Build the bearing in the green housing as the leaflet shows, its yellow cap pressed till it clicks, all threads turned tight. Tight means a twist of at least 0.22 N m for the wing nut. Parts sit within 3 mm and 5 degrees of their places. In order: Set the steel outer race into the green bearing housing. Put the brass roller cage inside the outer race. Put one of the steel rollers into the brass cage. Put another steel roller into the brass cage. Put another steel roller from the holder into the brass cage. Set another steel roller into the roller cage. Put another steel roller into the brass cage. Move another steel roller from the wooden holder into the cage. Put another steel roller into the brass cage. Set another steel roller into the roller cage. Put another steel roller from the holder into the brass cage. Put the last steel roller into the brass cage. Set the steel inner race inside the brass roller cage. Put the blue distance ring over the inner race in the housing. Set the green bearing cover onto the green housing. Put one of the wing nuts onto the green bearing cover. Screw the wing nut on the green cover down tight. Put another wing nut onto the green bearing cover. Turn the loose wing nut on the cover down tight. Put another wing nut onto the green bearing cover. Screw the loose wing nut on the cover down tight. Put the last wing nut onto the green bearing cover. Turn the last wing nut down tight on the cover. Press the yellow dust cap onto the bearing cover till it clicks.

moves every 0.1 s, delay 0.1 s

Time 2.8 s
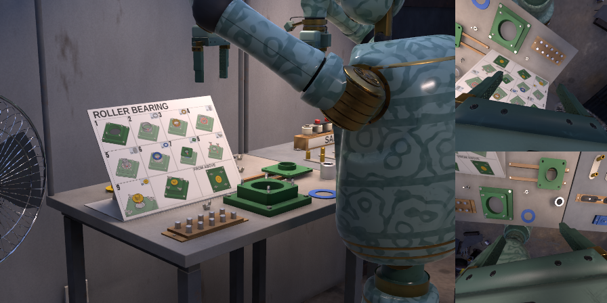C512 R559540675500600499547501588110e609514718 L490535621500600501454500411110e494494550

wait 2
R500500498499500500500
R500501497498500500500
R500502495497500500500
R499503492495499500500e503501501 L501499499
R499503489493499500500e504501501
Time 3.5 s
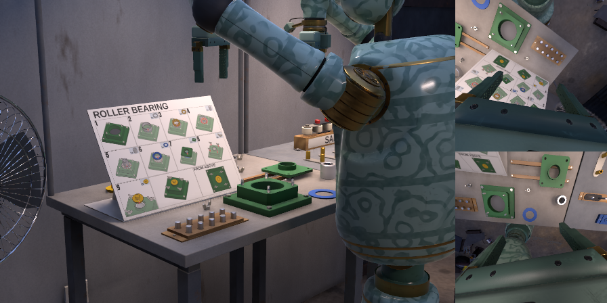C512 R559540674500600496547504588110e609515719 L489536621500600501454500411110e494494550

R499503487492500501500e503503501
R498503484490500501500e500507502
R498503481487501500500e500506501
R499502477485502499500e503506502
R499500473483503499500e502507502
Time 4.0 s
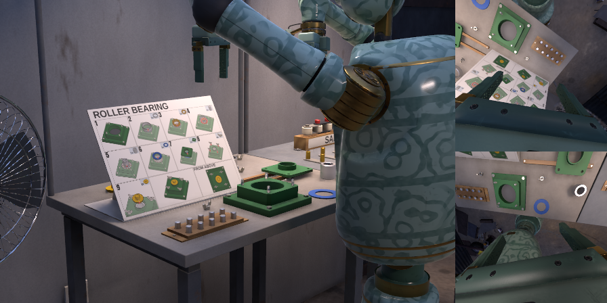C512 R558542665500597477547520586110e610517719 L490535621500600501454501411110e494494549

R498497469480504499500e502508502
R498493466477506498500e503509502
R498488464474508496500e506508502
R497482463472510494500e505508502
R496475464469512492500e505511502
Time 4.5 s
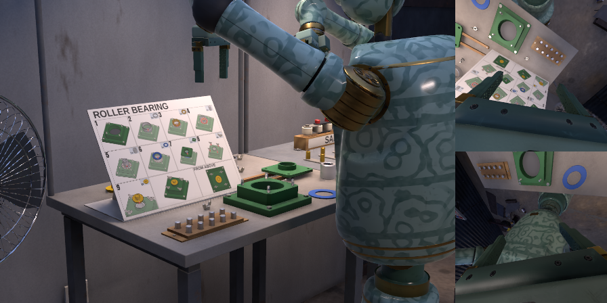C512 R557539648500581441558549566110e611521720 L490536621500600501454500411110e494494549

R493468465467515489500e505511503
R489462470465517486500e505510502
R485457476463519482500e507511502
R479453485461520478500e507512502
R473452495460521475500e506511501
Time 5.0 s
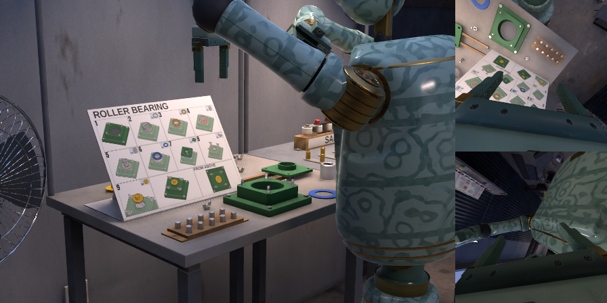C512 R551520632490533406584554510110e613526721 L490536621500600501454501411110e494494549

R466454506459523471500e508511501
R460460518459523467500e508511501
R454469530458523464500e508512501
R451483540458523461500e510510501
R450499548458523459500
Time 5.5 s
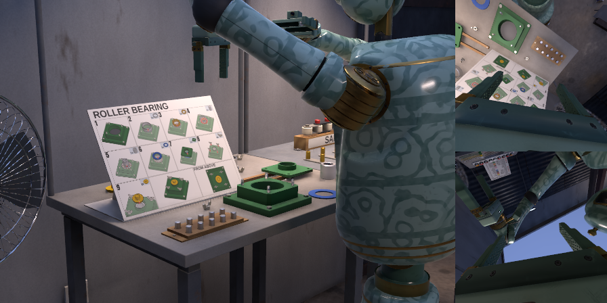C512 R530499641453479414588483456110e616531722 L490535621500600501454501411110e494494549

R451515554459524457500
R455531558461524457500
R462544560464525458500
R472553560469526460500e507509500
R483558558475526462500e506509500
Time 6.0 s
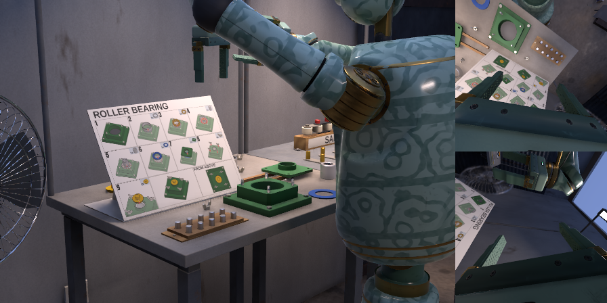C512 R506513670408489461523406473110e620534722 L490535621500600501454501411110e494494549

R494562554480525464500e506505500
R505560551484524466500e507502500
R516557546488522467500e505502499
R525553540491520468500e504503499
R532550533493517469500e504502499
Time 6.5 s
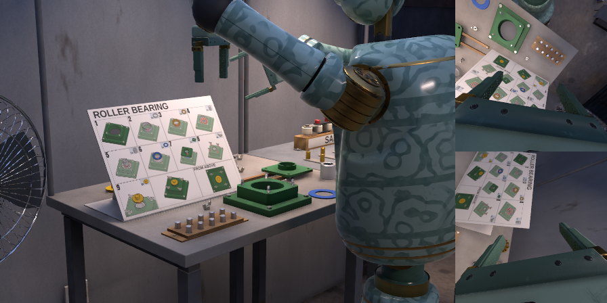C512 R508545697410543497457410510110e624537721 L490535621500600501454501411110e494494549

R537546527493514470500e504502499
R540539522494511471500e503501499
R542534517495509472500e504502500
R542528512496507474500e503502500
R542523510496505475500e503502500
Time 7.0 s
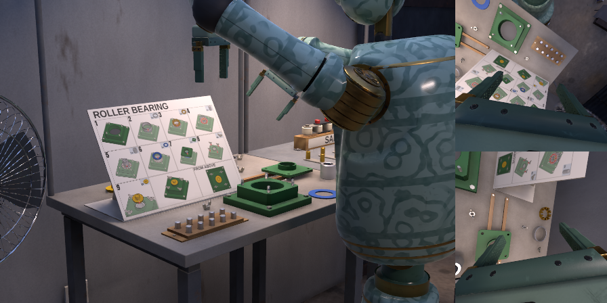C512 R528567709444582506423445532110e627538721 L490536621500600501454501411110e494494549

R540517508497503477500
R537512507498501480500
R534509505498500482500
R531507505498499484500e500502499
R527504505498499486500e502503500
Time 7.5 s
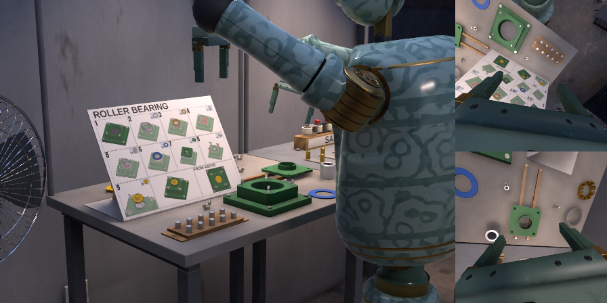C512 R548575713478597503409478536110e629538721 L490535621500600501454501411110e494494549

R524503504499498488500e502502500
R520502504499498490500e502502500
R516500504499498492500
R513500502500498493500
R510500501500498495500
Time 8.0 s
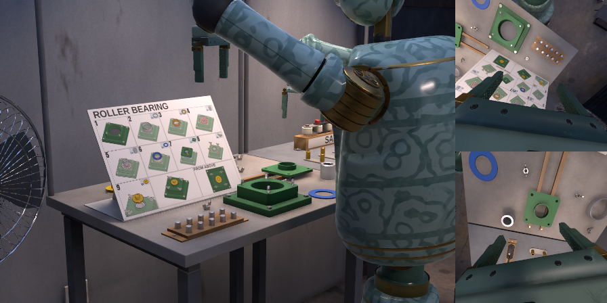C512 R558576715496600500406496533110e631539720 L490535621500600501454501411110e494494549

R506500501500499497500
R504499501
R502499500500500499500
hold
hold
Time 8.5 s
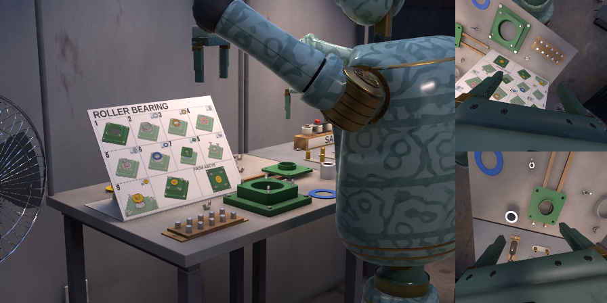C512 R561576716500600500405500532110e631539720 L490535621500600501454500411110e494494550

hold
R501497500e500500500 L501497500e502495500
R501491500e500495499 L501491499e505487499
R501484499e501487498 L502484499e508479498
R501478499e501481498 L502478499e509475499
R501473499e500478498 L501473499e510473500
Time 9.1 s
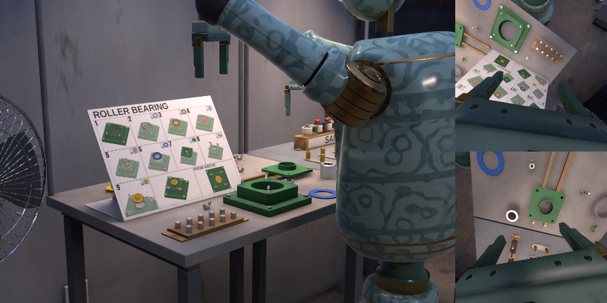C512 R561572716500600500405500532110e631536720 L490532621500600501454500411110e496489549

R500472499e500478498 L500472499e508475501
R500476500500500501500e500478498 L500476500500500501500e507476500
R500478500e501478498 L500478500e506477500
R500478500e500478498 L500477500e505479500
R500477500e499478498 L500477500e504480501
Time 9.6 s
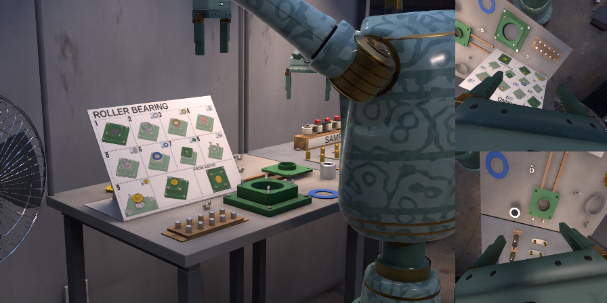C512 R561559716499600500405499532110e631524719 L490518621499600501454500411110e501475550

R500478499e499478498 L500479500e505479501
R500479499e499479499 L500480500e504480500
R500480500e499479499 L500480500e503480501
R500482500500500499500e500478498 L500482500e502481500
R500488500e500482499 L500488500500500499500e501485500
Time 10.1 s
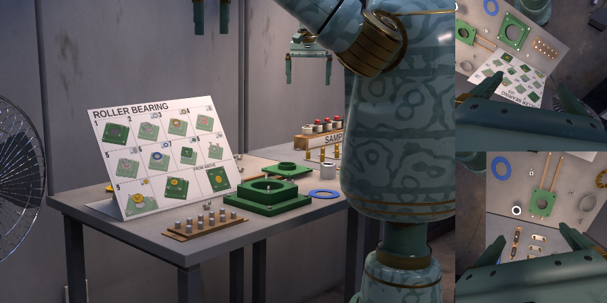C512 R561547716499600500405499532110e631513718 L490507621499600501454500411110e503464550

hold
R500500500 L499500500
hold
hold
hold
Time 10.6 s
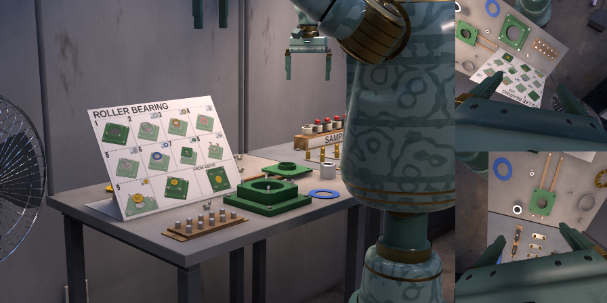C512 R561545716500600500405500532110e630508718 L489504621500600500454501411110e503461551

B501499501
L501499499 B504494511
B509487526
B516479542
B521473554
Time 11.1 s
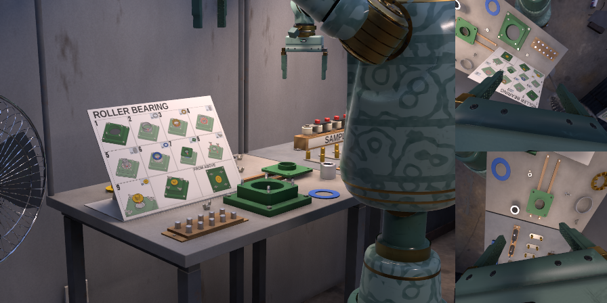C512 R556544717500600500404500528110e625508722 L488504619500600501457501410110e504461550

B524469561
B524468562
B522471557
B518476546
B512483532
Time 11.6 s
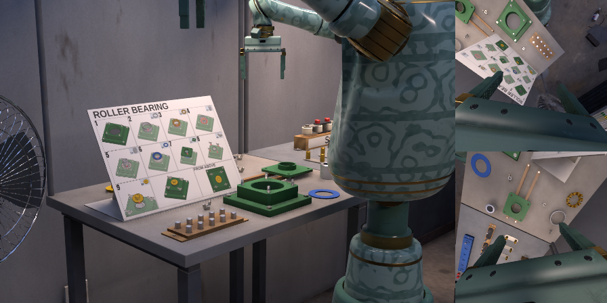C512 R523545724500600500400500508110e591508743 L478504614500600500477500403110e508461549

B506492516
hold
hold
hold
hold
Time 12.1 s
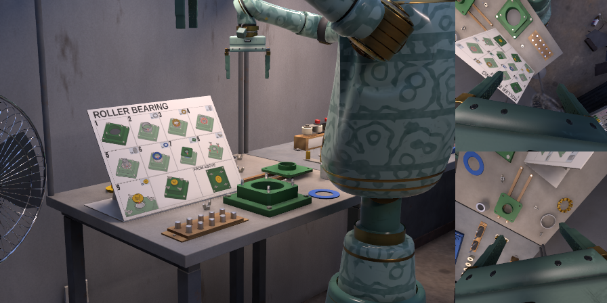C512 R514544724500600500400500502110e580508747 L476504612500600501483501401110e510461549

R498509504500502500460
R496518507500505500460
R492529511500508500460
R489538516500509500470
R487543519500510501500
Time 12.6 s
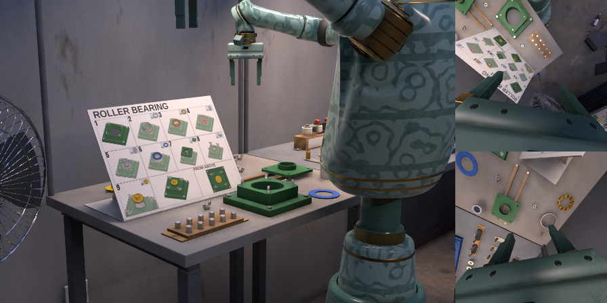C512 R512552727501600500400501509058e580511747 L476504612500600501483501402110e510461549

R486545520500511501500
R487546519501512501500
R487546519501512501500
R486546519500511501500
R486546520500511501500
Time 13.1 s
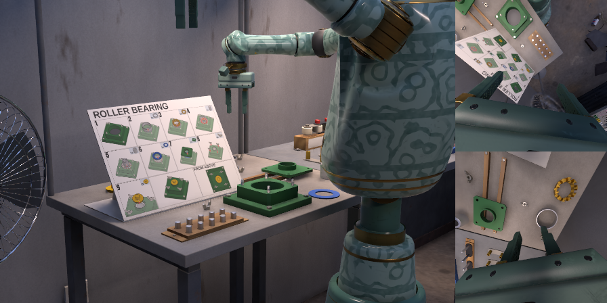C512 R505576737501600500404501529040e577520745 L476504612500600501483501402110e510461549

R486547520501511501500
R487545519501511501500
R488542516501510501500
R491537513501509501500
R495529508501506501500
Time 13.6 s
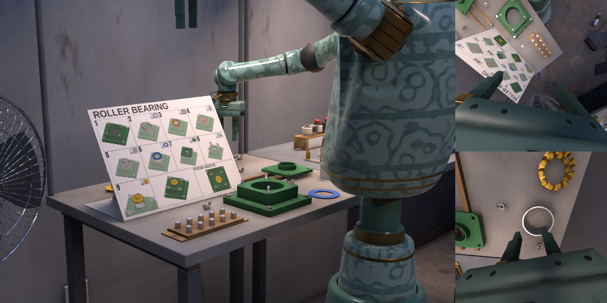C512 R498601748501600499412501547040e568531738 L475504612500600501483501402110e510461549

R498520503
R500510500
hold
R500500500
hold
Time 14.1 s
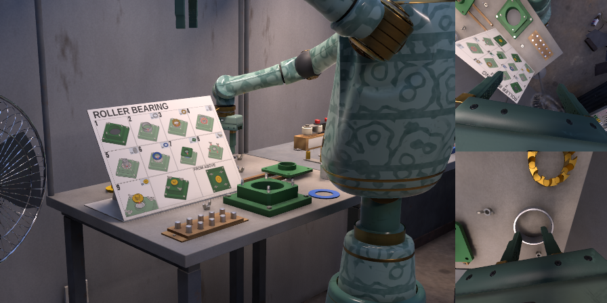C512 R496610750500600500414500552040e565535735 L475504612500600501483501402110e510461549

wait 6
R500499500
hold
hold
R498506500
R496514501
R497518501499500500500
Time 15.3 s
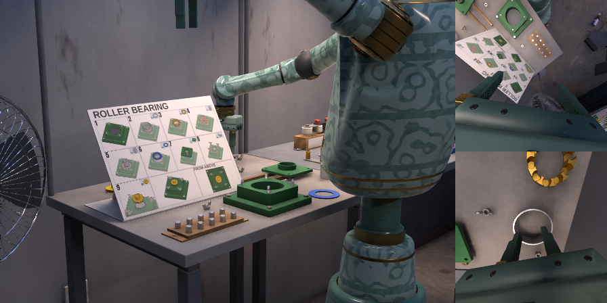C512 R496611750500600500414500552040e564536734 L476504612500600501483501402110e510461549

R499516500
R501509500
R501503500501500500521
hold
hold
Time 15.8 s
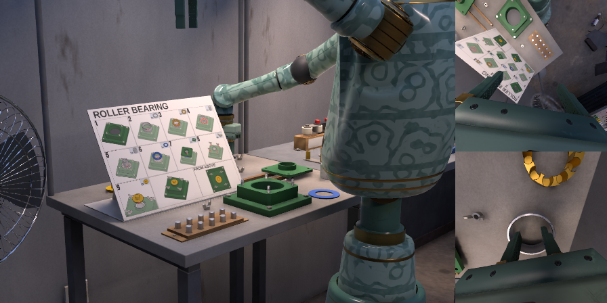C512 R495618750500600500414500552042e561539731 L475504612500600501483501402110e510461549

hold
hold
hold
R500489500
R500477499500502500500
R500462499500504501500
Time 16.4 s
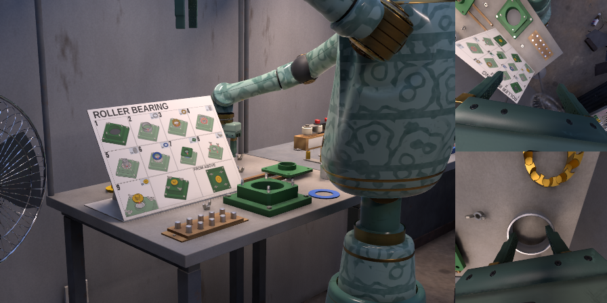C512 R495615750500600500415500552058e561538732 L475504612500600501483501402110e510461549

R502454495500505500500
R508460481500507500500
R515473465500507500500e521483515
R520485455500507500500
R522494451499507500500
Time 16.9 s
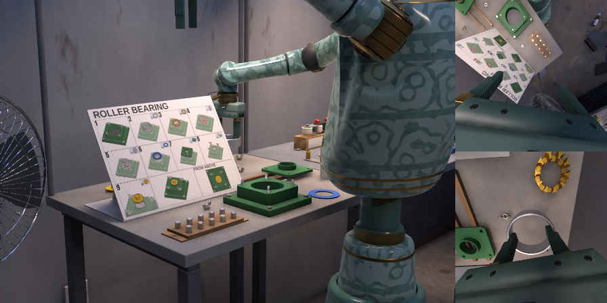C512 R499598740499600501421499561058e570530740 L475504612500600501483501402110e510461549

R522498449499506500500
R522499449499506499500
R522499448499506499500
R522499448499506500500
R523498449499506500500
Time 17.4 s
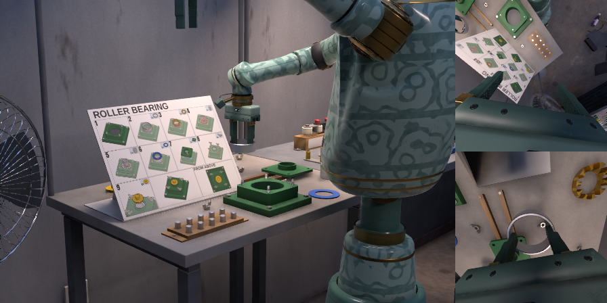C512 R511597713500600500428499570058e576528742 L475504612500600501483501402110e510461549

R522498449499507500500
R520499448499507499500
R518499447500506499500
R515498446500506500500
R512498445499506500500
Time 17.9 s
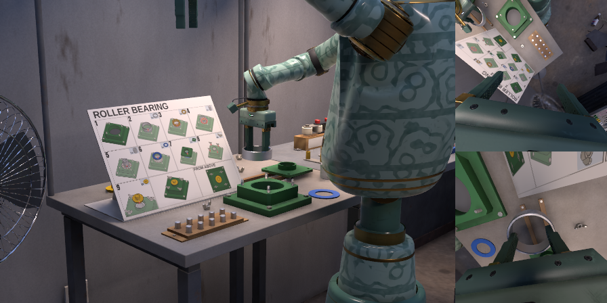C512 R521597686500600501437499578058e571533739 L475504612500600500483500402110e510461549

R509499446499506500500
R506499446499506500500
R504498445499506500500
R503498446500506500500
R502500450500505500500
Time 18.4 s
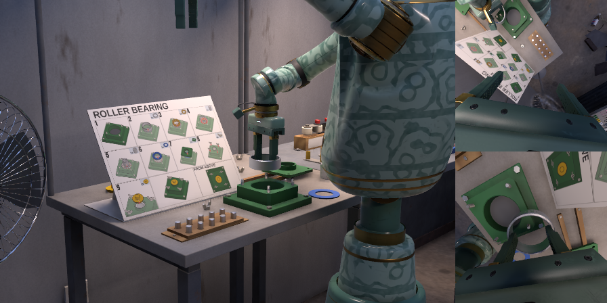C512 R525597657500600500447500585058e554541726 L475504612500600500483500402110e510461549

R502503457499505500500
R502509472
R501513487
R501509496
hold
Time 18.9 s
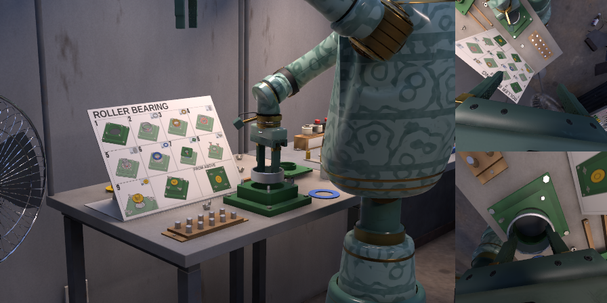C512 R526602641500600500452500588058e544547711 L475504612500600501483501402110e510461549

R500499500500500500500
hold
hold
hold
R501499500
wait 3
R501505501500500499500
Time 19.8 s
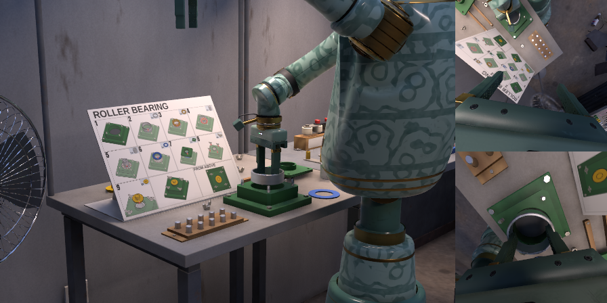C512 R526602641500600500452500588058e544547711 L475504612500600501483501402110e510461549

R501510502
R501512502
R500512501
R501512500e507510498
R501512499
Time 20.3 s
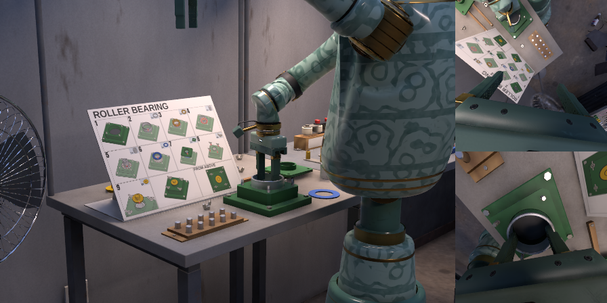C512 R526608642501600500452500588058e546550710 L475504612500600501483501402110e510461549

R500512499
R500510500
R501506500
R501501500
hold
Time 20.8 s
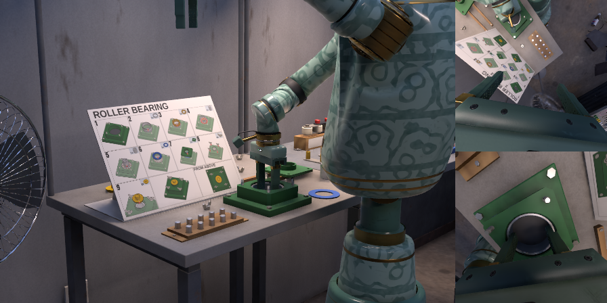C512 R526614641501600500452500588058e549554709 L475504612500600501483501402110e510461549

hold
R500499500500500500490
R500499500500500500490
R500499500500500500490
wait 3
R501490500
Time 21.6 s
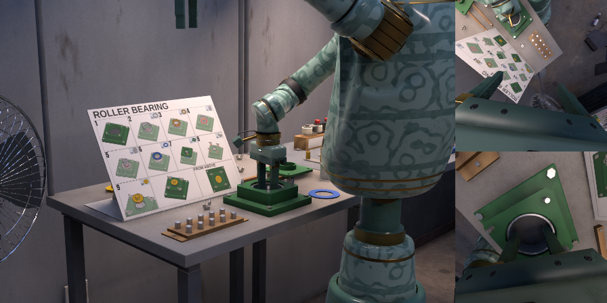C512 R526613641501600500452500588048e549554709 L475504612500600501483501402110e510461549

R501479501500501500503
R500470505500502500500
R498468512500503500473
R496479529500504500500
R495492546500504499500
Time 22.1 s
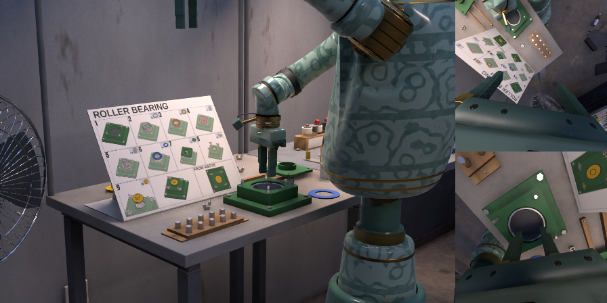C512 R525601645500600500454500589024e546547713 L475504612500600501483501402110e510461549

R495499554500505499500
R494499555500505500500e533487533
R494499554501505500500e533487529
R494499554501505500500
R493499554501505500500
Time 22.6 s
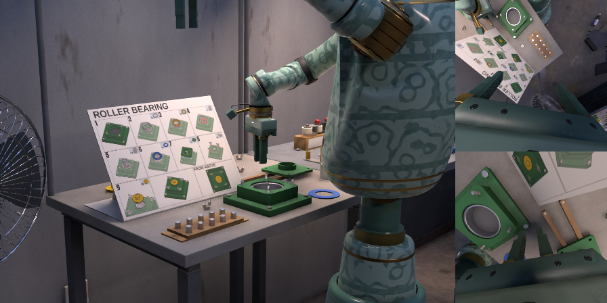C512 R522600674501600500463501593024e561539731 L475504612500600501483501402110e510461549

R493499555500505500500
R494499554500505500500
R494499554501505500500
R494499554501505500500
R494499554501505500500
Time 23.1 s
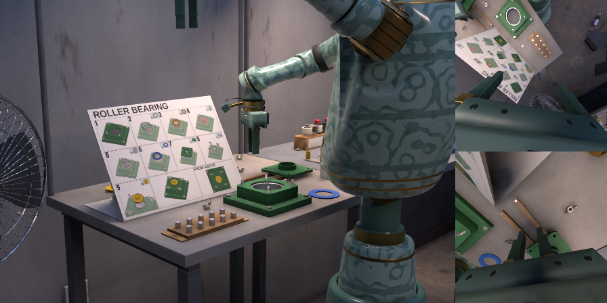C512 R518599703501600500472501596024e575530741 L476504612500600501483501402110e510461549

R494499554501504500500
R493499554500504500500
R494499553500505500500
R494499553501505500500
R494499552501505500500
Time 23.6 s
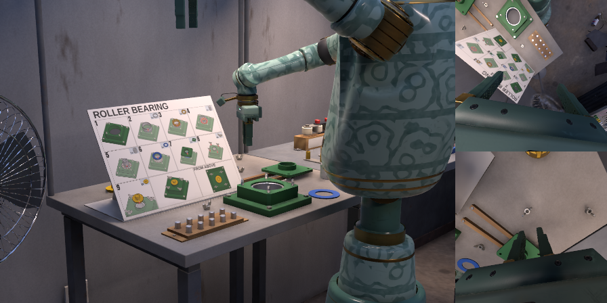C512 R514599732501600499480501598024e582525745 L475504612500600501483501402110e510461549

R494499548501505501500
R495499537501504501500
R497499526
R498499513501501500500
hold
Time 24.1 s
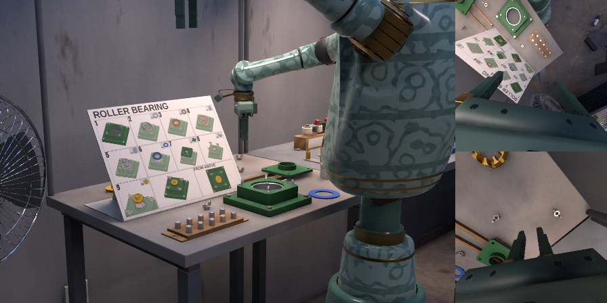C512 R512599753501600500486500599024e581524745 L475504612500600501483501402110e510461549

hold
hold
B501501506
B504504520
B507508537
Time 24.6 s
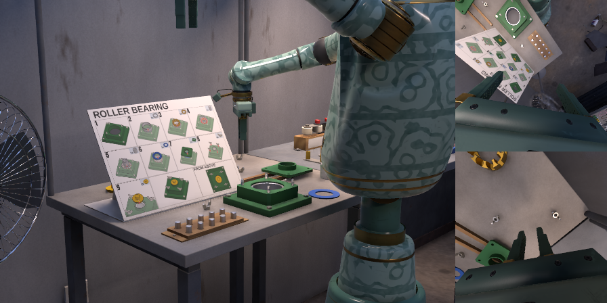C512 R509599752501600500485500599024e579525744 L475504610500600500484500401110e510461548

B509511550
B510512555
B510511550
R502499501 B507508536
B504504518
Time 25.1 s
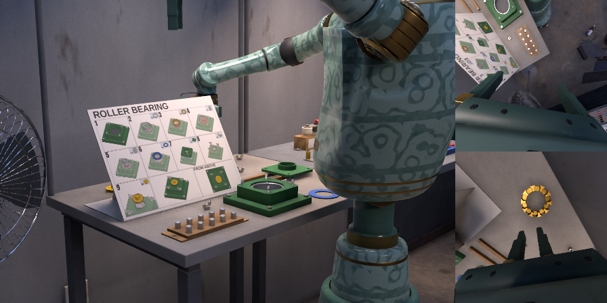C512 R480599729501600501468500595024e552525735 L471504584500600501502501400110e516461530

hold
hold
hold
hold
R494505504
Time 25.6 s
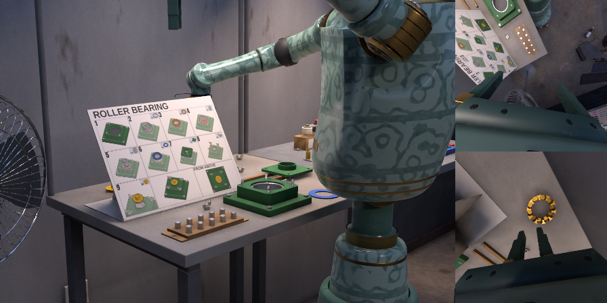C512 R477599727501600500466500594024e547524733 L471504582500600501503501400110e517461527

R488512511
R484518514
R484522515
R489522509
R495519503
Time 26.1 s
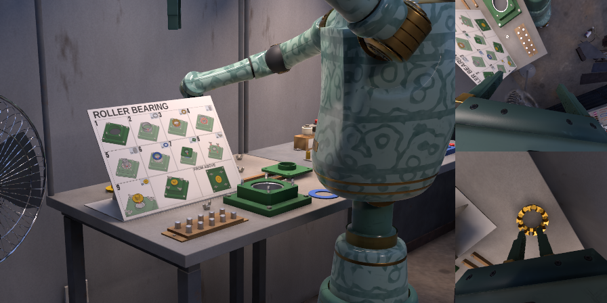C512 R471607733501600500467500594024e540530728 L471504582500600501503501400110e517461527

R499511501
hold
R500500500
hold
hold
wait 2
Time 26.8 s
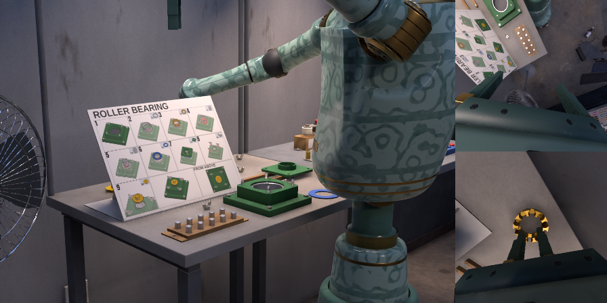C512 R470611733501600500467500594024e538533725 L471504582500600501503501400110e517461527

hold
R499506499
R497514499499499501500
R497517499
R499515500
R501509500
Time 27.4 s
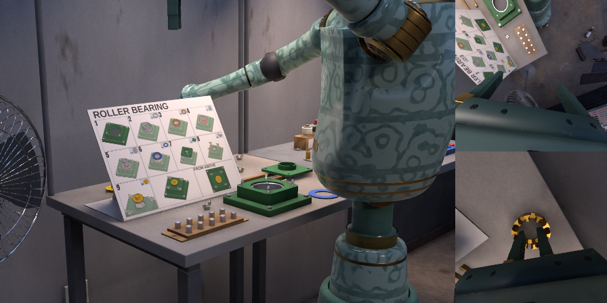C512 R469617733500600499466501594024e536535723 L471504582500600501503501400110e517461527

R501502500501500500510
hold
hold
hold
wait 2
R500489500500501500500
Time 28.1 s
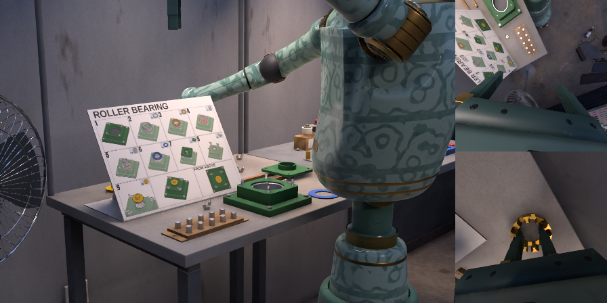C512 R469618733500600500466500594031e535537722 L471504582500600501503501400110e517461527

R500477500
R500463500500502500500
R501454500500503500500
R500448500500504500500
R501446500500504500500
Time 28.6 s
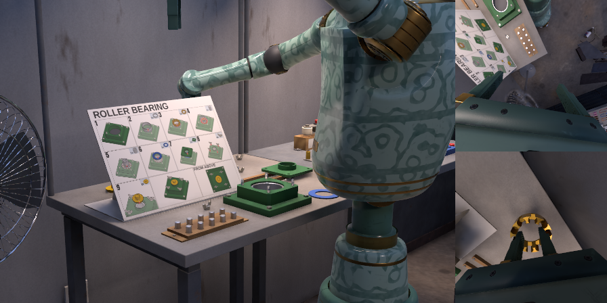C512 R469602733500600500469500595031e539530727 L471504582500600501503501400110e517461527

R503445498500504500500
R508446495500504500500
R516450489499505499500
R524455484499505499500
R532464478500505500500
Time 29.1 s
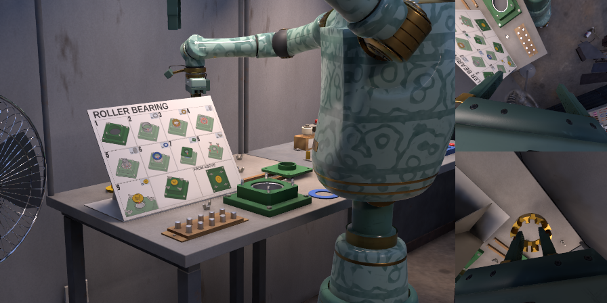C512 R474575730500600500477500597030e545518734 L471504582500600501503501400110e517461527

R538473474500504500500
R543482471499504499500
R544488470499504499500
R544491470499504499500
R541492472499503499500
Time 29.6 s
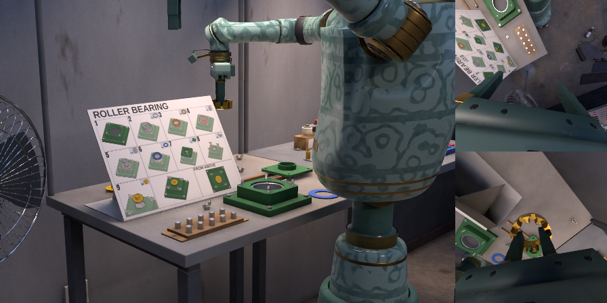C512 R495564716499600501484499599030e561508740 L471504582500600501503501400110e517461527

R533494478499503499500
R523496485
R511498492
R504499497
hold
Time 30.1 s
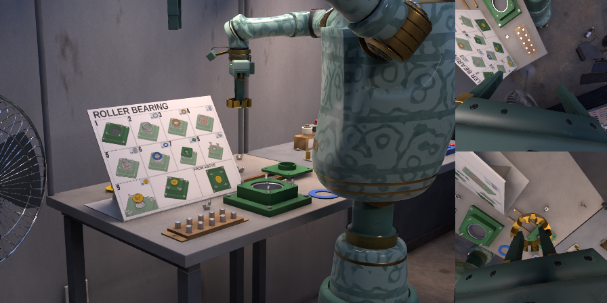C512 R507562707500600500488500599030e571502741 L471504582500600501503501400110e517461527

hold
hold
B498501494
B495502482
R501498500 B492504468
B489506456
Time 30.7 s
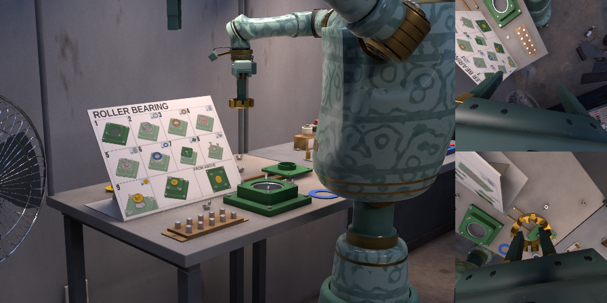C512 R510562709501600500490500600030e575503741 L471504584500600501501501400110e517461528

B487507445
B485509436
B483510429
B482510425
B481510423
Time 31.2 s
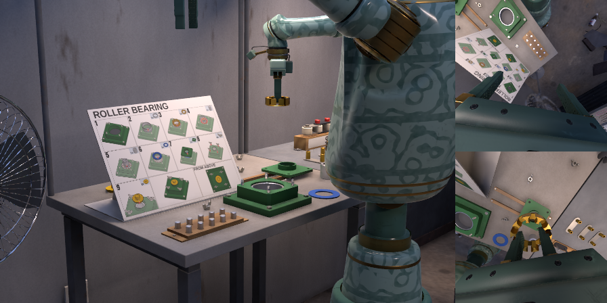C512 R542562719501600500511500599030e612503737 L477504605500600500480501402110e510461541

B481511424
B483510429
B484509435
B486508443
B488506453
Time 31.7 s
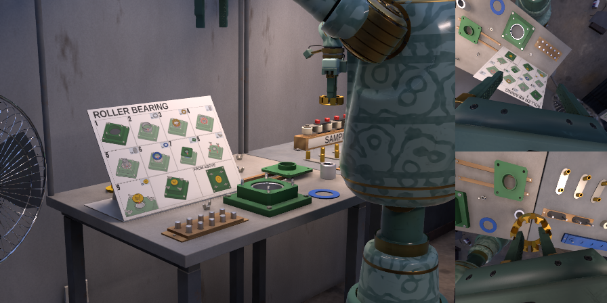C512 R584562721500600500538500593030e656502720 L491504629500600500454500411110e505461558

B491504465
B495503478
hold
hold
hold
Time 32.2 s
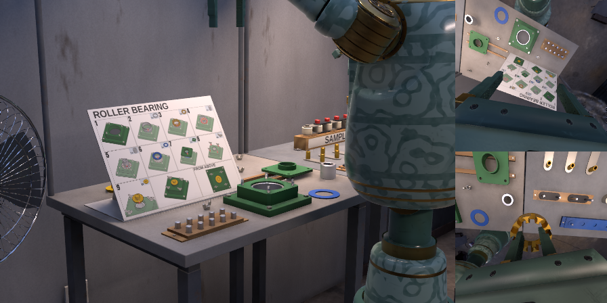C512 R601562719500600500548500588030e673502710 L499504638500600500445500417110e504461566

hold
hold
hold
hold
R493502493500501500500
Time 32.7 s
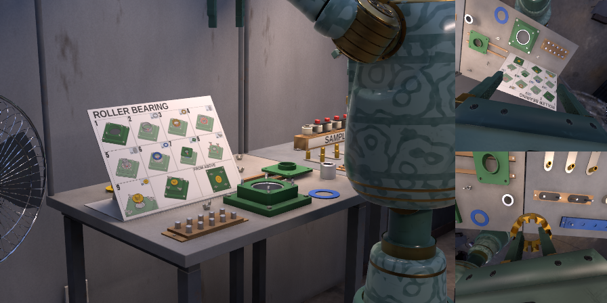C512 R601562719500600500548500588030e672503710 L499504637500600501445501417110e504461566

R486506484500502500500
R477510475500503500500
R470512469500503500500
R466513465500504500500
R465514463500504501500
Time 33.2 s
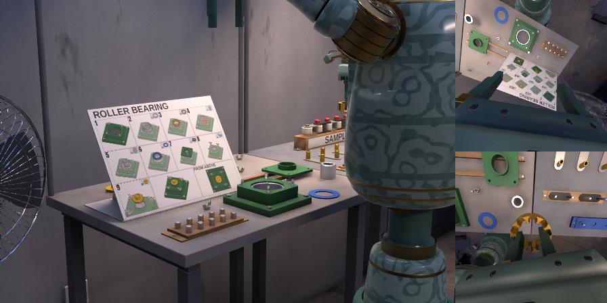C512 R592566709501600500551500586030e663509714 L498504637500600500445501417110e504461566

R464514463500504501500
R464514463500504500500
R464514463500504500500
R464514463500504501500
R465514463500504501500
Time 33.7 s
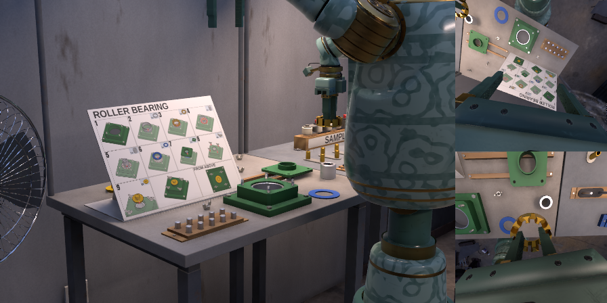C512 R572574690501600500558499582030e638523719 L498504638500600500445500417110e504461566

R465514463500505501500
R465514463500504501500
R464514462500504501500
R464514463499504500500
R465514463499504500500
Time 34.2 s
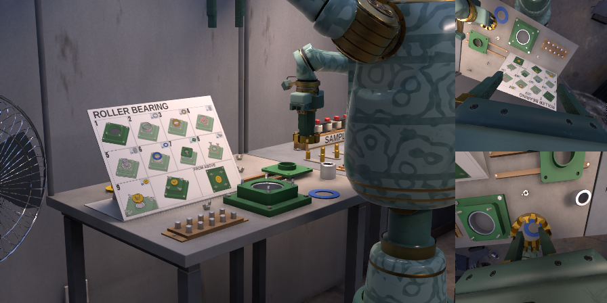C512 R553583670501600501564499577030e610533713 L498504637500600500445500417110e504461566

R465514463500504501500e459515473
R465514463500504501500e462516469
R465515464500504501500
R467515466500504501500
R474517473499504501500
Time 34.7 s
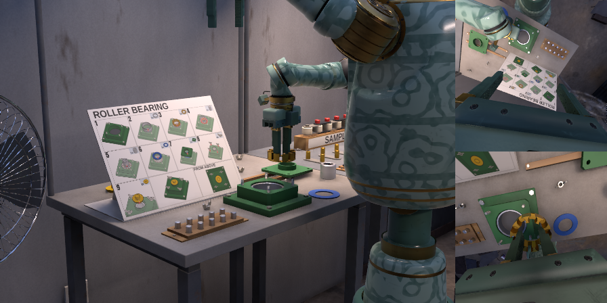C512 R534591650501600501570499572030e588540697 L498504637500600500445501417110e504461566

R483519482
R492520491
R497519496
R500512500
R500503501500501500500
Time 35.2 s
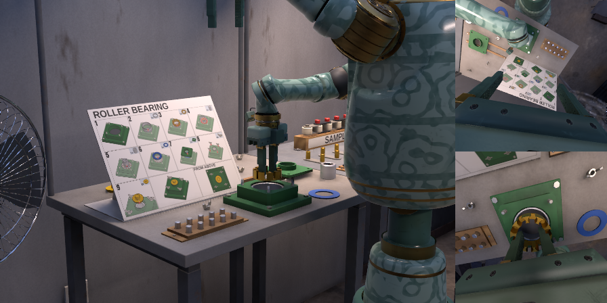C512 R525601641501600500572499569030e581545686 L498504637500600500445501417110e504461566

hold
R501499500
hold
hold
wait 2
R501505500500499501500
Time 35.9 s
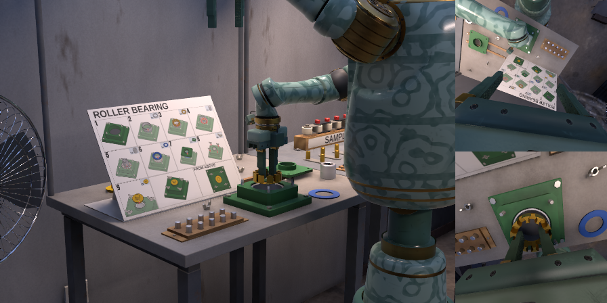C512 R525602641501600500573499569030e582546686 L498504637500600501445501417110e504461566

R502511500
R502513500500499500500
R501512501
R500512500
R500512499
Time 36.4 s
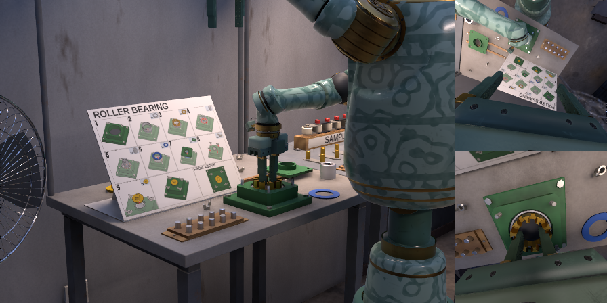C512 R526608641500600500572500570030e583549685 L498504637500600501445501417110e504461566

R501511499e504509495
R501510499
R501506500
hold
hold
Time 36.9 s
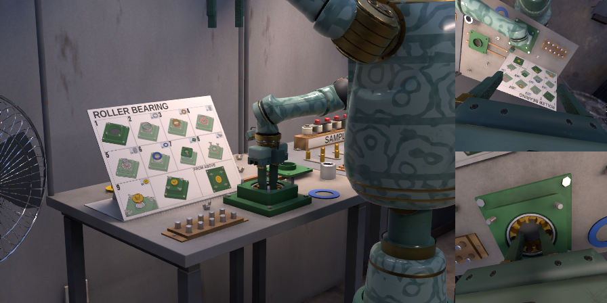C512 R526614641500600500572500570030e585553683 L498504637500600501445501417110e504461566

hold
R500499500500500500490
R500499500500500500490
R500499499500500500504
hold
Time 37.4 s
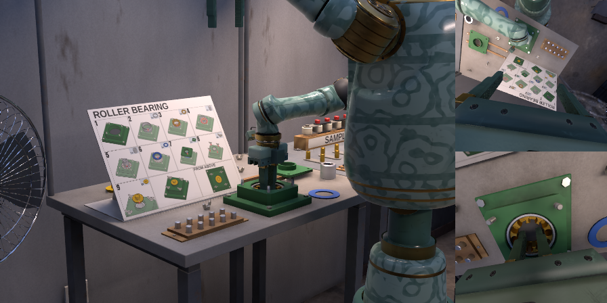C512 R526614641500600500572500570024e585552683 L498504637500600501445501417110e504461566

R501500500
hold
hold
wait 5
R501490499 L500507499500500500460
R501479500 L500517498500499500460
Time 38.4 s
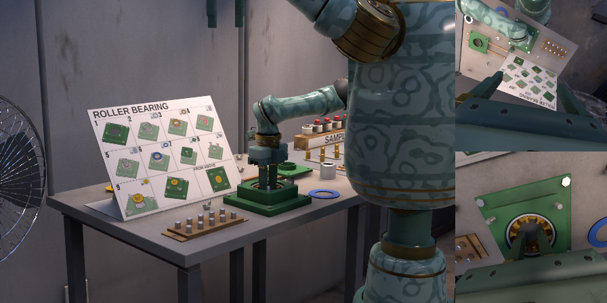C512 R526614641500600500572500570024e585552683 L498504637500600501445501417110e504461566

R503470503 L499532498500499500460
R508467509 L499545497500499500460
R519476522 L498552497500499500468
R531488533 L498553497500499500500
R538495539 L499554498500498500500
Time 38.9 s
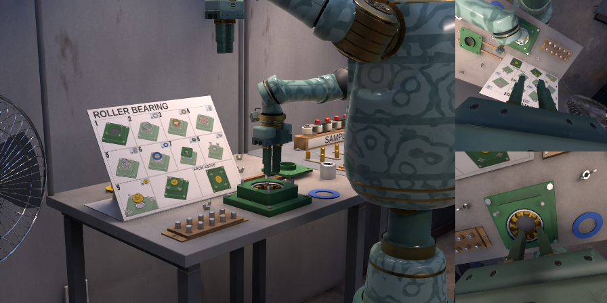C512 R530600646500600500572500570024e586546691 L497523636500600500446500416026e498469564

R539496541e544496531 L500553497
R538496541 L499554496
R538496540 L498554496500499500500
R538496540 L499553496501498500500
R539496540 L499553494501498500500
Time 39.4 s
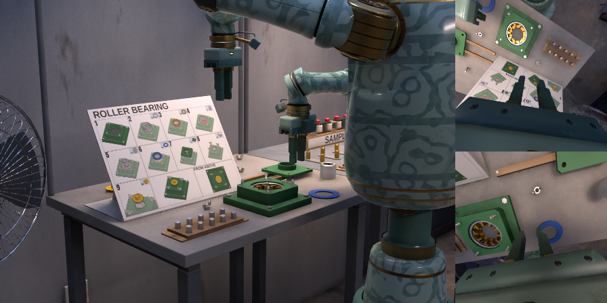C512 R550598667500600500572500570024e610542708 L496552635500600500448500414026e492485564

R539496541 L499552487
R538496540 L500550481500499500500
R536496538 L500546473500498500500
R534496535 L501543467
R527497528 L502541464500499501500
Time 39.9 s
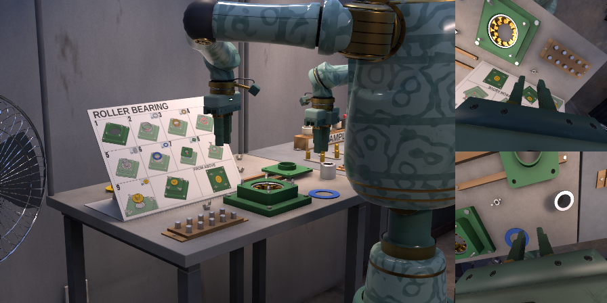C512 R570596689500600500572500570024e637533716 L496580627501600500451500413026e488501559

R519498520 L502540465500499500500
R509499510 L501542472500499500500
L500544480500499500500
L500537489
R501500500 L501525496
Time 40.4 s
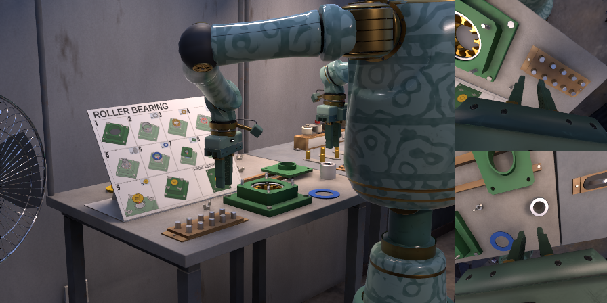C512 R578595697500600500572500570024e647527716 L496603611500600500453500412026e487514548

L501512499
hold
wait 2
L500500500
L500500500
R500499500
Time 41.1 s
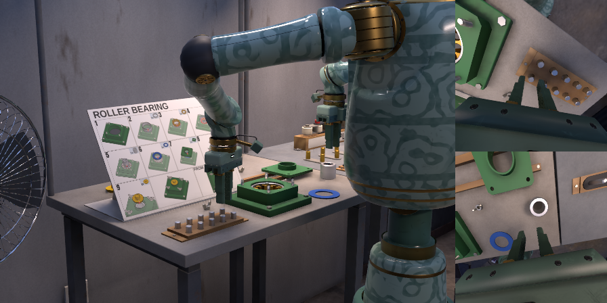C512 R578595698500600500572500570024e647527716 L496610610500600500453500412026e488518548

hold
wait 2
L500506499
L499512499501500501500
L500514499
L501512499
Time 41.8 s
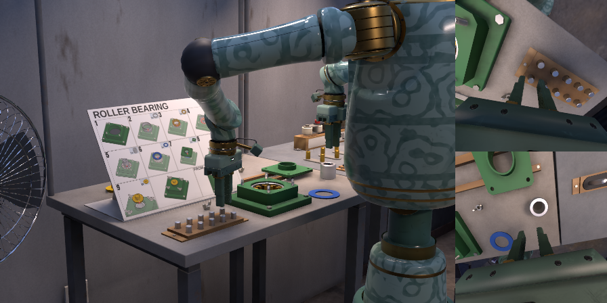C512 R578595698500600500572500570024e647527716 L496613610500600500453500412026e488520549

L500507499
hold
hold
L501499500500500500474
hold
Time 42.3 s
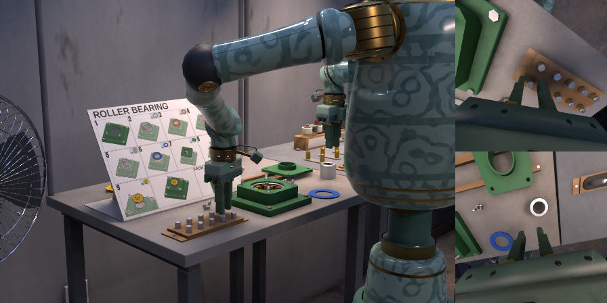C512 R578595698500600500572500570024e647527716 L496616610499600501453500412026e489522549

hold
hold
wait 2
L500490500
L500478500
L500465500
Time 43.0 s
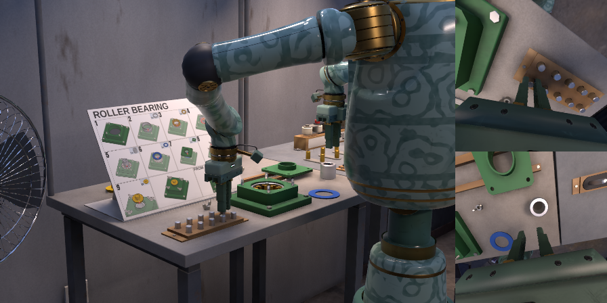C512 R578595698500600500572500570024e647527716 L496615610499600501453500412012e489521549

L503458503
L512463517
L521475531
L527487540
L529495543
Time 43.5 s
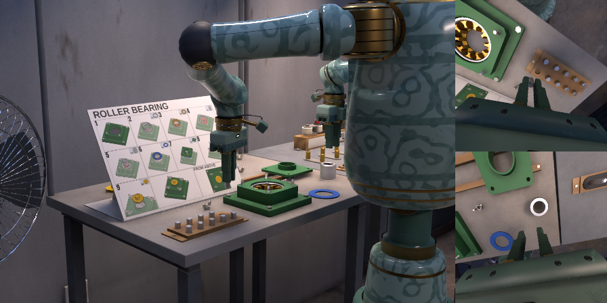C512 R578594697500600500572500570024e647527716 L501597616499600501453500412012e487511552

L531499544
L530500543
L526503538500500500500
L522507531
L514512519
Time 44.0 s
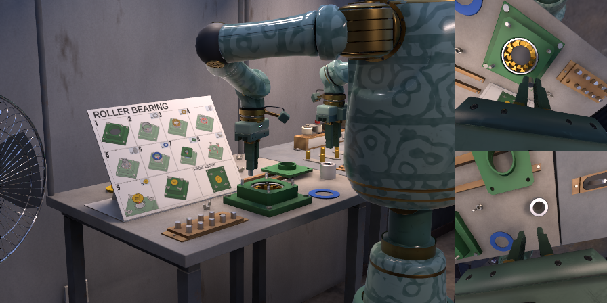C512 R578595698500600500572500570024e647527716 L516597639500600499453499412012e495513577

L506515508
L501510502
L500504500
hold
hold
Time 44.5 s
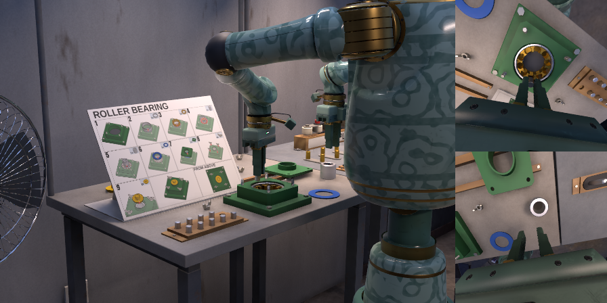C512 R578594698500600500572500570024e647527716 L520602645500600500453500412012e499517582

hold
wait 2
L500504499
L500508499
L500511499
L500511499e502505501
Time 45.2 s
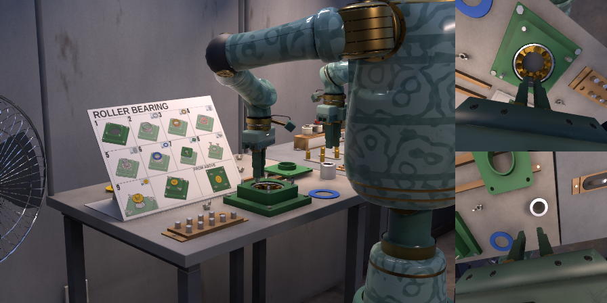C512 R578595698500600500572500570024e647527716 L520604645500600500453500412012e499519582

L500511500e502505500
L500509500501500500500e502505501
L500506500
L500502499500500500510
L500500499500500500507
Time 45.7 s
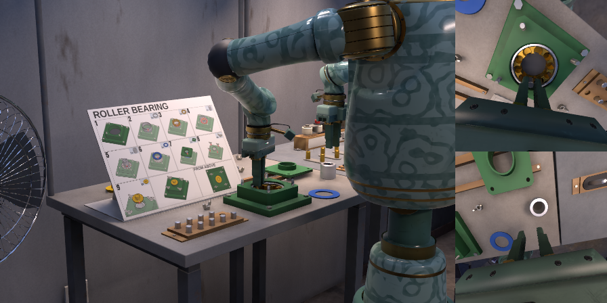C512 R578594698500600500572500570024e647527716 L519609645500600500453500412012e500521583

L500499500
hold
hold
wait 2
L500490500
L499480497500500500507
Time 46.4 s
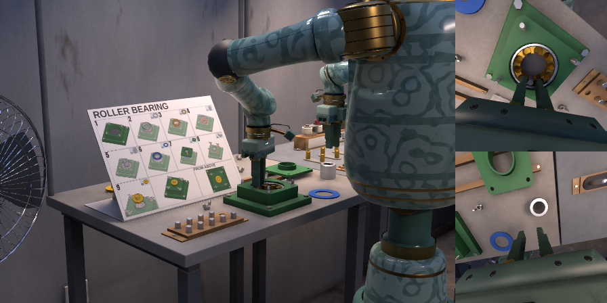C512 R578595698500600500572500570024e647527716 L519609645500600500453500412019e500521583

L494478485
L488482471
L482490459500499500500
L479497453
L478500451499499499500
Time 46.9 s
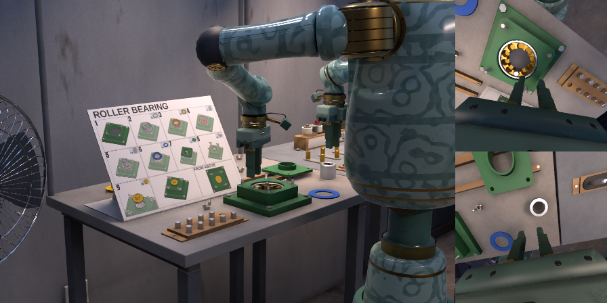C512 R578595698500600500572500570024e647527716 L515600634500600501453501412026e493514572

L478501451
L479502453
L481506457
L487513468
L493519481
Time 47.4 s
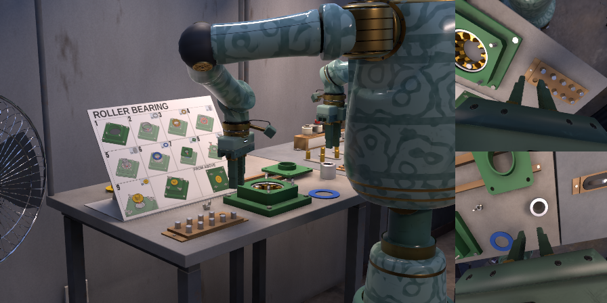C512 R578594698500600500572500570024e647527716 L503602609500600501454501411026e487512547

L496521491
L498518496500499500500
L500511498
hold
hold
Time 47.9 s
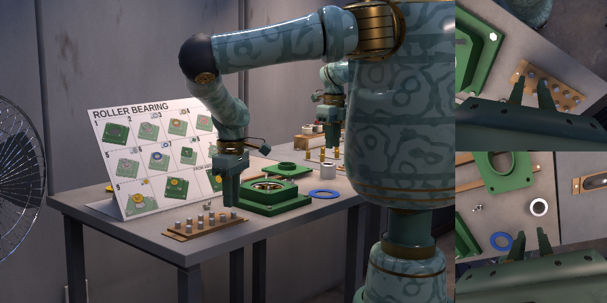C512 R578595698500600500572500570024e647527716 L501611603501600500455501411026e488518543

hold
hold
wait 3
L500506500500500501500
L500511501
L500513501
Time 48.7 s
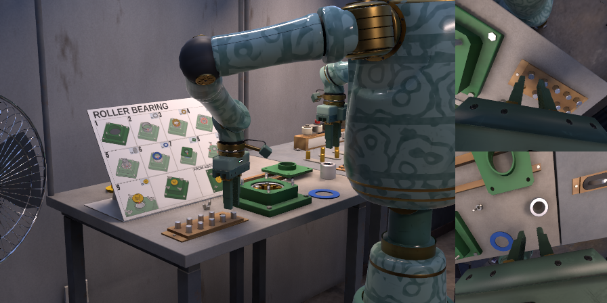C512 R578594698500600500572500570024e647527716 L501613604500600500455500411026e488518543

L501511500
L501506499
hold
L500500500
L500500500
L501500500500500500474
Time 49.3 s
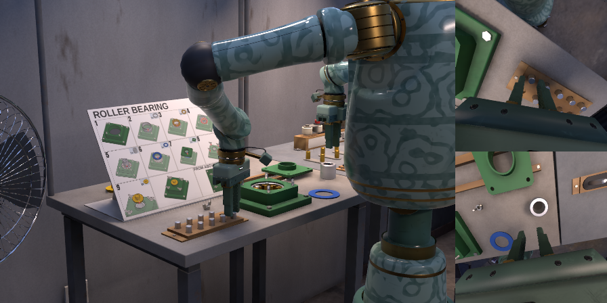C512 R578594698500600500572500570024e647527716 L501616604500600500455500411026e488521545

hold
hold
hold
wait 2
L500491500
L500481500
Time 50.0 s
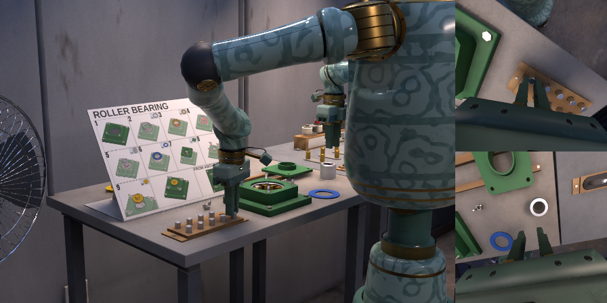C512 R578595698500600500572500570024e647527716 L501616604500600500455500411012e488521545

L500469500
L501462501
L509463510
L518469521
L527482530e501487534
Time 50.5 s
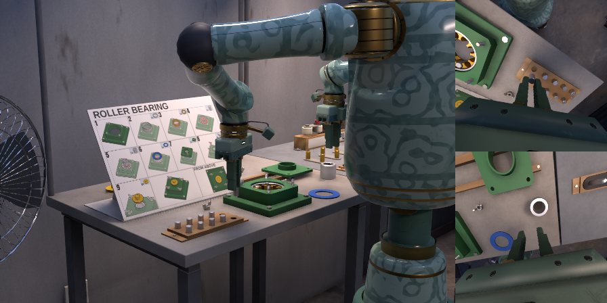C512 R578594697500600500572500570024e647527716 L504599607500600501455500411012e487512543

L532493535
L533499536
L533500536
L533500536
L532500536
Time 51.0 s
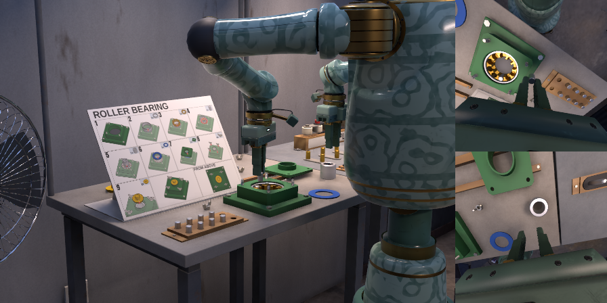C512 R578594698500600500572500570024e647527716 L521596625500600500455500411012e490510565

L528503531
L522507523501500499500
L513512513
L505514505
L501510501
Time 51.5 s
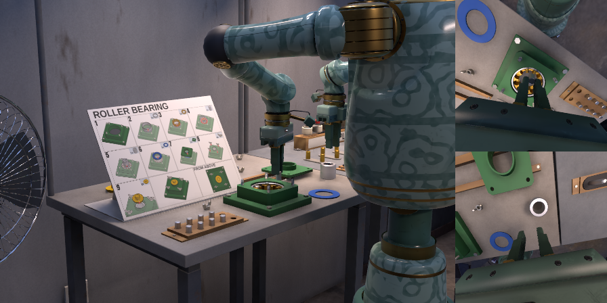C512 R578595698500600500572500570024e647527716 L532600638501600500455500411012e498514582

hold
hold
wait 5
L500504500
L500509500
L501512499
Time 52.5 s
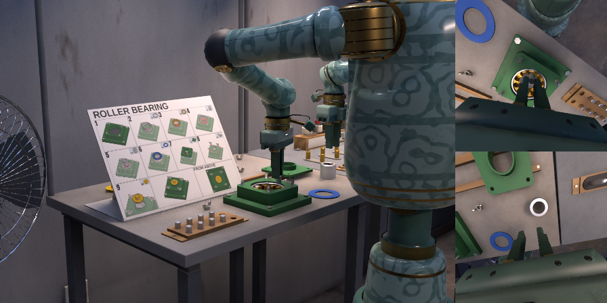C512 R578594698500600500572500570024e647527716 L532603638500600501455501411012e498516582

L500511500
L500511500
L501510499
L500506500
L500502500500500500510
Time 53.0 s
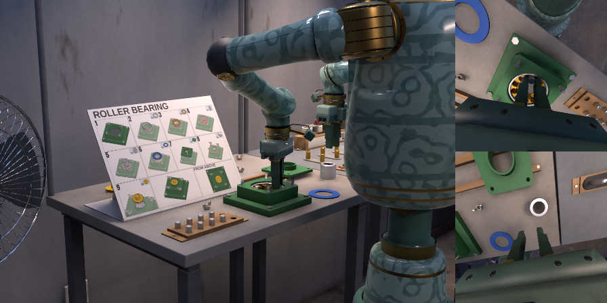C512 R578595698500600500572500570024e647527716 L532609638500600501455501411012e500521582

L500500499500500500507
L500499499
hold
hold
hold
L500490500500502500500
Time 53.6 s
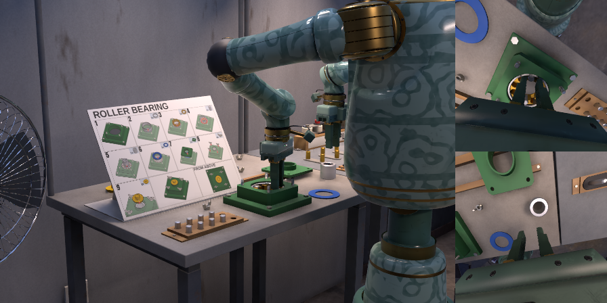C512 R578595698500600500572500570024e647527716 L532609638500600501455501411019e500521582

L498481498500505500507
L488478491500509500500
L477481482500513500500
L466488474500516500500
L461496470500516500500
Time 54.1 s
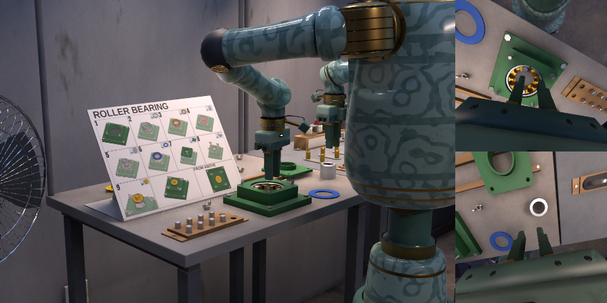C512 R578595698500600500572500570024e647527716 L527601635500600501444501417026e495515577

L459500468499515500500
L459500468499515500500
L459500468500516500500
L459501468500516501500
L461503470500514501500
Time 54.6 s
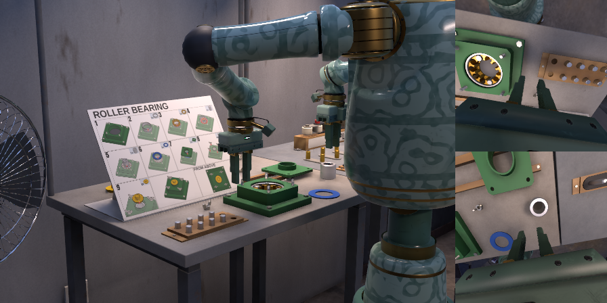C512 R578595698500600500572500570024e647527716 L505600618501600501422501438026e488514554

L465506474500512500500
L475513481499509500500
L485519488499506501500
L493520494500503501500
L498518498500501500500
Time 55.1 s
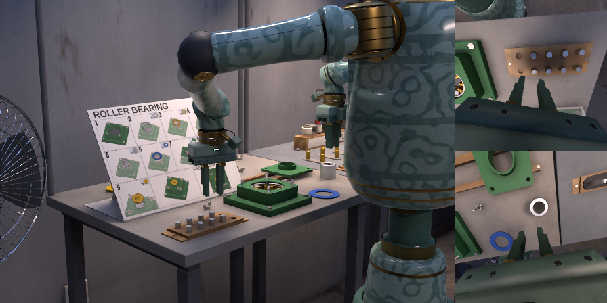C512 R578594698500600500572500570024e647527716 L489606606500600500411500454026e487517542

L500511500
hold
hold
hold
hold
hold
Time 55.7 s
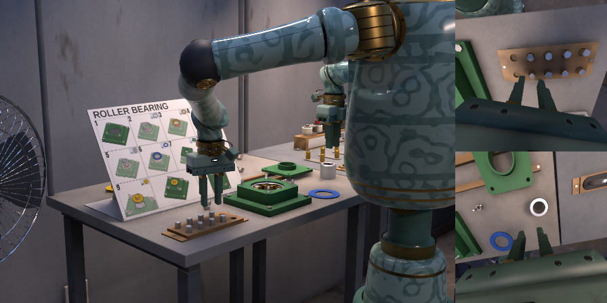C512 R578595698500600500572500570024e647527716 L488611605500600500411500455026e488520542

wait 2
L500505499
L499511498500500501500
L500513499
L500511499
L500506500
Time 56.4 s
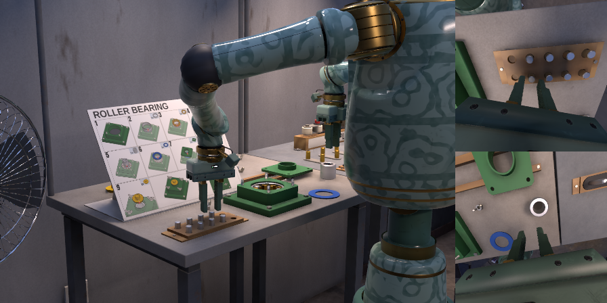C512 R578595698500600500572500570024e647527716 L488615605499600500411499455026e489522543

hold
hold
L500500499501500500474
hold
L500500500500500500500
hold
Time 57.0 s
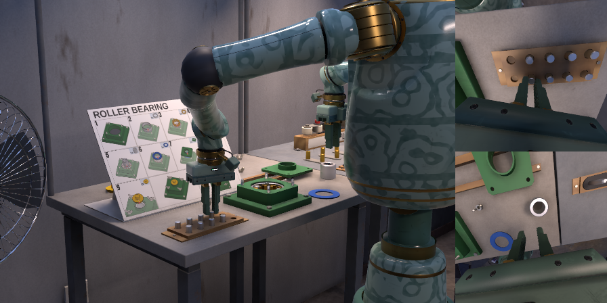C512 R578595698500600500572500570024e647527716 L488616605499600501411500455012e489523543

hold
hold
L500490499
L500479500
L500467500
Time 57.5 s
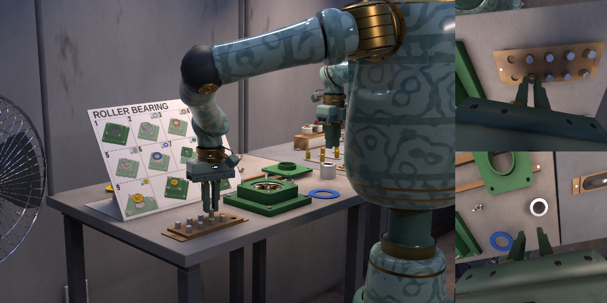C512 R578595698500600500572500570024e647527716 L488614605499600501411500455012e489523542

L503459502
L514462510e497477506
L527472520e498481520
L537485527
L541495530
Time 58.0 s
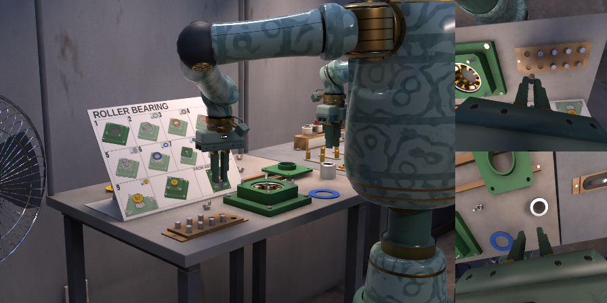C512 R578595698500600500572500570024e647527716 L496597611499600501411499455012e487512544

L542499531
L542500530
L542499530
L541500530
L536503526
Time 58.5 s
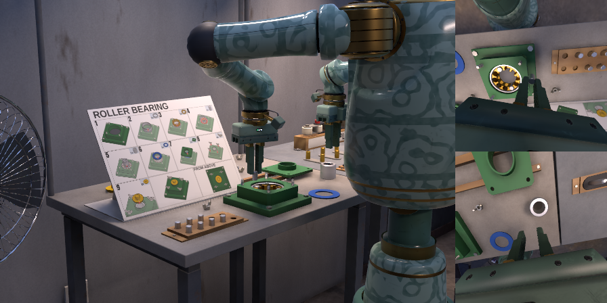C512 R578594698500600500572500570024e647527716 L518596627499600500411499455012e490512565

L529507521
L518512512
L508515505
L502510501
hold
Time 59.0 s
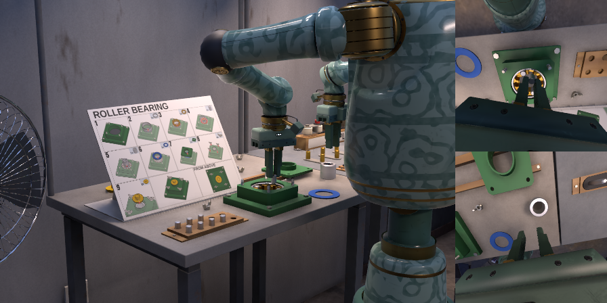C512 R578595698500600500572500570024e647527716 L529602635500600500411500455012e496516578

hold
hold
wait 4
L500505500
L500510500500500499500
L500511499
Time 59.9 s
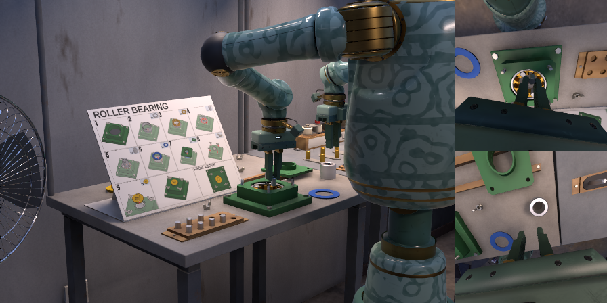C512 R578595698500600500572500570024e647527716 L529604635500600501411500455012e496518578

L500511499
L501511500
L501510500
L500506499
L500502499500500500510
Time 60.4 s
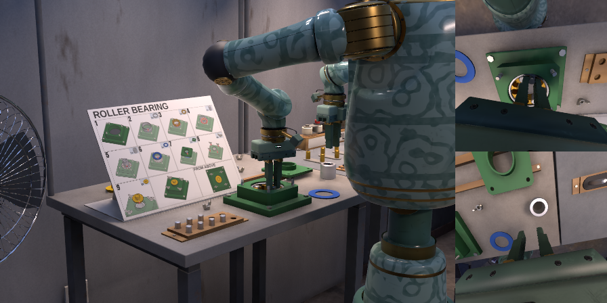C512 R578595698500600500572500570024e647527716 L529609635500600500411501455012e498522578

L500500500500500500507
L500499500
hold
hold
hold
L500491500
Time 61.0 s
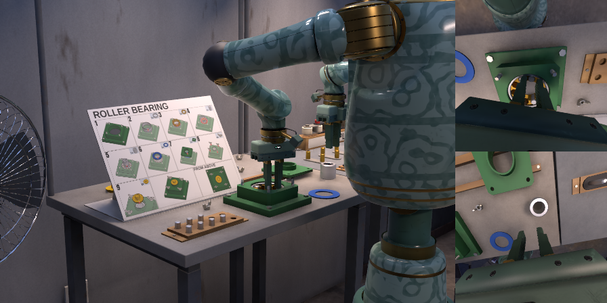C512 R578595698500600500572500570024e647527716 L529610635500600501411501455019e498522578

L499482498500500500507
L492478489
L484480479
L475488470
L470496464
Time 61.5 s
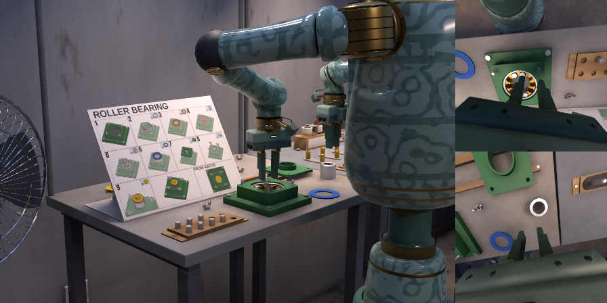C512 R578595698500600500572500570024e647527716 L524601629500600501411501455026e494516572

L468499461
L468500461
L468500461
L468501461
L471503464
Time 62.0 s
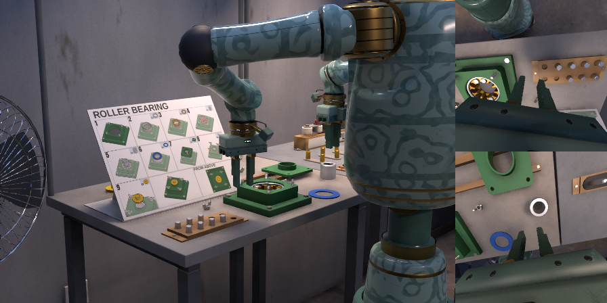C512 R578595698500600500572500570024e647527716 L507600609501600501411501455026e487513548

L475507469
L482514478
L489519486
L495520493
L498517497
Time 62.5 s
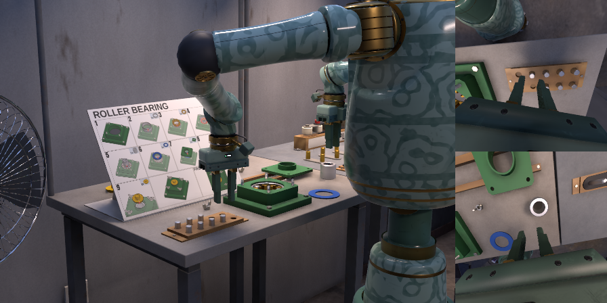C512 R578595698500600500572500570024e647527716 L496607596501600501411501455026e488516533

L500510499
L500503500
hold
hold
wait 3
L501505500
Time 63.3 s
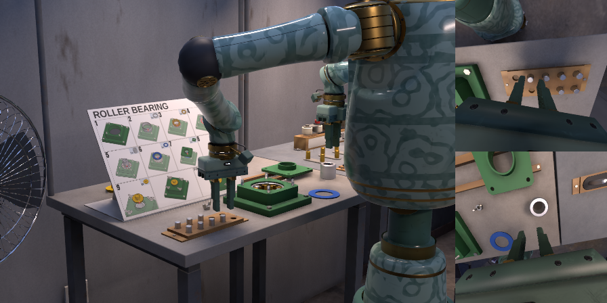C512 R578595698500600500572500570024e647527716 L496611596500600500411500455026e488518534

L501511500500500501500
L501513500
L500511500
L500506500
hold
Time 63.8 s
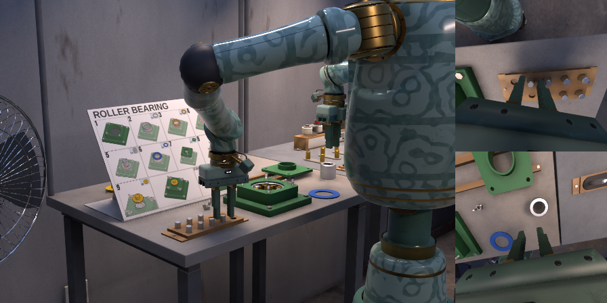C512 R578595698500600500572500570024e647527716 L496616596500600500411500455026e489521535

hold
L500500499500500500474
hold
hold
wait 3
L501491500
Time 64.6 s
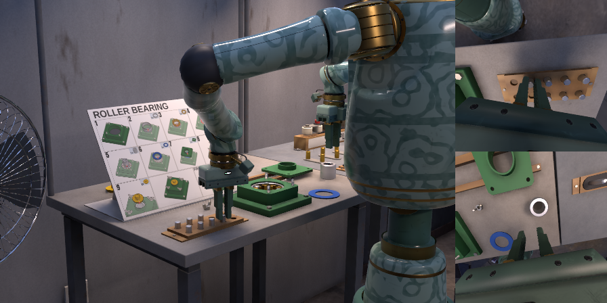C512 R578595698500600500572500570024e647527716 L496616596500600500411500455012e489522535

L501480500
L500468500e497480496
L502462503e496474497
L507463513e496477508
L513470525
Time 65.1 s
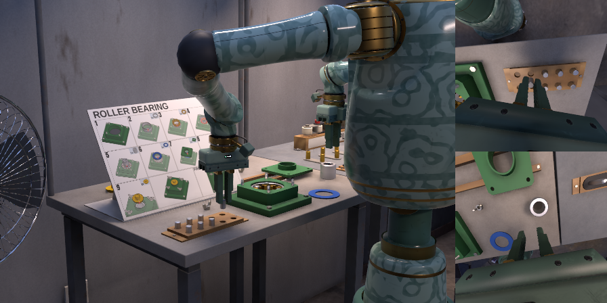C512 R578595698500600500572500570024e647527716 L497604596499600501411500455012e488514533

L518482537
L522494542
L523499544
L523499545
L523499544
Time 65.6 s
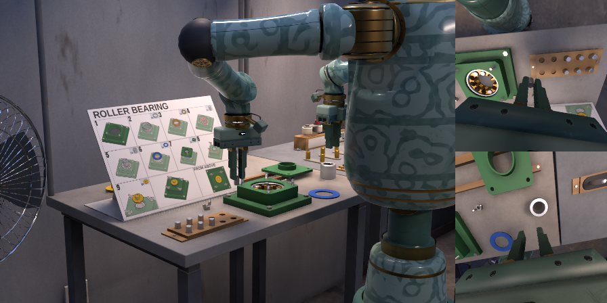C512 R578595698500600500572500570024e647527716 L506596615500600500411500455012e487510552

L524500544
L523500544
L523500543
L519503537
L515508529
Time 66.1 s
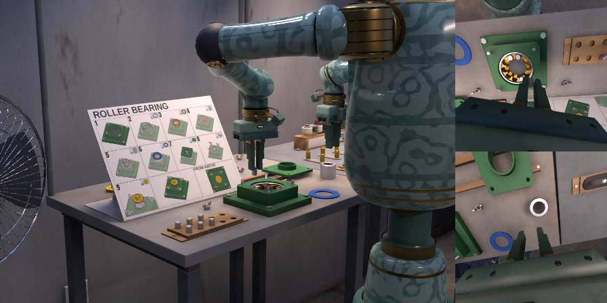C512 R578595698500600500572500570024e647527716 L518596639500600500411500455012e495513577

L509513517
L503515507
L500510501
hold
hold
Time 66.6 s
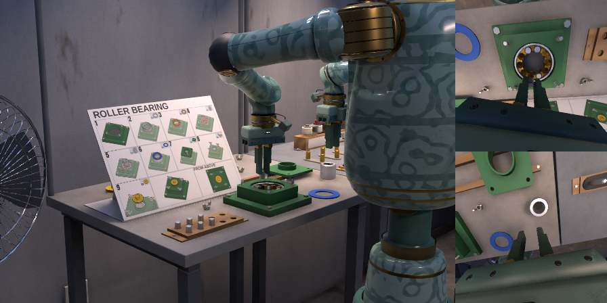C512 R578595698500600500572500570024e647527716 L523602648500600500411500455012e501518585

hold
hold
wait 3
L500504499
L501509499
L501512500
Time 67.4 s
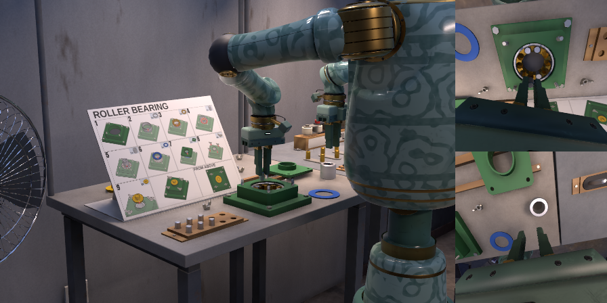C512 R578595698500600500572500570024e647527716 L523603647500600500411500455012e501519585

L500511500
L500511499
L500510499
L500506500
L500501500500500500510
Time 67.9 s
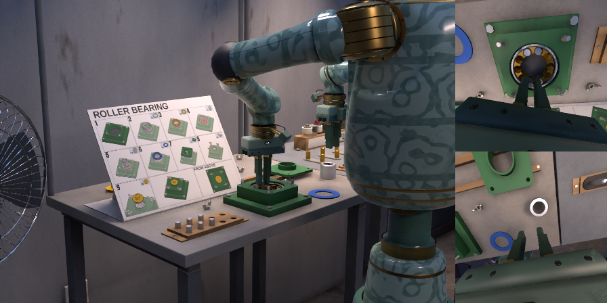C512 R578595698500600500572500570024e647527716 L523609647500600500411500455012e502523585

L500499500500500500507
hold
L501500499
hold
hold
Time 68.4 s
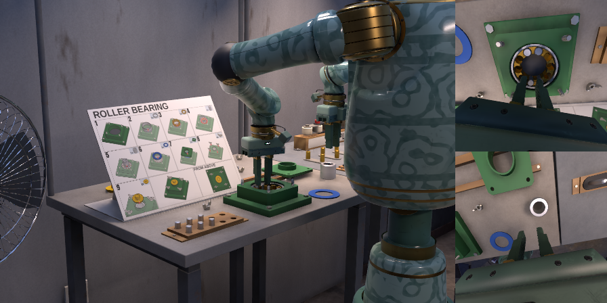C512 R578595698500600500572500570024e647527716 L523610647500600500411500455019e502523585

hold
L500490500500501500500
L498481498500503500507
L491478489500507500500
L483481478500511499500
L475488469500513499500
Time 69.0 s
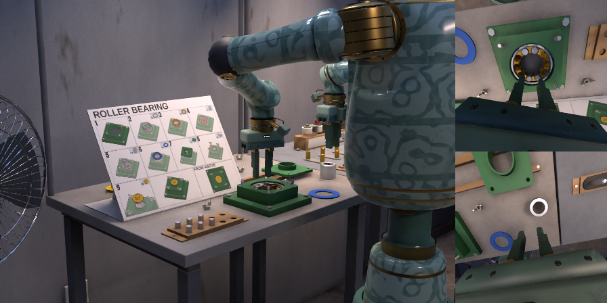C512 R578595698500600500572500570024e647527716 L521603646500600500408500460026e499519583

L469496463500514500500
L468500461499513500500
L468500460499513500500
L468500460500513500500
L468500460500513500500
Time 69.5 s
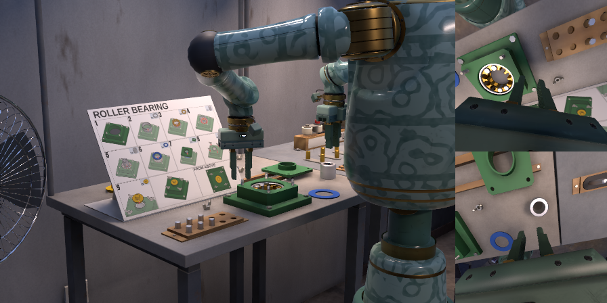C512 R578595698500600500572500570024e647527716 L506600627500600500401500484026e490517562

L468500461499513500500
L468500461499513500500
L470503464500512500500e499497466
L474507468500510500500
L482513477500507500500
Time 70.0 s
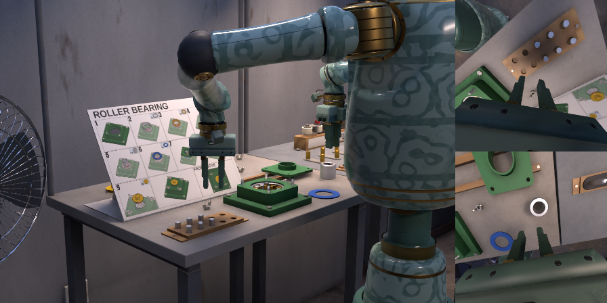C512 R578594698500600500572500570024e647527716 L489601606501600501400501508026e487516540

L489519486499504500500
L495520494499502501500
L498518498500501501500
L500510499
hold
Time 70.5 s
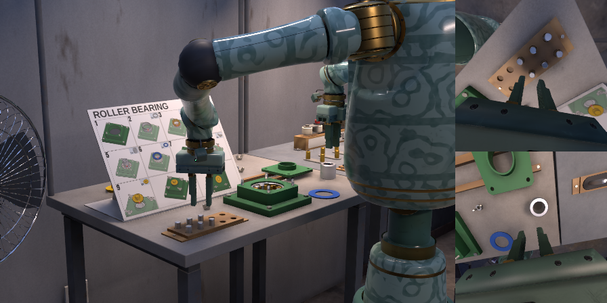C512 R578595698500600500572500570024e647527716 L483610599500600500401500516026e488520535

hold
hold
hold
L500500500
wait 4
L500505500
L500511501
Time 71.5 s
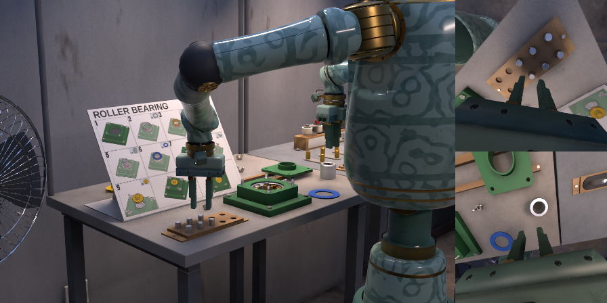C512 R578595698500600500572500570024e647527716 L483611599500600500401500515026e488521535

L500513501
L500511500
hold
L501501500
L501500500
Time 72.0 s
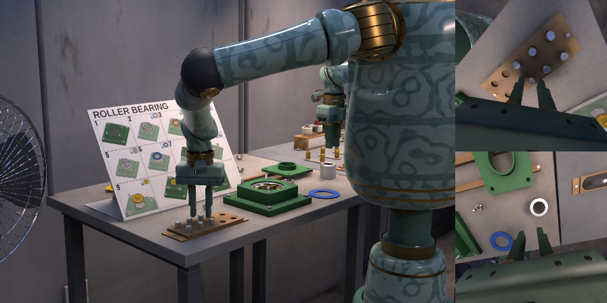C512 R578595698500600500572500570024e647527716 L482616599500600500401500515026e489524537

L500500500500500500474
hold
hold
hold
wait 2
L501489500
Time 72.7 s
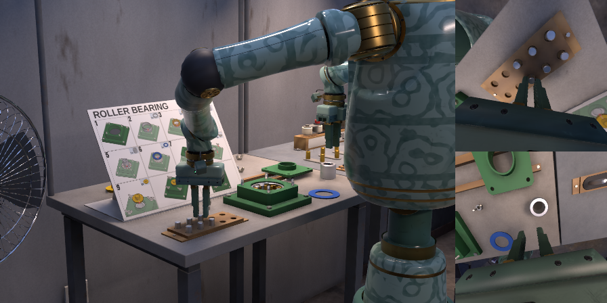C512 R578595698500600500572500570024e647527716 L482616599500600500401500515012e489524537

L501478500
L501464500
L504457503
L516463513
L529475524
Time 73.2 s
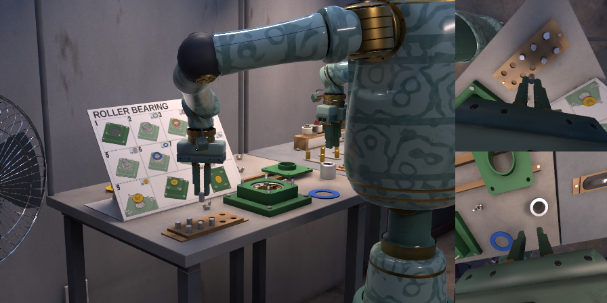C512 R578594698500600500572500570024e647527716 L484601600500600501401499515012e488517534

L538488532
L541496534e500497539
L542499535
L542499535
L543500534
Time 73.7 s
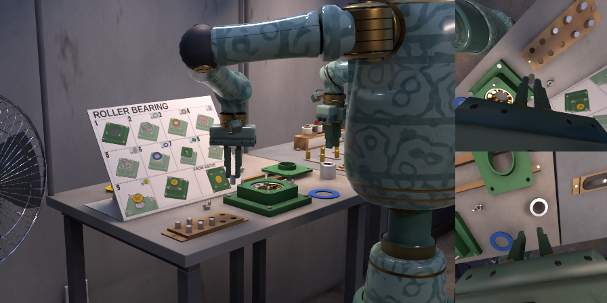C512 R578595698500600500572500570024e647527716 L504596618500600500401500515012e487513551

L542500534
L537502531
L530506525
L519512515
L508516506
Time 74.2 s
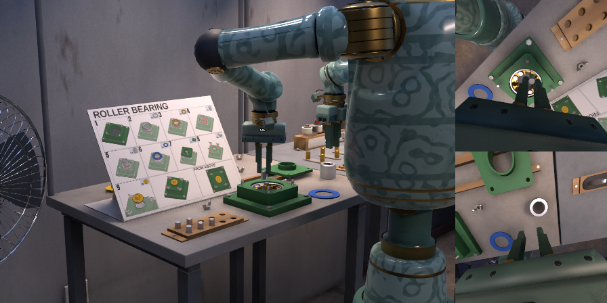C512 R578595698500600500572500570024e647527716 L524598634500600500401500515012e493516572

L502511501
hold
hold
hold
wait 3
L500504500
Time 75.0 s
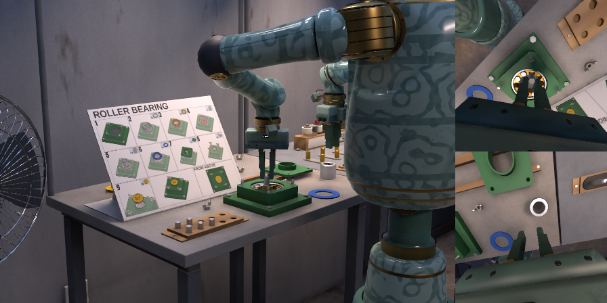C512 R578595698500600500572500570024e647527716 L525602635500600500401500515012e495519575

L499509500
L499511500
L500511500
L501511500
L501510500
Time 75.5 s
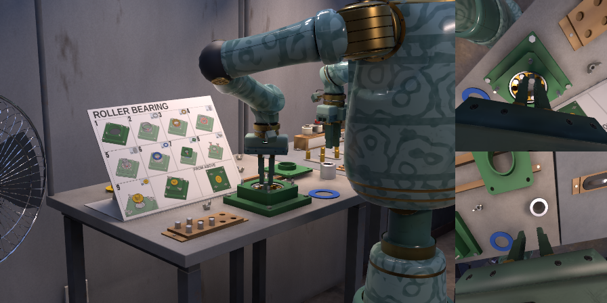C512 R578595698500600500572500570024e647527716 L524607635500600500401500515012e496522575

hold
L500501499500500501510
L500500500500500501507
L500500500
hold
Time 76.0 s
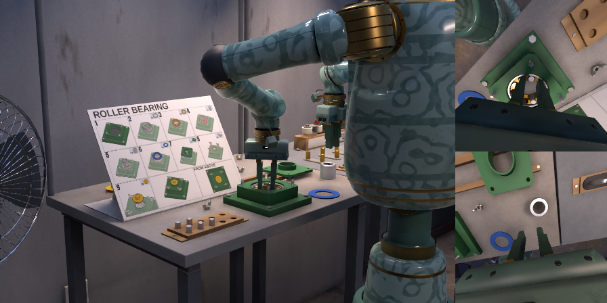C512 R578594698500600500572500570024e647527716 L524609635499600500401499515019e497524575

hold
hold
L500489500
L499479498500500500507
L491478487
L480482474
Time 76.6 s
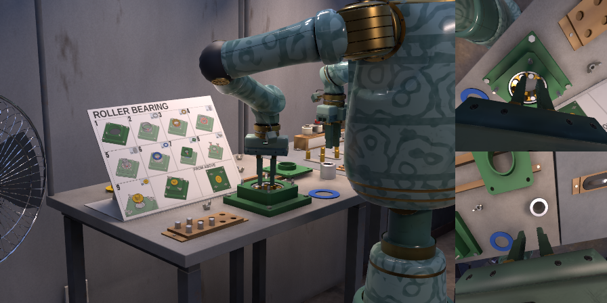C512 R578595698500600500572500570024e647527716 L524605634499600500401499515026e495521575

L472490464
L468497459
L467500457
L467500457
L467500458
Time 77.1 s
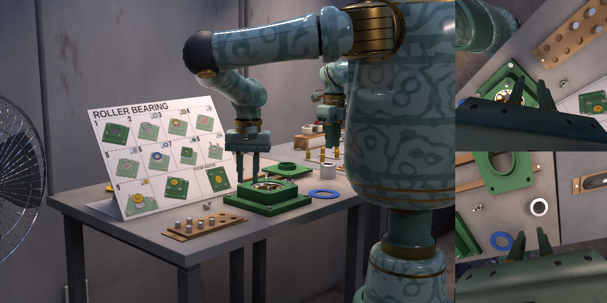C512 R578595698500600500572500570024e647527716 L510600616499600500401499516026e488516553

L467500458500500500500
L468502459
L472506463
L479513473
L487519484
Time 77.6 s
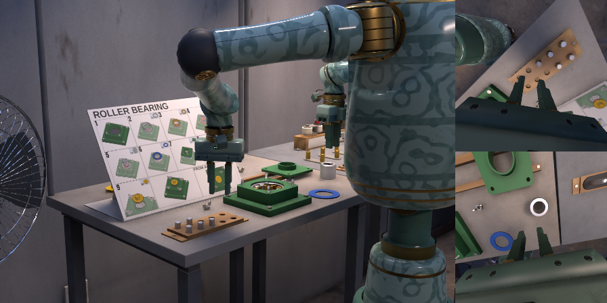C512 R578594698500600500572500570024e647527716 L493602594500600501401499516026e488515529

L494521492
L498518497
L500511499
hold
L500500500
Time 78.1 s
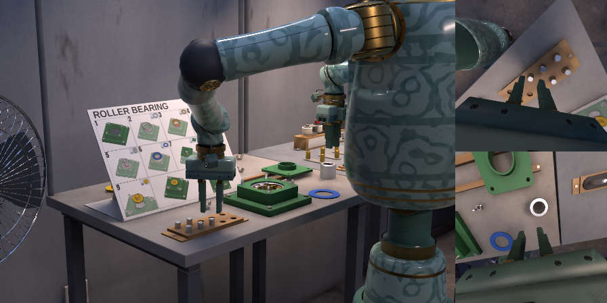C512 R578595698500600500572500570024e647527716 L489611589500600500401500516026e489519527

hold
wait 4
L500505500
L501511499
L501513499
L501511499
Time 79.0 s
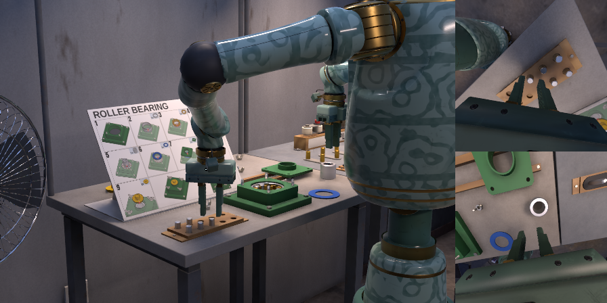C512 R578595698500600500572500570024e647527716 L489613589499600500401499516026e490521527

L500506500
hold
hold
L500500499500500500474
hold
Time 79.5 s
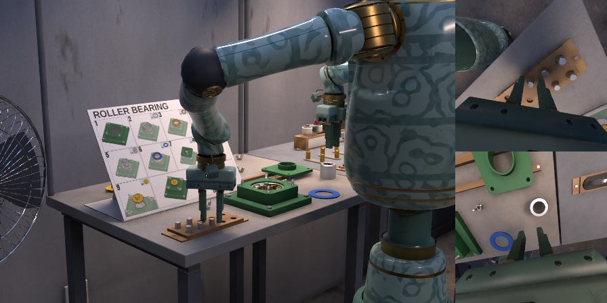C512 R578594698500600500572500570024e647527716 L489616589499600500401499516026e490523528

hold
hold
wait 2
L501490500e499493498
L500480500e498486496
L500468500e498481492
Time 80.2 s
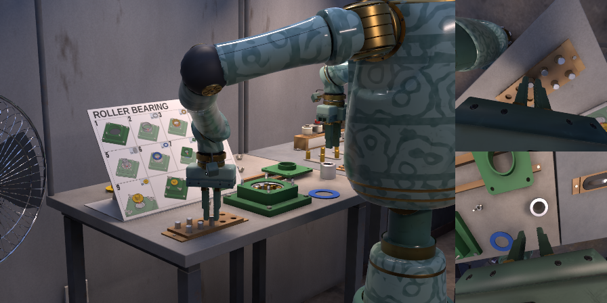C512 R578594698500600500572500570024e647527716 L489614589499600501401499516012e490522528

L502461503e498480493
L509463513e496481505
L517471525e494484520
L523483536
L526493541
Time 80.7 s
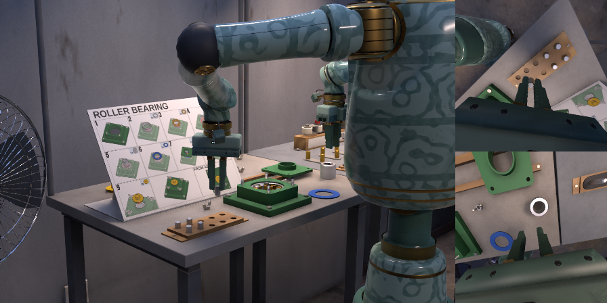C512 R578594698500600500572500570024e647527716 L494597597499600501401499515012e488512529

L527499542
L528500542
L528499543
L528499543
L528499542
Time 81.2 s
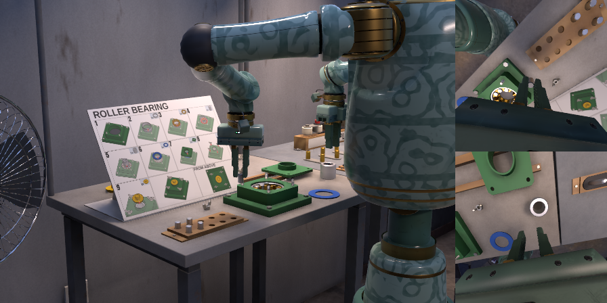C512 R578594698500600500572500570024e647527716 L508596620499600500401500516012e488513554

L528500542
L527500542
L526500541
L523503535
L518507527
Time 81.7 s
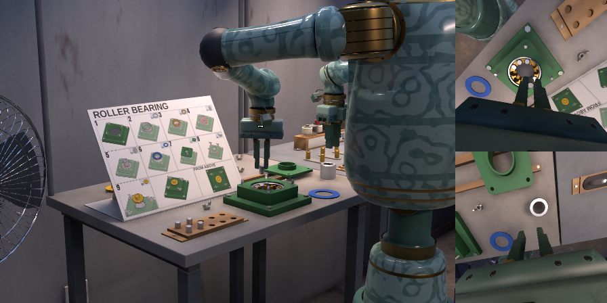C512 R578595698500600500572500570024e647527716 L523597642500600500401500516012e496515578

L511512516
L504514507
L501510501
hold
L500500499
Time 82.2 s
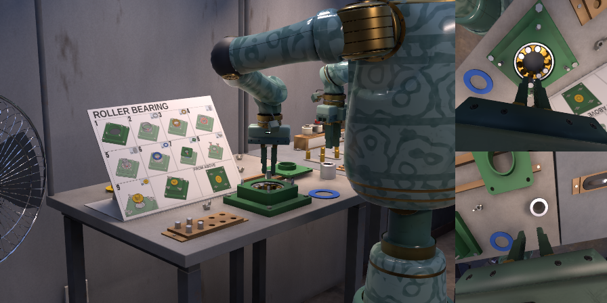C512 R578595698500600500572500570024e647527716 L527602648500600500401500516012e502520586

hold
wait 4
L500504499
L500509499
L501512499
L501511500
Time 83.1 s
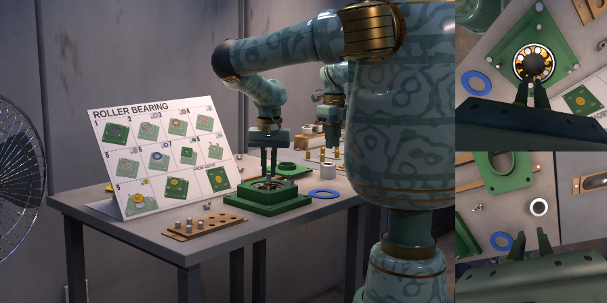C512 R578595698500600500572500570024e647527716 L527605648500600500401500515012e502522586

L500510500
L500510500
L500506500
L500502500500500499510
L500500499500500499507
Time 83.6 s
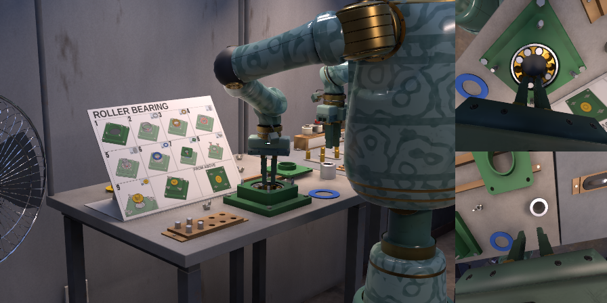C512 R578595698500600500572500570024e647527716 L527610648500600500401500516018e503525586

hold
hold
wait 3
L500490500500502500500
L499481498500503500507
L491478490500507501500
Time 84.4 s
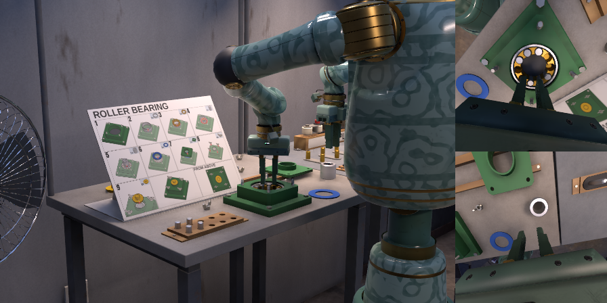C512 R578595698500600500572500570024e647527716 L527608648501600500401501517019e503525586

L481481479500510500500
L472488469500511500500
L468496463500512500500
L466499461500512500500
L466500462499511500500
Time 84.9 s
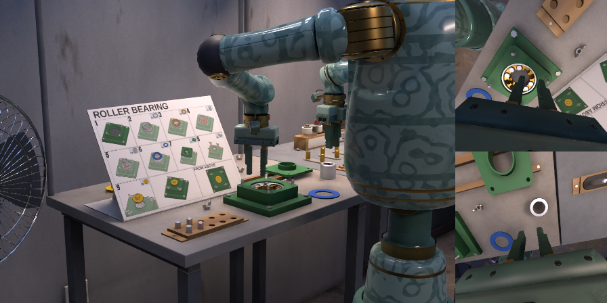C512 R578595698500600500572500570024e647527716 L516600636500600501406500534026e494519572

L466500462499511500500
L466500462499511500500
L466500461500511500500e494496461
L466500461500511500500e496495460
L466499462500512500500
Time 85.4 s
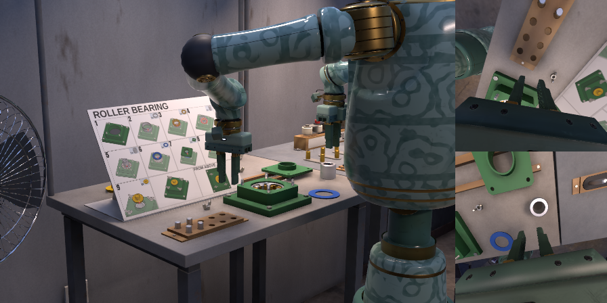C512 R578594698500600500572500570024e647527716 L497601615500600501415500553026e488517549

L467500462500512500500
L469503465500510500500
L472507468499509501500
L480514477499507501500
L488519487500504500500
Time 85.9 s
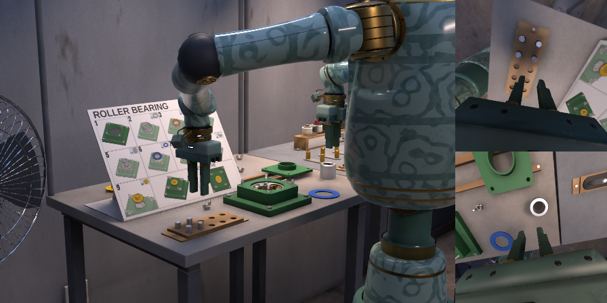C512 R578594698500600500572500570024e647527716 L480602596500600501427500569026e488517530

L494520494
L498517497
L500510499
hold
hold
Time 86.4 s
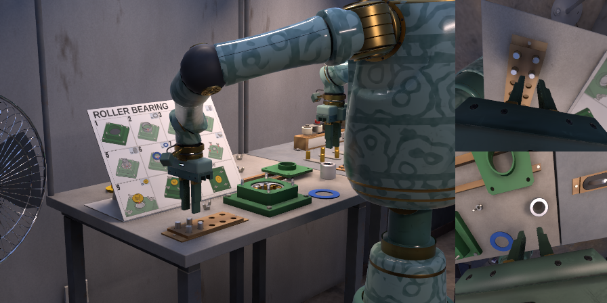C512 R578595698500600500572500570024e647527716 L477611592500600501430500571026e490522529

hold
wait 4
L500506500
L500512500500501501500
L500513500
L500510500
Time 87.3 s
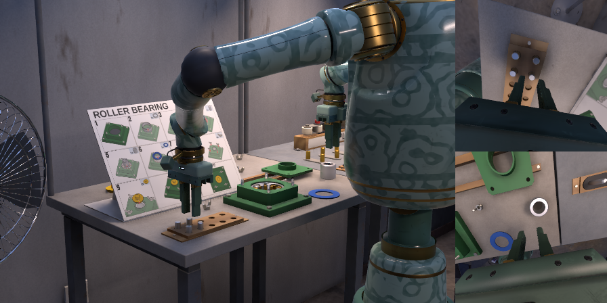C512 R578595698500600500572500570024e647527716 L477614592500600501430499572026e490523530

L500506500
hold
hold
L500500499500500500474
hold
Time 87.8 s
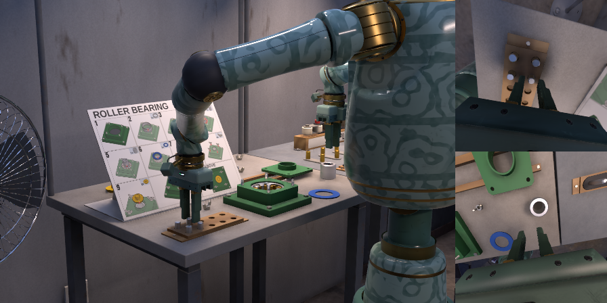C512 R578595698500600500572500570024e647527716 L477616592499600501430499572026e490525531

hold
L501499500
hold
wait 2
L500490500
L500479500
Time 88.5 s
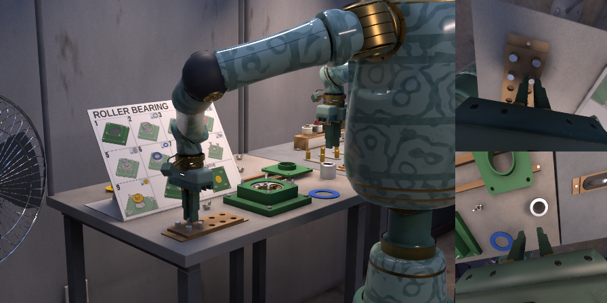C512 R578595698500600500572500570024e647527716 L477617592499600501430499572012e490525531

L500466500e496479494
L503459502
L513463512
L524473524499500499500
L532485532
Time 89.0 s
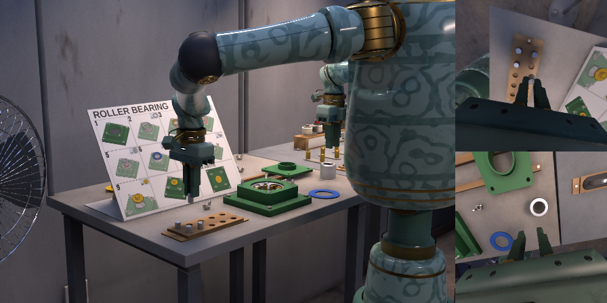C512 R578594698500600500572500570024e647527716 L479600594499600501430498572012e489516528

L536495535
L538499536
L538499537
L537499537
L537500537
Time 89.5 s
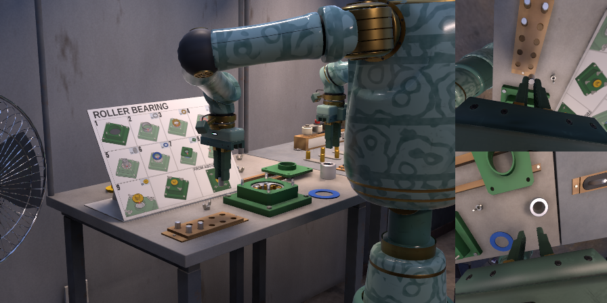C512 R578594698500600500572500570024e647527716 L497596613500600500430500572012e487515546

L537500536
L537500535
L532503531
L526507525
L516512515
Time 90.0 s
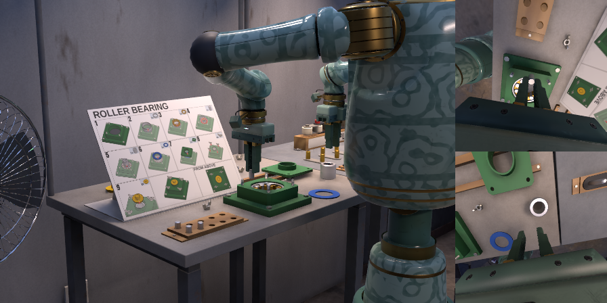C512 R578595698500600500572500570024e647527716 L516597632500600500430500572012e492517569

L507515506
L501510501
L500503500
hold
hold
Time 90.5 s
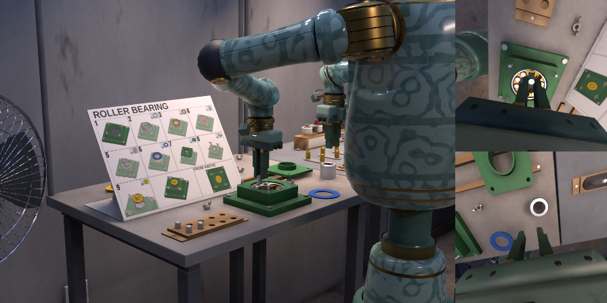C512 R578594698500600500572500570024e647527716 L521602636500600500430500572012e495521574

hold
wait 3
L500504500
L500509500
L500512500
L500512499
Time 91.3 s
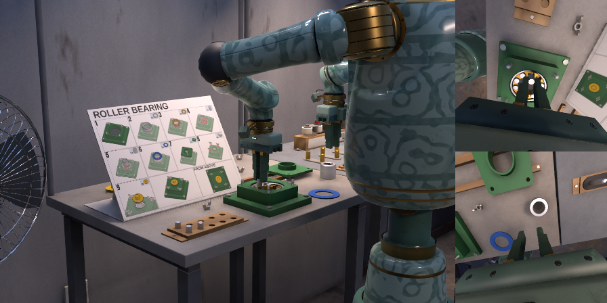C512 R578595698500600500572500570024e647527716 L520605637500600500430500572012e495523574

L500511499
L501509500
L501506500
L500502499501500500510
L500500499501500500507
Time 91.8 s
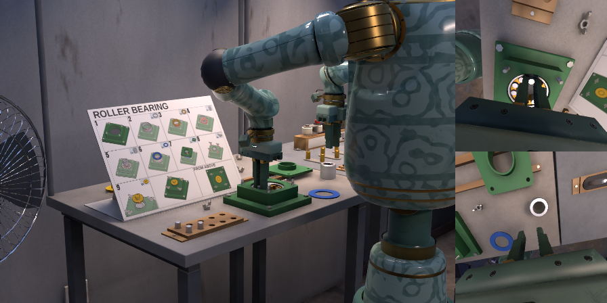C512 R578595698500600500572500570024e647527716 L521610637500600500430500572012e497526574

L500499500500500500500
hold
hold
hold
L500490499
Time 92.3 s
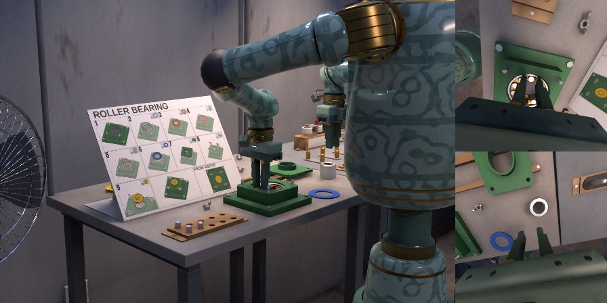C512 R578595698500600500572500570024e647527716 L520609637500600501430500572019e497526574

L499481497500500500507
L492478488
L483481476
L475489466
L471496460e487491459
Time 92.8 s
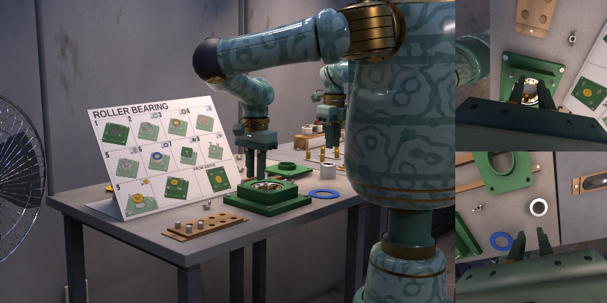C512 R578595698500600500572500570024e647527716 L515601630500600501430499572026e492520568

L470500458e489491455
L469500458e492494454
L469500457499499500500
L469500457
L470500458
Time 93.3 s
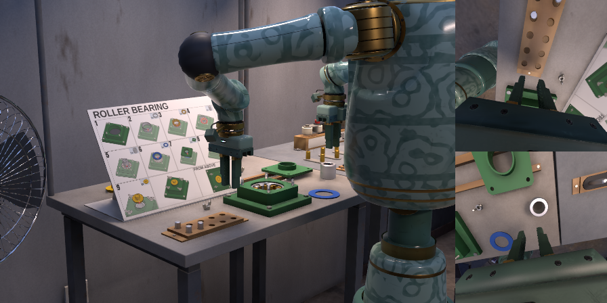C512 R578595698500600500572500570024e647527716 L499600607500600501430499571026e487517544

L470500459
L472503461
L475507465
L482513474
L489518484
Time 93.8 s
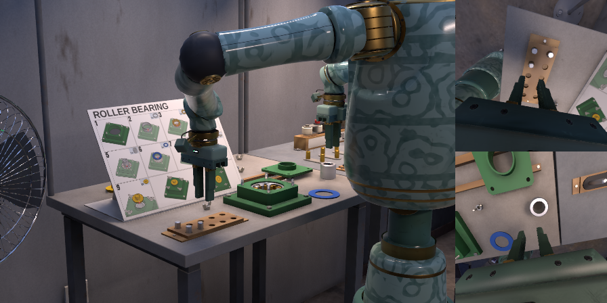C512 R578594698500600500572500570024e647527716 L484603586500600501430500571026e490516522

L495520493500500500500
L498518498
L500511499
hold
hold
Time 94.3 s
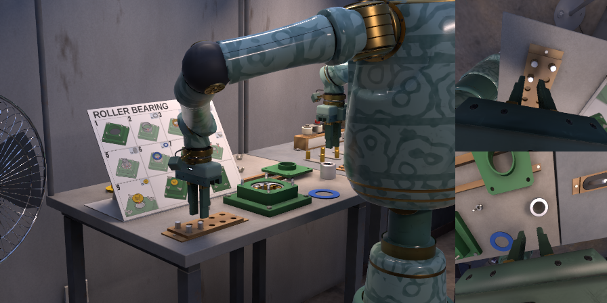C512 R578595698500600500572500570024e647527716 L482611583500600500430500571026e491520521

L500499500
hold
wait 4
L500506500
L500511500
L500513500
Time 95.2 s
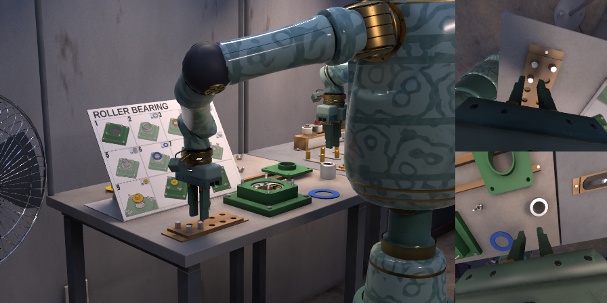C512 R578594698500600500572500570024e647527716 L482613583500600500430500571026e491520521

L500511499
L500506500
L501502500
L501500500500500501500
hold
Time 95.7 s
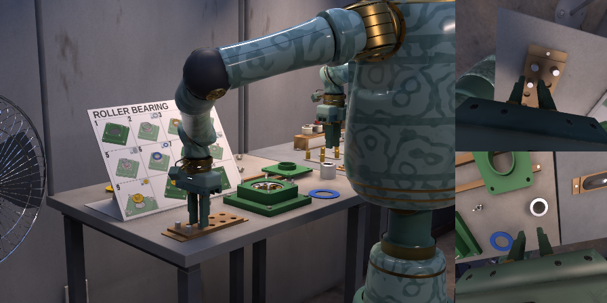C512 R578594698500600500572500570024e647527716 L482617583500600500430500571026e491523523

hold
L500499499500500500474
hold
L500500500
hold
hold
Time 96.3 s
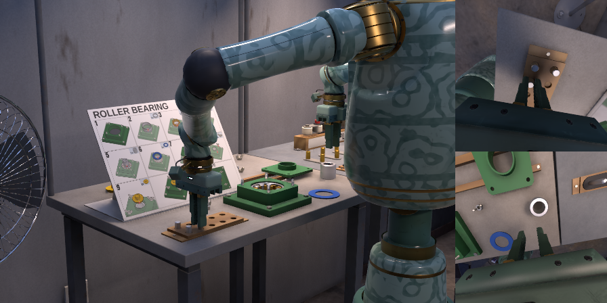C512 R578594698500600500572500570024e647527716 L482616583499600500430499571012e491523522

hold
L500489500
L500477500
L501464501e498479492
L504457504
L513463516
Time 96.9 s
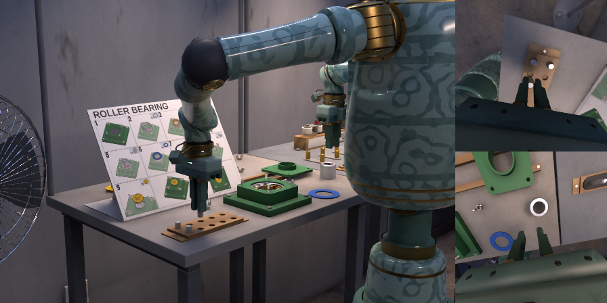C512 R578594698500600500572500570024e647527716 L482605584499600501430499571012e491518520

L523475530
L530488540
L533496543
L535499543
L535499542
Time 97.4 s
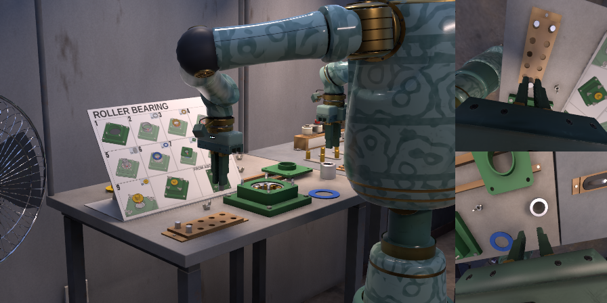C512 R578595698500600500572500570024e647527716 L496596602499600500430499571012e488514533

L535500543
L534500544
L533499543
L534499543
L534499543
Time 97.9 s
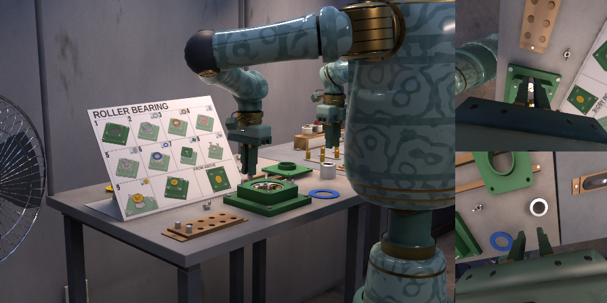C512 R578595698500600500572500570024e647527716 L514596625499600500430500571012e489516559

L533499542
L530502537
L525507531
L515512519e514508520
L506515508e508509509
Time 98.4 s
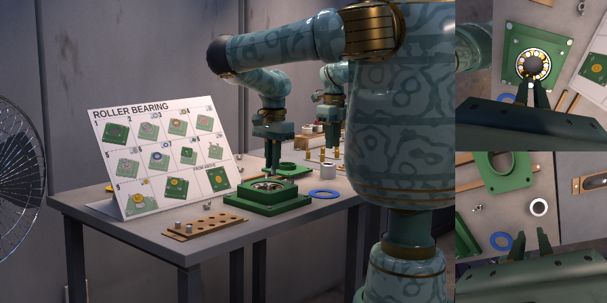C512 R578595698500600500572500570024e647527716 L530598645500600500430500571012e499519583

L501511501e503507502
hold
hold
L500500500
hold
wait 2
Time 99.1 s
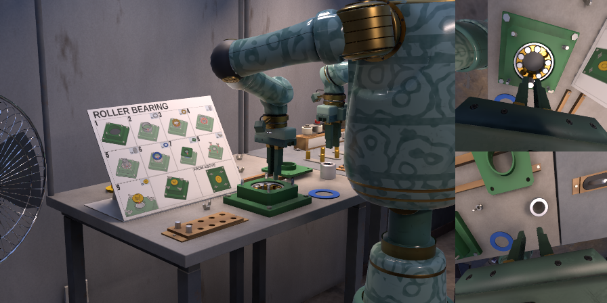C512 R578595698500600500572500570024e647527716 L530602646500600500430499571012e501522585

hold
L500504499
L500509499
L500511499
L501511500
L501511500
L500510499
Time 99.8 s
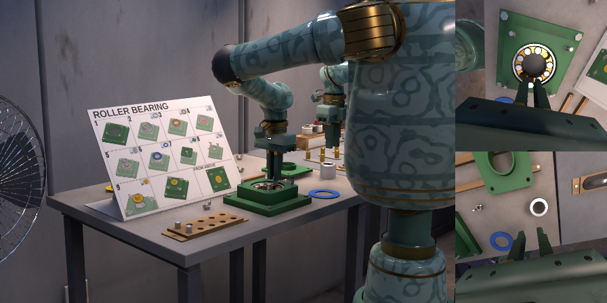C512 R578595698500600500572500570024e647527716 L530607646500600500430500571012e502525585

L500506499
L500502500500500500510
L500500500500500500507
hold
hold
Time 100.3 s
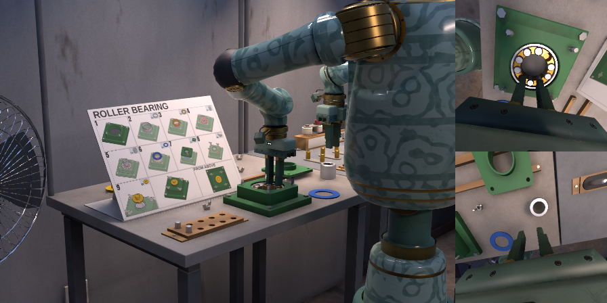C512 R578595698500600500572500570024e647527716 L530610646500600500430499571019e503527585

hold
hold
L500490499500501500500
L499481498500503500507
L490478490500506500500
L480481480500508500500
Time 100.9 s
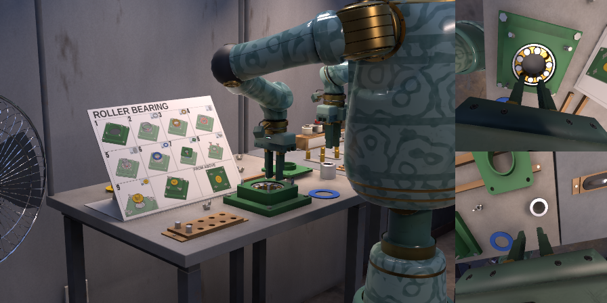C512 R578595698500600500572500570024e647527716 L530604646500600501432499573026e502524585

L472488471500510500500
L467495466500510500500
L465500463499510499500
L464500463499510499500
L464500463499510500500
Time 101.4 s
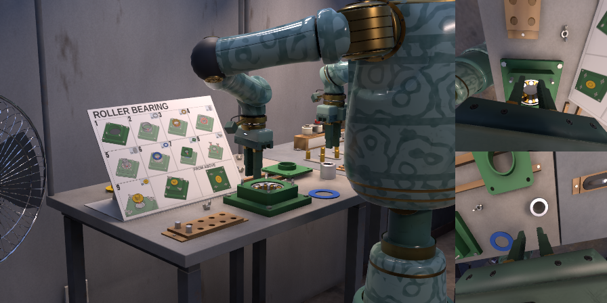C512 R578595698500600500572500570024e647527716 L513600629500600501446499584026e492520567

L464500464500510500500
L464500464500510500500
L464500463500510500500
L465500463499510500500
L465500464499510500500
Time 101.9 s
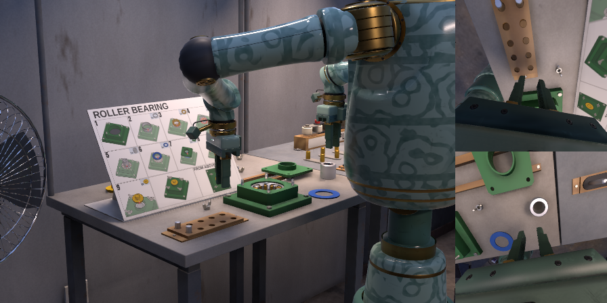C512 R578595698500600500572500570024e647527716 L494600609501600501463499593026e488519543

L464500464500510501500
L464501464500509501500e503494470
L467503466500509500500e504496475
L471507471500508500500
L480514479500506500500
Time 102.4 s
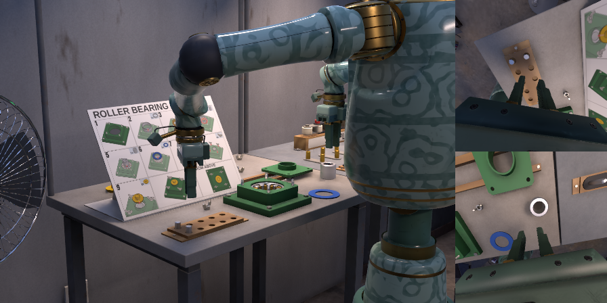C512 R578594698500600500572500570024e647527716 L475601590500600501480499598026e489517526

L488518487
L494519494500501500500
L498518498500501501500
L500511499
hold
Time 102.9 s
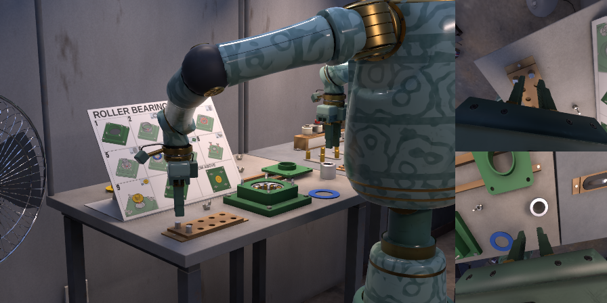C512 R578595698500600500572500570024e647527716 L470611585500600501485500599026e491521524

L500500500500500500500
hold
hold
L501499500
hold
hold
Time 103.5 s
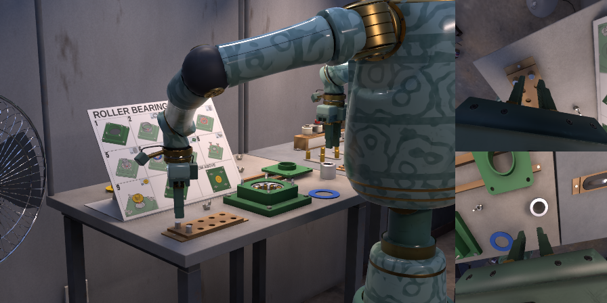C512 R578595698500600500572500570024e647527716 L470611585500600501485499599026e491522524

hold
L500505500
L501511500
L501513500
L501510500
L501506500
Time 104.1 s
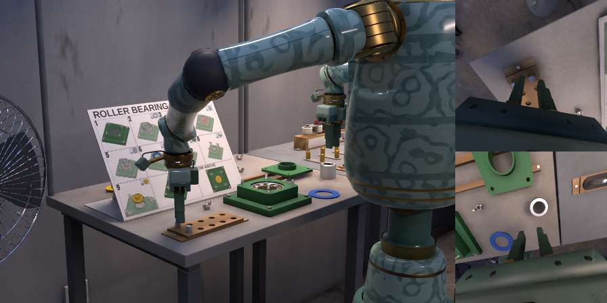C512 R578595698500600500572500570024e647527716 L471615585500600500485500599026e491524525

hold
hold
L500499499500500500474
hold
hold
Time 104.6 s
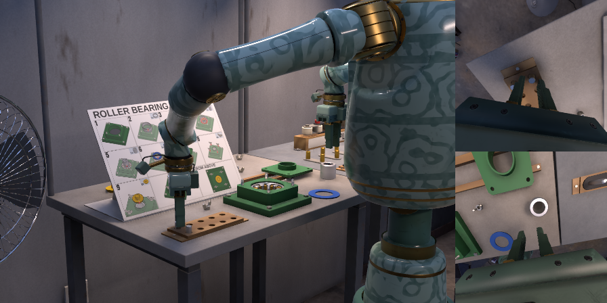C512 R578595698500600500572500570024e647527716 L471616585500600500485500599026e491525526

hold
L500500500
hold
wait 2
L500490500
L500479500
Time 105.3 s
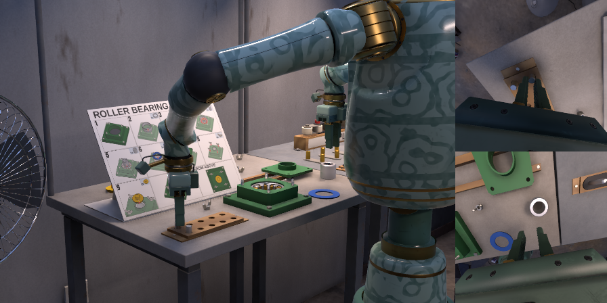C512 R578595698500600500572500570024e647527716 L471616585500600500485500599012e491525526

L500467500
L503460503
L512463513
L522472525e494485514
L529484534
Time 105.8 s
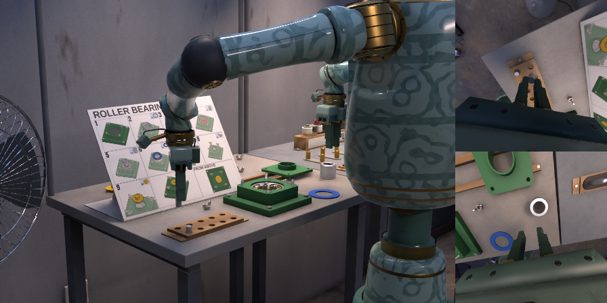C512 R578594697500600500572500570024e647527716 L473600587500600501485499599012e490517522

L533494538
L535499539
L535500539
L535500538
L535499538
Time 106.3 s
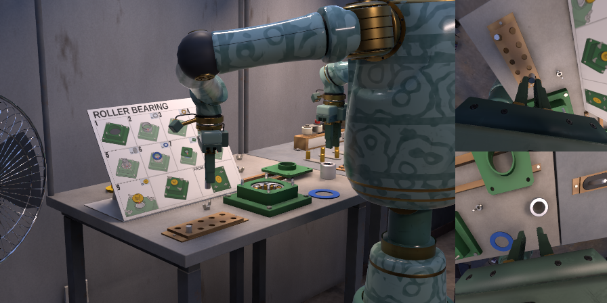C512 R578594698500600500572500570024e647527716 L490596607500600500485500599012e487516539

L535499539
L535499539
L535500538
L533500537
L529503533
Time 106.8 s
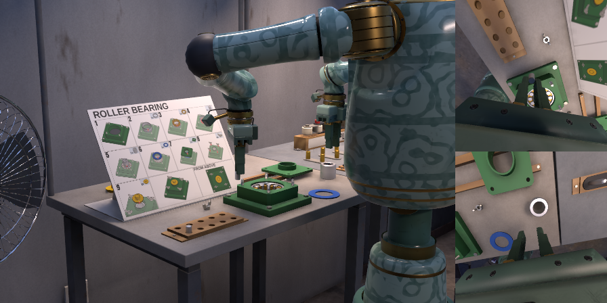C512 R578595698500600500572500570024e647527716 L508596628500600500485500599012e490518562

L524507526
L515512516
L506515506
L501510501
hold
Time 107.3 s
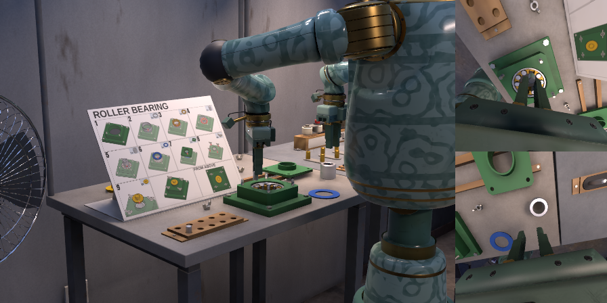C512 R578595698500600500572500570024e647527716 L519601640500600500485500599012e496522575

hold
hold
hold
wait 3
L501505500
L501509500499500501500
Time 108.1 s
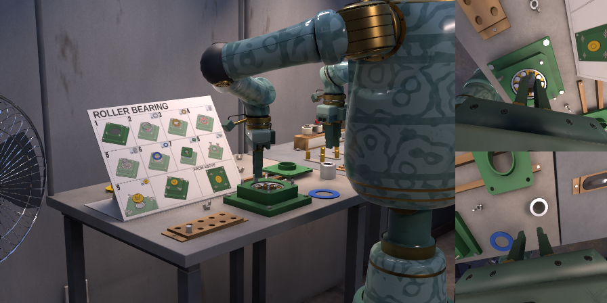C512 R578595698500600500572500570024e647527716 L519602640501600501485500599012e496523575

L501511500
L501511500
L501512500
L500510500
L500506500
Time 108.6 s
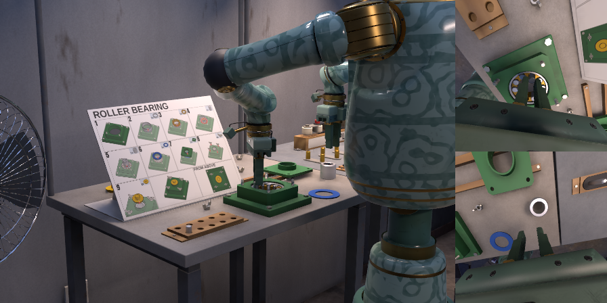C512 R578595698500600500572500570024e647527716 L519608640500600499485501599012e498527577

L500502500500500500510
L500499500500500500507
hold
hold
hold
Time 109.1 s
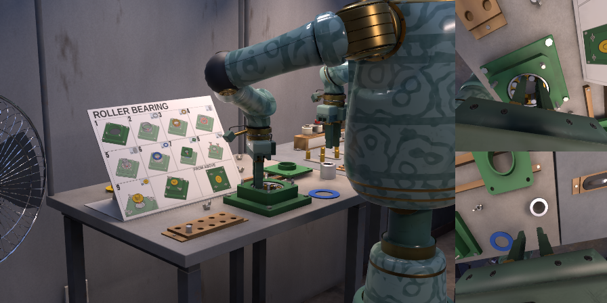C512 R578595698500600500572500570024e647527716 L519609640500600499485501599019e499528577

L501500499
hold
hold
hold
L500490500
L498481498500500500507e494484498
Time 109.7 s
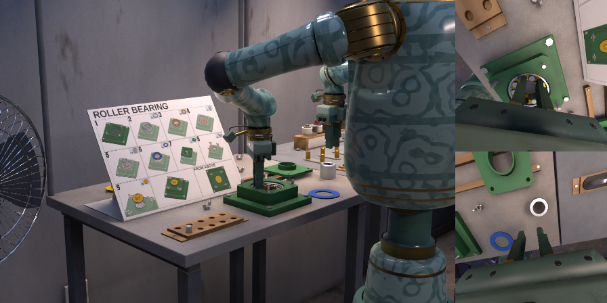C512 R578595698500600500572500570024e647527716 L519609640500600499485501599019e499528577

L491478488
L483480476
L476488465
L472496459500500500500
L471500457
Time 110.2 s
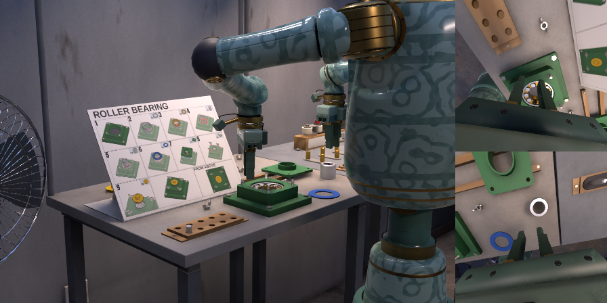C512 R578595698500600500572500570024e647527716 L511600629499600500485500599026e492520567

L471500457
L470500457
L470500457
L471500457500500500500
L471500458
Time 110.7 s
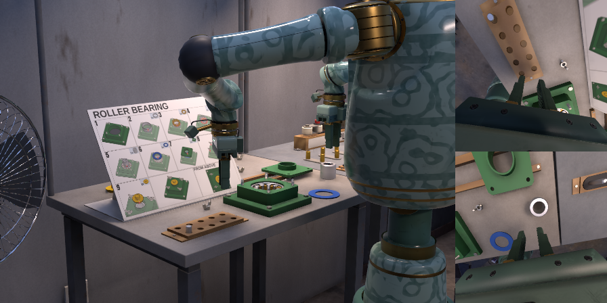C512 R578595698500600500572500570024e647527716 L495600606499600500485500599026e488518542

L470500458
L471500458
L472503461
L475507465
L482513474
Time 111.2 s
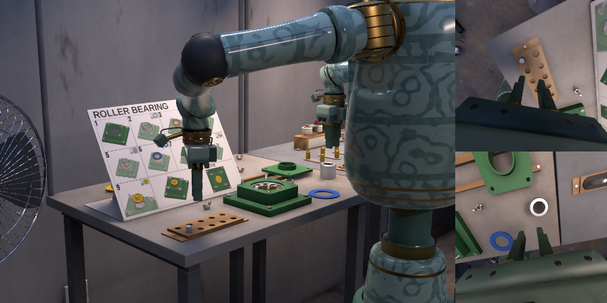C512 R578594698500600500572500570024e647527716 L480601584499600500485499599026e491517520

L490518484
L495520493
L498518497e499505505
L500511499
hold
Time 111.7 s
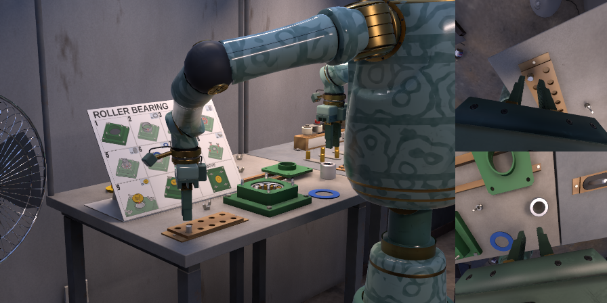C512 R578595698500600500572500570024e647527716 L475611578499600500485500599026e492520517

hold
hold
hold
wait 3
L500505500
L500511500
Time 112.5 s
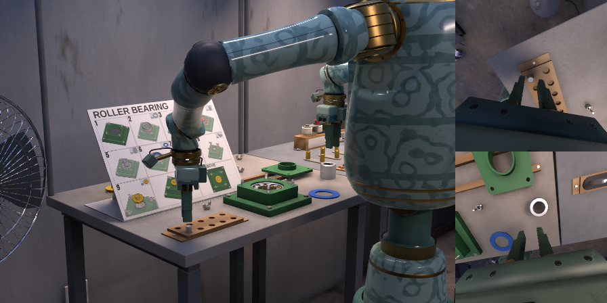C512 R578594698500600500572500570024e647527716 L475611578499600500485500599026e492520517

L500513499
L500511499
L500506500
L500501500501500500500
hold
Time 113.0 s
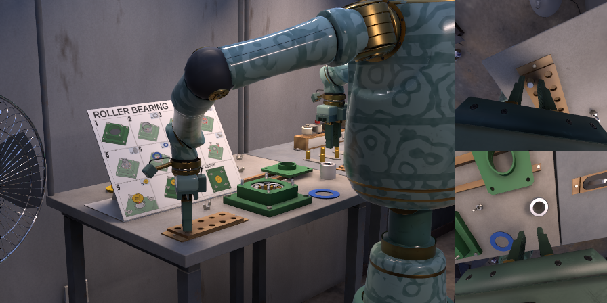C512 R578594698500600500572500570024e647527716 L475616578499600500485500599026e492523519

hold
hold
L500500500500500500474
hold
hold
hold
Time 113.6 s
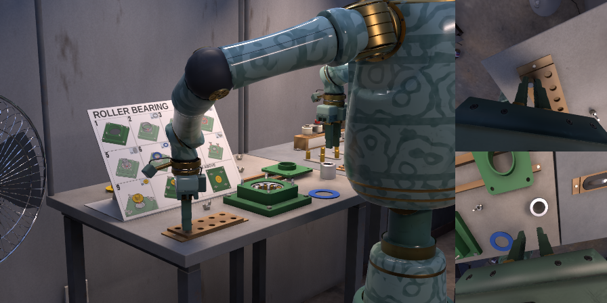C512 R578594698500600500572500570024e647527716 L475616578499600501485499599013e492523518

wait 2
L500490500
L500479500
L501466500
L504459503
L512462514
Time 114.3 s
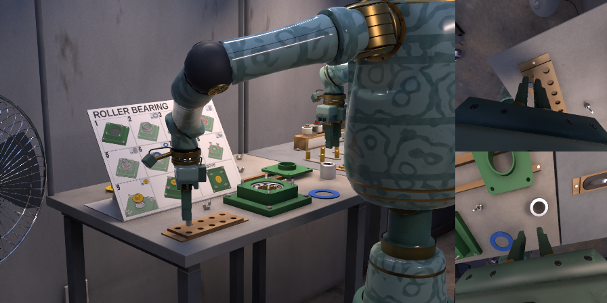C512 R578595698500600500572500570024e647527716 L475608578499600501485499599012e493519516

L523473526
L531486534
L534495538e490498536
L535499539e491499540
L535499539500500500500e494503542
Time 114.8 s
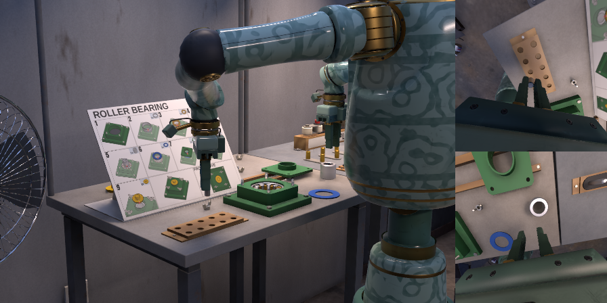C512 R578595698500600500572500570024e647527716 L487596592499600501485499599012e489514524

L536499539
L536499540
L536500539
L535500539
L535500539
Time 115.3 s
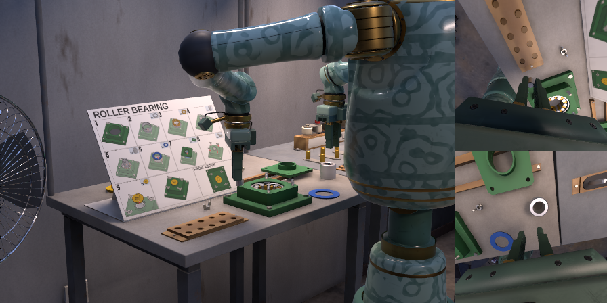C512 R578595698500600500572500570024e647527716 L506596613499600500485500599012e488516548

L535499539
L536499539
L535500538
L530503534
L524506527
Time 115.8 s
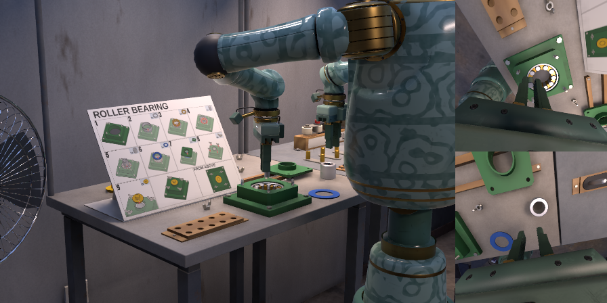C512 R578595698500600500572500570024e647527716 L525596634499600500485500599012e494518573

L515512516
L507515507
L501510501
L500503499
L500500499
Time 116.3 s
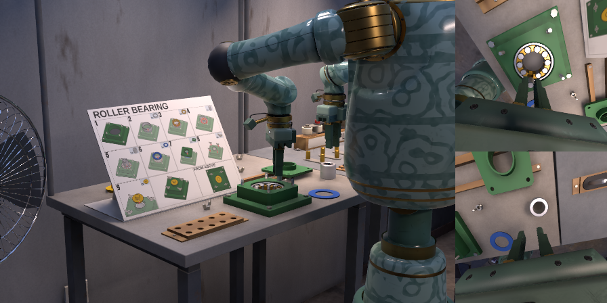C512 R578595698500600500572500570024e647527716 L532602643500600501485499599012e500523582

hold
hold
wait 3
L500504500499500500500
L500509500
L500512499
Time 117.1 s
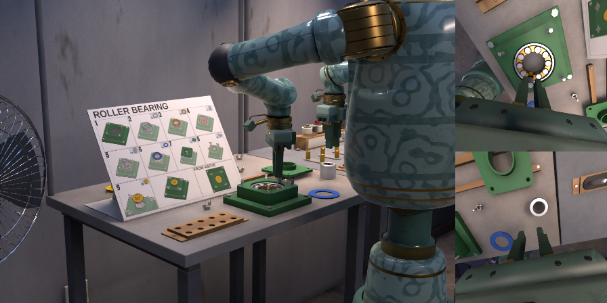C512 R578595698500600500572500570024e647527716 L532603642500600500485500599012e500524582

L500512499500500500500
L501511499
L500510500
L500506500
L501502500500500500510
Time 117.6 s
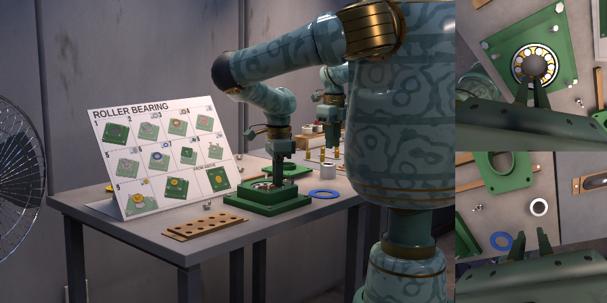C512 R578595698500600500572500570024e647527716 L532609642500600499485501599012e502528582

L500499500500500500507
hold
hold
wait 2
R500503504500500500540 L501489499500502500500
R500508510 L499479497500504500500
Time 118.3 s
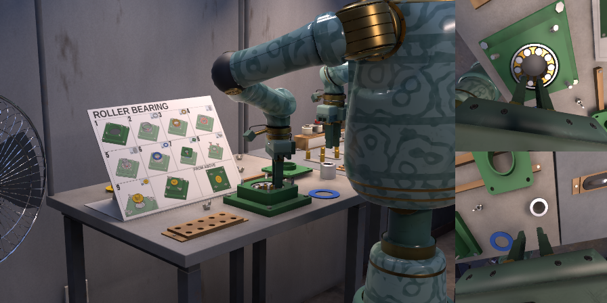C512 R578595698500600500572500570024e647527716 L532609642500600499485501599019e502528583

R500517517 L492477486500509500500
R499523521 L485480472500514500500
R499521518500501500500 L478486460500515500500
R499515512 L475492454500515499500
R500508506500500500500 L474496451499516499500
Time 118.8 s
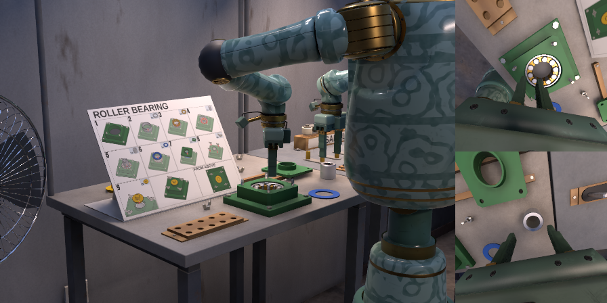C512 R578603706500600499572500569064e647530715 L527599632499600500503500600019e494521572

L474497451499516500500
L474497451499515500500
L474496451499515499500
L474496452500515499500
L474496452500515500500
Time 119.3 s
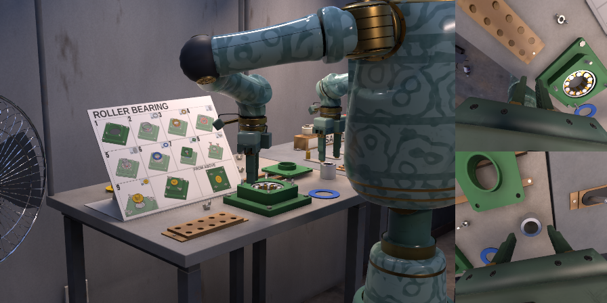C512 R578606708500600499572500569064e647530715 L513597606500600500531500595019e488518543

L474497451499515500500
L474497452499515500500
L475496454500515500500
L477496457500514500500
L482497466499511500500
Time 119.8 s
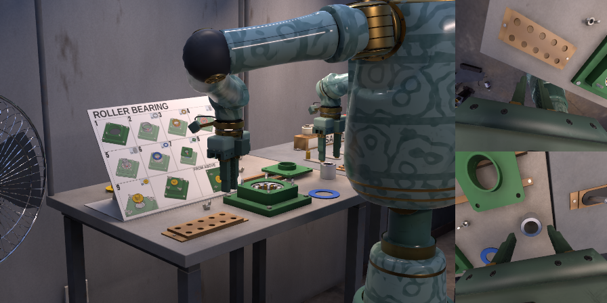C512 R578606708500600499572500569064e647530715 L499595581500600501557499582019e493514513

L488498476499507500500
L494499488
L498500496500501500500
hold
hold
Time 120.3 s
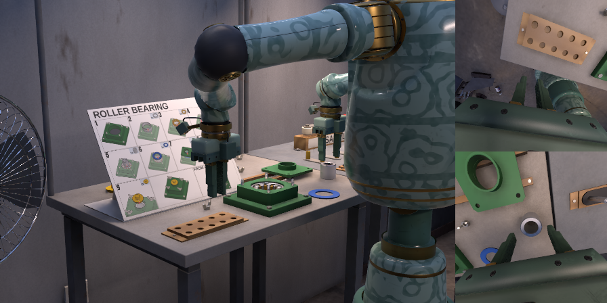C512 R578606708500600499572500569064e647530715 L493594570500600500566500575019e498513502

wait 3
R499505501
R499511502
R499514502
R500514501501500501500
R501513500
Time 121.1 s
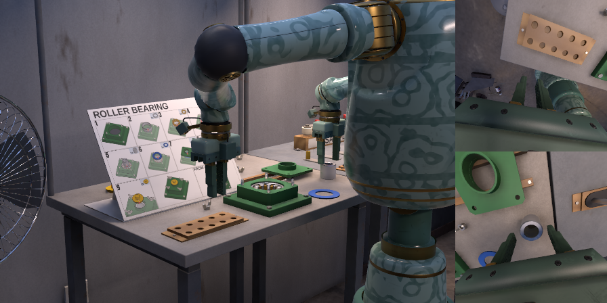C512 R577609709500600499572500569064e646532715 L493594570500600500566500575019e498513503

R501510500
R500506500
hold
hold
R500499500500500500460
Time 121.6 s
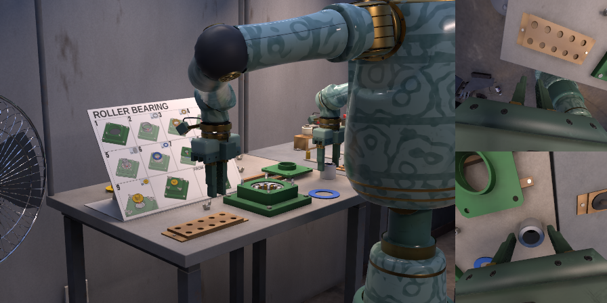C512 R577614709500600500572500569064e645534714 L493594570500600500566500575019e498513503

R500499500500500500460
R500500500500500500460
R500500499500500500490
R500500499500500500490
R500500499500500500490
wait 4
R501490500
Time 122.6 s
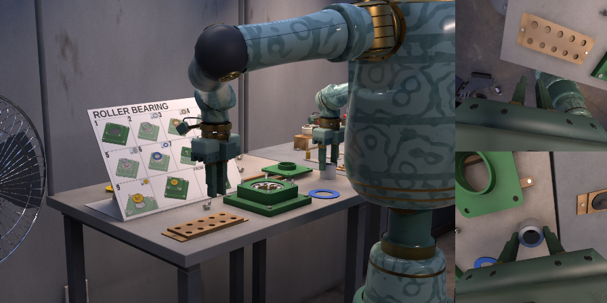C512 R577614709500600500572500569048e645534714 L493594570500600500566500575019e498513503

R500479500
R499465501500502500500
R497455498500503500500
R490457487500504500500
R481467475500504500500
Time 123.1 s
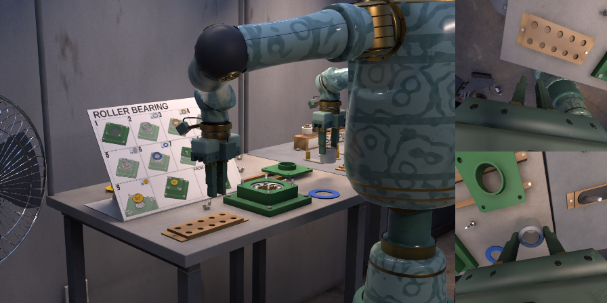C512 R576599708500600500574500567048e647529716 L493594570500600500566500575019e498513502

R473482466500504500500
R469493461500504500500
R467498458500504500500
R468498458500504501500
R468498459499503501500
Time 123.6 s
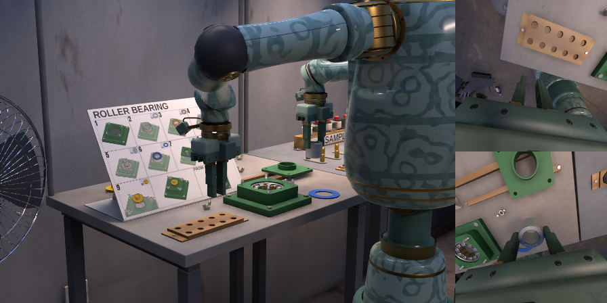C512 R561593688500600500579500561048e631533716 L493594570500600500566500575019e498513503

R468498459499503501500
R469498458500504500500e455512484
R469498458500504500500
R468498458500503501500
R468498459500503501500
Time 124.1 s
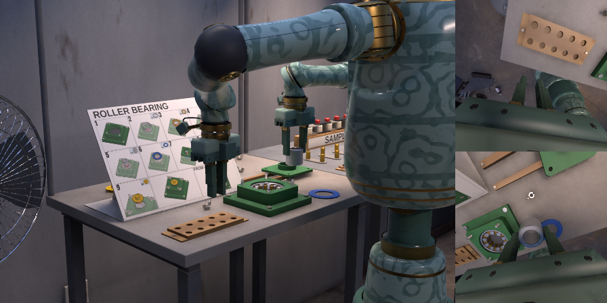C512 R544593666501600500583500555048e606539708 L493594570500600500566500575019e498513503

R469498459499503501500
R470498460499503501500
R472500463500503501500e466504471
R476503469500503500500
R486509480
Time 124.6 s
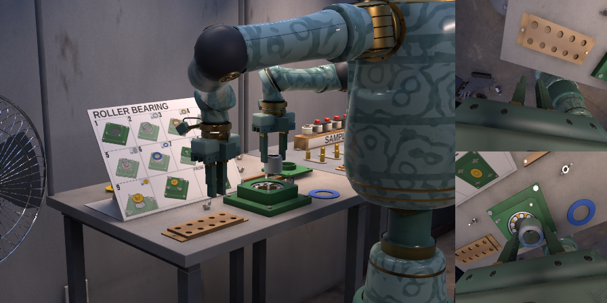C512 R528593645500600500586500551048e584540694 L493594570500600500566500575019e498513503

R494512492
R499508498
R500502500
hold
hold
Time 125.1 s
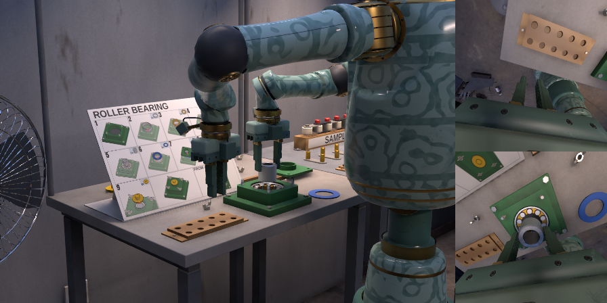C512 R525598641500600499587500550048e581543688 L493594570500600500566500575019e498513502

hold
hold
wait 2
R501504501
R502510501501500500500
R502512501
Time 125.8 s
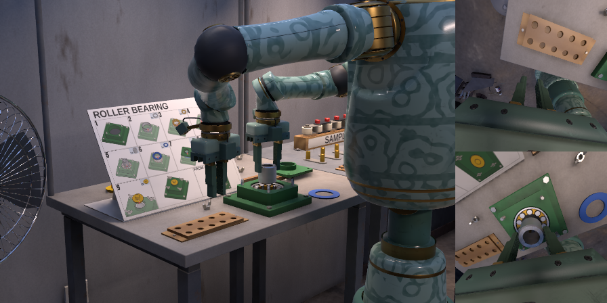C512 R525599642500600499587500550048e581543688 L493594570500600500566500575019e498513502

R501512500
R501512500
R501511500
R501510500
R501510500
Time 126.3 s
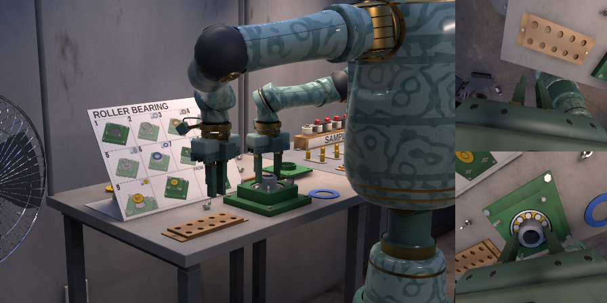C512 R526607642500600500587500550048e582547686 L493594570500600500566500575019e498513502

R501505500
R501501500
hold
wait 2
R500499500500500500510
R500499500500500500508
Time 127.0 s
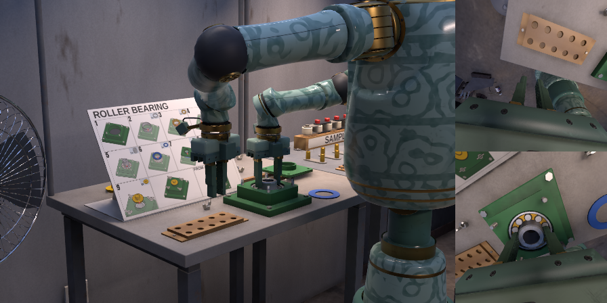C512 R526609642500600500587500550048e583549685 L493594570500600500566500575019e498513502

hold
R501500500
hold
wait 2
R500490500
R502481501500500500540
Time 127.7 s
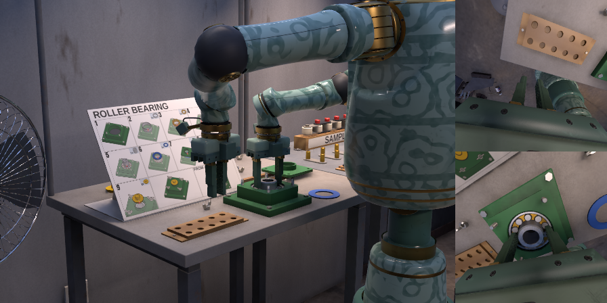C512 R526609642500600500587500550056e583549685 L493594570500600500566500575019e498513502

R512479506500498501540
R525483512500495500533
R537490518500493500500e528498526
R544497521500492500500e537501527
R548500522500492499500e542500527
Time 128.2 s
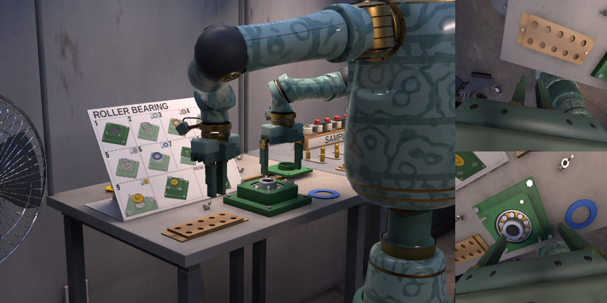C512 R538600647499600500583501556104e589545695 L493594570500600500566500575019e498513502

R548501523500493499500e544498525
R548503523500493499500e546498523
R546507522500492499500
R538519518500494499500
R527530513500496499500
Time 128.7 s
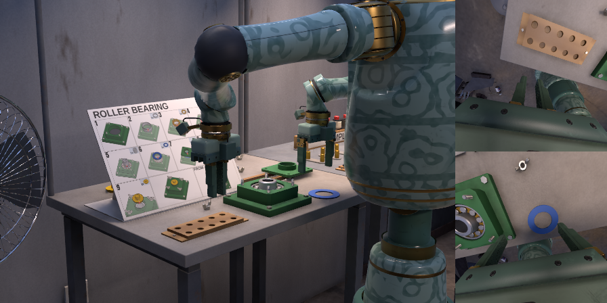C512 R562603659499600500574501567104e614545708 L493594570500600500566500575019e498513502

R515530507
R506523502500499500500
R502512500
R501504500
hold
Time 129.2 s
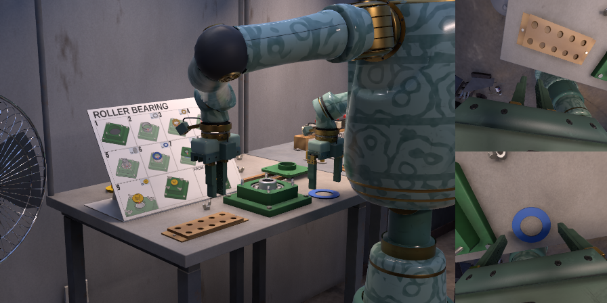C512 R568615662500600500572501569104e624549707 L493594570500600500566500575019e498513502

hold
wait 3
R500507500
R499514501
R500517501
R500515500501500500500
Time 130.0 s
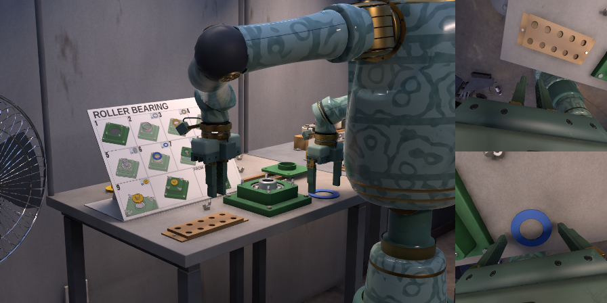C512 R567619663500600500572500569104e624550706 L493594570500600500566500575019e498513502

R500508500
R500502499500500500500
hold
R501500500
R501500500500500500460
R501500500500500500460
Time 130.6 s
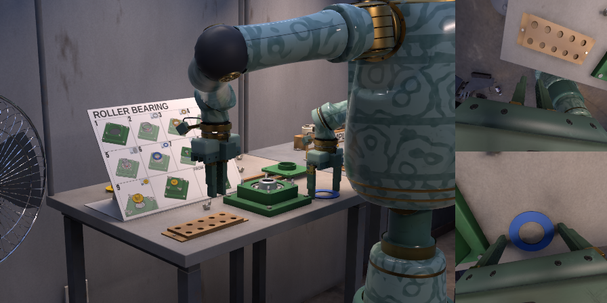C512 R567622662500600500572500569104e624552705 L493594570500600500566500575019e498513502

R500500500500500500460
R500500501500500500490
R500500501500500500490
R500500500500500500490
hold
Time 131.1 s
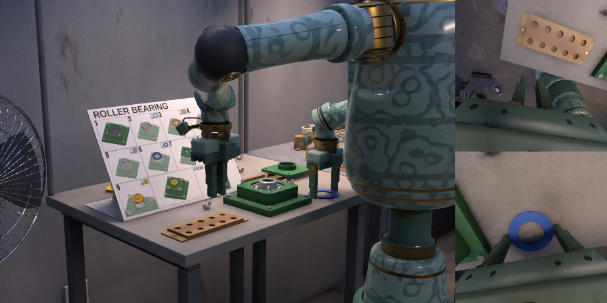C512 R567622663500600500572500569087e624552705 L493594570500600500566500575019e498513502

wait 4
R501490500
R500479500500501500500
R499465500500503500500
R496457498500505500500
R484460492500507500500
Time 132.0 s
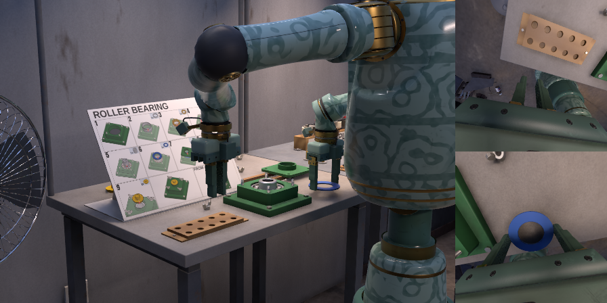C512 R567613663500600500574500568087e623548707 L493594570500600500566500575019e498513502

R471470485500508499500
R460484480500508499500
R454495477500507500500
R453499476500506501500
R453500476500506501500
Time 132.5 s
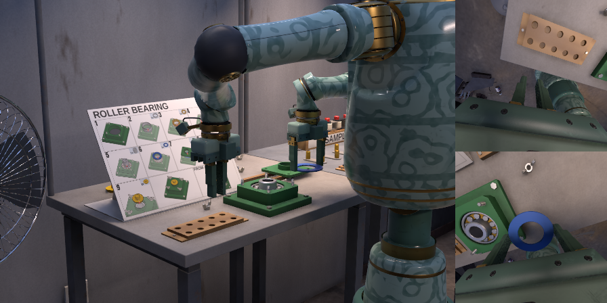C512 R551601654501600500582499557087e603545704 L493594570500600500566500575019e498513502

R454500477499506501500
R457500478499505501500e467503471
R467500483500504501500e476503475
R478500489500503501500
R489499495
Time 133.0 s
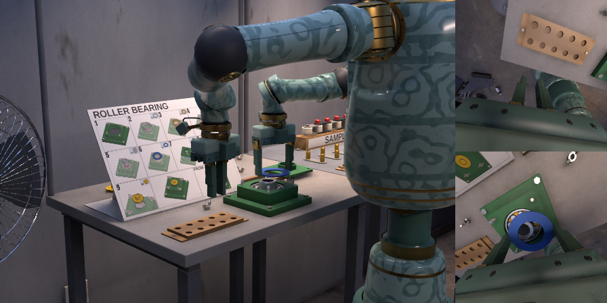C512 R529601643501600500587499549087e584545689 L493594570500600500566500575019e498513503

hold
R500500500500500501500
hold
hold
hold
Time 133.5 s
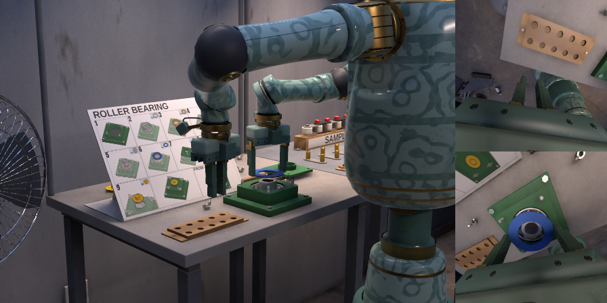C512 R526601641500600499588500548087e582545687 L493594570500600500566500575019e498513503

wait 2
R501505500
R501511500
R500513500501500500500
R500512500
R500511500
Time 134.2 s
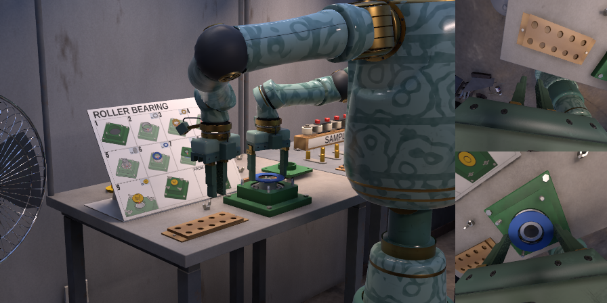C512 R526605642500600500588500548087e583547686 L493594570500600500566500575019e498513502

R501510500
R501506499
hold
hold
R500500500500500500510
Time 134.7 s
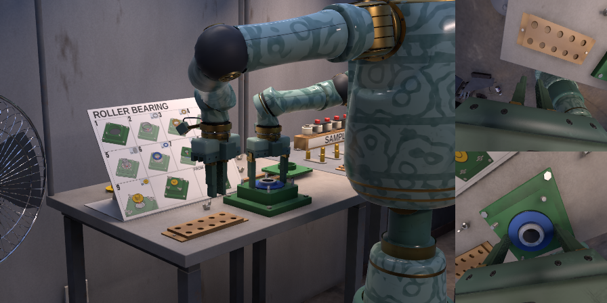C512 R526609641500600500588500548087e583549685 L493594570500600500566500575019e498513502

R500500500500500500509
hold
hold
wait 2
R500491500
R501482502500500500480
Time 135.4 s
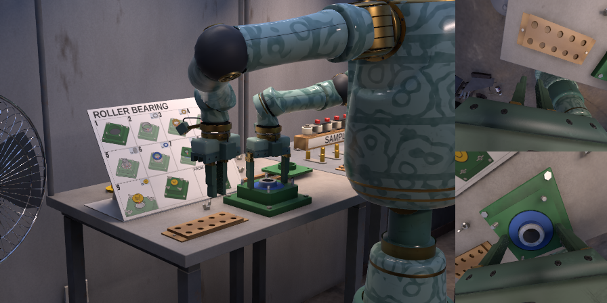C512 R526609641500600500588500548096e583549685 L493594570500600500566500575019e498513502

R504480512500498500500
R507484525500497500500
R510491537500496500500
R513497545500496499500
R514500548500495499500e528498523
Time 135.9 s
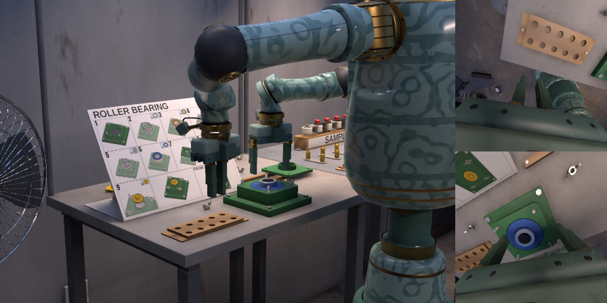C512 R528601651499600500586500551087e587545693 L493594570500600500566500575019e498513502

R514500549500495500500e529499521
R514500549500495500500
R514500549500496499500
R513500549500496499500
R513500548500495500500
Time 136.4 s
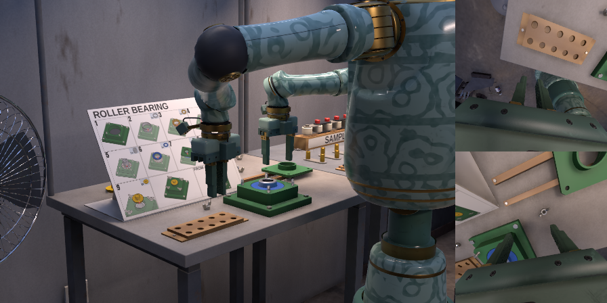C512 R535601677500600499581500558076e602543705 L493594570500600500566500575019e498513502

R514500548500495500500
R514500549501496500500
R514500549501496500500
R513500547500495500500
R512502541500496499500
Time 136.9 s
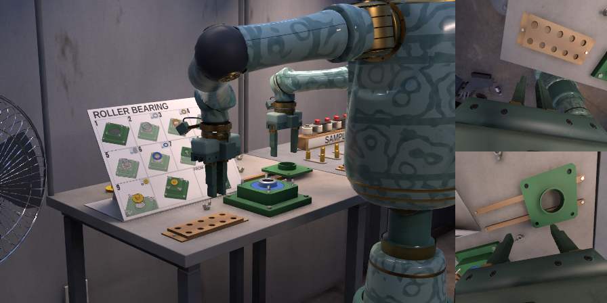C512 R542601704500600500576500565076e614539711 L493594570500600500566500575019e498513502

R510506534500497500500
R506511522501498500500
R503513510
R501509502
hold
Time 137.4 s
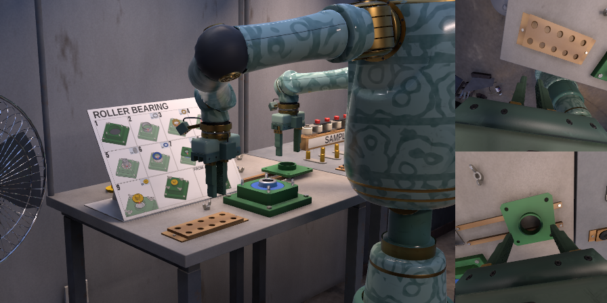C512 R547605719500600499572500569076e618539712 L493594570500600500566500575019e498513502

hold
hold
R500500500
hold
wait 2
R500506499
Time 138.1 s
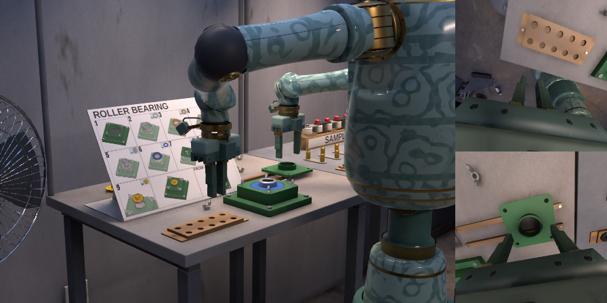C512 R547606719500600500572500569076e618539712 L493594570500600500566500575019e498513502

R499513499
R498516500
R499516500500500501500
R500515499
R500513499
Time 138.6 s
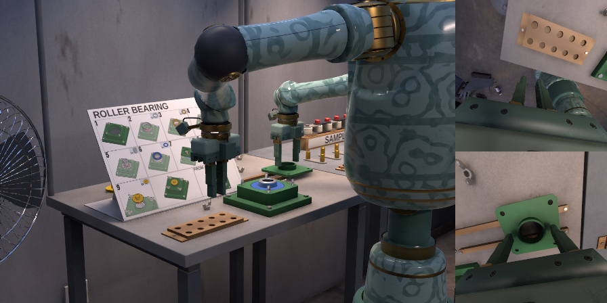C512 R546613719500600500572500569076e616542710 L493594570500600500566500575019e498513502

R500507500
hold
hold
R501500500500500500460
R501500500500500500460
R500500499500500500460
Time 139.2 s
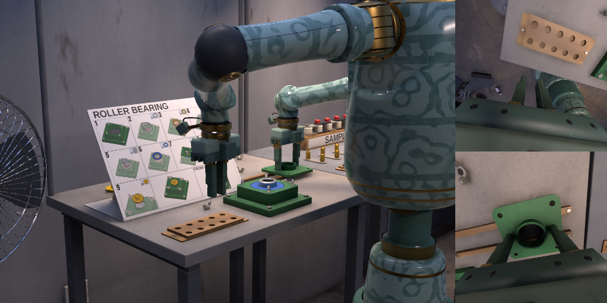C512 R546616719500600500572500569074e616544709 L493594570500600500566500575019e498513502

R500499499500500500490
R500499499500500500490
R500499499500500500490
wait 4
R500490500
R500479500
R499464500
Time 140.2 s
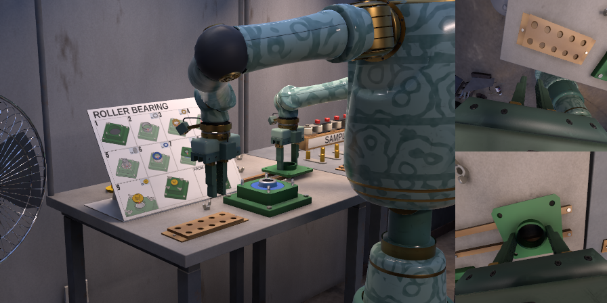C512 R546615719500600500572500569059e616544709 L493594570500600500566500575019e498513502

R498454495
R494459480
R490473464
R487487454
R486493451
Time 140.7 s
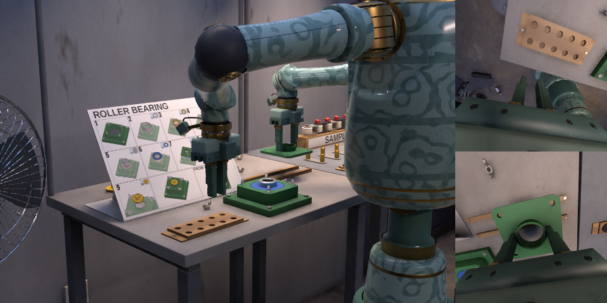C512 R544598711500600500572500569059e616537712 L493594570500600500566500575019e498513502

R486496450
R487496450
R487497449e477509486
R487497450e475509484
R487497450e474506484
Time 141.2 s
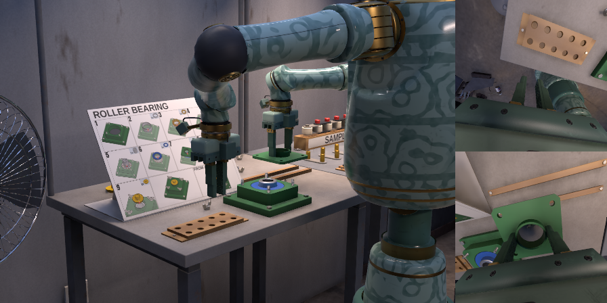C512 R537598684500600500572500569059e605540707 L493594570500600500566500575019e498513502

R487497450e472504483
R487497450e471503481
R487497451
R488497453
R489497456
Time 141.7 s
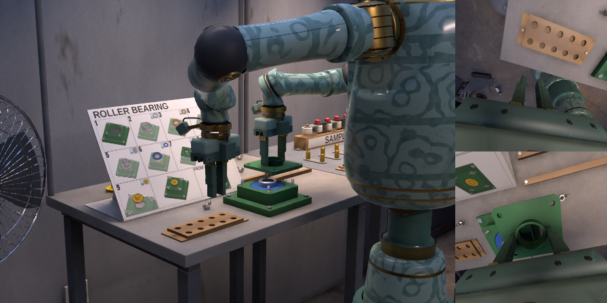C512 R530598658501600500572500569059e590543697 L493594570500600500566500575019e498513503

R492497466
R495497477
R497497488
hold
hold
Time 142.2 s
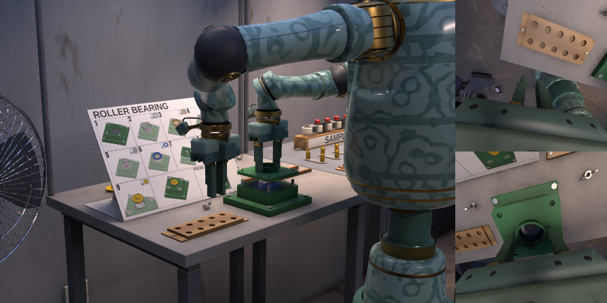C512 R526598642501600500572500569059e581544688 L493594570500600500566500575019e498513502

hold
R501497500
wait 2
R501503500
R501508499
R501510499
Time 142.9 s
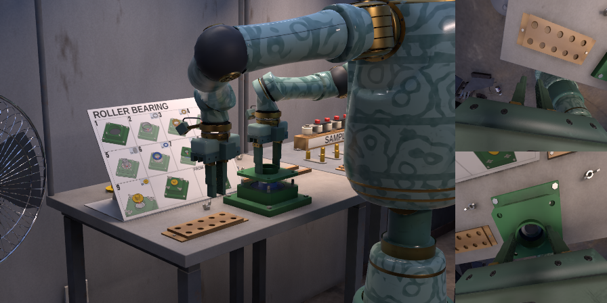C512 R526600642500600500572500569059e581544688 L493594570500600500566500575019e498513502

R501510499
R501509500
R501508500
hold
R501499500
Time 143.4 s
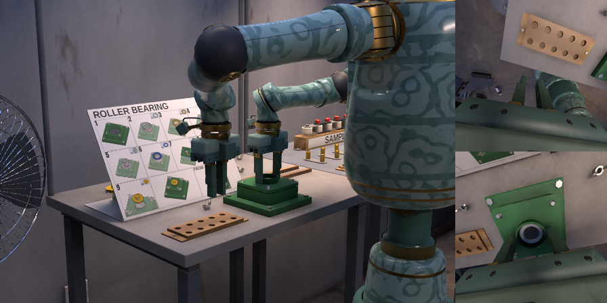C512 R526606642500600500572500569059e583548686 L493594570500600500566500575019e498513502

hold
hold
R500499500500500500510
R500499500500500500509
hold
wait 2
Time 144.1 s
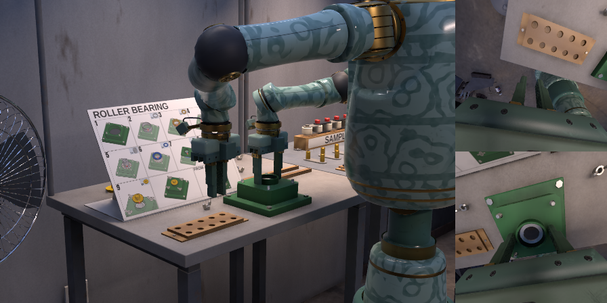C512 R526606642500600500572500569068e583548686 L493594570500600500566500575019e498513502

hold
R501491500 L499498507500494500511
R502482501 L498498516500487500500e491497516
R509481511 L496501529500479501500
R519486521e518495522 L495505539500473501500
R529491530e529498528 L495507545500470500500
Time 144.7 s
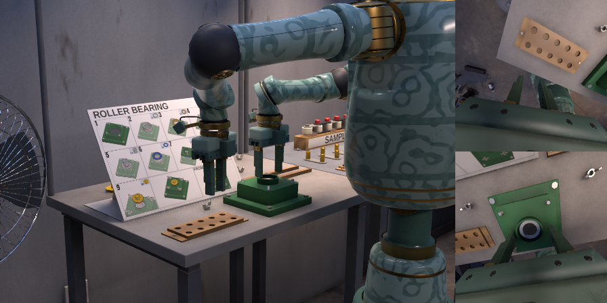C512 R527600643500600500572500569068e583545689 L492594576500600500551500586030e494512509

R534495535 L495507548500469500500
R536497537 L494506548500468501500
R536498538 L494505548500468501500
R536498538 L494503548500468501500
R537497538 L494502549500468501500
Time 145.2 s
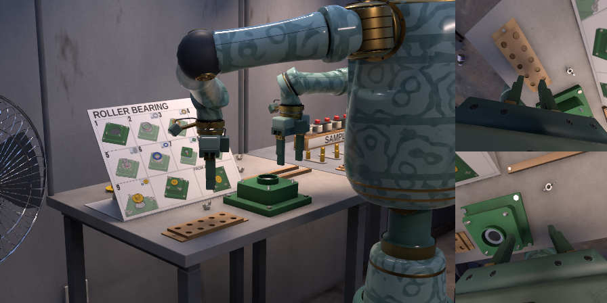C512 R544597661500600500572500569068e602542705 L488598602500600500496500600030e488516535

R537497537e547491518 L494503549501468501500
R536498537e548490514 L494507546501470501500
R536498537e547487511 L496518536501476501500
R536497537 L497527526501483501500
R534497535 L498528512501491500500
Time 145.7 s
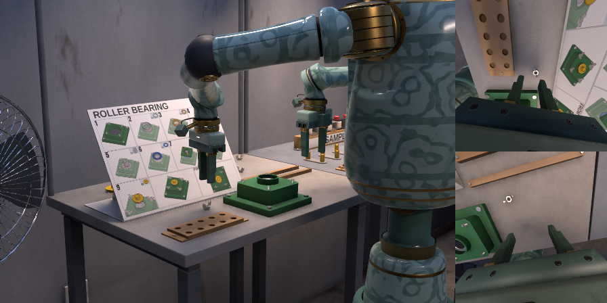C512 R563596682500600500572500569068e628536714 L485603626500600500444500583030e490519560

R530497532 L499521504501497500500
R524498525 L499511500
R517499517
R509499509
hold
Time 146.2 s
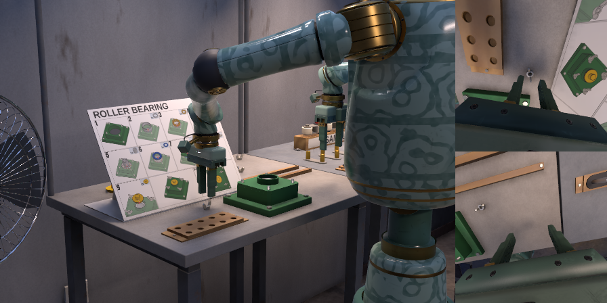C512 R578595697500600500572500569068e646528716 L485612630500600500437500578030e493526565

hold
L500500499
hold
hold
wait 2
L500506498
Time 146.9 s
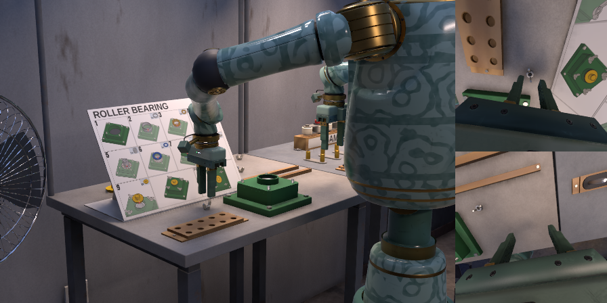C512 R578595698500600500572500569068e647527716 L485612629500600500438500578030e493526564

L500512496500499500500
L501515497
L501514499
L500514500
L501512500
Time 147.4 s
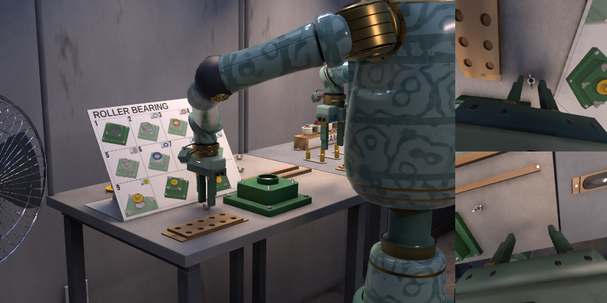C512 R578595698500600500572500569068e647527716 L485619628500600500437500577030e494529565

L501507500
hold
hold
L500499499500500501470
hold
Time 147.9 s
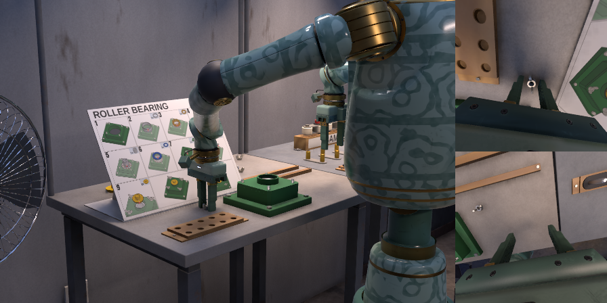C512 R578595698500600500572500569068e647527716 L485621628500600500437500578029e495532566

L500499500500500500500
hold
hold
hold
L500491499e496490500
L500482499500499500500e494485498
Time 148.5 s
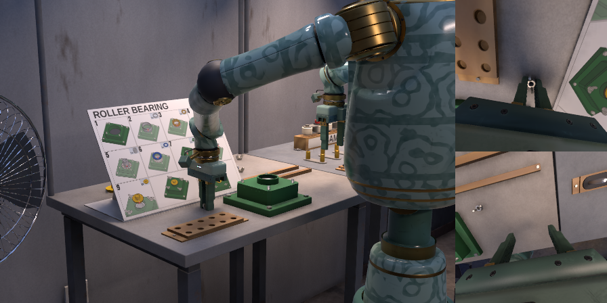C512 R578595698500600500572500569068e647527716 L485621629500600500437499578015e495532565

L500470500500497500500
L501462501500495500500
L507458504499493499500
L516460508499493499500
L527472514499493500500
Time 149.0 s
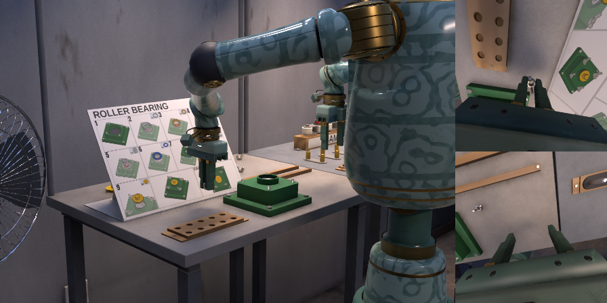C512 R578595698500600500572500569068e647527716 L486605629499600501432499573015e491521563

L536485519500493500500
L539494521500493500500
L536496520500494500500
L528498515500496499500
L519499510500497499500
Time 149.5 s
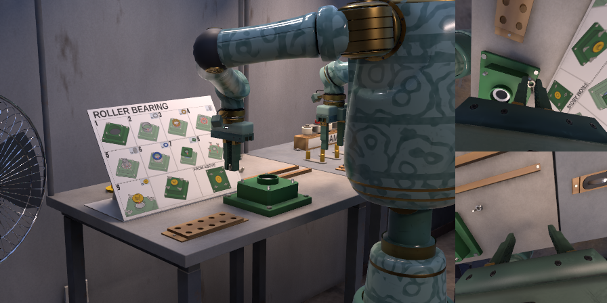C512 R578595698500600500572500569068e647527716 L503597639499600500423499564015e493515572

L509499505
L503499501
hold
hold
L500500500
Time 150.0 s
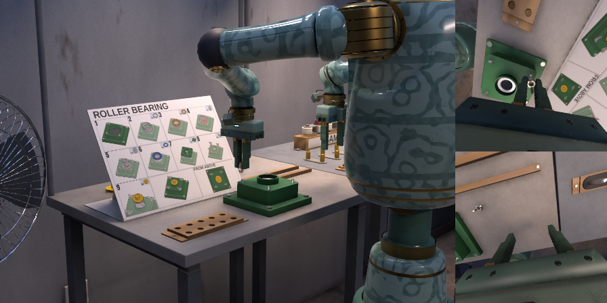C512 R578595698500600500572500569068e647527716 L508597642500600500421500562015e495515576

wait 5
L501499499
hold
hold
hold
L500505500e501500502
L501510500
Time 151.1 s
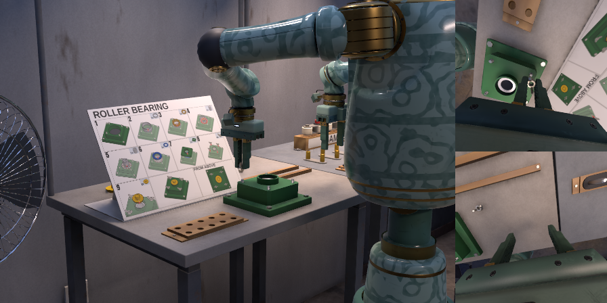C512 R578595698500600500572500569068e647527716 L508597642500600500421500562015e495515576

L501513499
L501513499501500500500
L501511500
L501508500
L500506499
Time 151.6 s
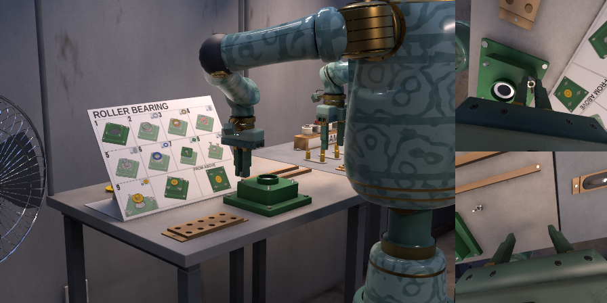C512 R578595698500600500572500569068e647527716 L509603642500600500421500562015e496519576

L500505499
L500503500
hold
hold
L501500499500522500500
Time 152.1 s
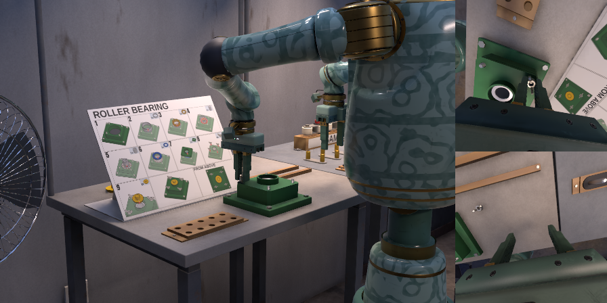C512 R578595698500600500572500569068e647527716 L508605642500600501421499562015e496520577

L501500499500545500500
L501500499500554500500
L501500499500551500500
L501500499500532500500
L501500499500512500500
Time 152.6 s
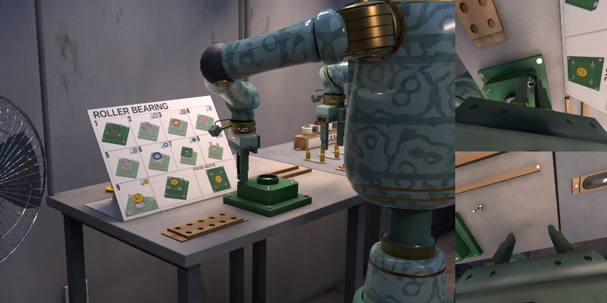C512 R578595698500600500572500569068e647527716 L508605642500600501479499598015e496523575

hold
hold
L501500499500500500511
hold
hold
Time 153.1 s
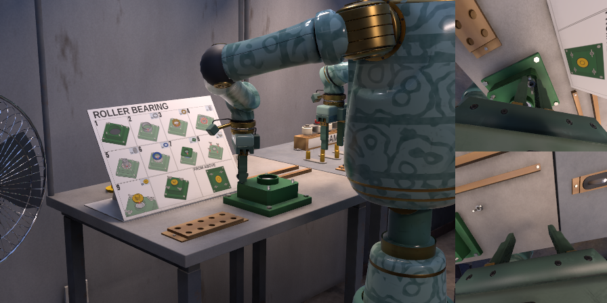C512 R578595698500600500572500569068e647527716 L509605641500600501489499599025e496524575

hold
L500498500
L500494500
L500489500
L500486500
L500487499
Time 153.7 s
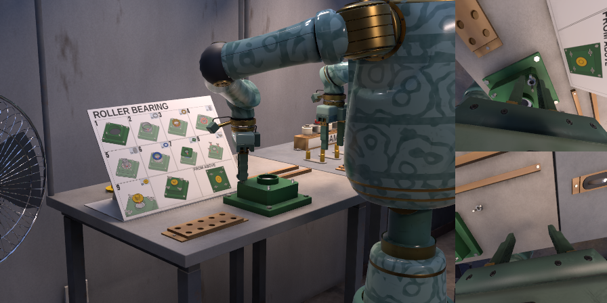C512 R578595698500600500572500569068e647527716 L509603641500600501489499599026e496522575

L502492496e497491499
L504497493500500500474
L506499489
L507499487
L505502490
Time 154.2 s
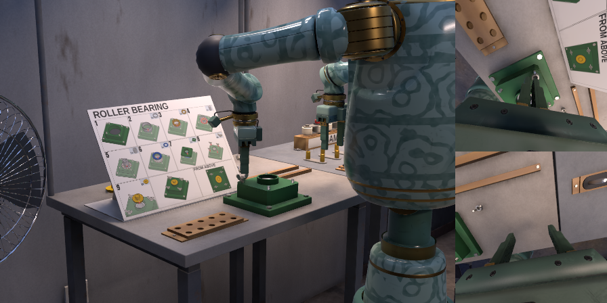C512 R578595698500600500572500569068e647527716 L510599639500600501489499599000e494519573

L502505496
L500509499
L499511500
L492509499
L485505499
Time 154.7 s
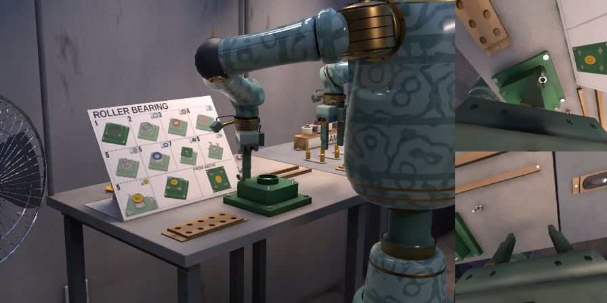C512 R578595698500600500572500569068e647527716 L511603636500600501489499599000e494521571

L482501504
L484500510
L490500515
L496500519
L503499520
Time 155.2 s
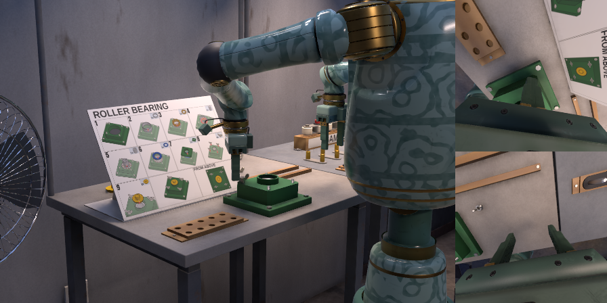C512 R578595698500600500572500569068e647527716 L504604640500600500490500599000e495523573

L510499518
L516499511
L519499504
L520499497
L519500492
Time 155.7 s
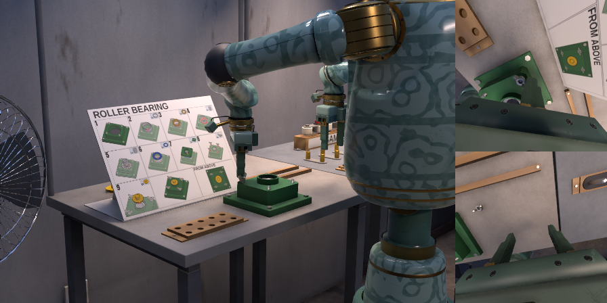C512 R578595698500600500572500569068e647527716 L508604647500600501489499599000e499523579

L513500485
L506499481
L499499479
L492500480
L486500487
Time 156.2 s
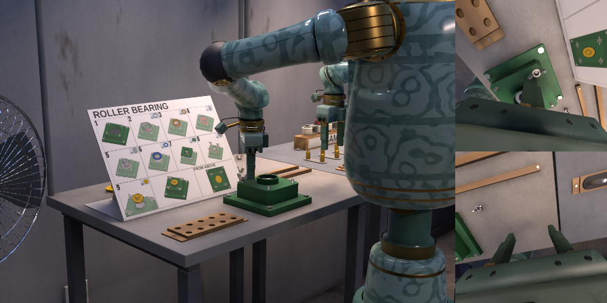C512 R578595698500600500572500569068e647527716 L514604640500600501490499599000e496522574

L482500494
L479500501
L479500506
L486500513
L495500518
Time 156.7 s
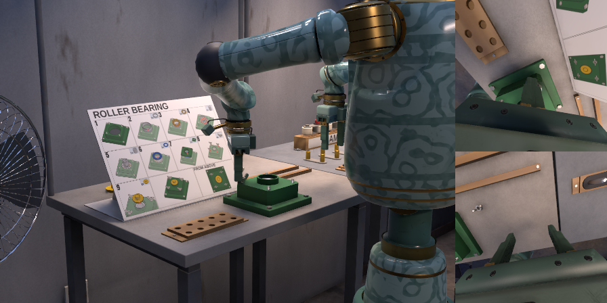C512 R578595698500600500572500569068e647527716 L505604637500600501490499599000e494523571

L501499521
L506499520e509498519
L513499514
L518499506
L522499499
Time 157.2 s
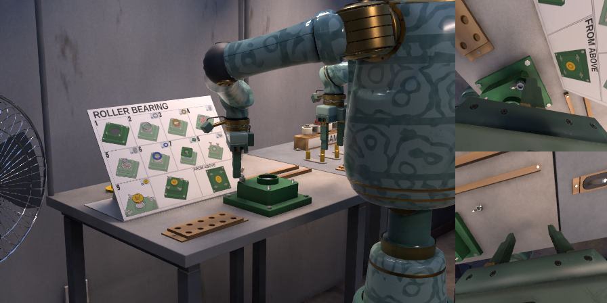C512 R578595698500600500572500569068e647527716 L506604646500600500489500599000e498523579

L522499495
L515500488
L507500482
L501500478
L497500478
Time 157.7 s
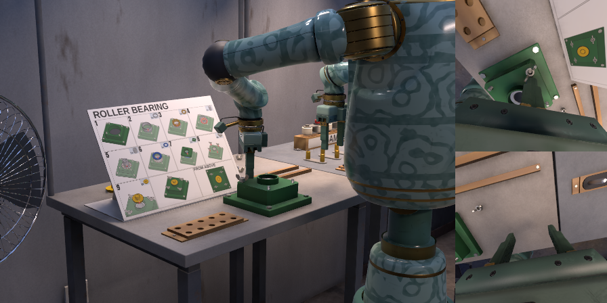C512 R578595698500600500572500569068e647527716 L514604643499600501490499599000e497522577

L489499485
L482500493
L478500499
L478500503
L484500510
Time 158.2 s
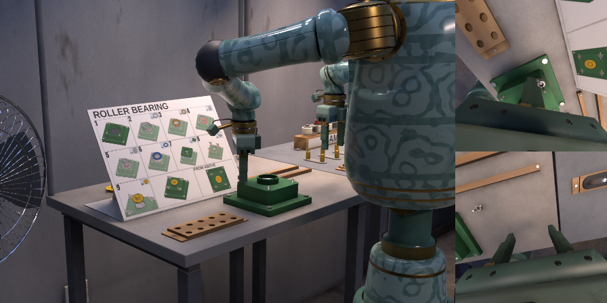C512 R578595698500600500572500569068e647527716 L508604637500600501490499599000e494522570

L493500517
L499499521
L503499522
L510499515
L517500508
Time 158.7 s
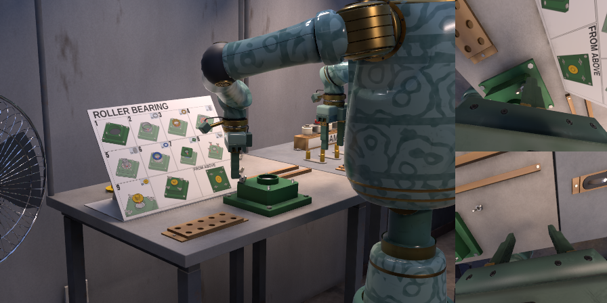C512 R578595698500600500572500569068e647527716 L504604645500600500489500599000e497523577

L521499502
L522499498
L517499490
L510500483
L504500478
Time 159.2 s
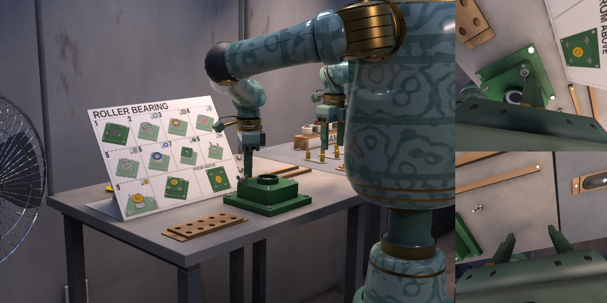C512 R578595698500600500572500569068e647527716 L513604645499600501490499599000e498523579

L500500478e491494485
L491500483
L483500490
L479500496
L478500500
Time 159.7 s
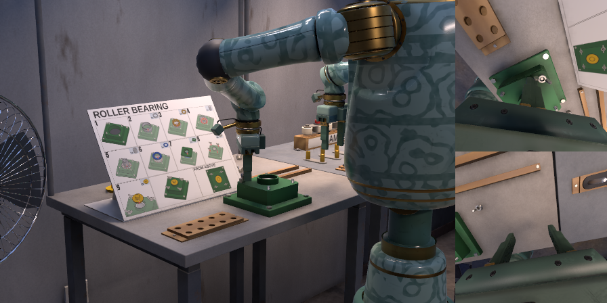C512 R578595698500600500572500569068e647527716 L511604637500600501490499599000e494521572

L482500508
L490499516
L496499520
L499499521
L508500517
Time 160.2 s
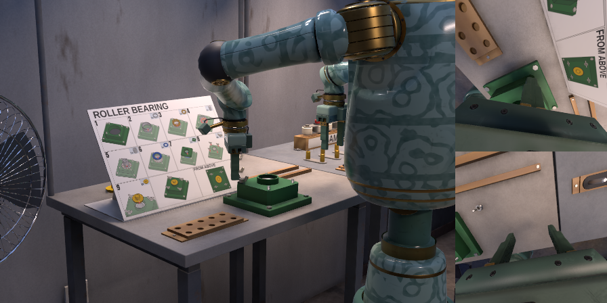C512 R578595698500600500572500569068e647527716 L503604641500600500489500599000e496522575

L516500511
L521499505
L522499501
L519499493
L513500484
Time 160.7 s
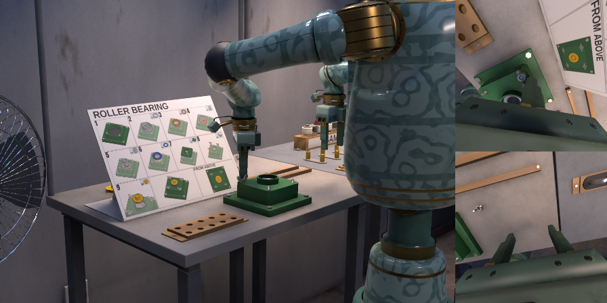C512 R578595698500600500572500569068e647527716 L511604647500600501489499599000e499523580

L506500479
L503500479
L501499486
hold
hold
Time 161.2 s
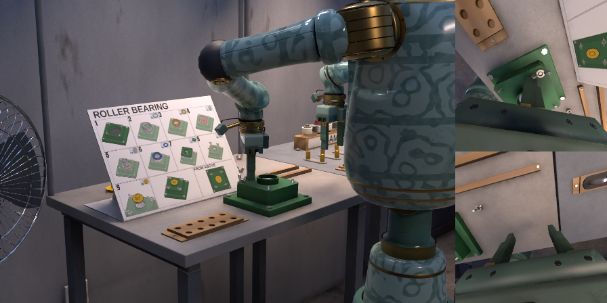C512 R578595698500600500572500569068e647527716 L514604638500600501490499599000e495522574

hold
hold
hold
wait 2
L500492500500499500500
L499486500500494500530
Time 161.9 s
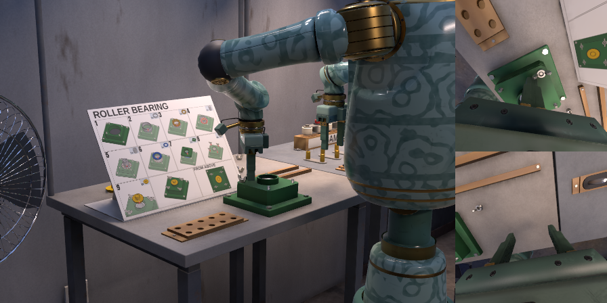C512 R578595698500600500572500569068e647527716 L514604638500600501489499599000e495521574

L498489501500480500500
L497496502500466500500
L496499503500458500500e501491506
L495499502500454500500
L495499502500453500500
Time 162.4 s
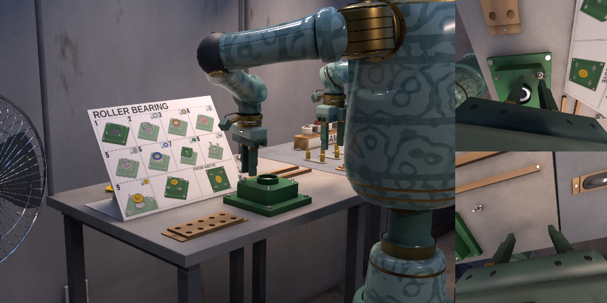C512 R578595698500600500572500569068e647527716 L513600639500600501448499585030e495517575

L495499502500453500500
L495499503500452500500
L495499503500453500500
L496500503500455500500
L496501502500459500500
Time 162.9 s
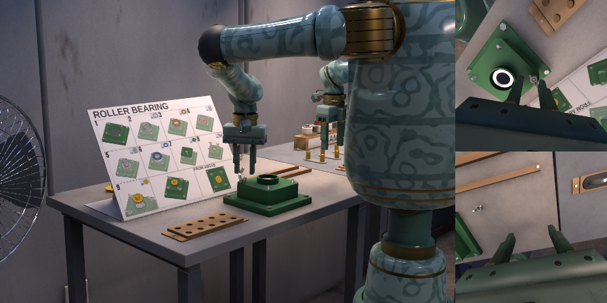C512 R578595698500600500572500569068e647527716 L510600641499600501401499514030e495513577

L497504501500471500500
L499508501501484500500e502501504
L500513500500493500500
L499513500500498500500
L500508499
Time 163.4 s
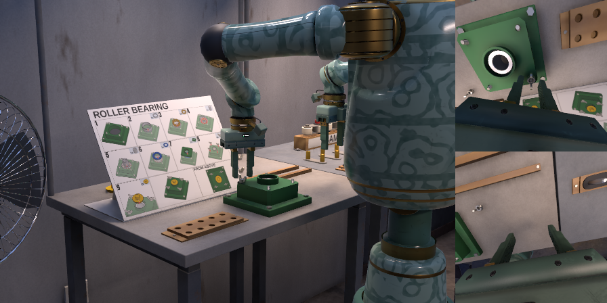C512 R578595698500600500572500569068e647528716 L508604642499600500405500468030e497513580

L500502499500501500470
hold
L501500500
hold
L500500500500503500500
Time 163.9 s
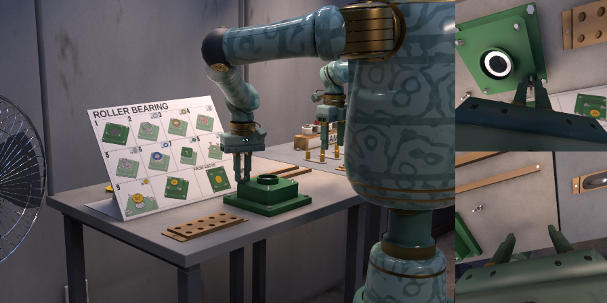C512 R578595698500600500572500569068e647527716 L508606642500600500405500468015e497515580

L500500500500519500500
L500500500500537500500
L500500499500546500500
L500500499500548500500
L500500500500548500500e500504497
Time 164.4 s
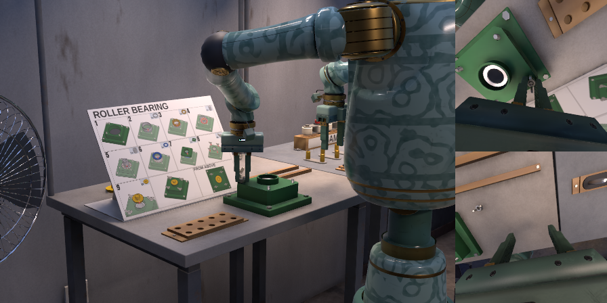C512 R578595698500600500572500569068e647528716 L509606642500600500401500513015e497518578

L500500500500547500500
L500500500500547500500
L500500500500547500500
L500499500501544500500
L499499500501538500500
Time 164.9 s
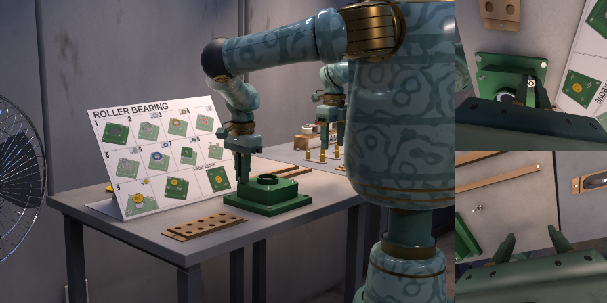C512 R578595698500600500572500569068e647527716 L509606642500600500447500585015e497521577

L499499500500524501500
hold
hold
L500500500500502500513
hold
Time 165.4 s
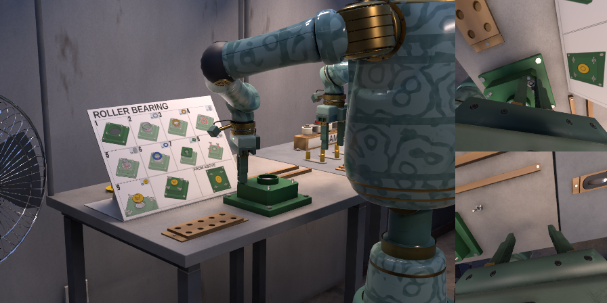C512 R578595698500600500572500569068e647527716 L508606642500600500479500598015e497522576

hold
hold
hold
hold
R493500497500490500462 L500490500
R485500495500479500500 L500481498
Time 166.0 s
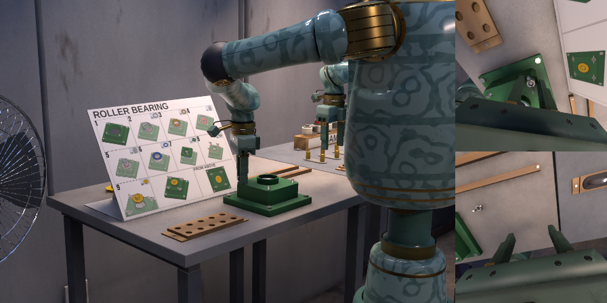C512 R578595698500600500572500569068e647527716 L508606642500600500480500598028e497523576

R477503491500471500500 L497476491
R471508488500466500500 L496477481e488479481
R468510487500464500500 L492485467
R467510488500464500500 L490494455
R468509488500464500500 L490498450
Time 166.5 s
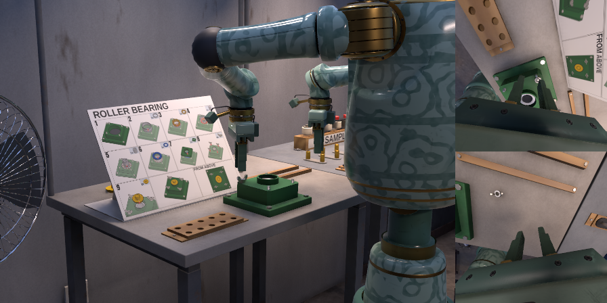C512 R566598693500600499527501596030e634535715 L507596634499600501480499598028e491514568

R468510487500463501500 L490499449
R468510487500463501500 L489499449
R468510488500465501500 L489499449
R471513489500468501500 L490500449499500499500
R476517491500472501500 L490500449
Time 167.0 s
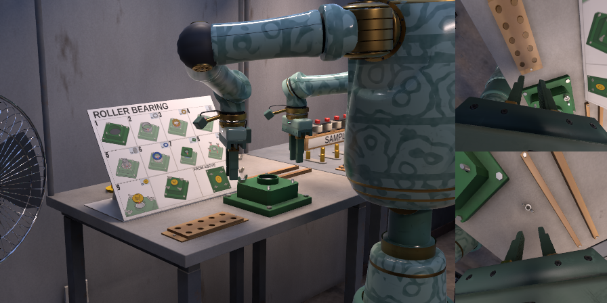C512 R548603687501600499461501592030e616542709 L501595607499600501480499598028e487512542

R485518494500482501500 L489499449
R494517497501492501500 L489499450
R499511499 L491499453
L492499457
L493499466
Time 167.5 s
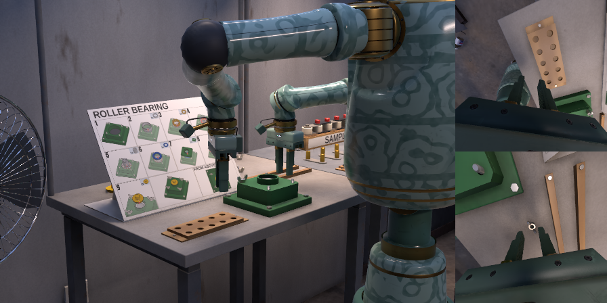C512 R541612684500600500436501577030e609548704 L495595581500600501480499598028e492511514

R500500501500500500500 L495499476
L498500488
hold
L500500500
hold
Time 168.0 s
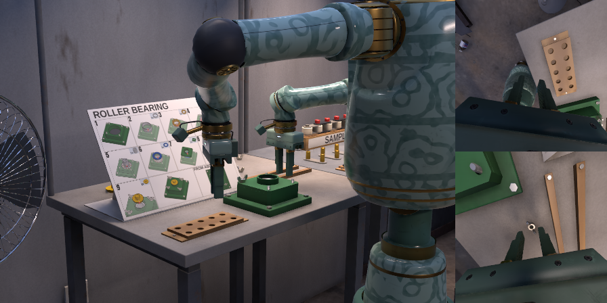C512 R541612684500600500436501577030e609548704 L493594570500600500480500598028e497510503

hold
hold
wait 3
R500505500
R500511500500501500500
R500515499
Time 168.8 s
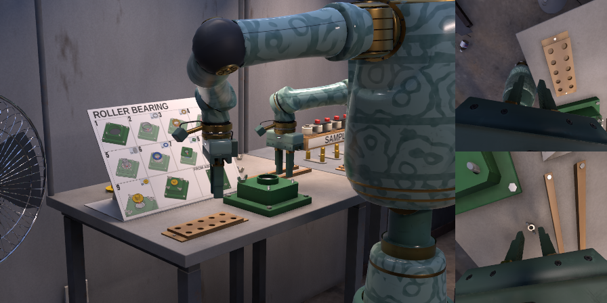C512 R541614684500600500436500577030e609548704 L493594570500600500480500598028e497510504

R500515500
R500514500
R500511500
R501506499
R501502500
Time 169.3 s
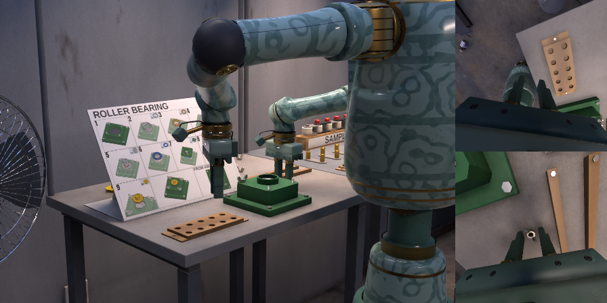C512 R540621684501600500437501577030e609551701 L493594570500600500480500598028e497510504

hold
hold
R500500499500500500470
hold
hold
hold
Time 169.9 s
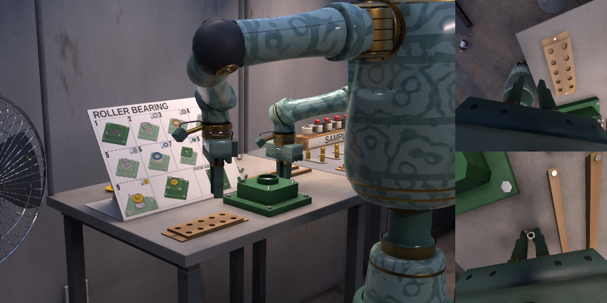C512 R540621684500600500437501577015e609552701 L493594570500600500480500598028e497510504

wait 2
R500490500
R500479500500499500500
R500466501500497500500
R500457500500494500500
R496454492500493500500
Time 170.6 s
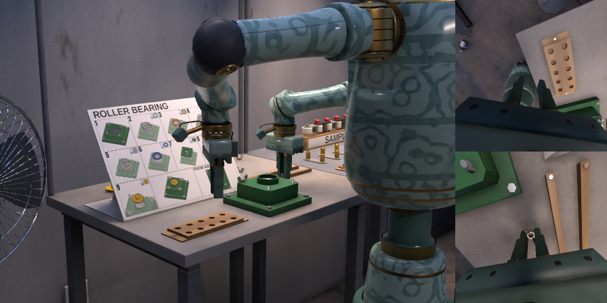C512 R540613684500600500435500576015e609548704 L493594570500600500480500598028e497510504

R490458482500492499500
R482472469499492499500
R477487461499492499500e467500484
R476495458500493500500e466505478
R477498460500494501500
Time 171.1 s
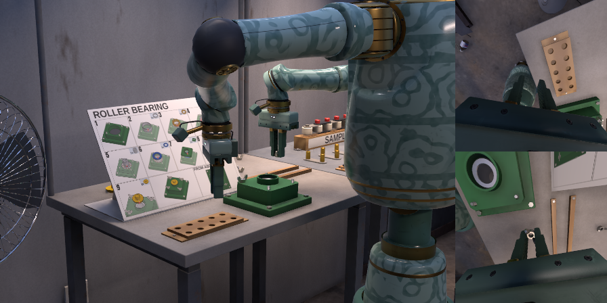C512 R534596672501600499425501566015e599542703 L493594570500600500480500598028e497510504

R483502470500496501500
R490504482500497501500
R496503492
hold
R501500499
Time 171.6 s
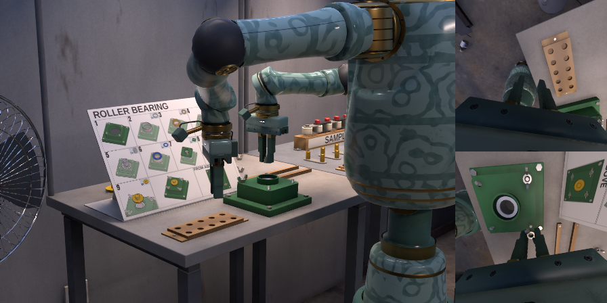C512 R526597659500600500420500560015e589543695 L493594570500600500480500598028e497510504

hold
R500500500
hold
hold
hold
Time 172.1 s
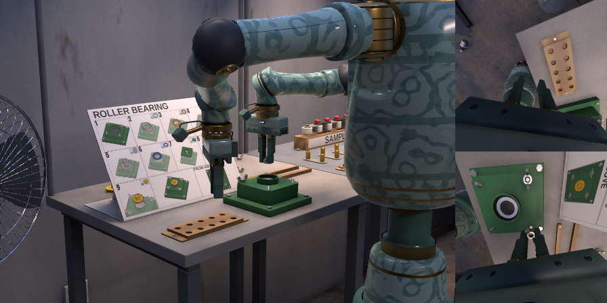C512 R526597658500600499420500560015e589544695 L493594570500600500480500598028e497510504

R500506500
R500513500
R501516500
R501514500
R501511500500500500500
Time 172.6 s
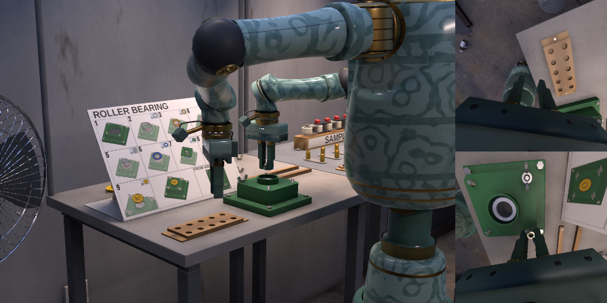C512 R526602659500600499420501560015e589546694 L493594570500600500480500598028e497510504

R500508500
R500504500
hold
hold
R500501500500516500500
R500501500500531500500
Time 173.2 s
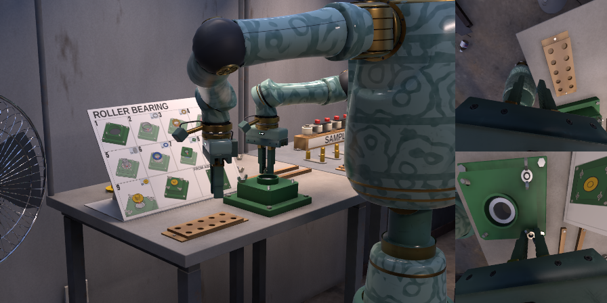C512 R526605658500600499420501560015e590548693 L493594570500600500480500598028e497510504

R500501500500537500500
R500501500500538500500
R500501500500538500500
R500501500500535500500
R500501501500522500500
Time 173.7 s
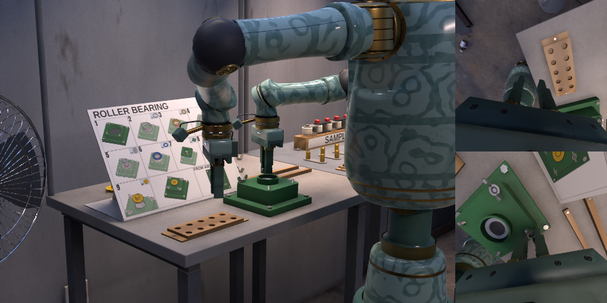C512 R526605658500600499471501596015e589547693 L493594570500600500480500598028e497510504

R500501501500509500500
hold
hold
R500501500500500500511
hold
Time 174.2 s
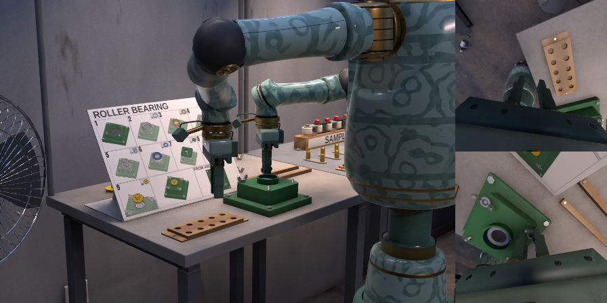C512 R526605658500600499491501600015e589547693 L493594570500600500480500598028e497510504

hold
hold
R501498500
R500494500
R500489501
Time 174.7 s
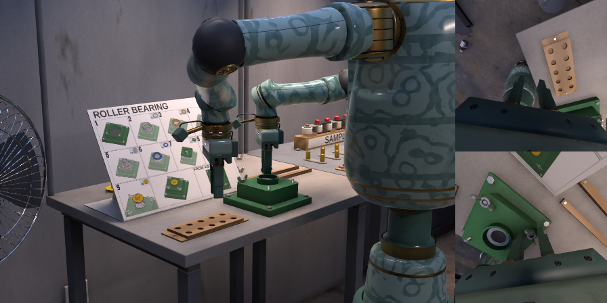C512 R526605658500600499491501600026e589547693 L493594570500600500480500598028e497510504

R500486500e498496502
R500487500
R499492503
R497497507501500499474
R495500511
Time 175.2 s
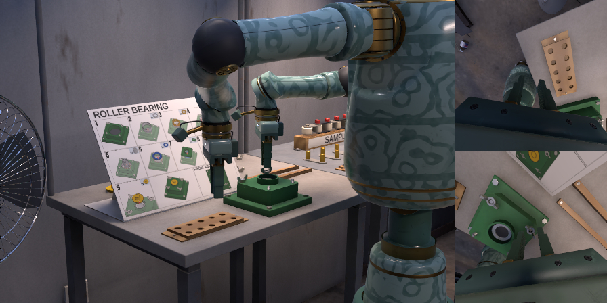C512 R525600659500600499491501600026e589545695 L493594570500600500480500598028e497510504

R494500513500500500500
R496502510
R498505504
R500508500
R502510499
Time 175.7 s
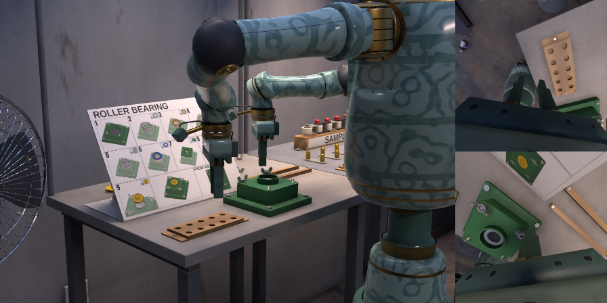C512 R523601664501600499491501600000e589544694 L493594570500600500480500598028e497510504

R509509500
R516505501
R518502496
R517500489
R511500483
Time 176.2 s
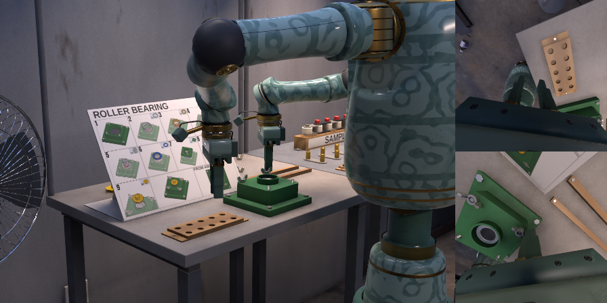C512 R528604663500600500491500600000e593547696 L493594570500600500480500598028e497510504

R504500481
R497500480
R491499482
R485499488
R480499494
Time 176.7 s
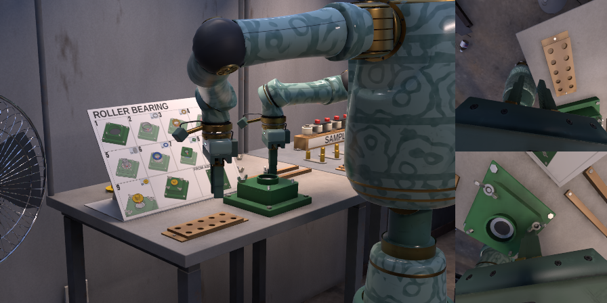C512 R530605655501600500491500600000e590547693 L493594570500600500480500598028e497510504

R480500502
R482499509
R489499515
R496499519
R502499521
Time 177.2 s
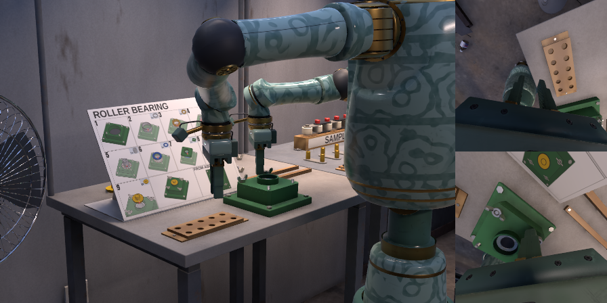C512 R521605656501600499491501600000e585546689 L493594570500600500480500598028e497510504

R508500520
R514500513
R519500506
R521500499
R521500493e513505505
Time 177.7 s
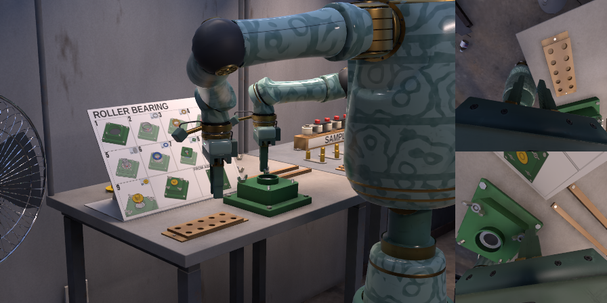C512 R525604664500600499491501600000e591546695 L493594570500600500480500598028e497510504

R514500486
R506500481
R499500478
R494499479
R487499486
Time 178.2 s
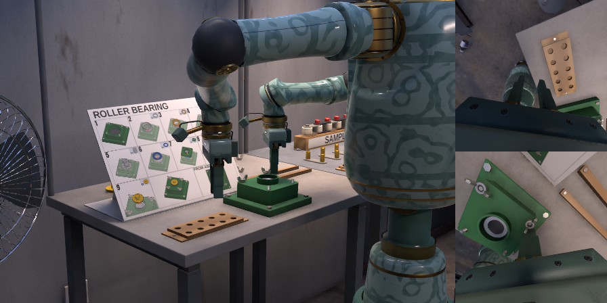C512 R531605657500600500491500600000e592548695 L493594570500600500480500598028e497510504

R482499494
R480499500
R480499505
R486500512
R494499518
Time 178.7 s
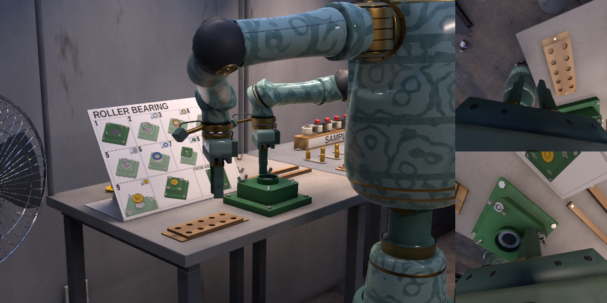C512 R522605654501600499491501600000e585547689 L493594570500600500480500598028e497510504

R500499522
R504499522
R512500515
R518500507
R521500501
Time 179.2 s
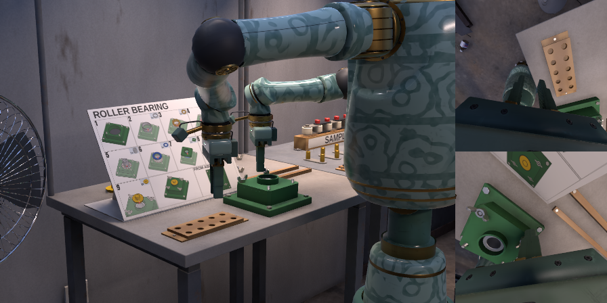C512 R523604663500600499491501600000e589546693 L493594570500600500480500598028e497510504

R522500497
R516500489
R508500482
R502500478
R498499478
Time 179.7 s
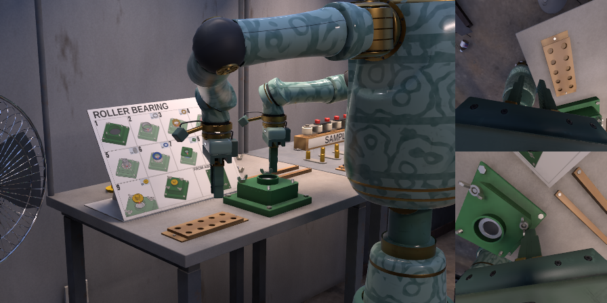C512 R531604660500600500491500600000e593547696 L493594570500600500480500598028e497510504

R490499484
R483499491
R479500497
R479499501
R485499510
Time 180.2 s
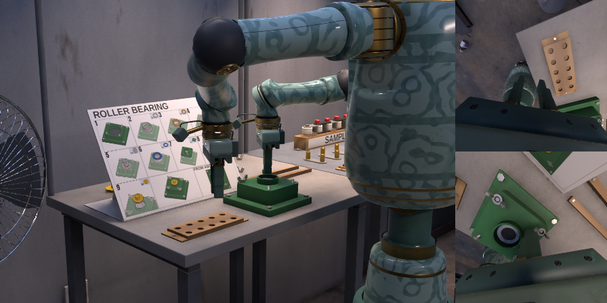C512 R525605653501600500491500600000e587547690 L493594570500600500480500598028e497510504

R492499517
R497499522
R501500522
R509500517
R517500510e516504511
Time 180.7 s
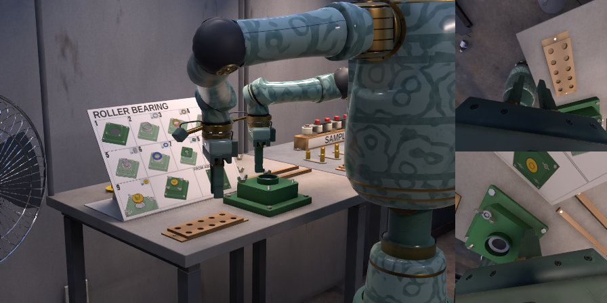C512 R521604661501600499491501600000e586546691 L493594570500600500480500598028e497510504

R522500505
R522500500
R517500491
R510499484
R505500479
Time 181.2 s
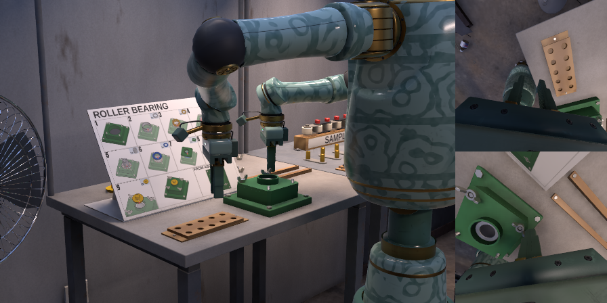C512 R530604663500600500491500600000e594547696 L493594570500600500480500598028e497510504

R501500478
R493499482
R485499488
R480499494
R479499499
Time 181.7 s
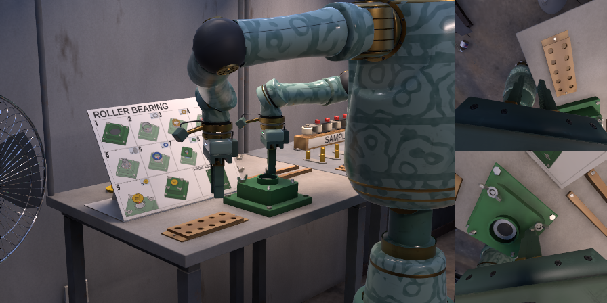C512 R528605654501600500491500600000e589548692 L493594570500600500480500598028e497510504

R483499507
R489500515
R494500520
R497499521
R499500514
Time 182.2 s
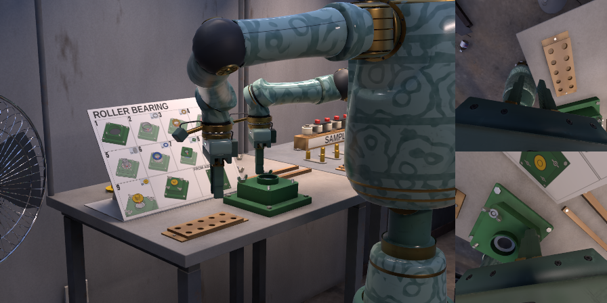C512 R521604658501600499491501600000e585546690 L493594570500600500480500598028e497510504

R500500505
hold
hold
hold
hold
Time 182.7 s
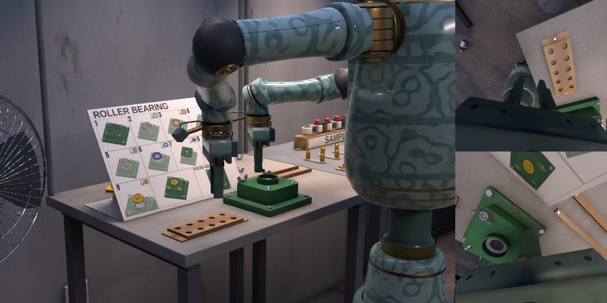C512 R520605662500600500491501600000e586546691 L493594570500600500480500598028e497510504

hold
R501492500500498500500
R501486500500494500530
R502488499500481500500
R504495498500467500500
R505499497500458500500e504505499
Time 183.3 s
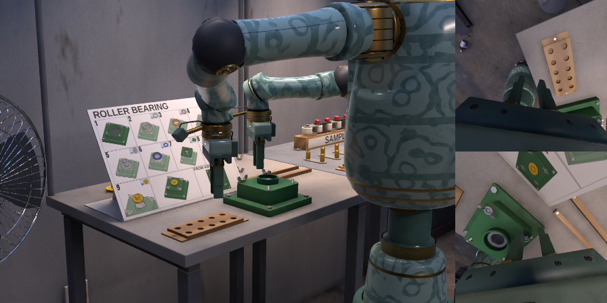C512 R521601662500600500478500598030e586544692 L493594570500600500480500598028e497510504

R506500497500454500500e504506499
R506500496500453500500e504505500
R506499497500452500500e503503500
R505499497500452500500e503503500
R505499497500453500500e503503500
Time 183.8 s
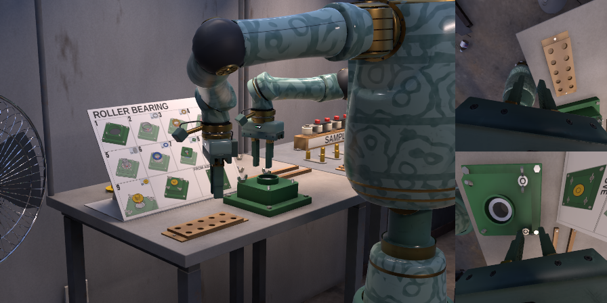C512 R523600660500600500413500549030e588546692 L493594570500600500480500598028e497510504

R506500497500455500500e503504500
R505501497500460500500
R503505498500472500500
R502509499500484500500
R501512499500493500500
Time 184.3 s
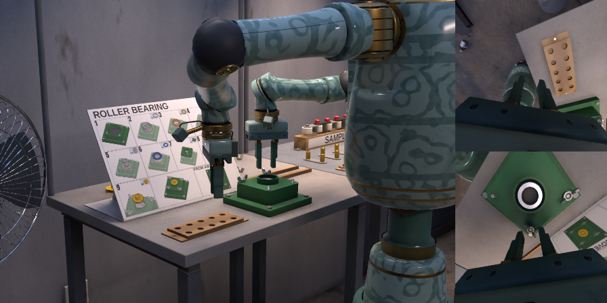C512 R526601659500600500403500476030e590548692 L493594570500600500480500598028e497510504

R501513499
R500508500
R501503500500500500470
hold
hold
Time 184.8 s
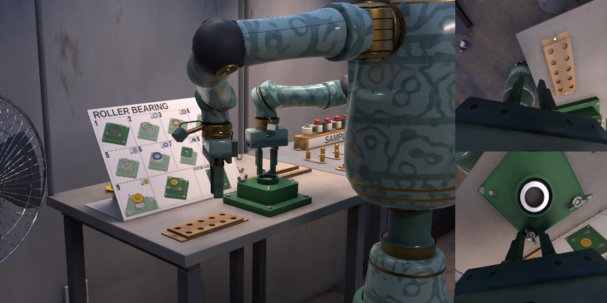C512 R526606658501600500405500470016e591551691 L493594570500600500480500598028e497510504

hold
R500499500500503500500
R500499500500519500500
R500499500500537500500
R500499500500545500500
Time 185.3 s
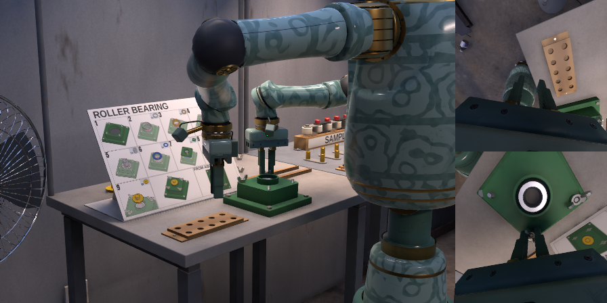C512 R526606658500600500402500481015e590551691 L493594570500600500480500598028e497510504

R500499500500546500500
R500499500500546500500e501501499
R501499500500546500500
R501499500500547500500
R501499500500546500500
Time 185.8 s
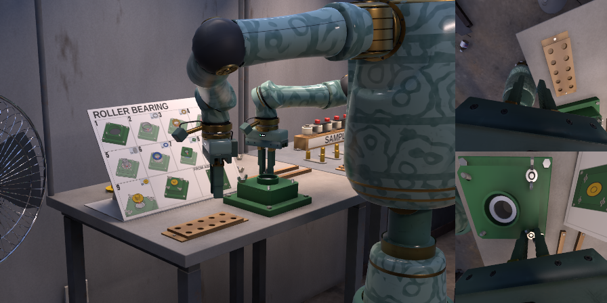C512 R526606658500600499421500561015e591551691 L493594570500600500480500598028e497510504

R501499500500543499500
R500499500500538499500
R500499499500524500500
hold
hold
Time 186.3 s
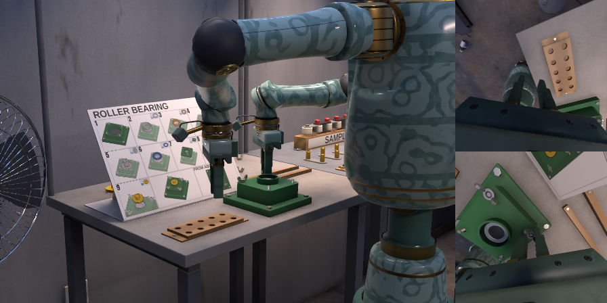C512 R526606658501600500476501597015e590550691 L493594570500600500480500598028e497510504

hold
R500499500500502500513
hold
hold
hold
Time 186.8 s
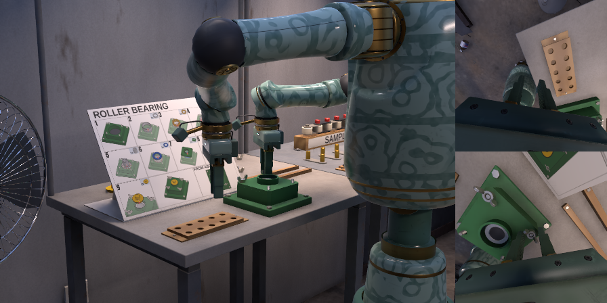C512 R526606658501600500478500598028e590550691 L493594570500600500480500598028e497510504

hold
hold
R501490500
R502480501
R508476510500501500500
R517479521500502500500
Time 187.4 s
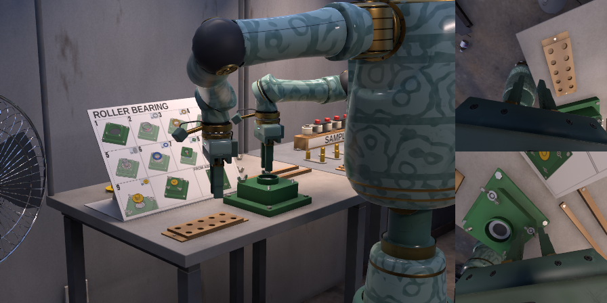C512 R526601659500600500479500598028e590548693 L493594570500600500480500598028e497510504

R526486532e528494524
R532494540500502499500
R535498543500502499500
R536499544500502499500
R536499543500502500500
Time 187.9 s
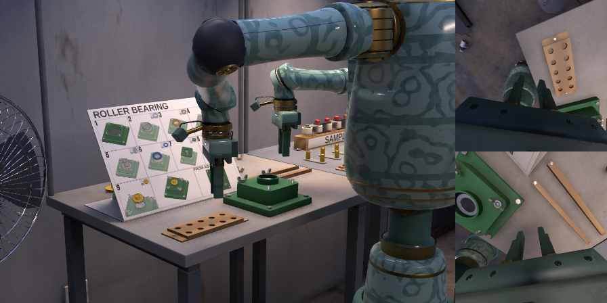C512 R541595678500600500482500598028e605544705 L493594570500600500480500598028e497510504

R535499543500502500500
R534498542500502499500
R532498539
R525498531500501499500e529493505
R517499521500501500500
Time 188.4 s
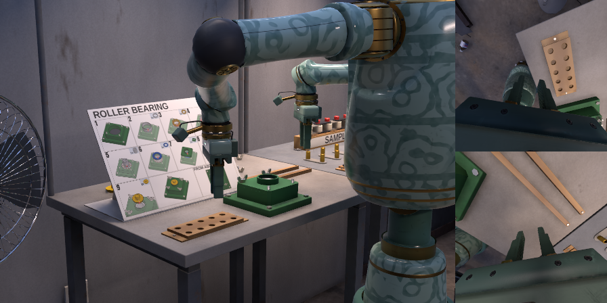C512 R559594700500600500485501599028e628537714 L493594570500600500480500598028e497510504

R509500511
hold
hold
hold
B501499504
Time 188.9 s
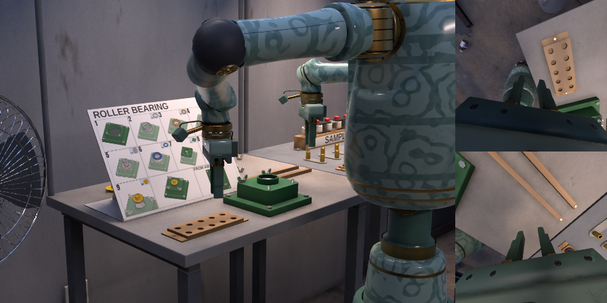C512 R562594704500600499486501599028e634536714 L493594570500600500480500598028e497510504

B505496515
B510491531
R499500501 B515487546
B520485558
B523483566
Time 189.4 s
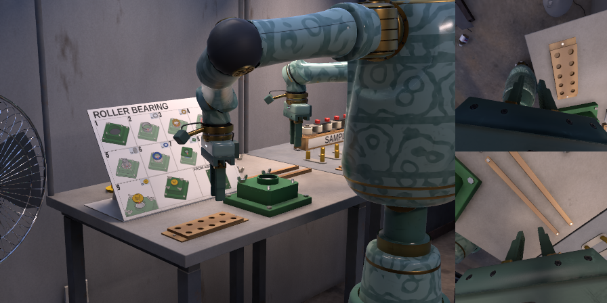C512 R548594705500600499476501597028e621536721 L494594564500600500470500595028e503510500

B524482570
B523482569
B521483563
B518486553
B514489540
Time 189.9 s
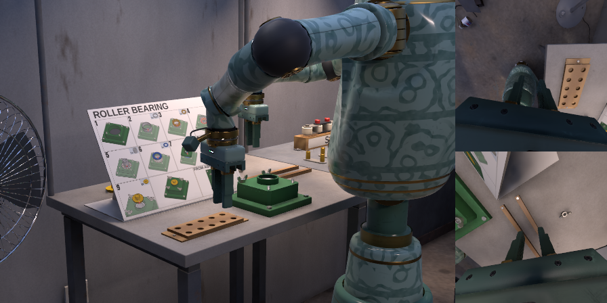C512 R515594701500600499453501588028e582536735 L497594551500600500448500585028e522510491

B508493524
hold
hold
hold
hold
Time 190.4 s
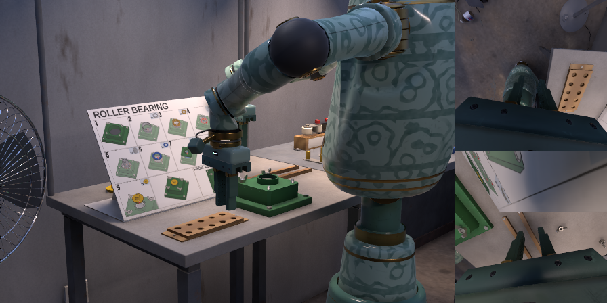C512 R508594699500600500448501585028e569536737 L498594548500600500443500582028e528510489

hold
hold
hold
R501501510
R501503523500501500500
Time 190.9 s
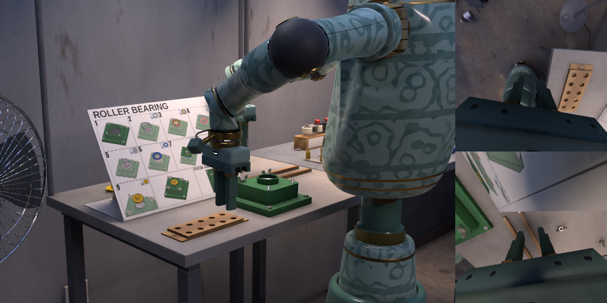C512 R508594699500600499448501585028e569536737 L498594548500600500443500582028e528510489

R501506537500502500500
R502507547500503500500
R502507552500503500500
R502508554500503500500
R502508554500503500500
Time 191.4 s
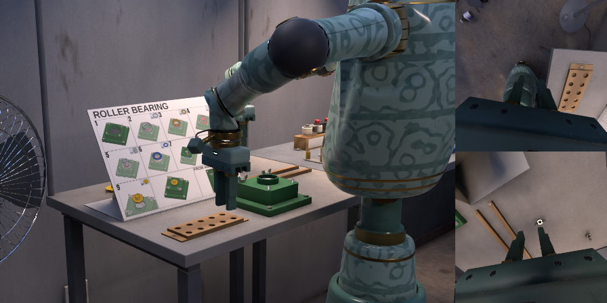C512 R508598722501600499451501587028e576533741 L498594548500600500443500582028e528510489

R503508555501503500500
R502508555501503500500
R502508555
R502508554500502501500
R501508553501503501500
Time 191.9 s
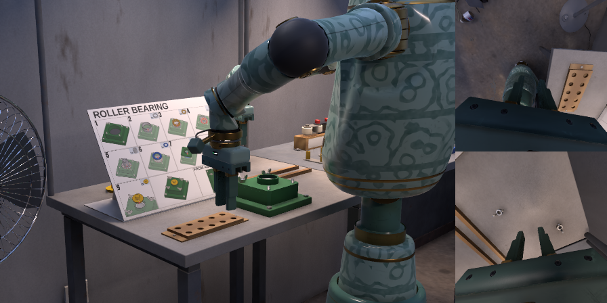C512 R509602752501600499455501590028e579532742 L498594548500600500443500582028e528510489

R501511546501503500500
R501514535501502500500
R500517521
R500517509
R500511502
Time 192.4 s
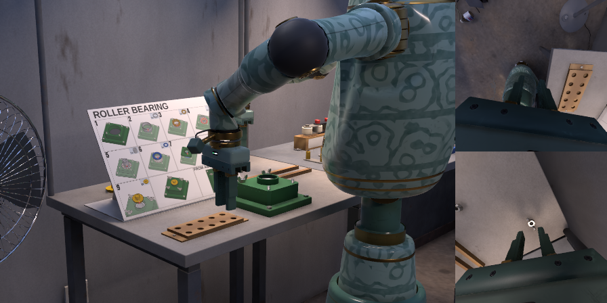C512 R510610771500600499459501591028e571535738 L498594548500600500443500582028e528510489

R500504500
hold
hold
hold
hold
R499500500
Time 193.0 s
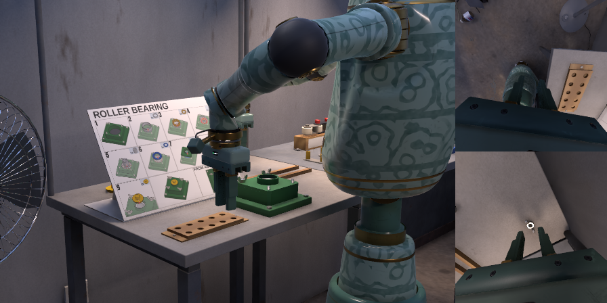C512 R509612771500600500459500591028e570537737 L498594548500600500443500582028e528510489

hold
R499499499
hold
hold
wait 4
R499506499
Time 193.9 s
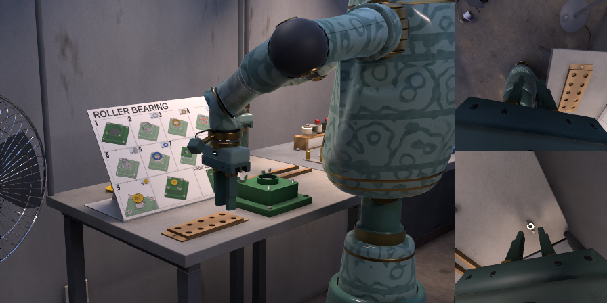C512 R509612771500600500459500591028e570537737 L498594548500600500443500582028e528510489

R498512499500501500500
R499515499
R500514499
R500514500
R500512500
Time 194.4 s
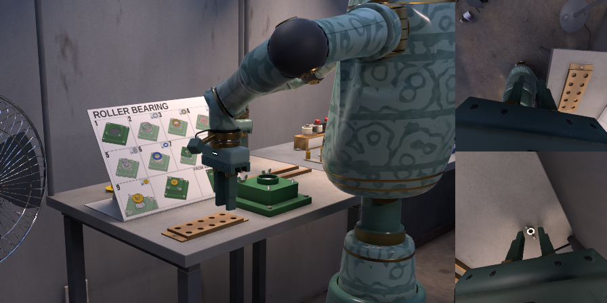C512 R508618771500600499460501592028e567539734 L498594548500600500443500582028e528510489

R500507500
hold
hold
R501499500500500500472
hold
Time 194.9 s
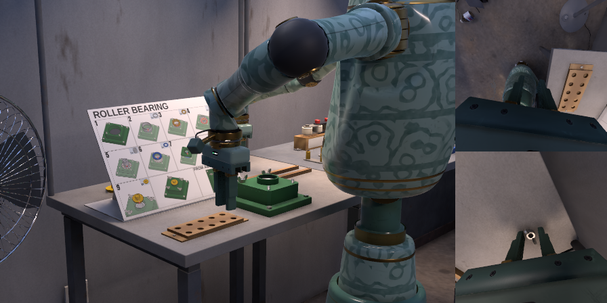C512 R508621771500600500460501592028e564541733 L498594548500600500443500582028e528510489

hold
hold
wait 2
R500489500500498500500
R500478499500494500500
R501466496500486500500
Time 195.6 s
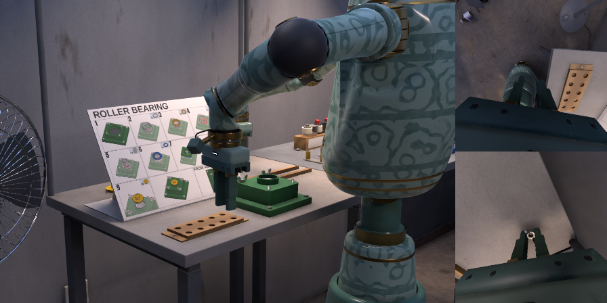C512 R508618771500600500458500591015e565540734 L498594548500600500443500582028e528510489

R503459490500479500500
R506466475499475500500
R510479459499473500500
R513488450499473500500
R513491447498474499500
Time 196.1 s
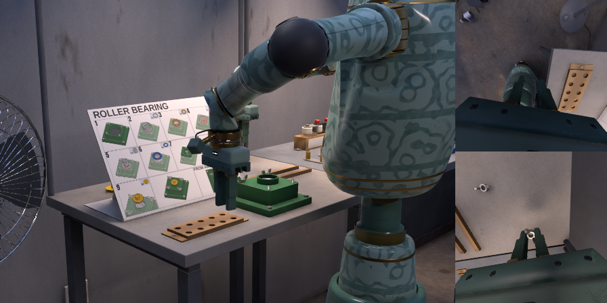C512 R511602758499600501425499566015e579533742 L498594548500600500443500582028e528510489

R513492447498475499500
R512492447499475499500
R513492447499474499500
R513492448499474500500
R513492448499475500500
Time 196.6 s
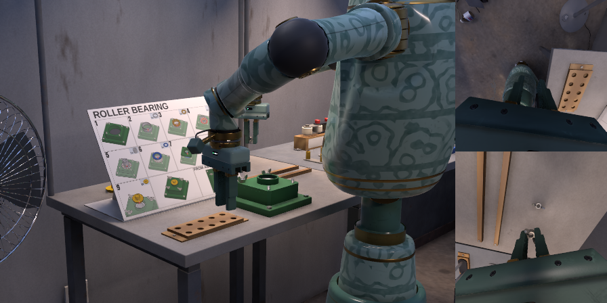C512 R518598730500600501403500524015e587529745 L498594548500600500443500582028e528510489

R512492447499475499500
R511492449499476499500
R510493453499477500500
R508494463499482500500
R506496475499488500500
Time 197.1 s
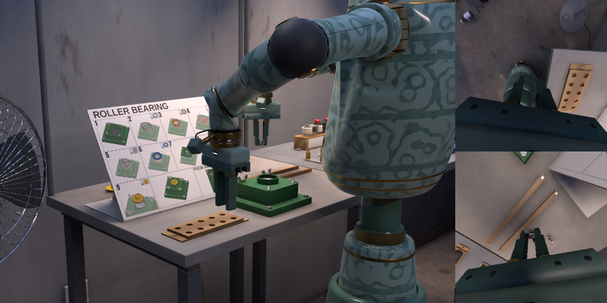C512 R524594704500600500402500481015e585531744 L498594548500600500443500582028e528510489

R503498487499494500500
hold
hold
hold
R501498500 L500498500
R501492500e498488501 L500492500e504499498
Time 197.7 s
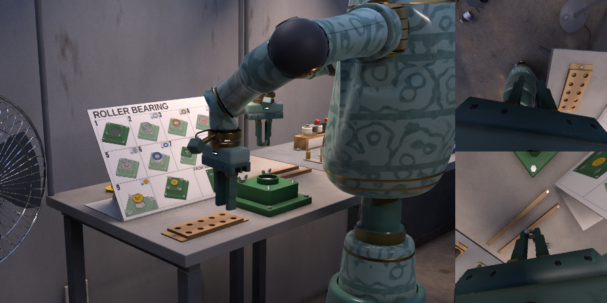C512 R525593699500600499404500473015e584533743 L498594548500600500443500582028e528510489

R500483500e498479501 L500483500e507495498
R500476500e499475500 L501477500e507490498
R501474499e499475500 L501475500e507487498
R501476500e499476500 L501476500e506485499
R500479500e500478499 L500479500e504485499
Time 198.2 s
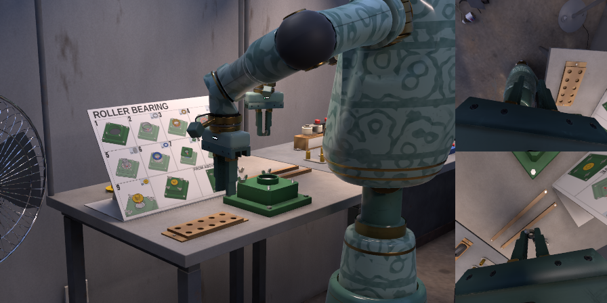C512 R526584699500600499404500473015e583523743 L498585548500600500443500582028e531506488

R500480500e500479499 L500480500e503485500
R500481500e499479499 L500481500e503485500
R500480500e499479499 L500480500e503486500
R500480500e500479499 L500481500e504487500
R500483500e500480499 L501484500e503487501
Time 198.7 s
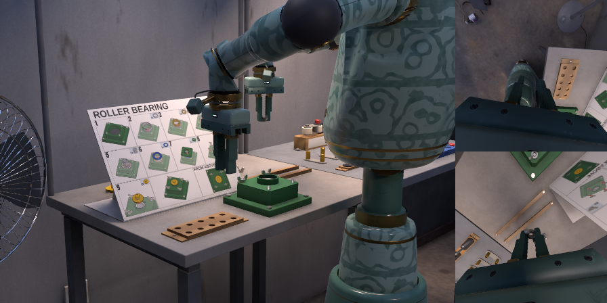C512 R526573699500600499404500473015e583511743 L498574548500600500443500582028e533498488

R500490500e499485499 L501490500e503492501
Le503500500
hold
hold
R501499500
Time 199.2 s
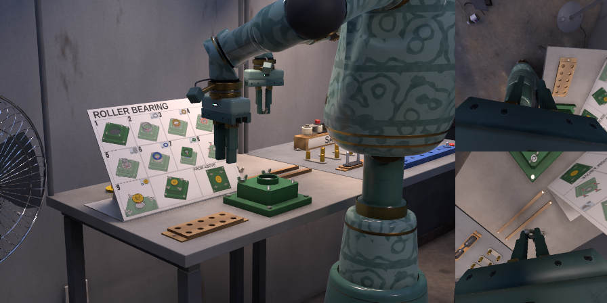C512 R525569699500600499404500473015e583505742 L498570548500600500443500582028e534496488

L500499500
R502501496500498500500
R504505487500496500500
R507510476501492500500
R510515464500489500500
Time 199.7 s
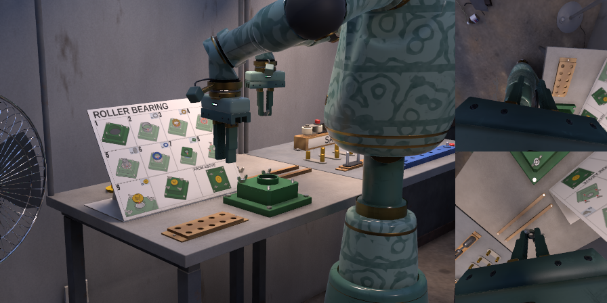C512 R527570696500600499405500469015e583506742 L498570548500600500443500582028e534495488

R513519457500487500500
R514521453500485500500
R514521452500485500500
R514521452499485500500
R514521452499485501500
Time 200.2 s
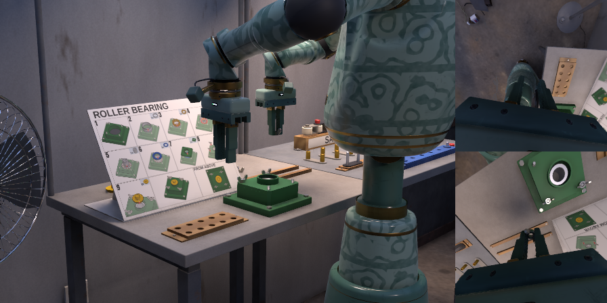C512 R533581672501600500416501446015e574519733 L498570548500600500443500582028e534495488

R514521452499485501500
R514521453500485500500
R514520455500486500500
R512518461500488500500
R508515473499491500500
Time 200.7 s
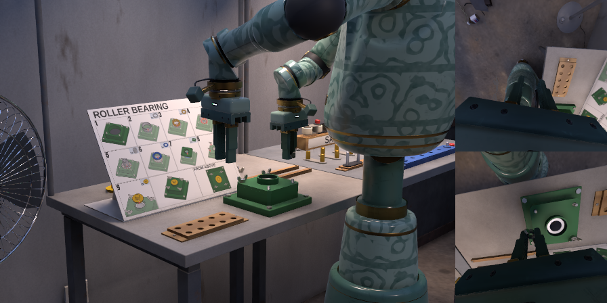C512 R541593647501600500434501425015e567534716 L498570548500600500443500582028e534495488

R505510485499495500500
R502504494
hold
hold
hold
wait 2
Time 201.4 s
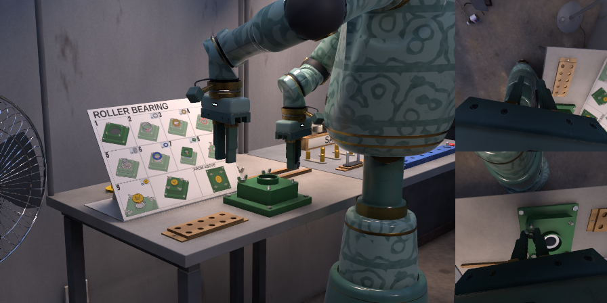C512 R543597641501600500439500421015e566538710 L498570548500600500443500582028e534495488

hold
R500505500
R500511500
R500514500501500501500
R500513500e507506496
R500511501
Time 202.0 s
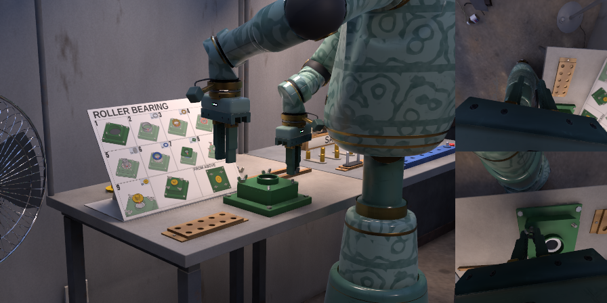C512 R542602641500600501439501421015e567539709 L498570548500600500443500582028e534495488

R500508500500500500500
R500507500
R500505500
R500503500
hold
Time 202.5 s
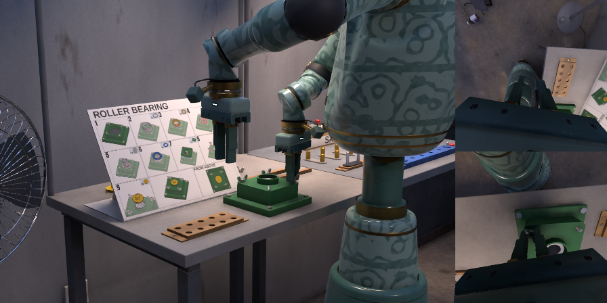C512 R542606641500600501439501421015e568541708 L498570548500600500443500582028e534495488

hold
R500501500500523500500
R500501500500546500500
R500501500500555500500
R500501500500552500500
R500501500500533501500
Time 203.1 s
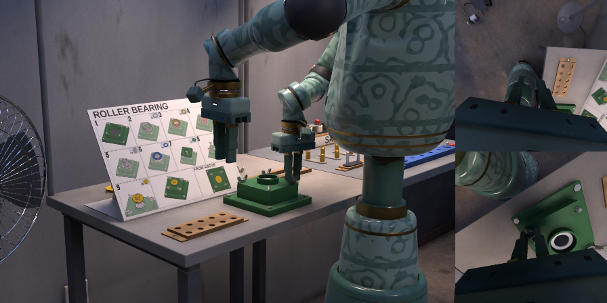C512 R542606641501600501407501463015e572543706 L498570548500600500443500582028e534495488

hold
R500501500500502500500
hold
hold
R500501500500501500511
hold
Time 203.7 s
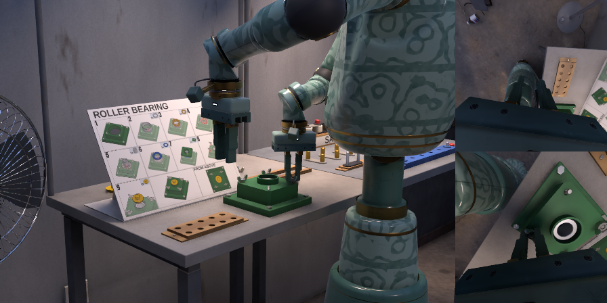C512 R542606641500600501400500490015e575545705 L498570548500600500443500582028e534495488

hold
hold
R500496501
R500491501
R500487500
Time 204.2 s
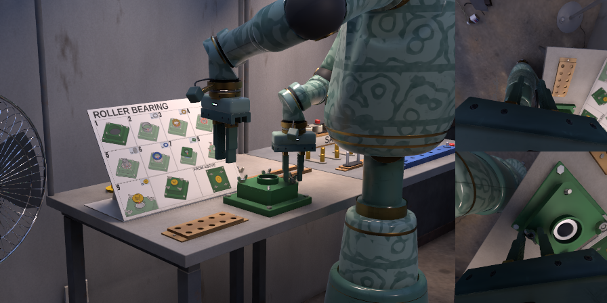C512 R542605641500600501400500491026e575545705 L498570548500600500443500582028e534495488

R500486500
R499490499
R496495497
R491499495500500500474
R487500493
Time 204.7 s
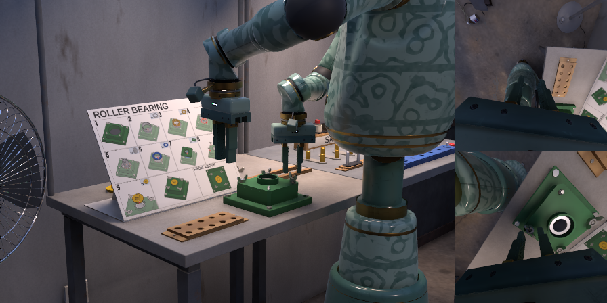C512 R541600641500600501400500491026e573544706 L498570548500600500443500582028e534495488

R488501494
R494503497
R499506499
R501510500
R501510505
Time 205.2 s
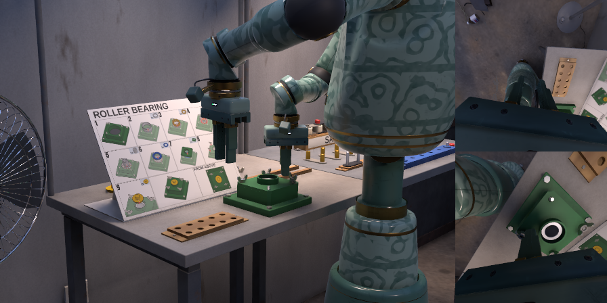C512 R537602639500600501400500491000e570544703 L498570548500600500443500582028e534495488

R500507512
R502503517
R507501518
R513500514
R518500508
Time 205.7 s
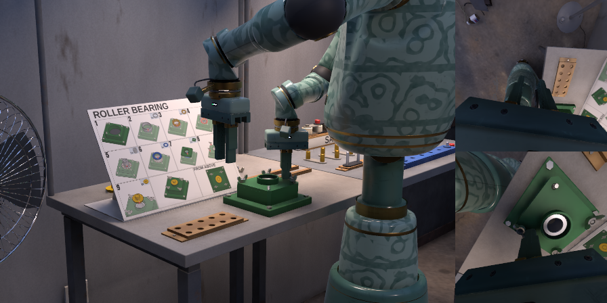C512 R538605645500600500400500491000e573543707 L498570548500600500443500582028e534495488

R520500501
R520500494
R516499487
R509499482
R501500480
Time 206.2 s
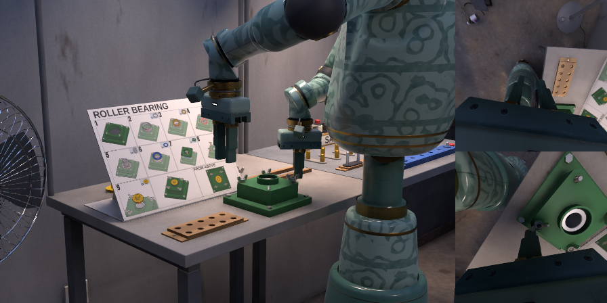C512 R547605644500600501400500491000e578544709 L498570548500600500443500582028e534495488

R495500479
R488499484
R483499491
R480499499
R479499505
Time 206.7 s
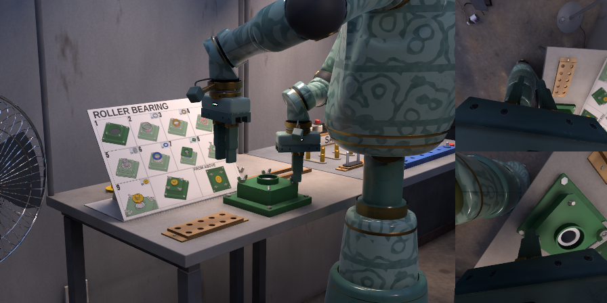C512 R544605636501600501400501491000e574547701 L498569548500600500443500582028e534495488

R483500511
R491500517e503497511
R499500521
R504500522
R510500517
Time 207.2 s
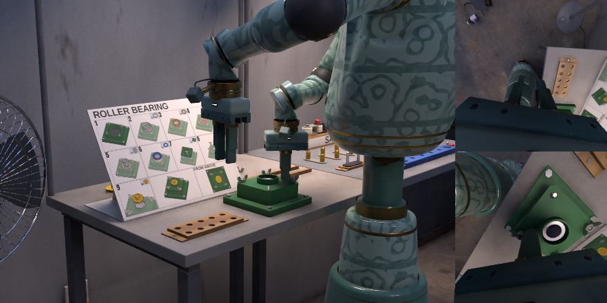C512 R537605642500600500400500491000e573545705 L498570548500600500443500582028e534496488

R517500509
R521500502
R522500497
R519500491
R511499484
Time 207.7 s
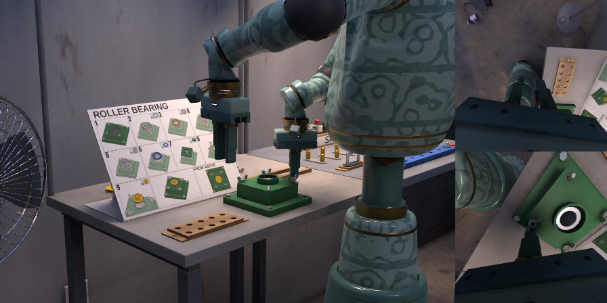C512 R545605646500600501400500491000e578544710 L498570548500600500443500582028e534496488

R503499479
R498500477
R492500481
R485499489
R480499497
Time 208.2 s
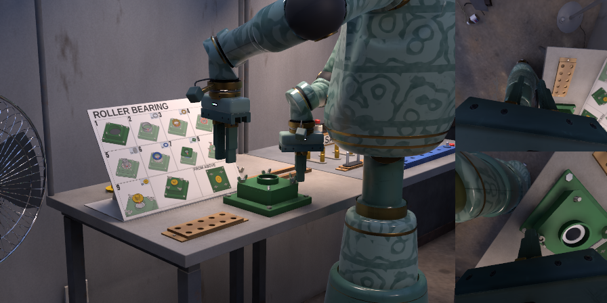C512 R546605637500600501400500491000e576547702 L498570548500600500443500582028e534496488

R478499502
R481499508
R489500515
R496500520
R501500523
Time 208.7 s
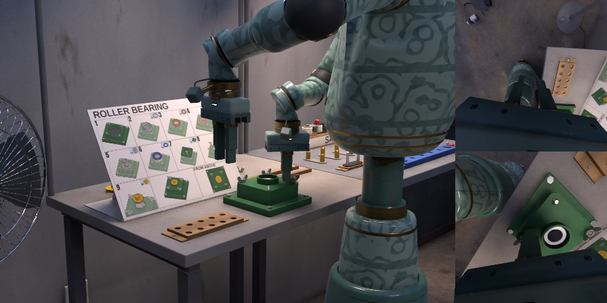C512 R537605639501600500400501491000e572546702 L498570548500600500443500582028e534496488

R507500520
R515500511
R520500504
R523500500
R520500494
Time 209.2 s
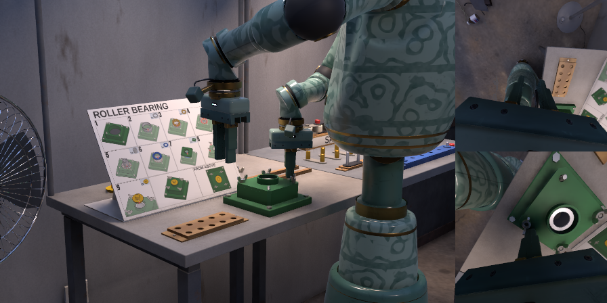C512 R542605646500600500400500491000e577544710 L498570548500600500443500582028e534496488

R512499486
R505499480
R501500478
R496500480
R487499487
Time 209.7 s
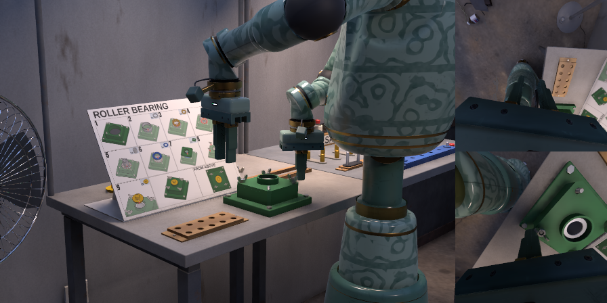C512 R548605640500600501400500491000e578547705 L498570548500600500443500582028e534496488

R480499494
R477499498
R480499505
R487500513
R494500519
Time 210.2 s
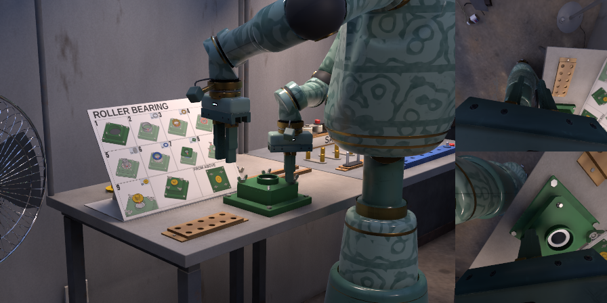C512 R539605637500600501400501491000e572546701 L498570548500600500443500582028e534496488

R498500522
R504500521
R513500514
R520500507
R522500502
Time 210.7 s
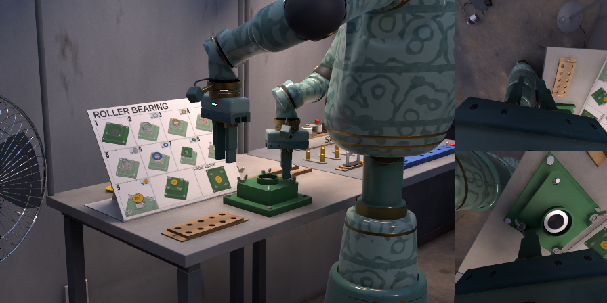C512 R539605646500600500400500491000e575544708 L498570548500600500443500582028e534496488

R520500497
R514499488
R508499481
R504500478
R499500479
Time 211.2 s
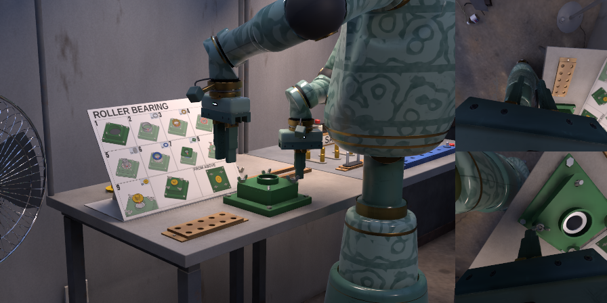C512 R547605643500600501400500491000e579545707 L498569548500600500443500582028e534496488

R489499485
R482499491
R479500496
R482499498
R490499500
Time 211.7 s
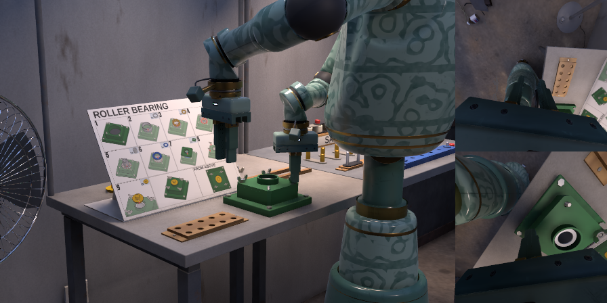C512 R542605636501600501400501491000e573547700 L498569548500600500443500582028e534496488

hold
hold
hold
R501500500
hold
R502500501
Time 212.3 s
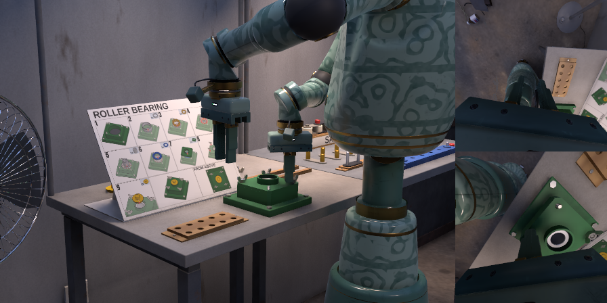C512 R539605636500600501400500491000e572547700 L498570548500600500443500582028e534496488

hold
hold
hold
R500500500
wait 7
R500492501500498500500
R500486501500495500530e498498502
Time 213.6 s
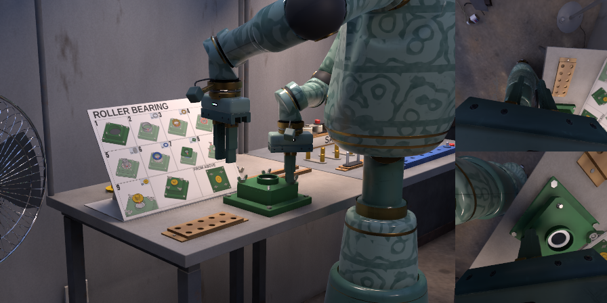C512 R540605636500600501400500491000e572547700 L498570548500600500443500582028e534496488

R501489502500482500500e496496504
R502496503500467500500e494494507
R502499505500458500500e492492509
R503499505500455499500
R503499505500454499500
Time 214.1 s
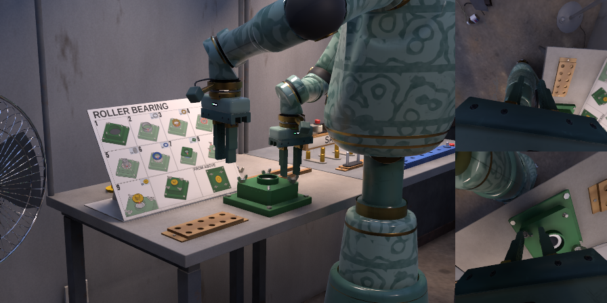C512 R540601637500600500418500443030e570544703 L498570548500600500443500582028e534496488

R503500505500454500500
R503500505500454500500
R503499505500454500500
R503499505500456500500
R503501504500461500500e497494505
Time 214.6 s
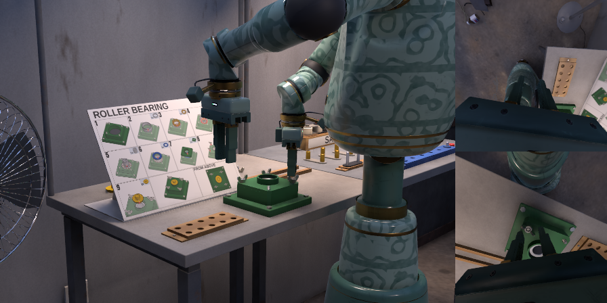C512 R542601640500600501489501401030e565539708 L498570548500600500443500582028e534496488

R502505503500473499500e500498502
R501509502500485499500
R501512501500493500500
R500513500
R500508500
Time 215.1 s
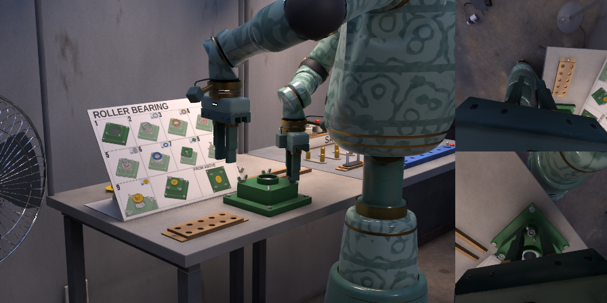C512 R542605641500600501525501403030e564538709 L498570548500600500443500582028e534495488

R500503500499501500470
hold
R500499500500500500500
hold
R500499500500503500500
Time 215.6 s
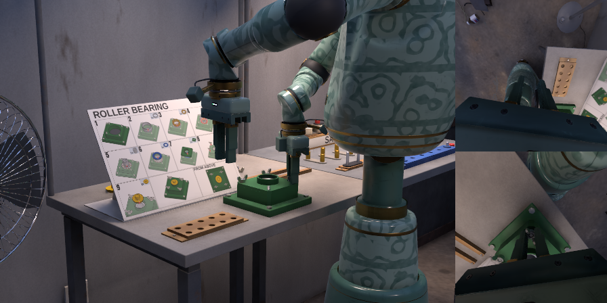C512 R542607641501600500525500403015e565539708 L498570548500600500443500582028e534495488

R500499500500519500500
R500499500500535501500
R500499500500543501500
R500499500500545500500
R500499500500545500500
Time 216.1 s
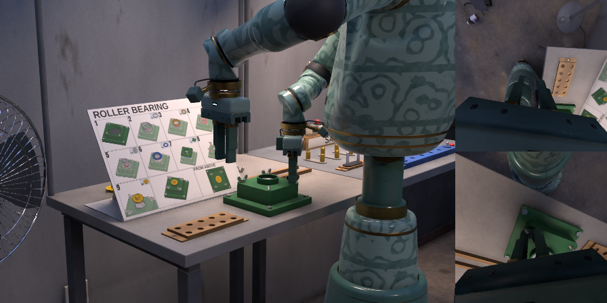C512 R542607641500600500473500404015e568541708 L498570548500600500443500582028e534495488

R500499500500544500500
R500499500500544500500
R500499500500544500500
R500499500500542500500
R500499500500538500500
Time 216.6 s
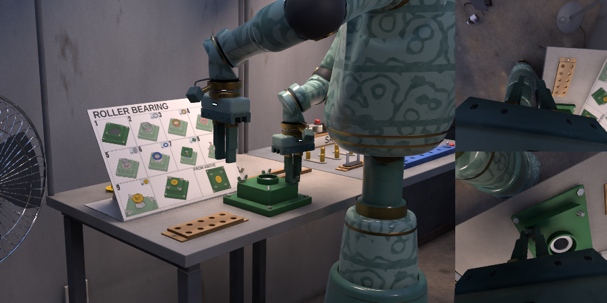C512 R542607641500600500412500453015e574545706 L498570548500600500443500582028e534495488

R500499500500524500500e509506495
hold
hold
hold
R500499500500502501513
hold
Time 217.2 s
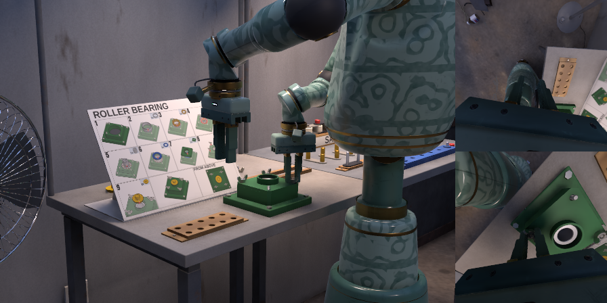C512 R542607641501600500402501478015e578547704 L498570548500600500443500582028e534495488

hold
hold
hold
hold
R500490500
R499480502
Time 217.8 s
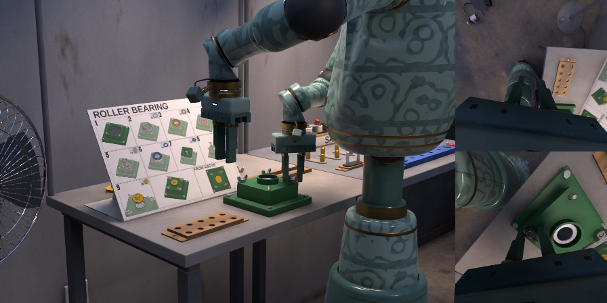C512 R542607641500600500402500479028e578547704 L498570548500600500443500582028e534496488

R496476511500499500500
R492478523501498499500
R486487536501497499500
R482496546500497500500
R480500551500497500500
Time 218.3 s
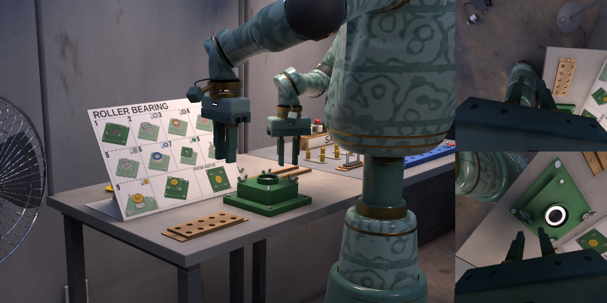C512 R539596650500600501403501477028e576542712 L498570548500600500443500582028e534495488

R481500551
R481500551500498500500
R480500551500497500500
R480500551500497500500e507484517
R480499551500497500500e506486514
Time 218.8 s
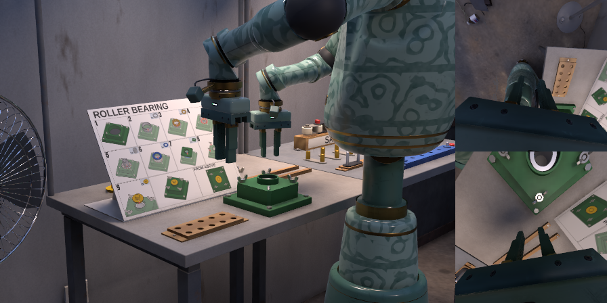C512 R528596677500600500404500472028e580530726 L498570548500600500443500582028e534496488

R481500550500497500500
R481500551501497500500
R480499551
R481500551500498500500
R481503550500497500500
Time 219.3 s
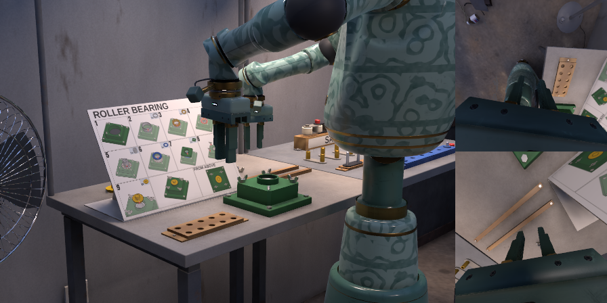C512 R517596705501600500405501468028e581523732 L498570548500600500443500582028e534496488

R482509548501497500500
R485522538501498501500
R490533526
R495532514501499500500
R499525505
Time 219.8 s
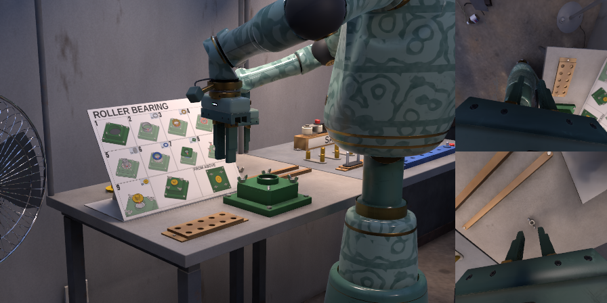C512 R508605727501600500407500464028e576525730 L498570548500600500443500582028e534496488

R500514499
hold
R501500499500500501500
R501500500
hold
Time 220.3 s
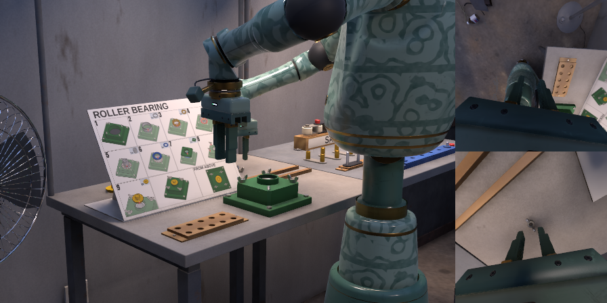C512 R508612728500600500407501464028e574528727 L498570548500600500443500582028e534496488

hold
hold
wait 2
R500506496
R501511494500501500500
R501514495
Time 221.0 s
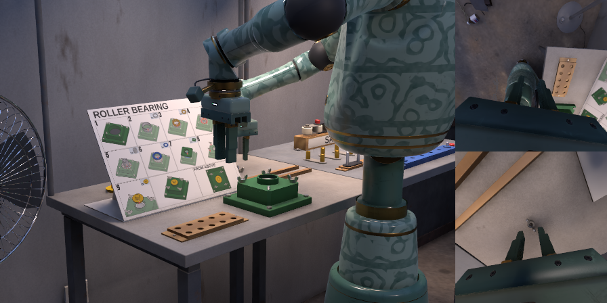C512 R508613728500600500407500464028e574528726 L498570548500600500443500582028e534496488

R501515498
R500515498
R500512500
R500507500
hold
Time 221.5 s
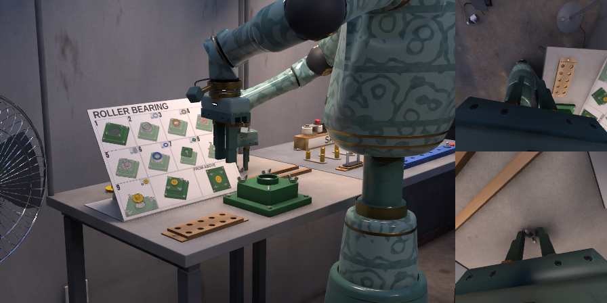C512 R508621726500600500407500464028e572531722 L498570548500600500443500582028e534496488

hold
R500499500500500500472
hold
hold
hold
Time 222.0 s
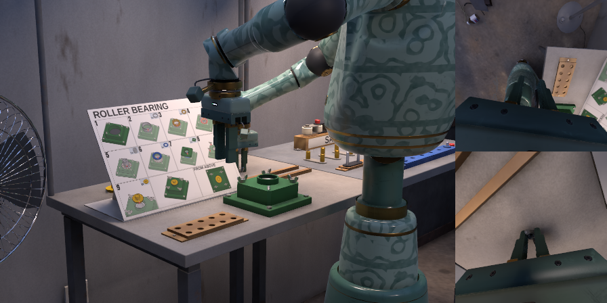C512 R508621726500600500407501464015e571532722 L498570548500600500443500582028e534496488

hold
hold
R501489500500501500500
R500477500500503500500
R500463500500507500500
R501454498500511500500
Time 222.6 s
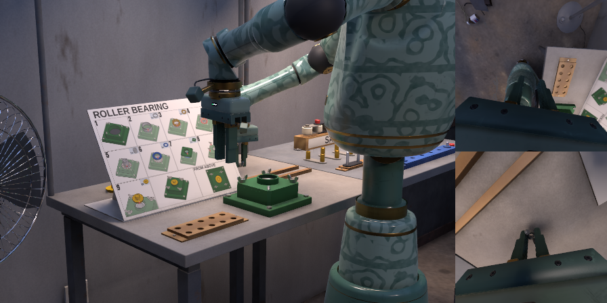C512 R508615726500600501405500467015e573530724 L498570548500600500443500582028e534496488

R506453488500514500500
R512460476499515500500
R519475463499515499500
R523489454499514499500
R523498449499513499500
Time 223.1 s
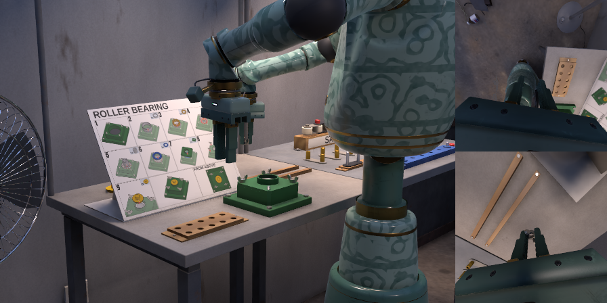C512 R514595714500600501400500492015e581522733 L498570548500600500443500582028e534496488

R521500448499513500500
R519501447500513500500
R515500447500513500500
R510500445499513499500
R506500444499513499500
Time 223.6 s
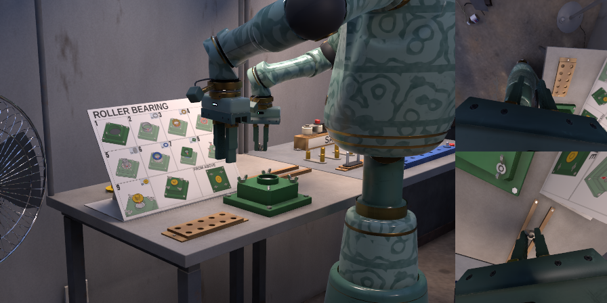C512 R524595687500600501401500517015e582527730 L498570548500600500443500582028e534496488

R503499445500513500500
R501499445500513500500
R500499445500513500500e482522464
R500500444500513500500
R501500444500512501500
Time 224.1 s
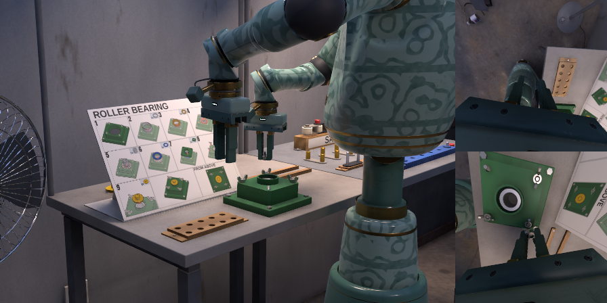C512 R525595657501600501408500540015e572538714 L498569548500600500443500582028e534496488

R501499446500512501500
R500499448499512500500
R500500451499512500500
R500502463500509500500
R501504476500505500500
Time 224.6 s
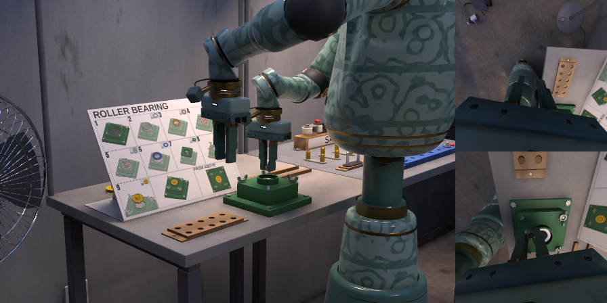C512 R525596629501600501419500559015e563545692 L498570548500600500443500582028e534496488

R501503489499502501500
R501501497
hold
hold
hold
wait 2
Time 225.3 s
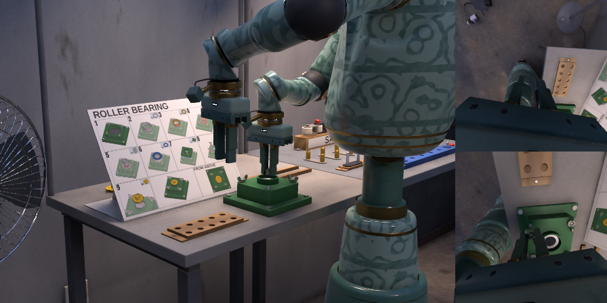C512 R525597625500600500421500561015e562547687 L498570548500600500443500582028e534496488

R500505500
R500511499
R500513499500500499500
R500513499
R500511499
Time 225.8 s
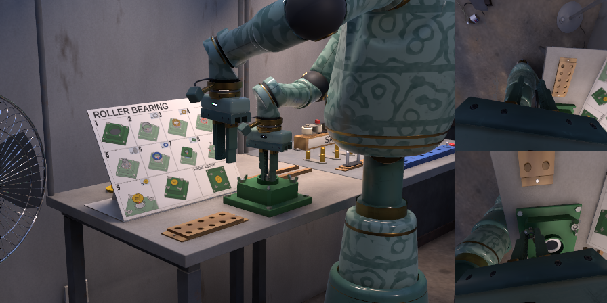C512 R525601624501600500421501561015e563547686 L498570548500600500443500582028e534496488

R501508500
R500506500
R500505500
R500503500
hold
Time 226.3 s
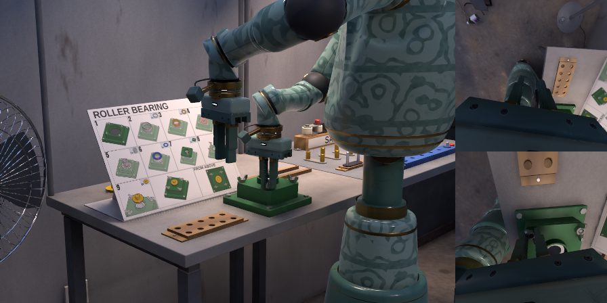C512 R525606624501600500421501561015e564548685 L498570548500600500443500582028e534496488

hold
R500501500500523500500
R500501500500546500500
R500501500500555500500
R500501500500552500500
R500501500500533500500
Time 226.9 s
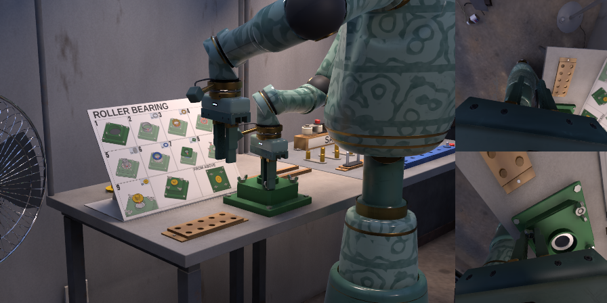C512 R525606624501600500462500593015e568550682 L498570548500600500443500582028e534496488

R500501500500513500500
hold
hold
R500501500500500500511
hold
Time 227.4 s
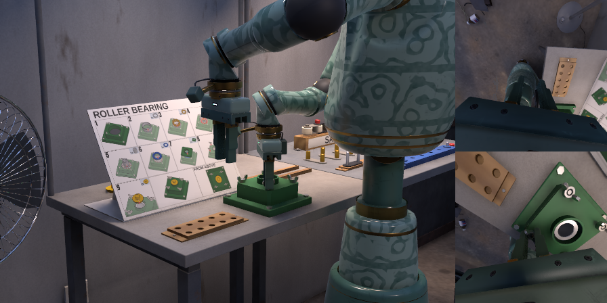C512 R525606624501600500491500600015e571552680 L498570548500600500443500582028e534496488

hold
hold
R500498500
R500493500
R500489500
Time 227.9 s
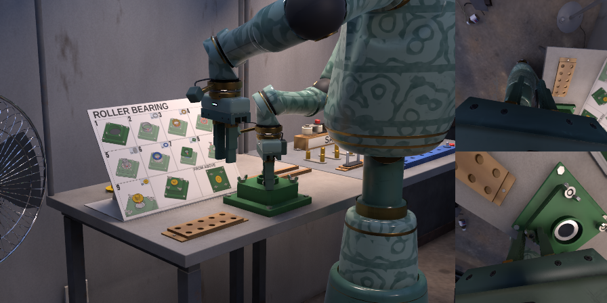C512 R525605624501600500491500600026e571552680 L498570548500600500443500582028e534496488

R500487501
R500487501
R499492503
R497497507500500500474
R495499512
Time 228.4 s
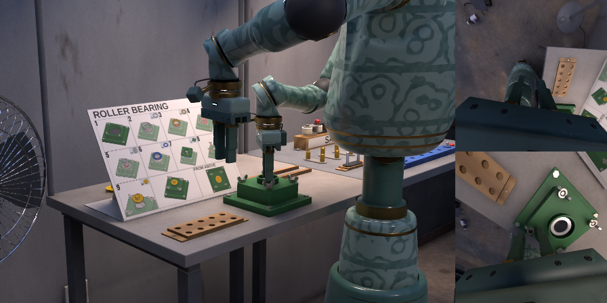C512 R524600625501600500491500600026e570552681 L498570548500600500443500582028e534496488

R494500514
R496503510
R499505504
R500508500
R502511500
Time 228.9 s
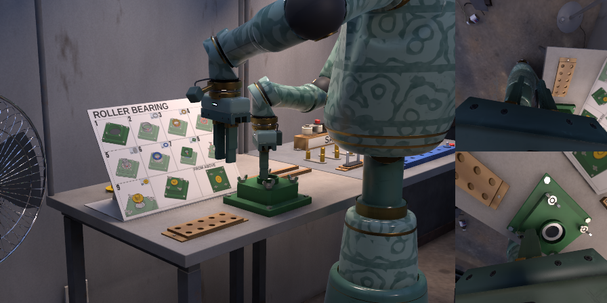C512 R522601630501600500491500600000e570551684 L498570548500600500443500582028e534496488

R509509500
R516505500
R518501496
R517500491
R511500484
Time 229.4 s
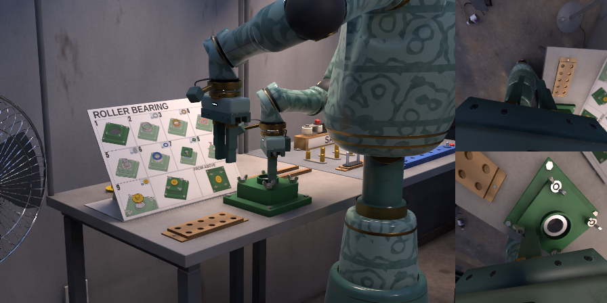C512 R529605629501600500491500600000e574552685 L498569548500600500443500582028e534496488

R505500480
R498500479
R491499481500500500500
R485499488
R481500496
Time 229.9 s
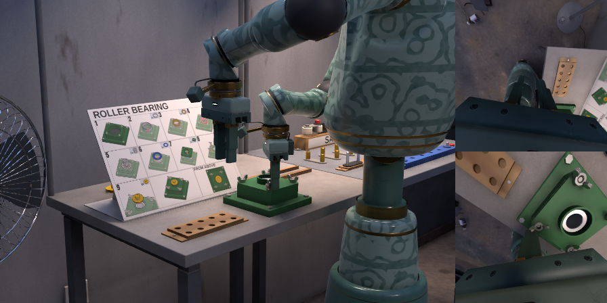C512 R528605620501600500491500600000e573553677 L498569548500600500443500582028e534496488

R480500503
R481499509
R488499515
R495499520
R501500521
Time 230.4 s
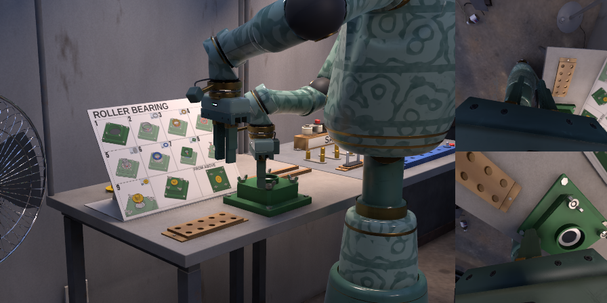C512 R520605623501600500491500600000e568551677 L498570548500600500443500582028e534496488

R507500520
R515500513
R520500505
R521500498
R520500493
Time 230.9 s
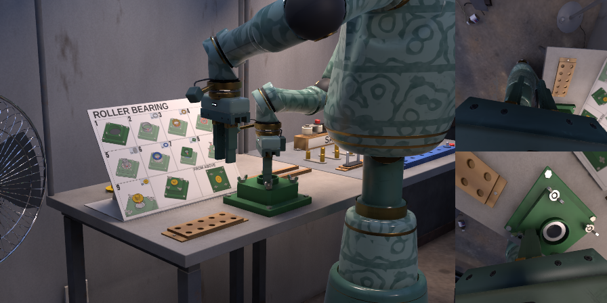C512 R526605630500600500491500600000e573552684 L498570548500600500443500582028e534496488

R514500487
R507500482
R500500479
R495500479
R488499485
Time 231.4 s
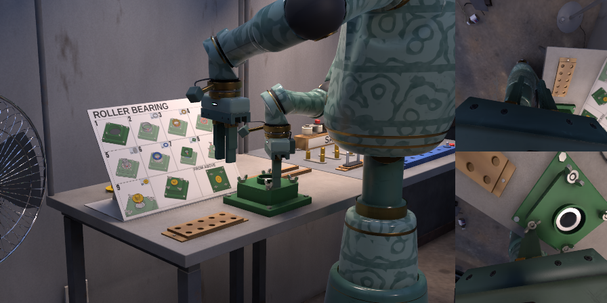C512 R530605622501600500491500600000e575553680 L498570548500600500443500582028e534496488

R482499493
R479499500
R479499505
R485499512
R494500519
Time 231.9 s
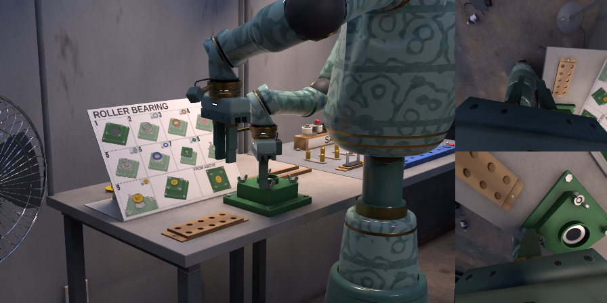C512 R521605620501600500491500600000e568551675 L498570548500600500443500582028e534496488

R499500522
R504500522
R512500515
R518500508
R521500501
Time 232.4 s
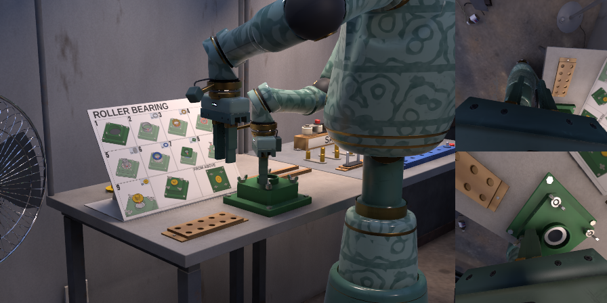C512 R523605629501600500491500600000e571552682 L498570548500600500443500582028e534496488

R522500497
R516500490
R508500483
R502500478
R499500477
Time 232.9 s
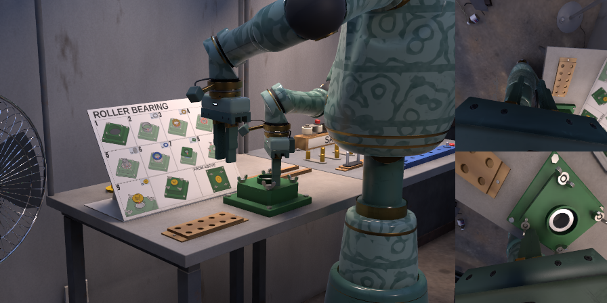C512 R530605625501600500491500600000e576553682 L498569548500600500443500582028e534496488

R490499483
R483499492
R479499498
R478499502
R484499509
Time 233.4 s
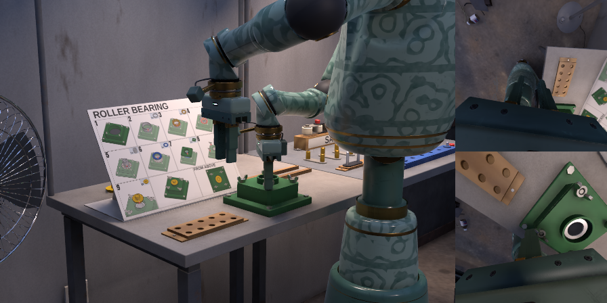C512 R523605619501600500491500600000e571552675 L498569548500600500443500582028e534496488

R491499517
R497500522e500498518
R501500523
R509500517
R517500510
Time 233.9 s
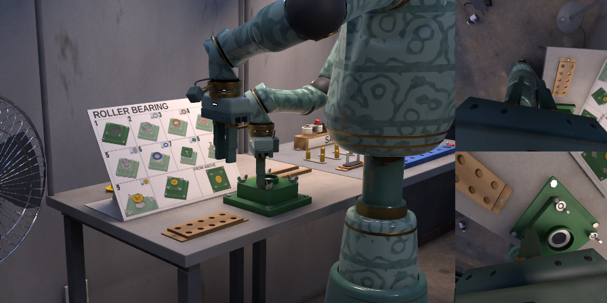C512 R520605628501600500491500600000e569551680 L498570548500600500443500582028e534495488

R521500504
R521500500
R517500492
R511500484
R506500479
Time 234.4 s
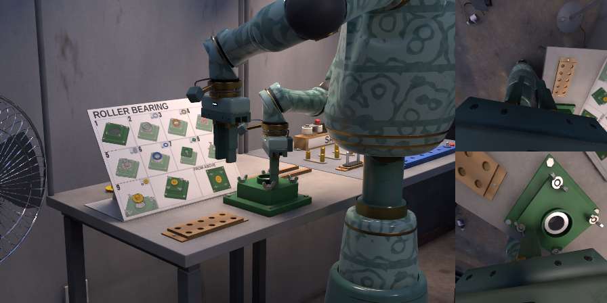C512 R529605628500600500491500600000e575553684 L498569548500600500443500582028e534495488

R502500478
R493499482
R484499489
R480499494
R479499499
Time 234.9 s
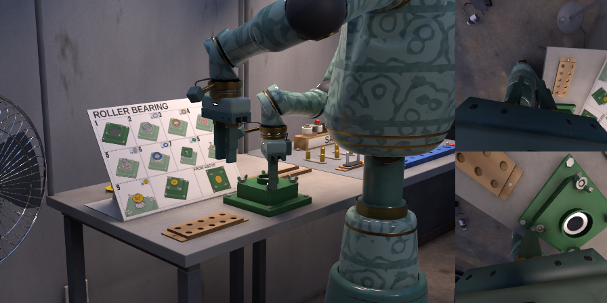C512 R527605620501600500491500600000e572553676 L498569548500600500443500582028e534495488

R482499507
R488500515
R494500520
R497500521
R499500515
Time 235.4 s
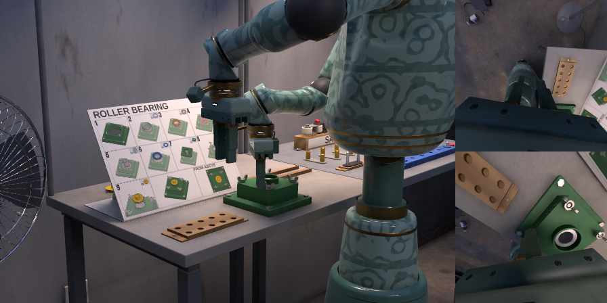C512 R520605625501600500491500600000e568551677 L498570548500600500443500582028e534495488

hold
hold
hold
hold
hold
hold
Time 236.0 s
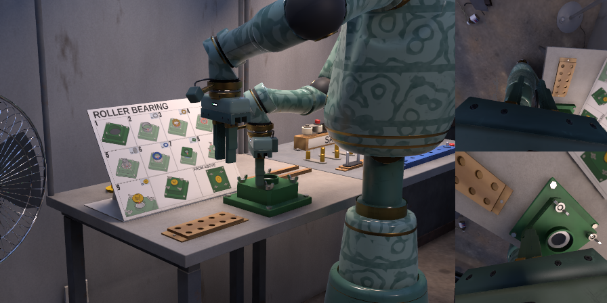C512 R519605628501600500491500600000e569551680 L498570548500600500443500582028e534495488

hold
R501492500500498500500
R501486500500494500530
R502489499500480500500
R504496498500465500500
R505499497500456500500
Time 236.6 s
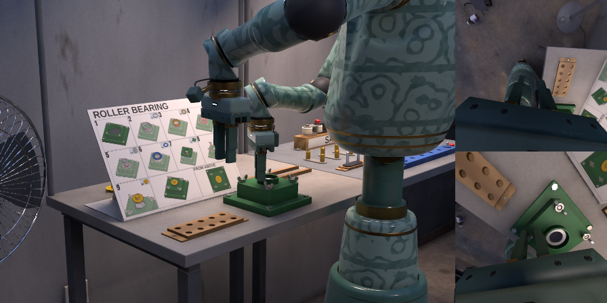C512 R520601627501600500478500597030e568550681 L498570548500600500443500582028e534495488

R506499497500453500500
R506499497500452500500
R505499497500452499500
R505499497500452499500
R506500497500452500500
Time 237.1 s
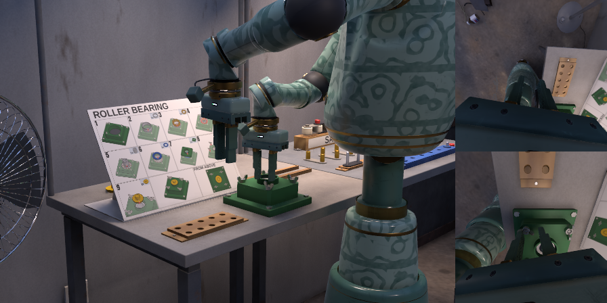C512 R523601626501600500411500546030e562547686 L498570548500600500443500582028e534495488

R506500498499454500500
R505500498499459500500
R503504498500470500500
R502509499500482500500
R501512499
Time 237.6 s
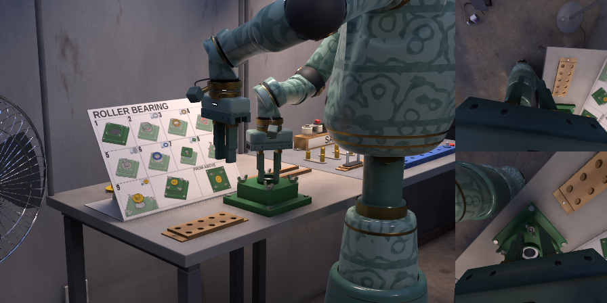C512 R525602625500600500404500472030e558544688 L498570548500600500443500582028e534495488

R501513500500498500500
R501509500
R501503500500500500470
hold
hold
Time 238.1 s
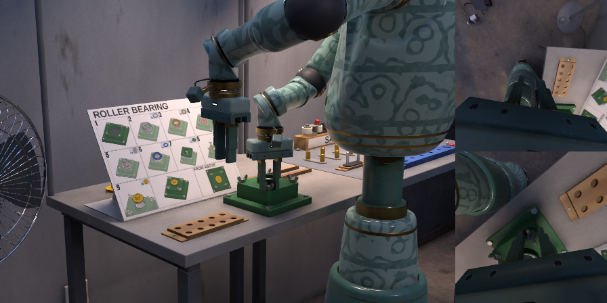C512 R525607624500600500406500465016e559545687 L498570548500600500443500582028e534495488

hold
R501499500500504500500
R501499500500520500500
R501499500500538500500
R501499500500546500500
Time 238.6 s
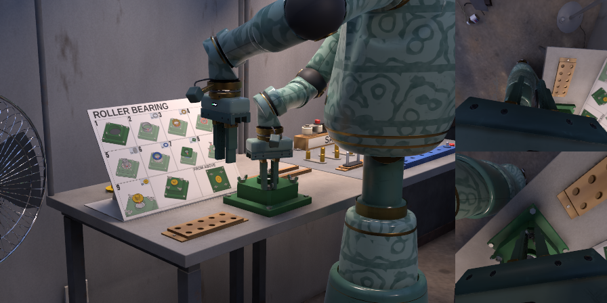C512 R525607624500600500403500477015e560545687 L498570548500600500443500582028e534495488

R501499501500548500500
R501499501500549499500
R501499500500549499500
R501499500500548500500
R501499500500548500500
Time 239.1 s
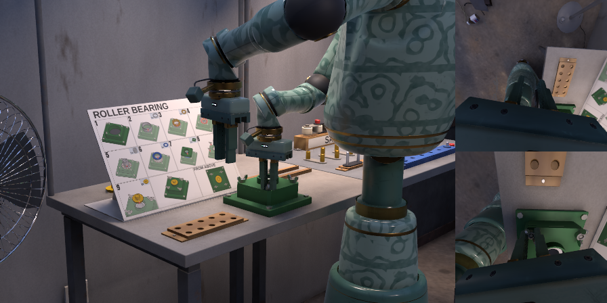C512 R525607624501600500420501560015e567549684 L498570548500600500443500582028e534495488

R501499500500545500500
R501499500500538500500
R501499500500524500500
hold
hold
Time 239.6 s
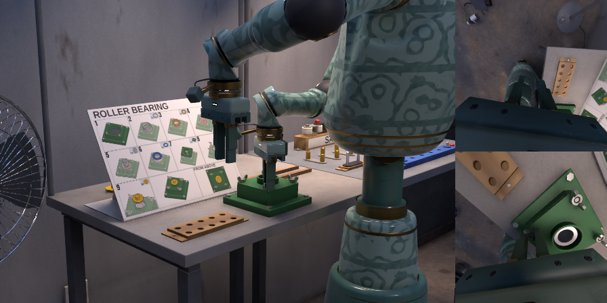C512 R525607624500600500475500597015e573553679 L498570548500600500443500582028e534495488

hold
R501499500500502500513
hold
hold
hold
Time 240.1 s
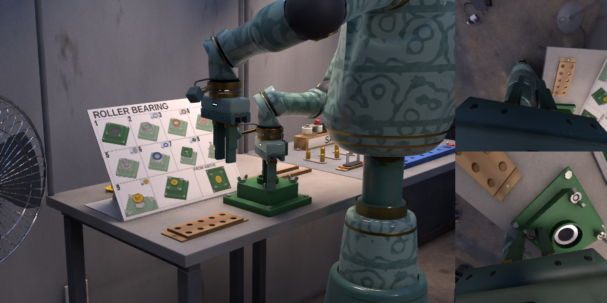C512 R526606624500600500477500597028e573553679 L498570548500600500443500582028e534495488

hold
hold
R500489500 L500490496500495500510
R500479502 L500480490500489500500
R503476512 L500470482500483500500
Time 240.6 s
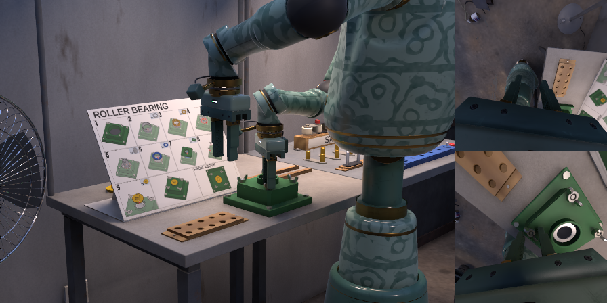C512 R525603624500600500478500598028e573553678 L498567547500600500439500579038e535495488

R507479525 L500463474500479500500
R512487539 L500459472500476500500
R514494550 L500460473500476500500
R515498555 L500468479500482500500
R515499555 L500478486500488500500
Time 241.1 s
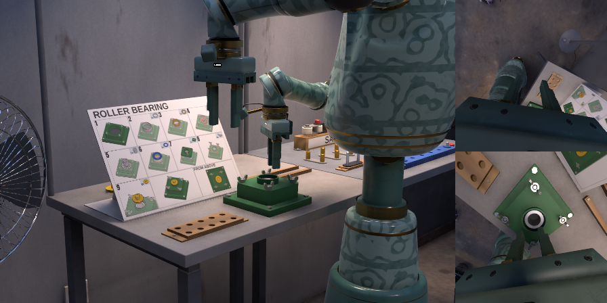C512 R530596643500600500478500598028e580552691 L498547534499600501413499549038e545485480

R515499554e527487541 L499489493500493500500
R515499553 L500496497
R515499552
R513499549
R510499539
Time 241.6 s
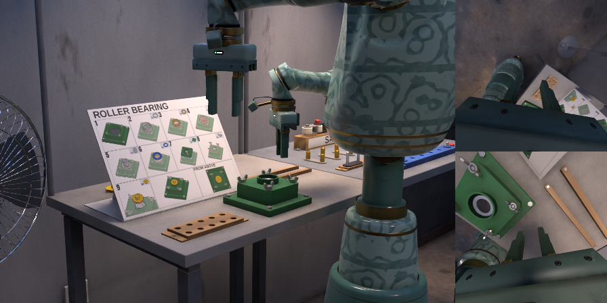C512 R538595671500600500478500598028e594544714 L498543531499600501409498542038e549483479

R507499527501500500500
R504499513
hold
R500500500 L500500500
hold
hold
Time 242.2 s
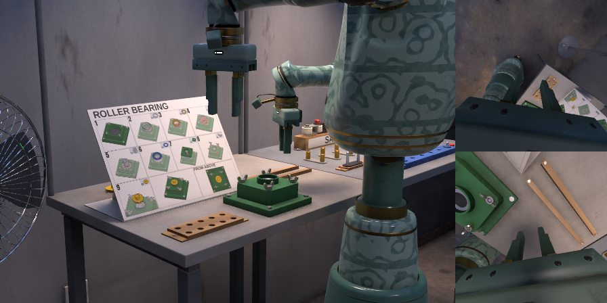C512 R540595681500600500478500598028e599538723 L498543531499600501409499542038e549483479

hold
B500500499
B500501495
B500503488
B499505481
B499506474
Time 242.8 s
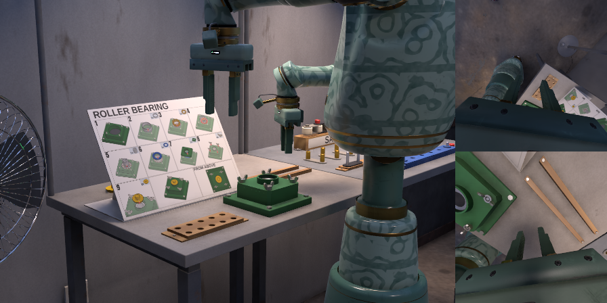C512 R542595681500600500481500598028e601538722 L496543533499600501410499544038e546483479

B499508468
B498509463
B498511457
B498512450
B498513445
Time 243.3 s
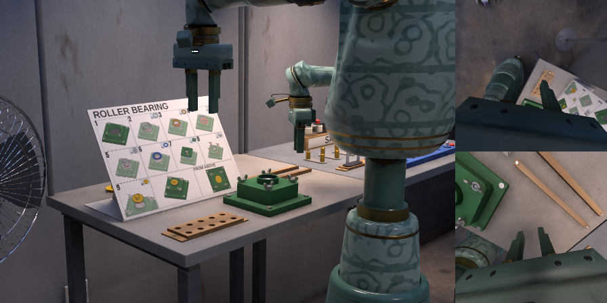C512 R552595683500600500494500600028e615538716 L486543542499600501417499556038e530483481

B498515440
B497516436
B497517431
B497518427
B498519424
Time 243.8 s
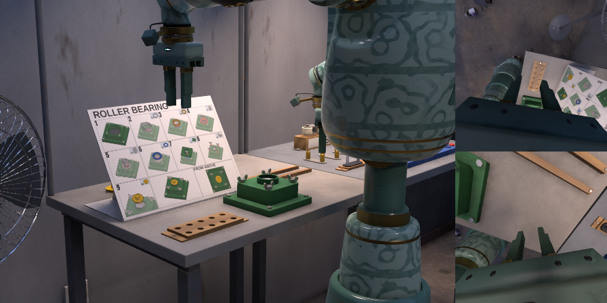C512 R570595682500600500518500598028e638538700 L473543561499600501433499574038e502483492

B498519421
B497519419
B497520417
B497521416
B497521415
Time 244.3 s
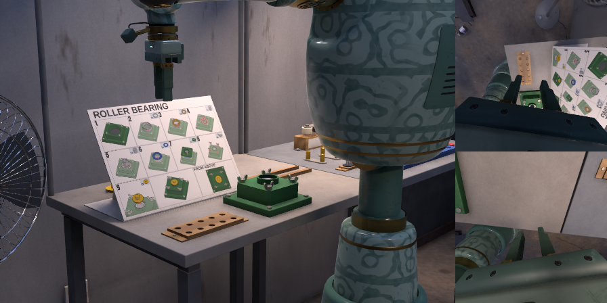C512 R592595676500600500546500589028e662538673 L463543589500600501458499591038e470483514

B497521414
B497521414
B497521414
B498521416
B498521417
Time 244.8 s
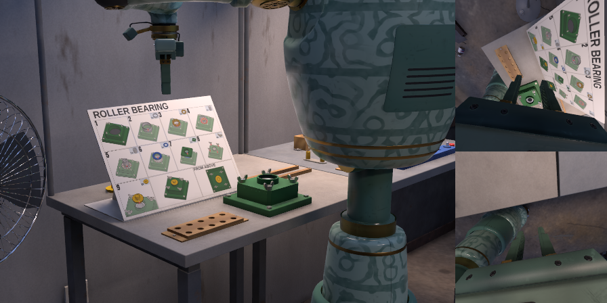C512 R612595662500600500572500569028e677538637 L462543621500600501489499599038e445483547

B497520419
B497519422
B497518425
B497517429
B498517433
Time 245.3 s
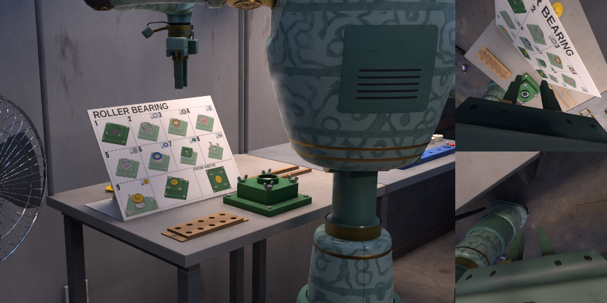C512 R625595645500600500589500545028e680538601 L469543649501600501518499598038e432483583

B498516437
B498514442
B498513447
B498512453
B498510458
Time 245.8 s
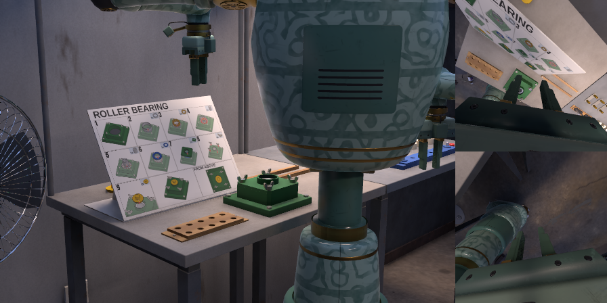C512 R631595630500600500597500525028e676538574 L480543668501600501539499592038e430483613

B498509464
B499507470
B499505477
B499504483
B500503490
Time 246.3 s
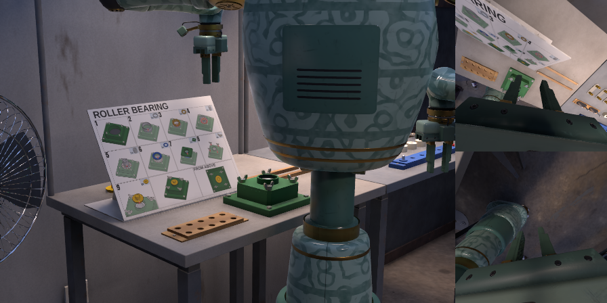C512 R633595621501600500599500513028e670538560 L488543677501600501549499587038e431483630

hold
hold
hold
hold
hold
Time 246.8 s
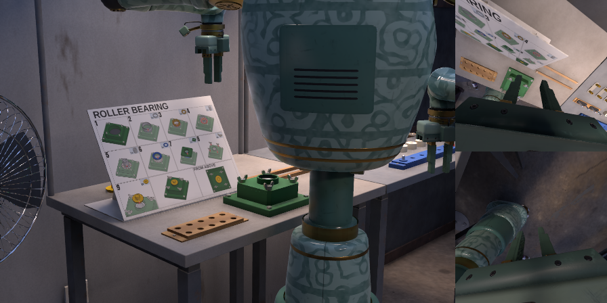C512 R633595621501600500599500512028e669538558 L489543678501600501550499586038e432483632

hold
L489501499500495500500
L477501499500489500500
L464502498500481500500
L454503497500476500500
L447504497500474500500
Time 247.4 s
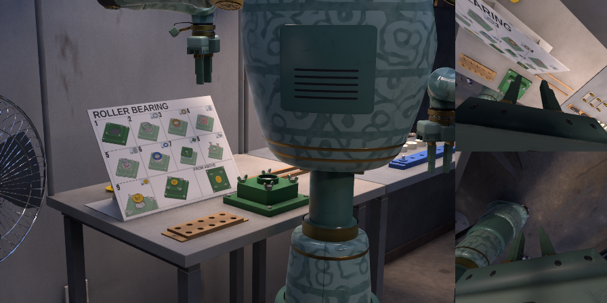C512 R633595621500600500599500512028e669538558 L480544677501600501536499593038e428481625

L445504497500473500500
L446504497500472500500
L446504497500472501500
L445505497499473501500e496496479
L445505497500473500500
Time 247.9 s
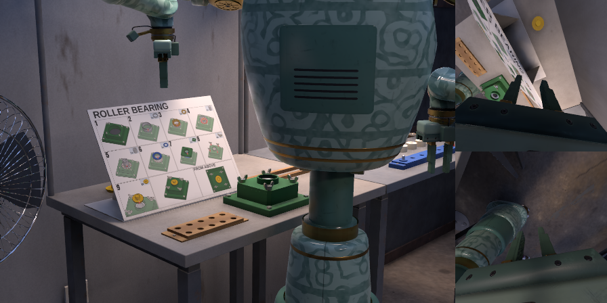C512 R633595621500600500599500512028e669538558 L451546676501600501486499599038e424475609

L447509497500473500500
L449516497500474501500
L456526498500477501500
L463536498500481501500
L474545499500487501500
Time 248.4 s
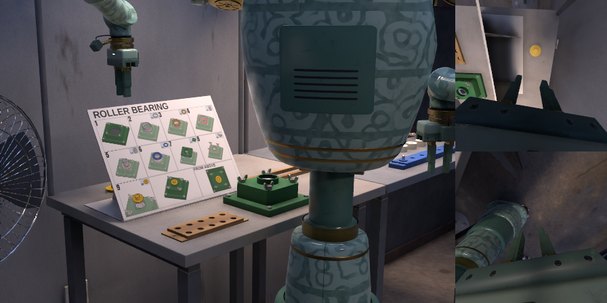C512 R633595621500600500599500512028e670538558 L423554674501600501441500581038e423475605

L484551500500492501500
L493554500501496501500
L499555500
L502555500
L502555500500501500500
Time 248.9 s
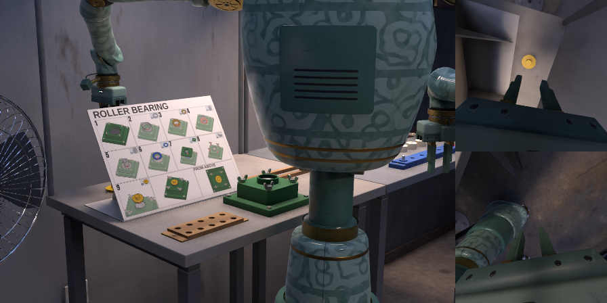C512 R633595621500600500599500512028e670538558 L414581673500600501430499571038e426481617

L502554500
L503551500
L503540500e516527522
L503528500e513521516
L502514501
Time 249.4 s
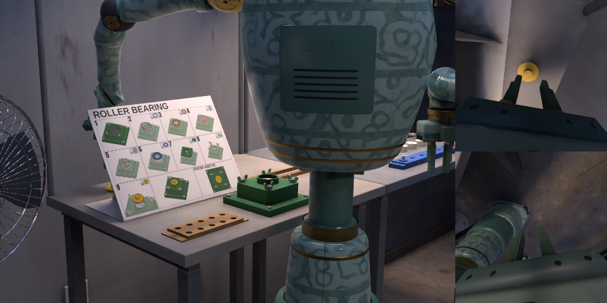C512 R633595621501600500599499512028e670538558 L415608673500600500430500572038e433496631

hold
hold
L501500500
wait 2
L501500500
L501500501
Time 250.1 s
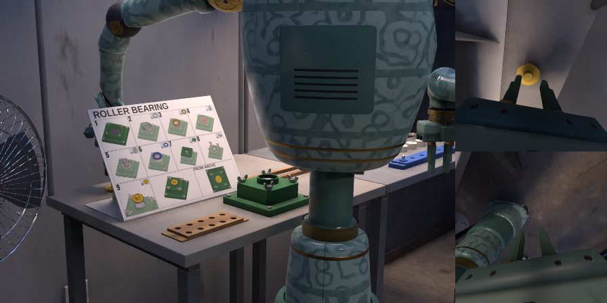C512 R633595621501600500599499512028e669538558 L415611674499600501431499572038e435499633

hold
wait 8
L499499499
hold
hold
hold
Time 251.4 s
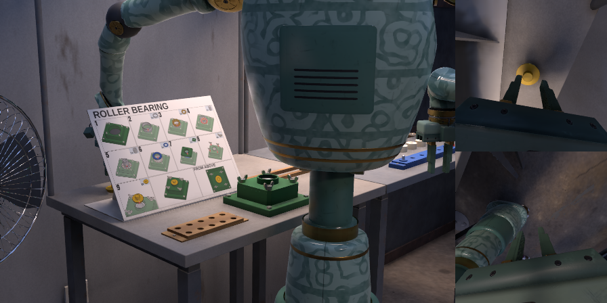C512 R633595621501600500599499512028e669538558 L415611674500600501431499572038e435499633

L503508498
L505516496
L504518496
L501516498
L500510499
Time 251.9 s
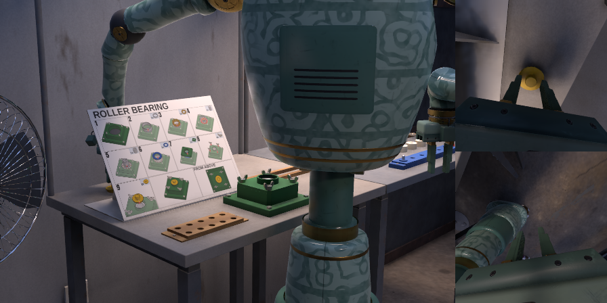C512 R633595621501600500599500512028e669538558 L416617673500600501431499572038e437503634

hold
L500500500
L500500500500500500462
hold
hold
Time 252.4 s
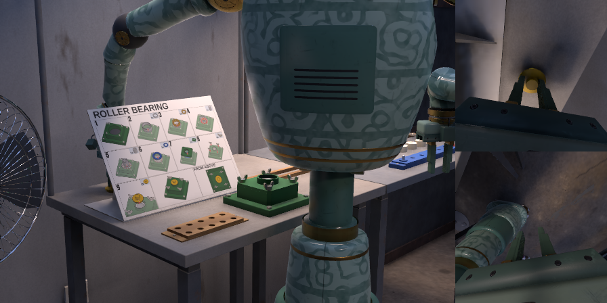C512 R633595621501600500599499512028e669538558 L416619673500600501431499572022e439506635

hold
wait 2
L500490500
L500478500
L500463500500499500500
L501454499
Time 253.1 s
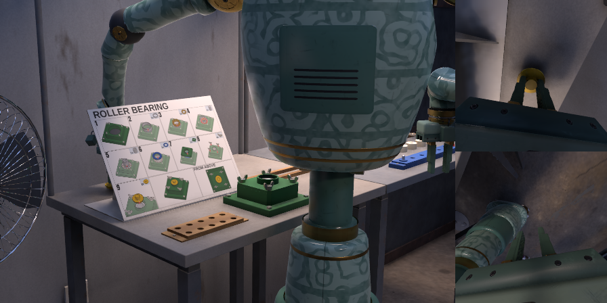C512 R633595621501600500599499512028e669538558 L416615673499600501431499572022e436501634

L501448499500498500500
L501446500
L500445501499498499500
L500445501499498499500
L500446500500498500500
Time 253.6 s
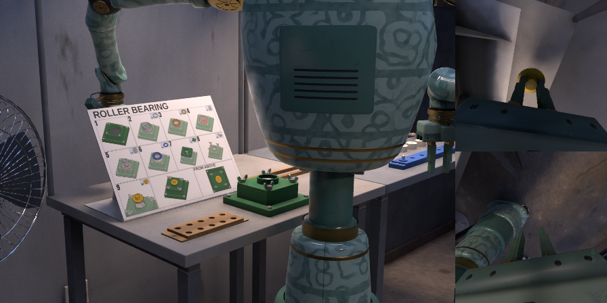C512 R633595621501600500599499512028e669538558 L416588673499600501428499570022e426484620

L500446500500498500500e492489472
L501446500
L505446501499498499500
L513448501499498500500
L522452501499497500500
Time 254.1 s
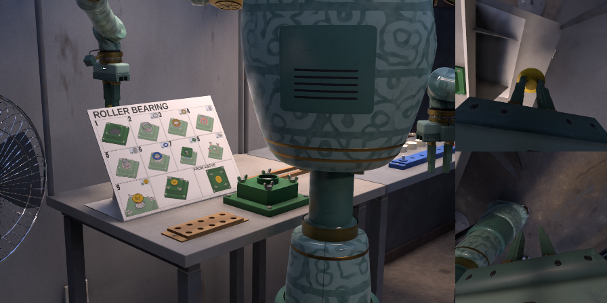C512 R633595621501600500599499512028e669538558 L417559673499600501426498567022e423477605

L534462501
L544472501500498499500
L550484502500498499500
L553493502499498499500
L555499501499498499500e502508519
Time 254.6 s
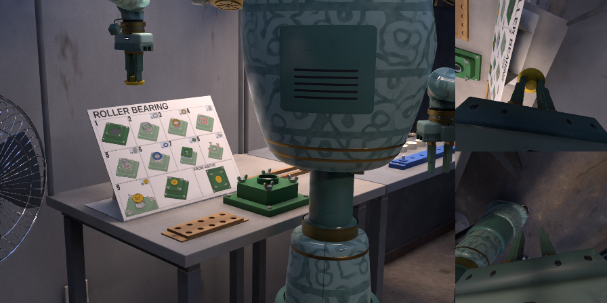C512 R633595621501600500599499512028e669538558 L436541673499600502423498564022e423473603

L555503500
L554506499500498500500
L554509496
L552513492500498499500
L550517489500498499500
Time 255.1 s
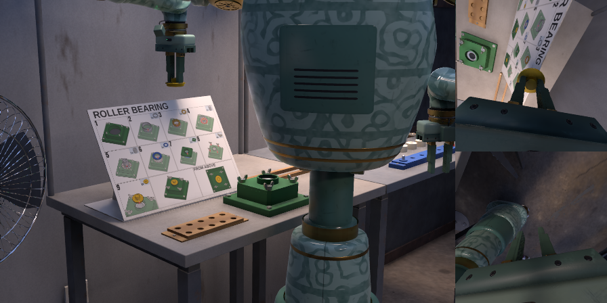C512 R633595621501600500599499512028e669538558 L465543673498600501421498561022e425477614

L547521486500498499500
L545525484500498499500
L541529481500498499500
L538531479
L535533477500498500500
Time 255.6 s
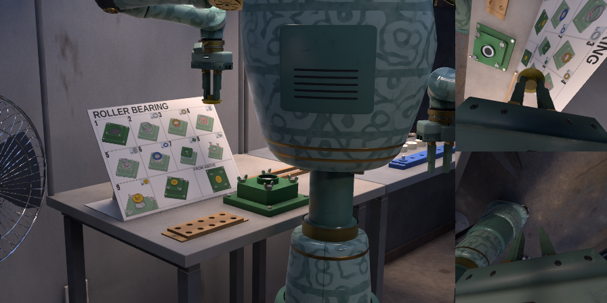C512 R633595621501600500599499512028e669538558 L490556666499600501418499558022e430485629

L533534476500498500500
L532535476500498499500
L532535476e523528521
L532535476500498500500
L532534476
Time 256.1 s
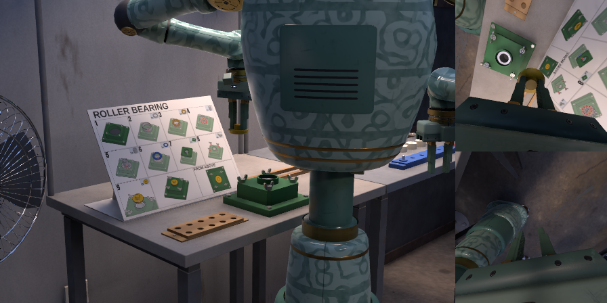C512 R633595621501600500599499512028e669538558 L508575653499600500417499555022e440499641

L531533476500498499500
L529531479
L521525484
L513518490501499500500
L506509494
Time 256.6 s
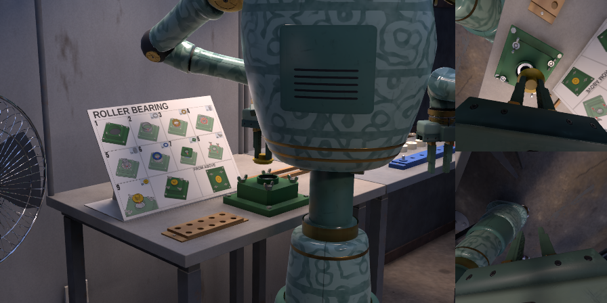C512 R633595621501600500599499512028e669538558 L524592642499600500415499553022e455516647

L502503498500500500500
hold
hold
hold
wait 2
L501506501
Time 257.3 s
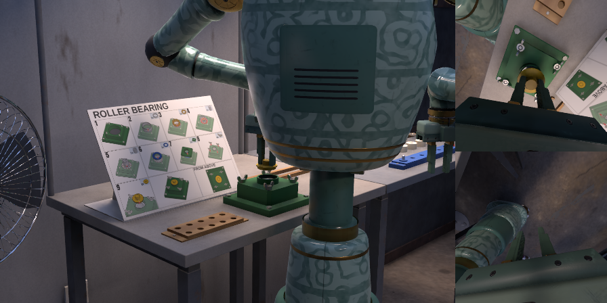C512 R633595621501600500599500512028e669538558 L525594641499600501415499552022e457519647

L502512502500500499500
L502513501
L502511501499500499500
L501509501
L500508500
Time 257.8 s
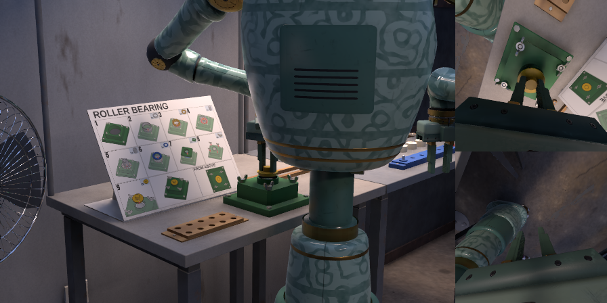C512 R633595621501600500599499512028e669538558 L526600642500600500415500552022e458521647

hold
hold
hold
L500503500
L500505500
L500507500
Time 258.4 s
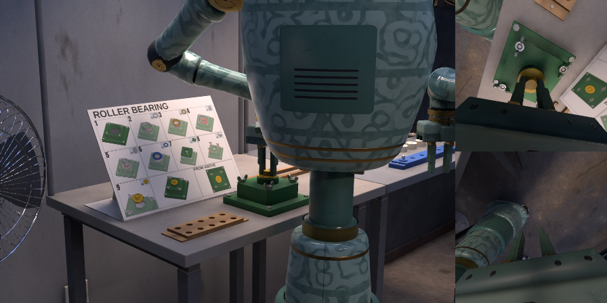C512 R633595621501600500599499512028e669538558 L526602642500600500415500552022e458522646

L500507500
L500508500
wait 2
L499502500
L499497500
L500496500
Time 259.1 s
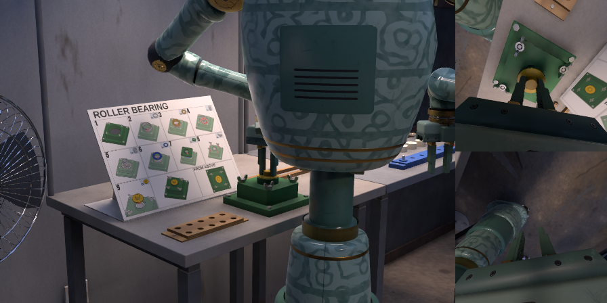C512 R633595621500600500599500512028e669538558 L526602642500600500415500552022e458522646

hold
hold
hold
L500497500500500500510
L500499500
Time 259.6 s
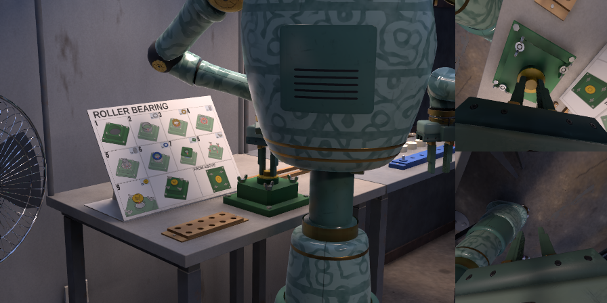C512 R634595621501600500599499512028e669538558 L526602642500600500415500552022e458522646

hold
hold
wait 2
L499491500
L499483500
L495478501
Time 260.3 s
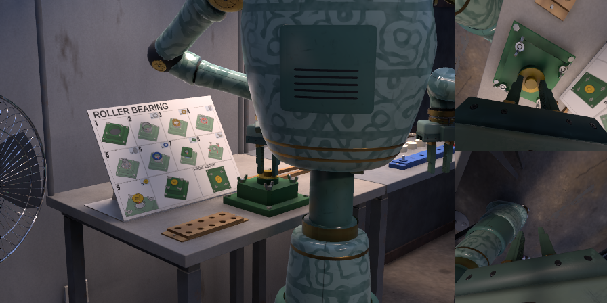C512 R633595621501600500599500512028e669538558 L526600642500600500415500552032e458521646

L488477503500500500528
L474479508
L462484511
L456486512
L456486512
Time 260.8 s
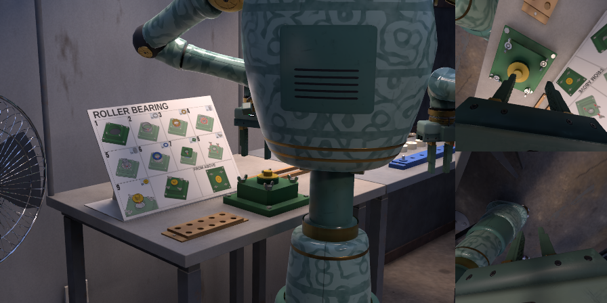C512 R634595621500600500599500512028e669538558 L516589645500600500415500552060e447511643

L459486512
L463487510
L471490508
L479493506
L489497503
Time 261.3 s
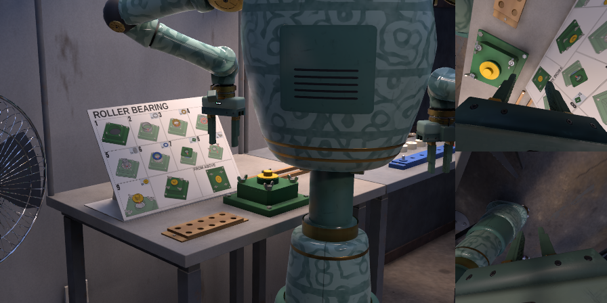C512 R633595621500600500599500512028e669538558 L495583650500600500415500552060e433495632

L497499501
hold
hold
hold
hold
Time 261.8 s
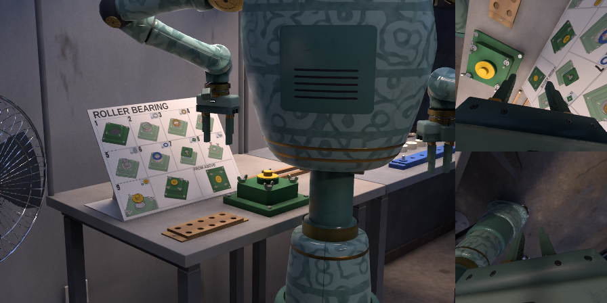C512 R633595621501600500599500512028e669538558 L492582651500600500415500552060e432493630

hold
hold
hold
hold
hold
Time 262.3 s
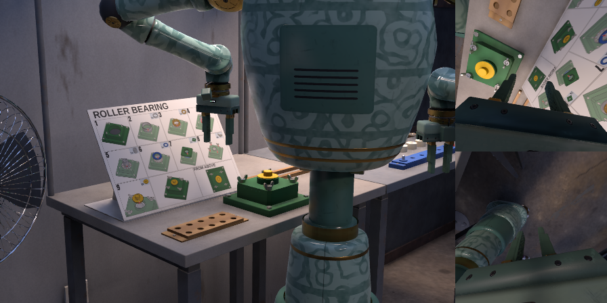C512 R633595621501600500599499512028e669538558 L492582651500600500415500552060e432493630

done
